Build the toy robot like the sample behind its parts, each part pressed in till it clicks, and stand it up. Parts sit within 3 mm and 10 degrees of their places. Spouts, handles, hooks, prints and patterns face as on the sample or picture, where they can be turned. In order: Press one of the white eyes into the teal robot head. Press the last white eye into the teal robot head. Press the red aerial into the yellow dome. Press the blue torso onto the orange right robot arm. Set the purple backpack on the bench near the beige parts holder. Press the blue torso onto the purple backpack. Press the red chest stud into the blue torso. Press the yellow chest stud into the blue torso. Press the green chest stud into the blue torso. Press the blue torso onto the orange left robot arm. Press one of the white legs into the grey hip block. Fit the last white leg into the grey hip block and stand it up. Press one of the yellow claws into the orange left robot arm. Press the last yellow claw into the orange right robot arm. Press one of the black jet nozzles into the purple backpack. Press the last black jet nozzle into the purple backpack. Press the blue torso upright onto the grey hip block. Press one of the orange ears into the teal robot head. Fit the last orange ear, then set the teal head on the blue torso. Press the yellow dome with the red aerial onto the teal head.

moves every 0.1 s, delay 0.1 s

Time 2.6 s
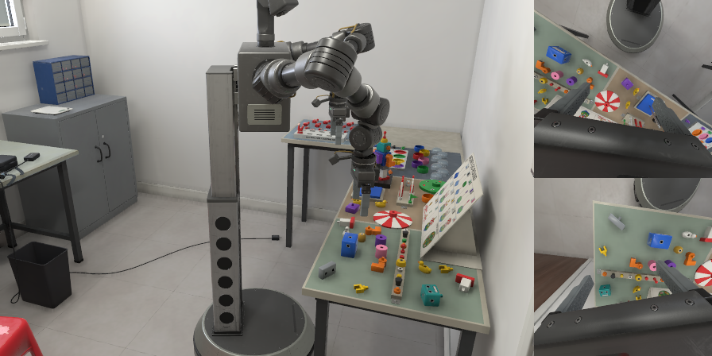C522 R570646552500600500498500600110e538537517 L565625656500600500498500600110e591538708

hold
L501499501500499500500
L502498504499498500500e499493505
L506495511498493500500e499484516
L513491521496486500500e499475532
L520488534494478501500e501478553
L527488546492471502500e504492574
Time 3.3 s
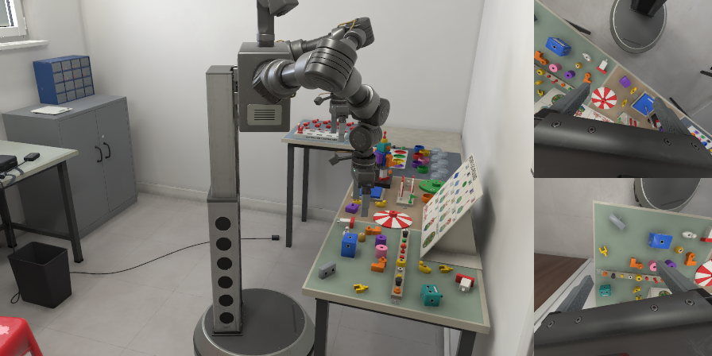C522 R570646552500600500498500600110e538537517 L568623661500600497487503599110e591531715

R500499502 L532492554491466503500e502504587
L535497558490463504500
L535501557490463505500
L534503556490464507500
L534503556490463509500
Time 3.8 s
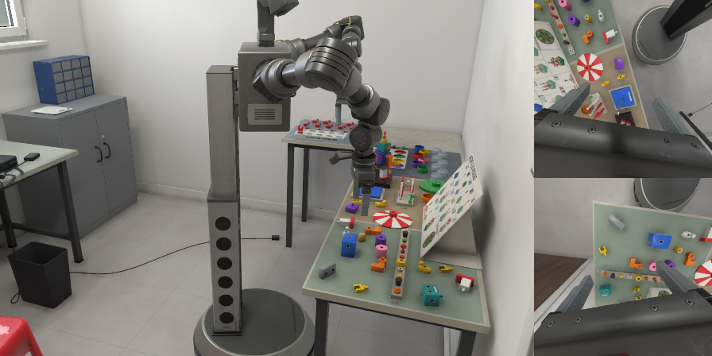C522 R570646553500600500498500600110e538537517 L585620688501598480431515571110e589534760

L534503556490464510500
L535503557490464511500
L535503558490464512500
L535503557490465513500
L535503557490466515500
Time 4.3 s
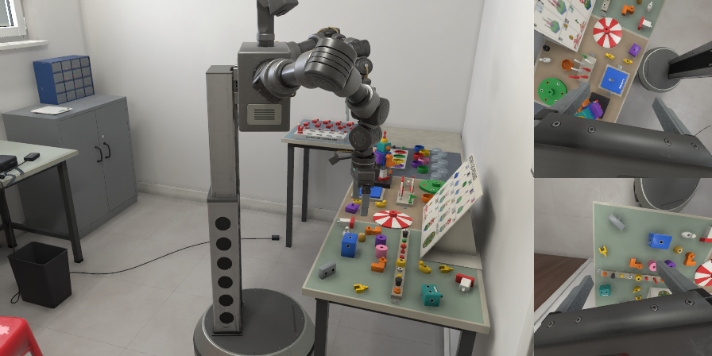C522 R570646553500600500498500600110e538537517 L603621719502593462401506509110e570547797

L535504556490467516500
L535505556490467517500
L534509555490468518500
L533513552490470518500
L529516545491475516500
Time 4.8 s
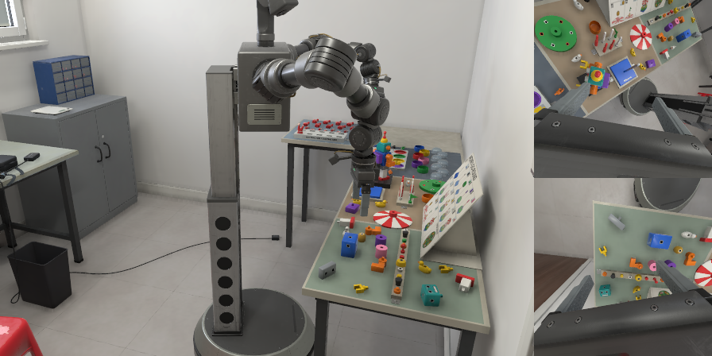C522 R570646552500600500498500600110e538537517 L622624750503584446417472452110e561556807

L523516534493481513500
L516512521496487508500
L508507510499493504500
L502503503500498502500
hold
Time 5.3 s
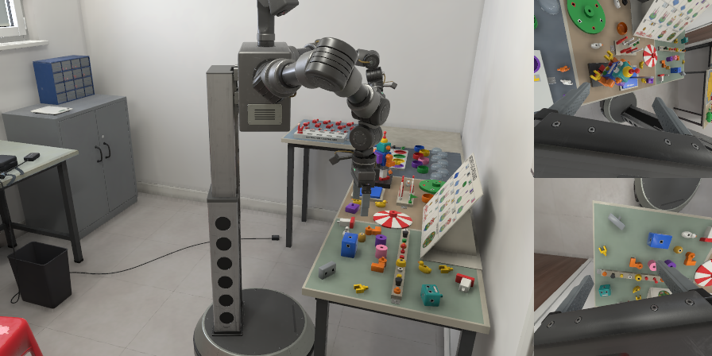C522 R570646553500600500498500600110e538537517 L632631767505578437444450434110e567560803

hold
L501500500
hold
hold
hold
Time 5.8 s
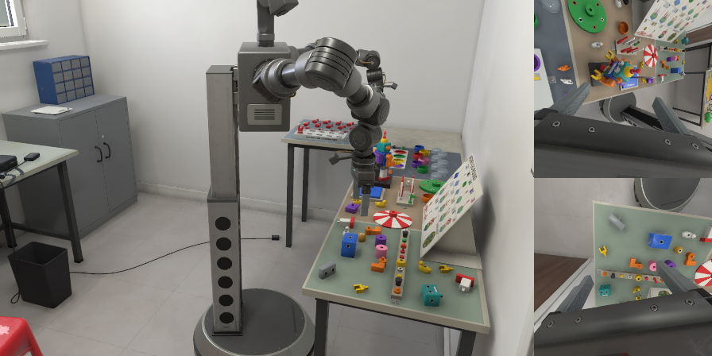C522 R570646552500600500498500600110e538537517 L633631767504578438445450434110e567560802

L498499499501499499500
L496497498502498498500
L492493497505497495500
L489488495508495492500
L486485495509493490500
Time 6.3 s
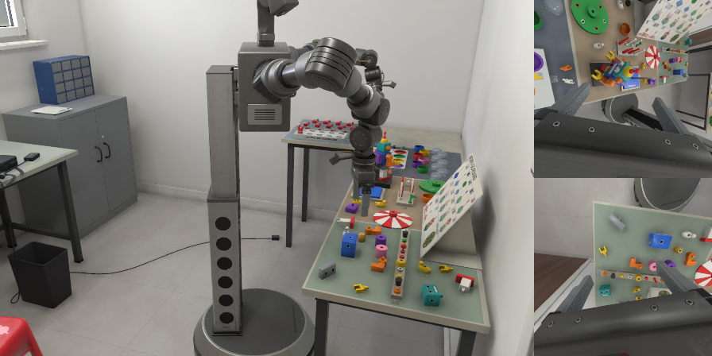C522 R570646552500600500498500600110e538537517 L631630766509580441445454430110e562560806

L486484494509493490500
L490488495506495493500
L495493497503497496500
L499497499
hold
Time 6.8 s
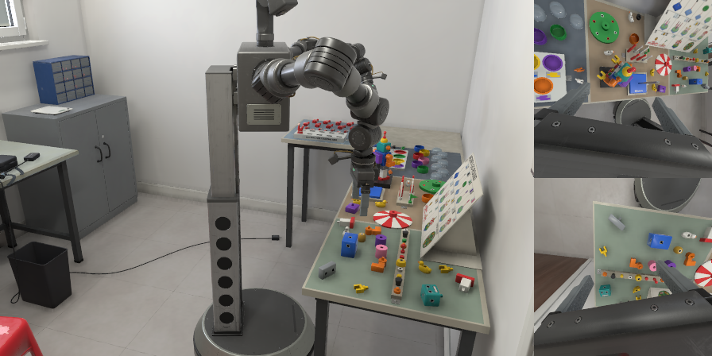C522 R570646552500600500498500600110e538537517 L625624764526585454447472420110e549559815

L500500500500500500500
hold
hold
hold
hold
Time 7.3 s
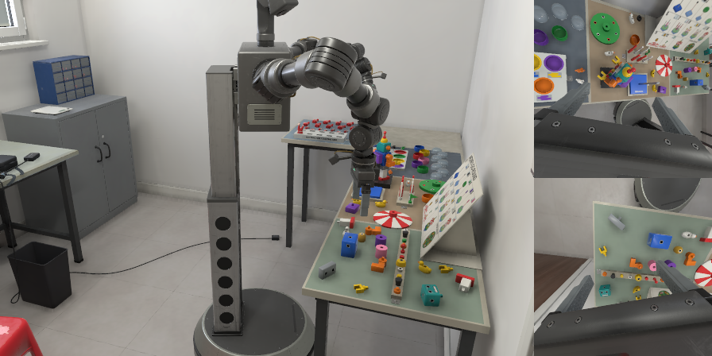C522 R570646552500600500498500600110e538537517 L625623764527585454448473419110e548559816

B500500493
B500500482
B500500469
R499500498 L500499497 B500500457
B500500447
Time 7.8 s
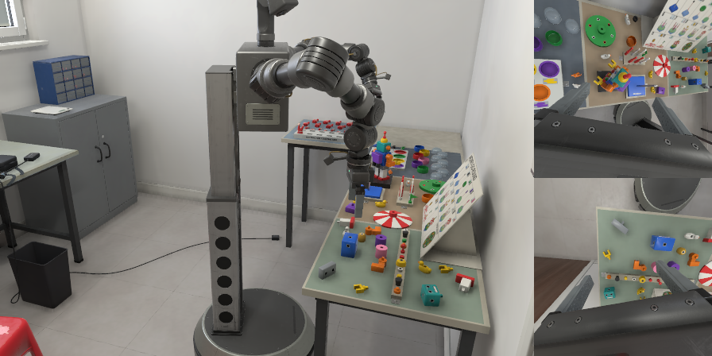C522 R564645549500600500503500600110e531537515 L630624757524585452444472422110e555559812

R499501498 B500500439
L500500499 B500500433
R499500500 B500500428
B500500426
B500500426
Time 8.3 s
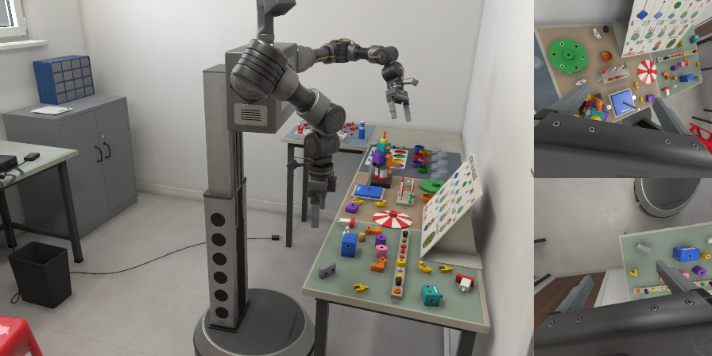C522 R533646533500600500527500596110e492538508 L647623719512585448427472438110e588559791

B500500427
B500500432
B500500439
R500499501 B500500447
B500500457
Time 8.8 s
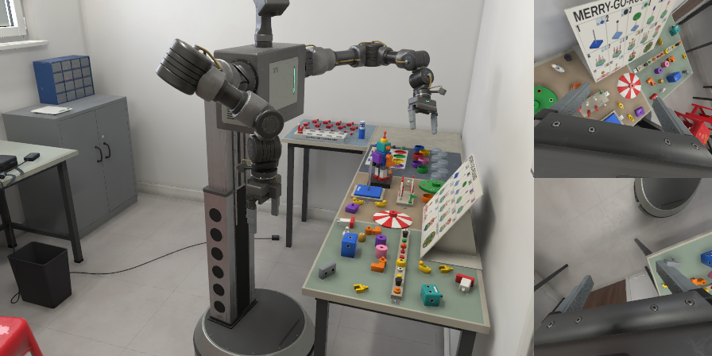C522 R496646525500600500552500586110e450538512 L655623675498585447413473459110e618559760

R501499501 B500500469
L500500502 B500500481
B502500493
R502500501 L501500502 B511500499
B526500501
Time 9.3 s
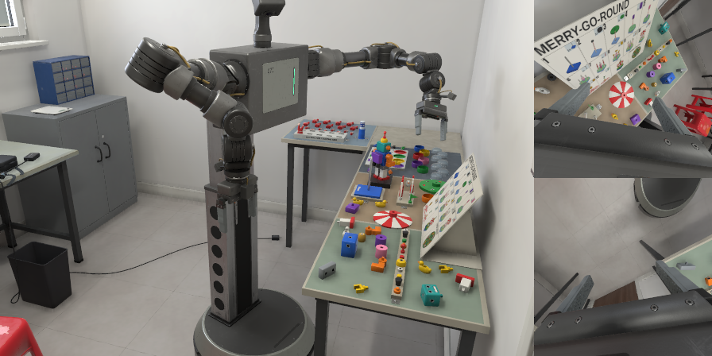C522 R481646525500600500560500580110e434538517 L655623657493585447409473469110e627559746

B540500500
B547500500
B545500500
L501501499 B533500500
B517500500
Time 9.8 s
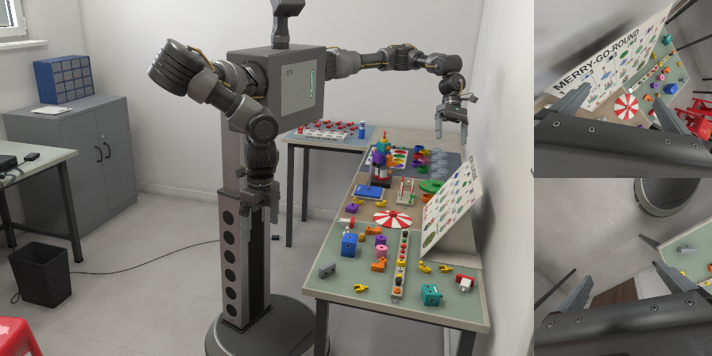C522 R499646512500600500560500580110e451537505 L673624644492585448409472469110e643559734

hold
hold
hold
hold
hold
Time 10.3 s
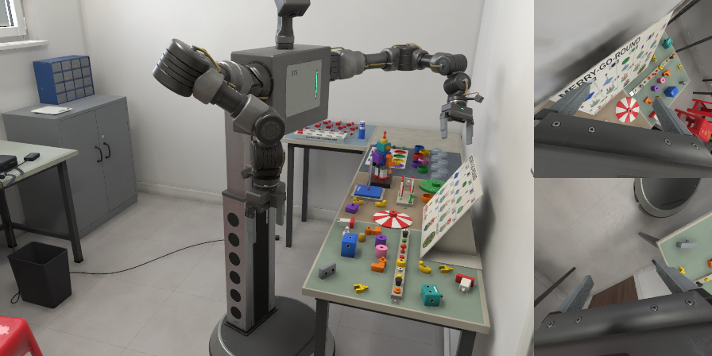C522 R500645512501600500560500580110e454537502 L673622644493584447409473469110e646559732

hold
hold
R496498503
hold
hold
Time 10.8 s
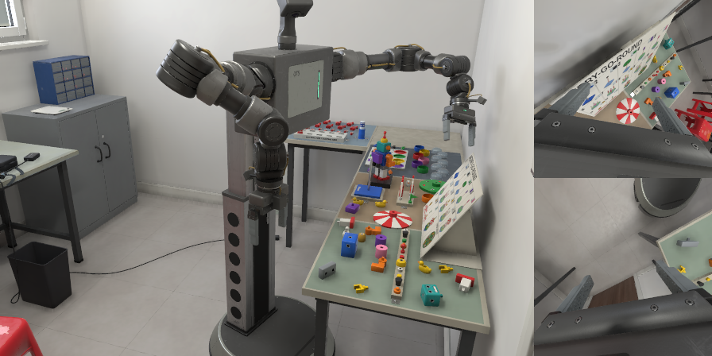C522 R502646510500600500560500580110e455537502 L675624642492585447409472469110e646559731

hold
hold
hold
hold
hold
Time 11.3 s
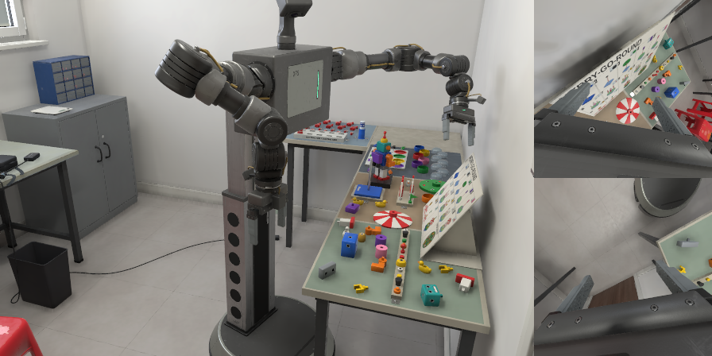C522 R502646510500600500560500580110e455537502 L676624642492585447409472469110e646559731

hold
hold
hold
R499500499
R496499499500499500500
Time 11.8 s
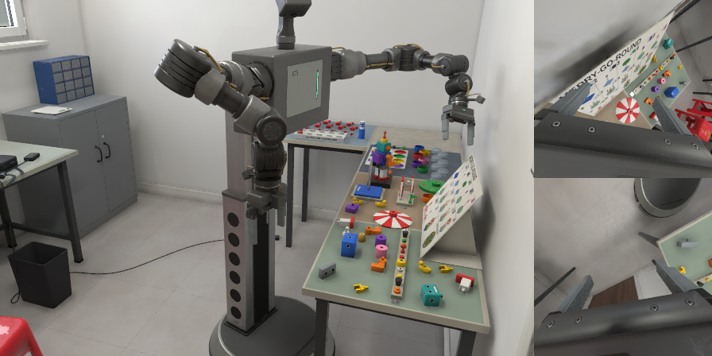C522 R502646510500600500560500580110e455537502 L675623643492585447409472469110e646559731

R494499498
R493499497499499499500e490500503
R492499496499498499500e488500504
R491500496500497499500e486501505
R490501497500497499500e485503505
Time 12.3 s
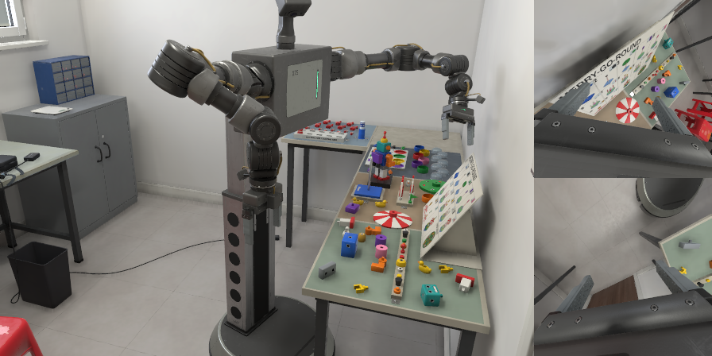C522 R498645509501600499558500581110e450538503 L675623643493585447409472469110e646559731

R490501498500497499500e483505505
R489502498500496498500e483507506
R490504500501495498500
R491504501501495498500
R492506503501494497500
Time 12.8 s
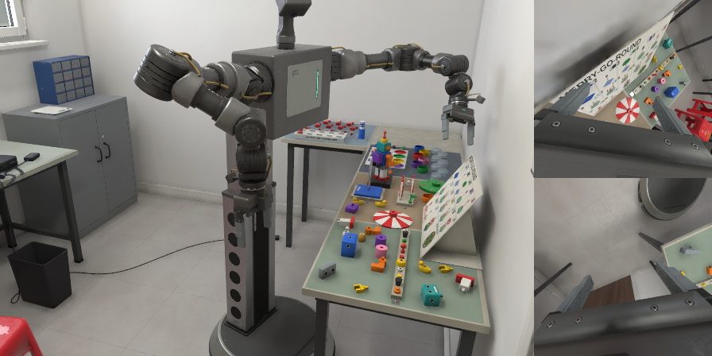C522 R493646508504600500552498585110e441541506 L675623643492585447409472469110e646559731

R494508505501492496500e479518508
R497510508502491496500e483521506
R500511510503490496500e485523505
R503513512503489496500e489525503
R508514513503487495500e492527502
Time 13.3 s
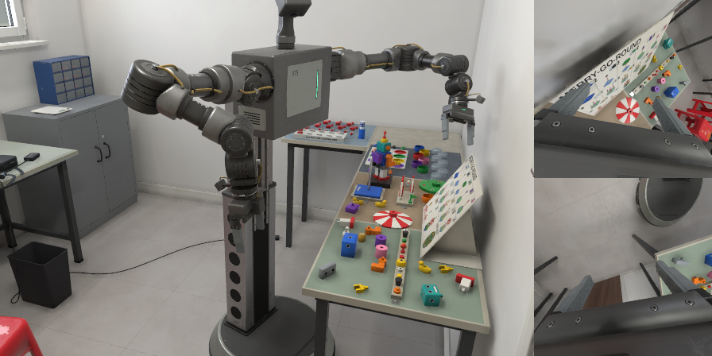C522 R491651511510599505539491592110e431550510 L675623643493585447409472469110e646559731

R512513515502485494500e494529502
R516513516502484494500
R519513517502483493500
R522512518502481493500e507527496
R525511519501479493500e512526494
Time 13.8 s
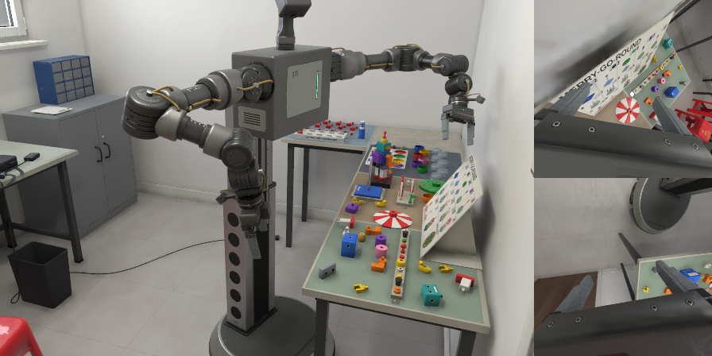C522 R498658519519597514510484598110e429565510 L675623643493585447409472469110e646560731

R528508517500478493500e517523492
R528507517500478493500e520522492
R528505517499476493500e523519491
R528503516498475493500e525515490
R527500514497475494500e528511489
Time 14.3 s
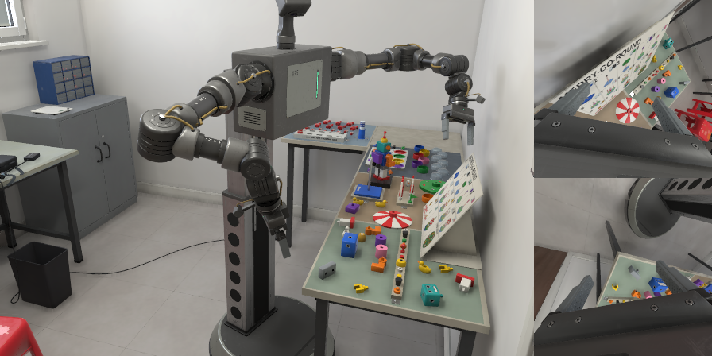C522 R512663529523594523467485593110e438578506 L675623643493585447409472469110e646559731

R526499512496475495500e531506488
R524498509495475495500e532500488
R522497506494475495500e532496489
R520496504493476496500e531495490
R517494501493476497500e531492491
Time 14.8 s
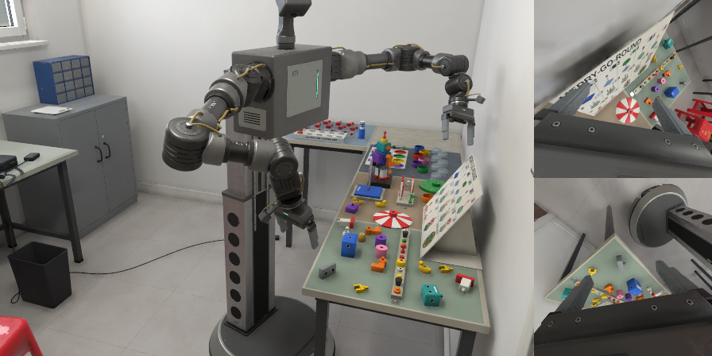C522 R526662535521594526427497568110e455580500 L675623643493585447409473469110e646559731

R515493498492477498500e529487491
R513493496492479499500e528484492
R511493494492480499500e526483494
R509492492492481500500e522483495
R507491491492482500500e522483497
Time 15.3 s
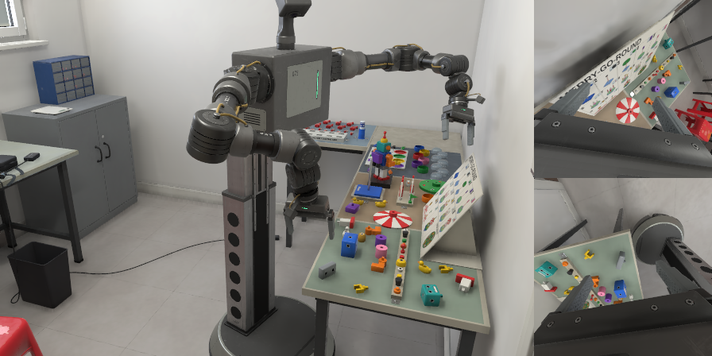C522 R533659533515597520406508532110e470574496 L675623643493585447409472469110e646559731

R505492490492485500500e520480498
R504492489492486501500e517480498
R504492489493488501500e515484499
R503492490494490501500e511485500
R502493491495491501500e509487500
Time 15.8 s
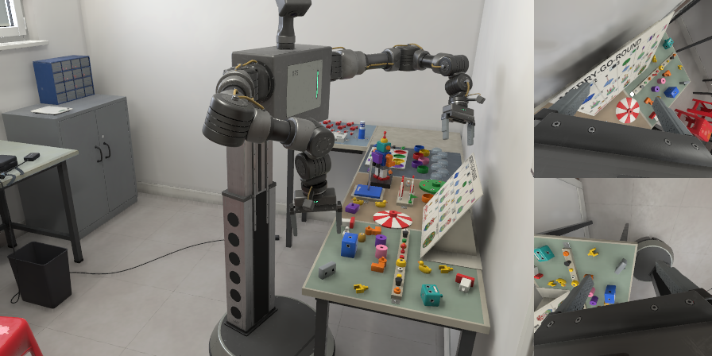C522 R536654528510599510400510503110e480564495 L675623643493585447409472469110e646559731

R501494492496493501500e509488501
R501496494496495501500e507490500
R501497496497496501500
R500498498
hold
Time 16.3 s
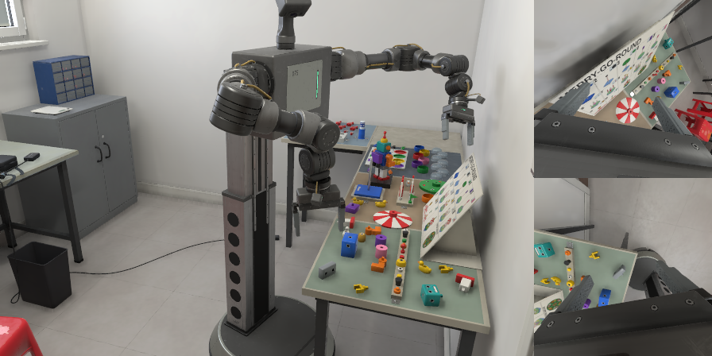C522 R537652524507600503401507489110e484558495 L675623643493585447409472469110e646559731

hold
hold
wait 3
R502501500
R505503502499500500460
R514508506498500500460
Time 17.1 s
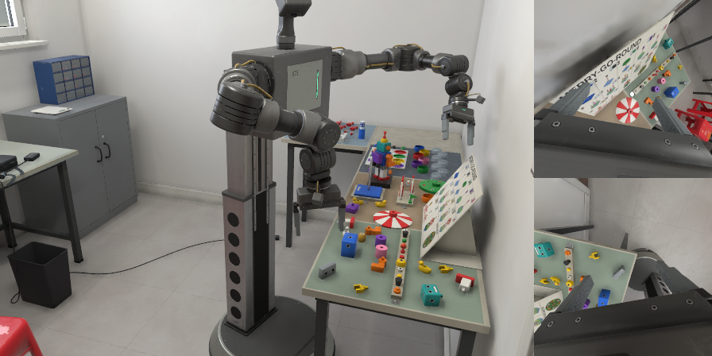C522 R538652524507600503401507489110e484558495 L675623643493585447409472469110e646559731

R525514511497501501460
R539521516495502501460
R548526520494502501460
R554529523494502501464e575516524
R555530524493502501500
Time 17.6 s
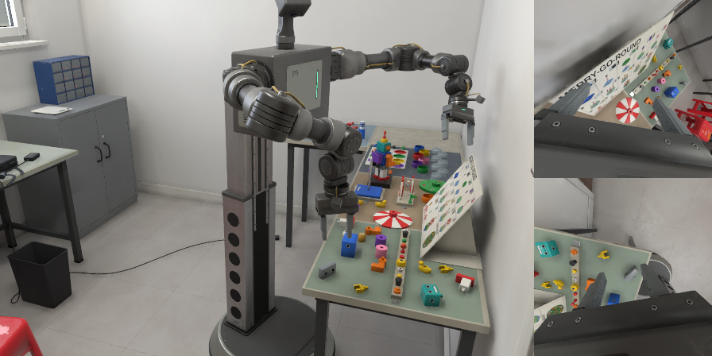C522 R553661530505600496401505491053e508564499 L675623643493585447409473469110e646559731

R556530524493502501500
R555530524493502501500
R556530523493503501500
R555529523493502500500
R552528522493502500500
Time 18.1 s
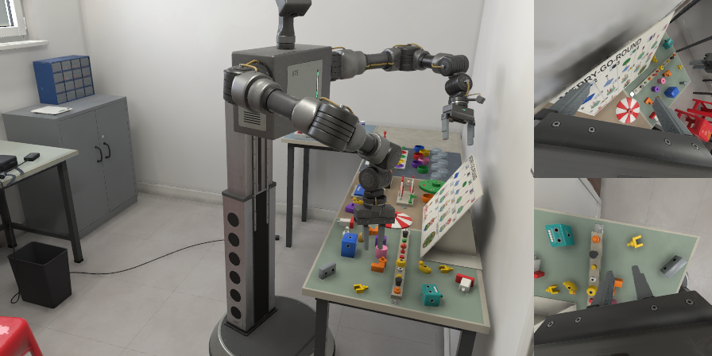C522 R583677543502599484400501495032e545576521 L675623643493585447409473469110e646559731

R546525519494502500500
R534520514496501500500
R523516508497501500500
R512514502
R505513499499500499500
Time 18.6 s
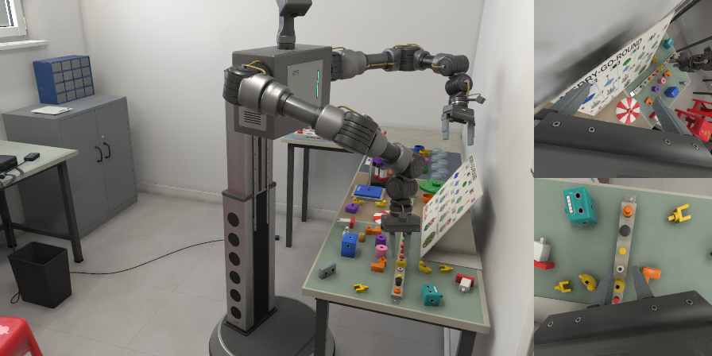C522 R605690553500597475400499498032e562588547 L675624643493585447409472469110e646559731

R501510498
R500507498
hold
hold
R499500500
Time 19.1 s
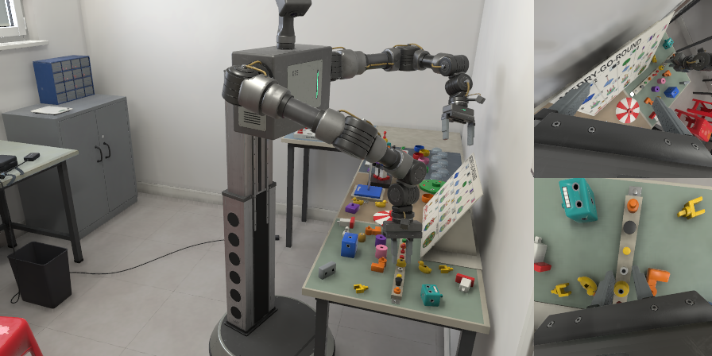C522 R606695553501597474400500498032e562591550 L675623643492585447409472469110e646559731

hold
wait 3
R500501500
R500502500
R500506500
R500509500
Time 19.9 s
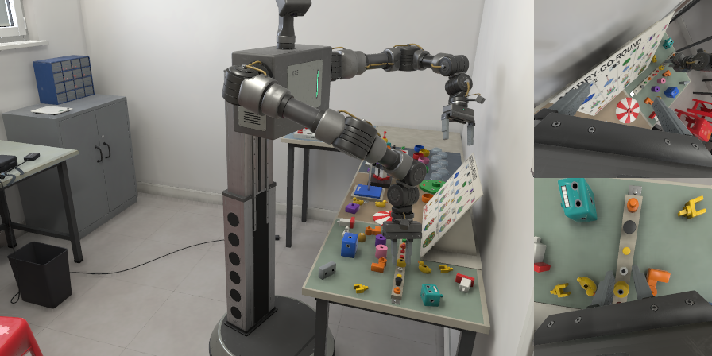C522 R606695553501597474400500498032e562592550 L675623643492585447409472469110e646559731

R500511499
R500510499
R500507499
R499504500
hold
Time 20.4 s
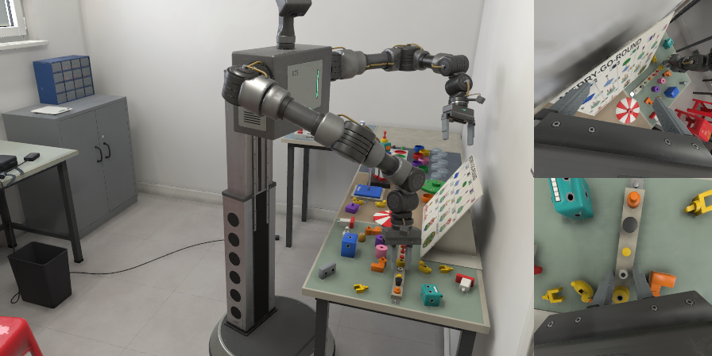C522 R606700552501597474400500498032e562595552 L675623643492585447409472469110e646559731

hold
hold
R501500500500500500468
hold
hold
hold
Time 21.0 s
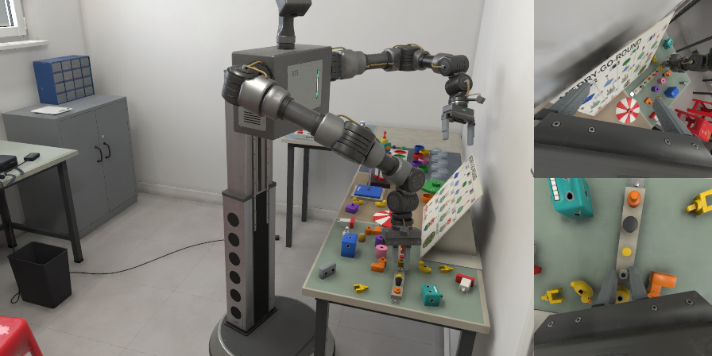C522 R606700552501597474400500498016e562596552 L675623643492585447409472469110e646559731

hold
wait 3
R499498500
R499495500
R500490499
R500485499
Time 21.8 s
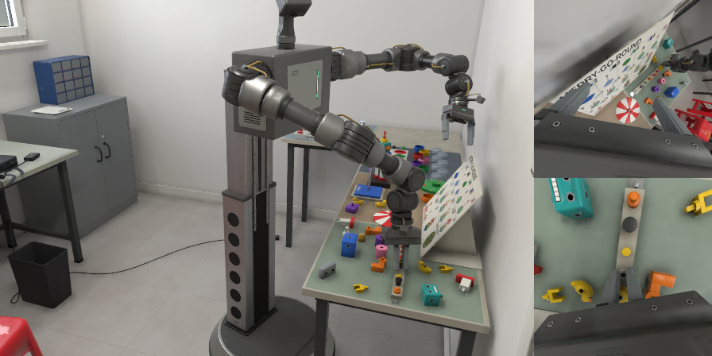C522 R606700552501597474400500498013e561595552 L675623643492585447409472469110e646559731

R500482498500498500500
R502482494501494501500
R505484485501486501500
R509485476502478501500
R512484466502469500500
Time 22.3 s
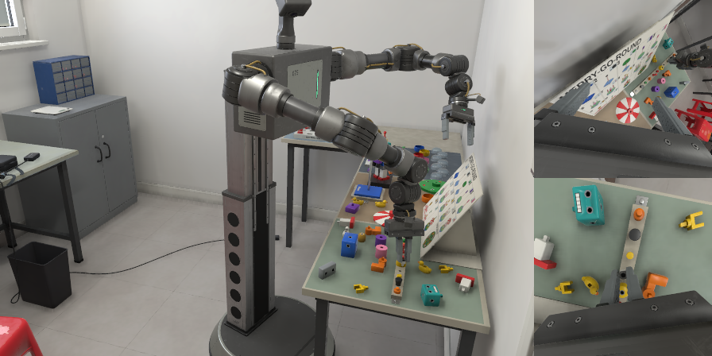C522 R607691549503597475401500487013e561588546 L675623643492585447409472469110e646559731

R515482459502462500500
R515481458500460499500e483483469
R514482462499463498500e483488473
R511488471499471498500e487494481
R508494479499480499500e491500489
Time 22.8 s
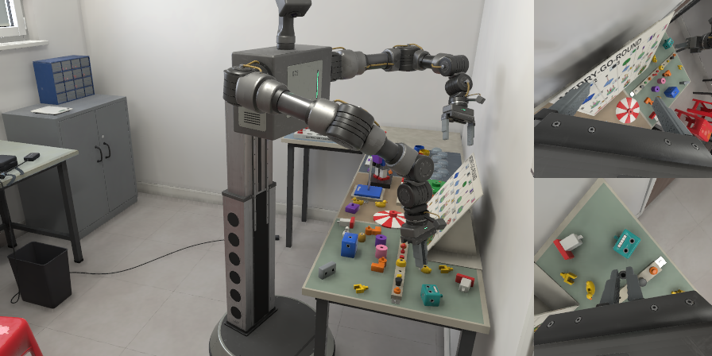C522 R615682529517597483429500430013e554578531 L675623643492585447409472469110e646559731

R504502489499490499500
R502507496499496499500
R500509499
R500506500
R500503500500500500500
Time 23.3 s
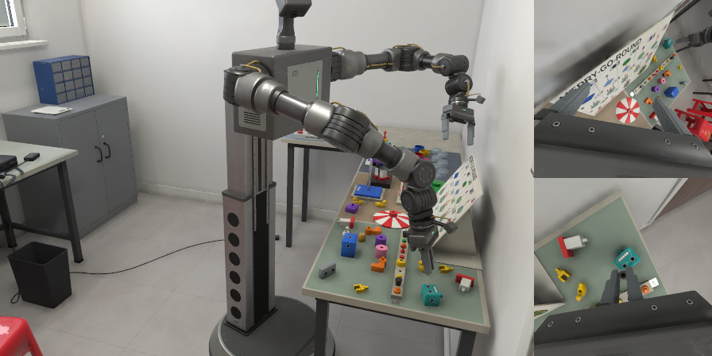C522 R617683523522596485444500417013e552580529 L675623643492585447409472469110e646559731

hold
hold
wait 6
R500501499
R500504496
R500506491
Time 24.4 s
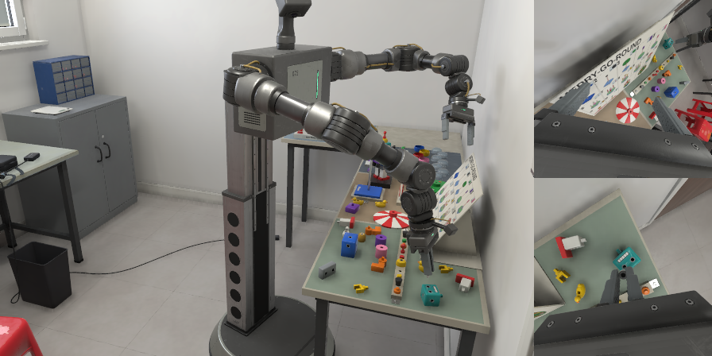C522 R617684523522596485444500417013e552581529 L675623643492585447409472469110e646559731

R501507485500500501500
R501507484
R500507489
R500506494500500500500
R500507498
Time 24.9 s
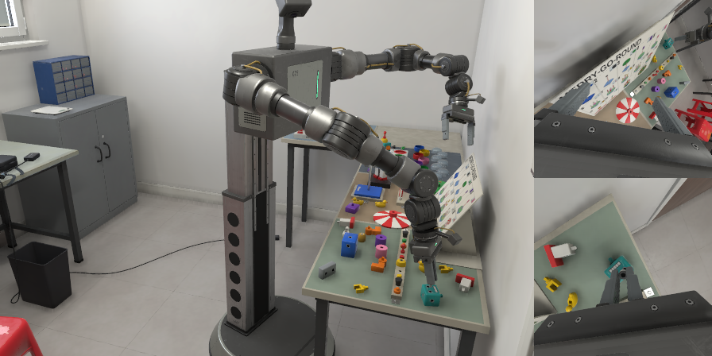C522 R618688516521597485444500417013e552584531 L675623643492585447409472469110e646559731

R500507500
R500507500
R500506500
R499507500
R499507500
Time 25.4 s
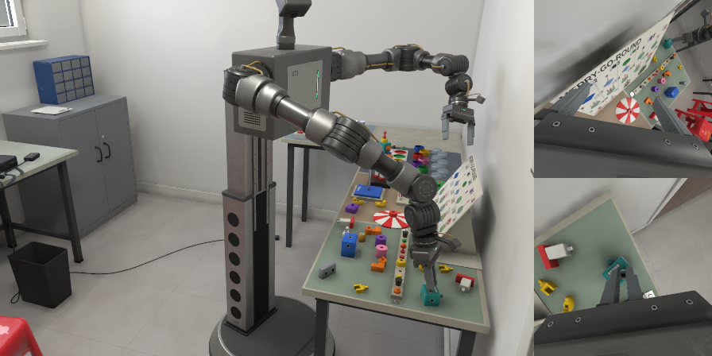C522 R618691516521597485444500417013e553588533 L675623643493585447409472469110e646559731

R499509500
R501507499
R500508499
R499511500
R499514500
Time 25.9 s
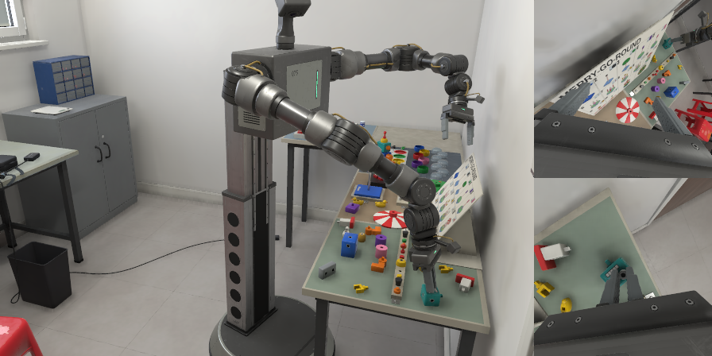C522 R618693516521597485444500417013e553590535 L675623643493585447409473469110e646559731

R499515500
R499516500
R499516500
hold
hold
R499516500
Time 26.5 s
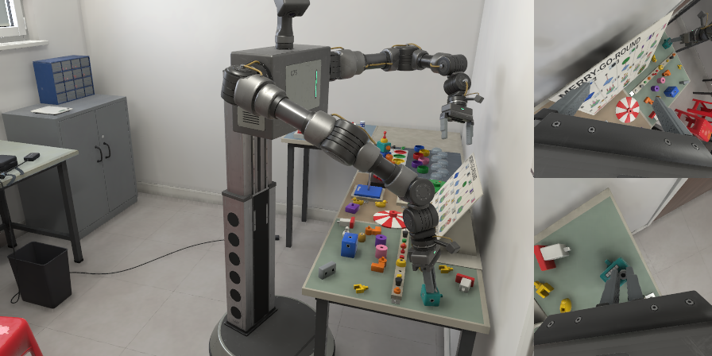C522 R618694516522596484443499418013e553591536 L674623644493584447409473469110e646559731

R499516500
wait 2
R501507499
R500509500501500501510
R500508500
R498506501
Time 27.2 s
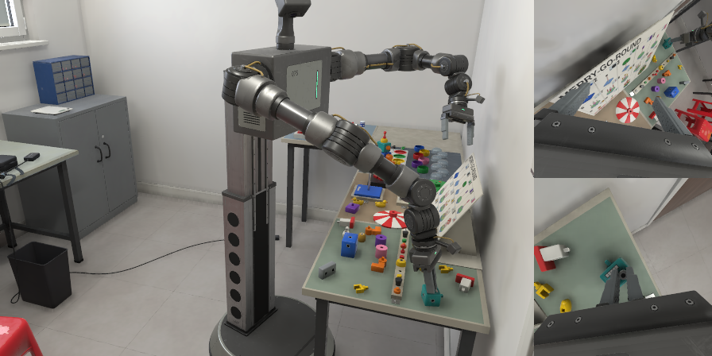C522 R618694516521597485443500418013e554591535 L675623643493585447409473469110e646560731

R499504500
hold
R500501500
R500498500
R499491500
R499483501500499500500
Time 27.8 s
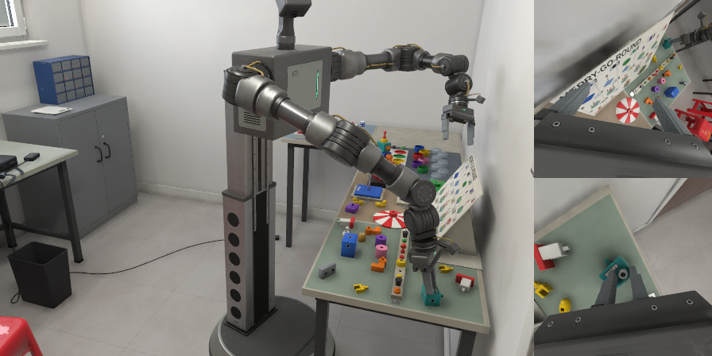C522 R618694516521597485444500417023e553591535 L675623643492585447409472469110e646559731

R499477506501498500500
R500476512501495500509
R502481526502489500500
R504488540502483500500
R506494554503478499500
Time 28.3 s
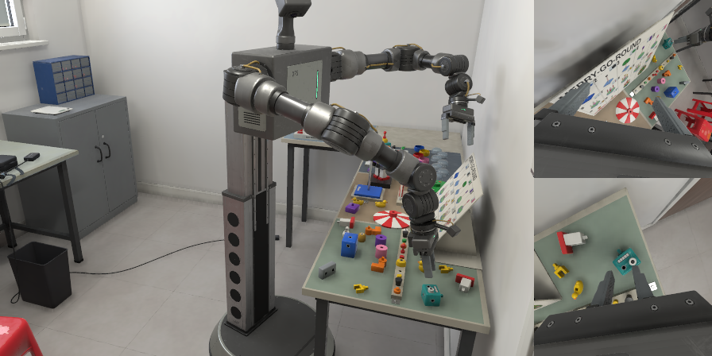C522 R618683525522597490454501411032e552581529 L675623643493585447409472469110e646559731

R507498565504474498500
R507501570503472497500
R507501571503470496500
R507501570503471495500
R507502571503471494500e511508518
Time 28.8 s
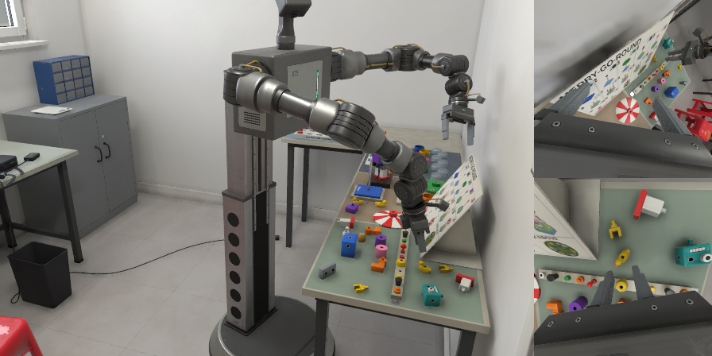C522 R622682560528596508503507400032e556579534 L675623643492585447409472469110e646559731

R507502571502471493500
R507501570502472491500
R507500569502473490500
R506501567501474490500e510514525
R506503556501478491500e507517523
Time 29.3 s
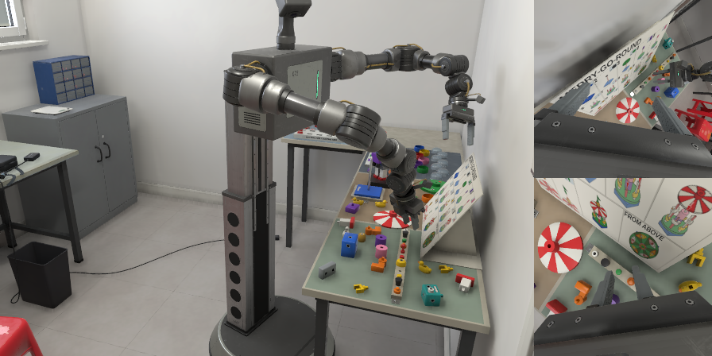C522 R625683598533590527554505416032e563582546 L675623643492585447409472469110e646559731

R505507543501483493500e503520519
R503516527501490495500e500524516
R502523515501495497500e497525514
R502523507e496525512
R502520503e495523510
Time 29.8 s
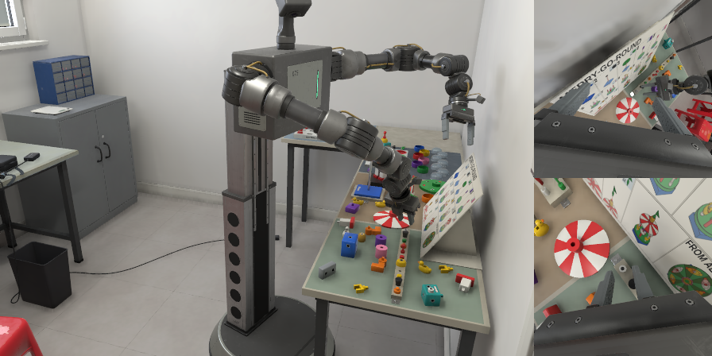C522 R628691615535587536572500430032e564594556 L675623643493585447409472469110e646559731

R501513501e496515506
R500506500
hold
hold
hold
hold
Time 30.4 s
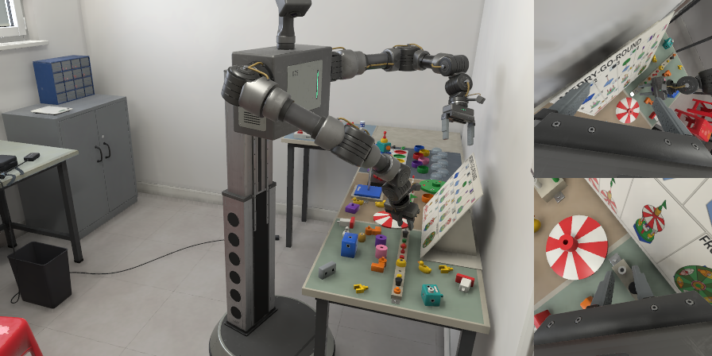C522 R628696616535586536572500430032e563600559 L675623643492585447409472469110e646559731

hold
R500500501
R500501502
R500504503499500500500
R501507504
R501508504
R501508502
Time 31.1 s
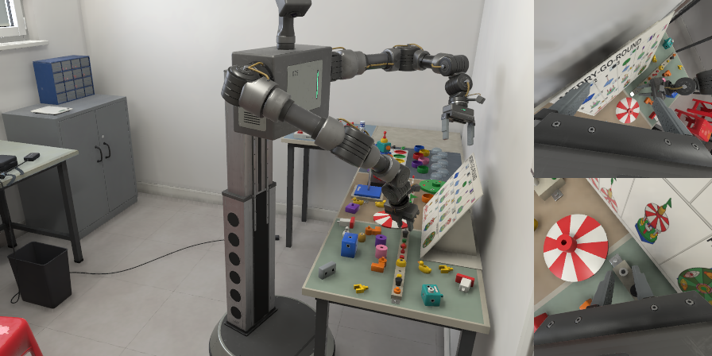C522 R628698617535587535572500430032e563601561 L675623643493585447409472469110e646559731

R501506501
hold
R500501500
R500501499500500500468
hold
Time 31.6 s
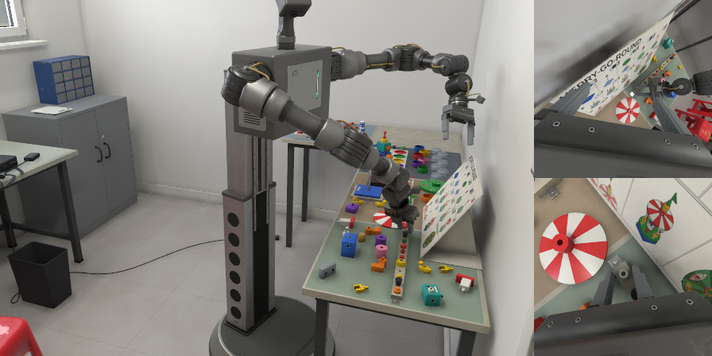C522 R629700618535587535572500430032e563603564 L675623643493585447409472469110e646559731

hold
hold
hold
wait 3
R499498500
R499495500
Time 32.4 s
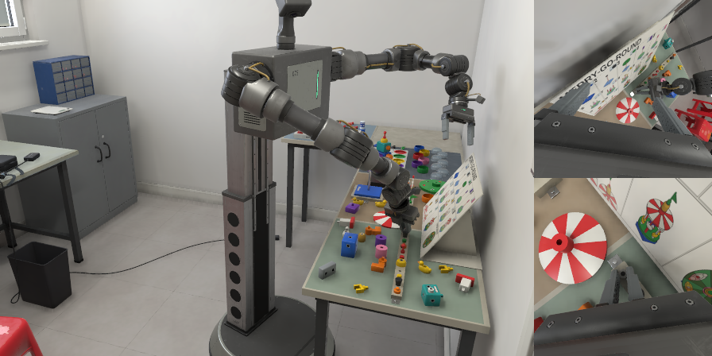C522 R629700618535587535572500430014e563603564 L675623643492585447409472469110e646559731

R500487500
R500480500
R499474497500502501500
R499471491500504502500
R497474478499511503500
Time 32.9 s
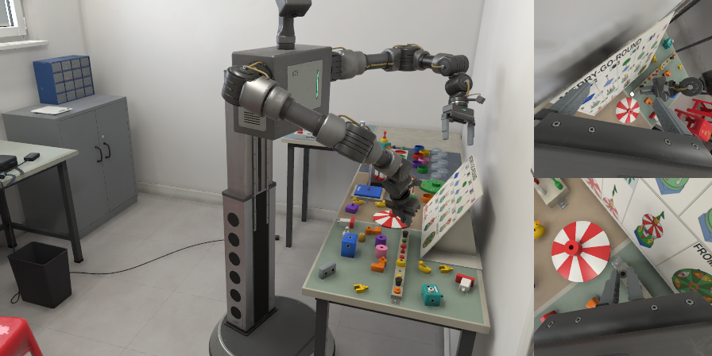C522 R629690617535587534570500429014e564598559 L675623643492585447409472469110e646559731

R495479464498519505500
R493484449498527507500
R493487438497533508500
R492489432497536506500
R491490430496538504500
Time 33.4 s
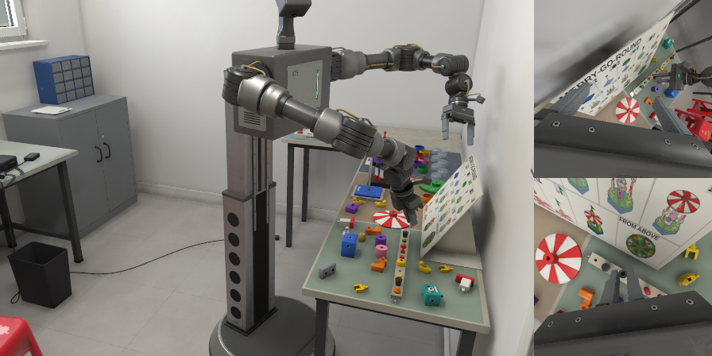C522 R626680592537592515531503405014e560590545 L675623643492585447409472469110e646559731

R490490428496540502500
R490490429496540500500
R491489428496540497500
R491490431496538495500
R491491435496535494500e488498485
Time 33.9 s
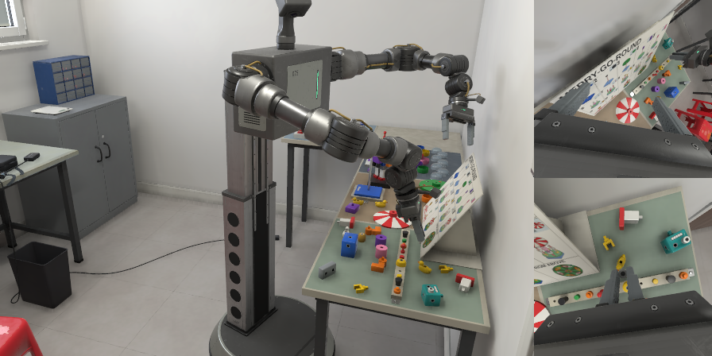C522 R621675553535592482460497409014e552587532 L675623643492585447409472469110e646559731

R492495445497530493500e491498489
R494502458497523494500
R496511473498514496500
R498520487499507498500
R499524496499503499500
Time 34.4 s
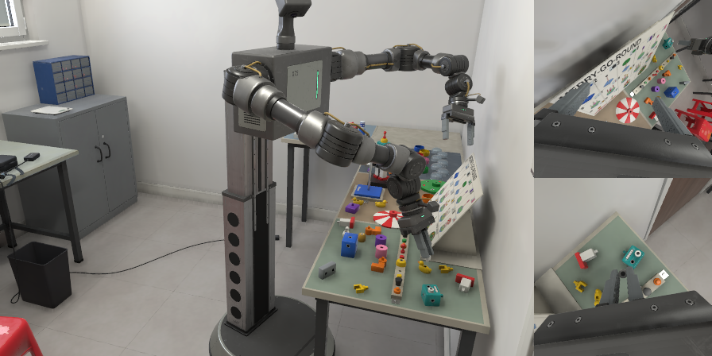C522 R618676530532587463425499434014e547588527 L675623643493585447409472469110e646559731

R500518500
R500510500
R500504500
hold
hold
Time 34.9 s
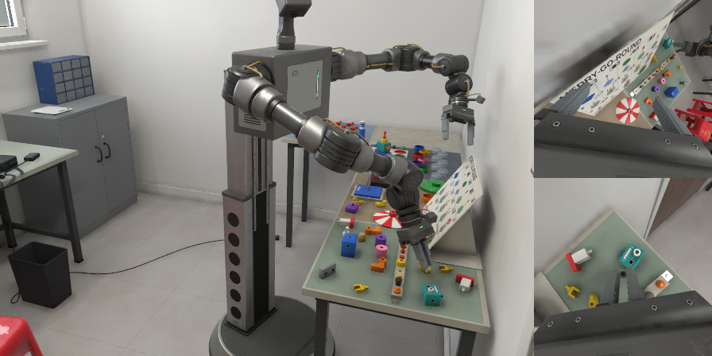C522 R618683530532587462424499435014e547593529 L675623643493585447409472469110e646559731

hold
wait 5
R500502498
R500504496
R500506491
R501507484
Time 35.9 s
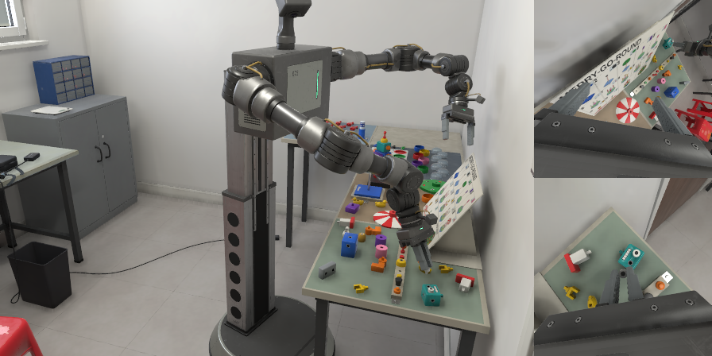C522 R618684528532587462424499435014e547594529 L675623643492585447409472469110e646559731

R501507483
R500507488
R500506494
R500506497
R500506500
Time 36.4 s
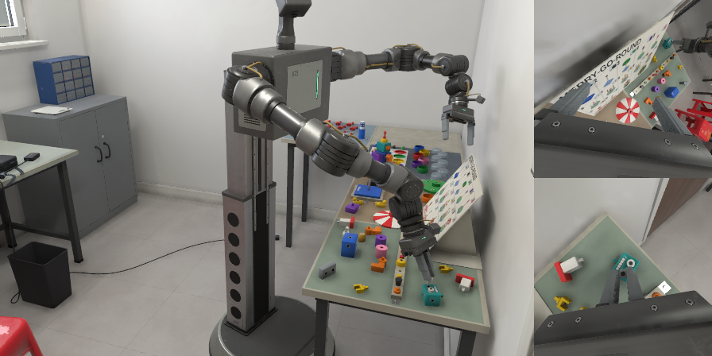C522 R618688522532587462424499435014e546595528 L675623643493585447409472469110e646559731

R500507500
R500507500
R500507500
R500507500
R499509500
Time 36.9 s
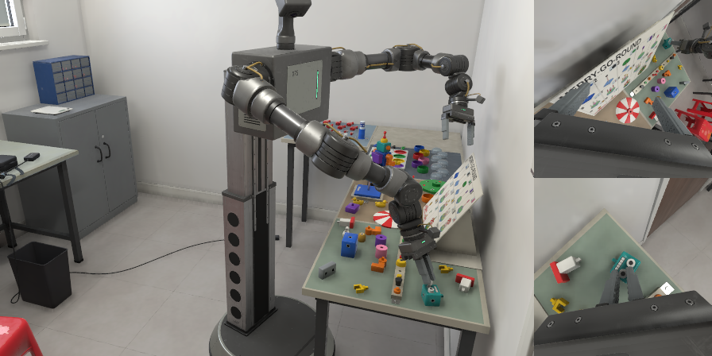C522 R618691522532587462424499435014e546597530 L675623643493585447409473469110e646559731

R499512500
R502509499
R500509499
R499512500
R499513500
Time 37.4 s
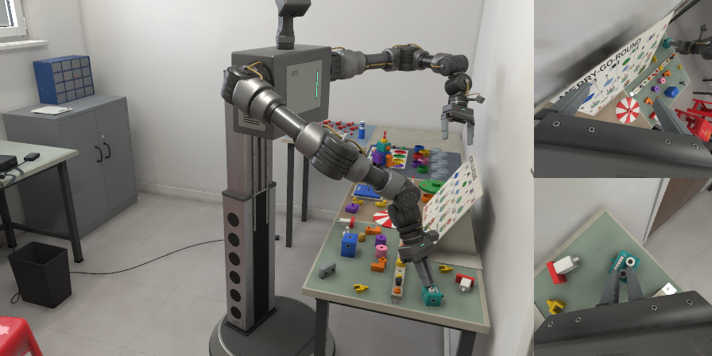C522 R618693522533586461424500435014e546599531 L675623643493585447409473469110e646559731

R499515500
R499516500
hold
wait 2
R501507499501500501500
R499510500502499502510
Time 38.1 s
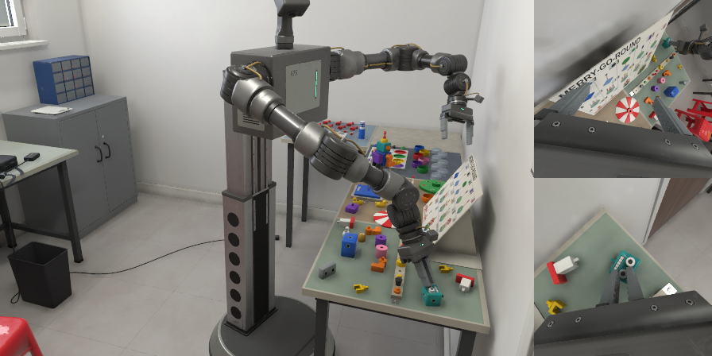C522 R618693522534585460424500435014e546599531 L674623643493585447409473469110e646559731

R499509500503499502509
R498506500
hold
R499503500
R499502501
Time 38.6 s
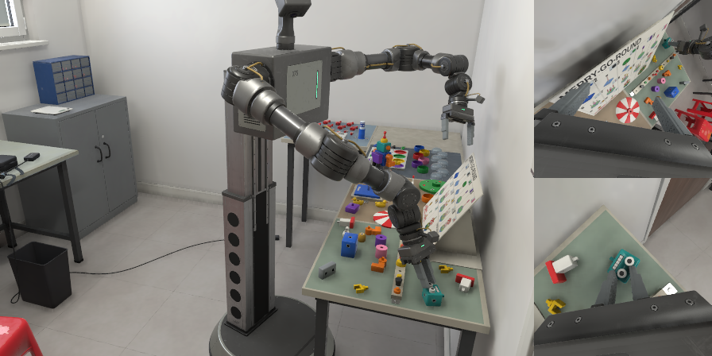C522 R619694522533587462424500435023e546599531 L675623643493585447409472469110e646560731

R498499501
R497494502
R498488503
R498485507500498501500
R497487513500494503507
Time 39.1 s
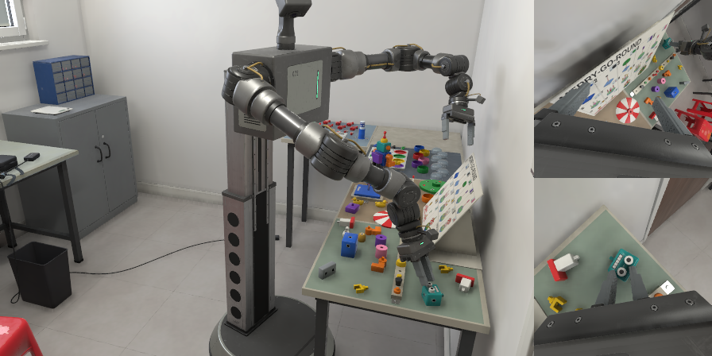C522 R618692523532587463424500435023e545598529 L675623643492585447409472469110e646559731

R498492525501487506500
R498496539502479509500
R498497554503470511500
R498498564504464512500
R497497570504460511500
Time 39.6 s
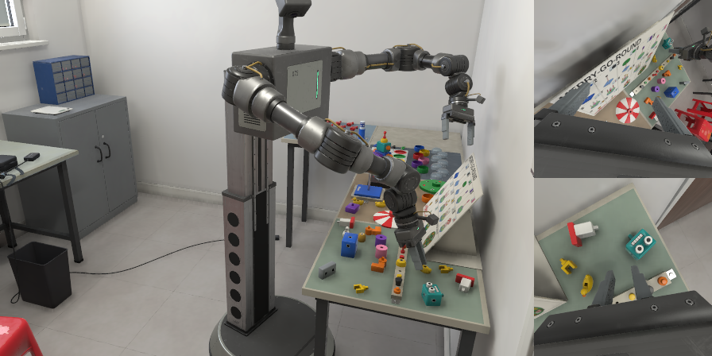C522 R616687540531591475448494415030e548593530 L675623643492585447409472469110e646559731

R497497568505460509500
R497498561505464506500
R498498551504470503500
R498501537503478502500
R499505522503487501500
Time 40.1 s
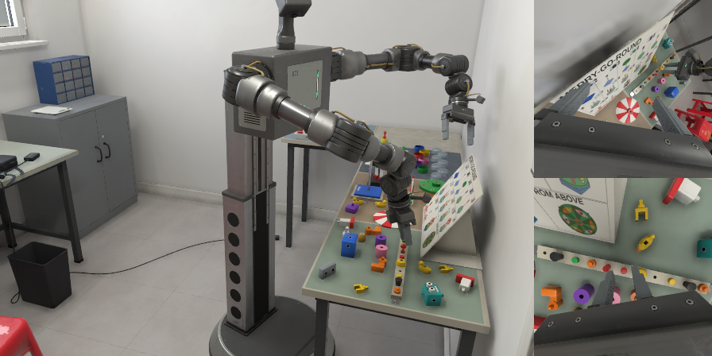C522 R615686574526596501515497401030e556589537 L675623643492585447409472469110e646559731

R500509510502494500500
R501511502
R501508500
R501504500
R500502500
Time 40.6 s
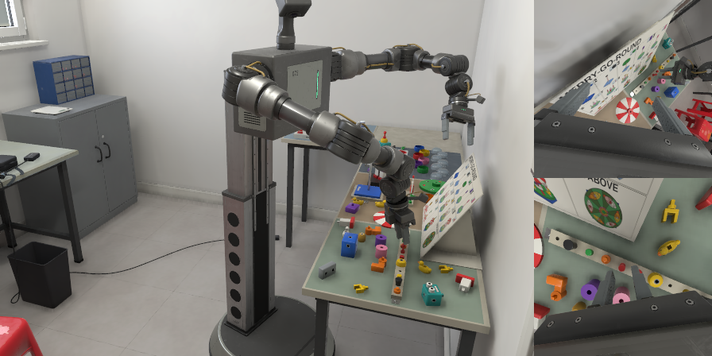C522 R615690580525597507528500404030e557592540 L675623643492585447409472469110e646559731

hold
hold
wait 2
R500501501
R501502501
R501506502
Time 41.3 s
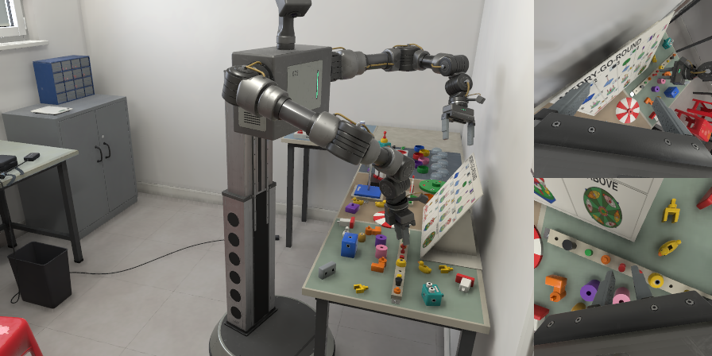C522 R615691580525597507527500404030e557592541 L675623643493585447409472469110e646559731

R501509502
R501510502
R501509500
R500507500
R500504500
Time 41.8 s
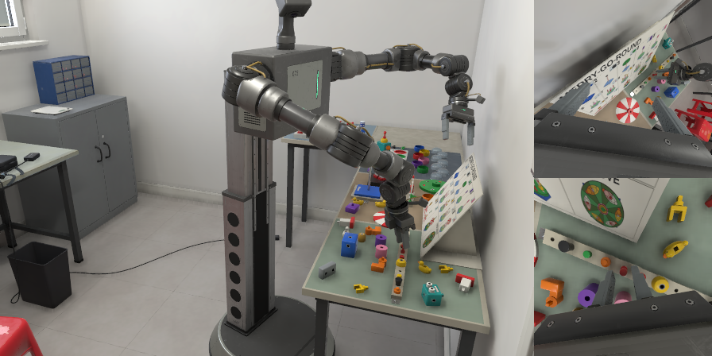C522 R616695581525597507527500404030e557595543 L675623643492585447409472469110e646559731

hold
hold
R500500500500500501470
hold
R500500500500500500500
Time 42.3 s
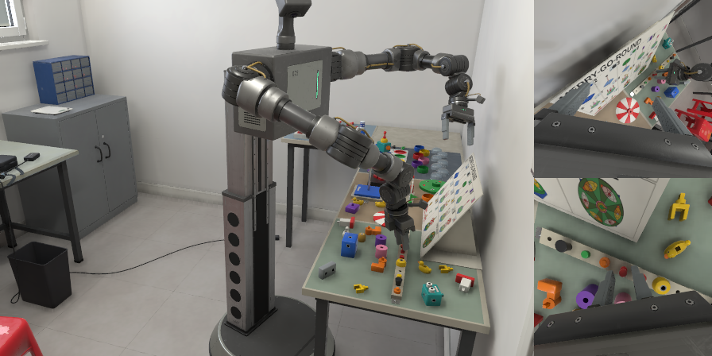C522 R616696581524597507527500404030e557596544 L675623643493585447409472469110e646559731

hold
R500500500
hold
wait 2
R500498500
R500495500
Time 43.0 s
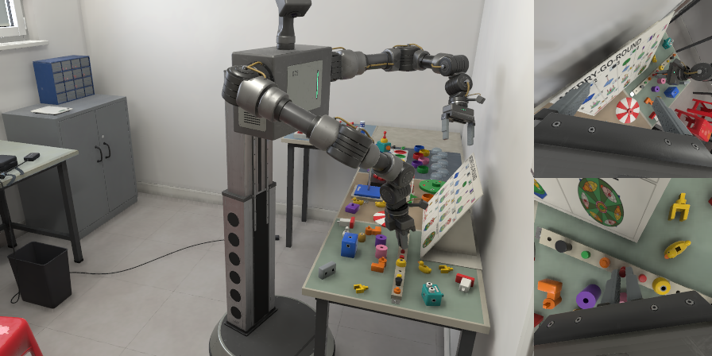C522 R616696581524597507527500404011e557596544 L675623643492585447409472469110e646559731

R500490500
R499485499
R498481497500502500500e501484492
R496479494500504500500
R492479487500508500500
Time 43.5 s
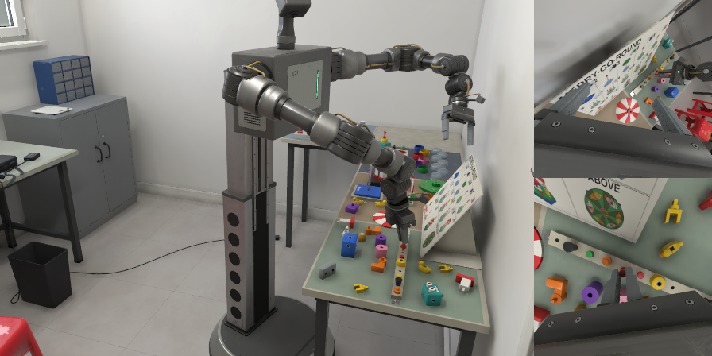C522 R616690580525597507526500403011e558591542 L675623643492585447409472469110e646559731

R489479481500512500500
R488480478500514500500
R489484480500513500500
R492494487500509501500
R496502493500505501500
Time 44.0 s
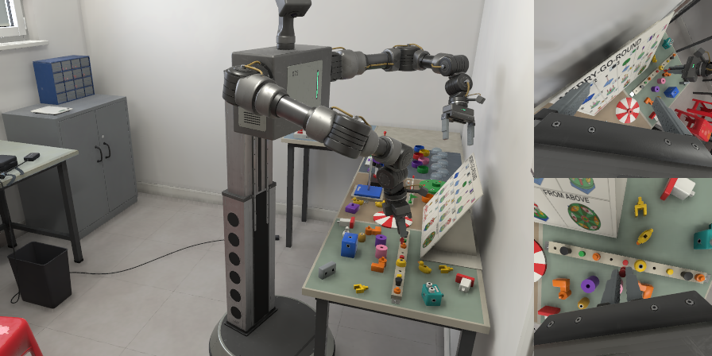C522 R611679571526597501506500400011e553585532 L675623643492585447409472469110e646559731

R499507497
R500508499
R499505500
hold
hold
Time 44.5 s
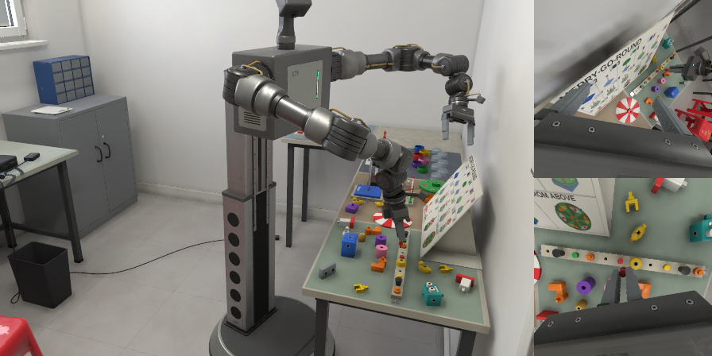C522 R610682569525597500502500400011e552586532 L675623643492585447409472469110e646559731

R500500500
hold
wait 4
R500501499
R500504496
R500506491500500499500
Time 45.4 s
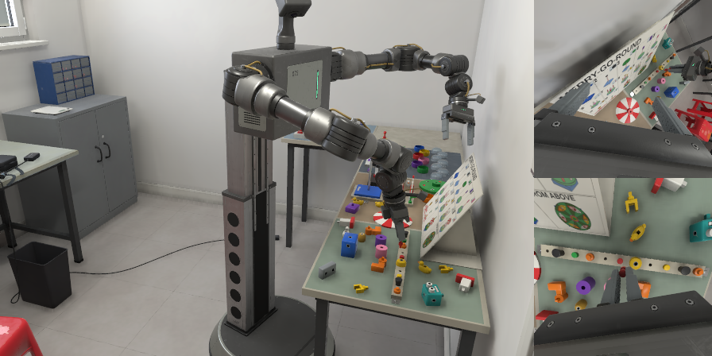C522 R610682569525597500502500400011e552586531 L675623643493585447409472469110e646559731

R500506485501501499500
R499506484501501499500
R499506488
R500506494
R501507499
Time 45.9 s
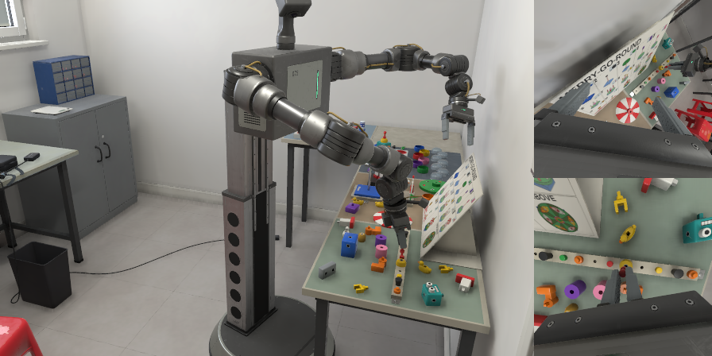C522 R609685563526596501501501400011e549588528 L675623643493585447409472469110e646559731

R500507501
R499507501
R500506500
R500507499
R500507500
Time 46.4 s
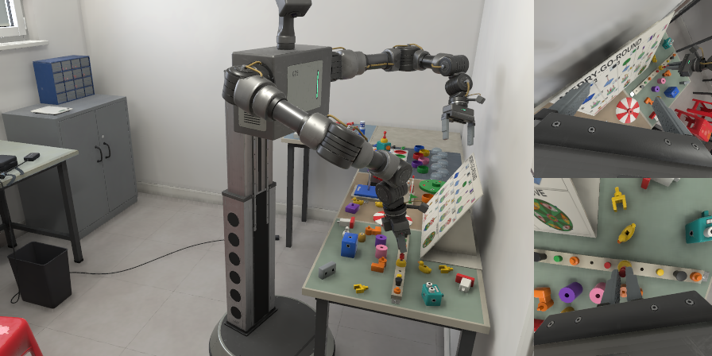C522 R610689562526596501501501400011e549591529 L675623643492585447409472469110e646559731

R499507500
R499507500
R500508500
R500510500
R499512500
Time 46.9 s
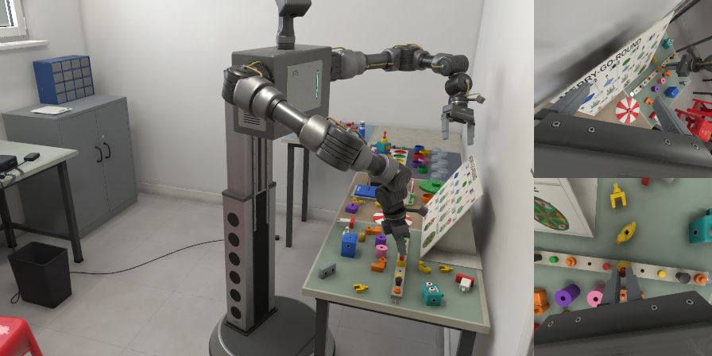C522 R610692562527596501501501400011e549593530 L675623643493585447409473469110e646559731

R499513500
R499514500
hold
R499515499
hold
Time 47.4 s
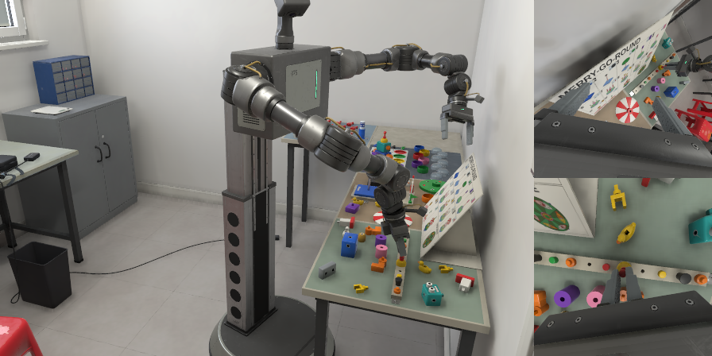C522 R610692562528596500501500400011e548593530 L674623643493585447409473469110e646559731

hold
hold
R500505499500500501500
R499508500500500502510
R499506500500500502509
R499504500
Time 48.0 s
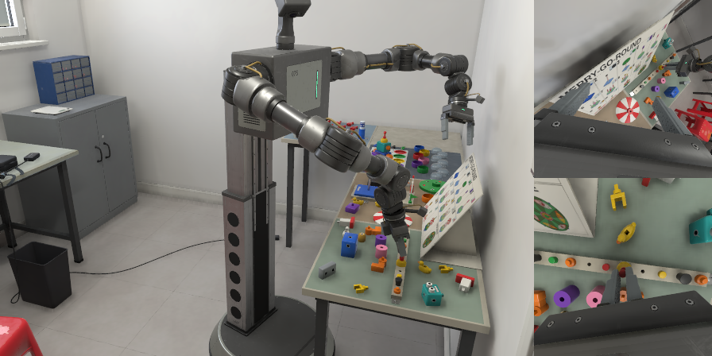C522 R610692562528596501501500400011e548593530 L675623643493585447409473469110e646560731

hold
hold
R499497500
R499494500
R498489499
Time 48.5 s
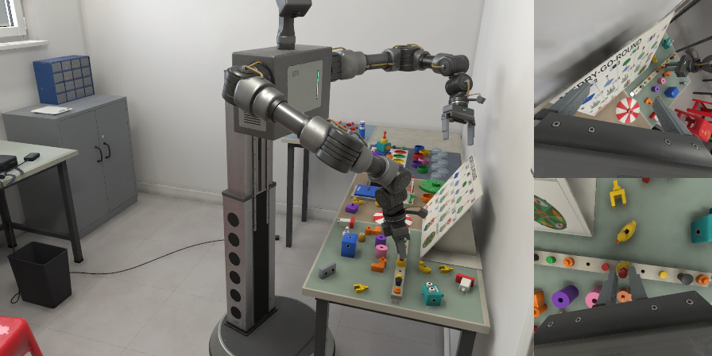C522 R610693562526596501501500400020e549593531 L675623643492585447409472469110e646559731

R498486500
R496485501501499500500
R494486504503496499540
R490490507506490497540
R486495512510485495540
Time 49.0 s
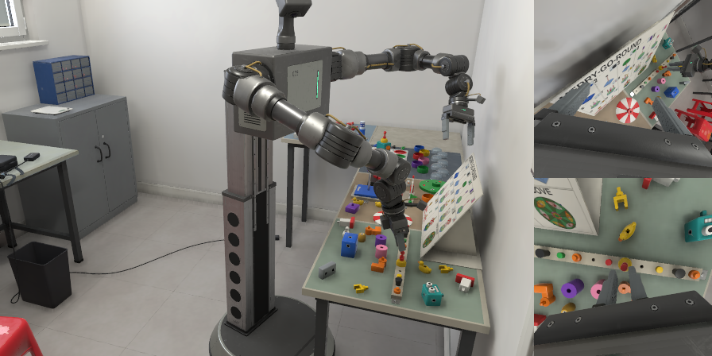C522 R608686563527596503503502400020e547589527 L675623643492585447409472469110e646559731

R480498517514479492533
R476498520517475489500
R473497522518473485500
R472496523518472483500
R472495523518473480500
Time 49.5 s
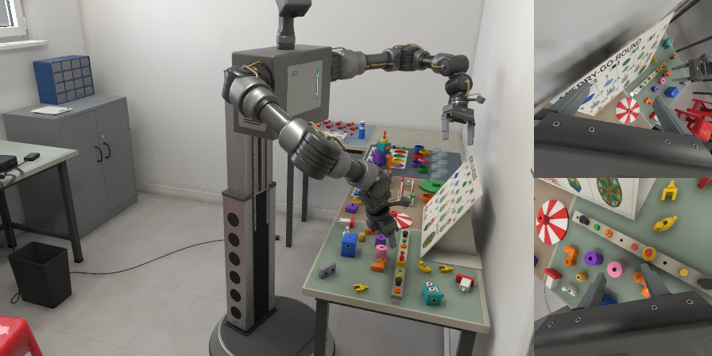C522 R597684572535586538543522412062e529593514 L675623643492585447409472469110e646559731

R472494523518475478500
R471494522518477477500
R471494521518478476500
R473494519517482476500
R476495517515486477500
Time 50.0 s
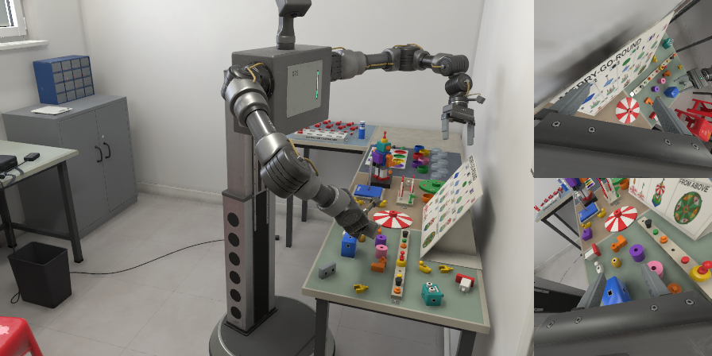C522 R582681584536552578584518449062e512603509 L675623643492585447409472469110e646559731

R482498512511490483500
R487502508508493488500
R494507505
R497511502502499498500
R500509500
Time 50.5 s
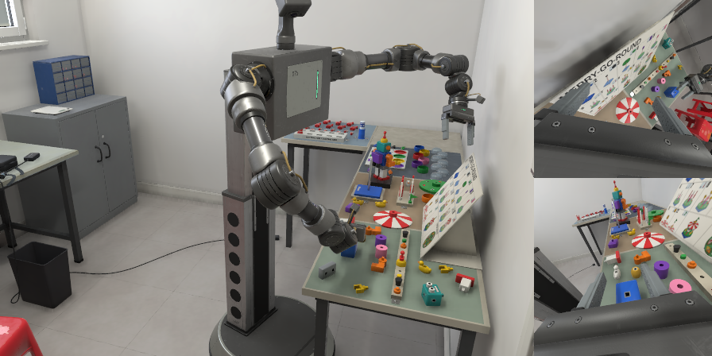C522 R573681590532527591594500466062e507612512 L675623643493585447409472469110e646559731

R500506500
R500503500
R500501500
hold
hold
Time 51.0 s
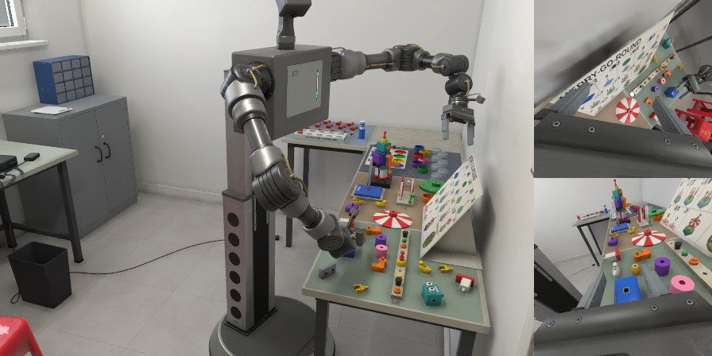C522 R573683590532526591594500467062e507614514 L675623643493585447409472469110e646559731

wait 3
R500501501
R499504501
R499510501
R499515501500499500500
R499517501
R500516501
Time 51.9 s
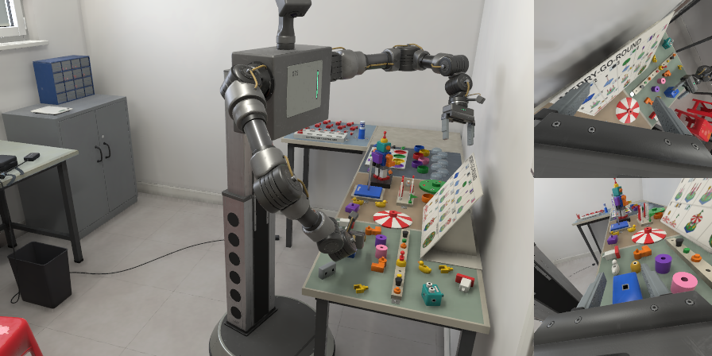C522 R573687590532526591594500467062e508616516 L675623643493585447409472469110e646559731

R500511500
R500506500
R500502500
hold
R500500500500500500460
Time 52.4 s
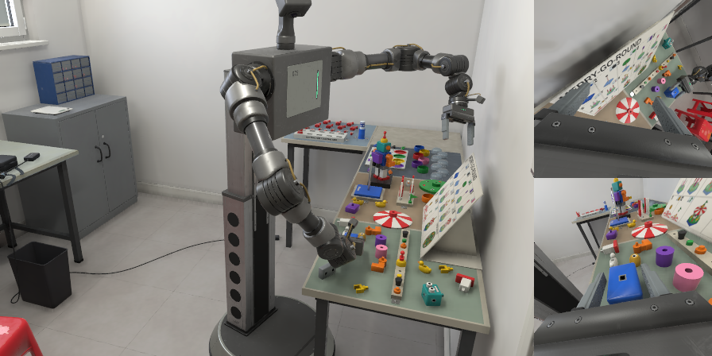C522 R573692590532526591595500467062e510619519 L675623643493585447409472469110e646559731

R500500500500500500460
R500500500500500500460
R500500500500500500460
R499500500500500500490
R500500500500500500490
R500500500500500500490
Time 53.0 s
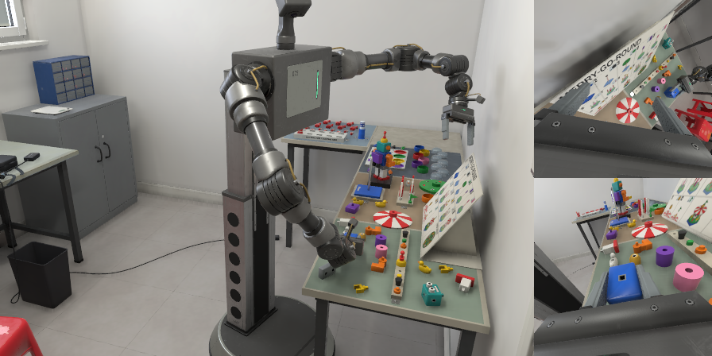C522 R573692590531526591595500467046e510619519 L675623643493585447409472469110e646559731

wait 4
R500498500
R500496500
R500491500
R500487500499500500500
R500487499498500501500
R501489497495500502500
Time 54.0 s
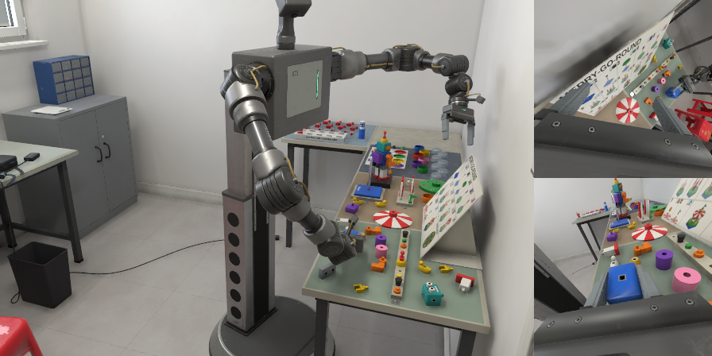C522 R573689590532526591594500467046e509617517 L675623643492585447409472469110e646559731

R504493495490500504500
R507498493484500506500
R509500490477500509500e524464489
R511500487472500511500
R511499484470500512500
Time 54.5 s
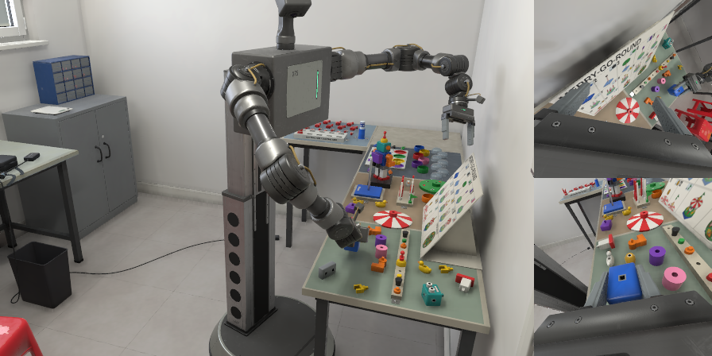C522 R576686587528550582594501467046e514605511 L675623643493585447409473469110e646560731

R511499483470500512500
R511498483469500512500
R511497482469500512500
R511496482469500511500
R512495482469501511500
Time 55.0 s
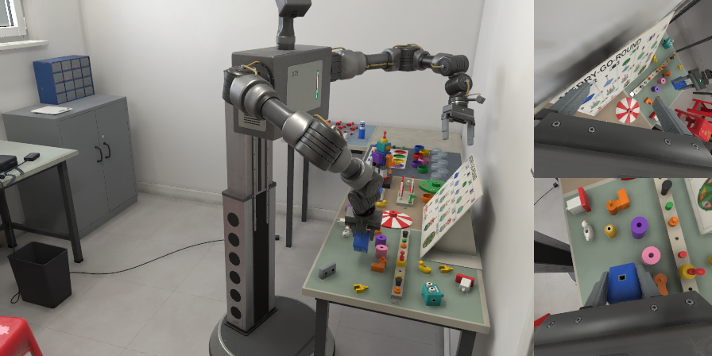C522 R582686578513590541594502466046e537584516 L675623643493585447409473469110e646560731

R511494482469501511500
R510494483470501511500e544490552
R509494486474501510500
R506496490480501508500
R504500494487500505500
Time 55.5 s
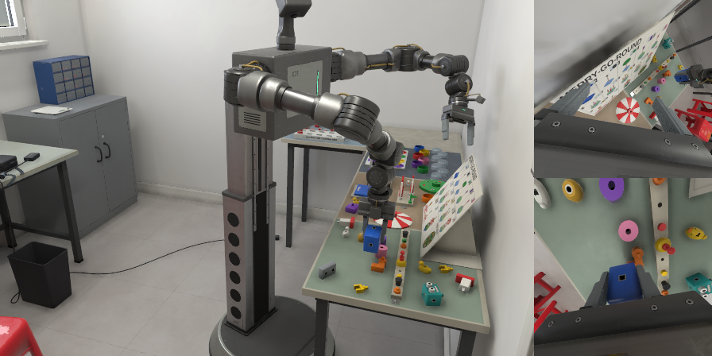C522 R587683569495599489593501464046e561575540 L675624643492585447409472469110e646560731

R501506497493500502500
R500509499
R499510500e499513502
R499507500e497513498
Re497509498
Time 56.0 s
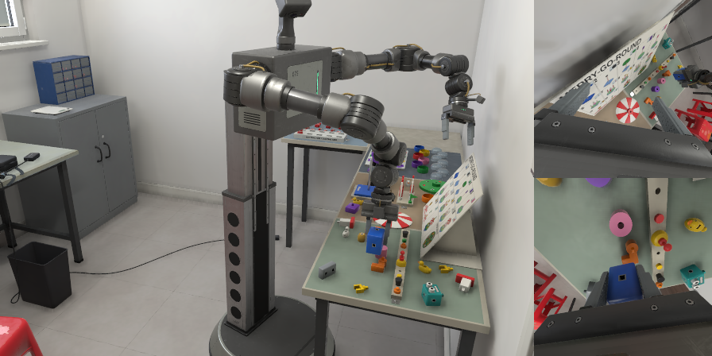C522 R589685567491597476593500463046e565578549 L675623643492585447409472469110e646559731

R500500500500500500500
hold
hold
hold
hold
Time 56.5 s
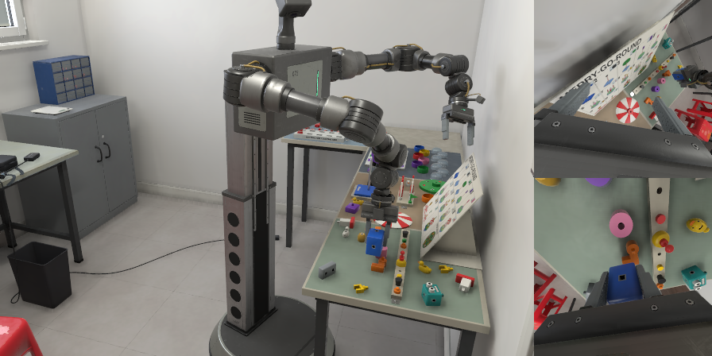C522 R589686567490597476593500463046e565579549 L675623643492585447409472469110e646560731

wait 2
R501502501
R504504501
R509506501
R515506502500499500500
R516506502
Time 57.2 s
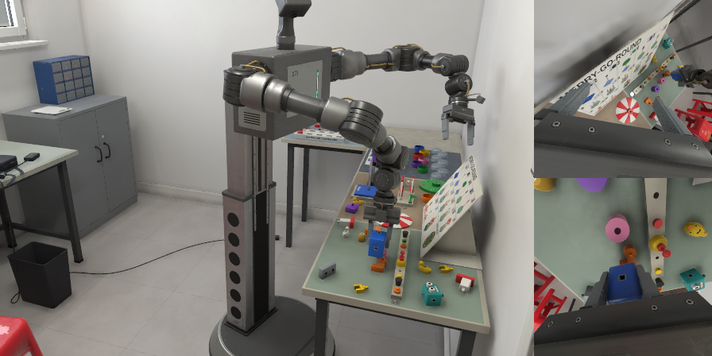C522 R591688567490597476593500463046e565581551 L675623643493585447409472469110e646559731

R512506502
R506507501
R502507500
R500506499
R499506500
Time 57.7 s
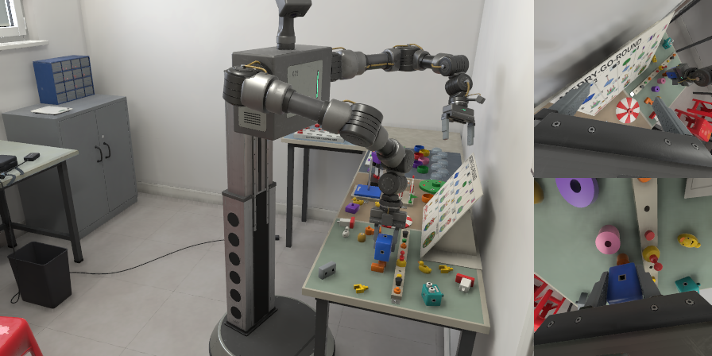C522 R596692568490597476593500464046e567584556 L675623643493585447409472469110e646559731

R500507500
R500507500
R500506500
R500507501
R499509501
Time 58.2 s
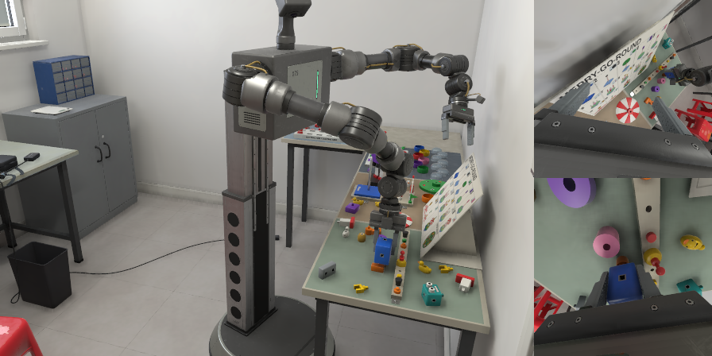C522 R596694567490596475593500464046e567587557 L675623643493585447409472469110e646559731

R499508500
R500505500
R500508500
R500510499
hold
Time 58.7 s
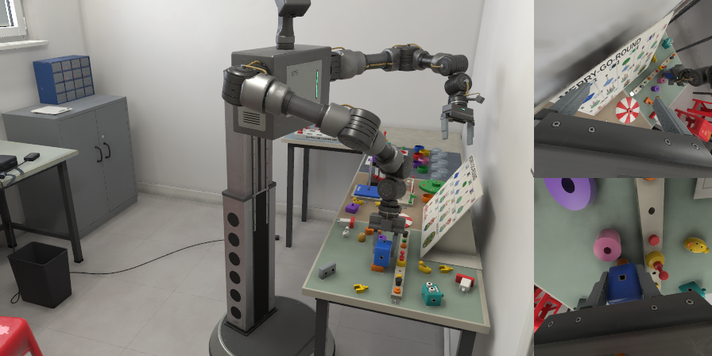C522 R596696568490596475593500464046e567588558 L675623643493585447409473469110e646559731

R500511499
hold
R500511499
hold
hold
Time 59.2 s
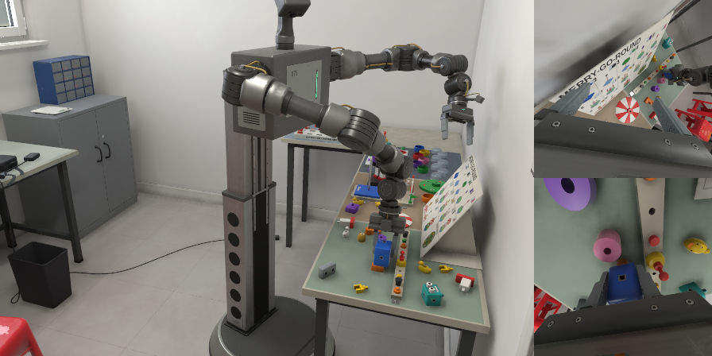C522 R596697568490596475593500464046e567589559 L675623643493585447409473469110e646560731

hold
R501504499500500500500
R500505499e497506498
R500504499e495507495
R499502499e496505495
R500500499e497503497
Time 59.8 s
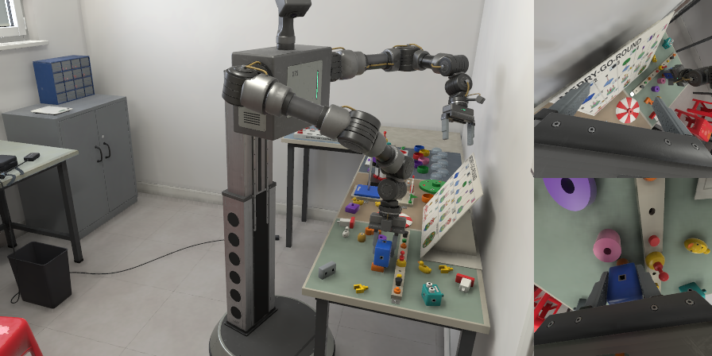C522 R596697568490596475593500464046e566590558 L675623643493585447409472469110e646560731

R500497499e497502496
R500492499500500500500e497500493
R499487500500499500500
R497486501500497500500
R494487503501493500500
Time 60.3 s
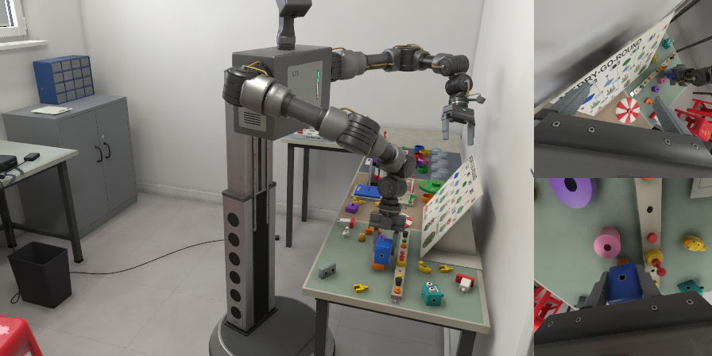C522 R596694568491597476594500465046e565590555 L675623643492585447409472469110e646560731

R487491505502484500500
R480494507502475500500
R471496510502467500500
R467495513501461500500
R466494514500459500500
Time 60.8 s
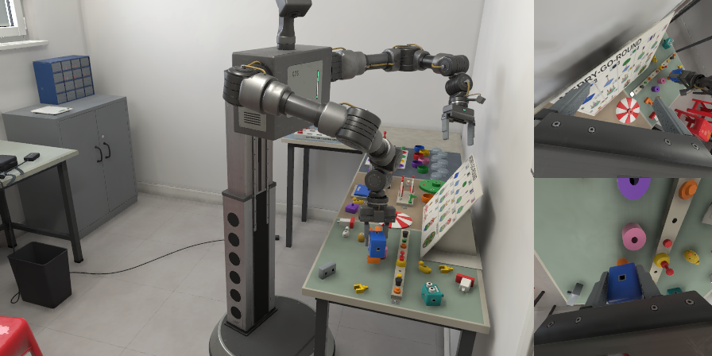C522 R587689571500597476600500500046e563584547 L675623643492585447409472469110e646560731

R468495512499462500500
R474500510498469500500
R482505507498478500500e495512497
R490512504499488500500e490522493
R495518502500495500500
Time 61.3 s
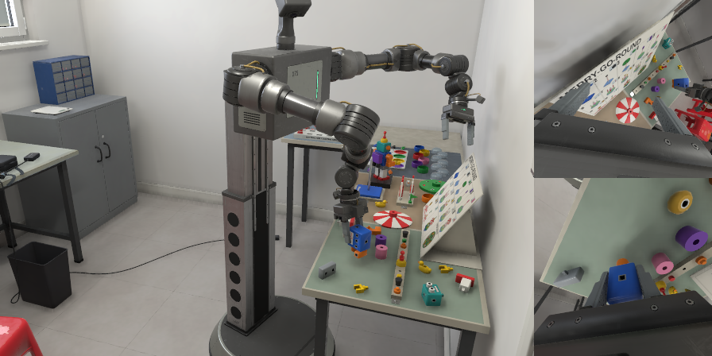C522 R573688577515597479581500559046e561583543 L675623643492585447409472469110e646560731

R498519500
R499515500
R500508500
R500503500
R500501500
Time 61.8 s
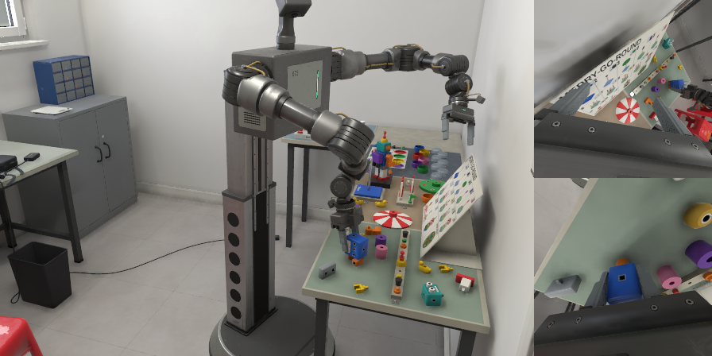C522 R571696577516597480578500563046e558591542 L675623643492585447409472469110e646559731

hold
hold
hold
R500500501500499499510
R500500500500499499508
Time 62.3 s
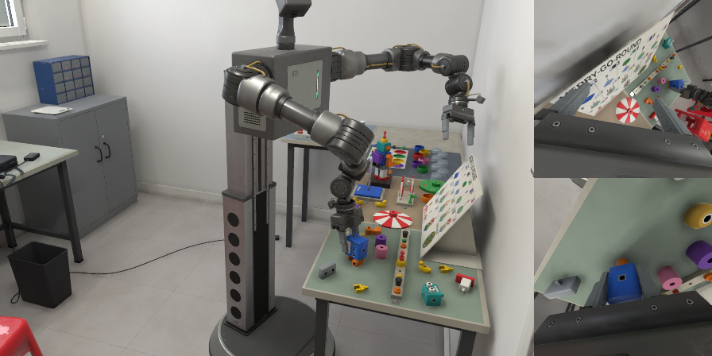C522 R571697577516597480578500563046e558592542 L675623643492585447409472469110e646559731

R499500500500500500500
hold
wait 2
R500499500
R500498500
R500495500
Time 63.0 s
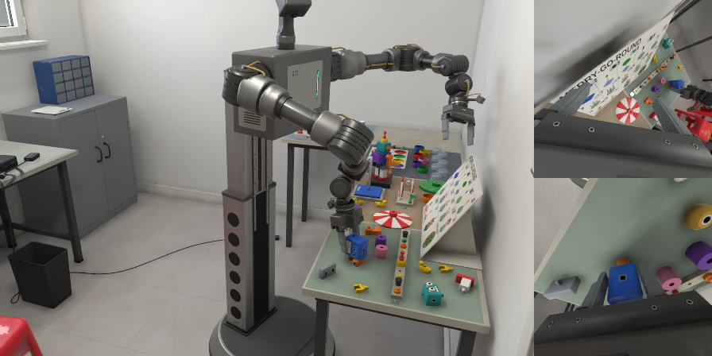C522 R571697577516597480578500563054e558592542 L675623643492585447409472469110e646559731

R499488501
R498479502
R497469503
R498462506500501500500
R500462512502504499500
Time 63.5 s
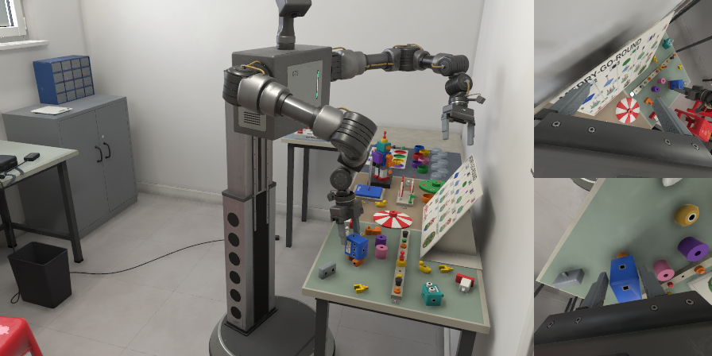C522 R571688578517597480578500563054e560585542 L675623643492585447409472469110e646559731

R502467521505507498506
R505479535510513497500
R509491549514519495500
R511501560517523495500
R513506567520526496500
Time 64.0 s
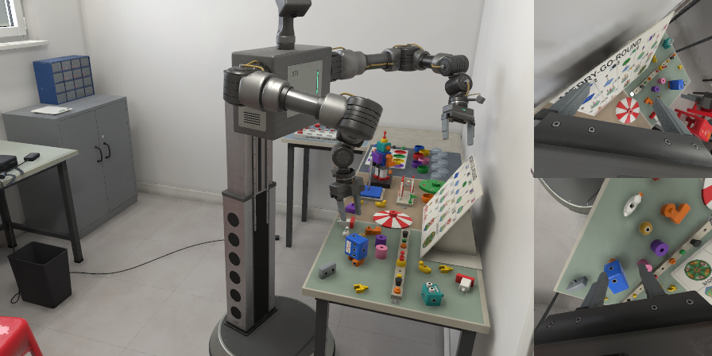C522 R572674593519598490588488546054e564577547 L675623643493585447409472469110e646559731

R513508570521527498500
R513508570522527499500
R513508571523527501500
R513507570523527502500
R513507567522525503500
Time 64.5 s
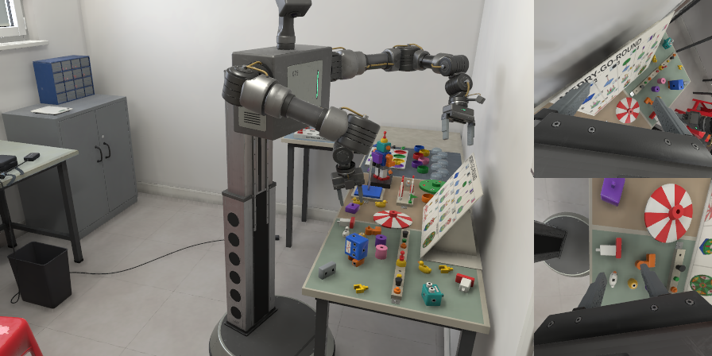C522 R579677630523596518597479491060e565593559 L675623643493585447409472469110e646559731

R512507564521523505500
R511510552517519505500
R508514540513514504500
R505520524508508502500
R503525513505504501500
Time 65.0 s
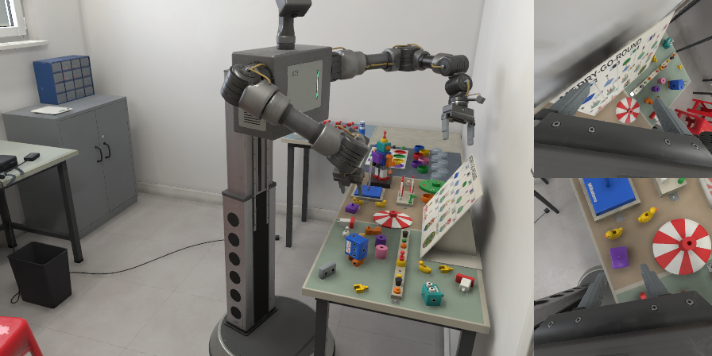C522 R585682661526589539587497450060e561611572 L675623643493585447409472469110e646559731

R502524505
R501520501
R500512500
R500505500
hold
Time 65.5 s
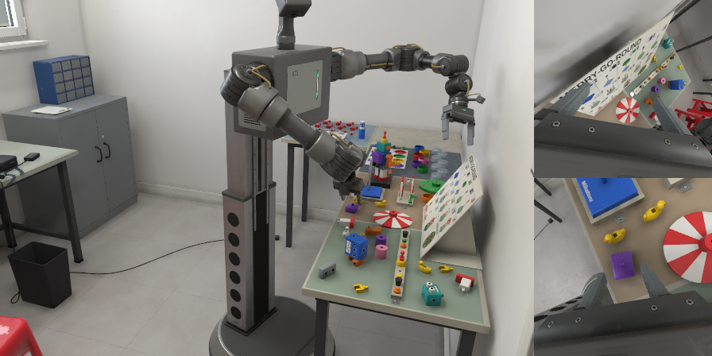C522 R586693665526587542585500447060e557618575 L675623643493585447409472469110e646559731

hold
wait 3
R500501501
R500504502
R501510504
R502515505e493511507
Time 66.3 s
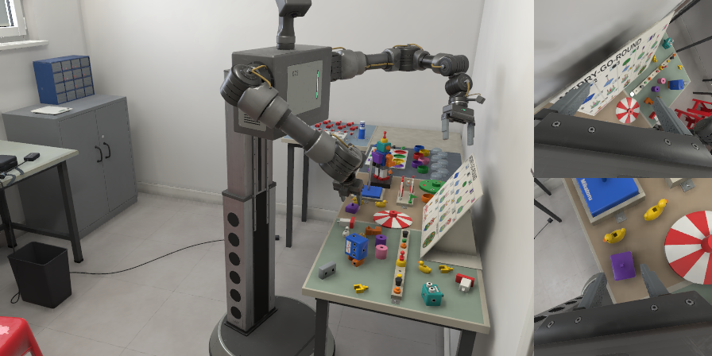C522 R587694665526587542585500447060e557618575 L675623643492585447409472469110e646559731

R502517505e488517507
R502517504
R501513502
R500507501
hold
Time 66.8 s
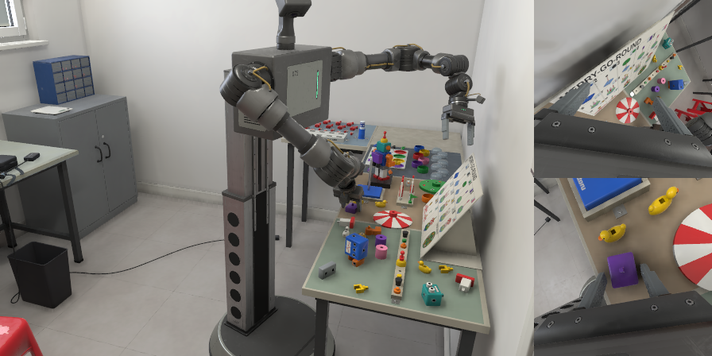C522 R588702668526587542585500447060e553624579 L675623643493585447409472469110e646559731

hold
R500499500500500500460
R500500500500500500460
R500500500500500499460
hold
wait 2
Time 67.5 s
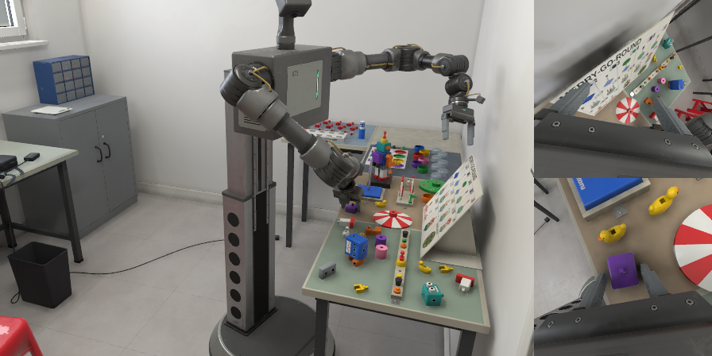C522 R588703668527587542585499447053e553624579 L675623643492585447409472469110e646559731

R500500499500500500460
R500500500500500500490
R500500500500500500490
R500500500500500500490
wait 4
R500498500
R500495500
R500487500
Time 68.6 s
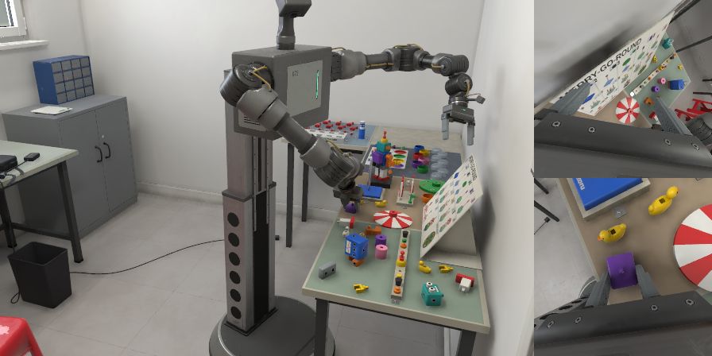C522 R588702668527587542585499447043e553624579 L675623643492585447409472469110e646559731

R499478499
R499467496
R499460490
R499456478500500501500
R498457465
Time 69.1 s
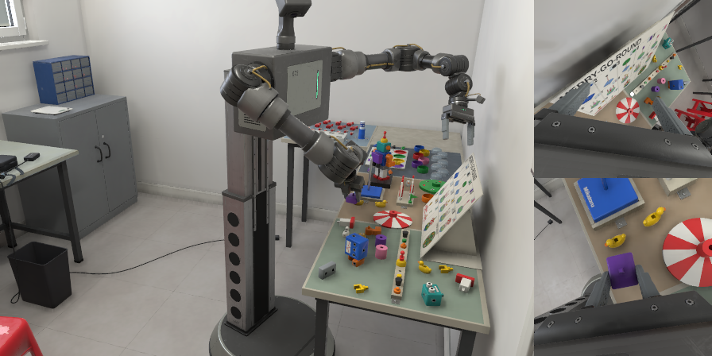C522 R588689666527587542585499447043e556618575 L675623643492585447409472469110e646559731

R498463452
R497471443
R496481438
R496490437
R497496437
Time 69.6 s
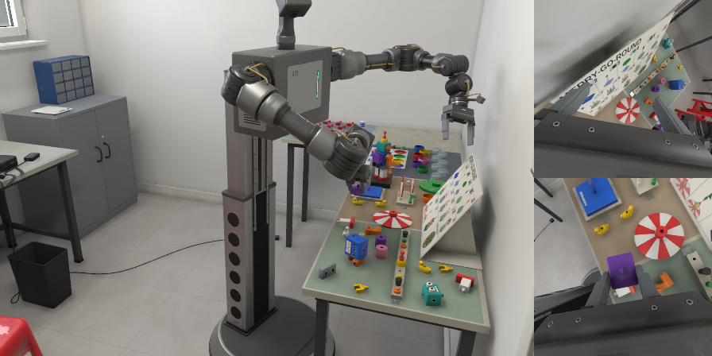C522 R586671640527587542585499447043e555607550 L675623643492585447409472469110e646559731

R497498437
R497498437
R497499437
R497499438
R497498437
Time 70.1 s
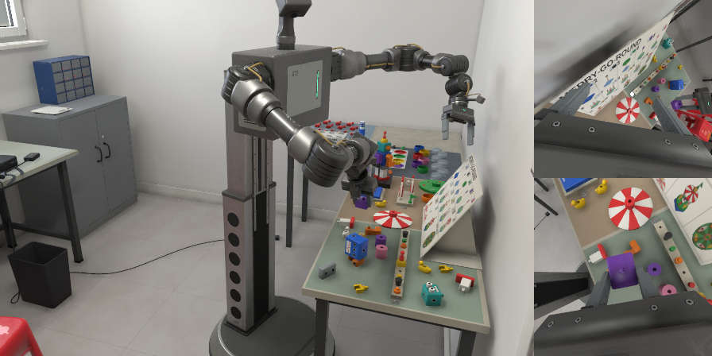C522 R585669606526587542585500447043e537600523 L675623643492585447409472469110e646559731

R497498436
R496499437
R496500437
R497502439
R498510445
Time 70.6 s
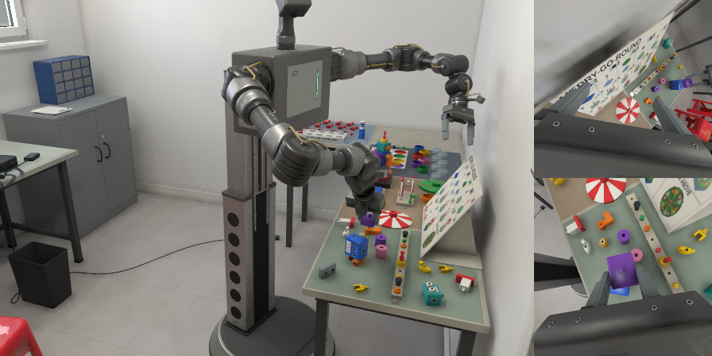C522 R583669571526587542585500447043e517593507 L675623643492585447409472469110e646559731

R498521452
R498538465
R499550477
R499556489
R500554497
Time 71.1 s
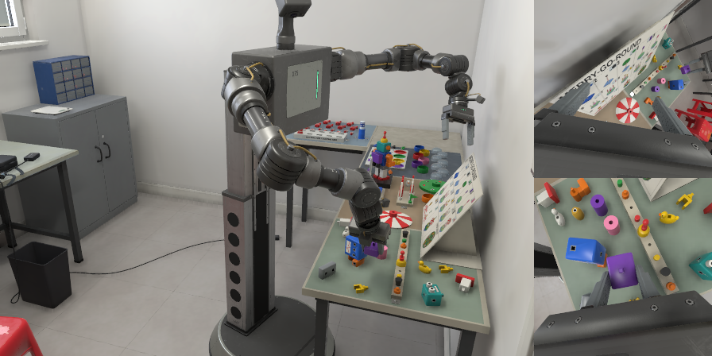C522 R582684549526587542585500448043e510596506 L675623643493585447409473469110e646559731

R499542501
R500527501
R500512501
hold
hold
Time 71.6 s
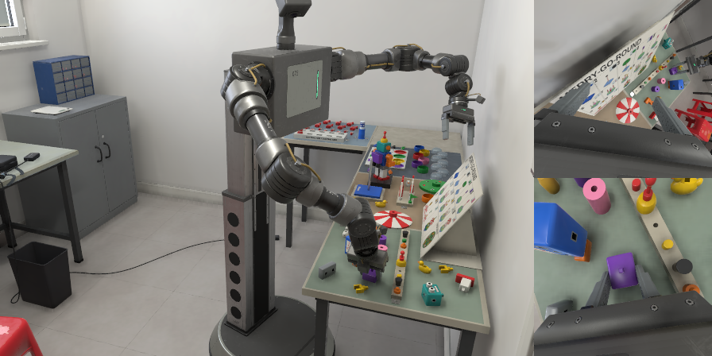C522 R582703548526587542585500447043e513607512 L675623643493585447409472469110e646559731

hold
R500501500500500500510
R500501500500500500509
hold
hold
hold
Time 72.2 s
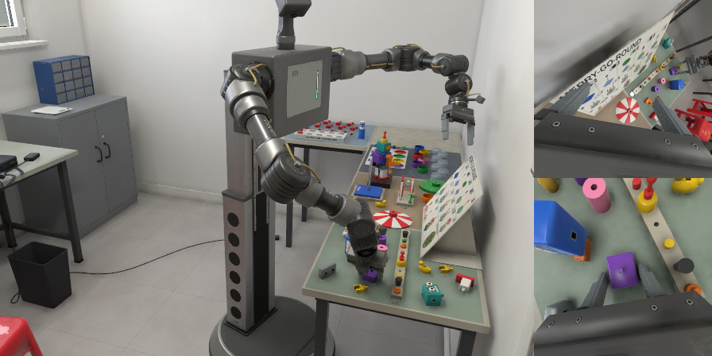C522 R582703548527587542585499447052e513607512 L675623643493585447409472469110e646559731

hold
R500499500
R500497500
R499495499
R498488497
R498480496
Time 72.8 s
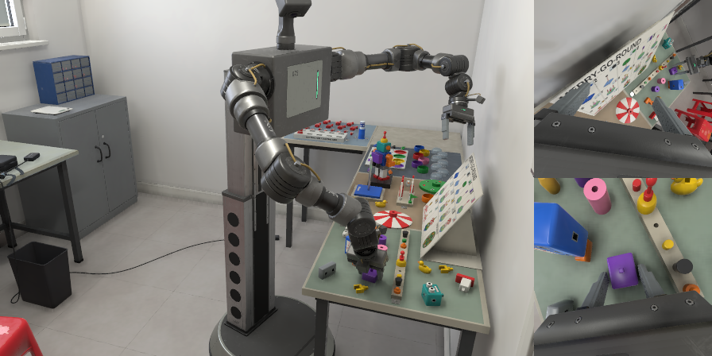C522 R582702548527587542585499447052e513606511 L675623643492585447409472469110e646559731

R497472498501501500500
R497466502501502499526
R497464512502504498500
R497463524504508496500
R496464535507511494500e475497492
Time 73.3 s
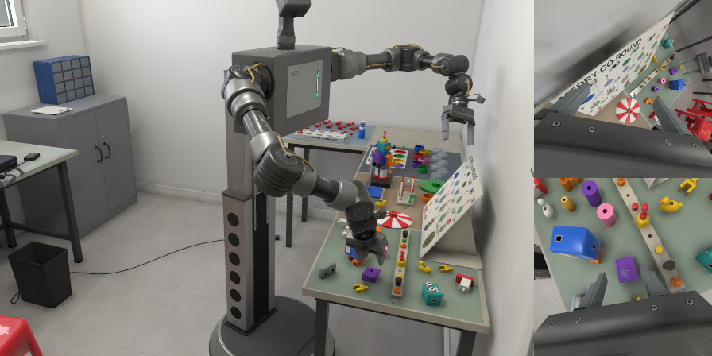C522 R581687549529586542583499444065e507599506 L675623643492585447409472469110e646559731

R495464543509513492500
R495467545509514492500
R496473541509513493500
R497487531507509495500
R499501520505506497500
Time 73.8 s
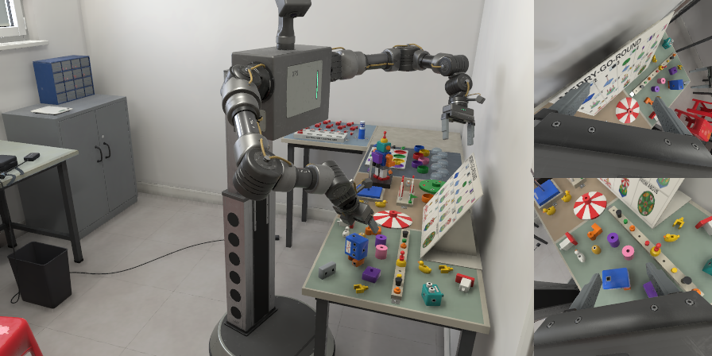C522 R578669570550575544568498426078e495601504 L675623643492585447409472469110e646560731

R499515511503503498500
R499522504
R499519501
R500512500
R500506500
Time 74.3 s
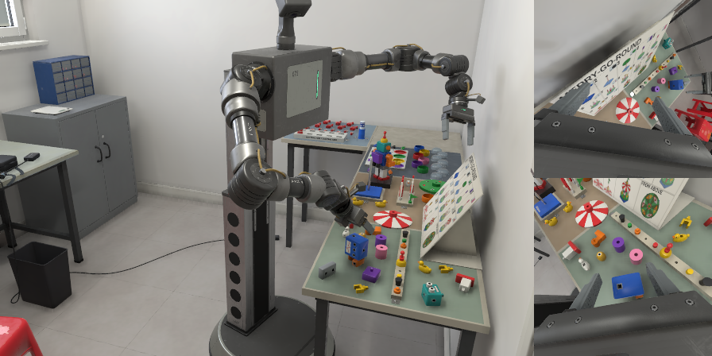C522 R578675576555571545563500423078e492609507 L675623643492585447409472469110e646560731

R500502500
hold
hold
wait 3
R500502500
R500505500
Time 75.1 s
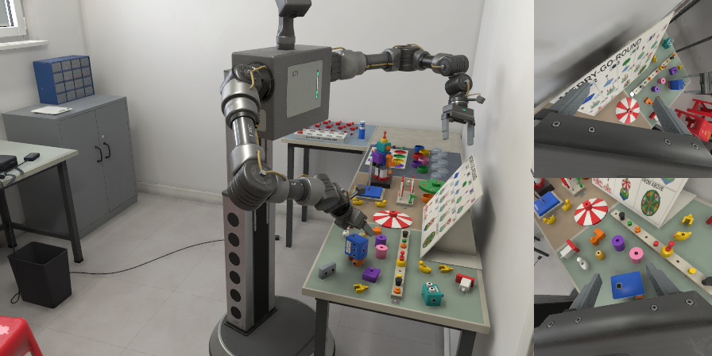C522 R578677576555571545563500423078e492610508 L675623643493585447409472469110e646560731

R500512501
R500520501
R499528500
R500533500
R500531500
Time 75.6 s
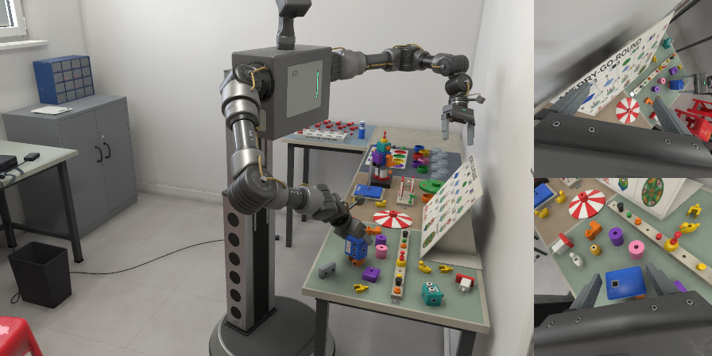C522 R578687576554571545563500423078e491614510 L675623643493585447409472469110e646560731

R499525500
R499515500
R500508500
hold
hold
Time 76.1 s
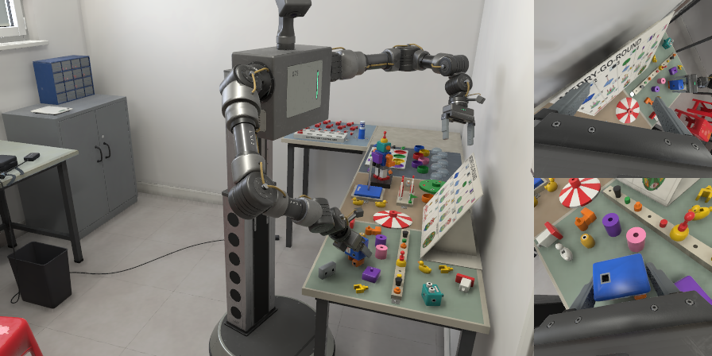C522 R578696576555571545563500423078e492620514 L675623643493585447409472469110e646560731

R500500500500500500460
R500500500500500500460
R500500500500500500460
R499499500500500500460
R499499500500500500460
R500500500500500500490
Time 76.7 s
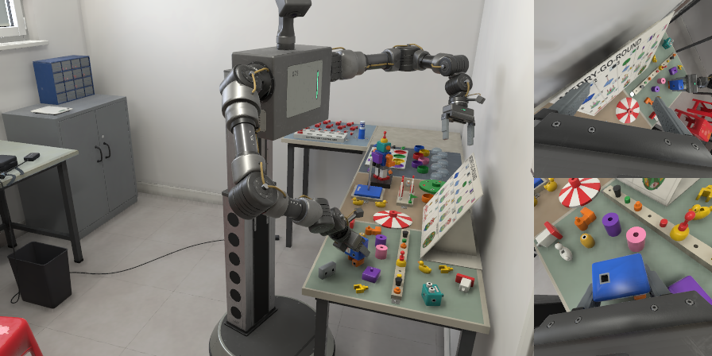C522 R578696576555571545563500423062e492620515 L675623643492585447409472469110e646560731

R500500500500500500490
R500500500500500500490
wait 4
R500498500
R500495500
R500491500
R500487500501501500500
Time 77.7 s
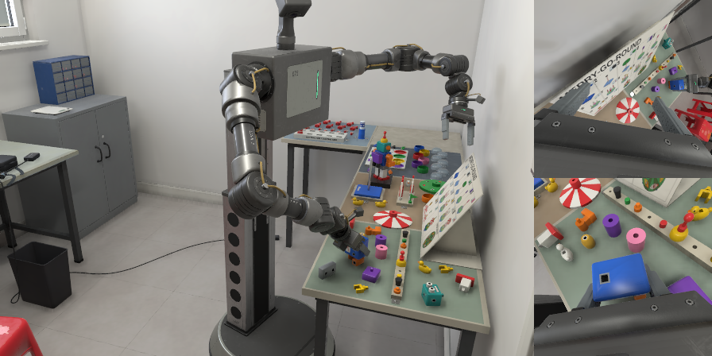C522 R578695576555571545563500423062e492620514 L675623643492585447409472469110e646560731

R500486499502502501500
R500488499504504503500e501492495
R500492497509510508500
R500495494515517513500
R500496492520523517500
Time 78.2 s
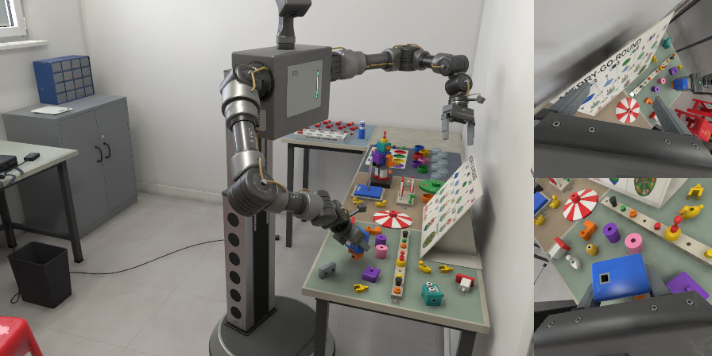C522 R578690575554571546553513417062e492616512 L675623643492585447409472469110e646559731

R499496491523527521500
R500496490525529523500
R500496490525530524500
R500497490524530525500
R500496489524531526500
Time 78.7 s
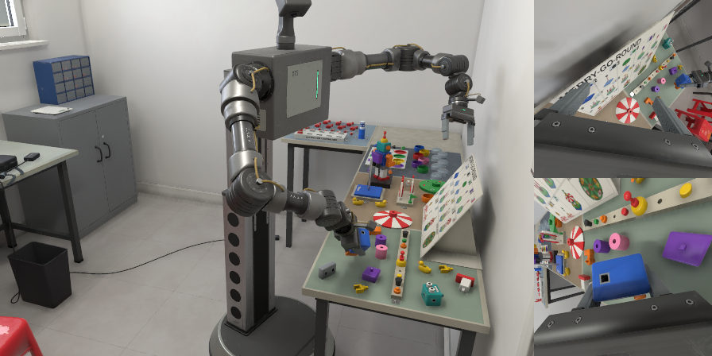C522 R578688570549571550493561421062e490616512 L675623643493585447409472469110e646559731

R500495490524531526500
R500496490523531526500
R500496490523531527500
R500496490523530527500
R500496490522530528500e504498499
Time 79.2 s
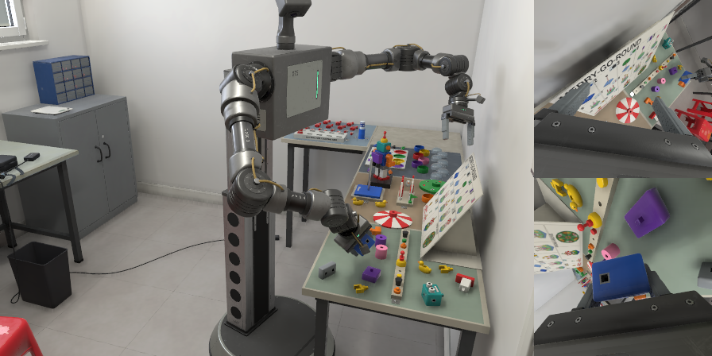C522 R578685564544571554428564474062e490617512 L675623643493585447409472469110e646559731

R500497490521530528500e504498499
R500496490520530528500
R500496490519529527500
R500497492516524523500
R500498494512518518500
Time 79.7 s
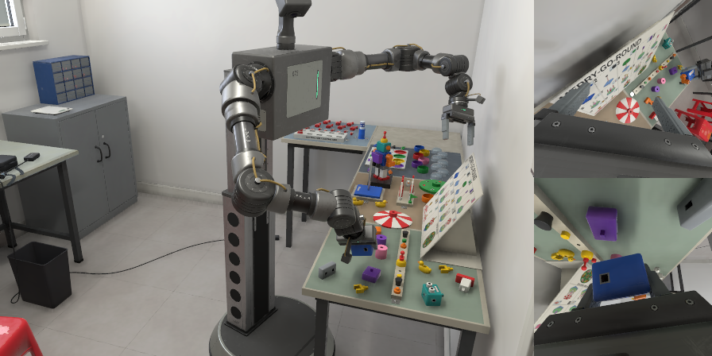C522 R578684559539571559409518538062e492617512 L675623643493585447409472469110e646559731

R500503496508512511500
R500507498504507506500
R499509500
R500508500
R500506500500500500500
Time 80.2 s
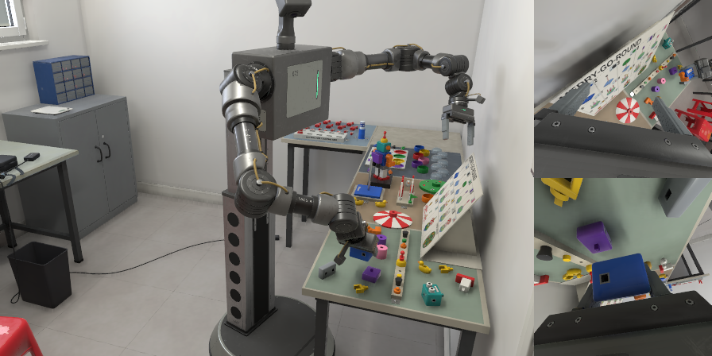C522 R578686557537571560415500553062e493618513 L675623643493585447409472469110e646559731

hold
hold
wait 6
R501501499
R503504498
R508506495501500499500
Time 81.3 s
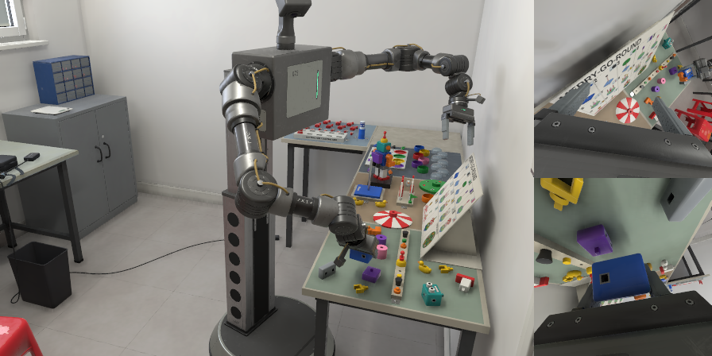C522 R578688557537571560415500553062e494619514 L675623643493585447409472469110e646559731

R514507492
R515507491501500500500
R511507494501500500500
R505506496
R501506499
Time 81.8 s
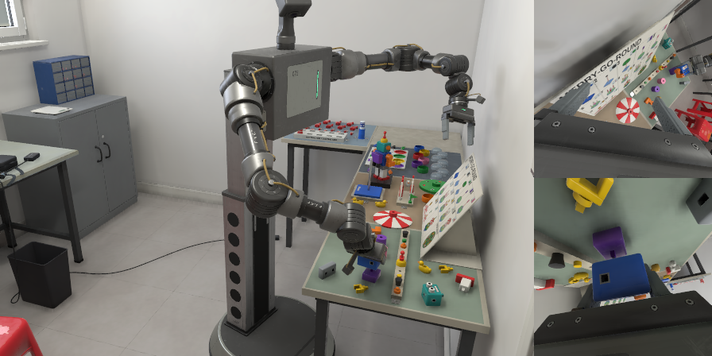C522 R584691554538569561415499553062e501619516 L675623643492585447409472469110e646559731

R500506500
R499507500
R500507500
R500507500
R500507500
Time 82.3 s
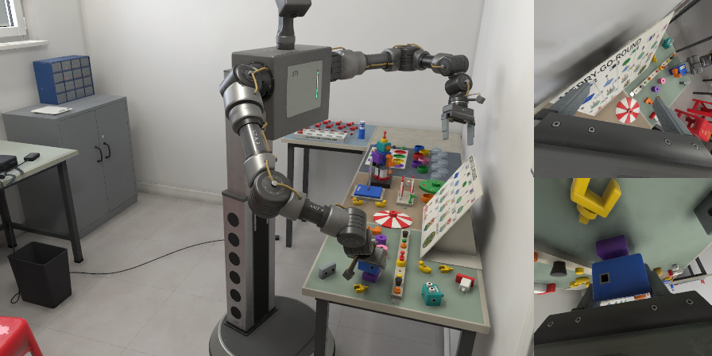C522 R585695553538569561415500553062e503620517 L675623643493585447409472469110e646559731

R499508500
R499511500
R499513500
R499514500
R499515500
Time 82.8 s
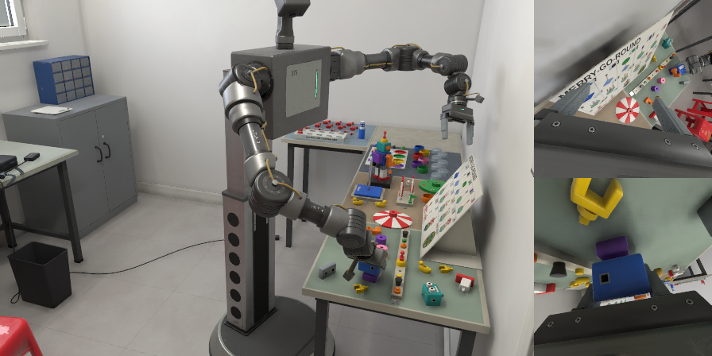C522 R585695553538569561415500553062e503620518 L674623643493585447409473469110e646559731

R500510500
R499511500
R499512500
hold
R499513500
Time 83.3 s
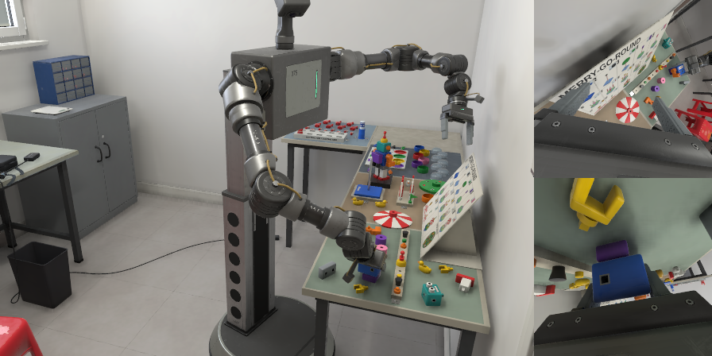C522 R585697554539569561415501553062e504621518 L674623643493585447409473469110e646559731

hold
hold
hold
hold
R500503499500500500500
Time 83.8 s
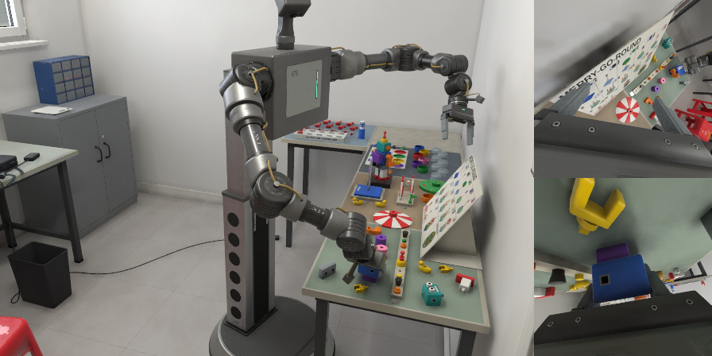C522 R585698554538569562415500553062e504621518 L675623643493585447409473469110e646560731

R500504500500500500510
R500503500500500501507
R500502500
hold
R499498500
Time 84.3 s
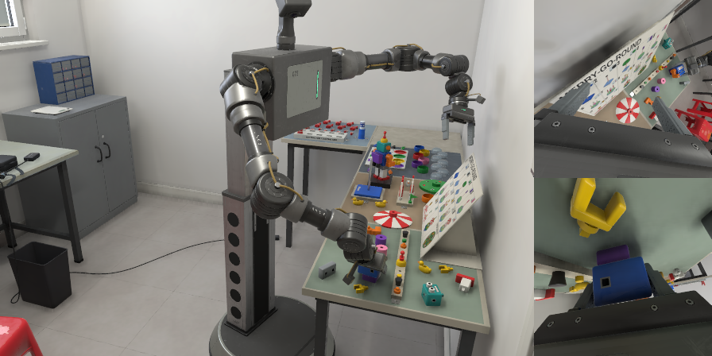C522 R585699553537569561415499552069e504622519 L675623643492585447409472469110e646560731

R499497500
R500495500
R500488500
R500479500
R500469500
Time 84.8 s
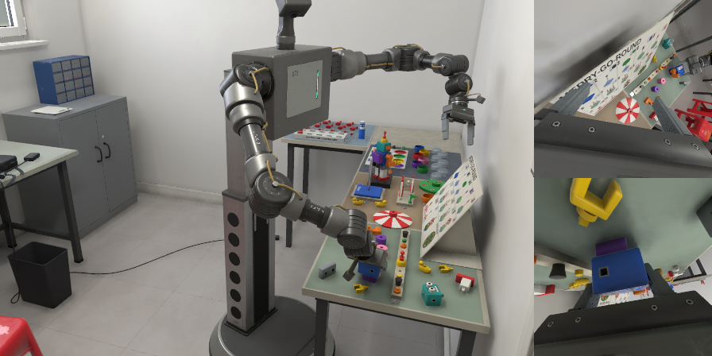C522 R585695553538569561415500553069e503621517 L675623643492585447409472469110e646559731

R502463502499500500500
R507464504496500502500
R515470509493500504500
R526483516488499507500
R535497521484498510462
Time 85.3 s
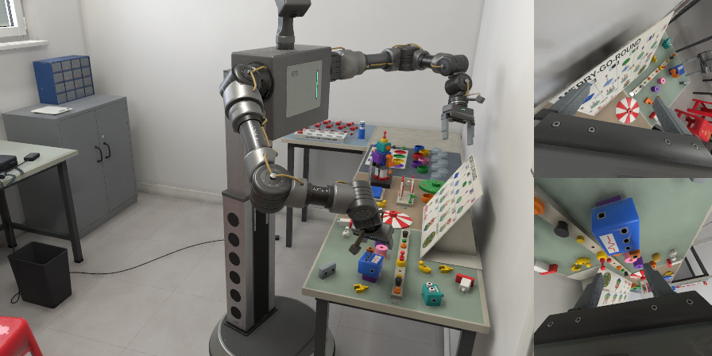C522 R589677556535576555415501553069e503614513 L675623643493585447409473469110e646559731

R541505525481498512500
R542509525480498512500
R536513521482498511500
R527516516486498508500
R515521510491499505500
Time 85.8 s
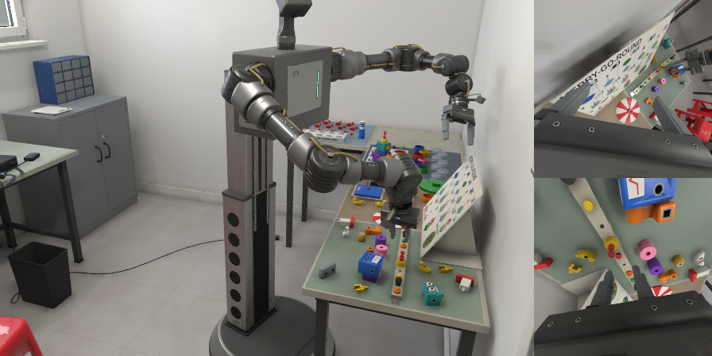C522 R609682568516595529413500549031e539607528 L675624643492585447409472469110e646559731

R507525505495500502500
R503524502
R501519501
R500511501
R500504500
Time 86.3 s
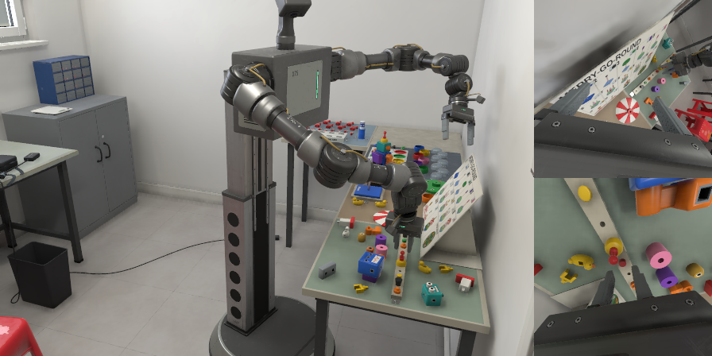C522 R612693571513597523413500549031e548608540 L675623643493585447409473469110e646559731

R500501500500500500500
hold
hold
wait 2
R500501500
R500502501
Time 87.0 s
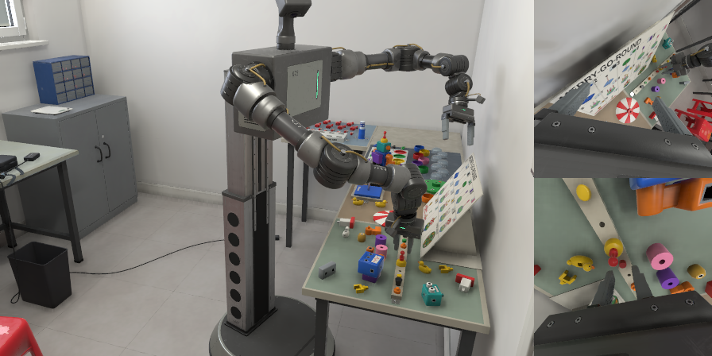C522 R613694571513597523413500549031e548609540 L675623643492585447409472469110e646559731

R500507502
R501511502
R501512502
R500512502
R500509501
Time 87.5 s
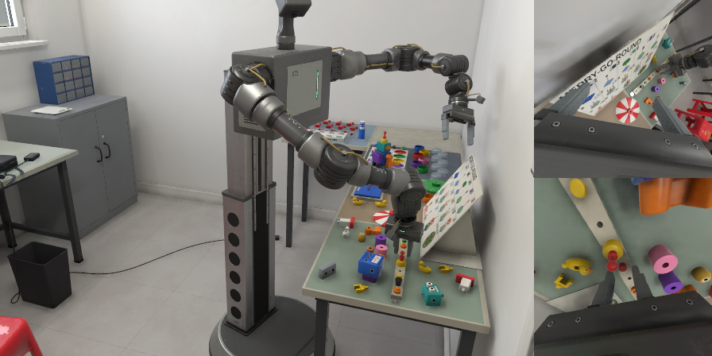C522 R613698571513597523413500549031e549610543 L675623643493585447409472469110e646559731

R500504500
R500501500
hold
hold
R500500500500500500469
hold
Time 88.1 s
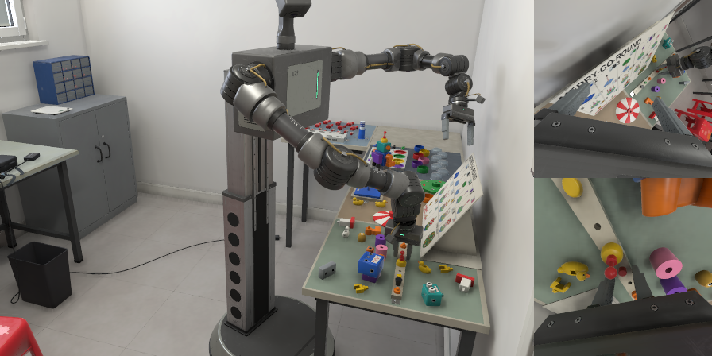C522 R613700572513597523413500549031e549611544 L675623643493585447409472469110e646559731

hold
hold
hold
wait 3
R500498500
R500495500
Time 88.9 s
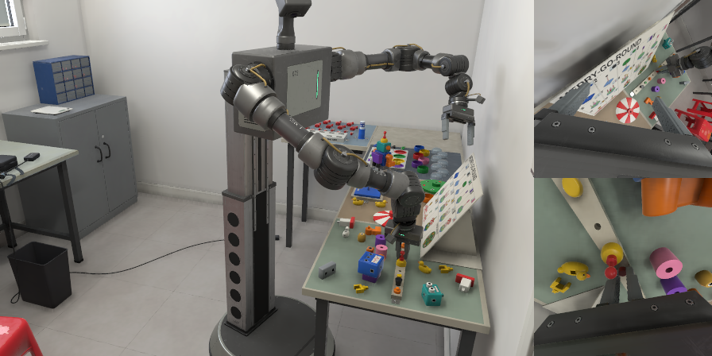C522 R613700572513597523413500549013e549611544 L675623643492585447409472469110e646559731

R500488500
R499480500
R497473498
R493469496
R484467492e488487474
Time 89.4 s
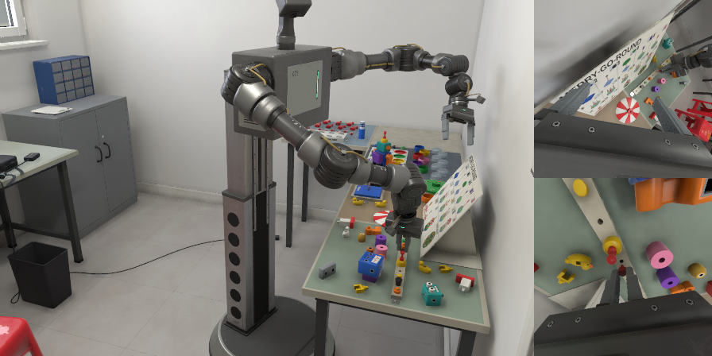C522 R613692571513597522413500549013e548608540 L675623643492585447409472469110e646559731

R475468486500501500500e482480464
R464469480e474471455
R456471477501502501500e468469455
R454474477e464475460
R458479479501502501500e466476466
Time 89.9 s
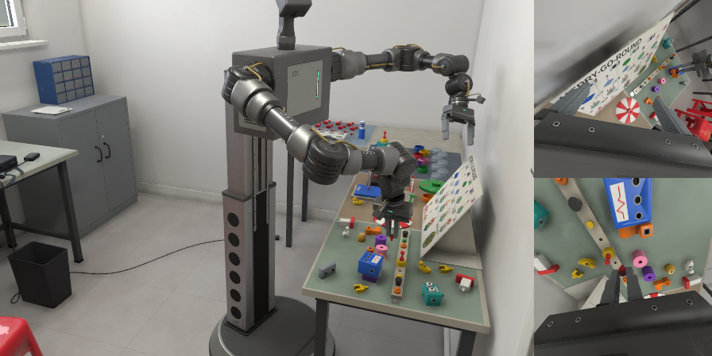C522 R598675563514597521414501551013e536597520 L675623643492585447409472469110e646559731

R467491483e472484476
R478502488
R489515494
R495522498
R499520499
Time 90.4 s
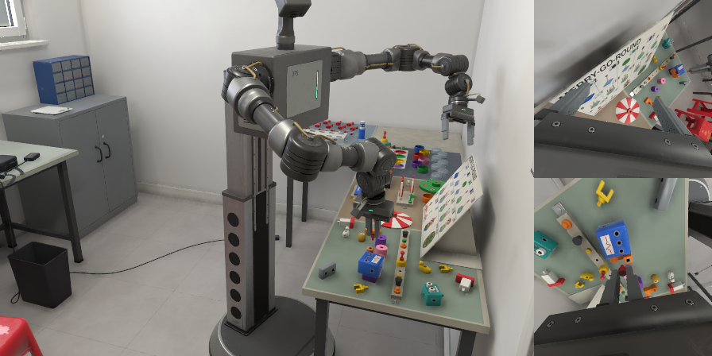C522 R583672555513597522415500552013e523592510 L675623643493585447409472469110e646560731

R500512500
R500505500
hold
R500500500
hold
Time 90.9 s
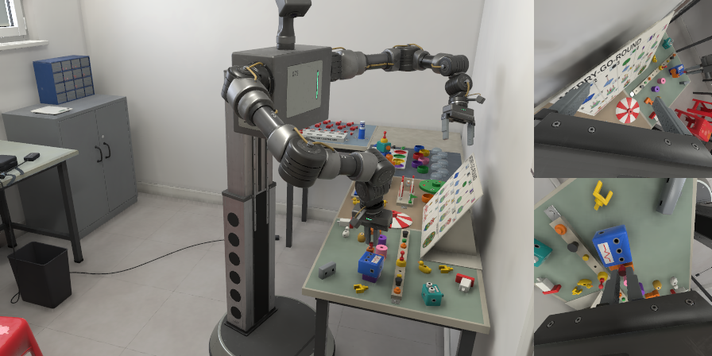C522 R583679555513597522415500552013e523595511 L675623643492585447409472469110e646560731

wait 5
R500502500
R499505500
R499507500
R500508500
R500508500
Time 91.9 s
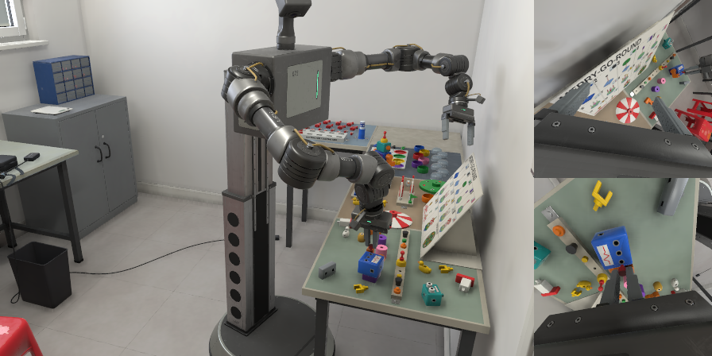C522 R583681555513597522415500552013e523597511 L675623643492585447409472469110e646560731

R499507500
R499507500
R500507500
R500507500
R500507500
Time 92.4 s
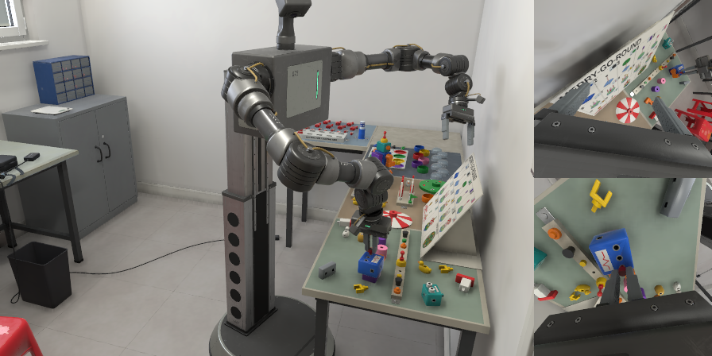C522 R582685555513597522415500552013e522599512 L675623643493585447409472469110e646560731

R500507500
R500507500
R499510500500500500500
R499512500
R499513500
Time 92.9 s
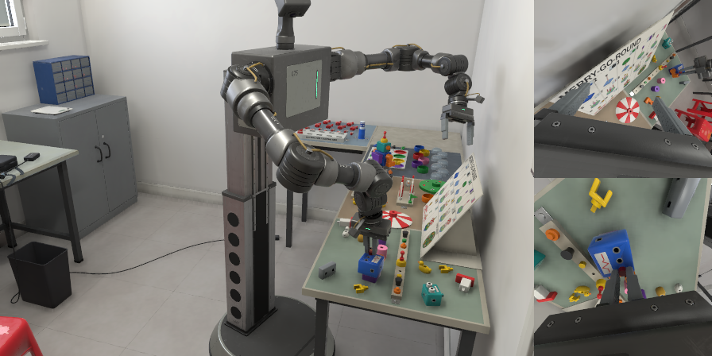C522 R583686555514596522415501552013e522600513 L675623643493585447409473469110e646559731

R499514500
hold
R499515499
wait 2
R500505499500500501500
R499508499500500501510
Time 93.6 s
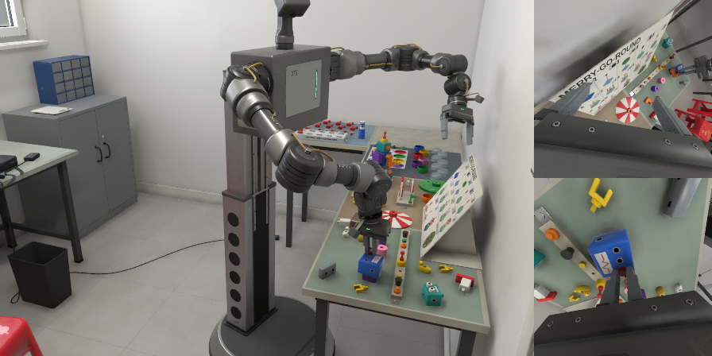C522 R583686555515596523415501552013e522600513 L674623643493585447409473469110e646560731

R499506500500500501509
R499504500
R500502500
hold
R500498500
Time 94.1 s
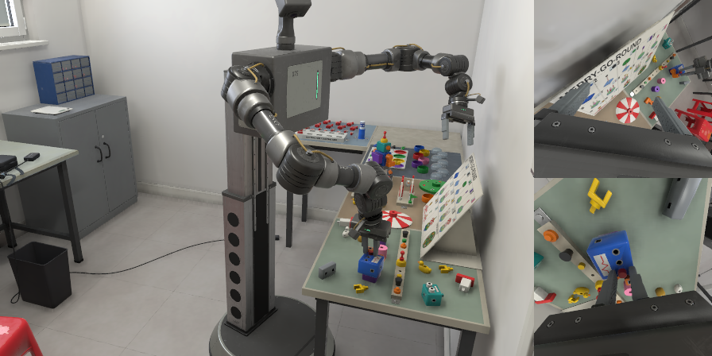C522 R582687555514596523415500552022e522601513 L675623643493585447409472469110e646560731

R500495500
R499488499
R499482498500501500500
R502478497499503501500
R506477495499506503503
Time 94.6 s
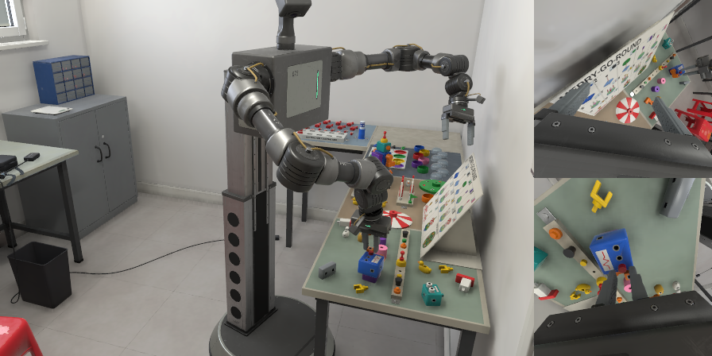C522 R582683555514596523415500553022e522598512 L675623643492585447409472469110e646559731

R514484492497514506500
R523494489496522508500e530485512
R530505486494529509500e540486521
R534511483492532510500e544493530
R531514484492531509500
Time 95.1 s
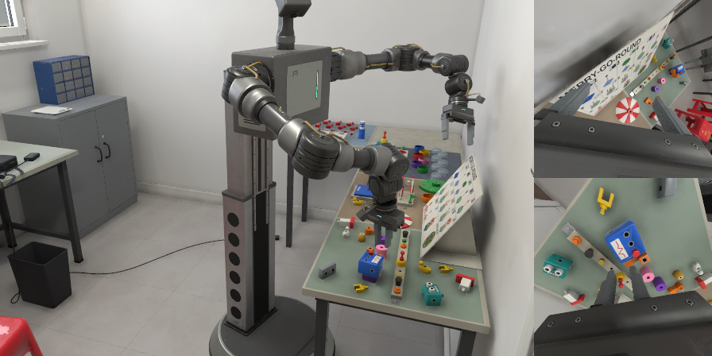C522 R591677550508599513436495577025e534591516 L675623643493585447409473469110e646559731

R525517487493526506500
R517522491494518504500
R509526495496510502500
R503527498
R500523499
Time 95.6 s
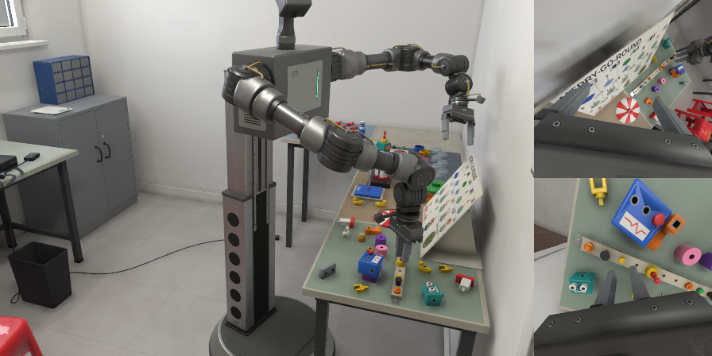C522 R603687544500600500472499596025e550594532 L675623643493585447409472469110e646559731

R500514500
R500506500
hold
hold
hold
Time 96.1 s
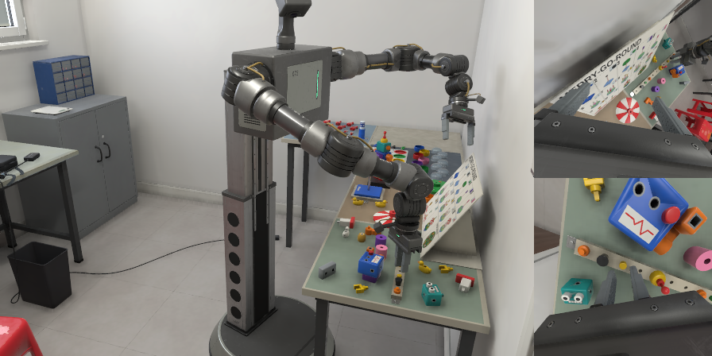C522 R604694544500600500473500596025e550598535 L675623643493585447409472469110e646559731

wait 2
R500501500
R500503500
R500507501
R500510500
R500512500
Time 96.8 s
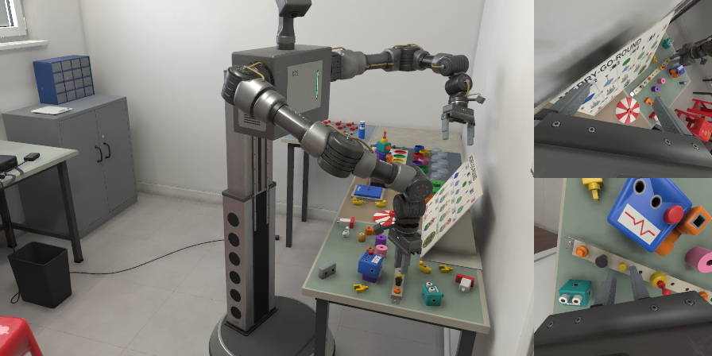C522 R604696544500600500472500596025e550599536 L675623643493585447409472469110e646559731

R500512500
R500508500
R500504500
R500502500
hold
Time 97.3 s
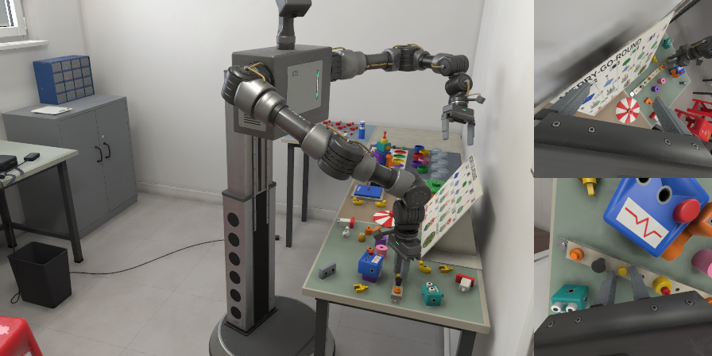C522 R604700544500600500473500596025e551602539 L675623643493585447409472469110e646559731

hold
R500499500500500500475
hold
hold
hold
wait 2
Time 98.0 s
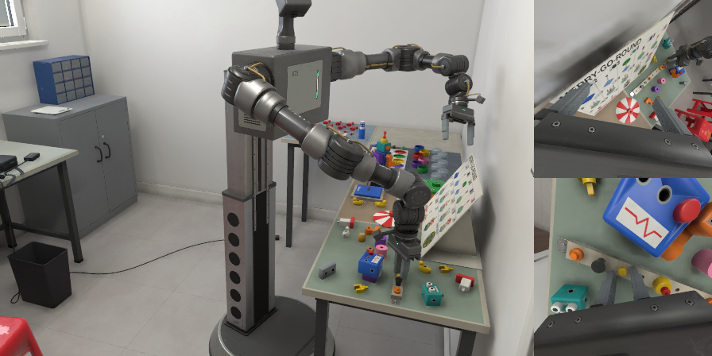C522 R604700544500600500472500596024e551602539 L675623643492585447409472469110e646559731

hold
hold
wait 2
R499499500
R499495500
R500487500
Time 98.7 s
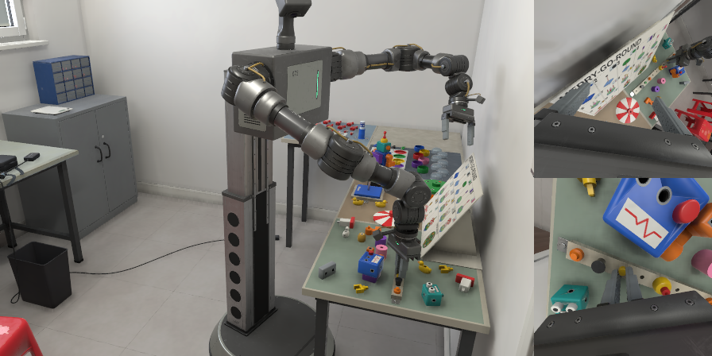C522 R604700544500600500472500596012e551602539 L675623643492585447409472469110e646559731

R500480500
R497471500501498500500
R494465501501494500500
R488462502500485500500e493474477
R482461504500477500500e492463474
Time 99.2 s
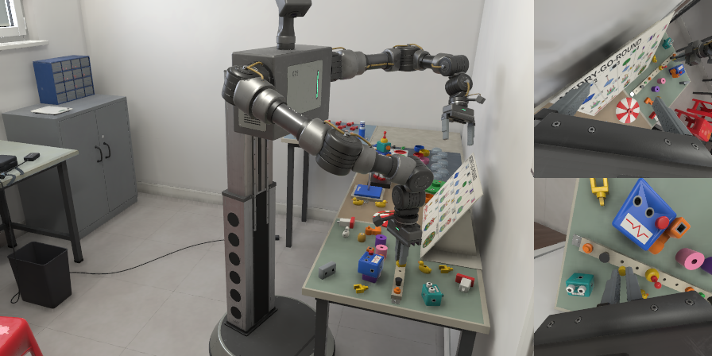C522 R602686544501600500466500594012e548596531 L675623643492585447409472469110e646559731

R475462505500469501500e490456474
R471465506500466501500e488460477
R473473506500468501500e490465483
R478484505501474501500e493475489
R486501503501483501500e496491495
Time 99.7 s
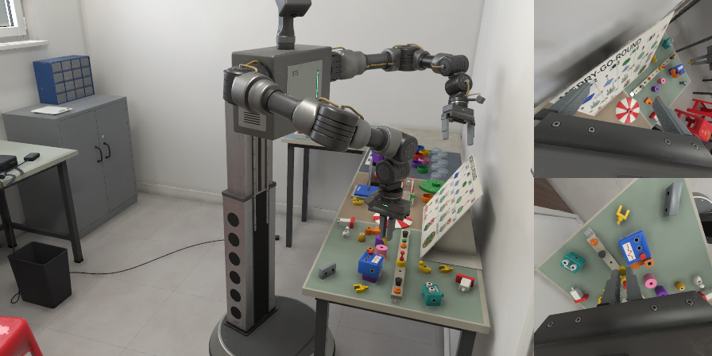C522 R589668547501600499422501562012e543575519 L675623643492585447409472469110e646559731

R494516501501491501500
R498521500
R500519500
R500511500
hold
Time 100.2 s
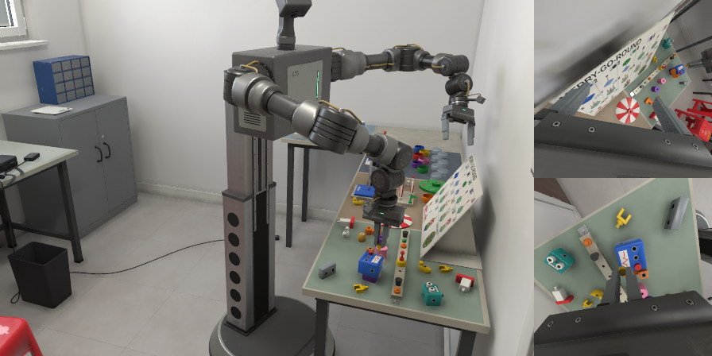C522 R587676547499600501415499552012e542577518 L675623643492585447409472469110e646560731

hold
hold
R500501500
hold
hold
hold
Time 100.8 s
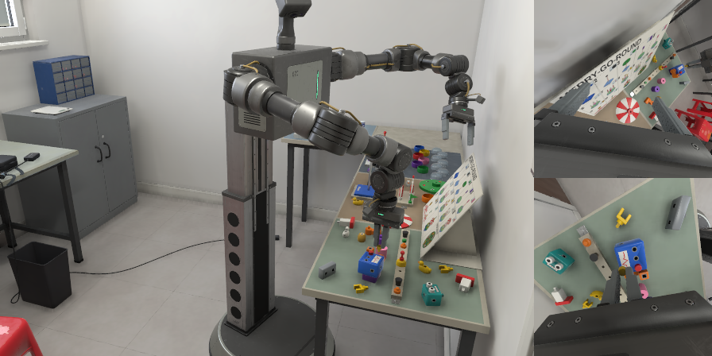C522 R587676547500600501415499553012e542578519 L675623643492585447409472469110e646560731

hold
R498501501
R496504502
R492506505499499500500
R486506508
R485506508
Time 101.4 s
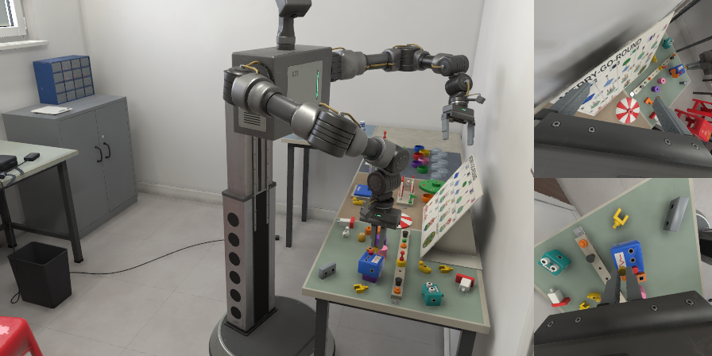C522 R584678549500600500414500552012e541579518 L675623643492585447409472469110e646560731

R489507505
R494507503
R498507502500499500500
R500507500
R500507500
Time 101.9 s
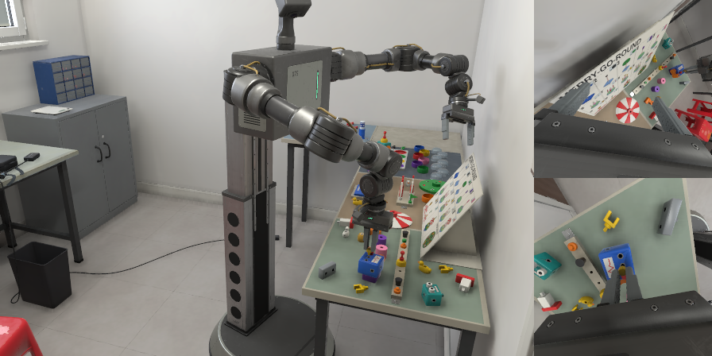C522 R580682551500600500414500551012e540582518 L675623643493585447409472469110e646560731

R499507500
R499507500
R500506500
R500506500
R500507500
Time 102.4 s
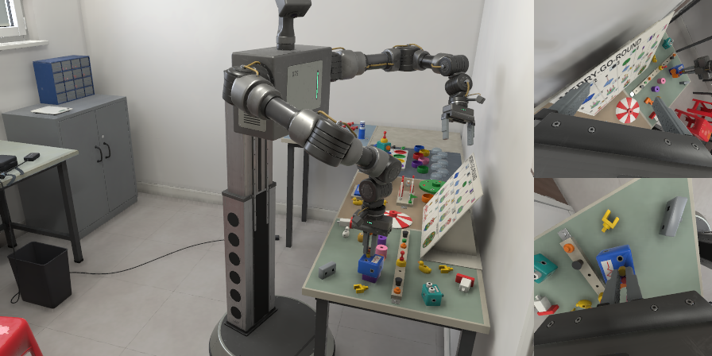C522 R580685551500600500414500551012e540585518 L675623643493585447409472469110e646560731

R500508500
R500510500
R500512500
R500513500
hold
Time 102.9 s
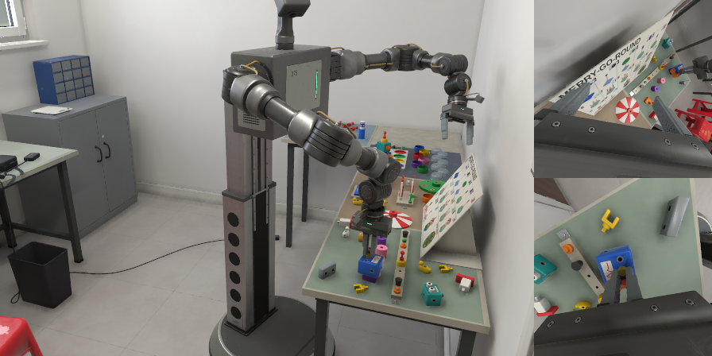C522 R580686551500600499414501551012e540586519 L675623643493585447409473469110e646560731

R500514500
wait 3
R501505499
R500507500501500500510
R500505500
R500503500
R500497500
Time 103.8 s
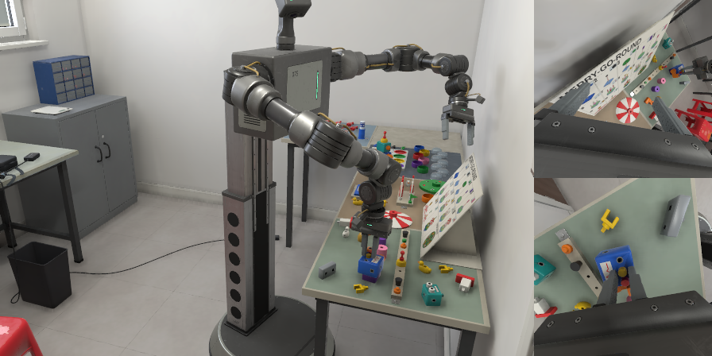C522 R580688551500600499414500551022e540587519 L675624643493585447409472469110e646560731

hold
R500497500
R500496500
R500491500
R500487500
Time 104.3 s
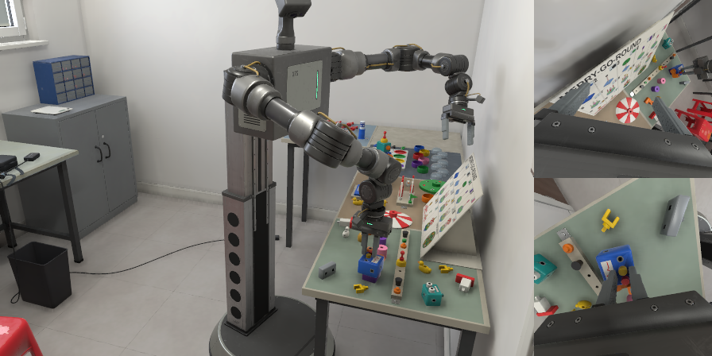C522 R580686551500600499414500551022e540586519 L675623643493585447409472469110e646560731

R503487503501501499500
R507490508501503499509
R515496519502506498500
R525503529502508496500
R535508540503511495500
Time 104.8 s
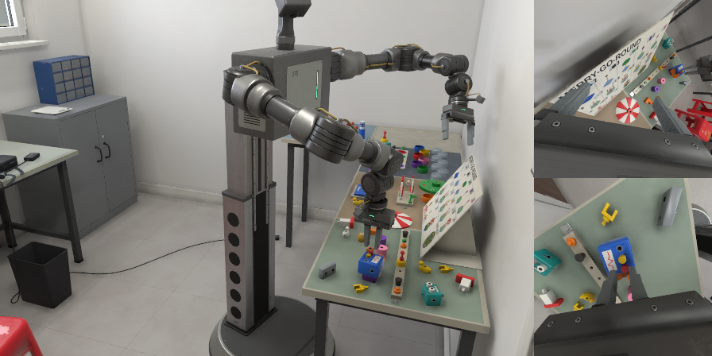C522 R583681555502600501417501555022e541583519 L675623643493585447409473469110e646560731

R543509548505514494500e527514533
R546510553506516493500
R546509552506516493500
R543509550506515494500
R540509547506514495500
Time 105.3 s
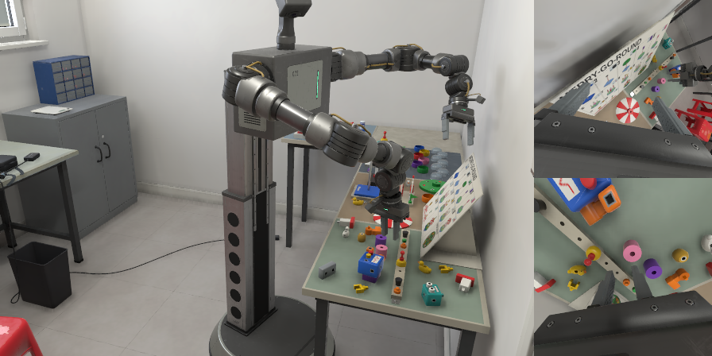C522 R606685580513599508434503575031e555592537 L675623643493585447409472469110e646560731

R534508539505511495500
R525507527504508496500
R515509515502505497500
R507512507
R503511502
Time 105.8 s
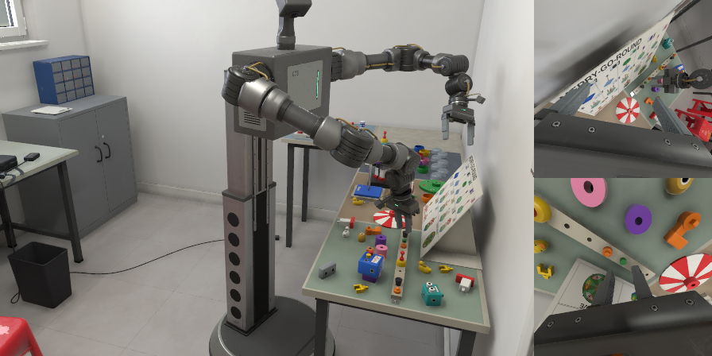C522 R621690598522597513448500586031e561600555 L675623643492585447409472469110e646559731

R501508500501500500500
R500504501
Re501498500
R500500500
hold
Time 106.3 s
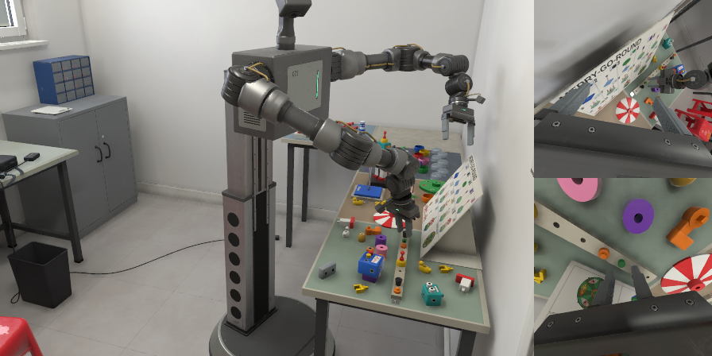C522 R622694599522597514449500586031e561601557 L675623643492585447409472469110e646560731

hold
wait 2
R499502499
R500503499
R500507499
R501510500
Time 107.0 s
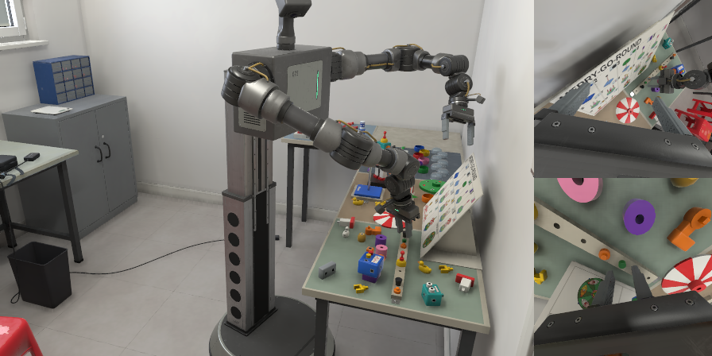C522 R622694599522597513449500586031e561601557 L675623643492585447409472469110e646560731

R501512501499500500500
R501511501
R501508501
R500505500
hold
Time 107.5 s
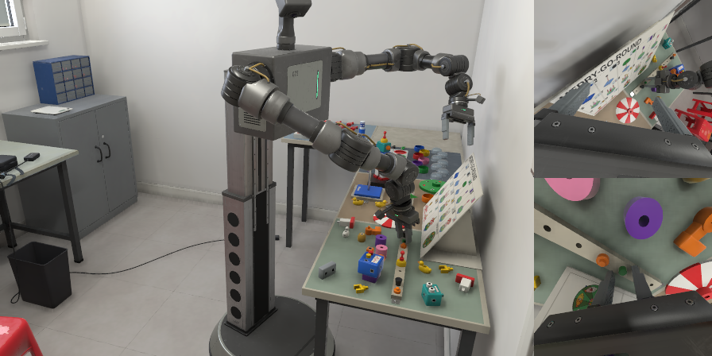C522 R623700599522597513449500586031e561604561 L675623643492585447409472469110e646560731

hold
R500500500500500499470
hold
hold
hold
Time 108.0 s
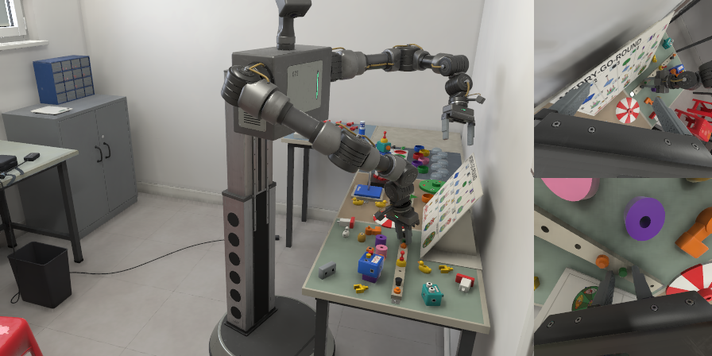C522 R623701599523597513449501586025e561605561 L675623643492585447409472469110e646560731

hold
hold
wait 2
R500498500
R500495500
R500489500
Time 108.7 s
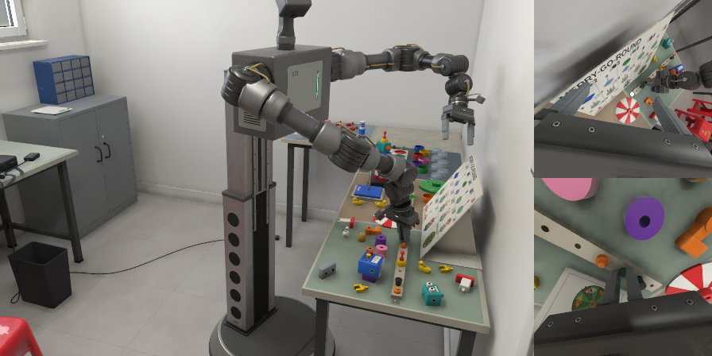C522 R623700599523597513449501586012e561605560 L675623643492585447409472469110e646560731

R499484499
R497483497500499501500
R494483493500498501500
R487485485500496500500
R478487475500493500500e487488463
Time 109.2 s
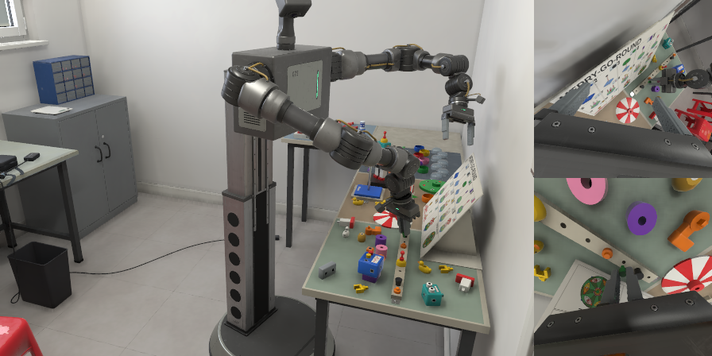C522 R621692597522597513447501585012e561601555 L675623643492585447409472469110e646560731

R468487463501490501500e479485452
R461486455501488501500e471484446
R457484451500487501500e465484446
R455483450500486501500e461481448
R455483449500486501500e457479451
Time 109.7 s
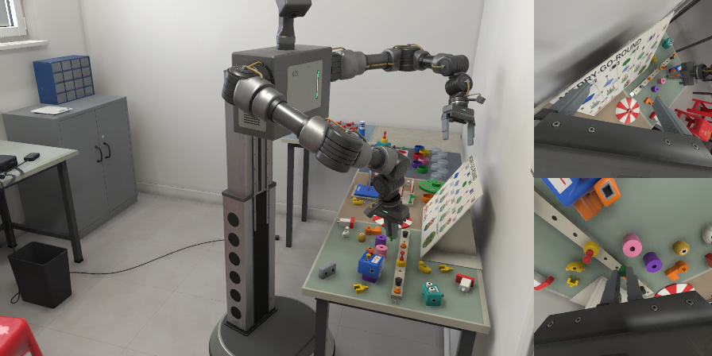C522 R602684575519597517431501572012e548593530 L675623643492585447409472469110e646560731

R456484450500486500500e455478456
R459485453501487500500
R463487459501489501500
R472492468500492500500
R482497479500494500500
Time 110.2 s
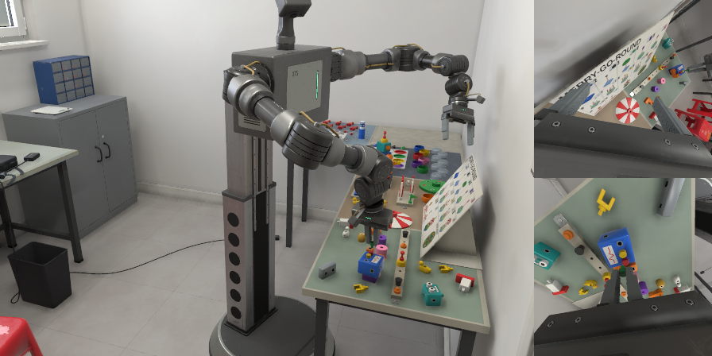C522 R581676551514597521416500555012e525583508 L675623643492585447409472469110e646560731

R492504490
R497508496
R499509499
R500506500
R500503500
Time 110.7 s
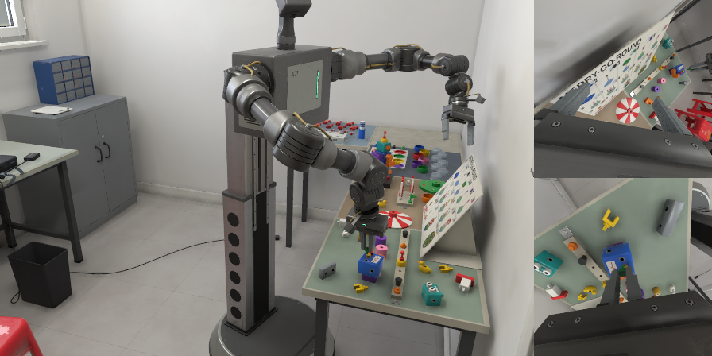C522 R577678546514597522414500552012e520583505 L675623643492585447409472469110e646560731

hold
hold
hold
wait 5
R500502500
R500505500
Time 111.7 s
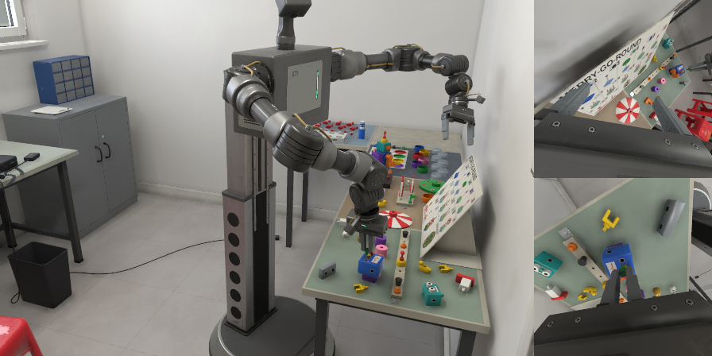C522 R577679546514597522414500552012e520583506 L675623643493585447409472469110e646560731

R500507500
R499507500501500500500
R499507500
R500507499
R500507500
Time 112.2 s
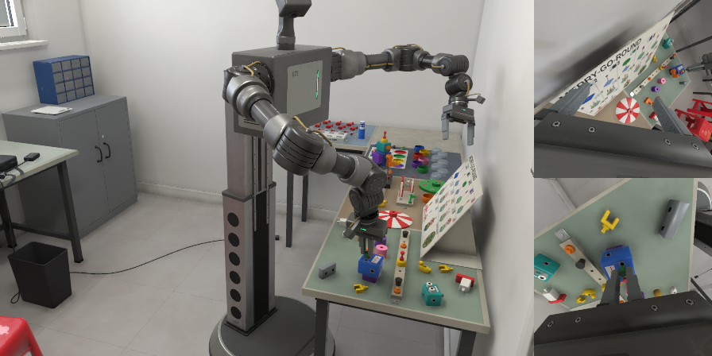C522 R577682546514596523414500552012e520586506 L675623643492585447409472469110e646560731

R500507500
R500507500
R500507500
R500507500
R500508500
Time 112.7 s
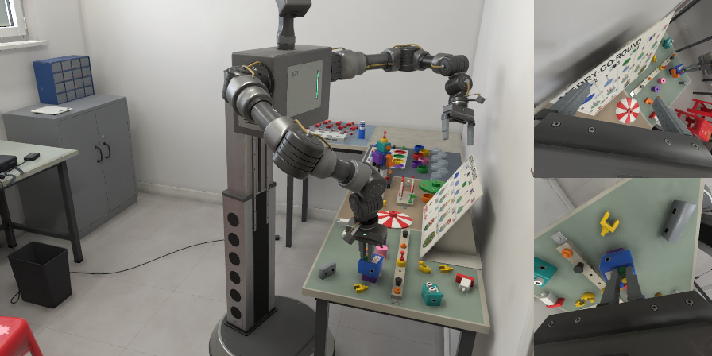C522 R577686546514596523414500552012e520588507 L675623643493585447409472469110e646560731

R499510500
R499513500
R499514500
hold
hold
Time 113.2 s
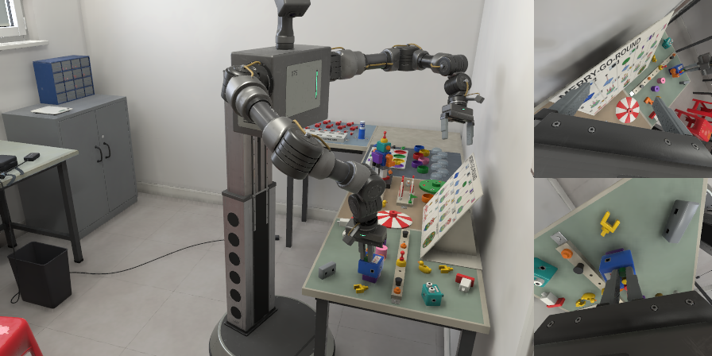C522 R577687546515596523414501552012e520589507 L675623643493585447409473469110e646560731

R499514501
hold
hold
R499511500 L501502496500499501500
R499509500500500501510 L498504493500497502468
R499506500 L489508486501493506500
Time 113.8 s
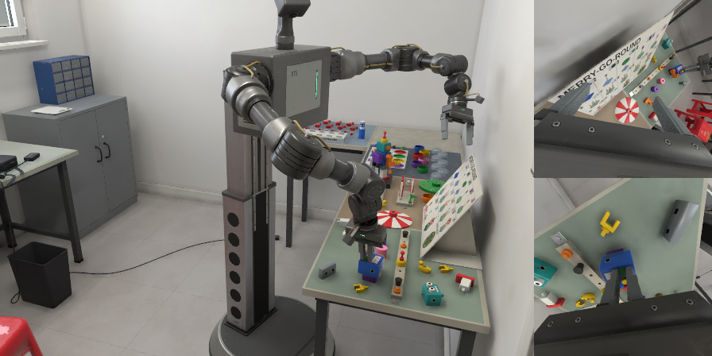C522 R577687546515596523414501552013e520589507 L674624643493584447410472468110e646560731

R500502501 L480512478501489510500
L470518469501484514500
L461522462501479518500
R500499500 L456524457502476520500
R500497500 L454526455502475521500
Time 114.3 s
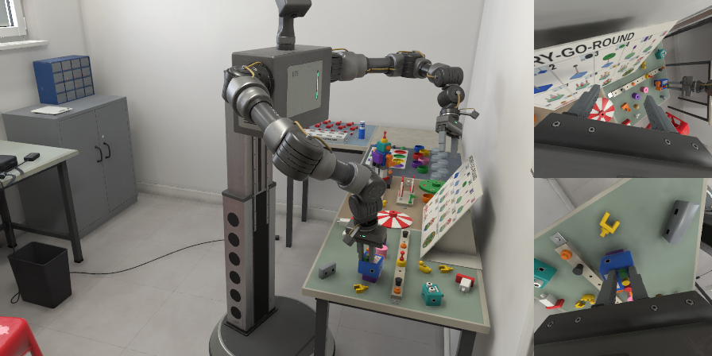C522 R577687546514596523415500552023e520589507 L660632627487583446432453444078e649565725

R500491499 L453527454503475522500e507521466
R498487498 L454527455503475522500
R494485496498498500500 L453527455504475523500
R488487493496495500500 L453526455505476523500
R476490489493490501500 L454526455505476522500
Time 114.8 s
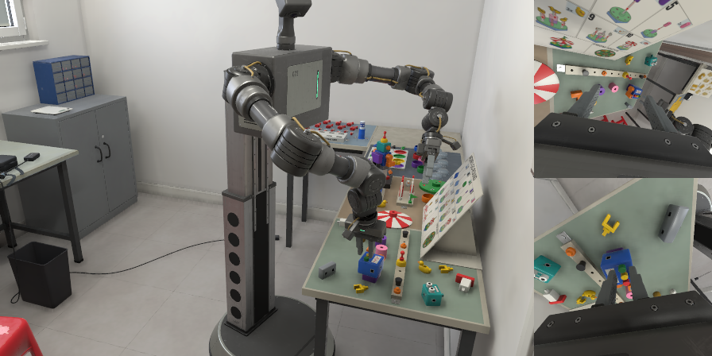C522 R576682545513597521413501550023e519586506 L635647603479580443487440421078e652578705

R464493485490486503500 L454526455506476522500
R455493481487482504500 L454526455506476523500e488533453
R451493479485480505500 L454526455506476523500e484533454
R456494481487482505500 L454527455507477523500
R466495485490486505500e494488496 L455526456508477523500
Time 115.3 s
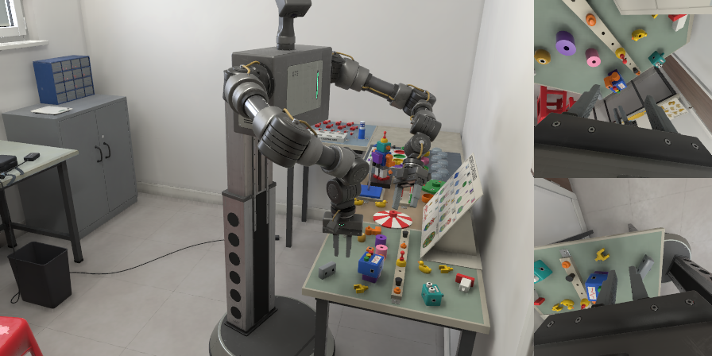C522 R554678536504600502402504522023e511579501 L610661578471576441546457422078e647596680

R479497491494491504500 L455526456508478523500
R491499496497495502500 L457525458508479521500
L463522464507482519500
R499500500 L471518471506486515500
L481516480504491509500
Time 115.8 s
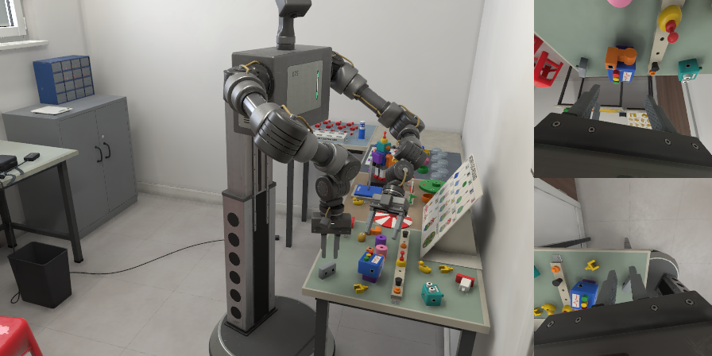C522 R547677532500600495400501510023e509575500 L587674556464571440582493443078e631614658

L489513488502495505500
L495511494
L497510496500499500500
L499507498
hold
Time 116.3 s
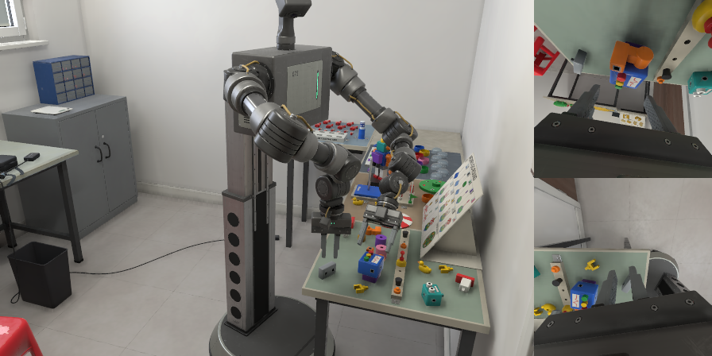C522 R547676532500600495400501510023e509575500 L582681550463571440586500448078e624619652

L500500500
L500500500
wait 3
L500501500
L499504499
L498510497
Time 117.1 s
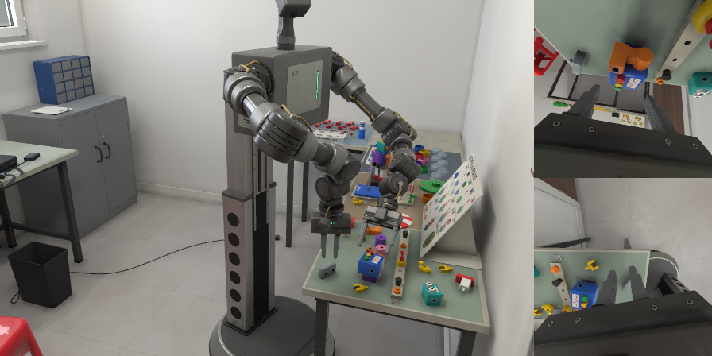C522 R547677532500600495400501510023e509575500 L583681550464571439586500448078e623620652

L497515495
L495521493
L495524492e486505489
L495522492e487504489
L496518493
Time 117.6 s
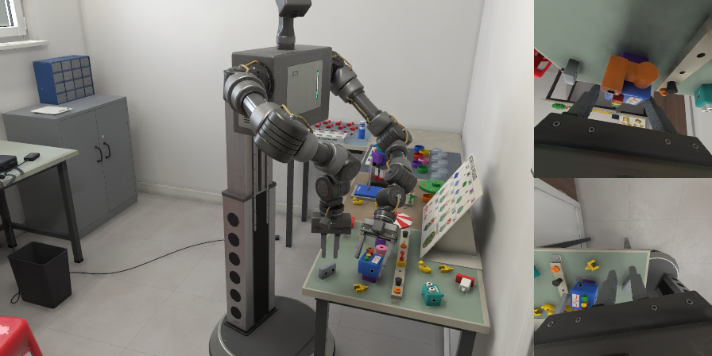C522 R547676532500600495400501510023e509575500 L581691547464571439586500448078e618623648

L497512496
L499506499
hold
hold
L500499500500500500460
L500500500500500500460
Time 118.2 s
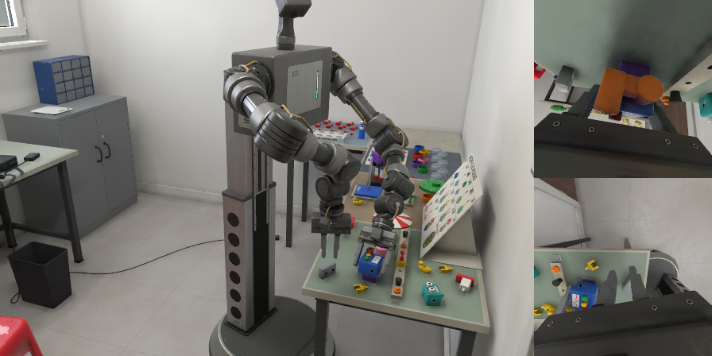C522 R547676532500600495400501510023e509575500 L579696545464571439586500448078e614624645

L500500500500500500460
L500500500500500500460
L500499500500500500460
L500499500500500500490
L500500500500500500490
L500500500500500500490
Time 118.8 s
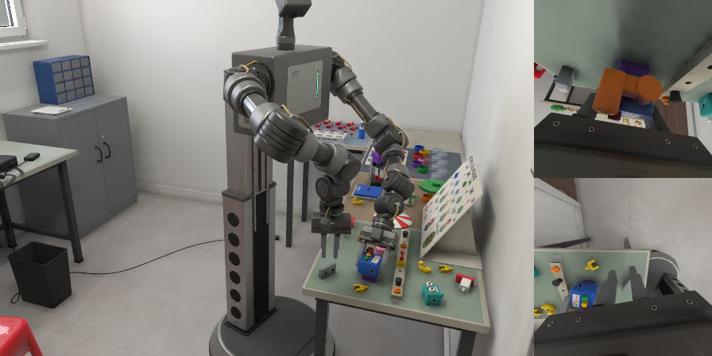C522 R547677532500600495400501510023e509575500 L580696545464571439586500448062e614624645

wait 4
L500498500
L500495500
L501490497
L502487492
L504486484499502498500
L506487478497505495500
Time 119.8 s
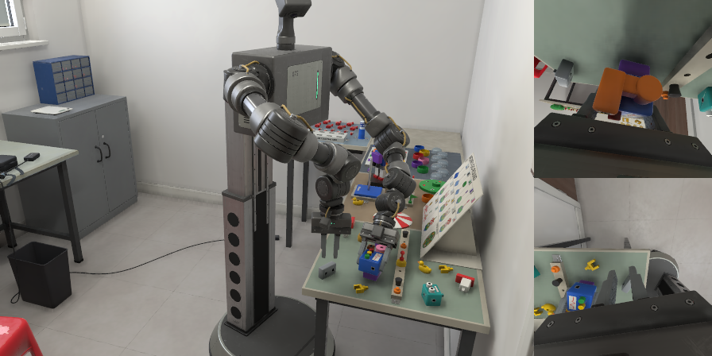C522 R547676532500600495400501510023e509575500 L580692543464571439586500448062e615622644

L507490479494510490500
L508494486491516483500
L508494500487522477500
L507493514485527472500
L505493529484529470500e531486521
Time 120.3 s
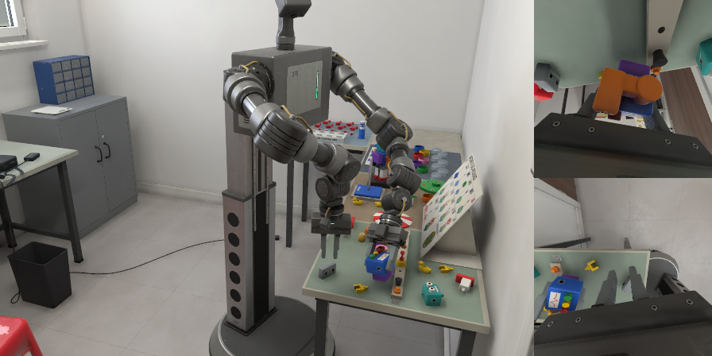C522 R546677532500600495400501510023e509575500 L584688535466571438567472431062e615615636

L502492538484531469500
L501493544485531469500
L500493545486531469500
L500493546486531468500
L499493545487531468500
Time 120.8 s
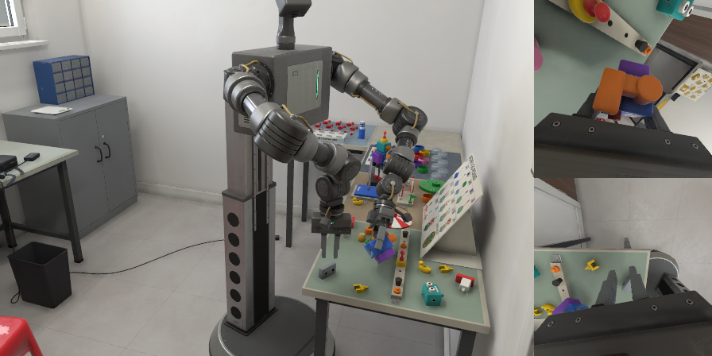C522 R547677532500600495400501510023e509575500 L585684555473571435495432427062e632606650

L499493545488530468500e520481520
L500493545488531467500e518482520
L500493545488531467500e515492529
L500493546489530468500e513500537
L498494552490530468500e510509548
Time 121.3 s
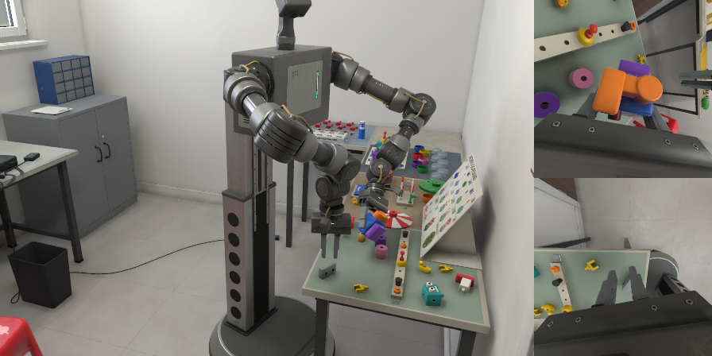C522 R547677532500600495400501510023e509575500 L585680580479571433422446467062e642598663

L497494557490529468500e506517561
L495495560492524473500e501519567
L493497562494519479500e494521574
L491501555496513486500e488520569
L492506546497507492500e486515557
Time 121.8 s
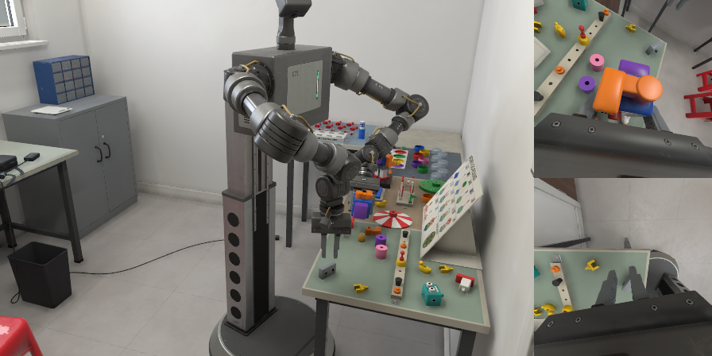C522 R547677532500600495400501510023e509575500 L583677611484571431401492515062e644606695

L494509533499503497500
L495509522
L497506511
L499503504
hold
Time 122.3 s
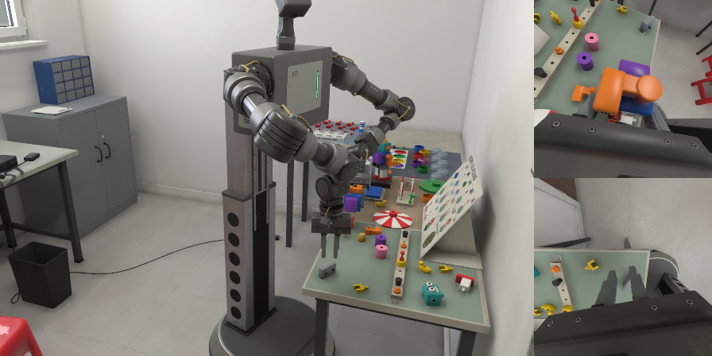C522 R547676532500600495400501510023e509575500 L580681627485571431402499521062e639611715

hold
hold
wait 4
L508500495
L520502488499500500500
L536506478499499500500
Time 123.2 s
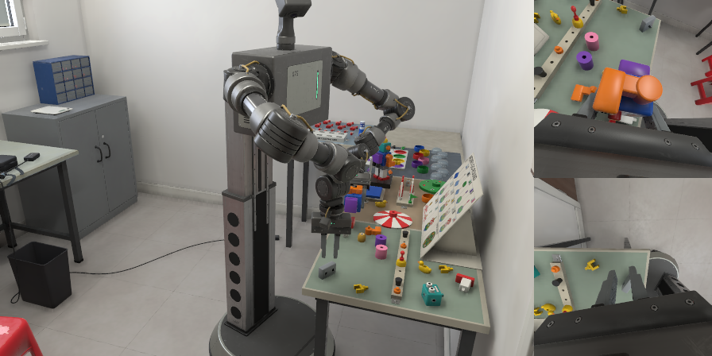C522 R547676532500600495400501510023e509575500 L581681626485571431402500521062e639610714

L546510472e513482480
L536513479500499500500e509489483
L520514489
L506513497
L501511500
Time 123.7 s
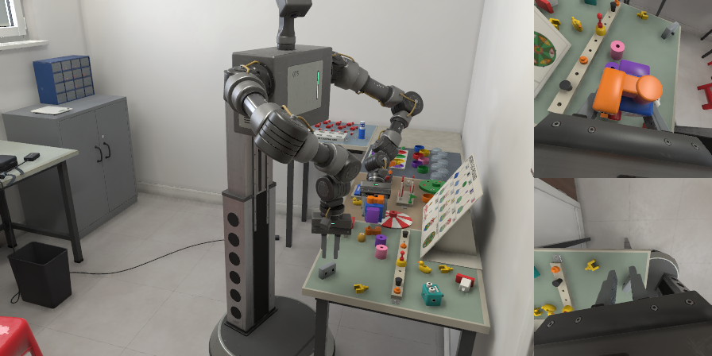C522 R547677532500600495400501510023e509575500 L598687616485570430402499520062e644605707

L499507501
L500503500
L500501500
hold
hold
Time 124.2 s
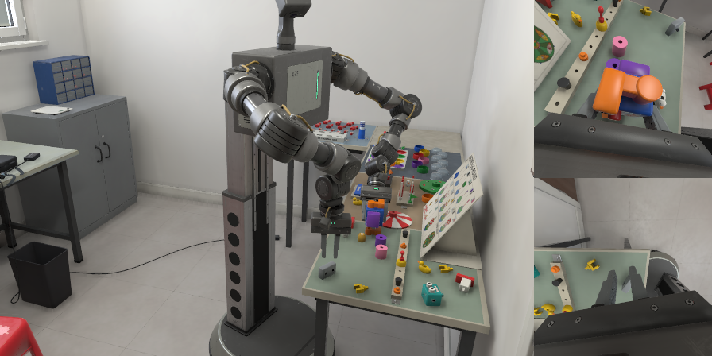C522 R547677532500600495400501510023e509575500 L599691616485570430402500520062e643607706

hold
hold
L500500500
L500502500
L499503500
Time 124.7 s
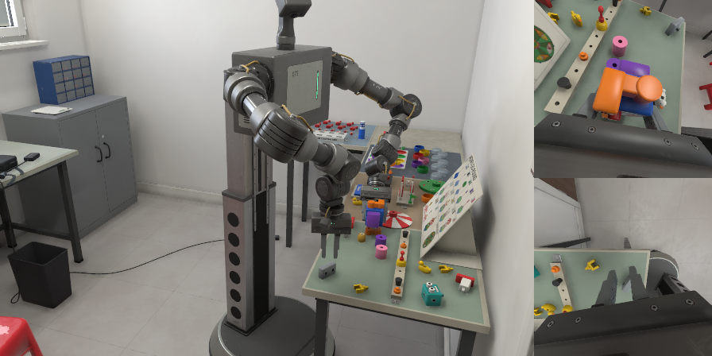C522 R547677532500600495400501510023e509575500 L599691616486570430402500520062e643607706

L499503500
L500504500
L500505500
L500506500
L500506500
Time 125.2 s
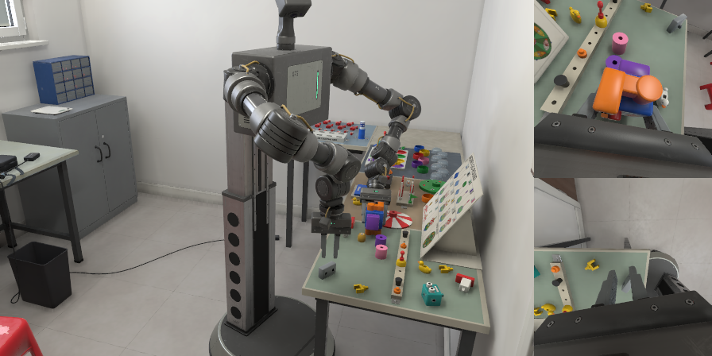C522 R547677532500600495400501510023e509575500 L598693616485570430402500520062e642608706

L500506500
L500509501
L500511501
L500512501
L500512500
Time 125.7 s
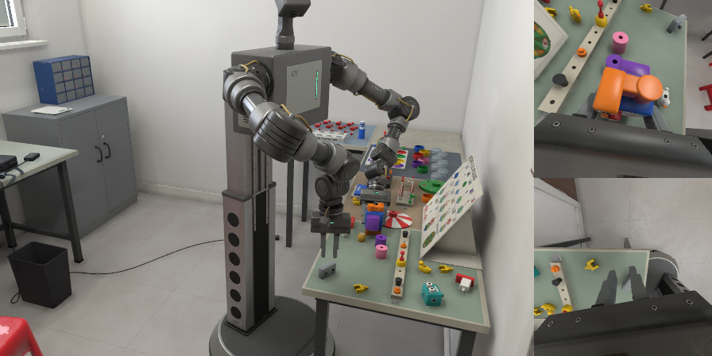C522 R546676533500600495400501510023e509575500 L598694616485569429402499520062e641609706

L500513500
hold
L500510499
L500506501
L500509501
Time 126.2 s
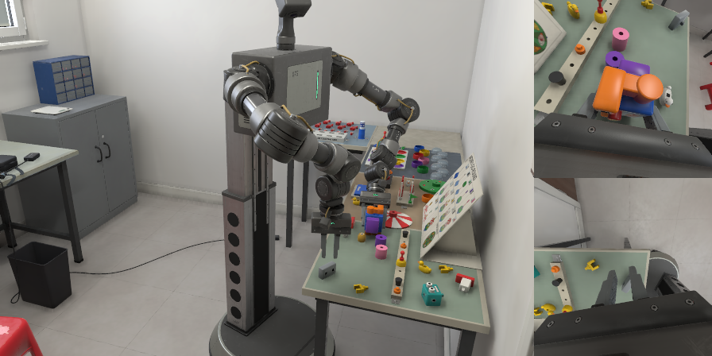C522 R547677532500600495400501510023e509575500 L598696616485569429402499520062e641610705

hold
hold
hold
L501503500501500500500
L500505500501500499510
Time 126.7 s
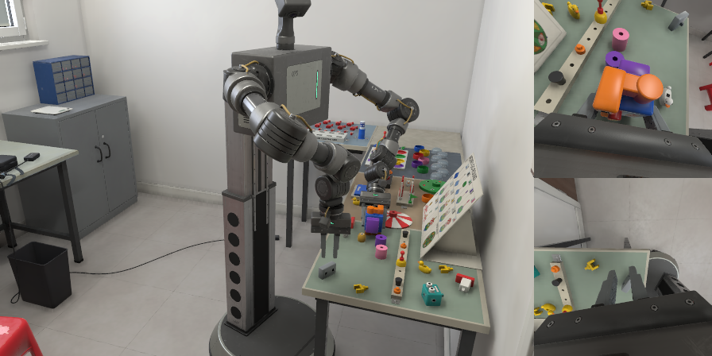C522 R546676532500600495400501510023e509575500 L598696616485569429402499520062e641611705

L500505500501500499507
L500502500
hold
L500498501
L500498502
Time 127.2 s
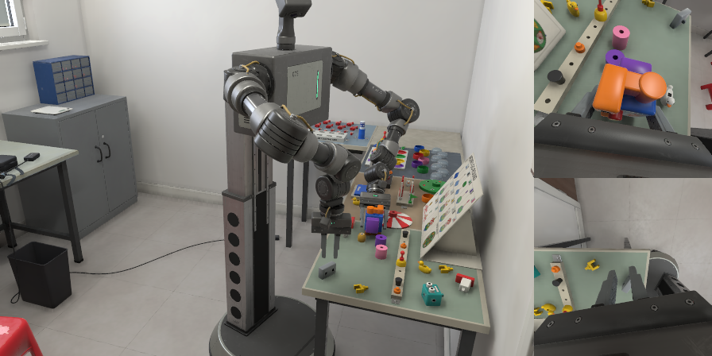C522 R547676532500600495400501510023e509575500 L598697616485570430402500520072e641611705

L501497504
L502492508
L503486514
L504480520
L505477524
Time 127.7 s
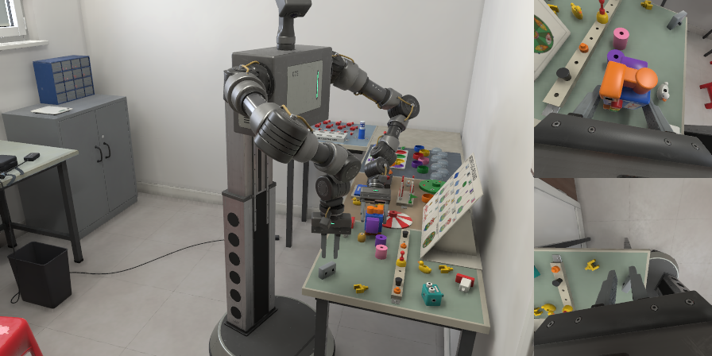C522 R547677532500600495400501510023e509575500 L599693621485570430402500520069e641608709

L505476525
L506478523
L508484522
L512490522501500500500
L516495524504500499500e496484525
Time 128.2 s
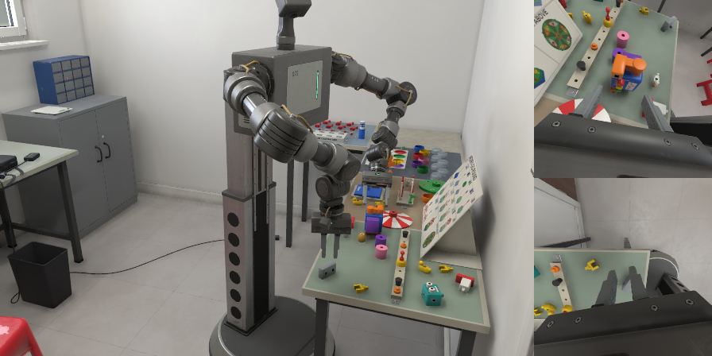C522 R547676532500600495400501510023e509575500 L603682633486570430402500520069e642597724

L520496526508500498460
L519495523513500497460
L517493518519500497460
L510492509523500496460
L504490500526501495460
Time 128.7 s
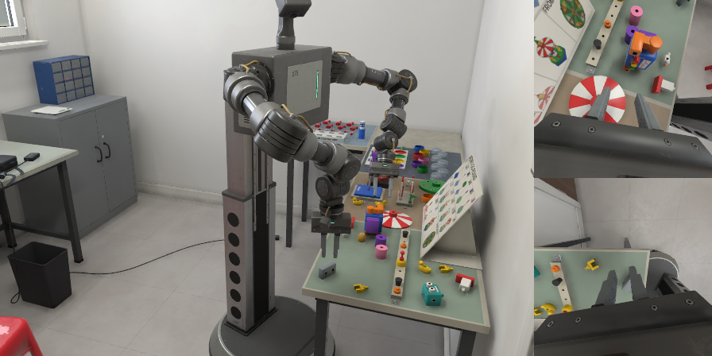C522 R547676533500600495400501510023e509575500 L612678645489584447402499520036e643587731

L499489492527501494471e528473407
L497488487527500494500e520468387
L494488484524500494500
L490489481520500494500
L484493477514500496500
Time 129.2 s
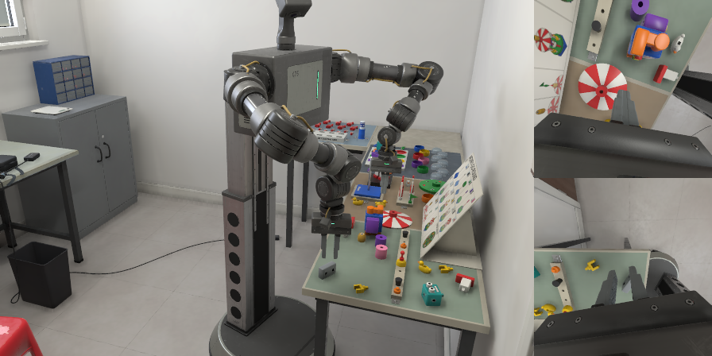C522 R547677532500600495400501510023e509575500 L610673640497599489402499520000e654573687

L479497472508500498500
L476502469504500499500
L475507468
L477510472e481510463
L483510478e485507473
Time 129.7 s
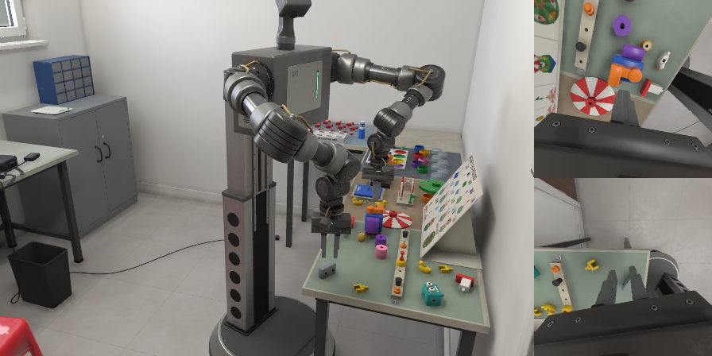C522 R547676532500600495400501510023e509575500 L599673624500600500402500520000e645571652

L490508488
L496504495
hold
hold
hold
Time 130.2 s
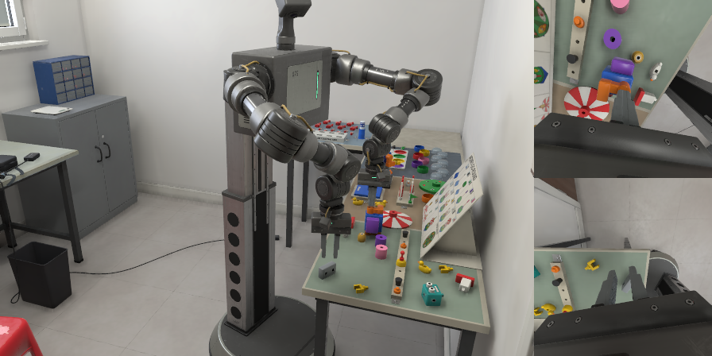C522 R547676532500600495400501510023e509575500 L595676619500600500402500520000e640574644

L500500500
L500501500
L500503501
L500506501
L500508500
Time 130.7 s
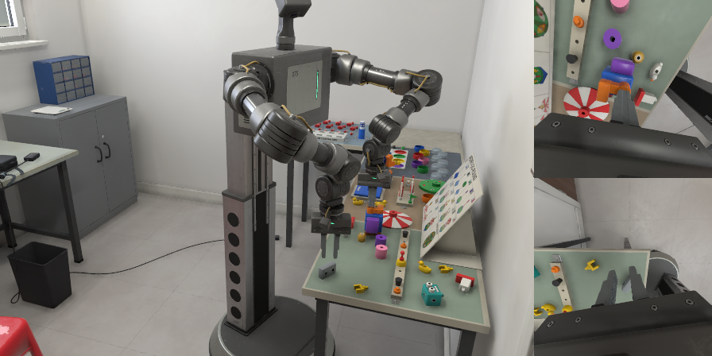C522 R547677532500600495400501510023e509575500 L595677619500600500402500520000e640574645

L500508500
L500511500
L500513500
L500514500
L500515500
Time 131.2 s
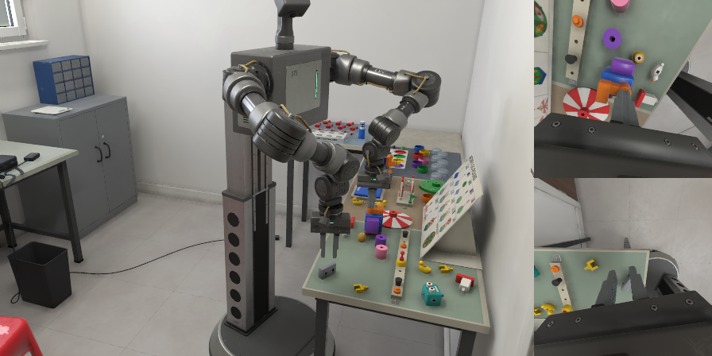C522 R546676533501600495400501510023e509575500 L595678619501600500402501520000e640576645

L500516500
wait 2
R504499498500499500500 L500514500
R506497497500496500540 L500511500
R512492495499488500540 L500504500
R518486492498479500540 L500496500
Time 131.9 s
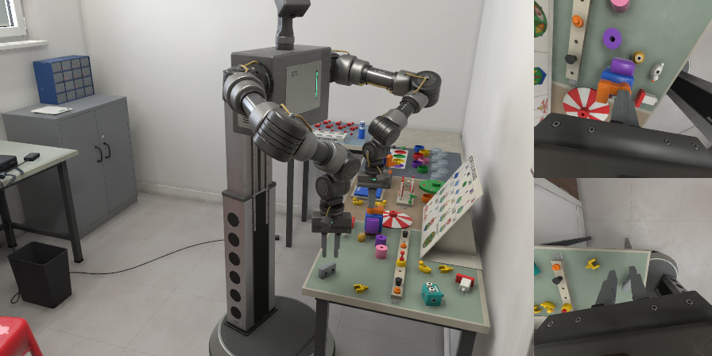C522 R547676532501600494400501505023e509575500 L595678619500600500402500520000e640576645

R525478489497470500540 L500487500
R529473487495462500540 L500481501
R529474488494457501540e516475504 L500486501
R527476490493455502540e518477506 L499493501
R522483494492454502527e515482506 L500497500
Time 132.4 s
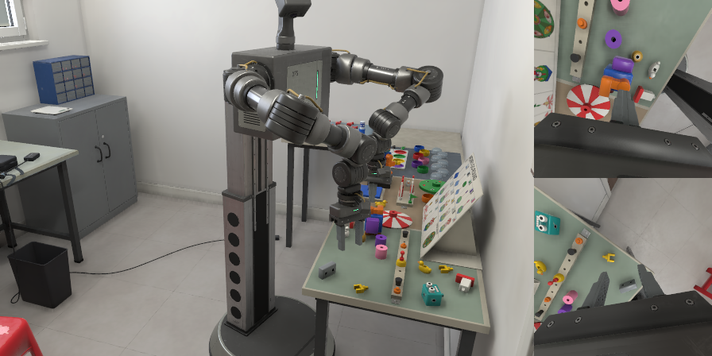C522 R561663526506599489418498443058e515565501 L595672619500600500402500520000e641571645

R515490499492454503500e511488505
R508496504491454504500e510491505
R502501507491455504500e511497505
R500503509490455504500e511498505 L499500500
R500503509490456505500
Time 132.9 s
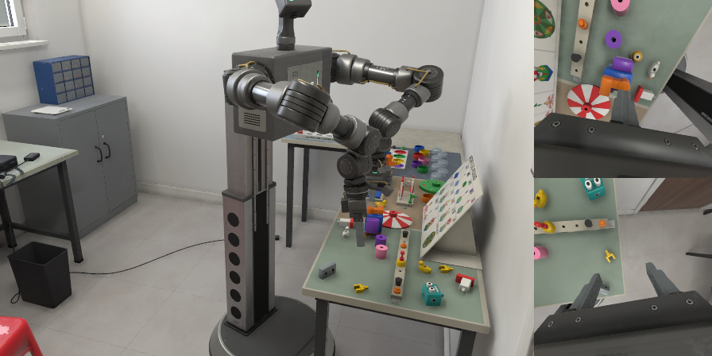C522 R567660527513597481489482402078e522559504 L595671619500600500402500520000e641571645

R500504509489456506500
R500504509488456507500
R500504510487456508500
R500503510487456509500e510511505
R500503510486457509500e511512505
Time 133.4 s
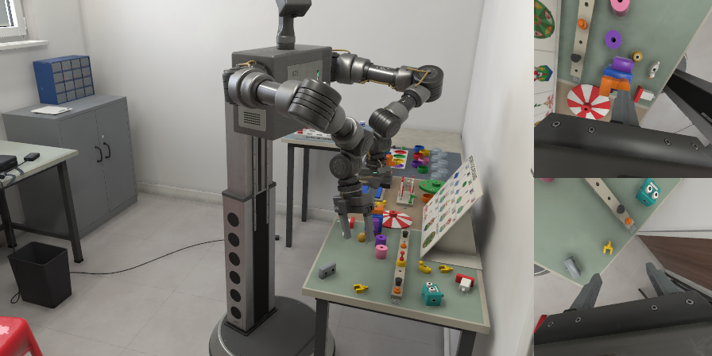C522 R567662532520594473565466432078e529559508 L595672619500600500402500520000e641571645

R499503509486458509500e513506508
R499504509485458510500e518503511
R498505510484458511500e520505513
R494509514484459512500e525508516
R488515518484460512500e529513525
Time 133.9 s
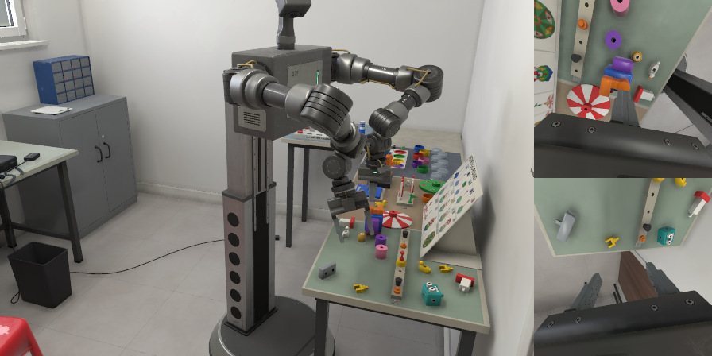C522 R566664537528590466596474509078e536563513 L595671619500600500402500520000e641570645

R480522522485465511500e537522534
R473528525487471510500e539535542
R471534525491480507500e536543549
R472536522494488504500e525551546
R477535517497494502500e508551529
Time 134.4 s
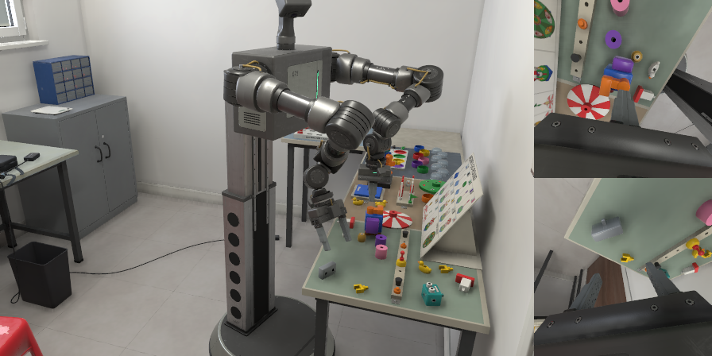C522 R554678549532587462579498561078e554577531 L595672619500600500402500520000e641571645

R483530511e495541510
R490520505
R495510502
hold
hold
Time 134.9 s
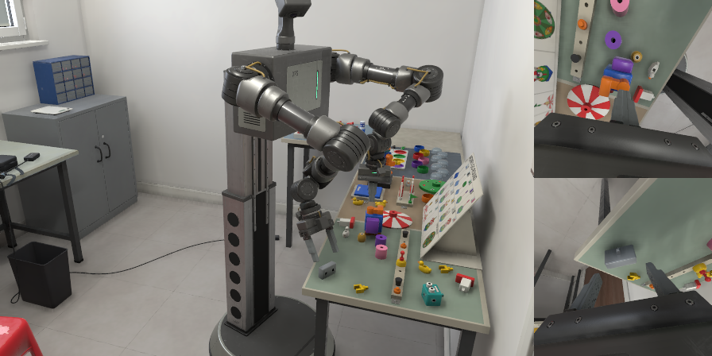C522 R547690554532586462577500564078e555595540 L595672619500600500402500520000e641571645

R500500500
hold
hold
hold
hold
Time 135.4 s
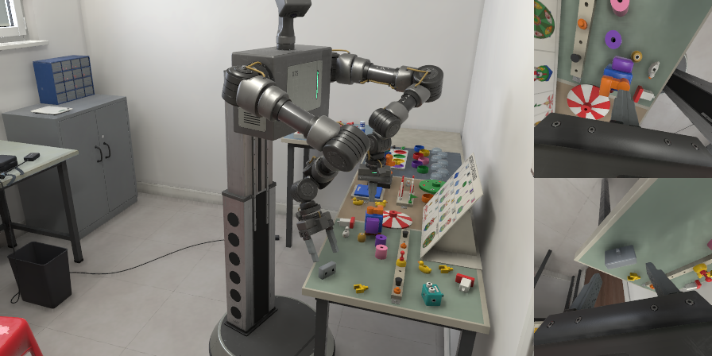C522 R548690554532586462577500564078e555596540 L595672619500600500402500520000e641571645

hold
hold
R500501500
R499503499
R499508498
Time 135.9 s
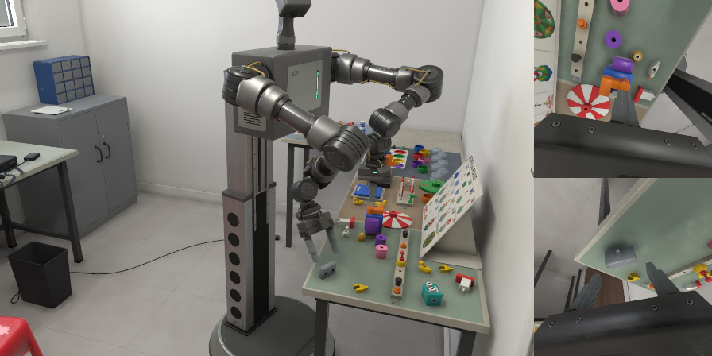C522 R548690554532586462577500564078e555596540 L595672619500600500402500520000e641571645

R500514497
R502519497e484510487
R503522496e478512482
R502520496e475512479
R503516496e476510482
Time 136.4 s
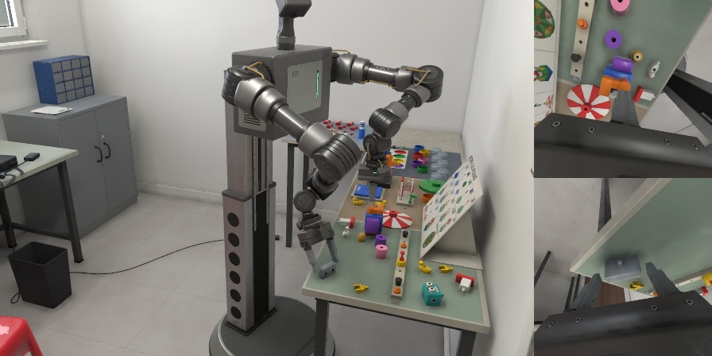C522 R548699552532586461577500564078e548600534 L595672619500600500402500520000e641571645

R501510498500500500500e482508487
R501504499e488505492
R500501500
hold
hold
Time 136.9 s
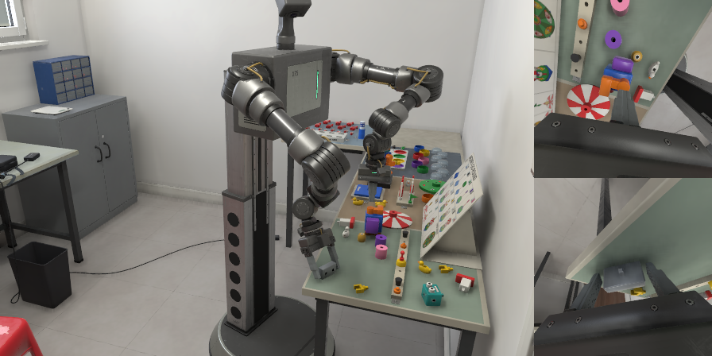C522 R549703551532586461577500564078e540604528 L595672619500600500402500520000e641571645

R500500500500500500460
R500500501500500500460
R500500501500500500460
R500500500500500500460
R500500500500500500490
R500500500500500500490
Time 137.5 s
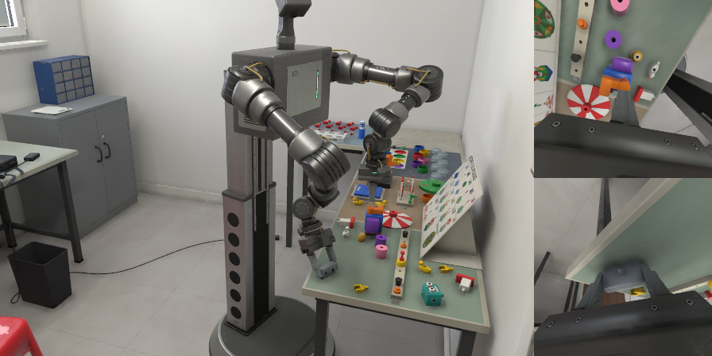C522 R549703551532586461577500564061e540604528 L595672619500600500402500520000e641571645

R500500500500500500490
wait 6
R500499500e496502498 L499500501500498499500
R499497500e494503496 L498502502500495499540
R499493500e496501497 L495505505500488500500
R500489500e500499499 L491508508500479500500
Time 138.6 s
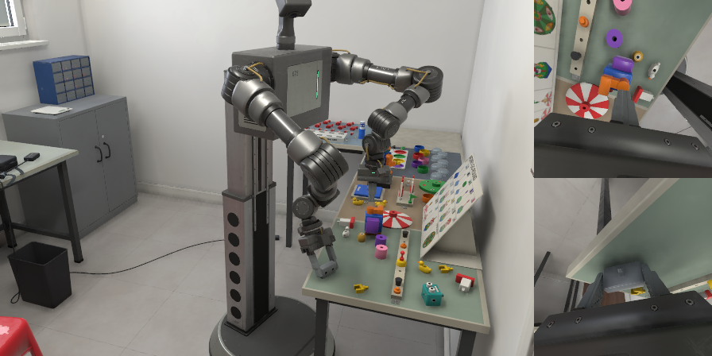C522 R549702551532586461577500564061e539604527 L595672620501600500401501514000e640571644

R501488501 L487512512499469499500
R500488501 L483515515499461499500
R500492500 L481517517499457499500e490523492
R500496499 L480518517499455498500
R500498499 L480518517499454499500
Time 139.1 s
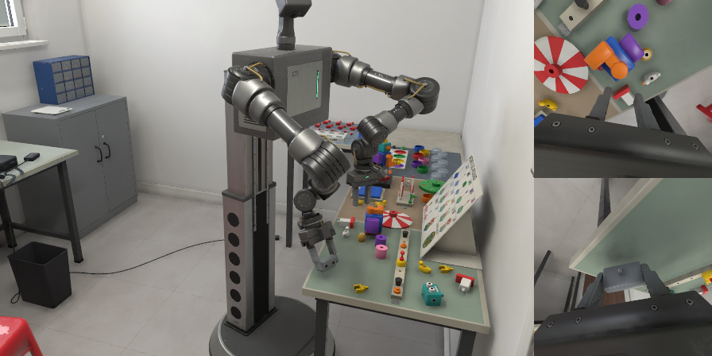C522 R549697551532586461577500564061e540604527 L587680627502600499413502451040e638581642

L481517516498456499500
L484515515498462499500
L487513512499470499500
L492512507499480500500
L496512504499489500500
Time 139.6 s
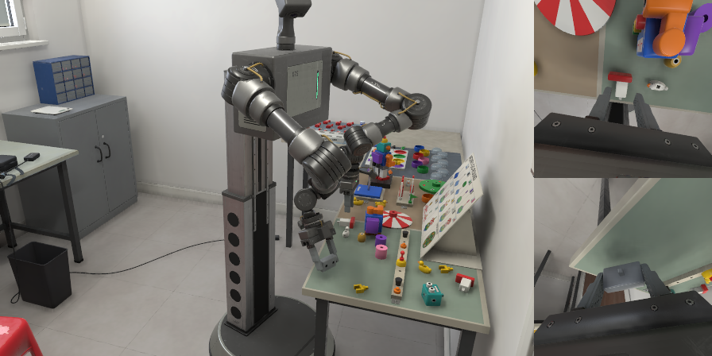C522 R549696551532586461577500564061e540603527 L578688635504600499464501407040e631594639

L499511502
L500510501
L500507500500500500500
hold
hold
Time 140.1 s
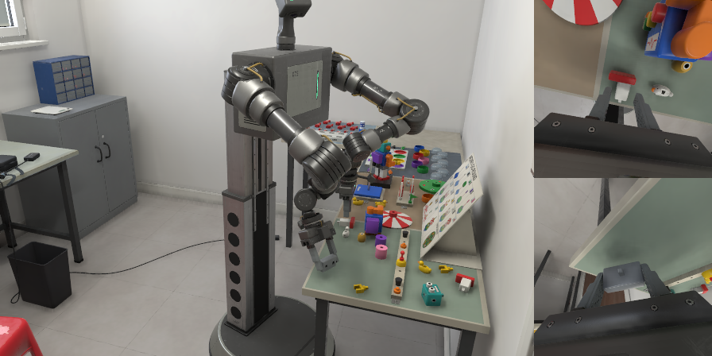C522 R549696551532586461577500564061e540603527 L577693635504600499470500405040e630599642

L500500499
hold
L500500500
hold
R500500500
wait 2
L500502500
L499505501
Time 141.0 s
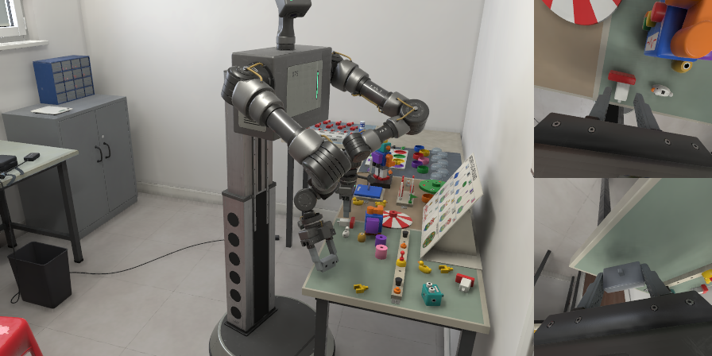C522 R549697551532586461577500564061e540603527 L577693635505600499470500405040e630600642

L499511501500499500500e498506502
L500517500
L500520500
L500520500e499519515
L500514500e499517515
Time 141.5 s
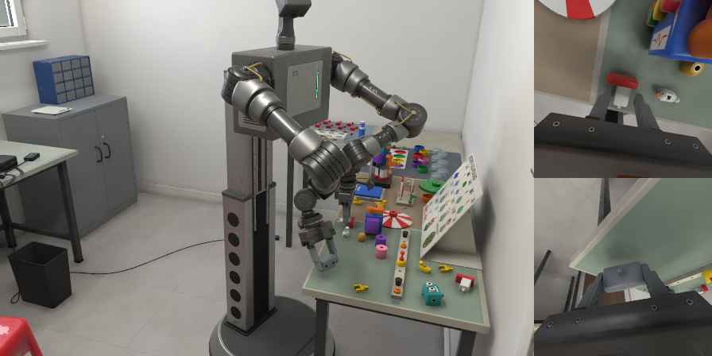C522 R549697551532586461577500564061e540603527 L577700635505600499471500404040e629604644

L500508500e500512511
Le500506506
hold
hold
L500500501500500500460
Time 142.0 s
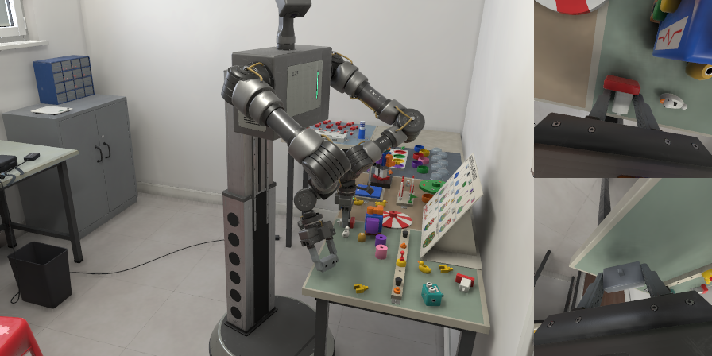C522 R549697551532586461577500564061e540603527 L577704635505600499471500404040e629610649

L500500501
hold
hold
hold
hold
R501498500501502499500 L500498500
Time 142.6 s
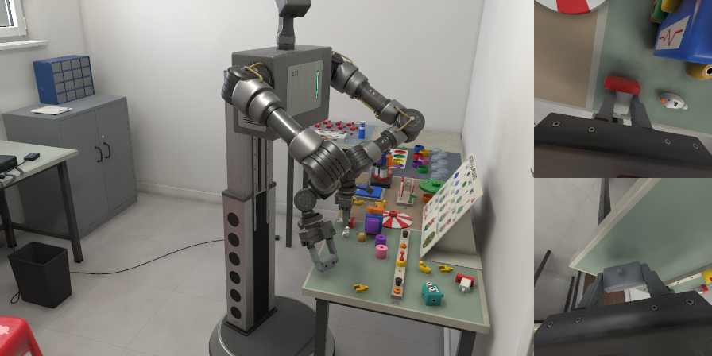C522 R549697551532586461577500564061e540603527 L577704635505600499471500404025e629610649

R502496501503504498500 L499495499
R504490503506509496500 L498489497
R507484504511515493500 L496481494
R511479506516523489500 L493472485500499500500
R514478507520529487500 L491466475499498499500e490468462
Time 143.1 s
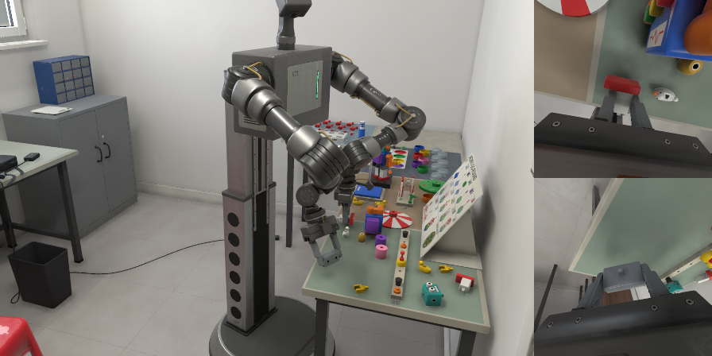C522 R552691552533588466587486548061e538600524 L576698633504600498471500404025e629607646

R516482508523532487500 L493459462496496498500e487453454
R517485508525534488500 L497455452494494498500e487442457
R518488509526536490500 L505453446492492498500e492440469
R518489510526536491500 L513454446490491498500e500446484
R519489510526536493500 L523459451489490499500e507456499
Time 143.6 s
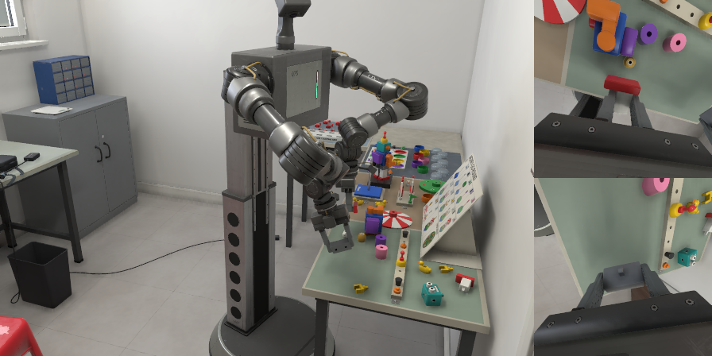C522 R560683556536592484589461476061e525593511 L575675610508599489481491402025e623582626

R518489510527536495500 L529465457488489499500e514468509
R518490509527536497500 L533470462488489499500e518477515
R517490509526536498500 L536474466488490499500e519482519
R517490509526536500500 L537475467488490500500
R517490509527537502500 L537475467487490500500
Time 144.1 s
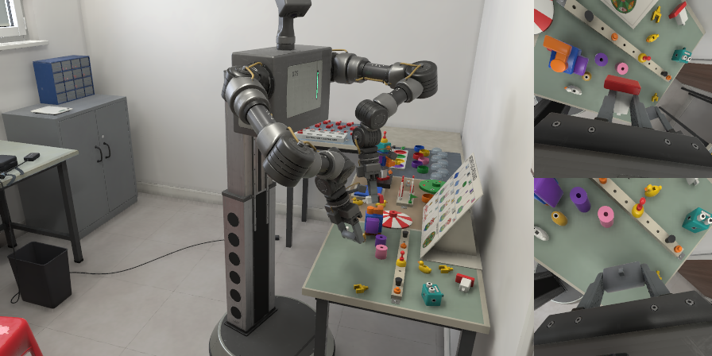C522 R570677561538592505547485413061e514593506 L592658588514594470500470405025e630565630

R518489509527536504500 L538476468487490500500e519498523
R517489509526535506500 L539480472488490501500e519503525
R517489509526535508500 L543487479488491501500e520505530
R517489509527535509500 L546494487488492501500e520510536
R517489509527535511500 L544505500490493502500e522516541
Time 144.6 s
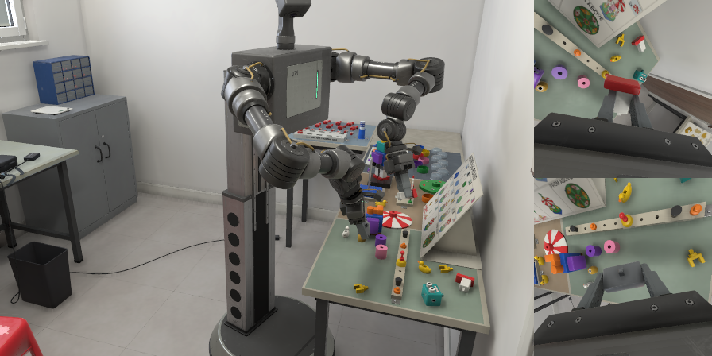C522 R579671566538589525481534408061e512594505 L614647573520586453517450415025e640563644

R517489509526534512500 L539515511492495501500e519520542
R518488509526533514500 L526521517495497500500
R517489509527533516500 L514524519
R516489508526532518500 L504519515499500500500
R516488507526532519500 L499513509
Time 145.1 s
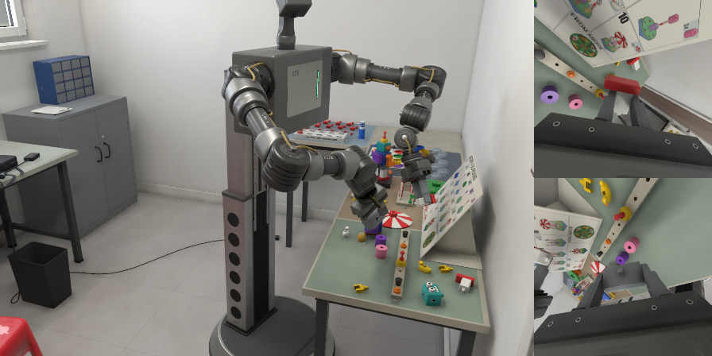C522 R589666571537582544424554463061e512597507 L629656580522581446523442422025e649573662

R516488508526531520500 L498507504
R517489508526530522500e508506506 L499503502
R517488509526528524500
R517488509525527525500
R516488508525527526500
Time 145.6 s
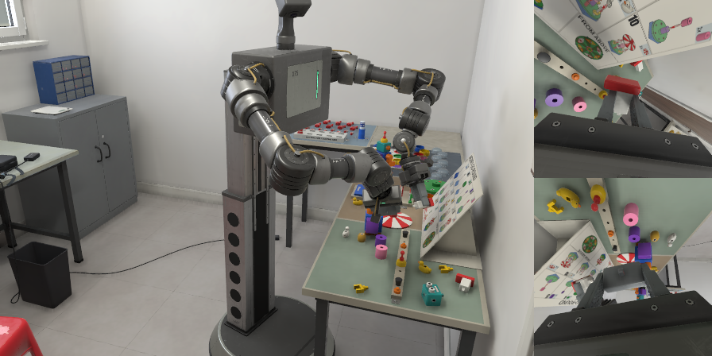C522 R598659575534571561407518531061e516600510 L629659581522581446523442422025e649576665

R516488508524526528500
R517489508524524529500
R517491508524523530500
R516495508523521531500 L500500500
R515500508521519530500
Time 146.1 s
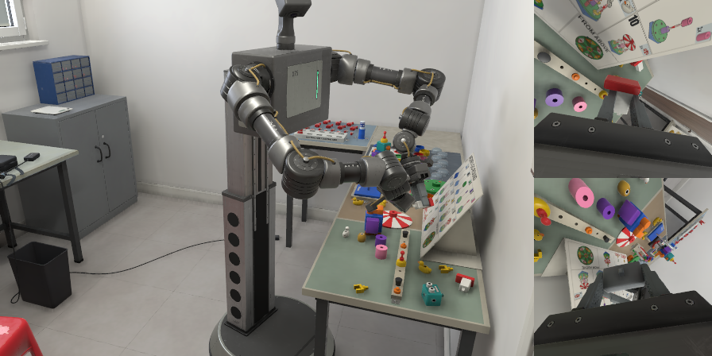C522 R607654579531558576439451562061e524605516 L628659581522581446523442422025e649576665

R513505506518516526500
R509506504513511520500
R505505503508507513500
R503503502504504506500
R501502501501501502500
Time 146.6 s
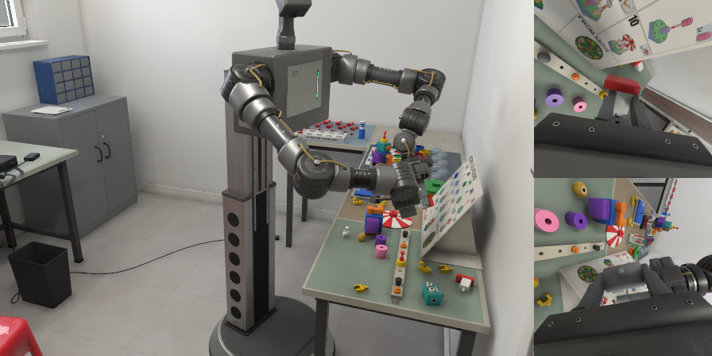C522 R612656582528548583477420555061e532609524 L629659581522581446523442422025e649576665

R500501500500500501500
hold
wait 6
L498500500
L496500499500499500500
L494500499
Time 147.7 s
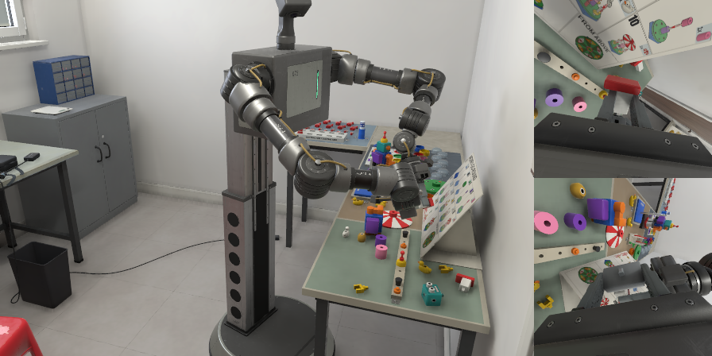C522 R612656582528548583478419554061e532609525 L628659581522581446523442422025e649576665

L493500499499499500500
L493501499
L494501498
L494500498
L493499498
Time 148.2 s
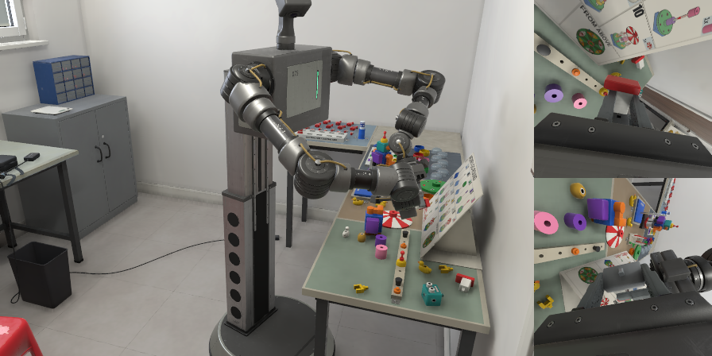C522 R612656582528548583478419554061e532609525 L625660581523581445524441423025e648577663

L493500498
L492500498
L491500498
L491501497
L489501497
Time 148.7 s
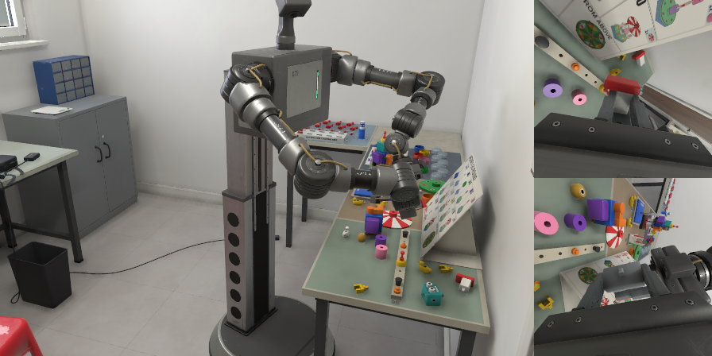C522 R612656582527548583479419554061e532609525 L622659579523581445524441423025e647578660

L487500496
L485500496
L485500496
L486499497
L486499497
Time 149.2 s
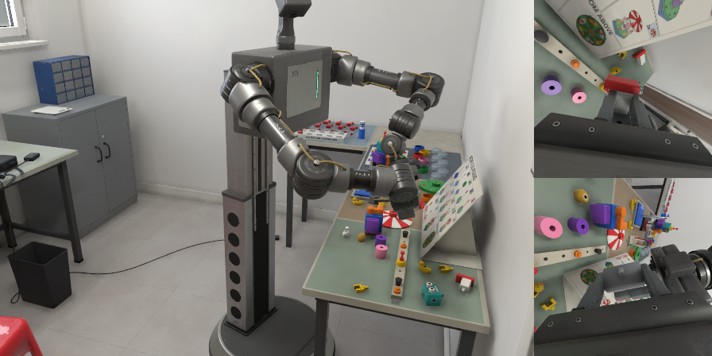C522 R610657581526549583478419554061e531609524 L620660578524581446525441423025e646579657

hold
hold
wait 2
L488499498
L491499498
L495499500
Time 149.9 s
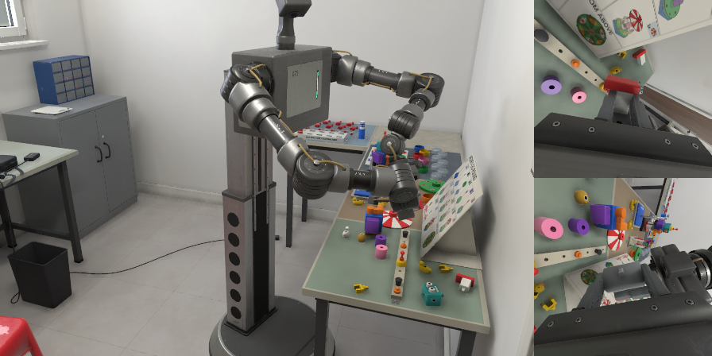C522 R610657581526549583479419554061e531609524 L619660578525580446525441423025e645579657

L499499501500502501510
L500499502500502501506
L500499501500501501500
hold
L501499500
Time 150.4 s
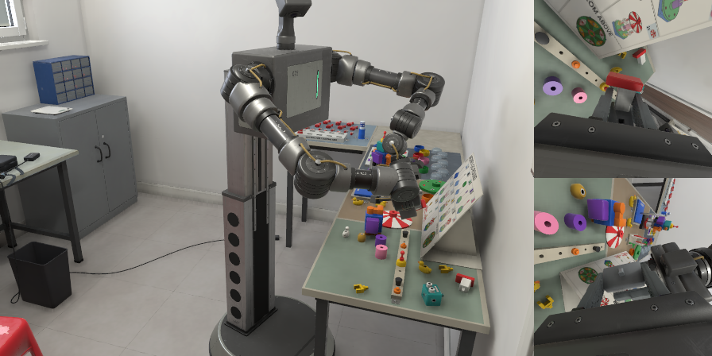C522 R612656582528548583478419554061e532609525 L620660579523581445524441423035e646578659

L500498501
L499496503
L498491506
L497486510
L495481514
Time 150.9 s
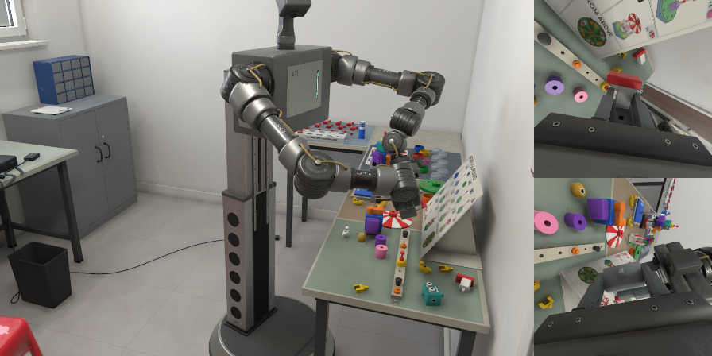C522 R612656582528548583479419554061e532609525 L620658580523581445524441423031e647577660

L494478516
R497500499499500501500 L494479514
R493502497498501502500 L495483511
R484507493495502505500 L497489507
R474512489492503508500 L498494503
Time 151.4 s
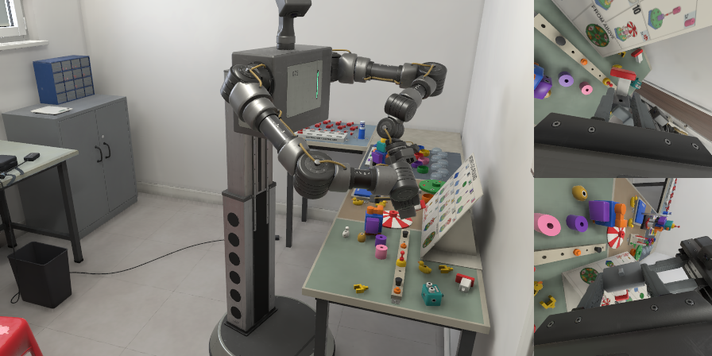C522 R611657581527550582480419556061e531609524 L617647588523581445524441423031e649569661

R468515486490505510500e476500484
R466515485489505511500
R473512489491504509500
R483508493495502505500 L500500501
R492504497498501503500 Le500497499
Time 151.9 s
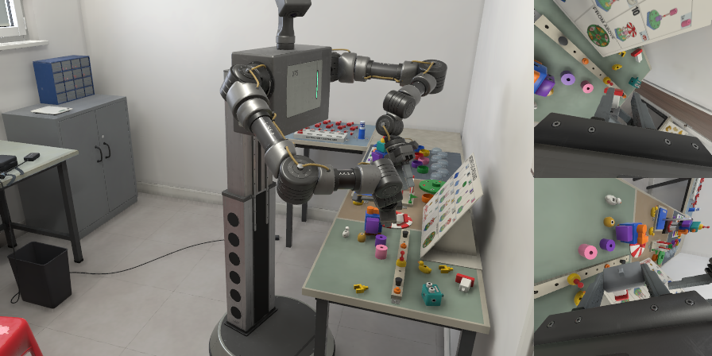C522 R596664575524568570498428570061e520610517 L617646588523581446524441423031e649567661

R497501499
hold
hold
B504500500
B516500500
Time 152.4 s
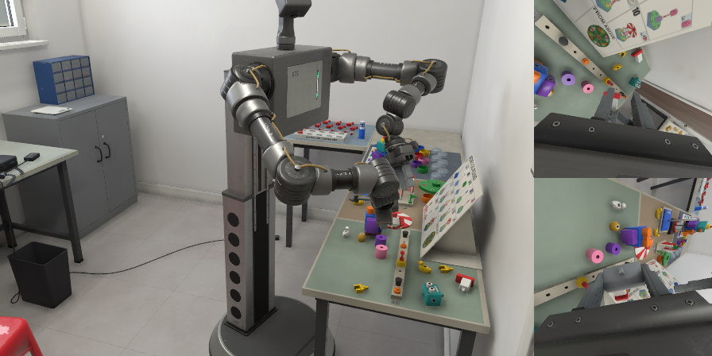C522 R594665574522569568501430571061e519610516 L617646588523581446524441423031e649566661

B532500500
B543500499
B546500499
B541500499
B530500500
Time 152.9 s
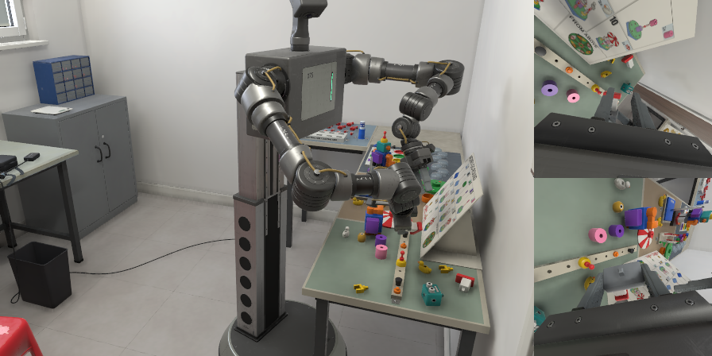C522 R608665563523569568501430571061e532610506 L631646578523581446524441423031e662566650

R495497504499500499500 B514500500
hold
hold
hold
hold
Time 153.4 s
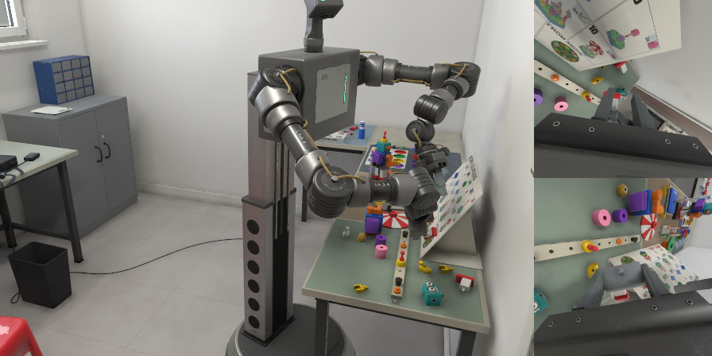C522 R614665558523570568500430571061e538610501 L636646573523581446524441423031e668566645

hold
hold
hold
hold
hold
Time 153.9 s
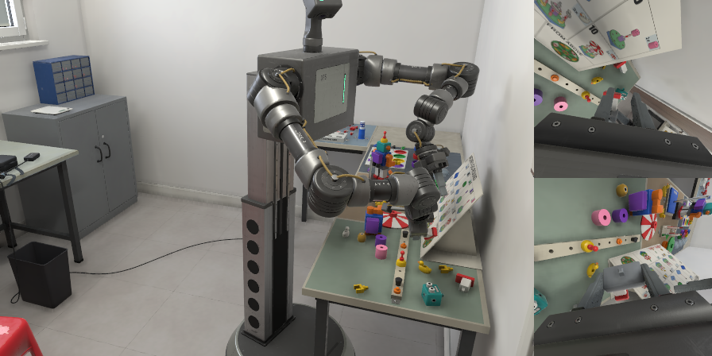C522 R615665558522569568501430571061e538610501 L637646573522581446524441423031e668566645

hold
R499501498499500501500 L502501498501501499500
R494502496498501501500 L503500496501502497500
R482502493495504503500 L502499491503505492500
R469503490491506505500 L502499487505509487500
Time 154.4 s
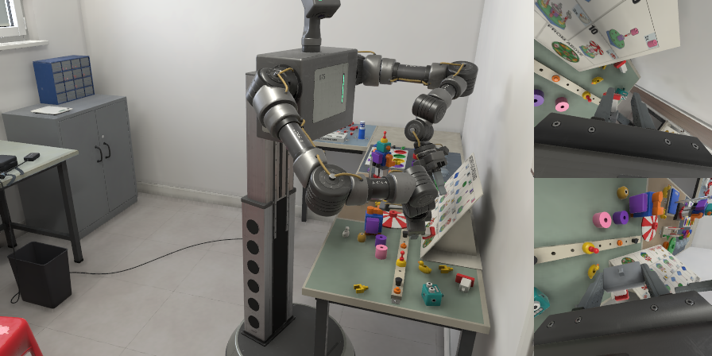C522 R613665558522571567502431572061e537610500 L637646572523581446522441422031e668566644

R457504484488508506500 L503505480509513481500
R450506481486509507500 L506513474512516476500
R452506481487509507500e468486483 L508524470515518473500
R460505484489508506500e475483485 L509534469517518473500
R474503490492506504500e484489491 L509541471518518474500
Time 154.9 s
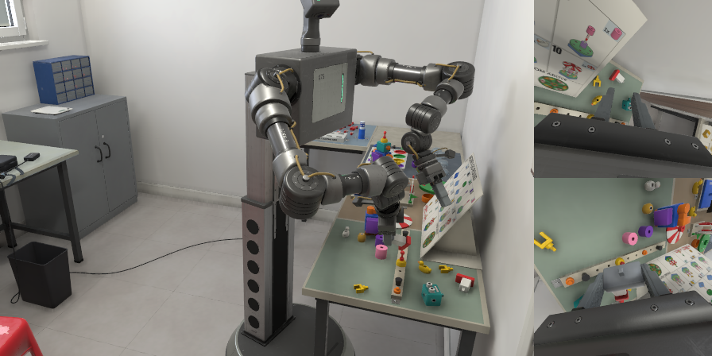C522 R591668550523586546520449584061e521607493 L640651561540578453481456412031e657565624

R486501496495503502500 L508544473518517476500
R494500499 L506546477516514479500e463540471
L505546481513511485500e473549488
L504548488509507491500e482552501
L505547494505503495500e489548509
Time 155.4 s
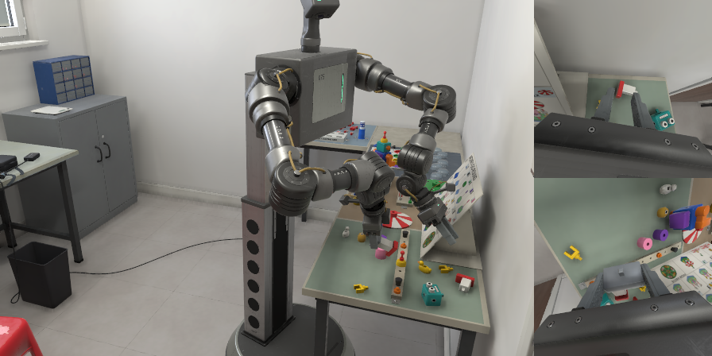C522 R583669547522590538527457586061e516605490 L644675547558572462447499415031e638584606

L504539498e493539511
L504529500e496527510
L502517500e499514507
L500508500
hold
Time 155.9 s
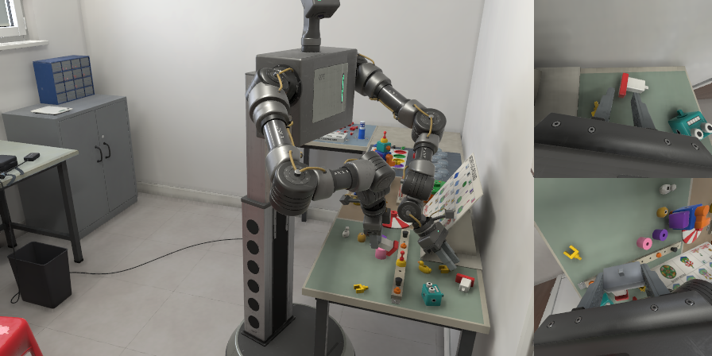C522 R583669547522590538527457586061e516604490 L646692545561571464445505417031e634601610

hold
hold
hold
hold
L501501500
L502504499
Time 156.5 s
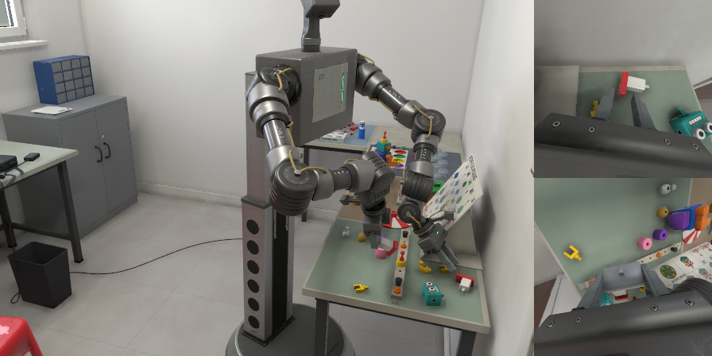C522 R583669547522590538527457586061e516605490 L646693545561571464445505417031e634602610

L504509498e498508503
L506514497e497513505
L507517498e495513504
L506516497e493513503
L504511498e495510503
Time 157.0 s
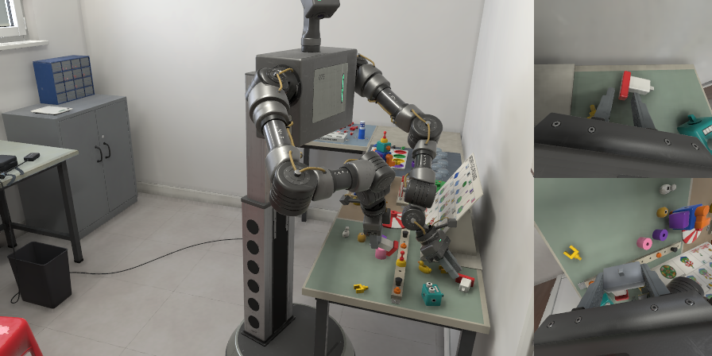C522 R583669547522590538527457586061e516605490 L649699544561571464445505417031e632606612

L502506499e498507503
Le500504502
L500501500
hold
L500500500500500500469
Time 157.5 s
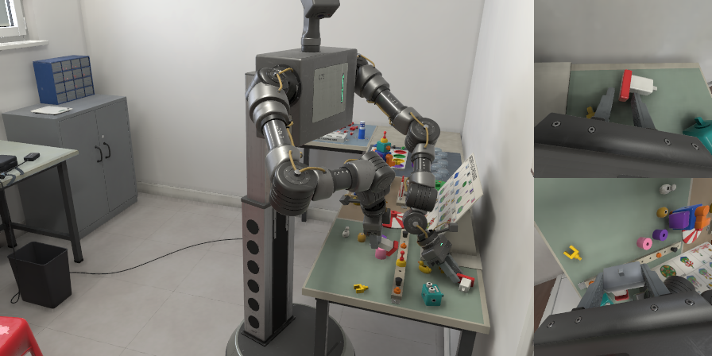C522 R583669547522590538527457586061e516605490 L650702543561571464445505417031e631609613

hold
hold
hold
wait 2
R501500499501500499500 L500498500
R502499498503500498500 L500495500
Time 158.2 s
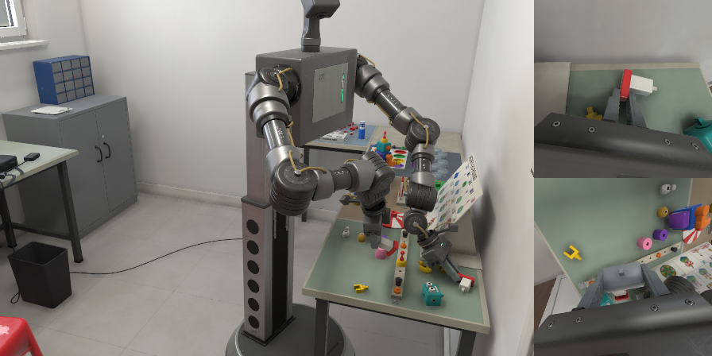C522 R583669547522590538527457586061e516605490 L650702543561571464445505417013e631609613

R505498496507501496500 L500487500
R510497494512501493500 L500478500
R516496490519501489500 L499468500500502500500
R520494486524501486500 L496459499500506500500
R522492483526501484500 L492451496499513500500
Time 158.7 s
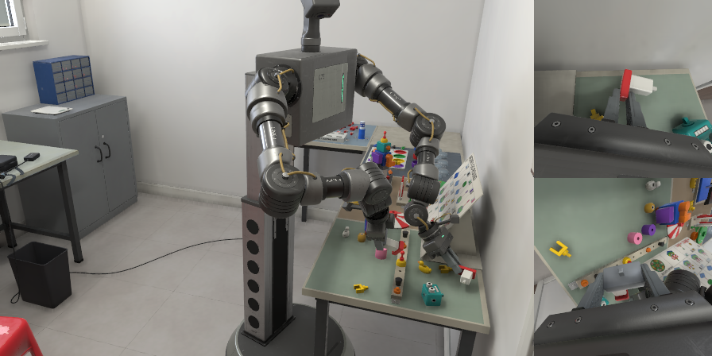C522 R588668544531579553522440577061e508606490 L649693543560571463444505418013e636604614

R523492481527501483500 L487446493499520500500
R522491481527502483500 L482444491498528499500
R521491482526502484500 L478444490496533497500
R517492486521501487500 L475448490494535496500
R513493489517500490500 L474451491493536495500e524457524
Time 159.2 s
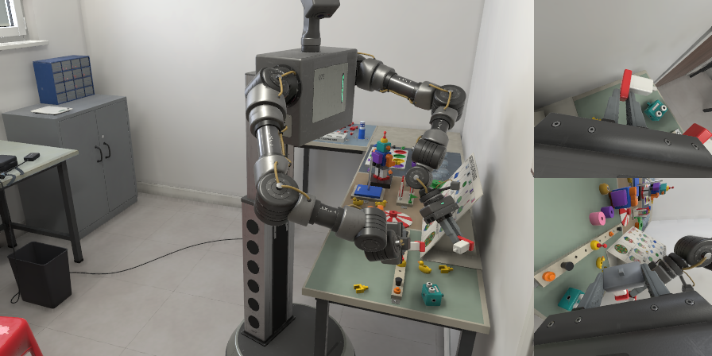C522 R599663534549532581500407537061e508614494 L642665539542568439416504446013e652580619

R508495493510500494500 L476461493492532495500e523484531
R504498497505500498500 L480472494491527495500e520505532
R502499499502500499500 L482491495492519496500e511521522
L483508496495512497500e502525509
R499500500 L484519498497506498500e496524499
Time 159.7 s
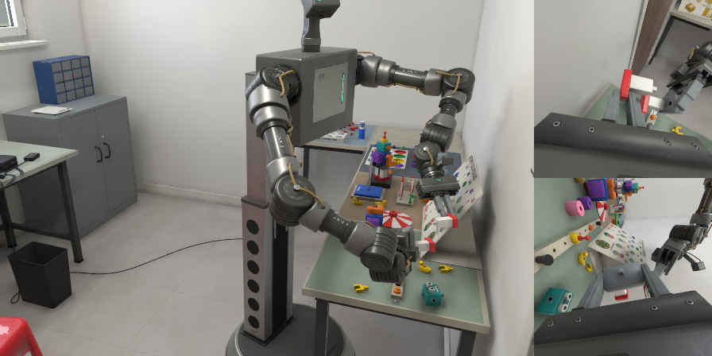C522 R603661530552512585490403521061e516615497 L630648535510556418401509494013e662573632

L485522499e493523495
L489517500e495519498
L494508500e497513500
L498503501e500507503
hold
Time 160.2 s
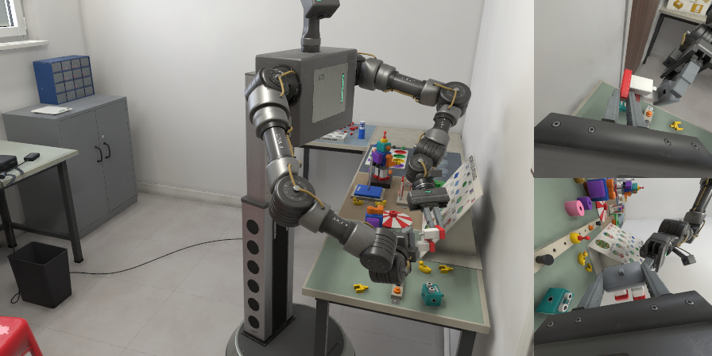C522 R603661530552512585490403520061e516615497 L623656534507554416401511499013e660583631

hold
hold
hold
hold
hold
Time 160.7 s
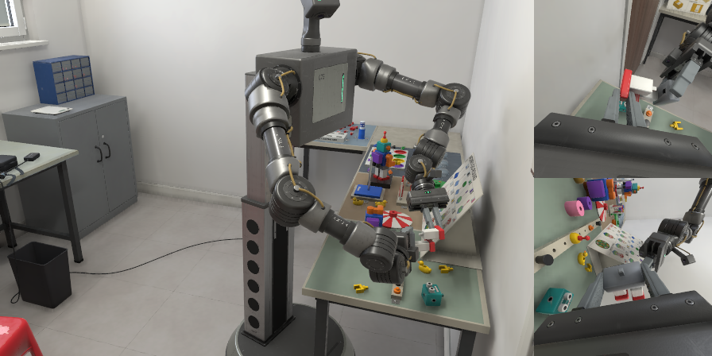C522 R603661530552512585490403520061e516615497 L623656535507554416401511499013e660584632

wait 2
L498500500
L496501500
L494501501
L493501501500499501500
L493501501
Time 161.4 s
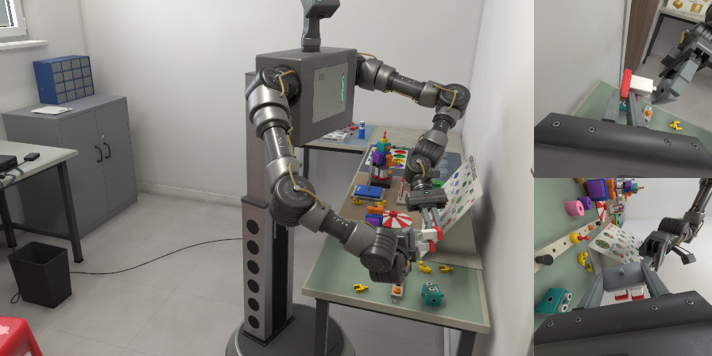C522 R603661530552512585490403520061e516615497 L622657535507554416401511499013e659584631

L493501500
L493501500
L493501500
L493500500
L492500500
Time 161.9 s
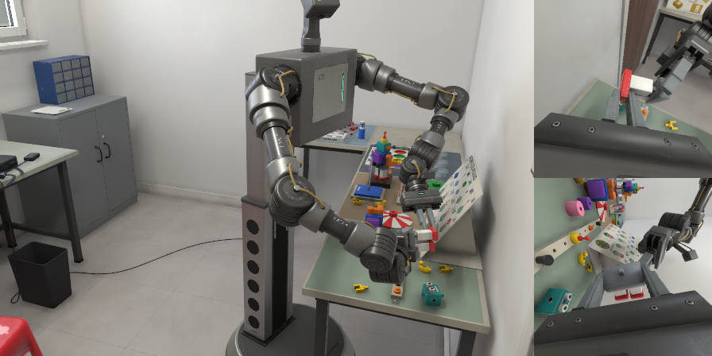C522 R603661530552512585490403520061e516615497 L618657535507554416401510498013e658586630

L491501500
L490501500
L487501500
L486501500
L485501500
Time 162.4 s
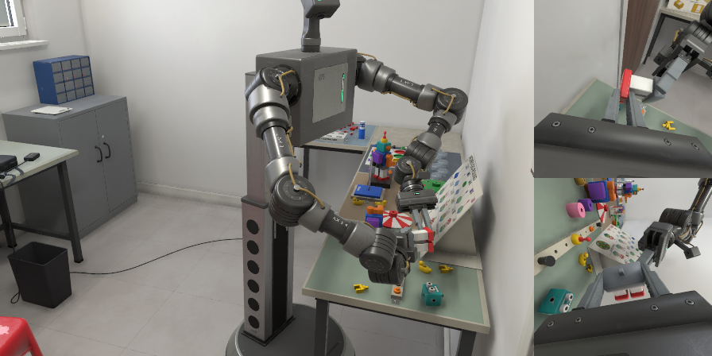C522 R602662530551512585490403520061e516615496 L615658535509554416401511496013e657587628

L484502500
L484502500501504501500
L484501500
L485501499
hold
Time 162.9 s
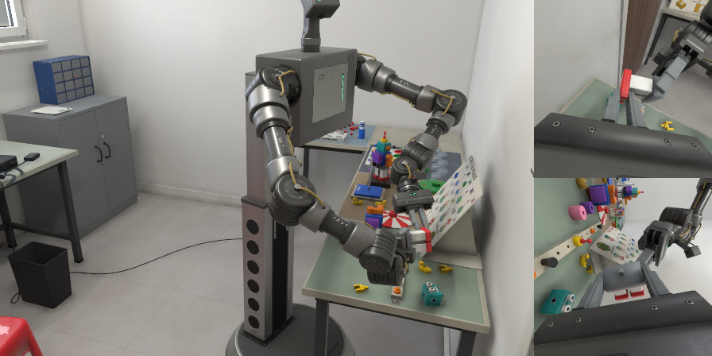C522 R601662530550512586489403520062e516614496 L614658535511554416401512494013e656588627

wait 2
L487501500
L490501500
L494500500
L498500500500504501510
L499500500500504501508
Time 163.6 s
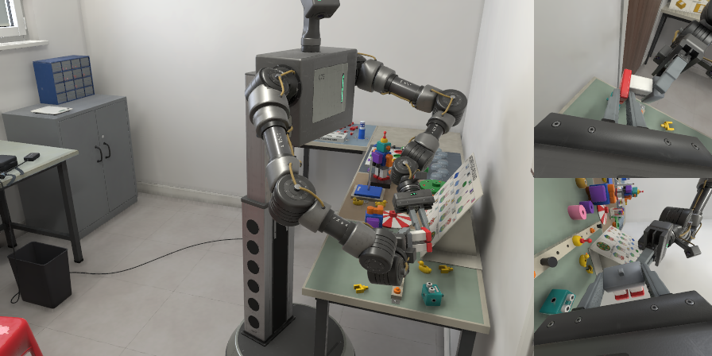C522 R601662530550512586489403520061e516615496 L614658535510554416401511495013e656588628

L499500500
L500500500501502500500
hold
L498499501
L498498503
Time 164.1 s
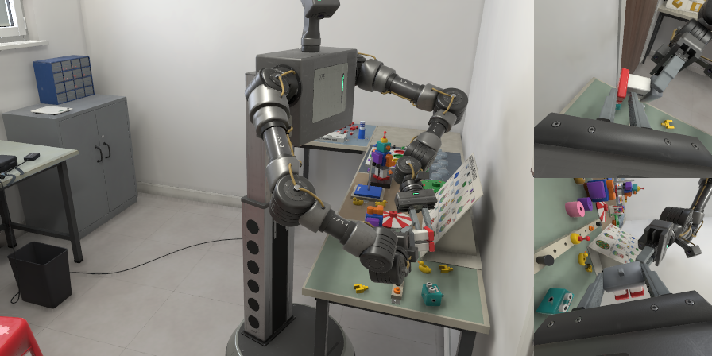C522 R603661530551512585490403520061e516615496 L615658535508554416401511498021e657587629

L498494509
L497491515
L497490520501500501500
R501500499500501501500 L497491524504500503500
R500501501500500502500 L501494531509500506500
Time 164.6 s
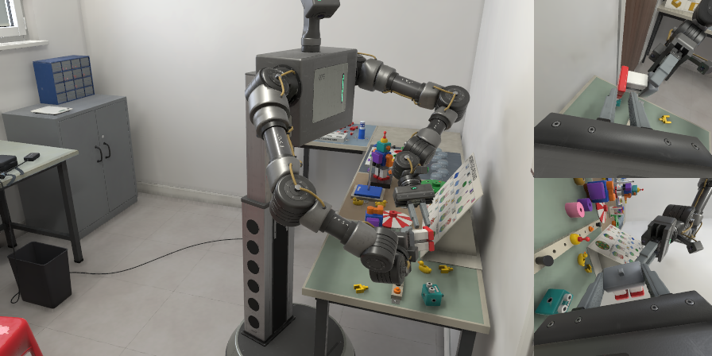C522 R603661530551512585489403520061e516615496 L614655540507555417401510498021e659585632

R498501503501499503500 L502498539513500508500e513471513
R496503507502496509500 L503500545517499510500
R492507511502493516500 L504502549520498511500
R489510516502490524500 L505502542518498509500
R485513521501488530500 L504501532513498506500
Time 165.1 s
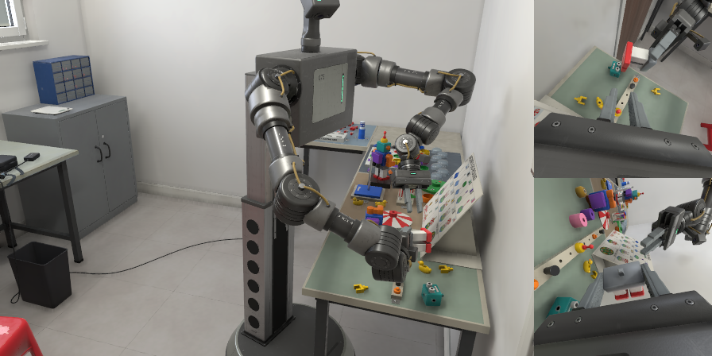C522 R601663533545517588502402518061e520614496 L614653561498574433400495497021e665571639

R484514523500487534500 L502501518508499504500
R483514524498488537500e540480505 L501501507
R483514523495489538500e539478506 L500500502
R481514523492490538500e539480508
R481514522490491537500e540483514
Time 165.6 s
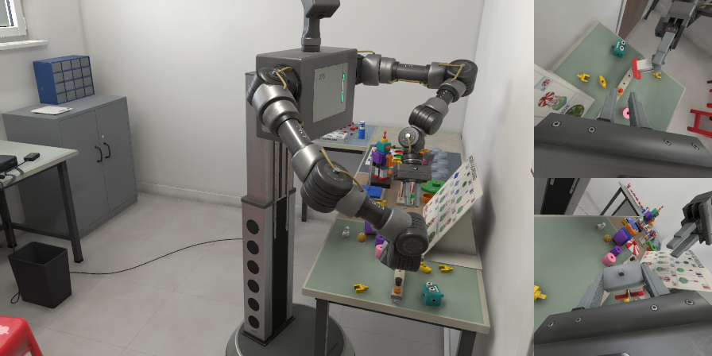C522 R593671545508536593556421526061e539605498 L615654570494582442401489495021e667565641

R482513521488492535500e541486519
R483513520485493534500e540491524
R485513519484494531500e537493527
R488513515486496524500e532499526
R491513510489497517500e525504526
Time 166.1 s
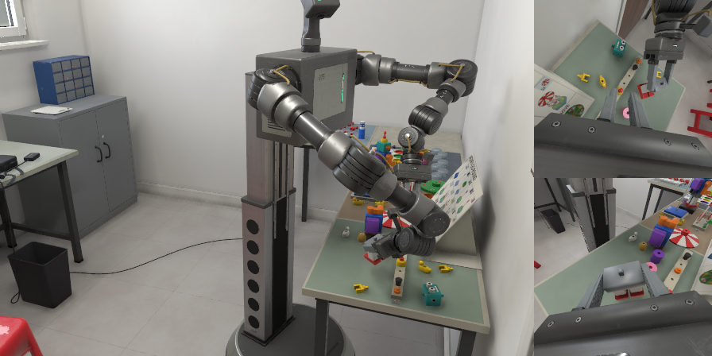C522 R583678556467549581585479547061e560599509 L615654570494582443401489495021e667565641

R493517506493498511500e519508525
R497520503497499505500
R499519501
R500516501
R500510500 L500500500
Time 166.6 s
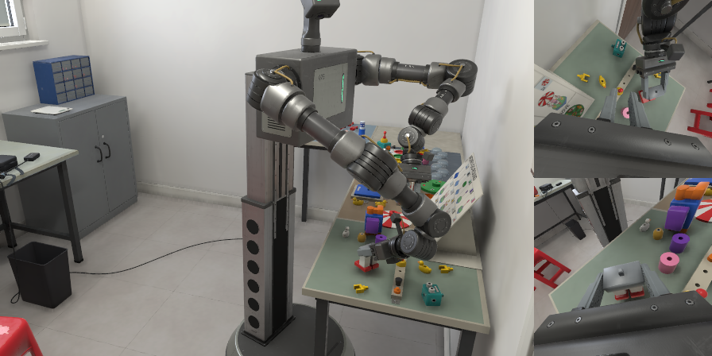C522 R581687559456551574586500551061e569603522 L615654570494582443401489495021e667565641

R500504500
hold
hold
R500500500
hold
R500500500500500500510
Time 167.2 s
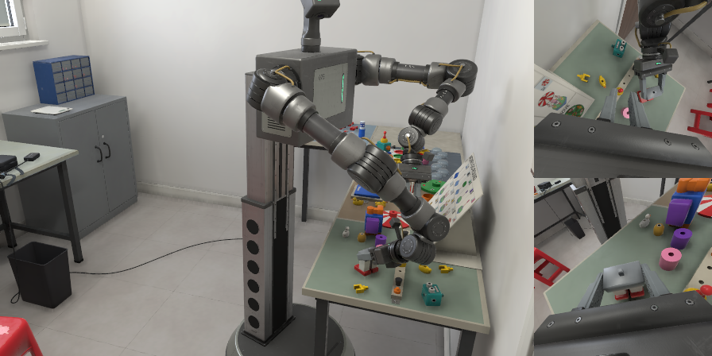C522 R581690559456551574586500551061e570605524 L615654570494582443401489495021e667565641

R500500500500500500509
hold
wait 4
R500498500
R501495498
R503490495
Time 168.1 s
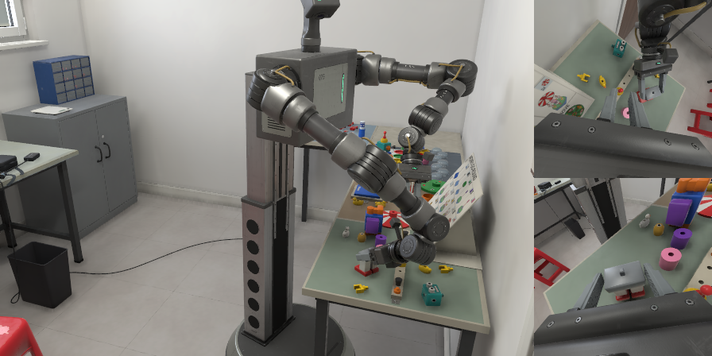C522 R581690559456551574586500551070e570605524 L615654570494582442401489495021e667565641

R504484492
R505480490499499499500
R505480488499498497500
R504481486498496492500
R502483482497493486500
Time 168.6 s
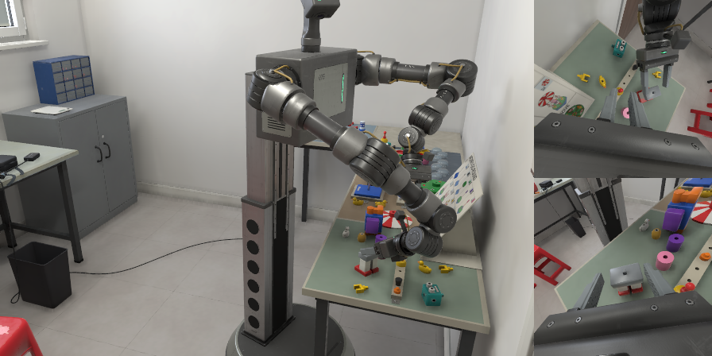C522 R583682555456552573585499552070e570598520 L615654570494582442401489495021e667565641

R501483478495489480500
R502483475493486476500
R503483474492485476500
R502485478492486480500
R501488484494489485500
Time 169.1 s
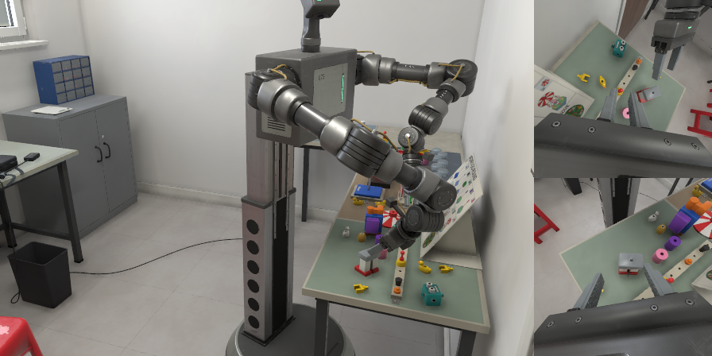C522 R584673543465574558567477570070e557584501 L615654570494582443401489495021e667565641

R501493490496492491500
R500497495498496496500e499490497
Re501496499
R500500500
hold
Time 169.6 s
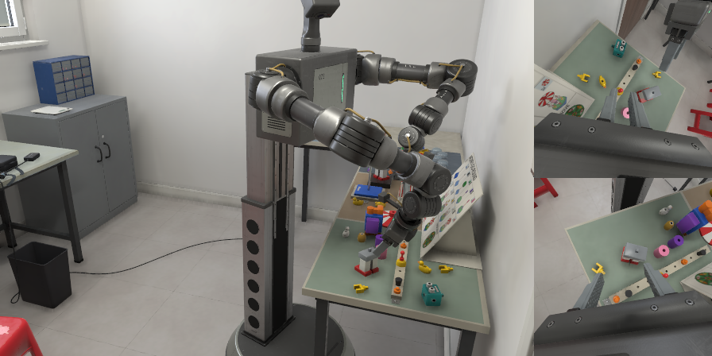C522 R585669538471583549554472579070e553577496 L615654570494582442401489495021e667565641

hold
hold
B497500500
B487500500
B473500500
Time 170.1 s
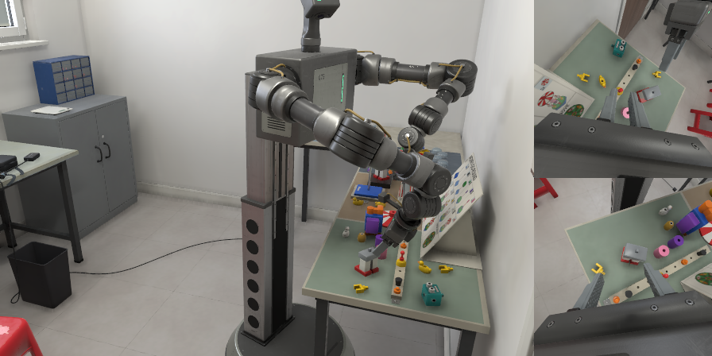C522 R584669538471582549554472579070e552577497 L615654570494582443401489495021e666565641

B459500500
B449500500
B443500500
B441500500
B444500500
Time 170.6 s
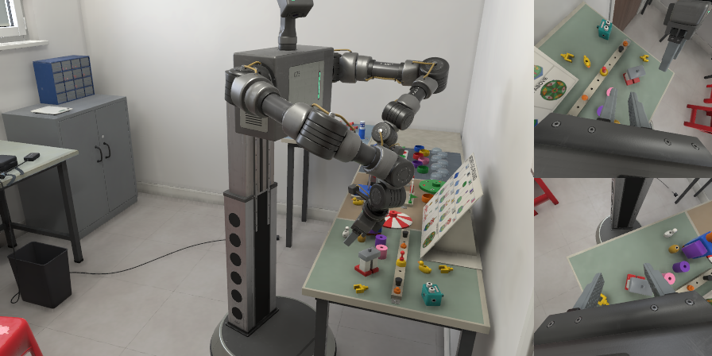C522 R563669554471582549554472579070e534577510 L594653587494582442401489495021e648565655

B449500500
B458500500
B471500500
B485500500
hold
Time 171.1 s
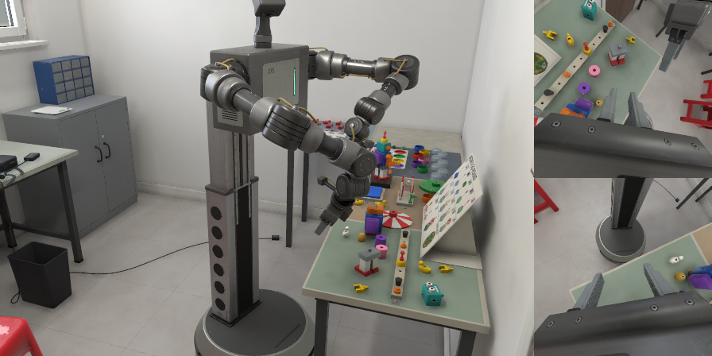C522 R545669568471583549554472579070e514577526 L575653601494581442401490495021e628565670

hold
hold
hold
hold
hold
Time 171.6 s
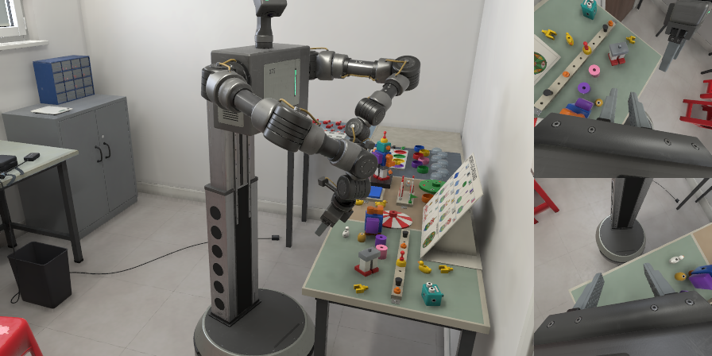C522 R546669567471582549554472579070e513577526 L576654600494582443401489495021e627565671

hold
hold
hold
hold
R499500501 L499500501
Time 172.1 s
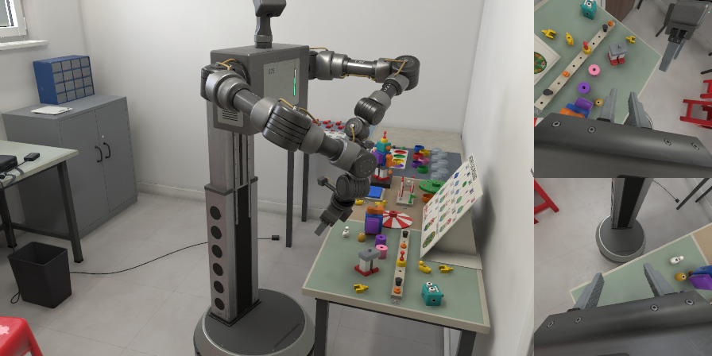C522 R545669568471582549554472579070e513577526 L576654600494582443401489495021e627565671

R499504501e500505500 L499504501e500505500
R500511500e500512500 L500511500e500511500
R501519499e500518500 L501519499e500519500
R501525499e501523501 L501525499e500525500
R500526500e501525501 L500526500e500526501
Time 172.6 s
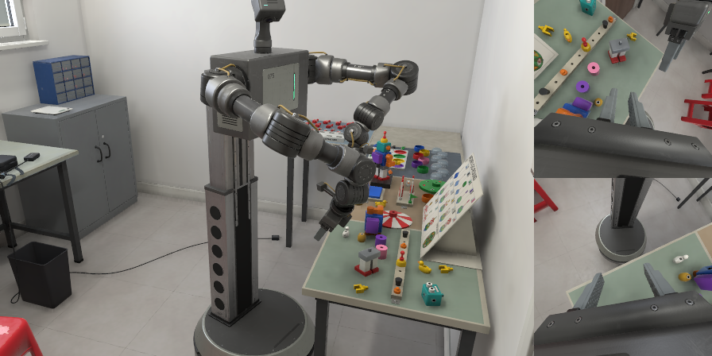C522 R545675568471582549554472579070e513582527 L576660600494582443401489495021e627570671

R500522501e500522500 L500522501e500523500
R500520501e500520500 L499520501e500521500
R499521500e500521500 L499521500e500522500
R500518500e499519500 L500519500e500519500
R500517500e500518499 L500518500e500517500
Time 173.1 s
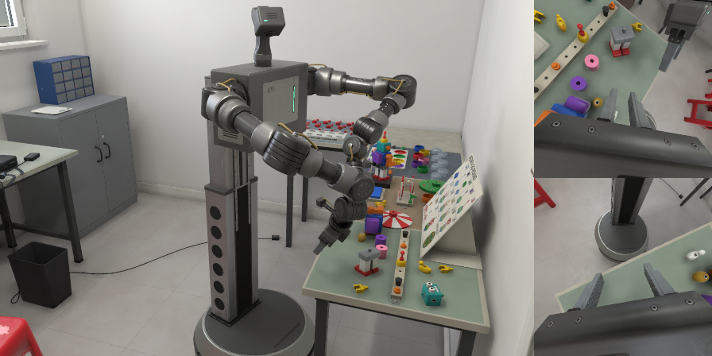C522 R545688568471582549554472579070e514594527 L576672600494582442401489495021e627583671

R500519500e500519500 L500519500e500519500
R500519500e500519500 L500519500e500519500
R500515500e499516499 L500514500e500514499
Re498510498 L500507500e500507499
hold
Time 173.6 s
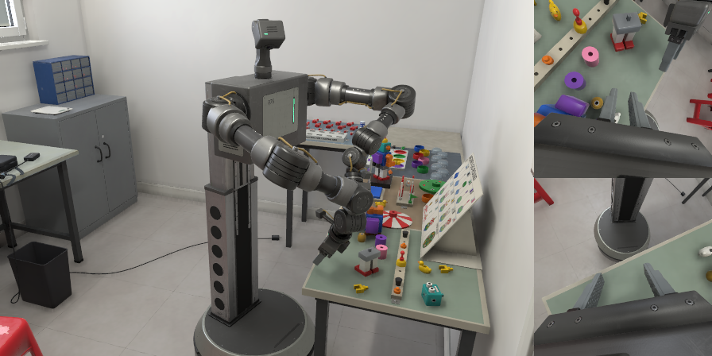C522 R545697568471582549554472579070e514604527 L576681600494582443401489495021e627592671

hold
hold
L500501501
R500501500
R498500500500499499500 L500499501500501499500
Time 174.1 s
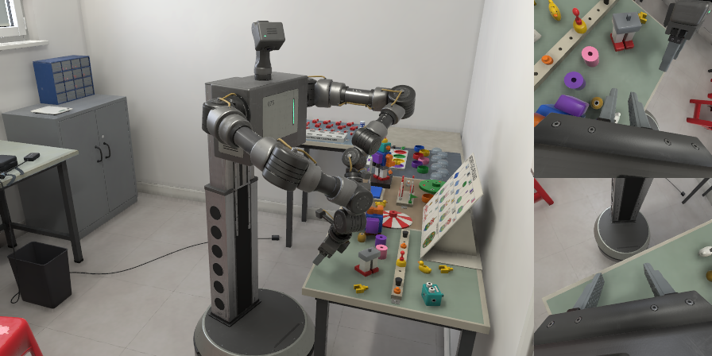C522 R545697568471582549554472579070e513605526 L576681600494582442401489495021e627593671

R496499501499498497500 L501497501500502497540
R489497502499496492500 L503492503502506492540
R481495503498493487500 L505486505504511487540
R476493504496490484500 L507482507506518480540
R473492505495489483500 L509481509508523475540
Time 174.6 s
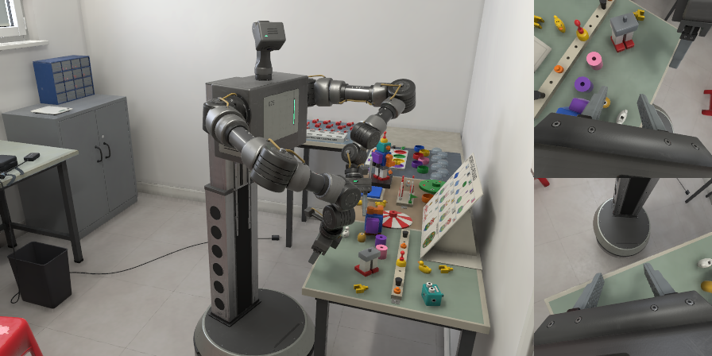C522 R540695569479587544543468584070e505604521 L578677602499584446400504508061e626586668

R478493505496491485500 L512484511510527472529
R485494504497493490500 L514488512513529471500e472460470
R493497502499496495500 L515491512515530472500e469464470
R498499500500498498500 L515492513517530473500
R499501500 L514493513519531475500
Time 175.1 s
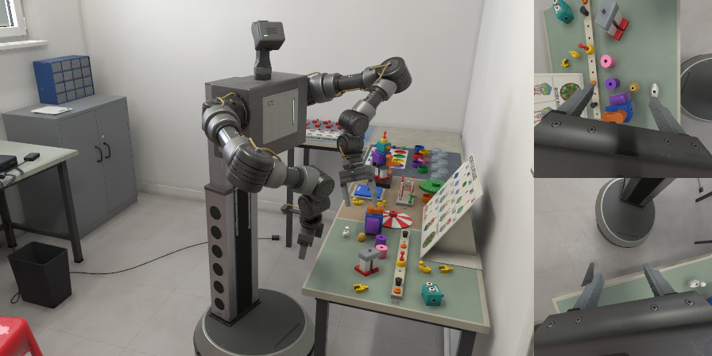C522 R531692570492592537525466591070e490601515 L585669608520590461432541560097e614565654

L513492512521531476500
L513492513522531478500
L513493513523530480500e481495485
L513494512523528482500e484500486
L511496510522524485500
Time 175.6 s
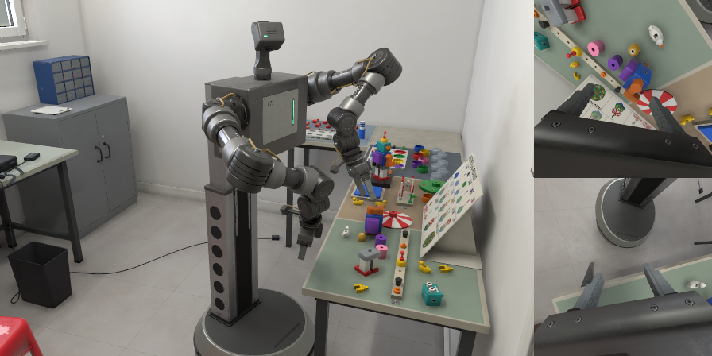C522 R531693570492592537524466591070e490601515 L592666615540589480495524597097e601556644

L509503507517518490500
L506512505512512494500
L504519503506506497500
L504524501502502498500e504526492
L503520500e508527496
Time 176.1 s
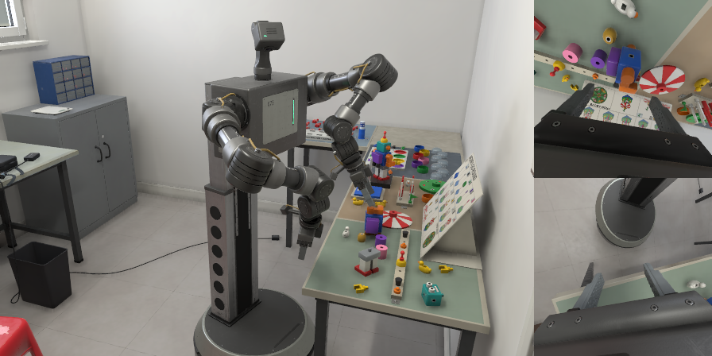C522 R531692570492592537524466591070e490601515 L595671618549587489521500598097e595560637

L501513500500500500500e509519500
L500506500
hold
hold
L500500500
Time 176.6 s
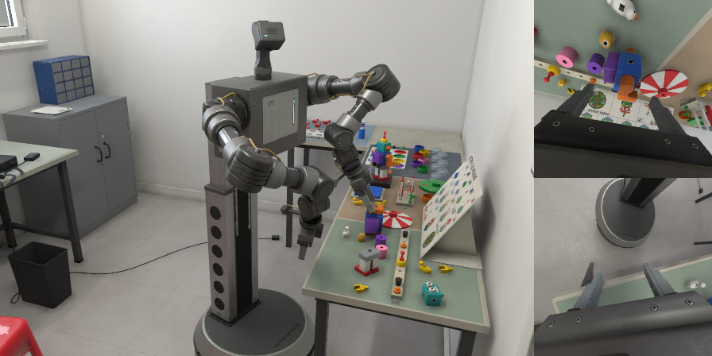C522 R531692570492592537524466591070e490601515 L596676618549587489521500598097e598569636

hold
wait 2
L500501500
L501504499
L503511498
L504519497
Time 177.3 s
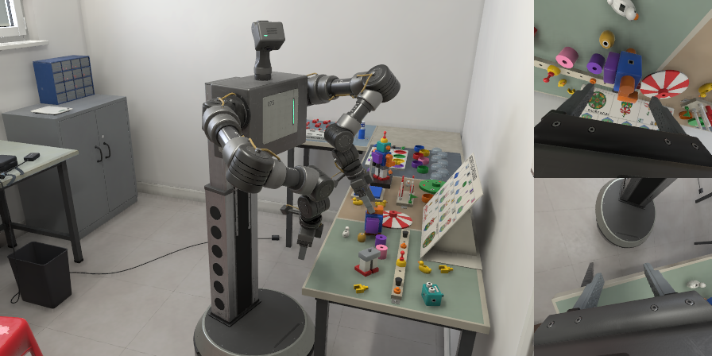C522 R531692570492592537524466591070e490601515 L596677617549587489521500598097e598570636

L506525497
L507529497
L507527498
L506522499e508523504
L503514500e509520506
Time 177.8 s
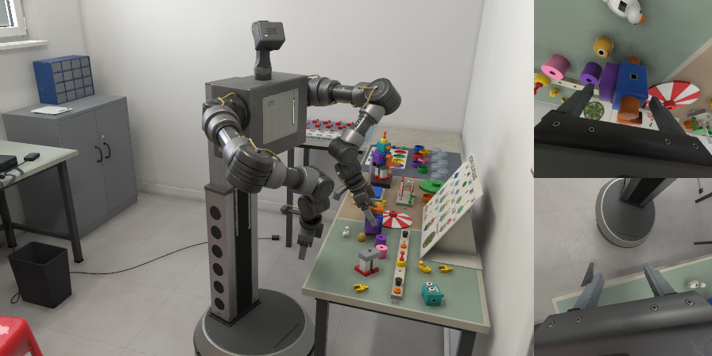C522 R531693570492592537524466591070e490601515 L600689616549587490521500598097e601581635

L501507500e507512506
Re501496500 Le504506504
hold
hold
L500501501500500500460
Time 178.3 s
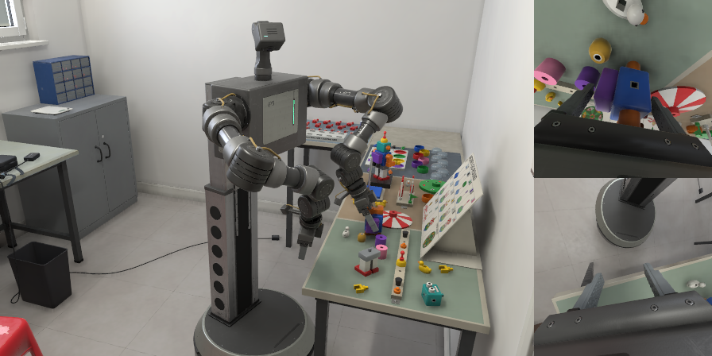C522 R531692570492592537524466591070e491600515 L601693615549587489521500598097e604588638

L500500500500500500460
L500499500500500500460
L500499500500500500460
L500499500500500500460
L500500500500500500460
hold
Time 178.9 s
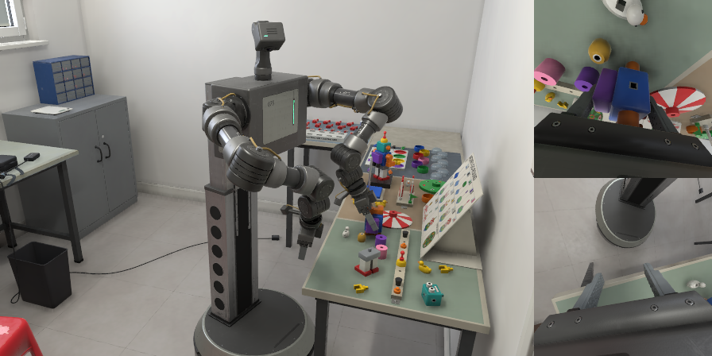C522 R531692570492592537524466591070e491600515 L601693616549587490521500598079e604588638

hold
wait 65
R502499498499500499500 L500498501
R505499495499499498474 L500496501
R513499486497497495500 L500493500
R523499476494495491500 L500489500
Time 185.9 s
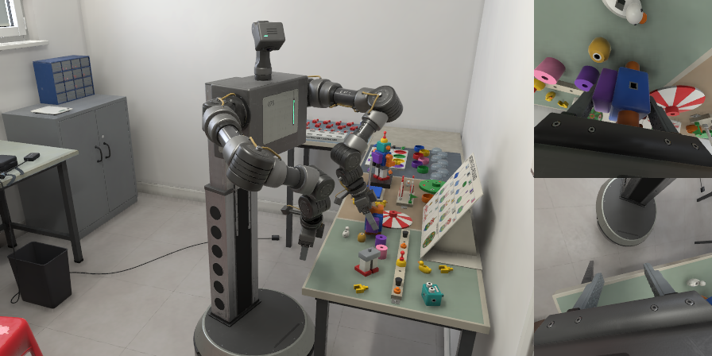C522 R532692569493593536522466591070e491600515 L601692616549587489521500598079e604587638

R534499464491492487500 L500487500
R543498455489490484500 L500488500
R548497450486489482500e506490501 L500492500
R549496449485488482500e505491501 L500495500
R544496454486489485500e506494502
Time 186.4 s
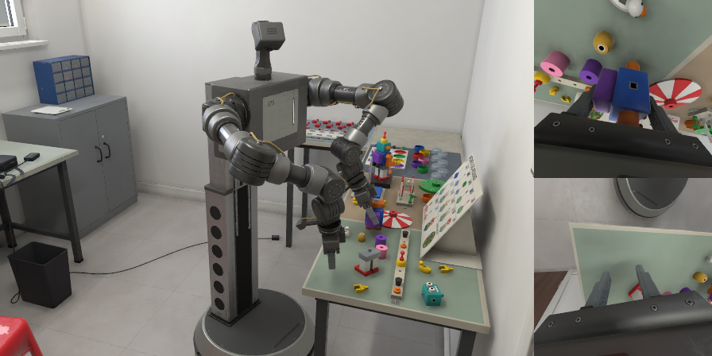C522 R554691547515597518499482598044e492596515 L601687616549587490521500598079e604582638

R537498462488491488500
R527501472490494491500
R516507484494497495500
R508509493497499497500
R503510499
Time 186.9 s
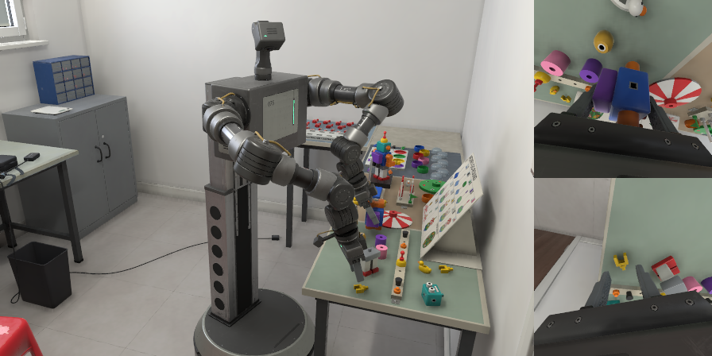C522 R569692531529595505485499599044e495596516 L601687616549587490521500598079e604582638

R501508500
R501504501
hold
hold
hold
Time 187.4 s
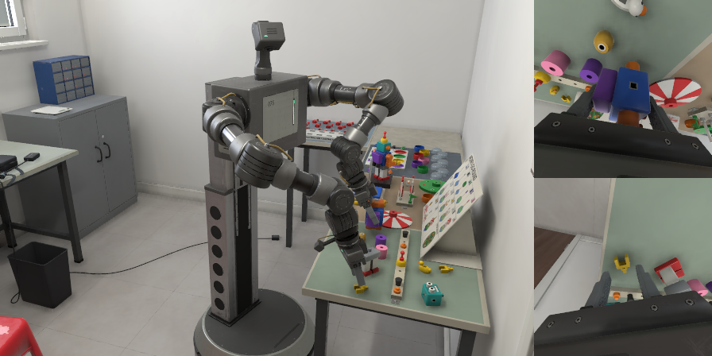C522 R569695531530595504485500599044e496599516 L601687616549587490521500598079e604582638

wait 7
R500501500
R500504500
R501510500
R501514500500501501500
R502516500
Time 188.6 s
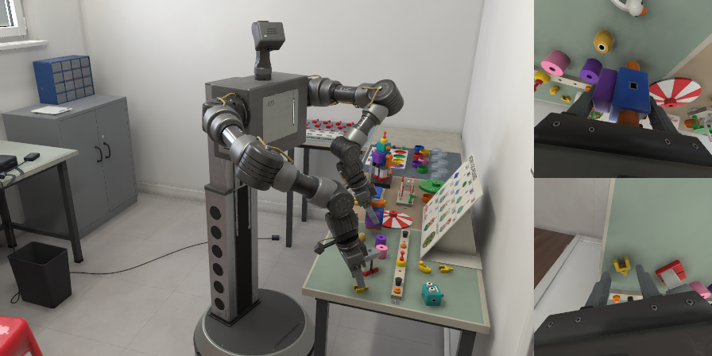C522 R570698531530595505485500599044e496600517 L601687616549587490521500598079e604582638

R502516501
R502511501
R501505501
R500502500
hold
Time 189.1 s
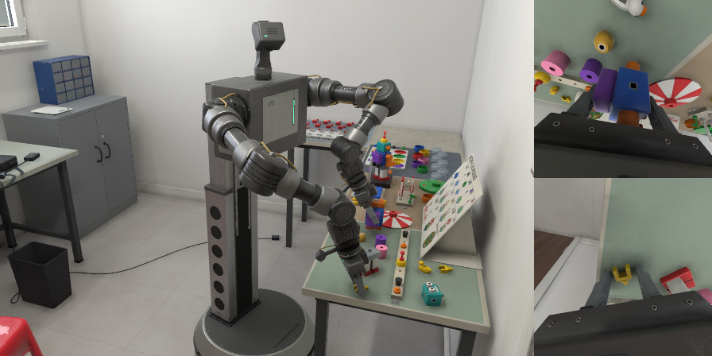C522 R570704532529596504486500599044e498605518 L601687616549587490521500598079e604582638

hold
R500499500500500499460
R500499500500500499460
R499500500500500500460
R500500500500500500465
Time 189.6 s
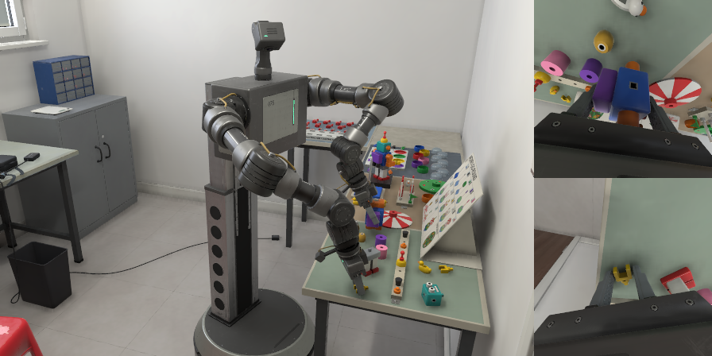C522 R570704532530595504486500599028e498605518 L601687616549587490521500598079e604582638

hold
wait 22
R500498500 L499498499499499501500
R500496500 L498495498498497502500
R500491500e501491499 L496489495494491504500
R499487501 L493483492490485508500
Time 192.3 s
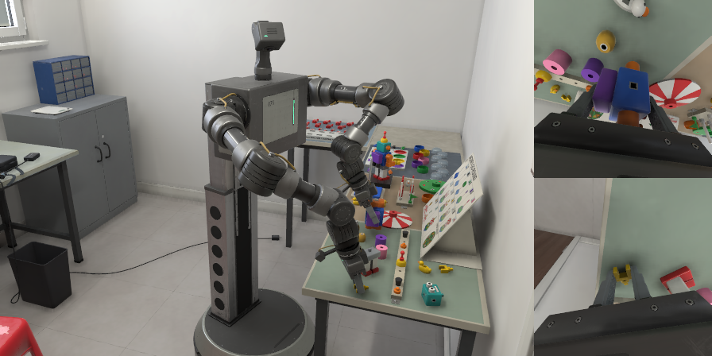C522 R570703531530595504486500599027e498605518 L600686615548587489519502598079e604581639

R499485502499498499500 L490478488487477512500
R500484502499494497500 L487476484485470516500
R500485503498488493500 L486480481484466518500
R498485503496481488500 L485484480485464519500
R498482505493475483500 L485486480486463520500
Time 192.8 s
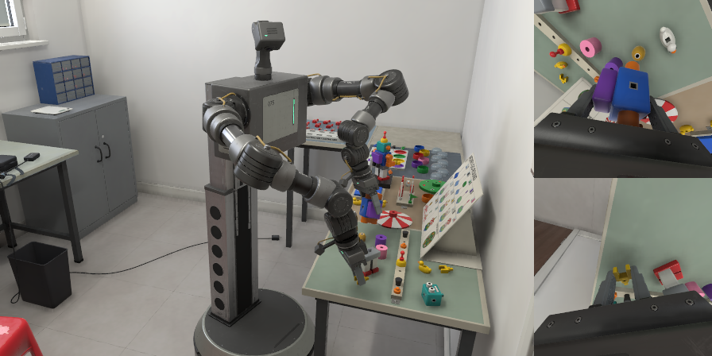C522 R570696532534594505477503597027e494600516 L595676608532594486471524593079e611574647

R497478507490471479500 L485487481488463520500e511501514
R496477507487470477500 L484488481491463520500
R496476507485470476500e457502493 L484488481493462521500
R496476507483472475500e461504496 L485488481495462521500
R497475508481473474500e463507498 L485488481497461522500
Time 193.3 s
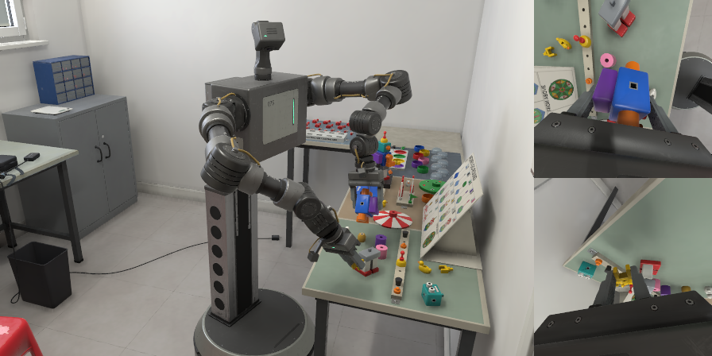C522 R569685535562577513439537570027e473599511 L586669597507598480412515544079e616576654

R496475507479476474500e466510500 L485487481499462522500
R495475507477478473500e468510501 L485487481501462522500
R495474507475480472500 L485486481504462523500
R495475507475482472500 L485487482506463523500
R495476507474485473500 L485487481508464523500
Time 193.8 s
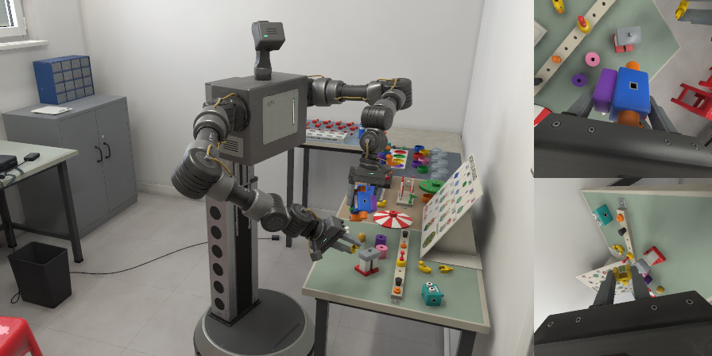C522 R566671539586547521450584518027e456604511 L578662587482596477407476474079e619583656

R495477507475488474500 L485487481509464523500
R496481507479492479500e493508502 L485489481512465523500
R496487507484495484500 L485491482514466524500
R498494510491497490500 L486496482514468523500
R499500513496499495500 L487501484514472520500
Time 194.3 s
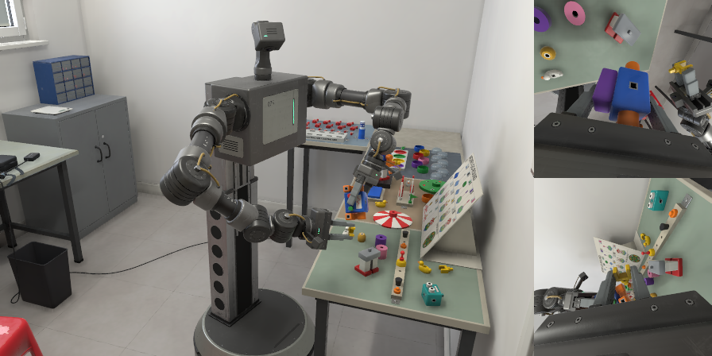C522 R564660542595518525489596474027e449609512 L570656576458587475460457419079e617592653

R500502513 L490504488512479516500
R500503511 L493505492509485511500
R500502507500499500500 L496504496505492506500
R500501504 L498502498502497503500
hold
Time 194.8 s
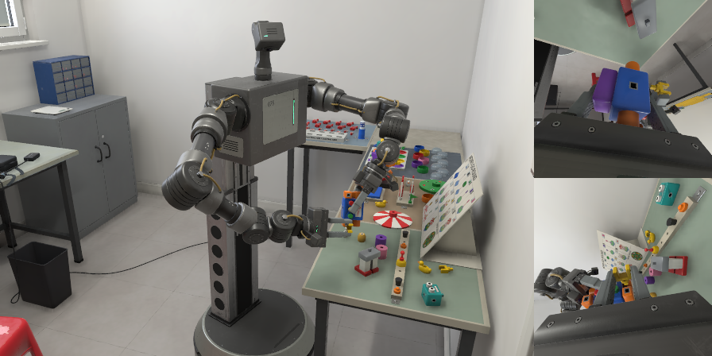C522 R563660548596515525493595470027e450612513 L566658571445579474502469405079e614601650

hold
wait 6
L500499500500499500500
hold
L500499501500500500500
hold
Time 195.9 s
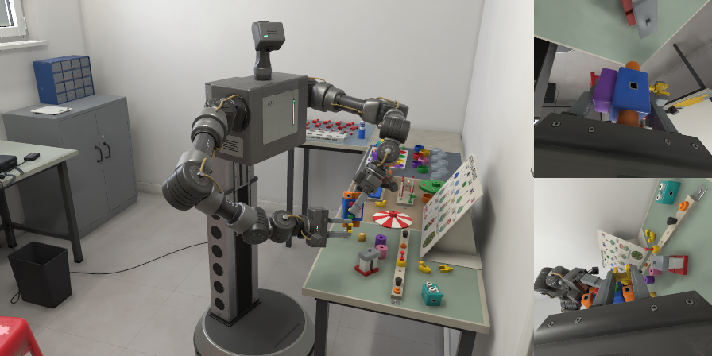C522 R563661548595515526494595470027e450612513 L566658570445579473503470405079e614601650

R500500502500501500500
R500501505
R500501507500501500500
R499501508500501500500
R499501508500501500500
R500502507
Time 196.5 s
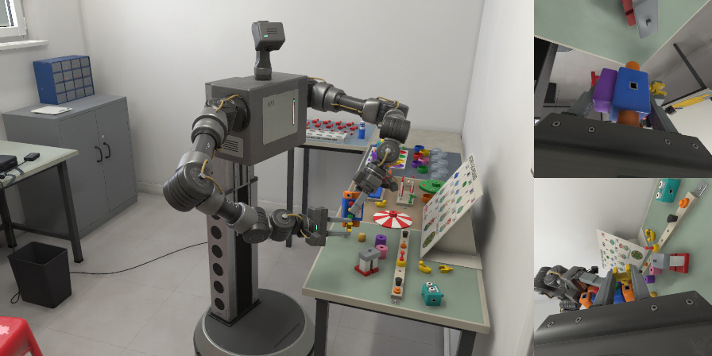C522 R563661551596515524493595470027e451613513 L566658570445579473503470405079e614601650

R500502507
R500502507 L500500500
R500502507
R500502507
R500502508
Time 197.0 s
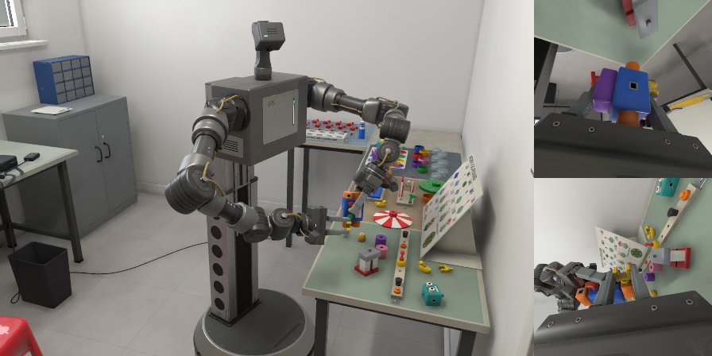C522 R563662554596515524493595470027e452615513 L566658570445579473503470405079e614601650

R500503511
R500503514
R500503515
R500503516
R500503516
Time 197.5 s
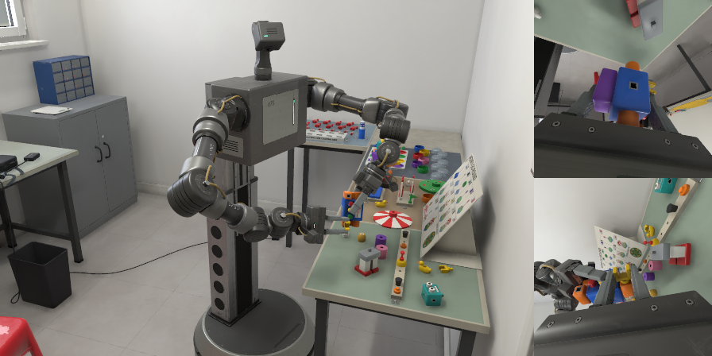C522 R563664557597515521492595470027e453618514 L566659572444580477501473404079e614600649

R501503516
R501503515
R501502515
R501502515
R501502515
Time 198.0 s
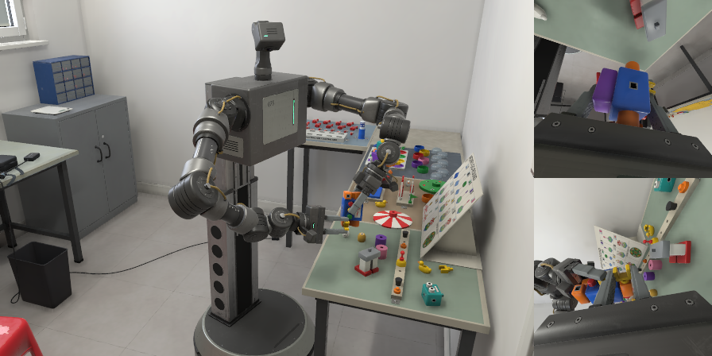C522 R563664559597514520492595470027e453620514 L566659573445580479500475403079e614600649

R501502515
hold
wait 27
R501501512
R501500510
R501498504
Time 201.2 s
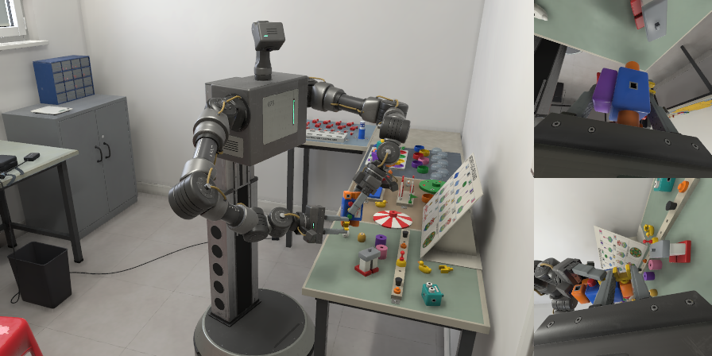C522 R563664559597514520492595471027e453620514 L566659573445581479500475403079e614600649

R501497500500496500510
R501497499500497500508
R501498500
R501499500
hold
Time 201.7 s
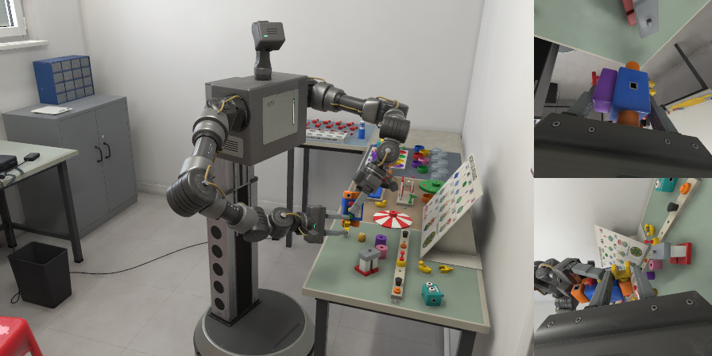C522 R563663557596514523493595470035e453618514 L565658570445579474503470405079e614601650

R498499499
R495499499
R488498496
R481498492
R475499483499500500500
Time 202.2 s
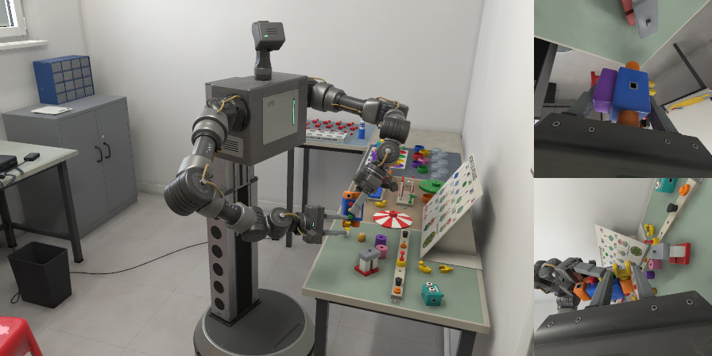C522 R561663556596514523493595470035e450617514 L566658570444579473503470405079e614601650

R475500476497500501509
R485503470493500502500 L501500503499500499500
R498508468488499503500e497487498 L503501507498501498500
R516512472483499504500 L508505517496503495500
R531516478479499506500 L514509528494505492500
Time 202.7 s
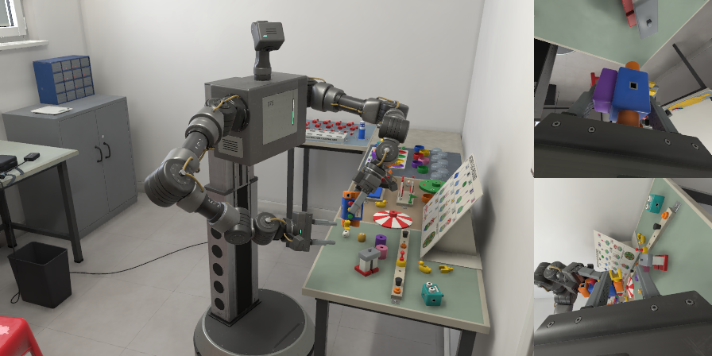C522 R552664543596519522491591460044e440610514 L566658572446579473502469405079e615601651

R543518488476498507500 L518512538492507489500
R550518496476498508500 L519513542491508488500
R554518500476497508500e561498497 L517511539493508489500
R554517502476496508500e565495501 L513509531495506491500
R555518502476495509500 L508506519497504494500
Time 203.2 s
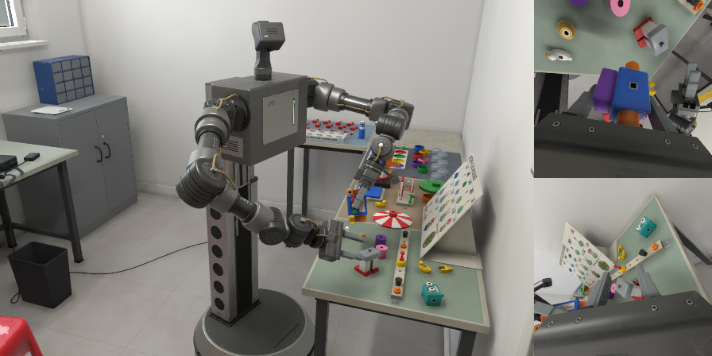C522 R575674537591538514484566426044e463610511 L574664590458585467484457411079e626604670

R555519502477494510500 L503503508498502497500
R556518503477493510500 L501500502
R557518506478493510500
R558517512479493510500
R559516518481492510500e572494541
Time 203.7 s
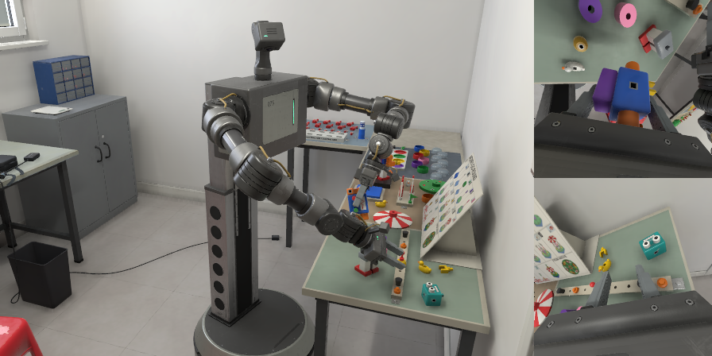C522 R605684538582557504487526404044e499607519 L576666595462586466478455413079e628605675

R557513526486493508500
R551510532490495506500
R541512534494498504500
R532512530497499502500
R521511522
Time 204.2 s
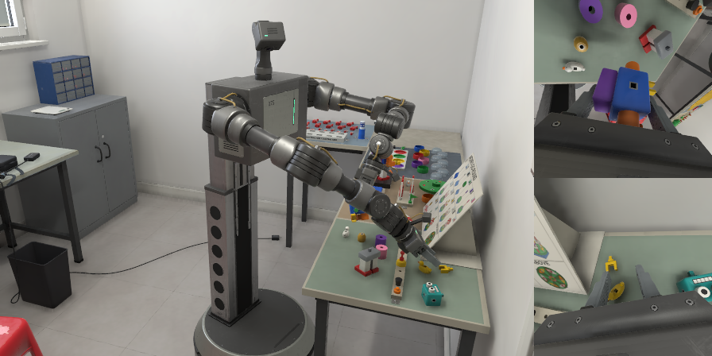C522 R634691552574567498496501400044e531609543 L577666595462586466478455413079e628605675

R513508514
R506504506
R501502502
hold
hold
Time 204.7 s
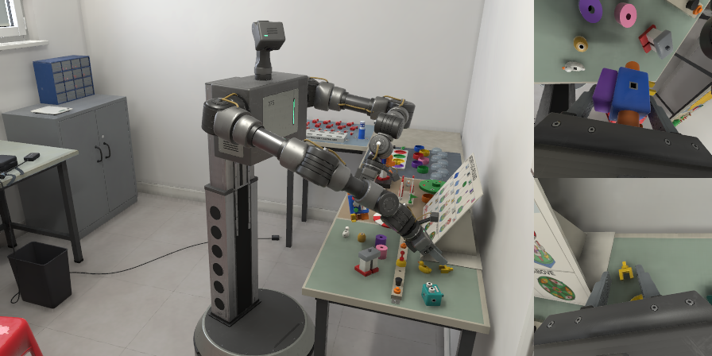C522 R641694559574568497497500400044e537613552 L577666595462586466478455413079e628605675

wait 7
R500500500
R501501500
R502503499
R504508499
R506512499
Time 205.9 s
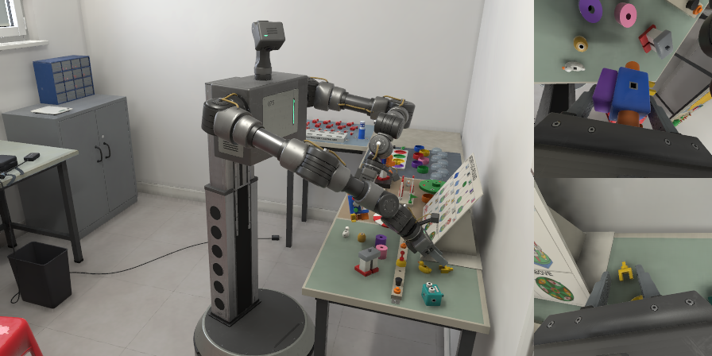C522 R641695558574567497497500400044e537614553 L577666595462586466478455413079e628605675

R507515499
R507514500
R504511500
R502505500
hold
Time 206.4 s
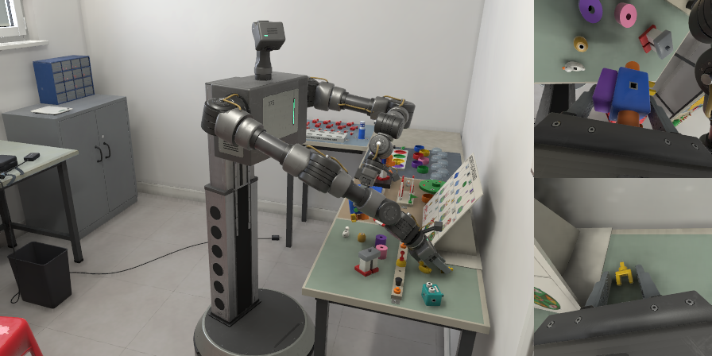C522 R645702558574568498497500400044e539621561 L577666595462586466478455413079e628605675

hold
R500499499500500500460
R500500500500500500460
R500500500500500500460
R500500500500500500463
R500499500
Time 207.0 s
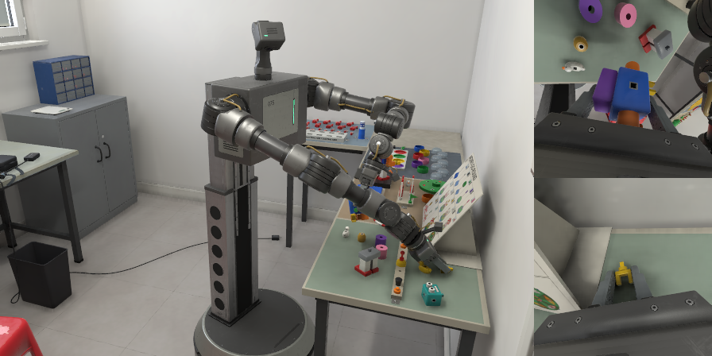C522 R645702558574568498497500400028e540622561 L577666595462586466478455413079e628605675

hold
hold
hold
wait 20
R499498500 L500499501500500501500
R499495500 L500498503501499503500
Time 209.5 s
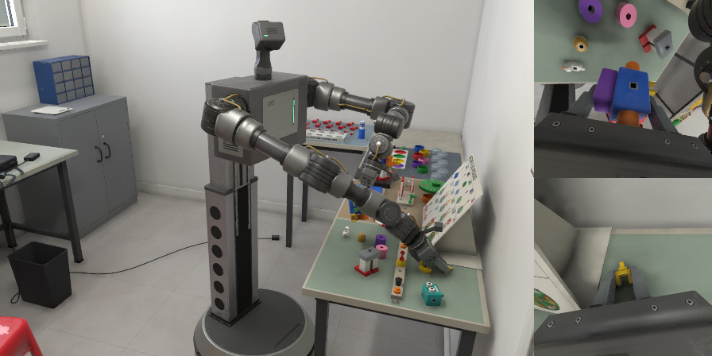C522 R645702558574568498497500400027e540622561 L577666595462586466478455413079e628605675

R497489500 L499495506502498509500
R492481502 L499493511503497515500
R482472504499498501500 L498490516505496523500
R471464509498495501500 L498487521507495529500
R456456514496489501500e472456452 L499484523510496531500
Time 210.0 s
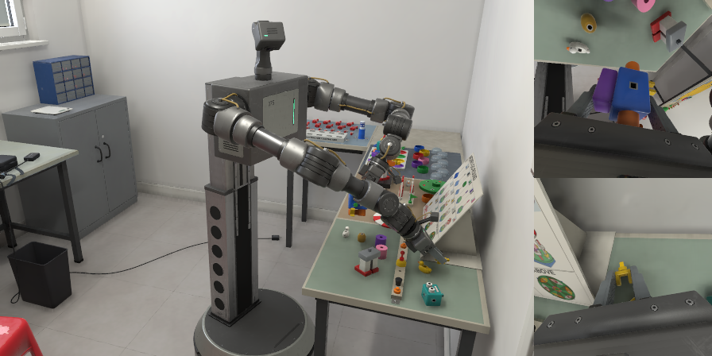C522 R639692559573568498499498400027e537613552 L576662601441574468495457410079e630608682

R446450519494483502500e464451452 L499483523511498531500
R439444523492476502500e461444458 L499483522513499531500e500511513
R437442527490470501500e459440466 L499483523513500531500
R442446528489467499500e462447475 L500485521512501526500
R450453527490466498500e465456482 L500488517510502521500
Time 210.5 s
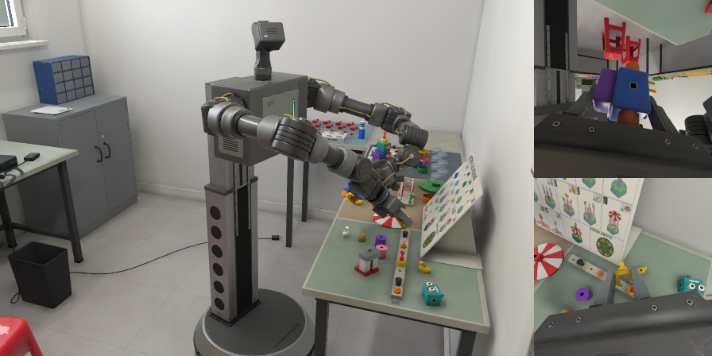C522 R609664570570569516537484409027e519586529 L576654613410537478516482403079e630616692

R457458526490466496500e468463487 L500492510507502514500
R461462524491466494500e472471491 L500496504504501507500
R463463523491466492500e471473492
R464462523492466491500 L500499501
R464464524493467489500
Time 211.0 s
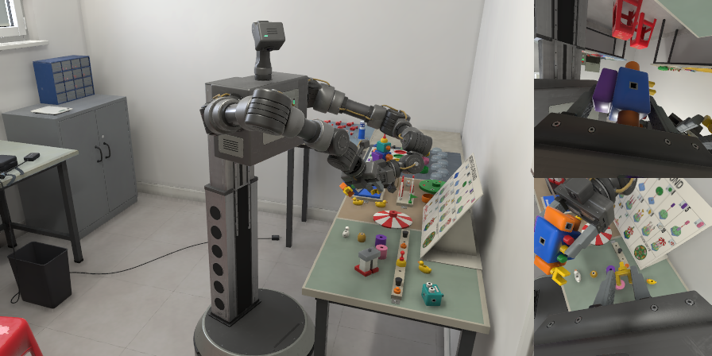C522 R587642583559568544579463451027e502567522 L576651617404522483516494402079e629619692

R467465523494467487500
R474471521495468486500
R483479518496470486500
R497491513497475487500e505501501
R510503510498480488500e518507504 L500500500
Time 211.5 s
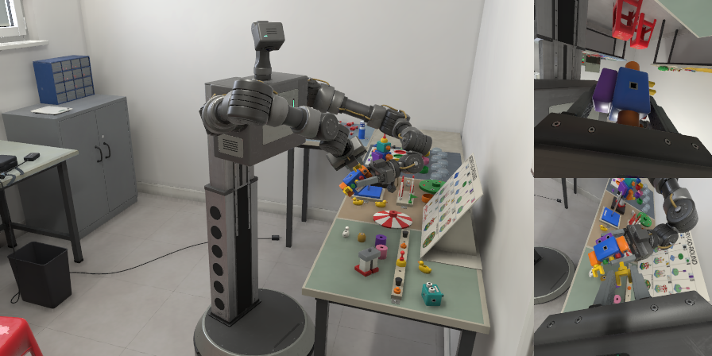C522 R573627594543561567580440503027e491560520 L576651617404522483516494402079e629619692

R521515509499487492500
R526521509500493496500
R523520509
R516516509
R509509506
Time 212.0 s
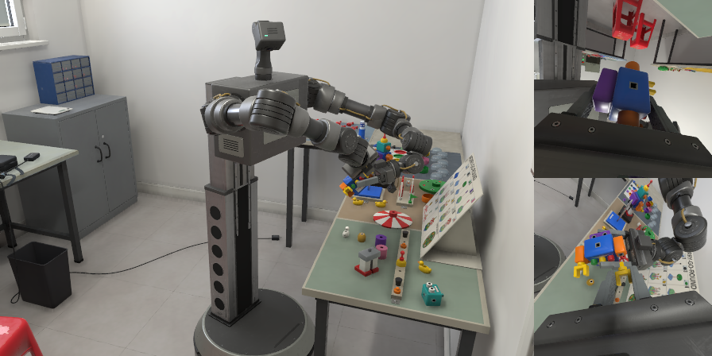C522 R584636599537557573572433517027e504567523 L576651617404522483516494402079e629619692

R503503503
R500500501
hold
hold
R500500500
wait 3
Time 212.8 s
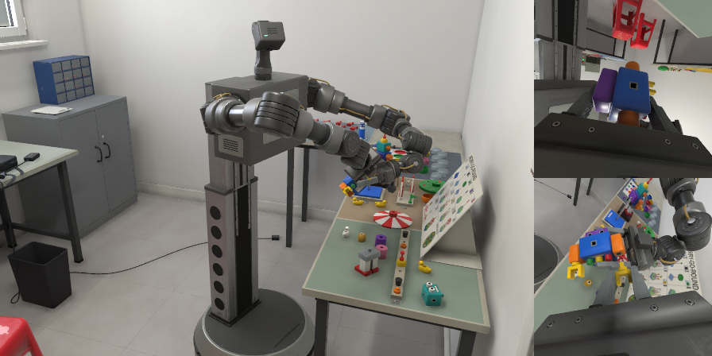C522 R586638600537557573572432516027e507569524 L576651617404522483516494402079e629619692

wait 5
R499500501
R499500504500500499500
R499501507
R498501508
R498501507
R499501507
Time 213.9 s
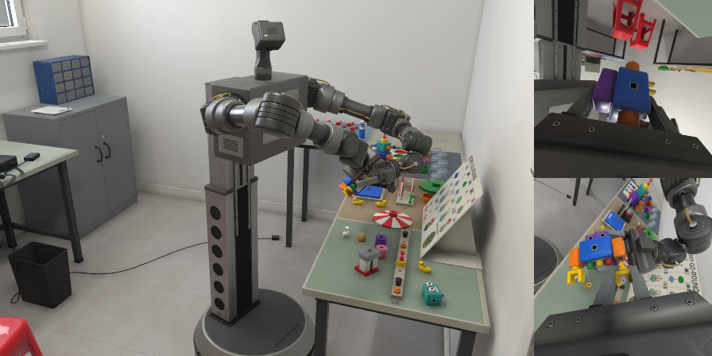C522 R585638603538557573571432516027e508569525 L576651617404522483516494402079e629619692

R499501507
R498500507
R498500507
R499500508
R499500508
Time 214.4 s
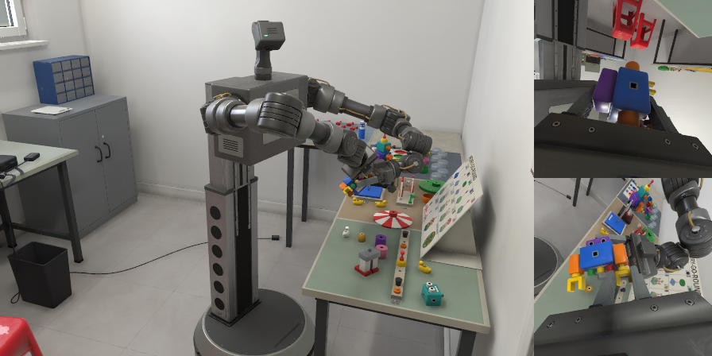C522 R585638607538557573571432516027e509570525 L576651617404522483516494402079e629619692

R498500510
R498501513501500500500
R497501515
R497501516
R498500515
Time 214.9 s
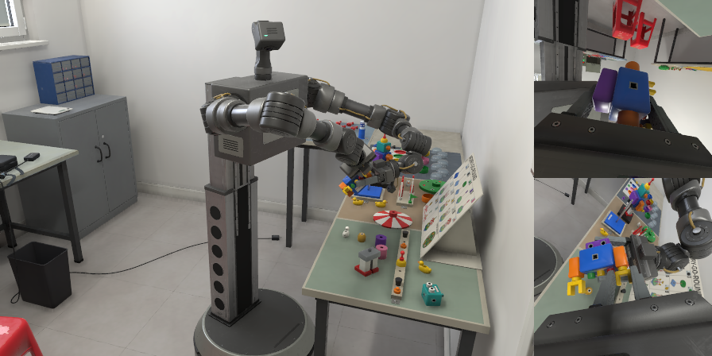C522 R584639609539558571572432516027e510569526 L576651619404522483516492402079e629619694

R498501515
R497501515
R497501515
hold
hold
hold
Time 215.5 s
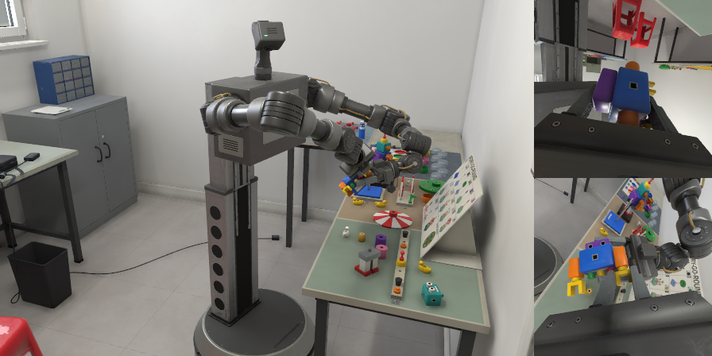C522 R584639610540558571572432516027e511569527 L576651619404522483516491402079e629619694

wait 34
R498501513
R498501511
R499500506
R499500502503498500510
R499500501502498500508
R500500501
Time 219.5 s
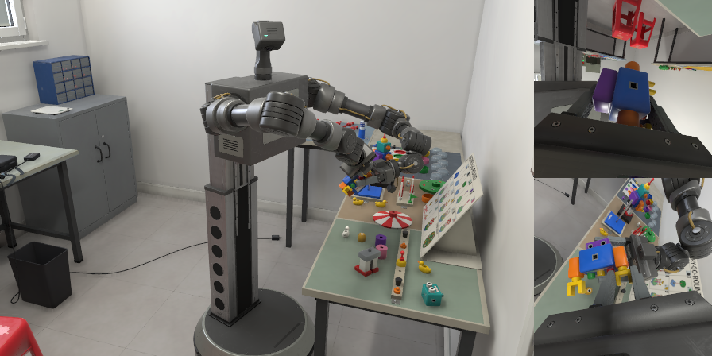C522 R584638609539558572572432516027e510569526 L576651618404522482516492402079e629619693

hold
R500500499
R499499498
R498497496
R495493492
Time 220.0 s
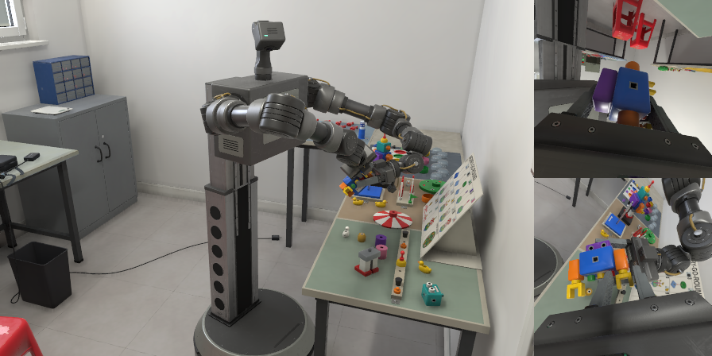C522 R584638609538557573571432516035e510570526 L576651617404522483516494402079e629619692

R493491488
R494492485500501501500
R496496482500502503503
R500507476499506508500
R505519469498510514500
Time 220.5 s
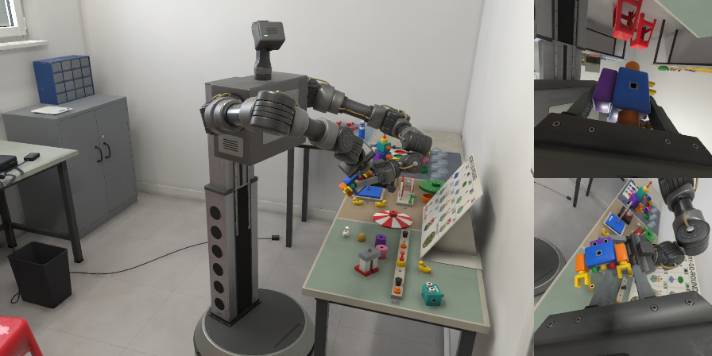C522 R582635602538557572573433515037e504568523 L576651617404522483516494402079e629619692

R510531460496514519500
R513539452495518522500
R514543447495522523500
R515543445494524523500
R515544443493525523500e521517509
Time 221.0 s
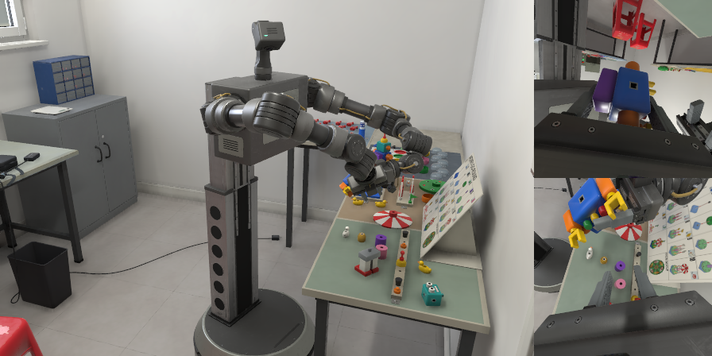C522 R587652580534574558593463494038e508570524 L576651617404522483516494402079e629619692

R514543444493526521500e524519512
R514544443492528519500e526523514
R515542444491527517500e529528518
R513538450491525514500e528528520
R511533458492522511500e526526520
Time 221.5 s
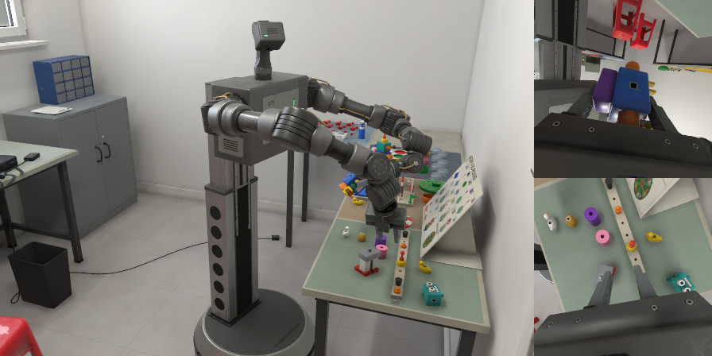C522 R595675549524591533587495451038e521582531 L576651617404522482516494402079e629619692

R508526470494516507500e520524516
R505520482496510504500e512523513
R503516492497505502500
R502513498
R502508501
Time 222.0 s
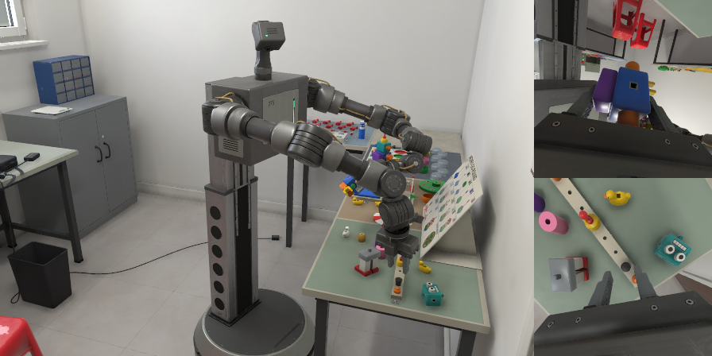C522 R599689535518596519572501430038e530594539 L576651617404522483516494402079e629619692

R501504501
R500502501
hold
hold
hold
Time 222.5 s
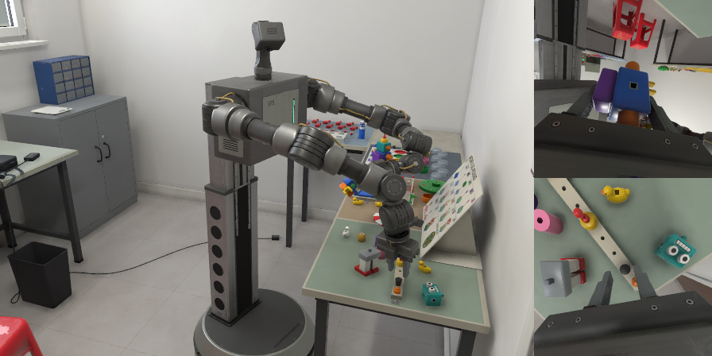C522 R599691535518597519572500430038e531596540 L576651617404522483516494402079e629619692

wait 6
R500501499
R500503498
R500507499
R501510499
R501512500
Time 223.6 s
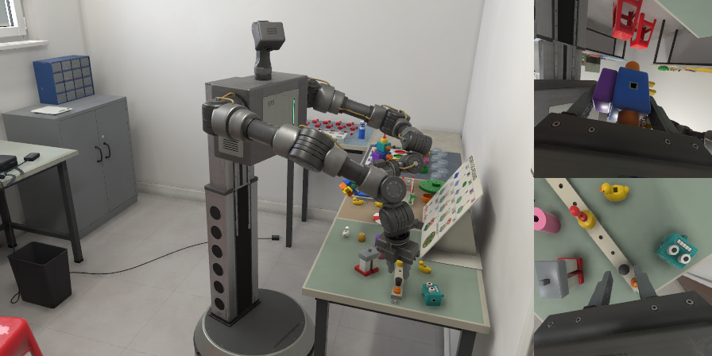C522 R599693534518597519572500430038e531597541 L576651617404522483516494402079e629619692

R501512501
R501508501
R501504500
hold
hold
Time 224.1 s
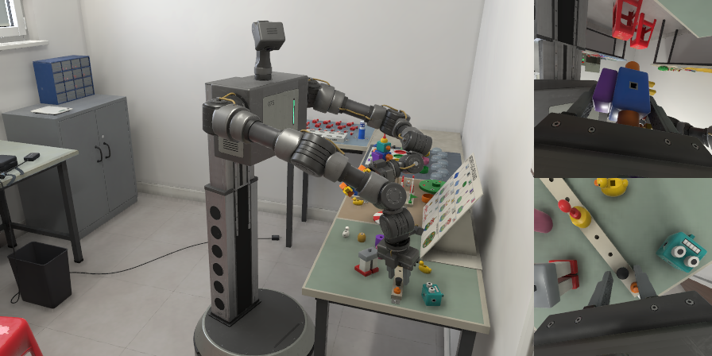C522 R600698535518597519572500430038e533602543 L576651617404522483516494402079e629619692

R499500500500500500462
hold
hold
hold
hold
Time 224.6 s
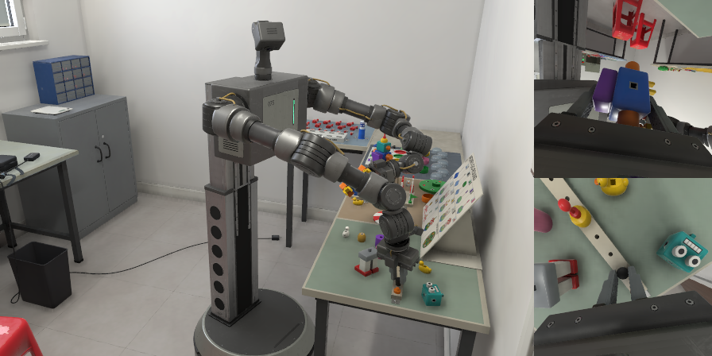C522 R600698535518597519572500430020e533602543 L576651617404522483516494402079e629619692

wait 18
R500498500 L501500499500499500500
R500495500 L504500497501497500500
R500487500 L512501493503492499500
R500480501500501500500 L521501489504486498500
R501471503501502500500 L532502484506478498500
R502466506503505501500 L541503479507472498500
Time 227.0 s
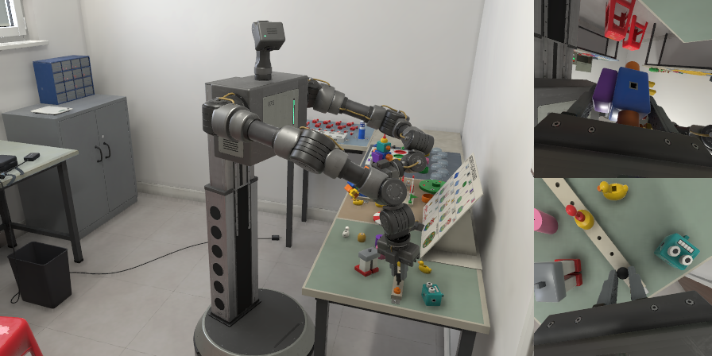C522 R600693535518597518571500430020e532598541 L581652614407525472528497404079e629620696

R505461514507511502500 L547504476508468499500
R509458523511519502500 L550504474508466500500
R513455533516527504500 L551503474506466501500
R515453540520532506500 L550503475505466502500
R517451544522534509500 L548502478503468503500
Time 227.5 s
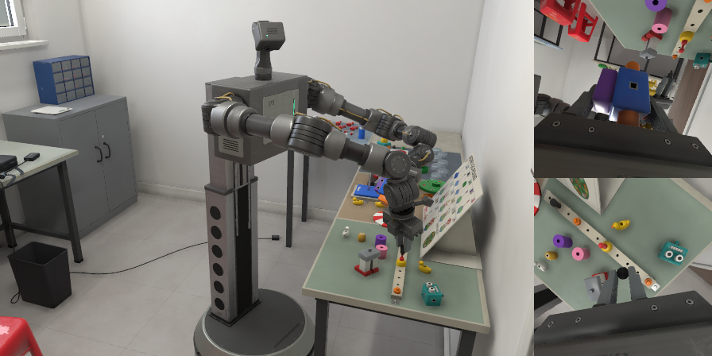C522 R604672544521594528549515414020e529587538 L606654601436532431575508434079e627628710

R518450546524535511500 L543502482502472503500
R518450546525534512500 L531501487501479503500
R518451545525533514500 L519500491500486502500
R516453543525530515500 L509500494499492501500
R515459539523526515500 L504499498
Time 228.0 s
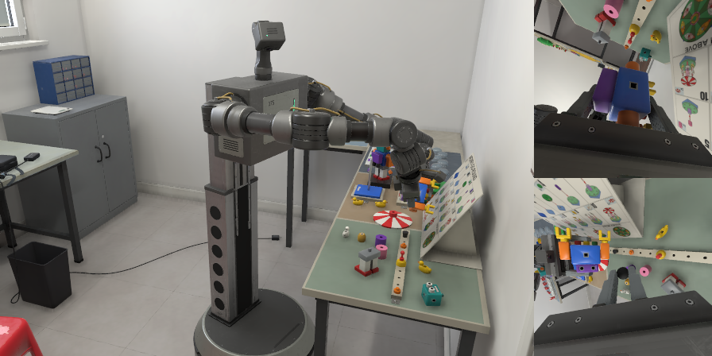C522 R613645568528581551485556419020e531583540 L626655593470533411595515473079e624635714

R512474531517520512500 L501500500
R508491524512513509500
R505507519507507505500
R503518514503503502500
R502518510501501500500
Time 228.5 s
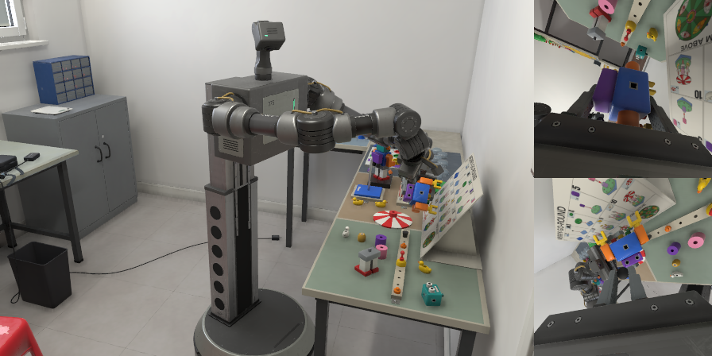C522 R619635584531571563449568447020e534586544 L627655592472532409596515476079e623636714

R501513507
R500507504
hold
hold
hold
hold
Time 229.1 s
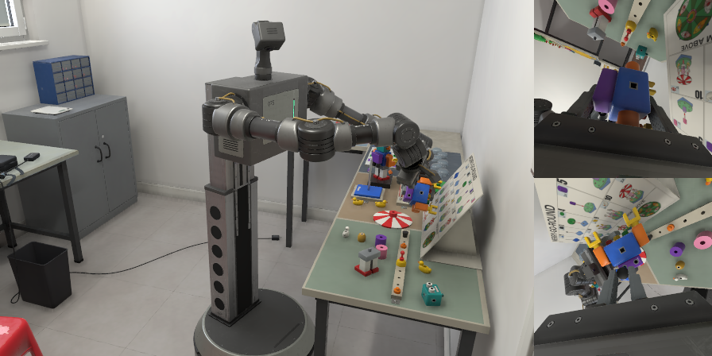C522 R620641588532571563449569448020e535591545 L627655592472532409596515476079e623636714

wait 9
R500502502
R500504504499500500500
R500505506
R501504507499501500500
R501504507499500500500
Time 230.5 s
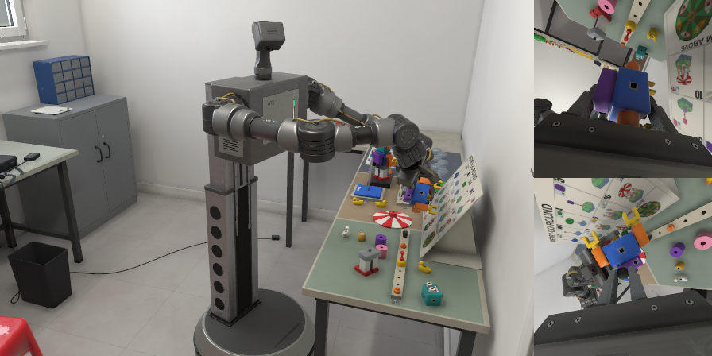C522 R620642589532571562449568448020e535592545 L627655592472532409596515476079e623636714

R500504506499500500500
R500504505
R500504505
R501505506
R501505507
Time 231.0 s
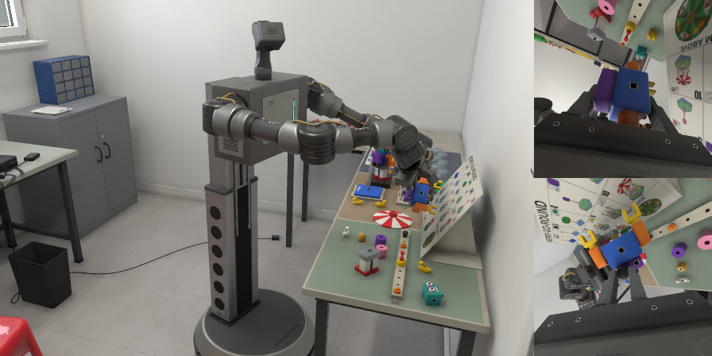C522 R620644592532572561448568447020e535594545 L627655593472532410596515476079e623636714

R501506508
R500507510
R500508510
R500508511
R501508511
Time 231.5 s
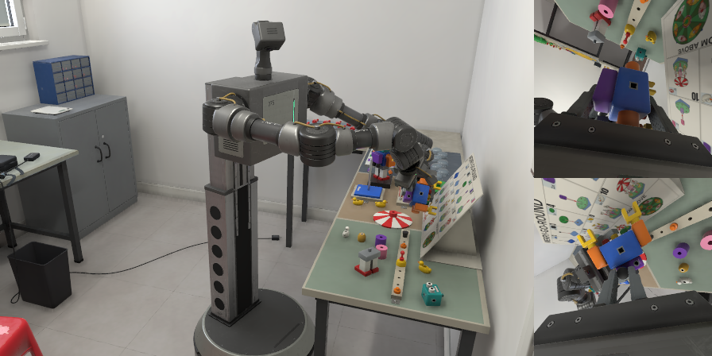C522 R621646594533572561448567447020e536595546 L627656594472533410596515475079e623635715

R501508512
R500509512
R500508512
hold
R500506509
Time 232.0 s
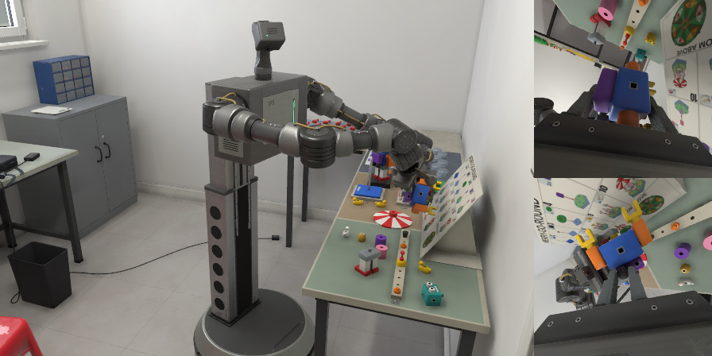C522 R621648595533572560448568447020e536596546 L627657594471533410596515475079e623635715

R500507510
hold
hold
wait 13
R500505508
R499503506
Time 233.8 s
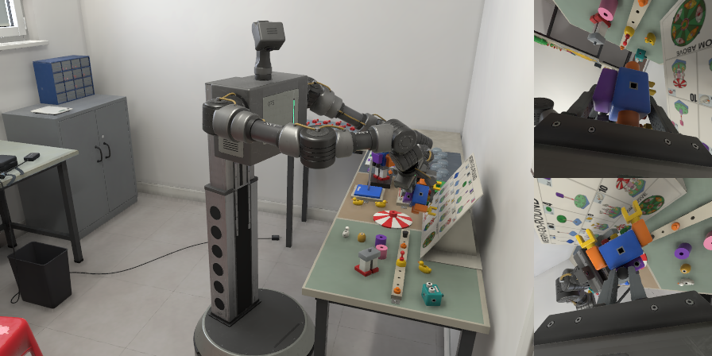C522 R621648595533572560448568447020e536597546 L627657594471533410596515475079e623635715

R499500503
R499498501501499500510
R499498500501499500508
R499499500
hold
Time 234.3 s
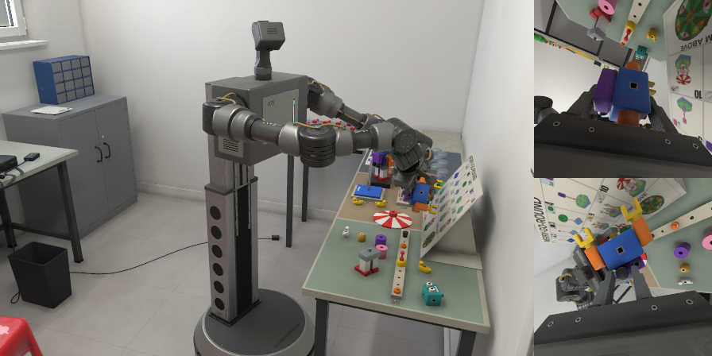C522 R621646594533572561449568447029e536596546 L627655593472532410596515476079e623635714

hold
R499498499
R498496498
R497489495
R496482493
R496474494498499499500
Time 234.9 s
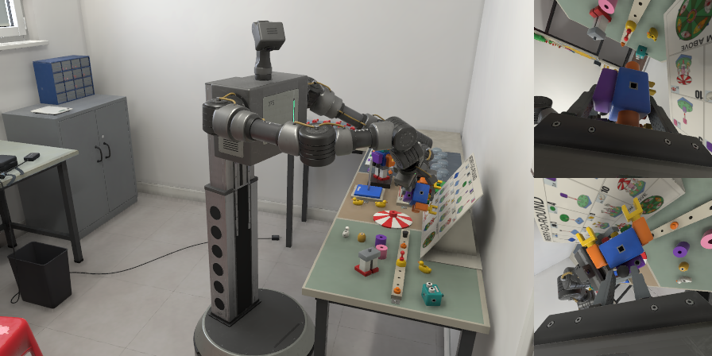C522 R620644593532572561449568447028e535594545 L627655592472532409596515476079e623636714

R497470497496497497509
R499474503492494493500 L500499503501500499500
R501482509487491489500 L502500508502500498500
R503497513482488486500 L505500519505501495500
R504511516479486485500 L508501531509502492500
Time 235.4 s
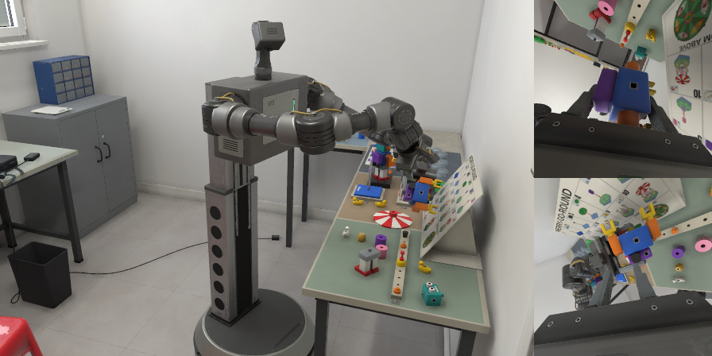C522 R619632593535576555460566436037e534585544 L627655594473534410596514476079e624635715

R504525517477484485500 L512501547514504488500e511467528
R503535517475483486500 L515502559517505486500e511460532
R503542517475482487500 L518502566519507485500
R503545516475482489500 L517502566520508485500
R503552515477483491500 L515502558518507487500
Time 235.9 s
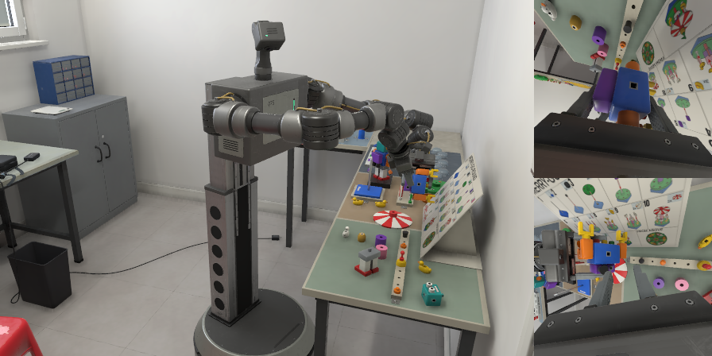C522 R621646602543584532500536407037e538585549 L634656620477561424596500471079e628619730

R503558513479485492500 L512501546515505490500
R503561509484489495500 L508500529510504494500
R502561506489493497500 L504500516505503497500
R502554503495497498500 L501501506502501499500
R502546501
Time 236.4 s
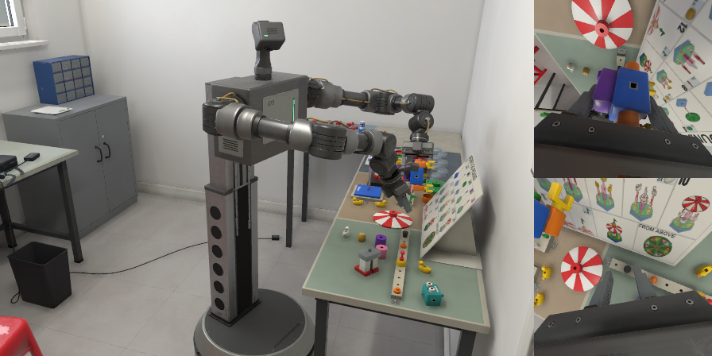C522 R623677608548587514526502403037e545598560 L639657641482580442592493462079e629608737

R502531500
R501517500500500500500
R500506500
hold
hold
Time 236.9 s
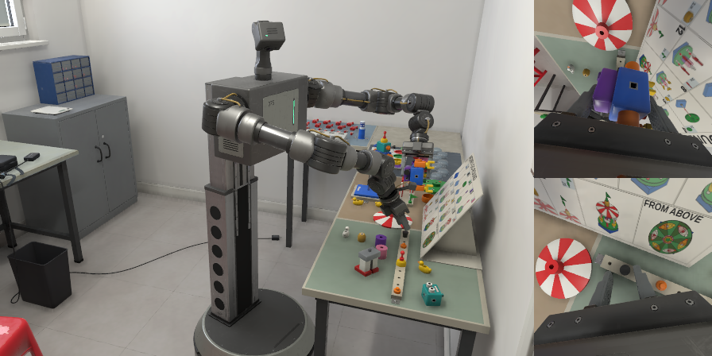C522 R624692608548587513527500404037e545608564 L639657641483580443592492462079e629608737

R500500499
hold
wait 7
R500500500
R501502500
R502506500
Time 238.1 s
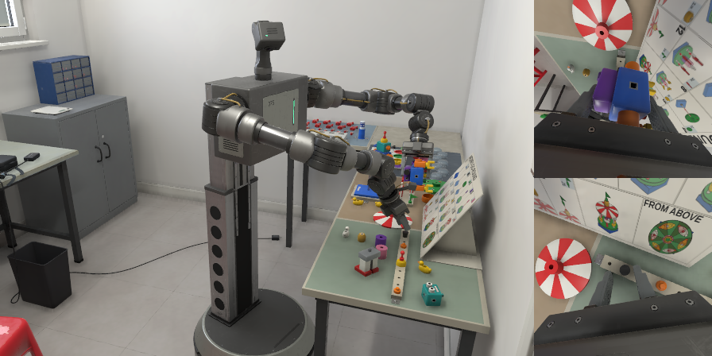C522 R624692608548587513527500404037e545608564 L639657641482580442592492462079e629608737

R502510499
R503512500
R502511501
R501507501
R501504500
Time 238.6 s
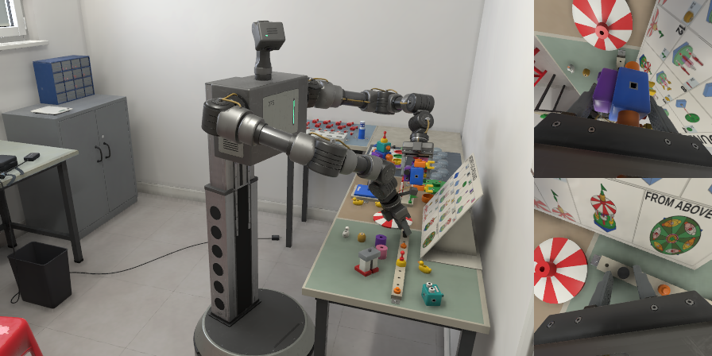C522 R625697608548587514527500404037e545612566 L639657641483580443592492462079e629608737

hold
hold
R500499500500501500463
hold
hold
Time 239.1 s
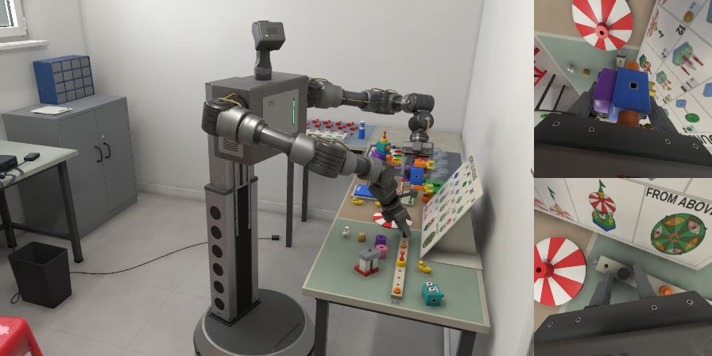C522 R626698608548587513526500404037e545613567 L639657641482580442592492462079e629608737

R499500500
hold
hold
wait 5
R498500500
hold
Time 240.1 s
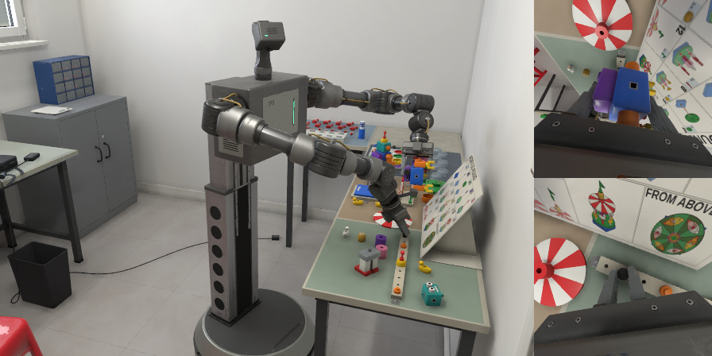C522 R626698608548587513526500403019e545613567 L639657641482580442592492462079e629608737

hold
R499500500
hold
hold
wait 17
R499498500
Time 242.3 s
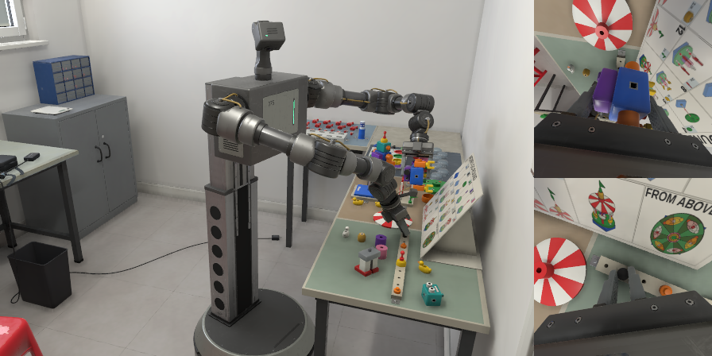C522 R626698608548587513526500403019e545613566 L639657641482580442592492462079e629608737

R499496500
R499489500
R500483500
R500479499501500500500
R499478497504500500500
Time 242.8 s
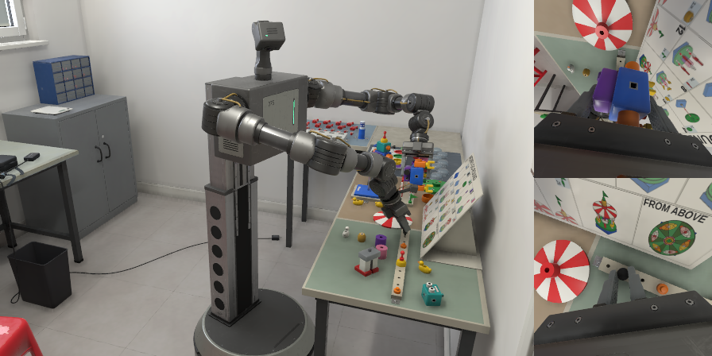C522 R626693608548587513526500403019e545610565 L639657641482580442592492461079e629608737

R498474490511501501500 L499499498500500501500
R497468483518501502500 L497500494498499502500
R496460477525501504500 L494501484495496507500
R495452472531502505500 L490502474492493513500
R494446470534502507500 L485504463489490519500
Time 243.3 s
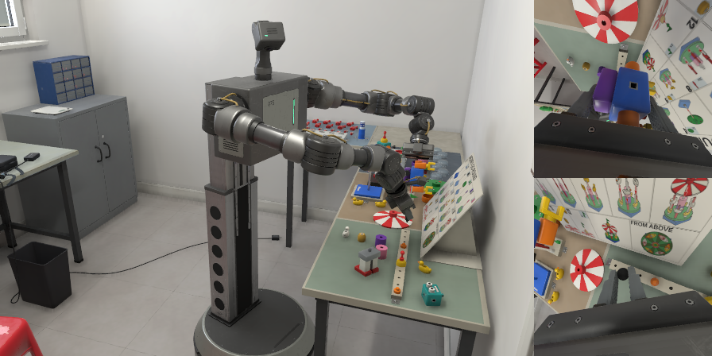C522 R624675601545581538523530408019e539605552 L638657637479576438594498465079e629610736

R493445468534500509500 L482505453486488525500
R494449471530499510500 L480505447484488530500
R495457476526499510500 L480504447484490532500
R496470487519499508500 L481503451486492530500
R496485496511499505500 L484503457488494527500
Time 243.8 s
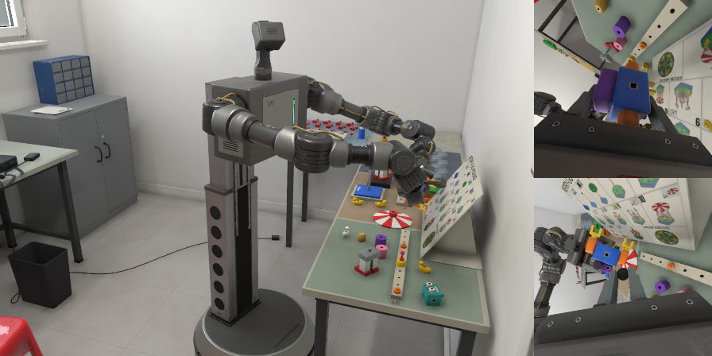C522 R621649586534556576513577437019e533599543 L628660611463541417590539479079e625628726

R496498504505499502500 L488502468491497520500
R497504509 L491501479494498514500
R498505509 L496500490498499507500
R498503505 L499500497
hold
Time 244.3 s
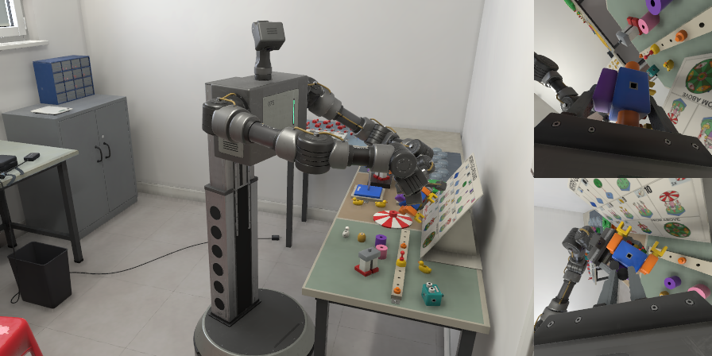C522 R620649588531552580511581443019e533600544 L624661598458521412577560477079e620641715

L499499500499500500500
R500500500
hold
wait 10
R499501501
R499503504
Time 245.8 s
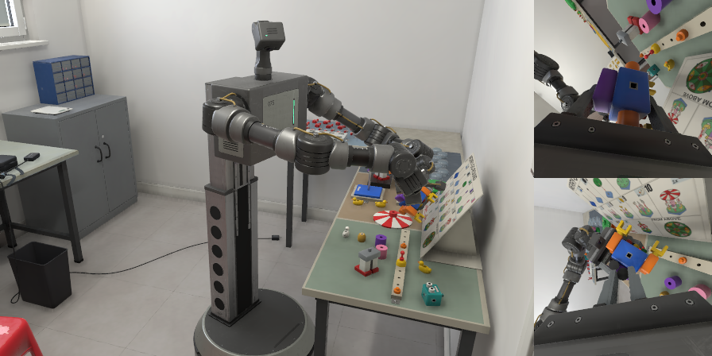C522 R620649589531552580511581443019e533600543 L623661598458520412577560477079e620641715

R499504506
R498504507
R498504506
R498504505
R498504506
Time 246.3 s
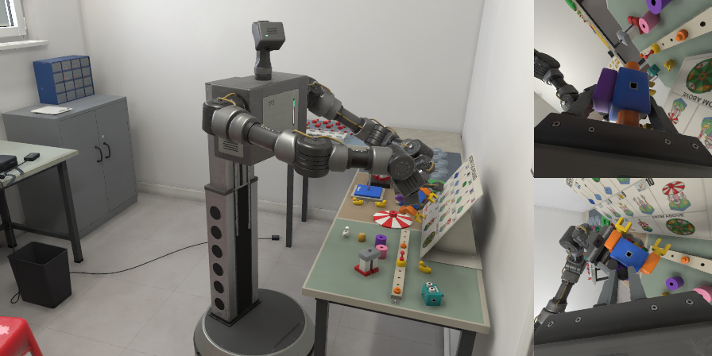C522 R619651591531552580511581443019e533603543 L623661598458520412577560477079e620641715

R498504506
R499503506
R498503507
R498504508
R498505509
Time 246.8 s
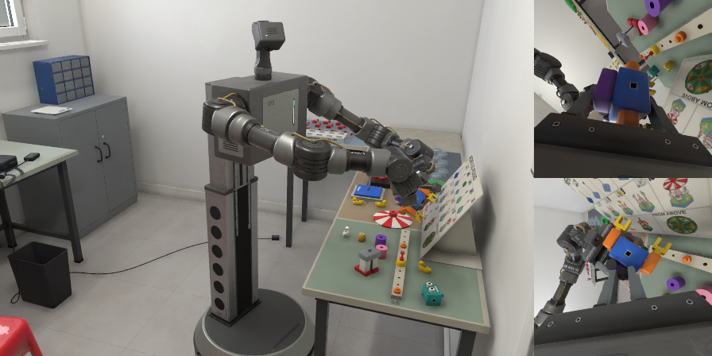C522 R618653593532552579511581442019e532604542 L623661599457521412577559476079e620641715

R498505509
R498506510
R498506510
R497506511
R497505511
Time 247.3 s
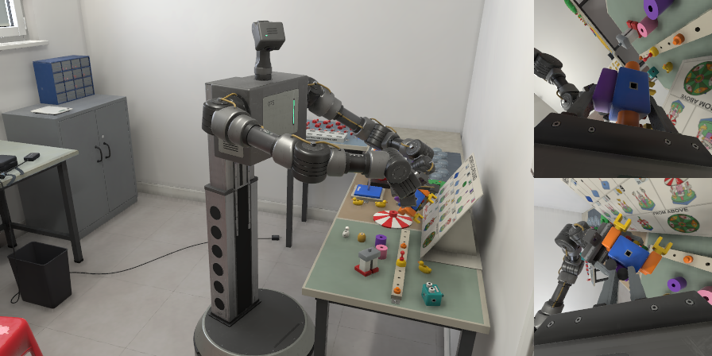C522 R618654595533552579511581442019e531606542 L623662599457521413577559476079e620641715

R497505510
R498505510501498501500
hold
R498505510
hold
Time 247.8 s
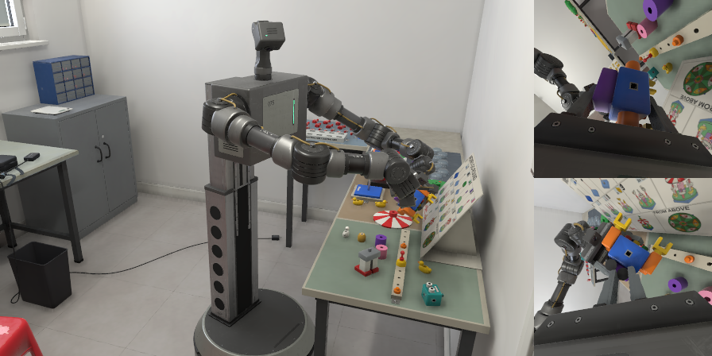C522 R618655595533552579511581443019e531607542 L623662600456522413577559476079e620640715

hold
hold
hold
hold
hold
hold
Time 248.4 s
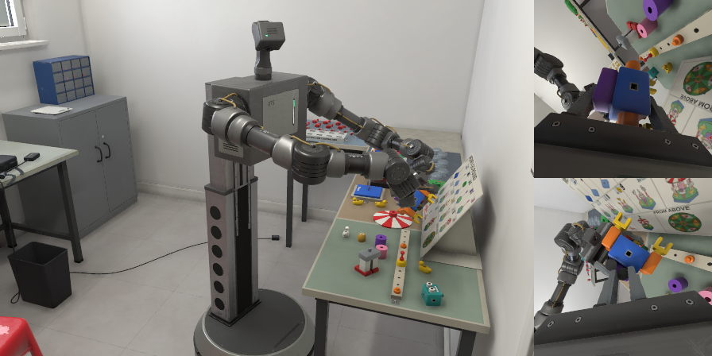C522 R618655595533551579511581443019e531607542 L623662600456521413577559476079e620640715

hold
hold
hold
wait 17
R498502506
R499500504500498501510
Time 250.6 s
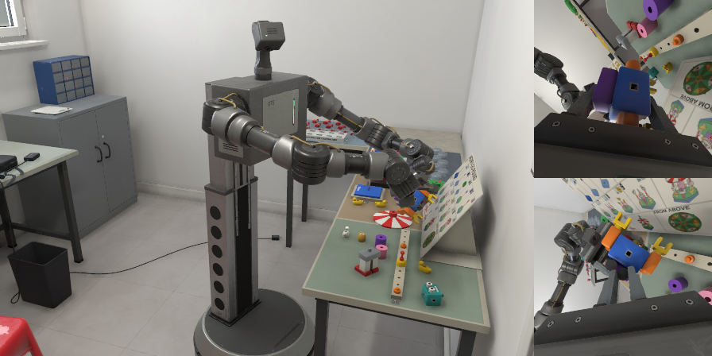C522 R618655595533552579511581443019e531607542 L623662600456521413577559476079e620641715

R500499502501499501509
R500498501
R501498499500499500500
R500498499
R499498499
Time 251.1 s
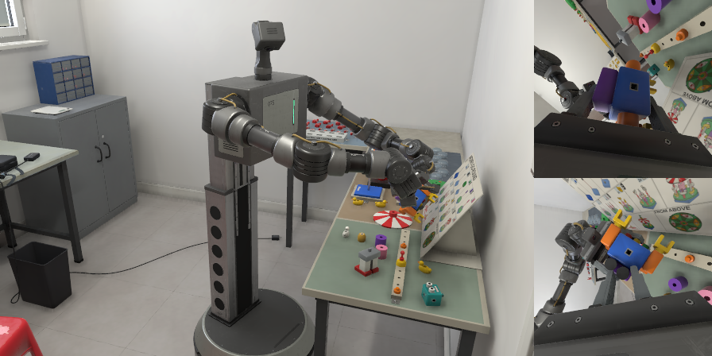C522 R618654595531551580512581443028e532606543 L624661598458520411577560477079e620641715

R499498497
R497495492
R495493489
R495493490498500498500
R495496494496501496540
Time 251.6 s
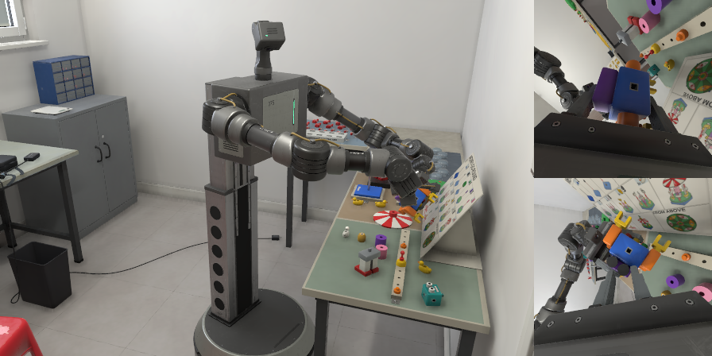C522 R617652591531552580512581443028e531604541 L623661598458520412577560477079e620641715

R496500501491501491540 L500500501502500500500
R496505508485501486540 L500501502504499501500
R496509514478501481531 L500505505509497503500e504493506
R495510517474501479500 L501509509515495504500e505490507
R494509519470500479500 L503512513521493505500
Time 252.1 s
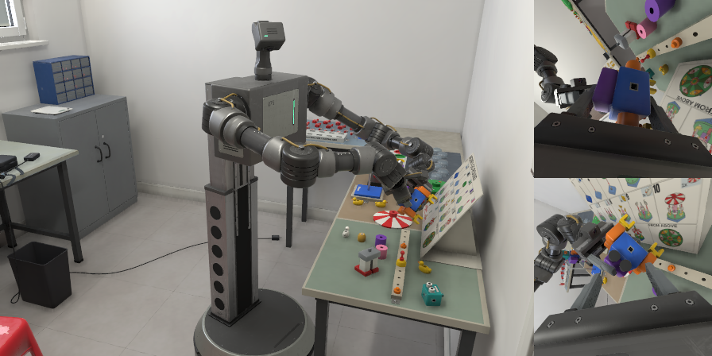C522 R615654595546562563528558423078e523606534 L624662599460528413576564486079e621640716

R494510518468499480500 L503514515524491506500
R495509516470499484500 L502513515522490506500
R496508513474499488500 L502510512518491505500
R498506509481499492500 L501506507511495503500
R500505506488500495500 L500503503505498501500
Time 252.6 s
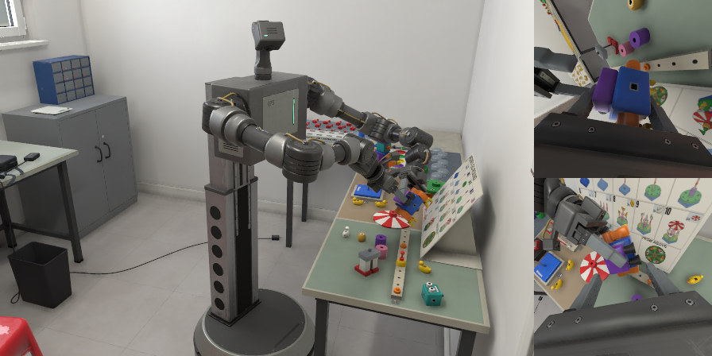C522 R612659603566569530540502408078e525603535 L625669606469555422568570522079e624634718

R502505504494500498500 L499502501502499500500
R504506502497500500500
R503504501499500500500 L500499500
R502502501
hold
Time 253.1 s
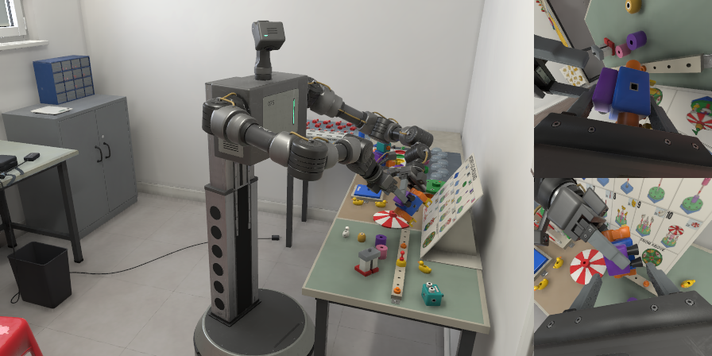C522 R613661605568570523540492408078e528603539 L625670607470557424567569525079e624633717

hold
hold
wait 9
R501501500
R503503500501501500500
R507506500
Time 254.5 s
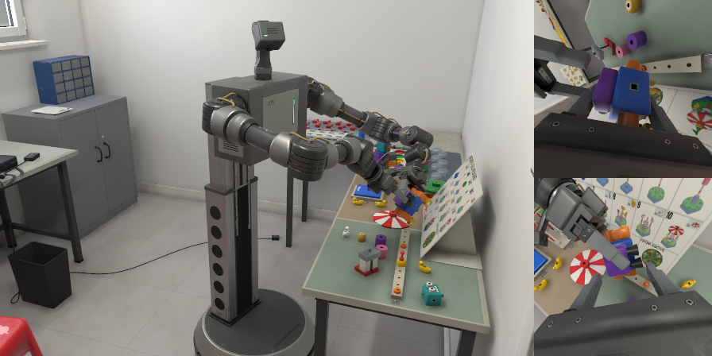C522 R614661605568569524539493408078e529603539 L625669607470557424568569525079e624633717

R511509501501501500500
R512511503501501500500
R511511504
R507508502
R503504501
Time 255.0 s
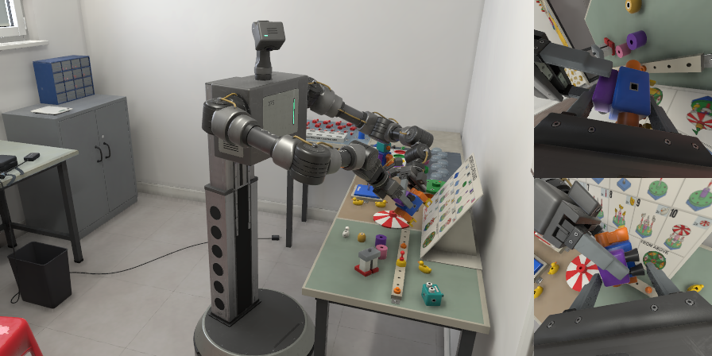C522 R620667606568569524538494408078e531607542 L625669607470557424567569525079e624633717

R501501501
hold
hold
R499500500500500500460
R499500500500500500460
R500500500500500500460
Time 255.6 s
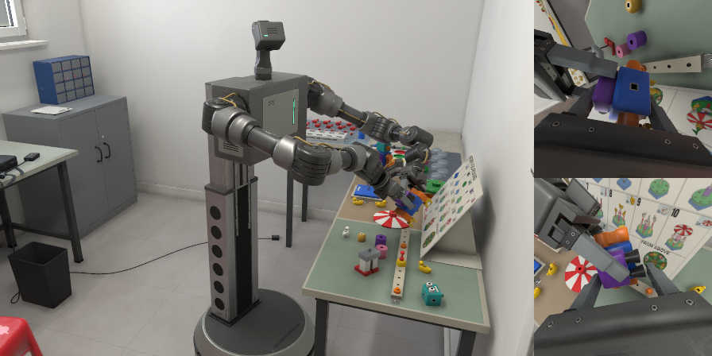C522 R620667606568569524538494408073e531608543 L625669607470557424567569525079e624633717

R500499500500500500460
R500499499500500500460
R500499499500500500460
R500500499500500500460
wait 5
R500499499
hold
hold
hold
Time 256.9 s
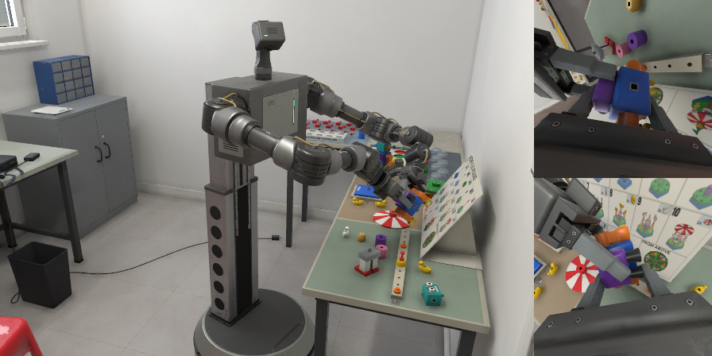C522 R620667606568569524538495408063e531608543 L625669607470557423567569525079e624633717

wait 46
R500499499499500500516
hold
hold
hold
R500500500
hold
hold
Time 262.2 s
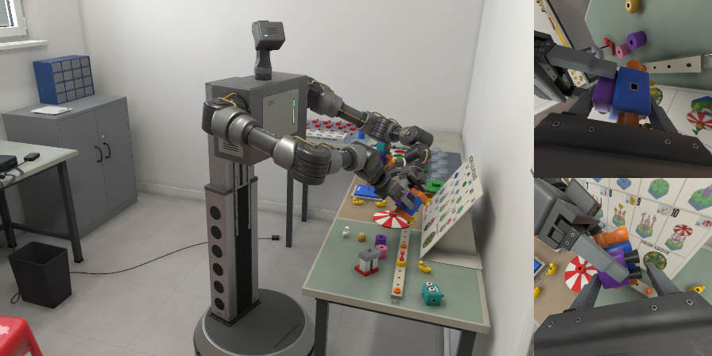C522 R620667606568570524538494408079e531608543 L625669607470557424568569525079e624633717

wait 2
R497498499
R495495499
R490490497
R485486496501500501500
R480484497501501504500
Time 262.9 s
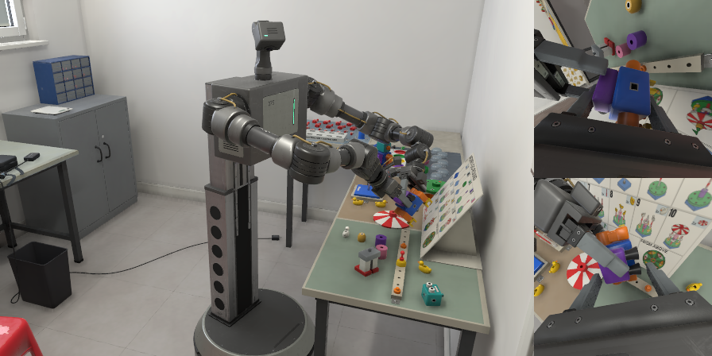C522 R617664605568570524538494408079e530607541 L625669607470557424567569525079e624633717

R473483500501502508500 L499499500499501498500
R463480503502503514500 L497499499498504495500
R452476506503504520500e504458500 L495498499497509491500
R439471507503506526500e505448505 L492497496494516485500
R431468508502508530500e503441507 L489496494490522478500
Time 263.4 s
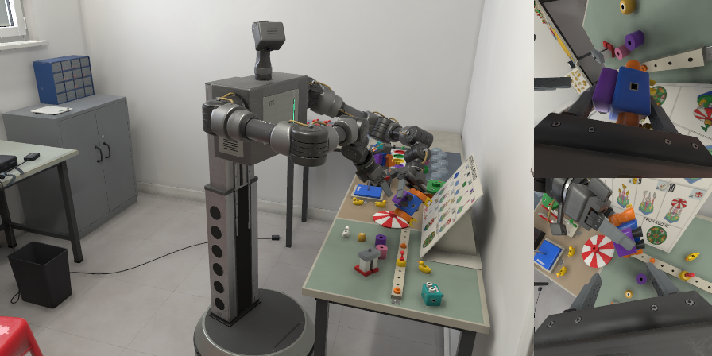C522 R598653606551583524533507406079e529593538 L624669606468558425576563516079e625633717

R427466508501509532500e499430512 L485495493487527472500
R426465508500510532500e495430516 L483494493485531468500
R430467507498509531500e492440516 L482495493484533467500
R439470506497508527500e491451515 L483495491482534467500
R454477505497506521500e494467512 L483495491480535468500
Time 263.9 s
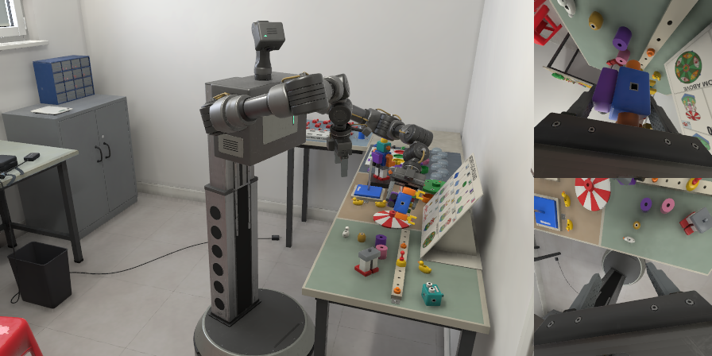C522 R561636610505598519509518402079e527560544 L615667602460558429590510457079e627628712

R468484504498504515500e497483507 L483495491480535468500
R482491502499502509500e499493504 L483495491479534469500
R492496501e500497502 L482495491478535470500
L482495492477535470500
L483494492476534471500
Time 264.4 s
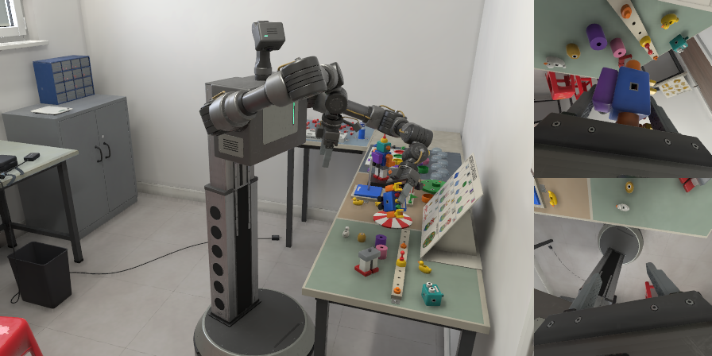C522 R549630611488598516501516401079e525551547 L606664597450559436534446423079e630622704

L482494492475534472500
L483494492474535472500
L483495492473535473500
L483495491472535474500
L483495492471534475500
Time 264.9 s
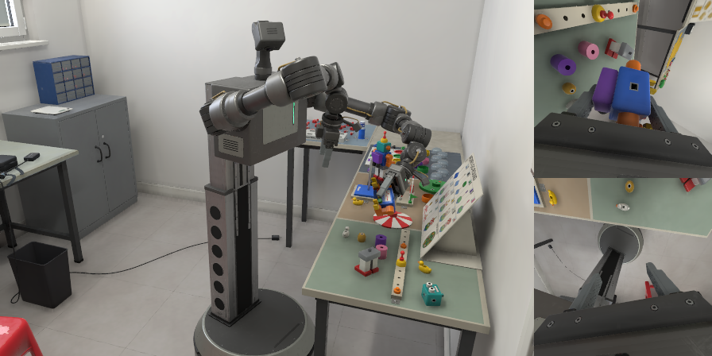C522 R549630611488598516501516401079e525550547 L597662593441558444455419462079e631615695

L483494492471534476500e501483483
L483494492470534477500
L483494492469534477500
L482494492469533479500
L483494492469532480500
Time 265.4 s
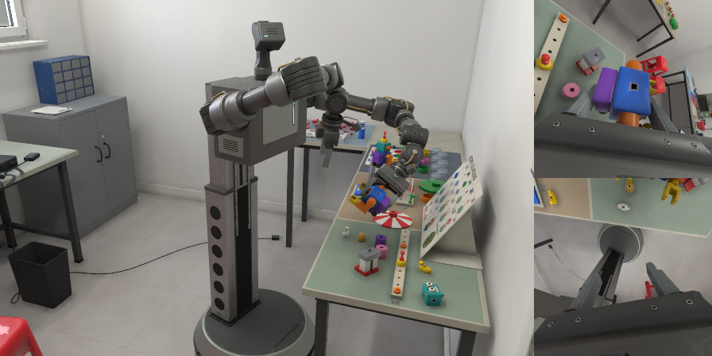C522 R549630611488598516501516401079e525551547 L587659588434557452425449543079e631607686

L485496493471529483500
L489497494476524486500
L492501496483516491500
L495505498490510494500
L497508500495505497500
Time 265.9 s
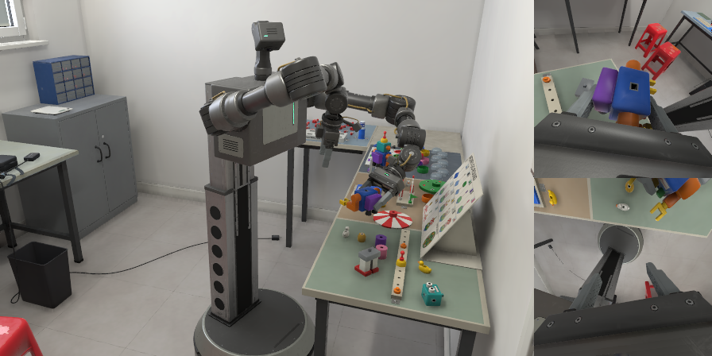C522 R549630611488598516501517401079e525551547 L581658585429556458446495584079e629602678

L499508500
L500506500
L500503500
hold
hold
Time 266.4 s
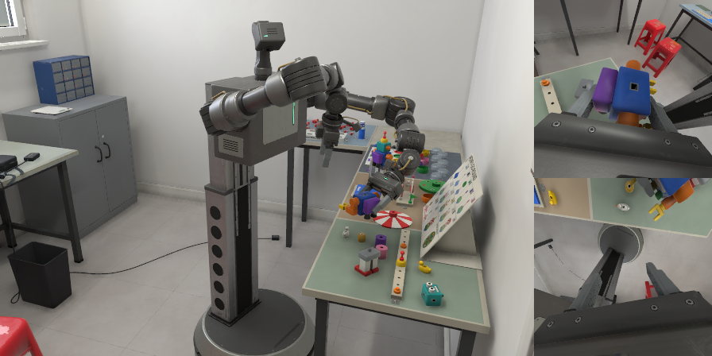C522 R549630611488598516501517401079e525551547 L581662585428556458449498586079e629604677

hold
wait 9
L500500492
L500502479
L501506454500499501500
L502511436500497501500
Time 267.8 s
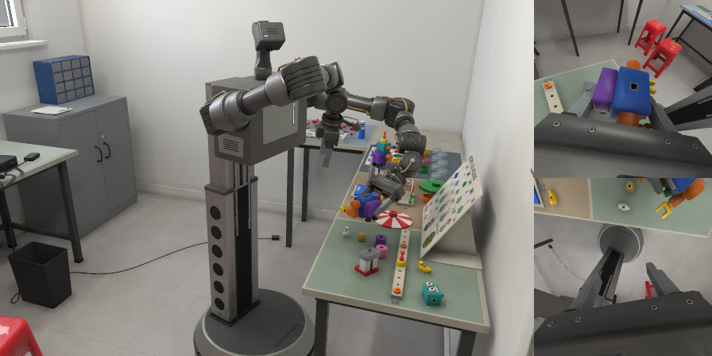C522 R549630612488598516501516401079e525551547 L581662579428556458449498586079e627604673

L500515438
L500517453
L500517475
L501517493500498500500
L501516500
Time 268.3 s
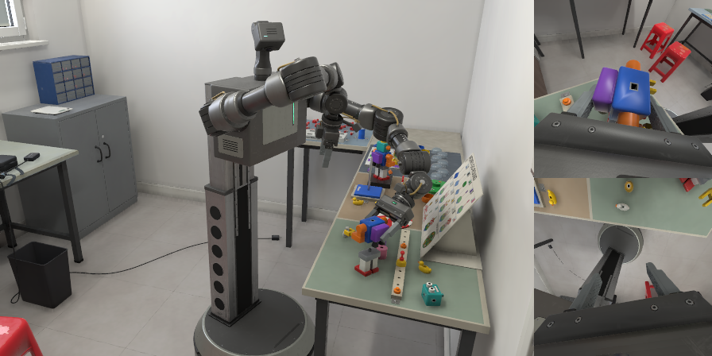C522 R548630611488598516501517401079e525551547 L581671554429555457447497585079e610608646

L501513500
L499508500
L499504500
hold
hold
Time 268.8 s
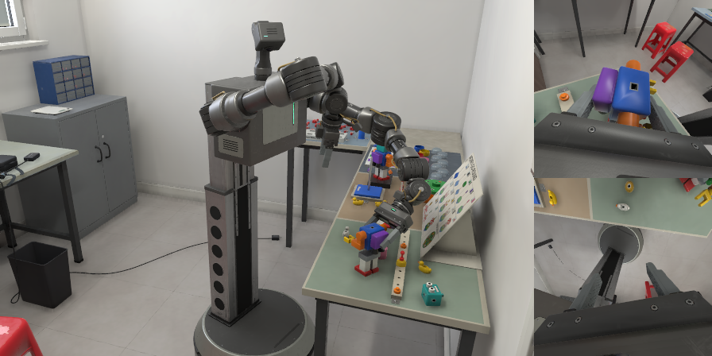C522 R549630611488598516501517401079e525551547 L581676554429555456446497584079e608611645

hold
hold
hold
hold
L500500500
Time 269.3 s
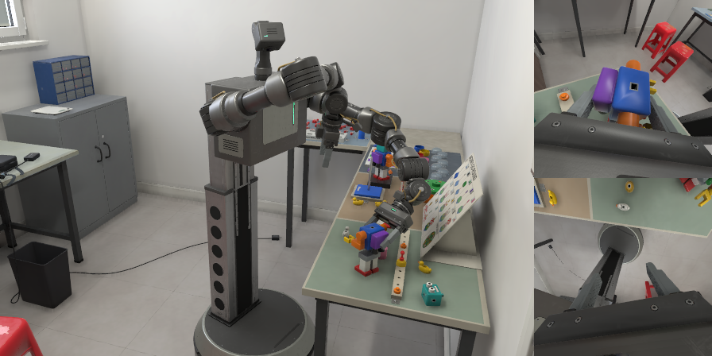C522 R549630611488598516501517401079e525551547 L581676555429555456446497584079e608611645

L500502500
L500503501
L500503500
L500504500
L500505500
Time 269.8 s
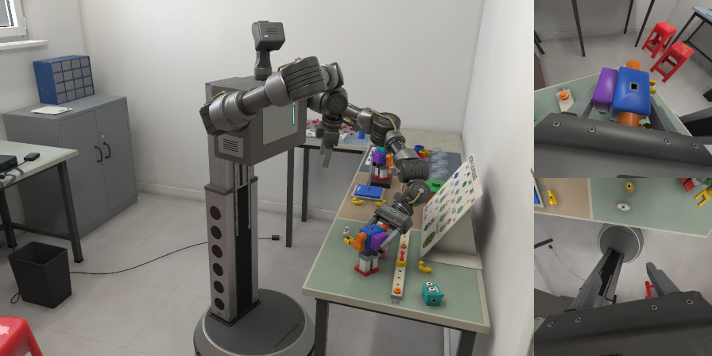C522 R549630611488598516501517401079e525551547 L582677555429555456446497584079e608612645

L500506500
L499506500
L499507501
L500507501
L500507500
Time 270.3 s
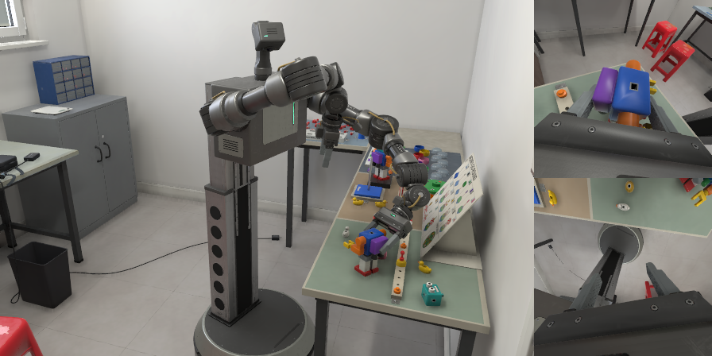C522 R549630611488598516501517401079e525551547 L582681555429555456446497584079e606614644

L500507500
L500510501
L500512500
L500513500
L500514500501500500500
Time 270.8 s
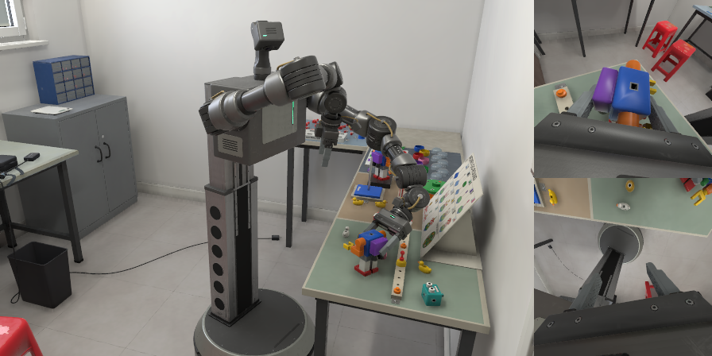C522 R548630612488598516501516401079e525551547 L581682555429555455446499584079e605616643

hold
hold
hold
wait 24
R503500496 L501512500
R505498493500501499489 L501509500502499500510
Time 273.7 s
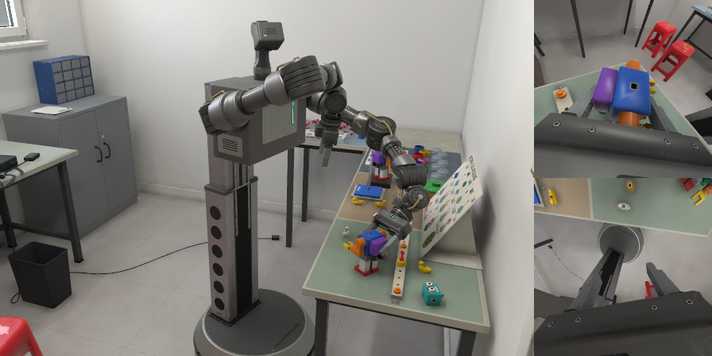C522 R548630612488598516501516401079e525551547 L581682555429554455446499584079e604616643

R511494485500501496500 L501507500502499500509
R517490476499501492500 L500505500
R523487467498502488500 L499499499
R526486461497502485500e471485483
R529490455497502483500e468486483 L499497501
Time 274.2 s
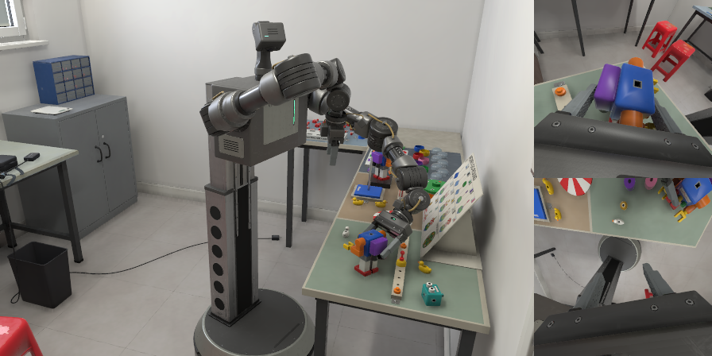C522 R555626602499599515500515401068e519548543 L582683554429555456446497584088e605616643

R532496453497503482500e472498480 L500495500
R534508451497503482500e479514476 L501488500
R535519450497503482500e483526473 L501479500
R534525451497503482500e485538471 L501469500
R533528452497502482500 L501463503500501498500
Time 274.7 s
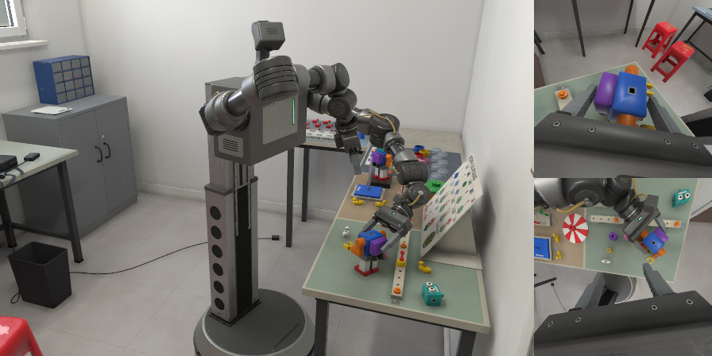C522 R573626577531595509500510400068e506550531 L582678555429555456446498584088e608612645

R532529452497502481500 L504462510500502495500
R532529452497503481500 L507468519501503491500
R533529452497503481500 L514480533502505485500
R533529452497503482500e484545485 L520492546503507479500
R533530452497503482500e483547488 L526502557505510474500
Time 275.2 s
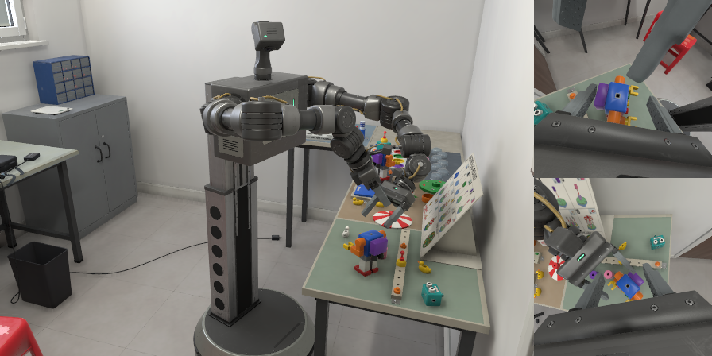C522 R590641551560580503498505400068e497574518 L585661563436565459449504586088e618596654

R532532453497503481500e487549491 L528507563506512472500
R529539455497503482500 L529512565507513472500
R526546458497503484500 L528516564509514473500
R521552468498502487500 L525518555509513477500
R516556479498501490500 L521518544508510482500
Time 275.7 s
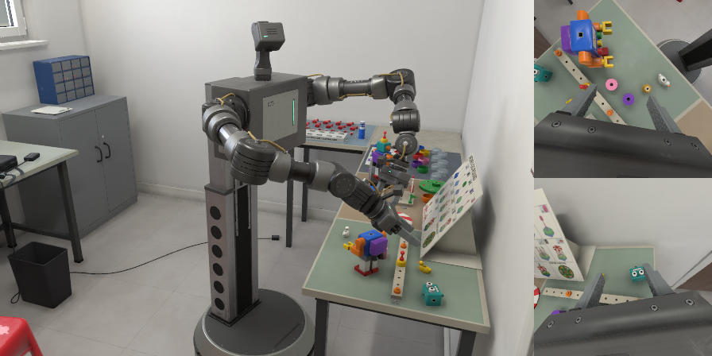C522 R607660526581558495494501400068e492599515 L599665595469593478473514595088e625575669

R512555489 L514515530506507488500
R509547497500500497500 L508509516504504493500
R506534501 L503504507
R503522502
R502510502
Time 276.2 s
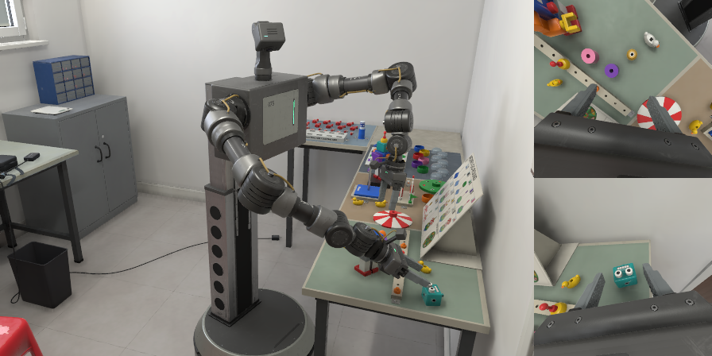C522 R613685519586550494493500400068e497620521 L606671609486598489487509599088e625571670

L500501500
hold
hold
hold
hold
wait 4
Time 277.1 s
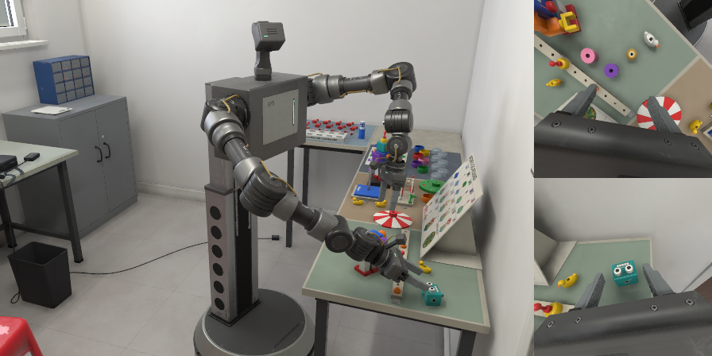C522 R613688520586550494493501400068e498621523 L606671609486598489487509599088e624571670

R501500501
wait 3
R501500500
R503502500500499500500
R506508501500497500500
R509513501500497500500
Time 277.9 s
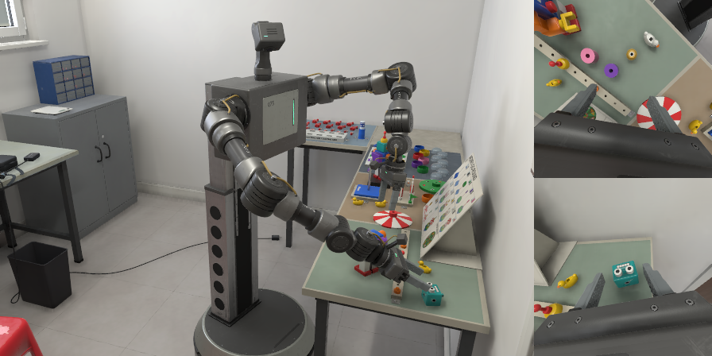C522 R614688520586550495493501400068e499622523 L606671609486598489487509599088e625571670

R510515500
R509513499
R506510500
R503505500
hold
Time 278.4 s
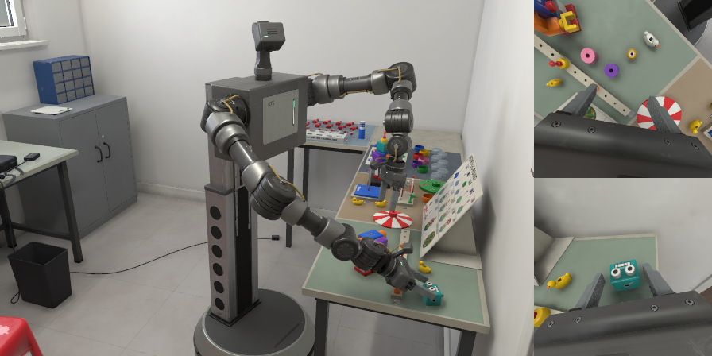C522 R619695520586550497496501400068e505627528 L606671609486598489487509599088e625571670

R500500500
R500500500499500500460
R500500500499500500460
R500500500500500500460
R500500500500500500460
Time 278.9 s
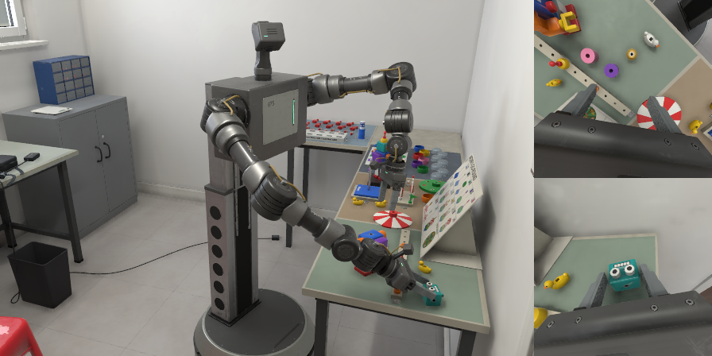C522 R619696520587550496496500400052e505627529 L606671609486598489487509599088e625571670

R500500500500500500490
R500500501500500500490
R500500501500500500490
R500500500
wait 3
R500499500 L501501499500499499500
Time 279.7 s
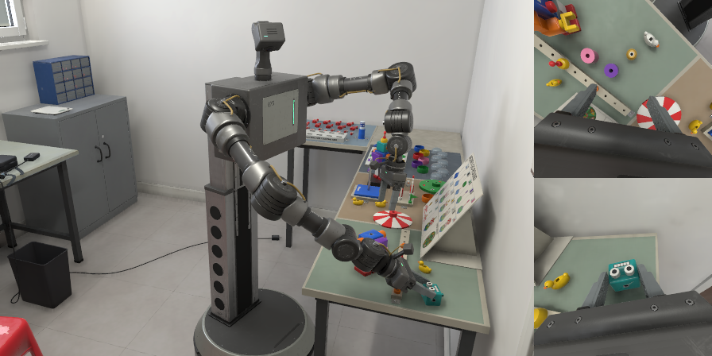C522 R619696520587550496496500400051e506627529 L606671609486598489487509599088e625571670

R500497500 L503504495501497499460
R500492500 L508511487503492498460
R500489500e499489495 L514519479505488497460
R500488499 L519525472506483495460
R499489499 L521528468506481494466
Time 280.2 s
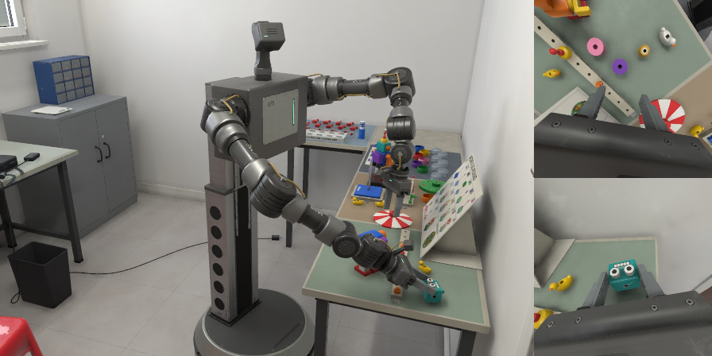C522 R619692520587550496496500400051e505625527 L610677602491599493473504596053e622575663

R500491500 L520526471505482494500
R500495500 L516523477504486495500
L510519485502491496500
L505516493501495498500
R500499501 L502512498
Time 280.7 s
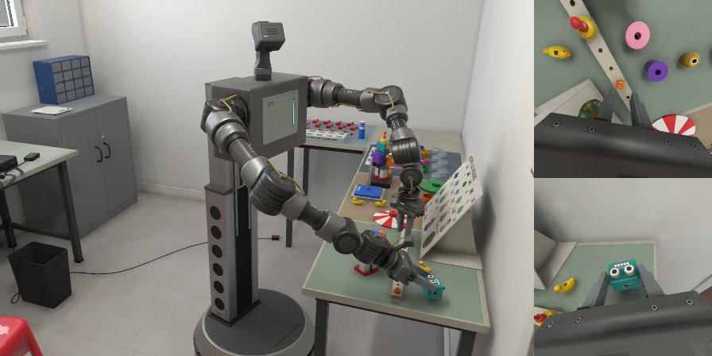C522 R619689520587550496496500400051e505622526 L619690590500600500450500587026e611588645

L500509500
hold
L500501500
hold
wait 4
L501501500
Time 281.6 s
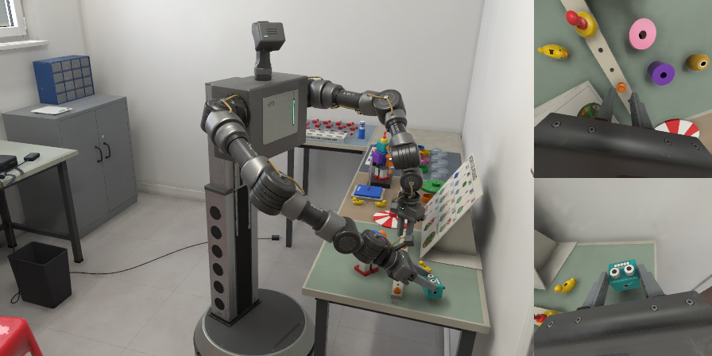C522 R619689520587550496496500400051e504622526 L619693590500600500449500586026e609592643

L501503499
L501507499
L501511499
L501513499
L500512500
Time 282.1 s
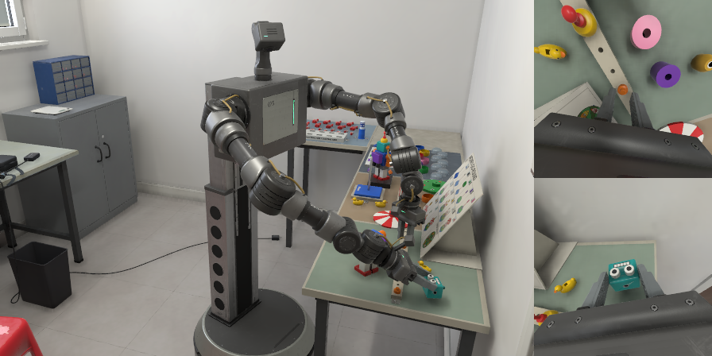C522 R619689520587550496496500400051e504622526 L620697589500600500449500586026e608594642

L500509500e499512499
L500505500e500511501
Le500504501
hold
hold
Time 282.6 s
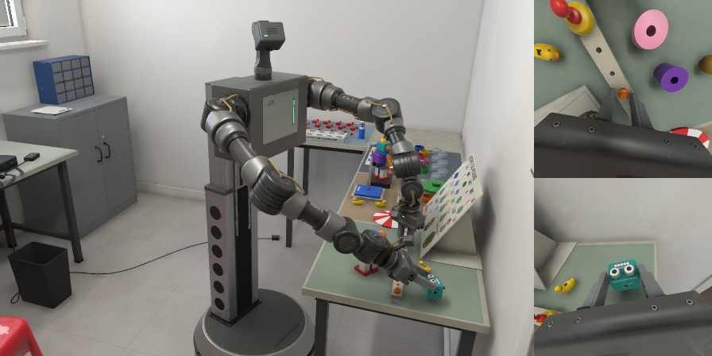C522 R619689520587550497496500400051e505622526 L620700589500600500449500586026e608599642

L499499500500500500474
hold
L500500500
hold
hold
hold
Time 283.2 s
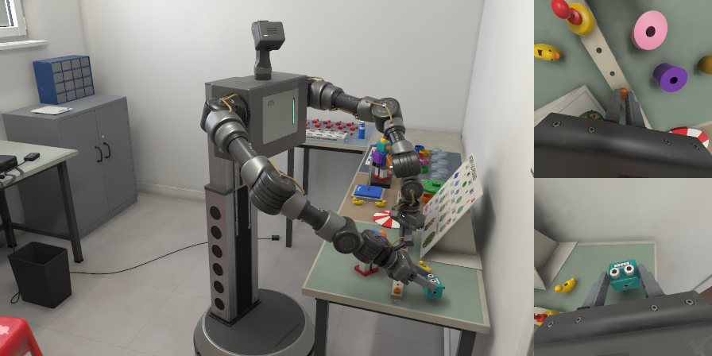C522 R619689520587550497496500400051e505622526 L620700589500600500449500586010e608599642

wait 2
R499497502499499500500 L500499500
R498492506498497501500 L500496500
R496479514494494502500 L500490501
R492464524488490504500 L500484501
R488451537483484506500 L499480502499501501500
R485443547479479507500 L498478503499502504500
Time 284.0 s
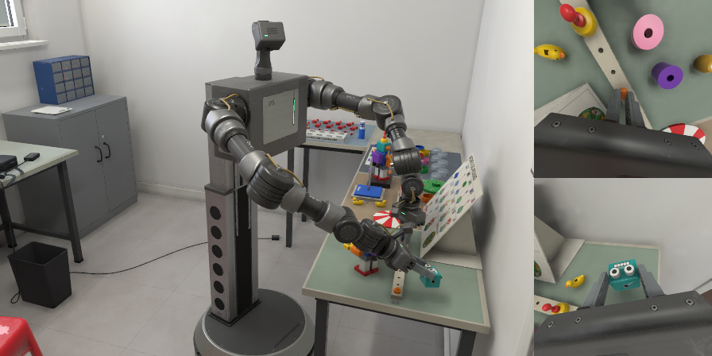C522 R617681526585552499505490401051e502613522 L620696589500600500449500586010e609595643

R483444553477476507500 L497476507497504509500
R482451554476474506500 L495473510494506515500
R482462556476473506500 L492466514491508521500
R482472556477472505500e513454510 L490458517489511525500
R482481555478471504500 L489453519486512527500
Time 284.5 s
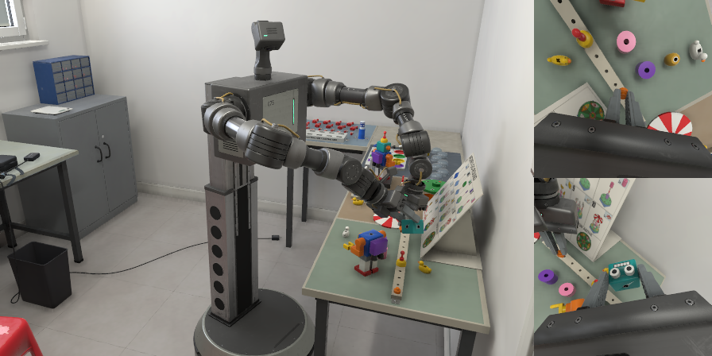C522 R608654553577563510547454425051e503585519 L617682593479598492457498590010e618587655

R482487556479471504500 L489451519484511528500
R482498556480470503500 L490453519484510527500
R482508555480470502500 L491458517485509524500
R482519552482470501500 L491469512488507519500
R483524548484472500500e528500521 L491481507492504513500
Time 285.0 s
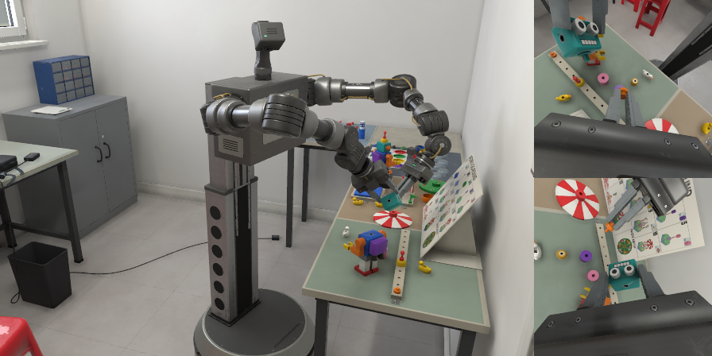C522 R598650583565573521576438482051e513570528 L612657603436573477475509596010e629583677

R486524539488477500500 L490494501496502507500
R489520530491483499500 L489503498e501503503
R493513517495490499500 L490507497
R496507507498495500500 L493505498
R499502502 L496503499
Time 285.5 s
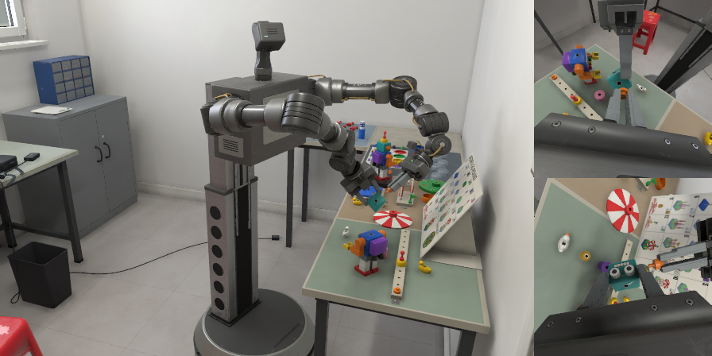C522 R591661601556578528575438524051e524572536 L607654604426562474478513597010e631585681

hold
L500500500
hold
hold
hold
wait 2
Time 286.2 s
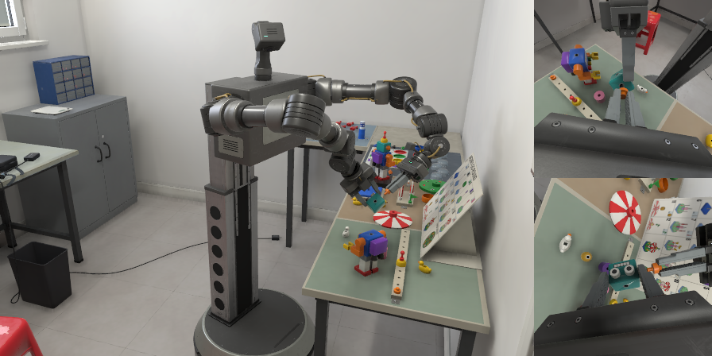C522 R591662602555578529574438525051e525573537 L606655604426562474477513597010e631586681

hold
L499500499
L497502498
L496503497499501501500
L496503497
L496504497
L495504498
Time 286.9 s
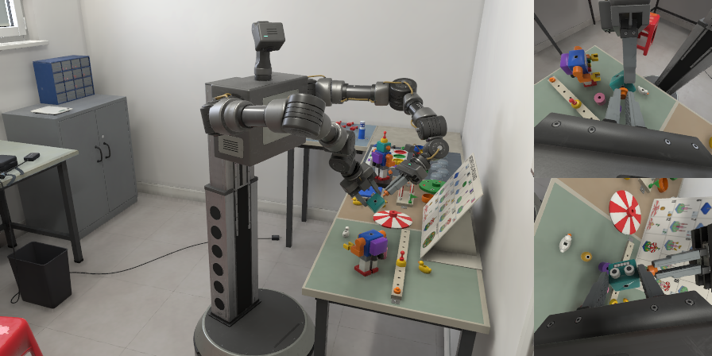C522 R591662602555578529574438525051e525573537 L604656603425562474478514597010e631587680

L494504498
L495504498
L495504499
L495504499
L494505498
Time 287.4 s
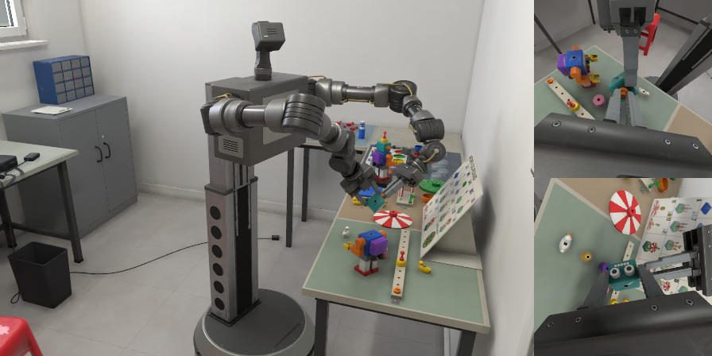C522 R591662602555578529574438525051e525573537 L601658602425562474478514597010e630589679

L492506497
L490507497
L489508497
L489508497
L488508497
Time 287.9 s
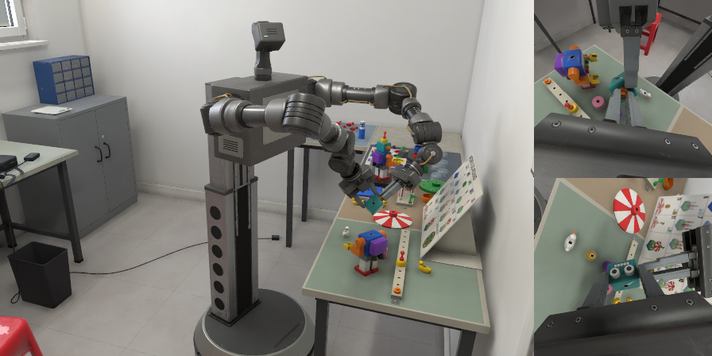C522 R589663601553580528577441526051e525572537 L599661601426562474478514597010e630591679

L488507497
L488507497
hold
L489507498
L489507498
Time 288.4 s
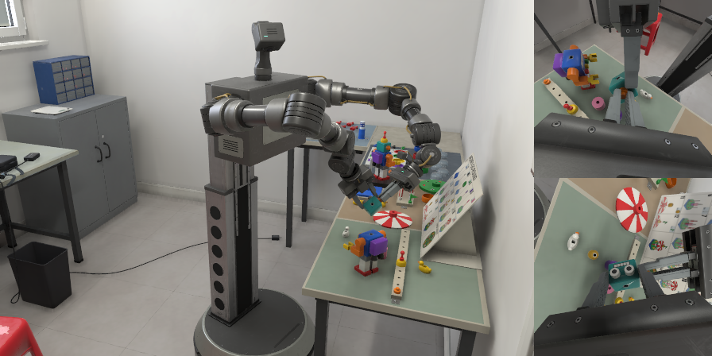C522 R588664601552581527578442526051e525572537 L598662600426562474477514596010e630592679

hold
L489506498
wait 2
L491505499
L493503499
L497500501
L501497502500501500510
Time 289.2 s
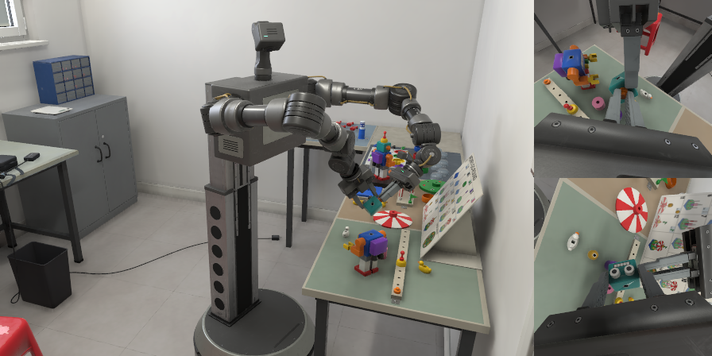C522 R589664601552581527577442526051e525572537 L599661600426562474477514596010e630592679

L501497502500501500507
L500498501
L499500500
L499501500
L500500501
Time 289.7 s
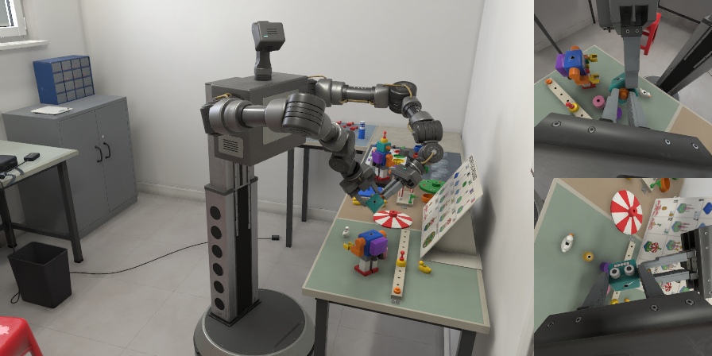C522 R590662602554579529575439526051e525572537 L600659601426562474478514597017e630590679

L501499501
L504496502
L507493503
L510491503
L510492503
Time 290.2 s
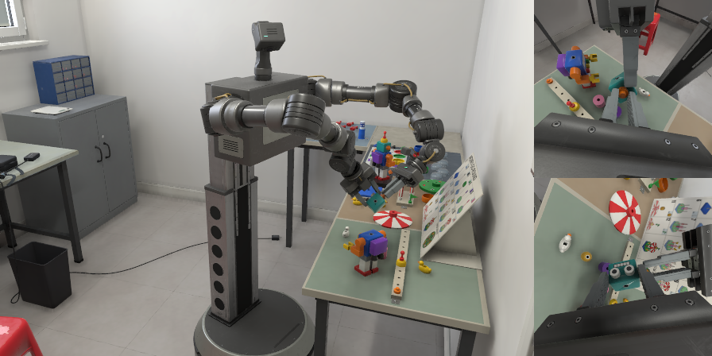C522 R591662602555578529574438525051e525573537 L602658602426562475479514597017e631588680

R499499498499500501500 L507494502
R497496495498500503500 L503497501
R494490487494501506500 L501499501
R491484479490502510500
R487478471486502515500
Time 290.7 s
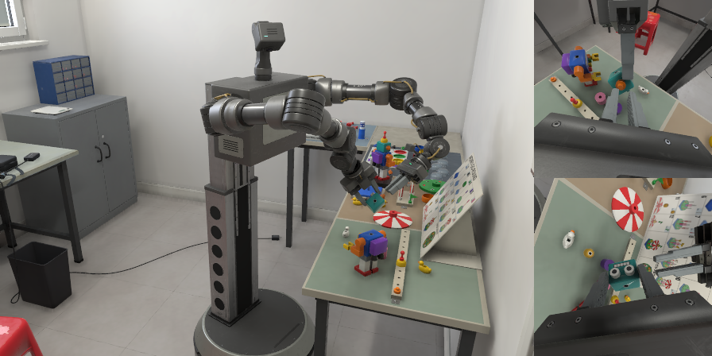C522 R590660599552582525577443527051e525568538 L605655603426562475479514597017e631586680

R484474466483502518500
R484473466483503518500
R486477470486503516500e501464527
R490485480491501511500
R495491488494500506500
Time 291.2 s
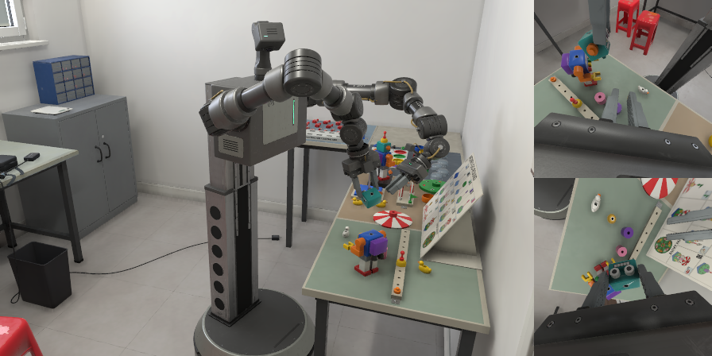C522 R582647583526596499591476535051e524545550 L605655603426562474479514597017e631586680

hold
R499499499
hold
hold
hold
R500500500 B504500500
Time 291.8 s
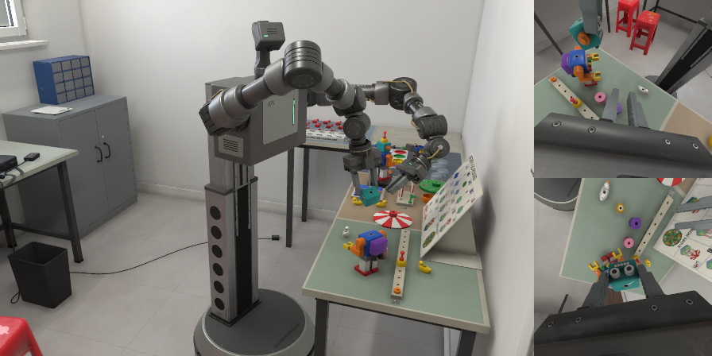C522 R581645579521598494592482536051e524542553 L605655603426562475479514597017e631586680

B516500500
B531500500
B542500500
L505503496501500501500 B545500499
B541500499
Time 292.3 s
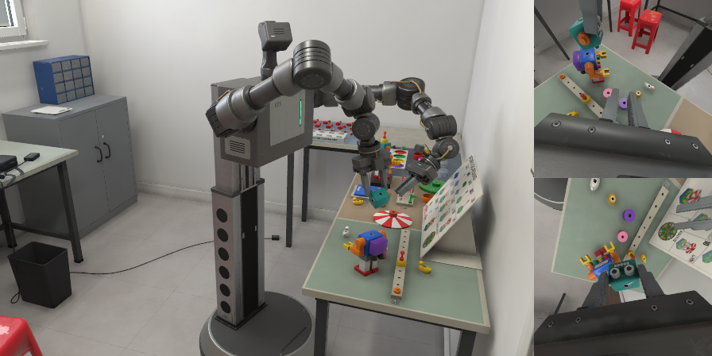C522 R590645573522597494592482536051e534542546 L614655596426562474478514597017e640586673

B531500500
B515500500
B503500495
B499500484
B499500471
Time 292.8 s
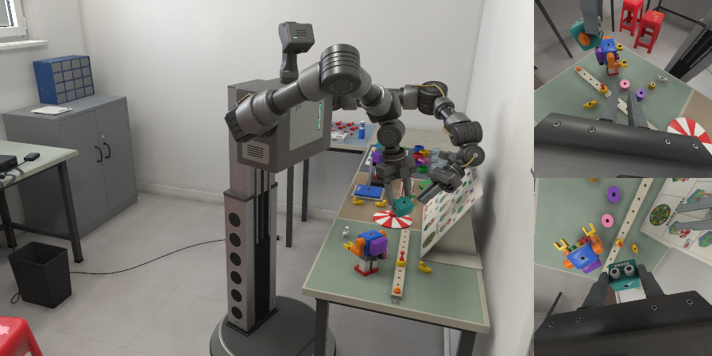C522 R602646563520598495592483535051e544542537 L626656586425562475479513597017e651586664

R499500497 L498500497 B499500458
L502504494 B500500448
B501500439
R498499500500501500500 B501500433
L497498502 B500500428
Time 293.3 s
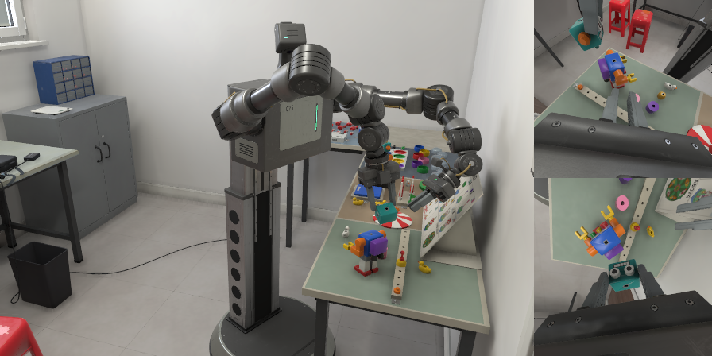C522 R585646548519598491597483519051e524543533 L613656567422562488495513599017e650586639

R497498502 L497498501 B499500426
B499500425
B500500428
B501500433
B500500441
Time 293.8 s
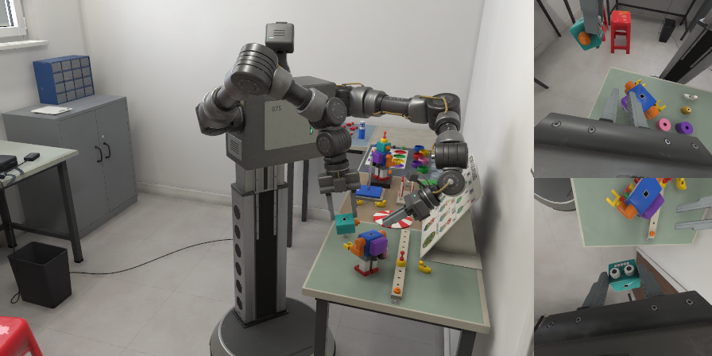C522 R552645531516598485598482491051e490542533 L584655542422562510523513596017e641586599

B500500450
B500500460
L501500501 B500500473
R502500500 L502500501 B500500485
R503500500 L503500501
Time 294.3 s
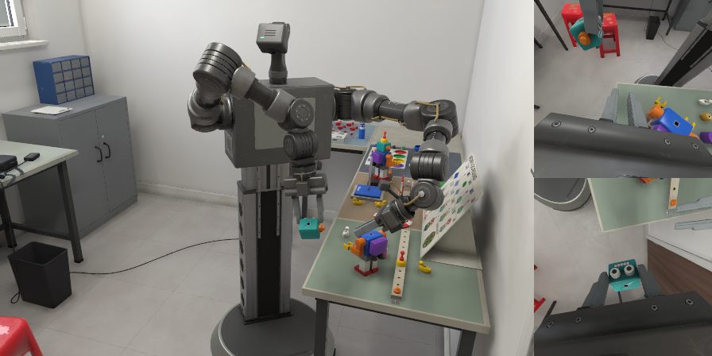C522 R530645525514598483595482474051e469542537 L563655530425562524540513591017e630586577

hold
hold
R500499501500499500500
hold
hold
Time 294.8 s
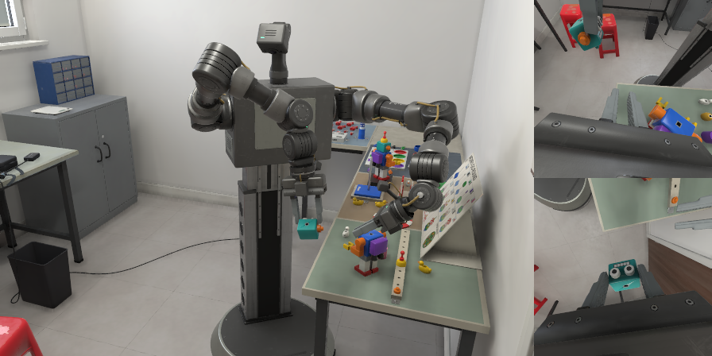C522 R530645525513598483595482474051e469542538 L563655529425562524541514590017e629586576

R500500500
hold
hold
hold
L501499500500500499500
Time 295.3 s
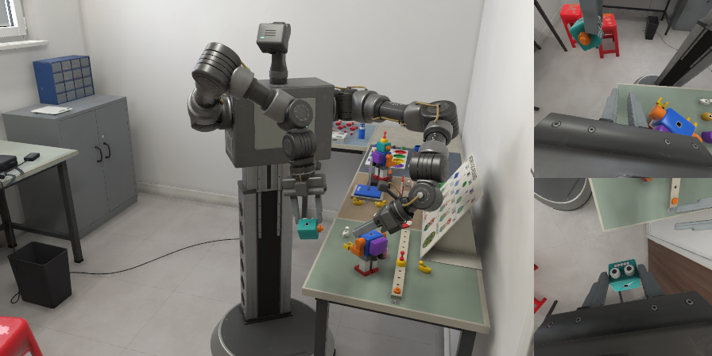C522 R530645525513598483595482474051e469542538 L563655529425562524541514590017e629586576

L504498500500499497509
L510496499499498491500
L518496498498498485500
L526500497497496479500
L533508496496495473500
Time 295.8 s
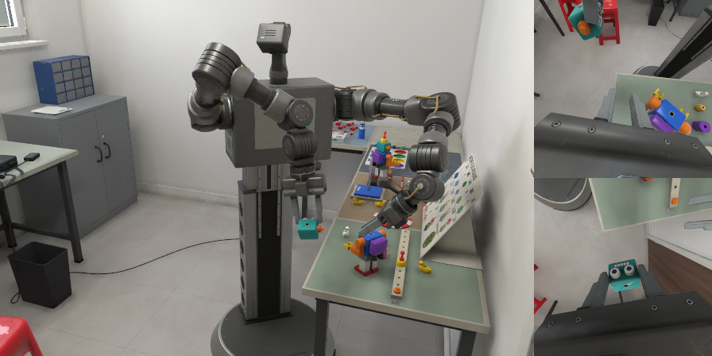C522 R530645525513598483595482474051e469542538 L569654529436574521540509591026e629580576

L538518496494494470500
L540527495493493469500
L540534495493492470500
L536536495493493473500
L527539496494495479500
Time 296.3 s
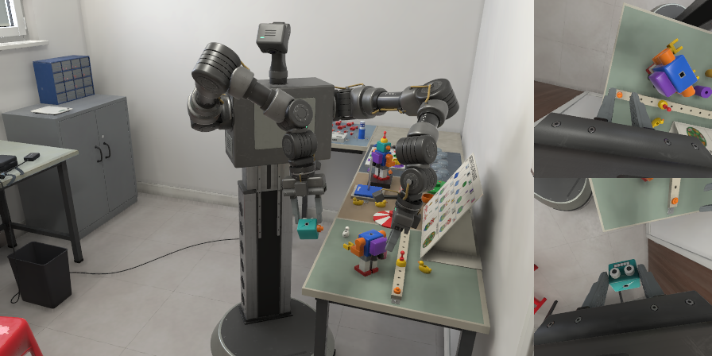C522 R530645525513598483595482474051e469542538 L590667526481598506529500596026e625570575

L518541497496496485500
L510544499498498492500
L504543500499499497500
L501533500499500499500
L500522500
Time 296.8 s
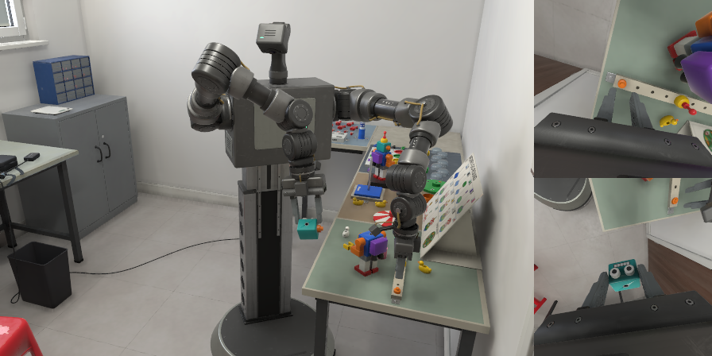C522 R530645525513598483595482474051e469542538 L597689525500600501524499597026e620582570

L499510500
hold
hold
hold
hold
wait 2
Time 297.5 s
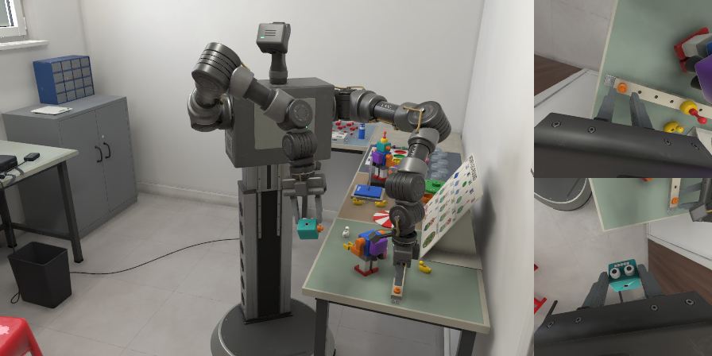C522 R530645525513598483595482474051e469542538 L597693525500600500525500597026e620586570

L500501500
L501503500
L501507499
L500511499
L499513499
L500512500
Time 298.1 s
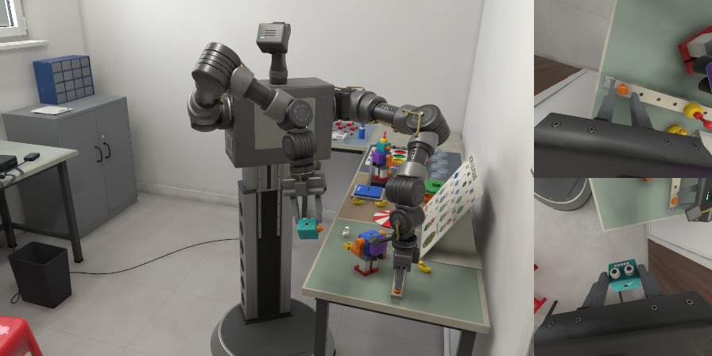C522 R530645525513598483595482474051e469542538 L597697525500600500525500597026e619588569

L500509501
L501505500
hold
hold
L500499500500499500474
hold
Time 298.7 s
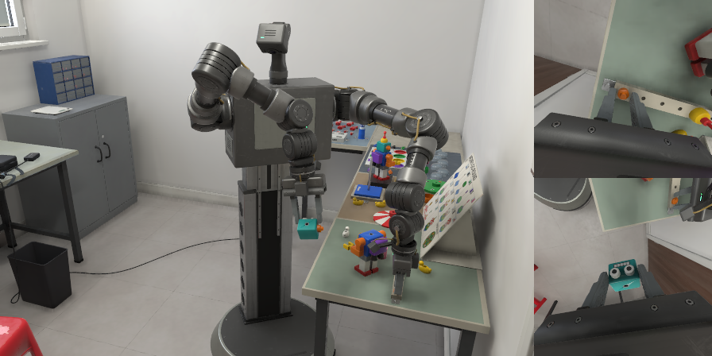C522 R530645525513598483595482474051e469542538 L597700525500600500525500597026e618591569

hold
hold
L500501500
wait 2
R501500500500501499500 L500499500
R502501501501504498500 L500496500
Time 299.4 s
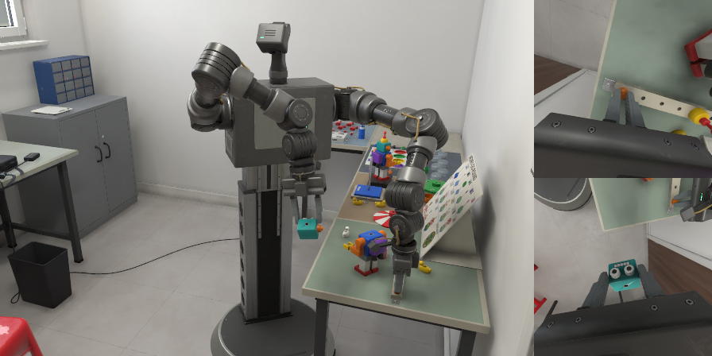C522 R530645525513598483595482474051e469542538 L597700525500600500524500597010e618591569

R506502502503511496500 L500488500
R510504503506518494500 L499480501
R515506503509527491500 L499472502499499501500
R518508504511534488500 L497468502498497502500
R521509505514538487500 L495467506496491506500
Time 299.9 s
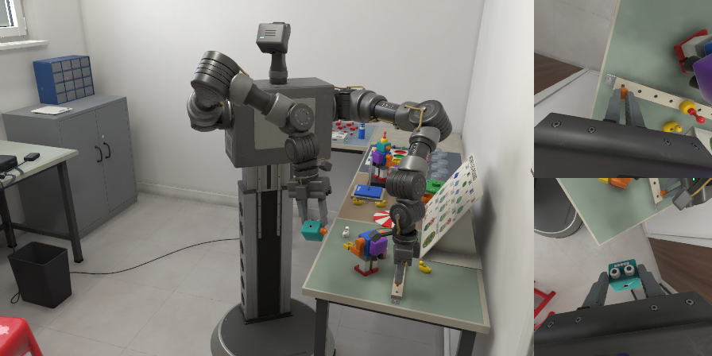C522 R535647526520597488578477442051e468547535 L597690525499600499523502597010e620585570

R522509505516540488500 L492468510494485511500
R523509506517541489500 L489468514492480516500
R524508506518540490500e499524491 L486468517490476520500
R523508506520540491500 L484468519491473524500
R522508506521539491500 L484468520493473527500
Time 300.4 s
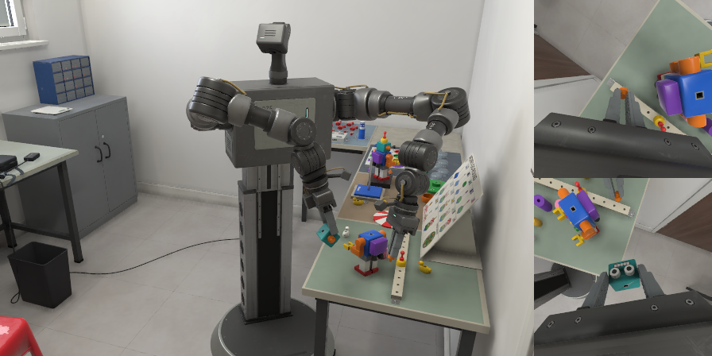C522 R548652529534594498513494401051e467561529 L591672532477595480486517598010e640578586

R521509505522539492500 L483467520495474529500e542513555
R521509504523538493500 L483466520496475530500e536514555
R521508505523536495500 L484466520498477531500
R520507505523533496500 L485467520499479532500
R516506504518525497500 L487472518500483530500
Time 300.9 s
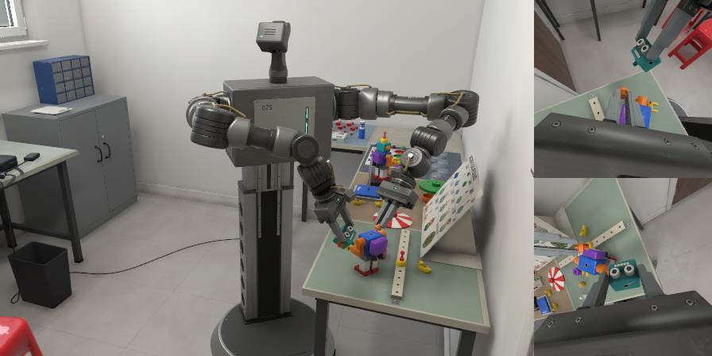C522 R559657532547588508448535422051e467577525 L582654542446571455437502578010e660585614

R510504502513518498500 L488478515501487526500
R505502501508510498500 L488492509501491519500
R502501501503504499500 L489505502501495512500
R500500500501501500500 L490515496501498506500
R500500500 L491519493
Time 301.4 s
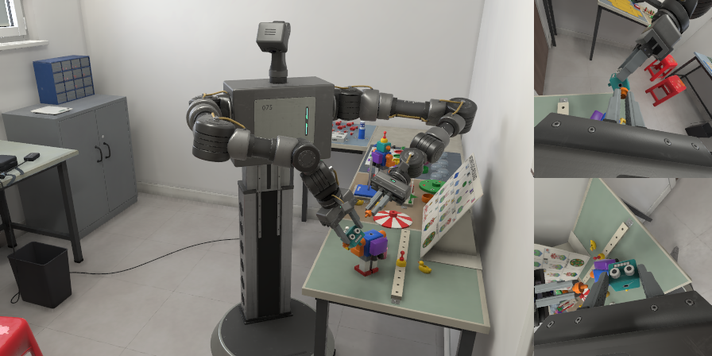C522 R563658533552585512433549444051e467585524 L576649547433550445428476565010e666595629

L493515495
L496508497
L497503499
hold
hold
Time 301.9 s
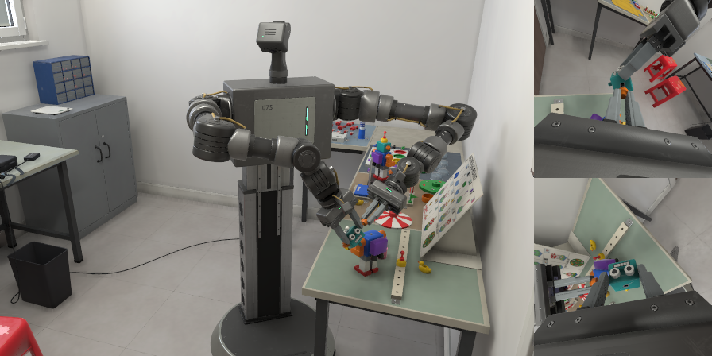C522 R563659533552585512433549444051e467585524 L574654545433550445428475565010e664599624

hold
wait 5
L499501499
L497502497
L496502496
L496503495
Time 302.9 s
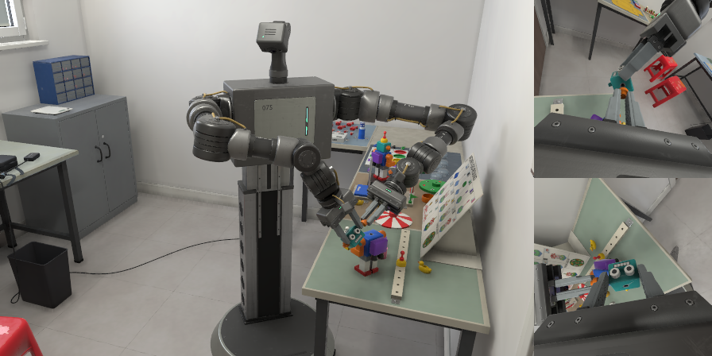C522 R563659533552585512433549444051e467585524 L573655545433550445428475565010e664600623

L495503496
L495503496
L496503496
L495504497
L495504497
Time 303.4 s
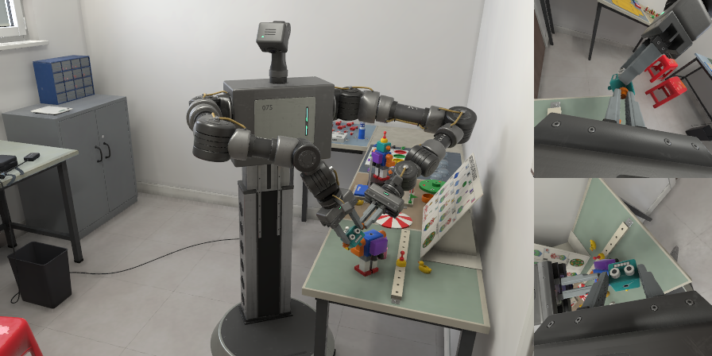C522 R563659533552585512433549444051e467585524 L571656542433550445428475565010e662601620

L495503496
L495503496
L493505495
L491506493
L491506493
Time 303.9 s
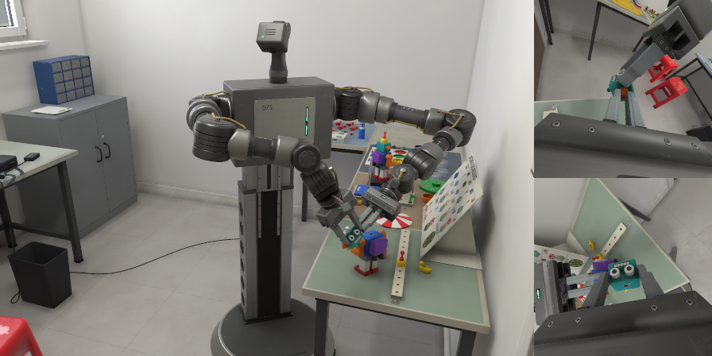C522 R562659532551586511432548444051e467585524 L568658540433550445428475565010e661603617

L492505494
L492504495
L492504495
L492504494
L492504494
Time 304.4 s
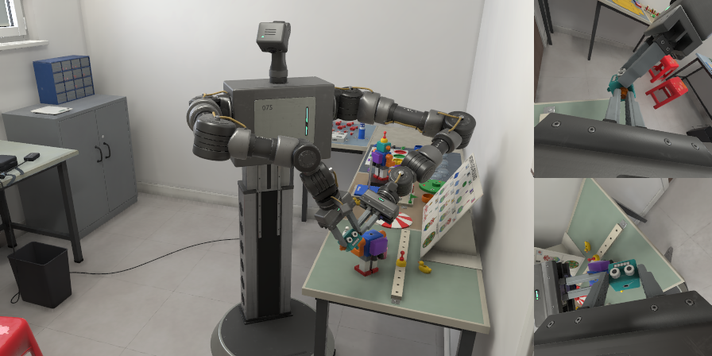C522 R561660531549587510431545443051e467584524 L567660539433550445428475565010e660604615

hold
hold
hold
L498500499
L497500499
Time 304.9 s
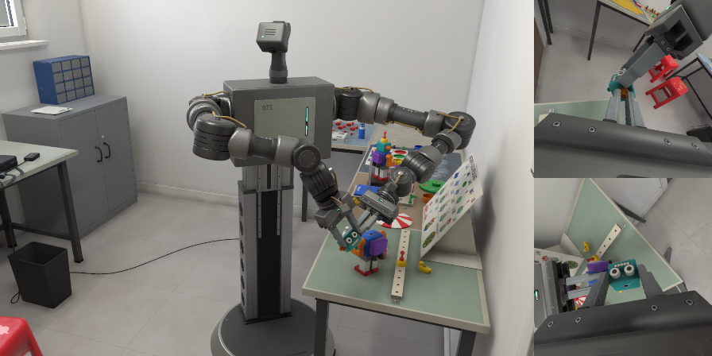C522 R561660531548587509431545443051e467584524 L567660539433550445428475565010e660604614

R508494507503500496500 L499499500
R507495506 L502497503500500500510
L503497503500500500507
L502498503
hold
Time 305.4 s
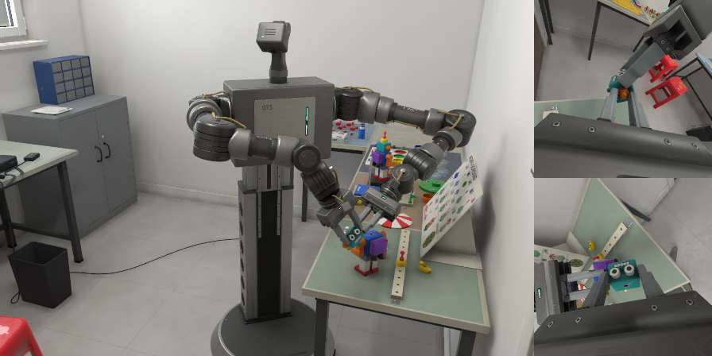C522 R563659533551585512433548444051e467585524 L569658541433550445428475565019e661603617

hold
L500499501
L501498502
L505496504
L508494506
L509493507
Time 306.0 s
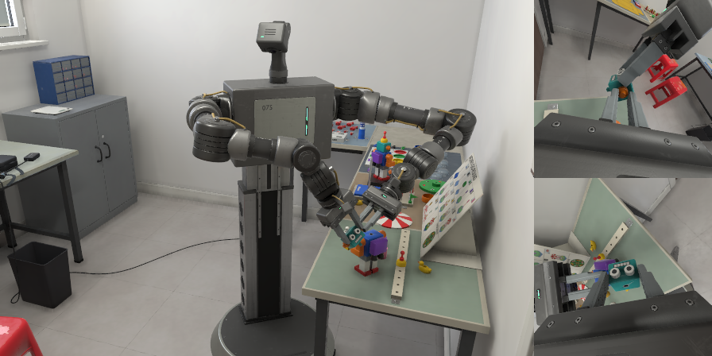C522 R563659533552585512433549444051e467585524 L570657542433550445428475565017e662602619

L508493507
L506495505
L503497503
hold
hold
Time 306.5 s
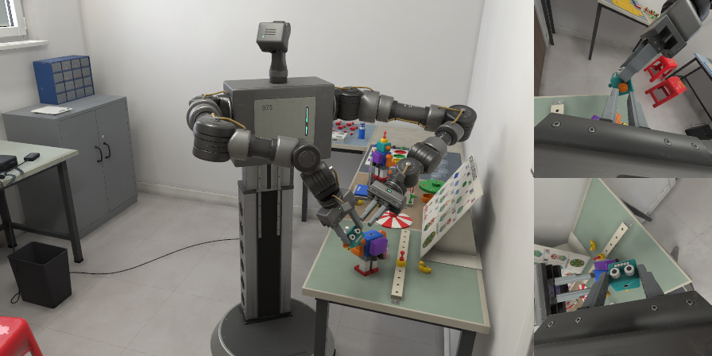C522 R563659533552585512433549444051e467585524 L573654545433550445428475565017e664600624

hold
R500498500 L500498500
R500492500e500493500 L500493500e500491499
R500485501e500485500 L500485500e500483499
R499478501e500479500 L499478501e500479500
R499474501e499476500 L499474501e500477501
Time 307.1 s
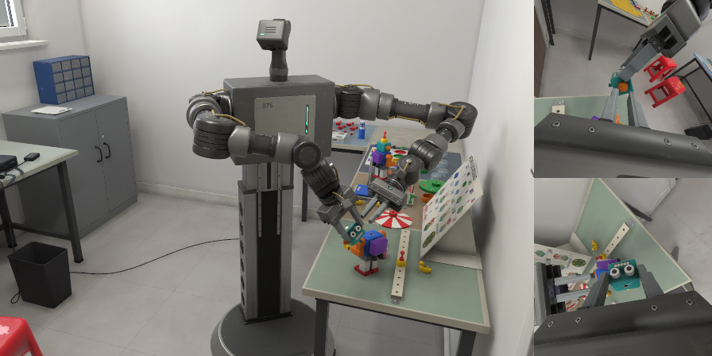C522 R563655533552585512433549444051e467582524 L574651544433550445428475565017e664596624

R500474500e499476500 L500474500e500476500
R500479500e500480500 L500479500e500479500
R500481500e500480500 L500481500e500480500
R500479499e500479500 L500479500e500480500
R499481500e500481500 L500481500e500482500
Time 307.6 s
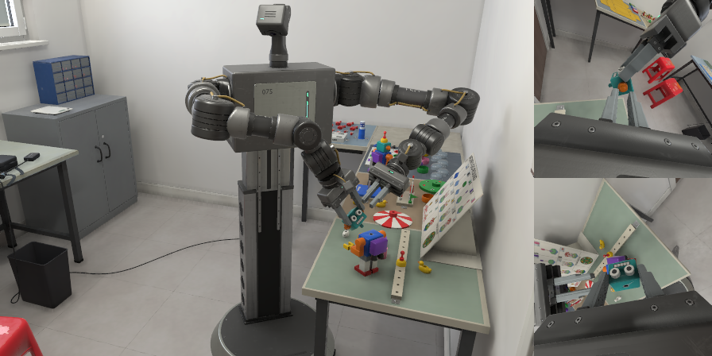C522 R563643533552585512433549444051e467570524 L573638545433550445428475565017e664585624

R499482501e500482500 L499482501e500482500
R500481501e500481500 L499482500e500481500
R500482500e500481500 L500482500e499480499
R500487499e500485500 L500487500e499484499
hold
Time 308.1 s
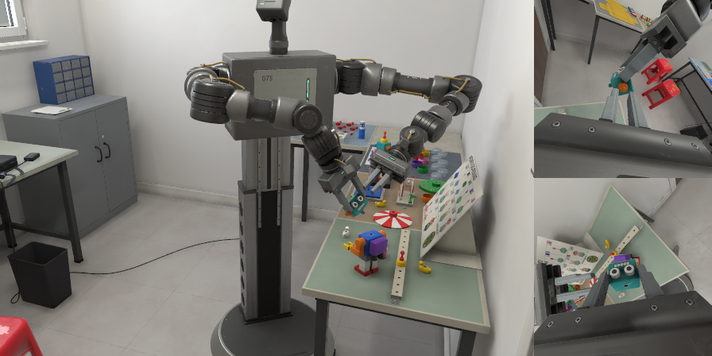C522 R563632533552585512433549444051e467559524 L573628545433550445428475565017e664574624

R500499500 L500499500
hold
R500498500
hold
B500500501
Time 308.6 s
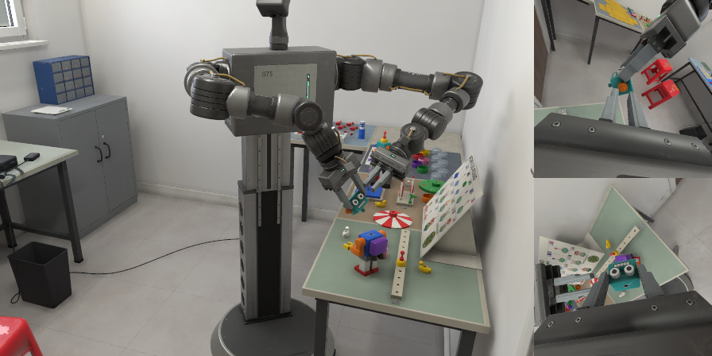C522 R563631533552585512433549444051e467558524 L573627545433550445428475565017e664572624

B500500507
B500500518
B500500532
R502500502 L502500502 B500500544
B500500554
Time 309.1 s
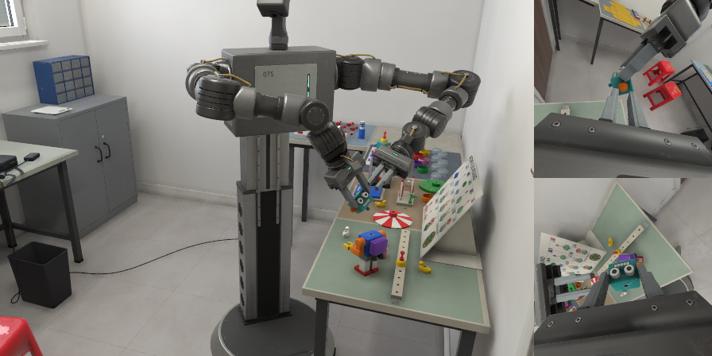C522 R569631536551585515436549441051e473558522 L578627548436550441425475561017e665572632

R502499502 B500500562
L501499501 B500500568
B500500573
B500500574
B500500574
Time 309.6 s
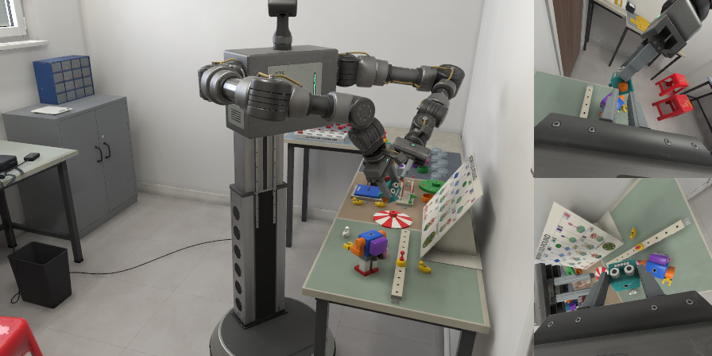C522 R596631555546585527452549427051e506558518 L602627569452550428412475541017e665572671

R500500501 B500500570
B500500565
B500500558
L498500499 B500500549
B500500538
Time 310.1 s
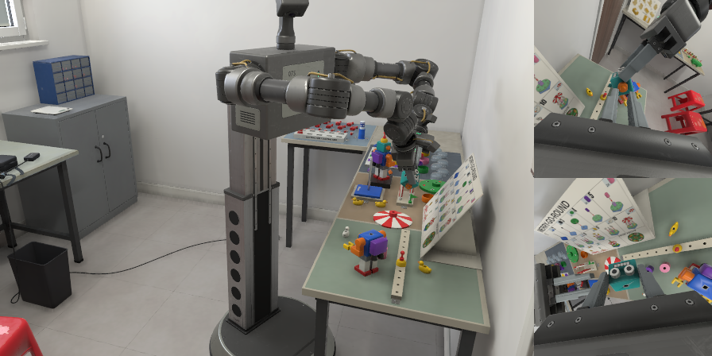C522 R618631581538585537472549417051e541558522 L620627597472550418405475517017e655572712

R499499498 B500500526
L499500498 B500500513
R498499498
R498500498
R499500498
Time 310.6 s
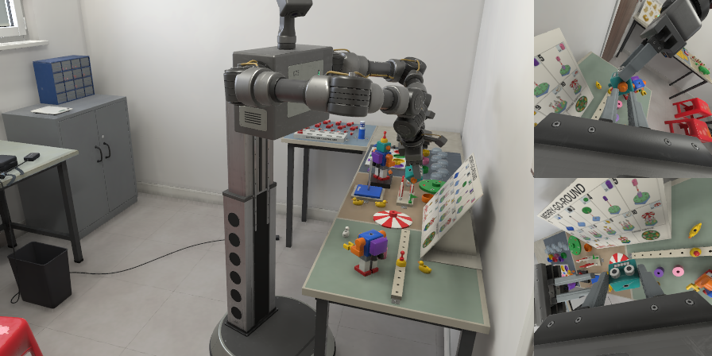C522 R623631591534585540480549415051e551558526 L624627606480550416404475509017e649572724

hold
hold
hold
hold
L499499499
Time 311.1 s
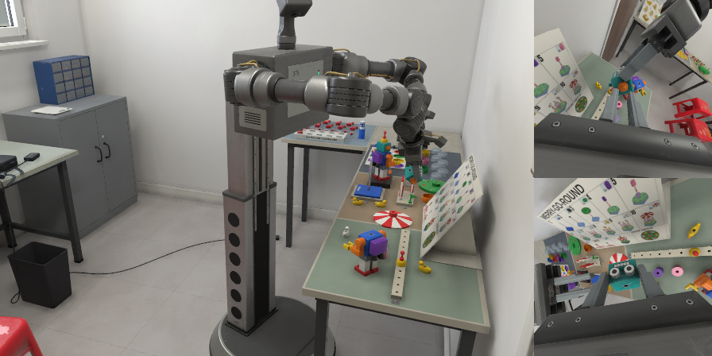C522 R623631590534585541480549415051e551558525 L624627606479550416404475509017e649572723

hold
hold
R499499500499499499500
R497497499497497498500
R493494495493492496500
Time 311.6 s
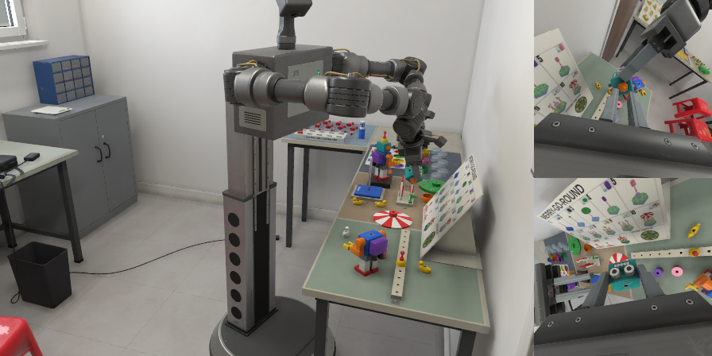C522 R623631590535585540480549415051e551558525 L624627606479550416404475509017e649572723

R489492492488486494500
R484492489482478492500
R480494486477472491500
R477499485474469491500
R476504484473467492500
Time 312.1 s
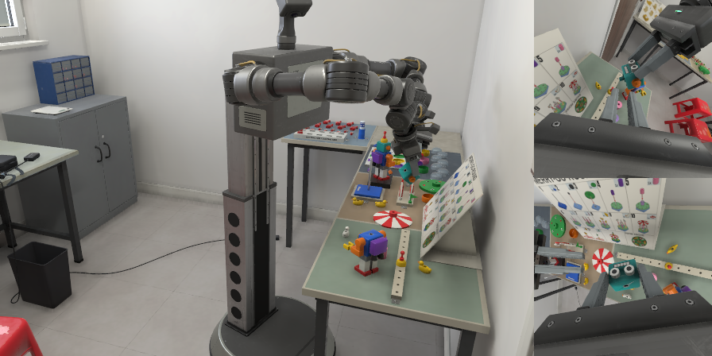C522 R616628585535589528514525404051e549547525 L624627606479550416404475509017e649572723

R476507484473466495500
R475508483472466497500e504477513
R475509483473466499500e506479516
R475509484473465501500
R476509484473465503500
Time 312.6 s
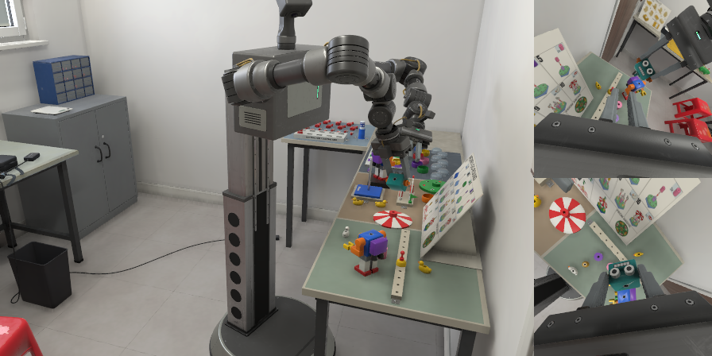C522 R603632576534594503570477433051e550535530 L624627606479550416404475509017e649572723

R476508484474465505500
R475508484474465507500
R475508484474466509500
R476508484475467511500e515494528
R477507485475469513500
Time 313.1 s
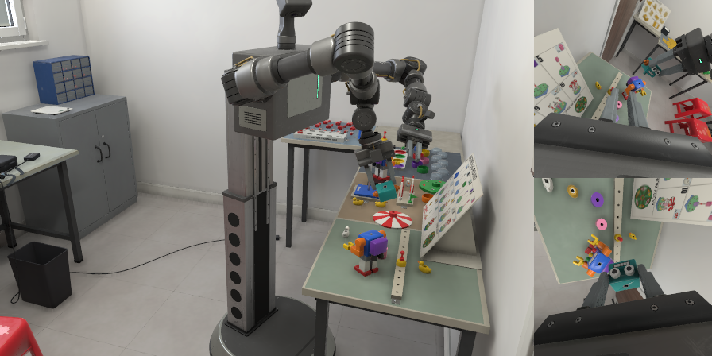C522 R590636568532592478595469505051e556530541 L624627606479550416404475509017e649572723

R480508487479474512500
R484511490484479511500
R489518493489486508500
R493523496494492504500
R497524498e509529501
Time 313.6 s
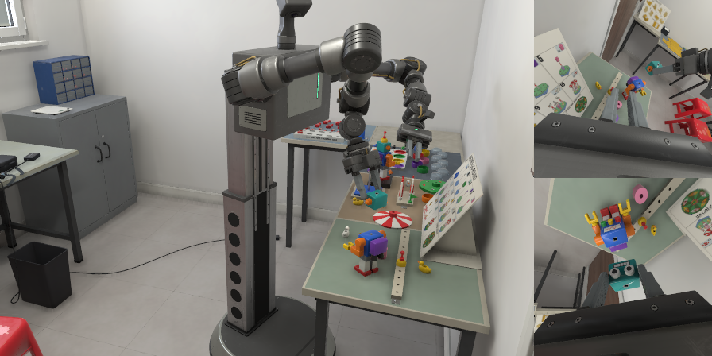C522 R580642561528587460585498553051e564533553 L624627606479550416404475509017e649572723

R499521499e504530491
R500513500500500500500e502521494
R500506500e501509498
Re500502499
hold
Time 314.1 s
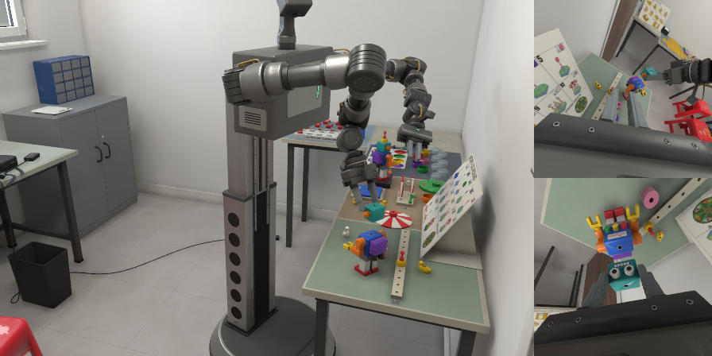C522 R580651561528587459583500556051e566545551 L624627606479550416404475509017e649572723

hold
hold
hold
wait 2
R499502500
R499505500
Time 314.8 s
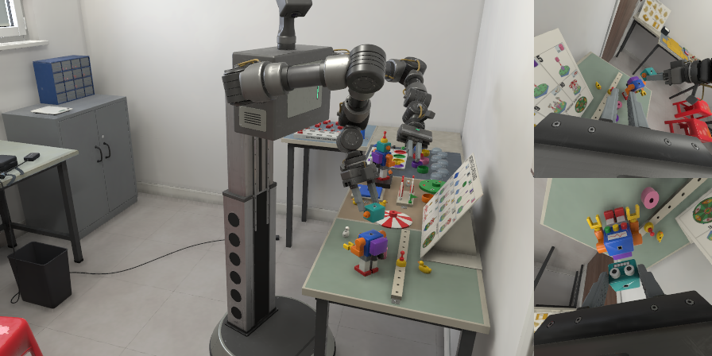C522 R580651561528587459583500555051e566545551 L624627606479550416404475509017e649572723

R499510501500501500500
R499514502
R498515501500501500500
R498512501500501500500
R499509501
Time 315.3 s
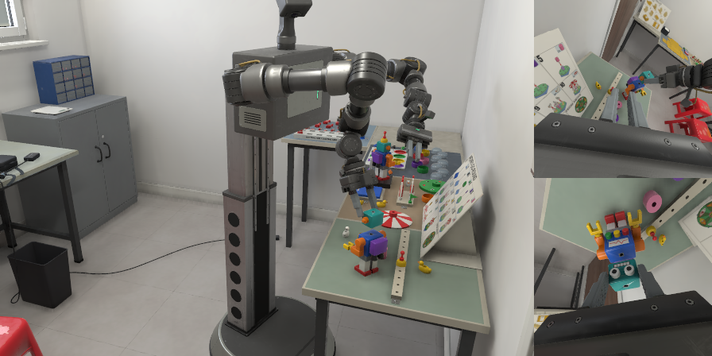C522 R579657561527587458584500554051e567550552 L624627606479550416404475509017e649572723

R499507501
R500505500
R500505500
R500505500
R499505500
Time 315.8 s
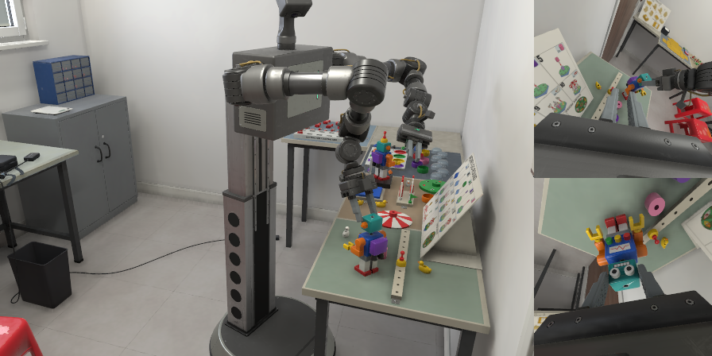C522 R579661561527587458584500554051e568554552 L624627606479550416404475509017e649572723

R499505500
R499506501
R499506501
hold
R499504500
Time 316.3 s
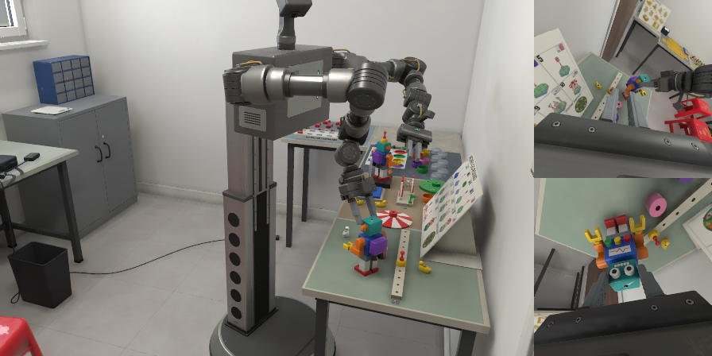C522 R579663561528586457584500554051e569557553 L624627606480550416404475509017e649572723

hold
R499505501
hold
hold
hold
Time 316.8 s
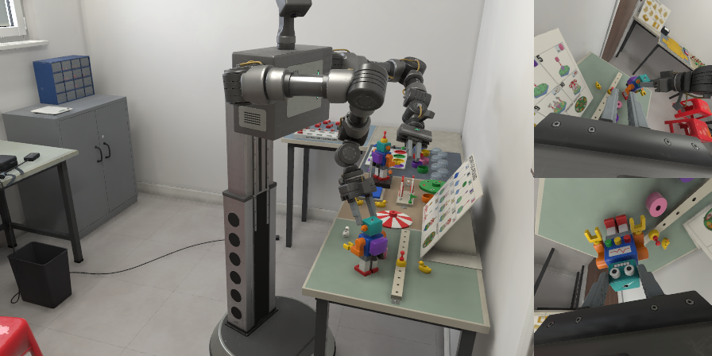C522 R579663561528586457584500554051e569557553 L624627606480550416404475509017e649572723

R499504500 L500502498501501499500
R499503500502500501510 L499506495502501498513
R499502500502501501508 L497514487505504495500
R499501500 L494524479508507491500
L490535470512511486500
L488545464516515483500
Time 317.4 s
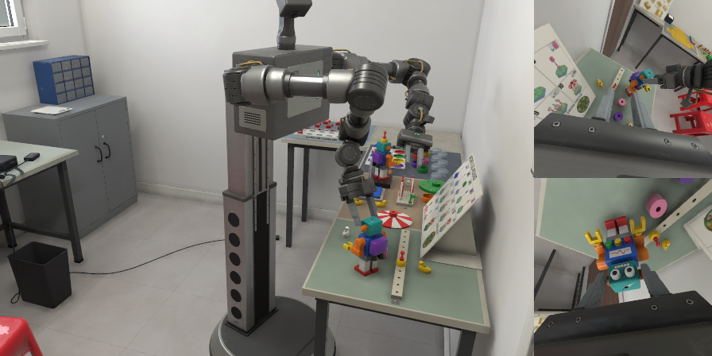C522 R579664562527587458585500553061e568557553 L623633601479557421403482513030e652573714

R499498500 L486550459518518482500e503494407
R499495501 L486552458519519483500
R498489502 L486552458519521484500
R496481503 L486551459519522486500
R495475502501501500500 L487547462517521488500
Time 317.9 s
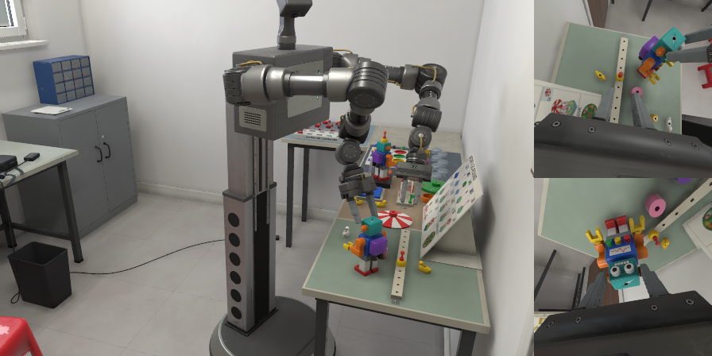C522 R579661562527587458585500553059e568555553 L616660580478584451410502543030e651573666

R492474499502503499500 L488541467515518490500
R483481491506508499500 L490532475512514493500
R474491482510514499500 L493523483508510496500
R464502472514520498500 L496518490504505498500
R456510465517525498500e446504426 L498515496
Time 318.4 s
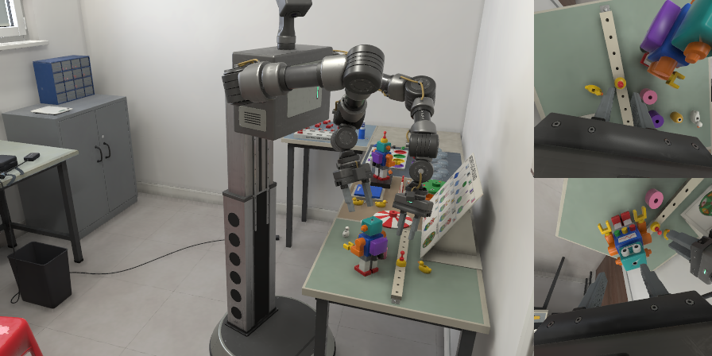C522 R571651558523590463590494543059e562544544 L611679564481596480428500569030e629578630

R450515461518528500500e428510420 L499511498
R448517460518530501500e413514424 L499507499
R450520461517530502500e406521437
R452523463515529503500e400533449
R457525467513526504500e406543464
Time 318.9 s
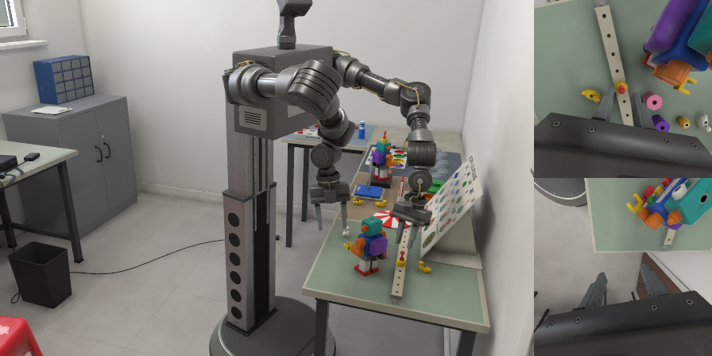C522 R546659538510598485599489489059e523550505 L610685562482597482429500570030e626582627

R463525472510522504500e421541481
R474520480507516504500e447532492
R485512488504509503500
R494506495501504501500
hold
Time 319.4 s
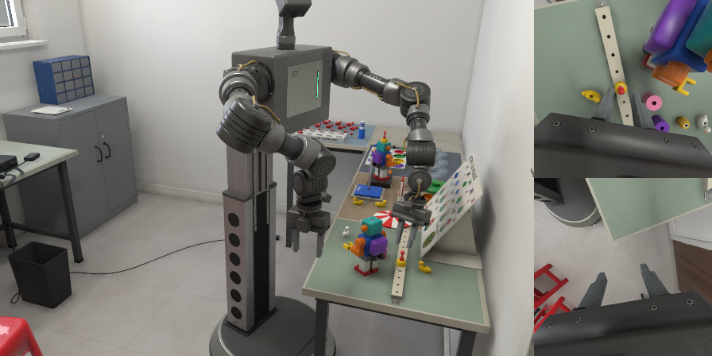C522 R529670525500600500589500455059e488568495 L610685562482597482429500570030e626582627

hold
R500500500500500500500
hold
hold
hold
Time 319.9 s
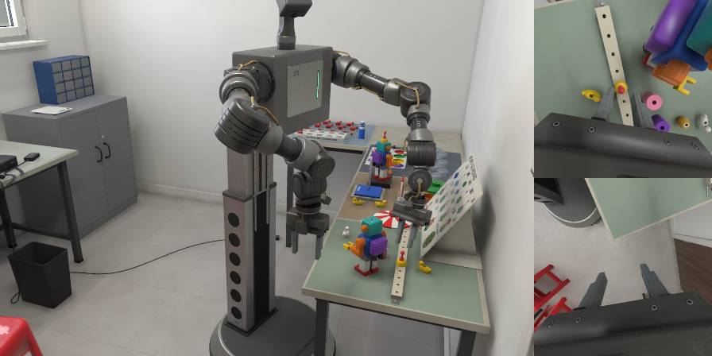C522 R529670525500600500589500454059e487568495 L610685563482597482429500570030e626582627

L501502500
L500505499
L499512498
L499519497500501500500
L499523497
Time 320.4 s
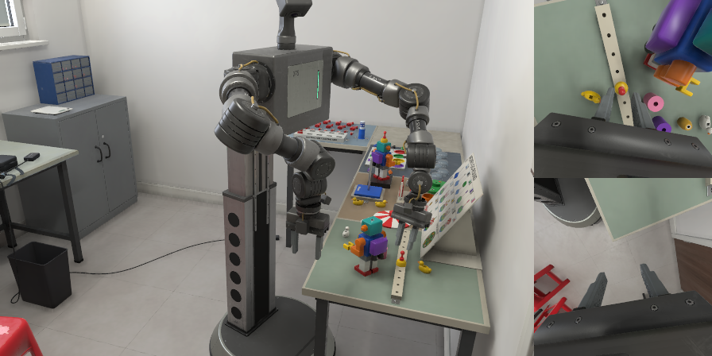C522 R529670525500600500589500454059e487568495 L610687562482597482429500570030e624584626

L498522498
L498515499
L499507500
L500503500
hold
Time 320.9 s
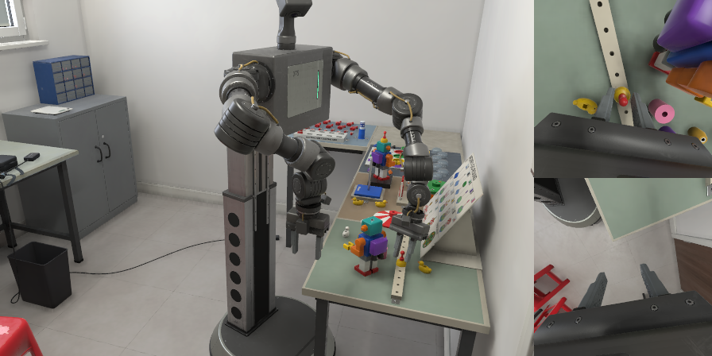C522 R529670525500600500589500454059e487568495 L609696561482597482429500571030e619591624

hold
L500499501500500500470
hold
hold
L500500500
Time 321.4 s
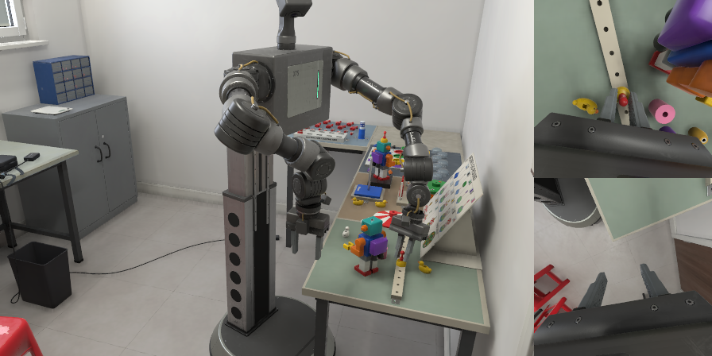C522 R529670525500600500589500454059e487568495 L609696561482597482429500571014e619591624

hold
hold
L500498500
L500495500
L501487500
L500478500
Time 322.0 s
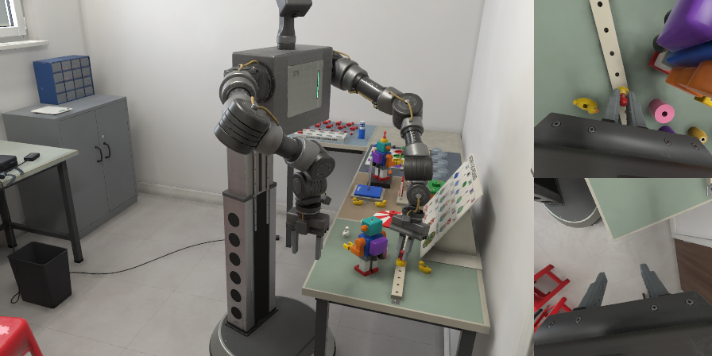C522 R529670525500600500589500454059e487568495 L609696561482597482429500571013e620591624

L499466500
L497457500
L493448499500499500500
L488443498
L483439497
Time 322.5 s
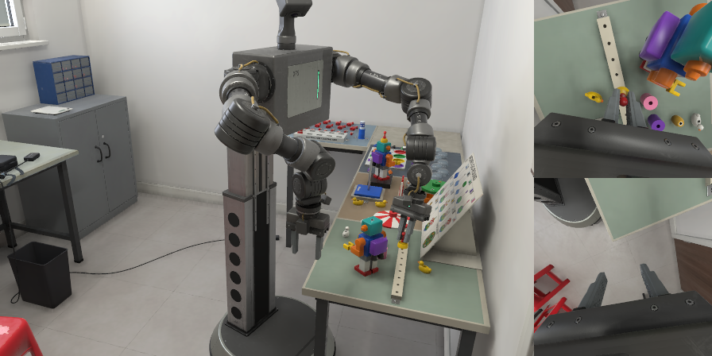C522 R529670525500600500589500454059e487568495 L608676561482597481429501570013e627576627

L479439496
L477442496501499500500
L476446496
L477450496500499501500e492464497
L479457496
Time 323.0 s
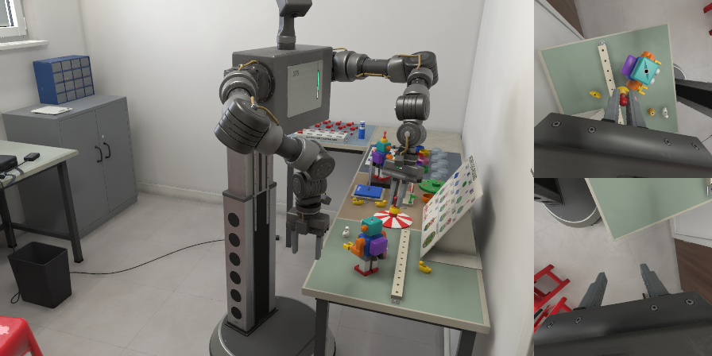C522 R529670525500600500589500454059e487568495 L597645559483597481428501569013e627554626

L482473497500499500500
L487493497
L493513498
L497527499
L499529500
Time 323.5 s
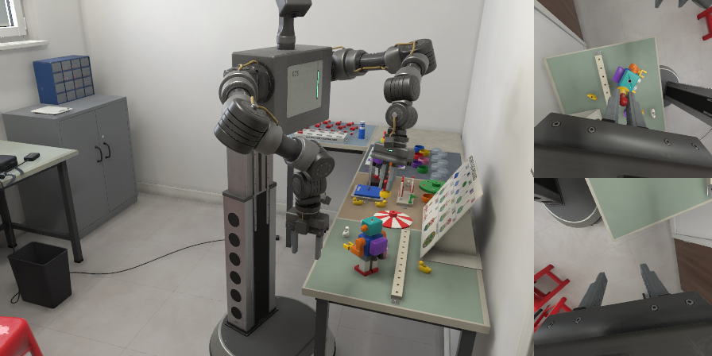C522 R529670525500600500589500454059e487568495 L589635557483597481427501568013e624547624

L500522500
L500512501
L500505501
hold
hold
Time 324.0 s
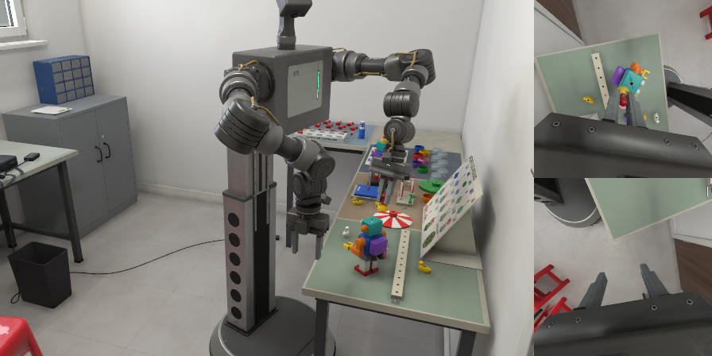C522 R529670525500600500589500454059e487568495 L588645557483597481427500568013e624554623

hold
hold
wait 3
L499501500
L496504500
L490506500
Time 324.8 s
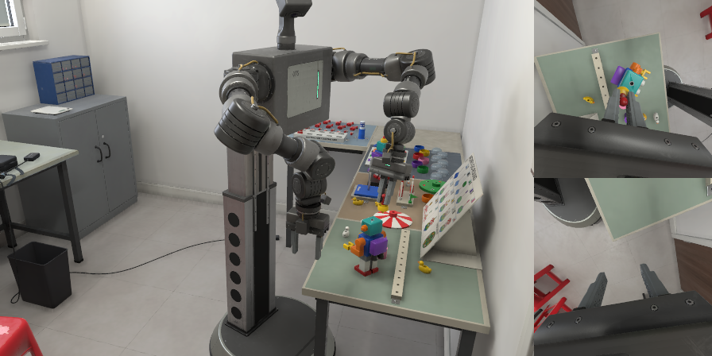C522 R529670525500600500589500454059e487568495 L588645557483597481427501568013e623554623

L484506499500499500500
L483506499
L487506500
L493506500
L498507500
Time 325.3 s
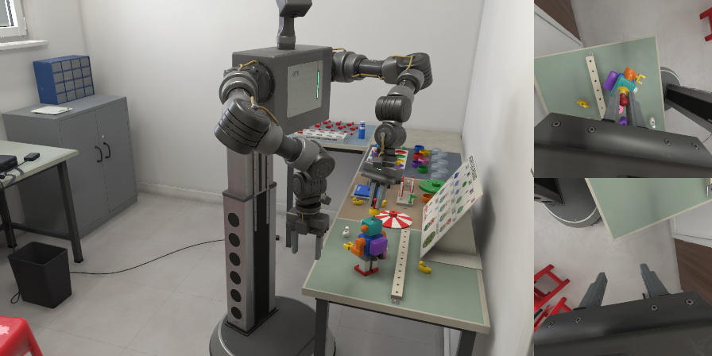C522 R529670525500600500589500454059e487568495 L582648556483597481426501568013e621557620

L500507500
L500507500
L500506500
L500506501
L500507501
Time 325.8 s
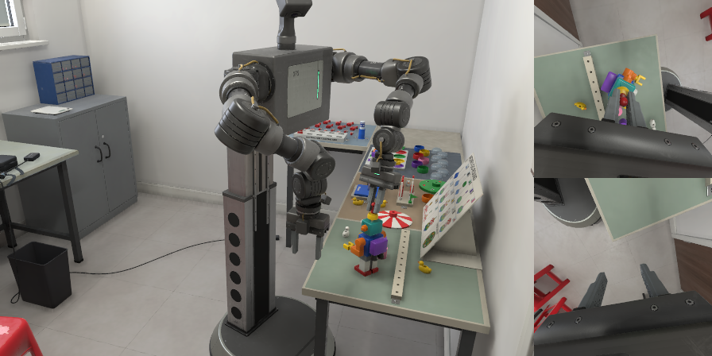C522 R529670525500600500589500454059e487568495 L581652556483597481426500568013e620560619

L501507500
L501508501
R500500500 L500511501501500500500
L500512501
L500513501
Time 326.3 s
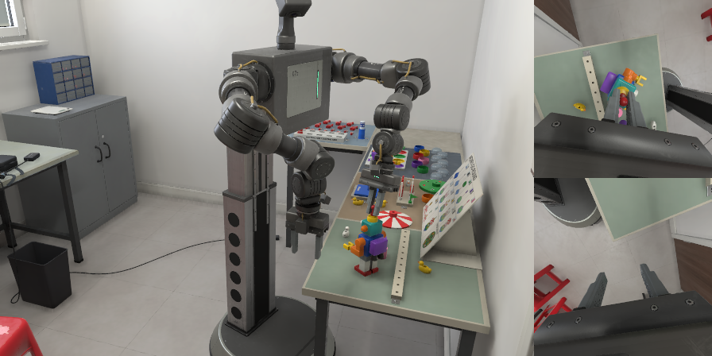C522 R529670525500600500589500454059e487568495 L581654556483597480426501567013e620561619

L501512500
L500512501
L500513501
L500514501
hold
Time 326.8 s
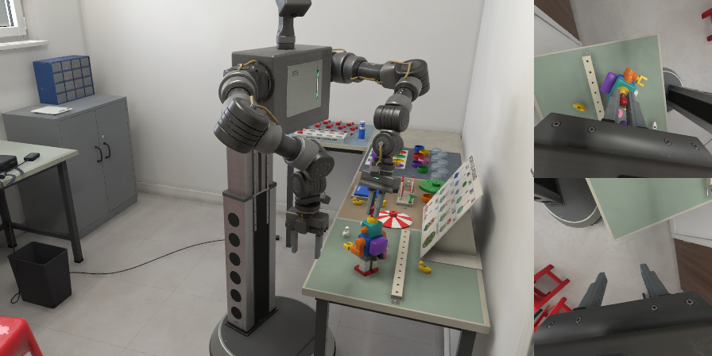C522 R529670525500600500589500454059e487568495 L581655556483597480426501567013e620562619

hold
L501505499501500500500
L500507501501500500510
L500506501501500500508
L500504501
hold
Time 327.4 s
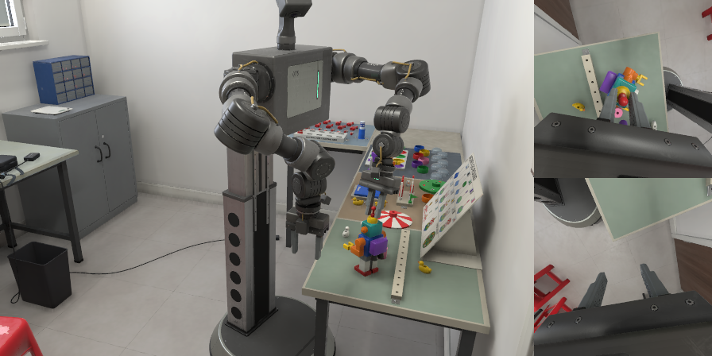C522 R529670525500600500589500454059e487568495 L581656556483597481426500567023e620562619

L499499500
L499498501
L500494501
L502486501
L502477502
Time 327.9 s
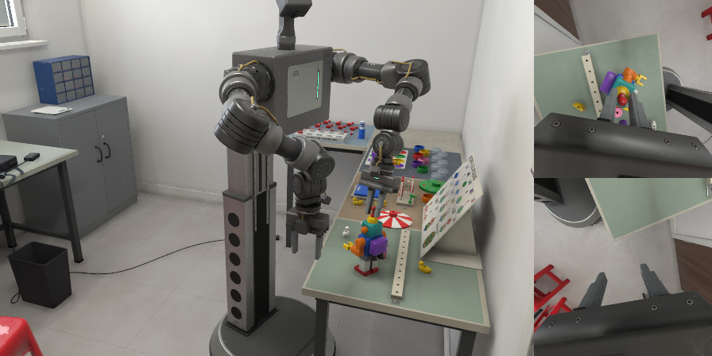C522 R529670525500600500589500454059e487568495 L581654557483597481426500568021e620562619

L503466504
L504459507
L507462514
L510471522500500500540
L515479531500500500540
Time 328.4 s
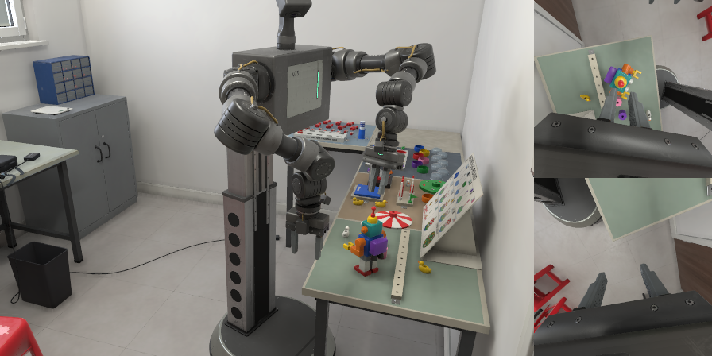C522 R529670525500600500589500454059e487568495 L584636561483597481426501567021e624549624

L518486537500500500540
L517496536501500501538
L514504531
L509507521
L504506511500500500500
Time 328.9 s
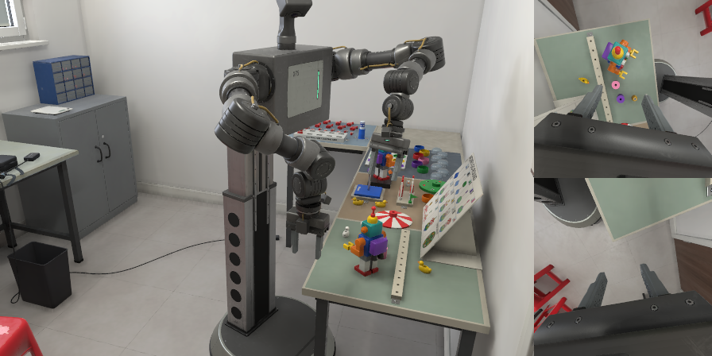C522 R529670525500600500589500454059e487568495 L592632579483597481426500567070e636545638

L501504504
hold
hold
hold
hold
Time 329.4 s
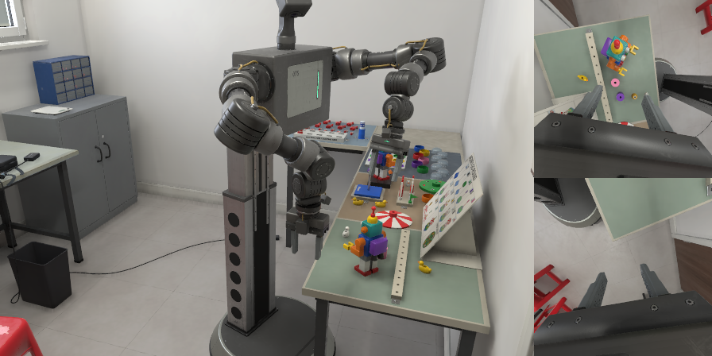C522 R529670525500600500589500454059e487568495 L592634580483597481426500567070e638546641

hold
hold
hold
hold
hold
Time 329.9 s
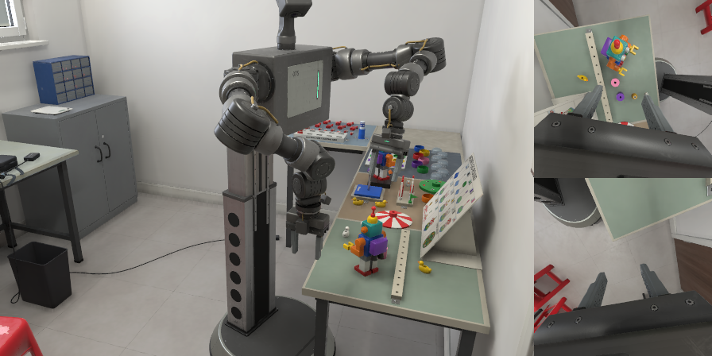C522 R529670525500600500589500454059e487568495 L592634580483597481426500567070e638546641

done
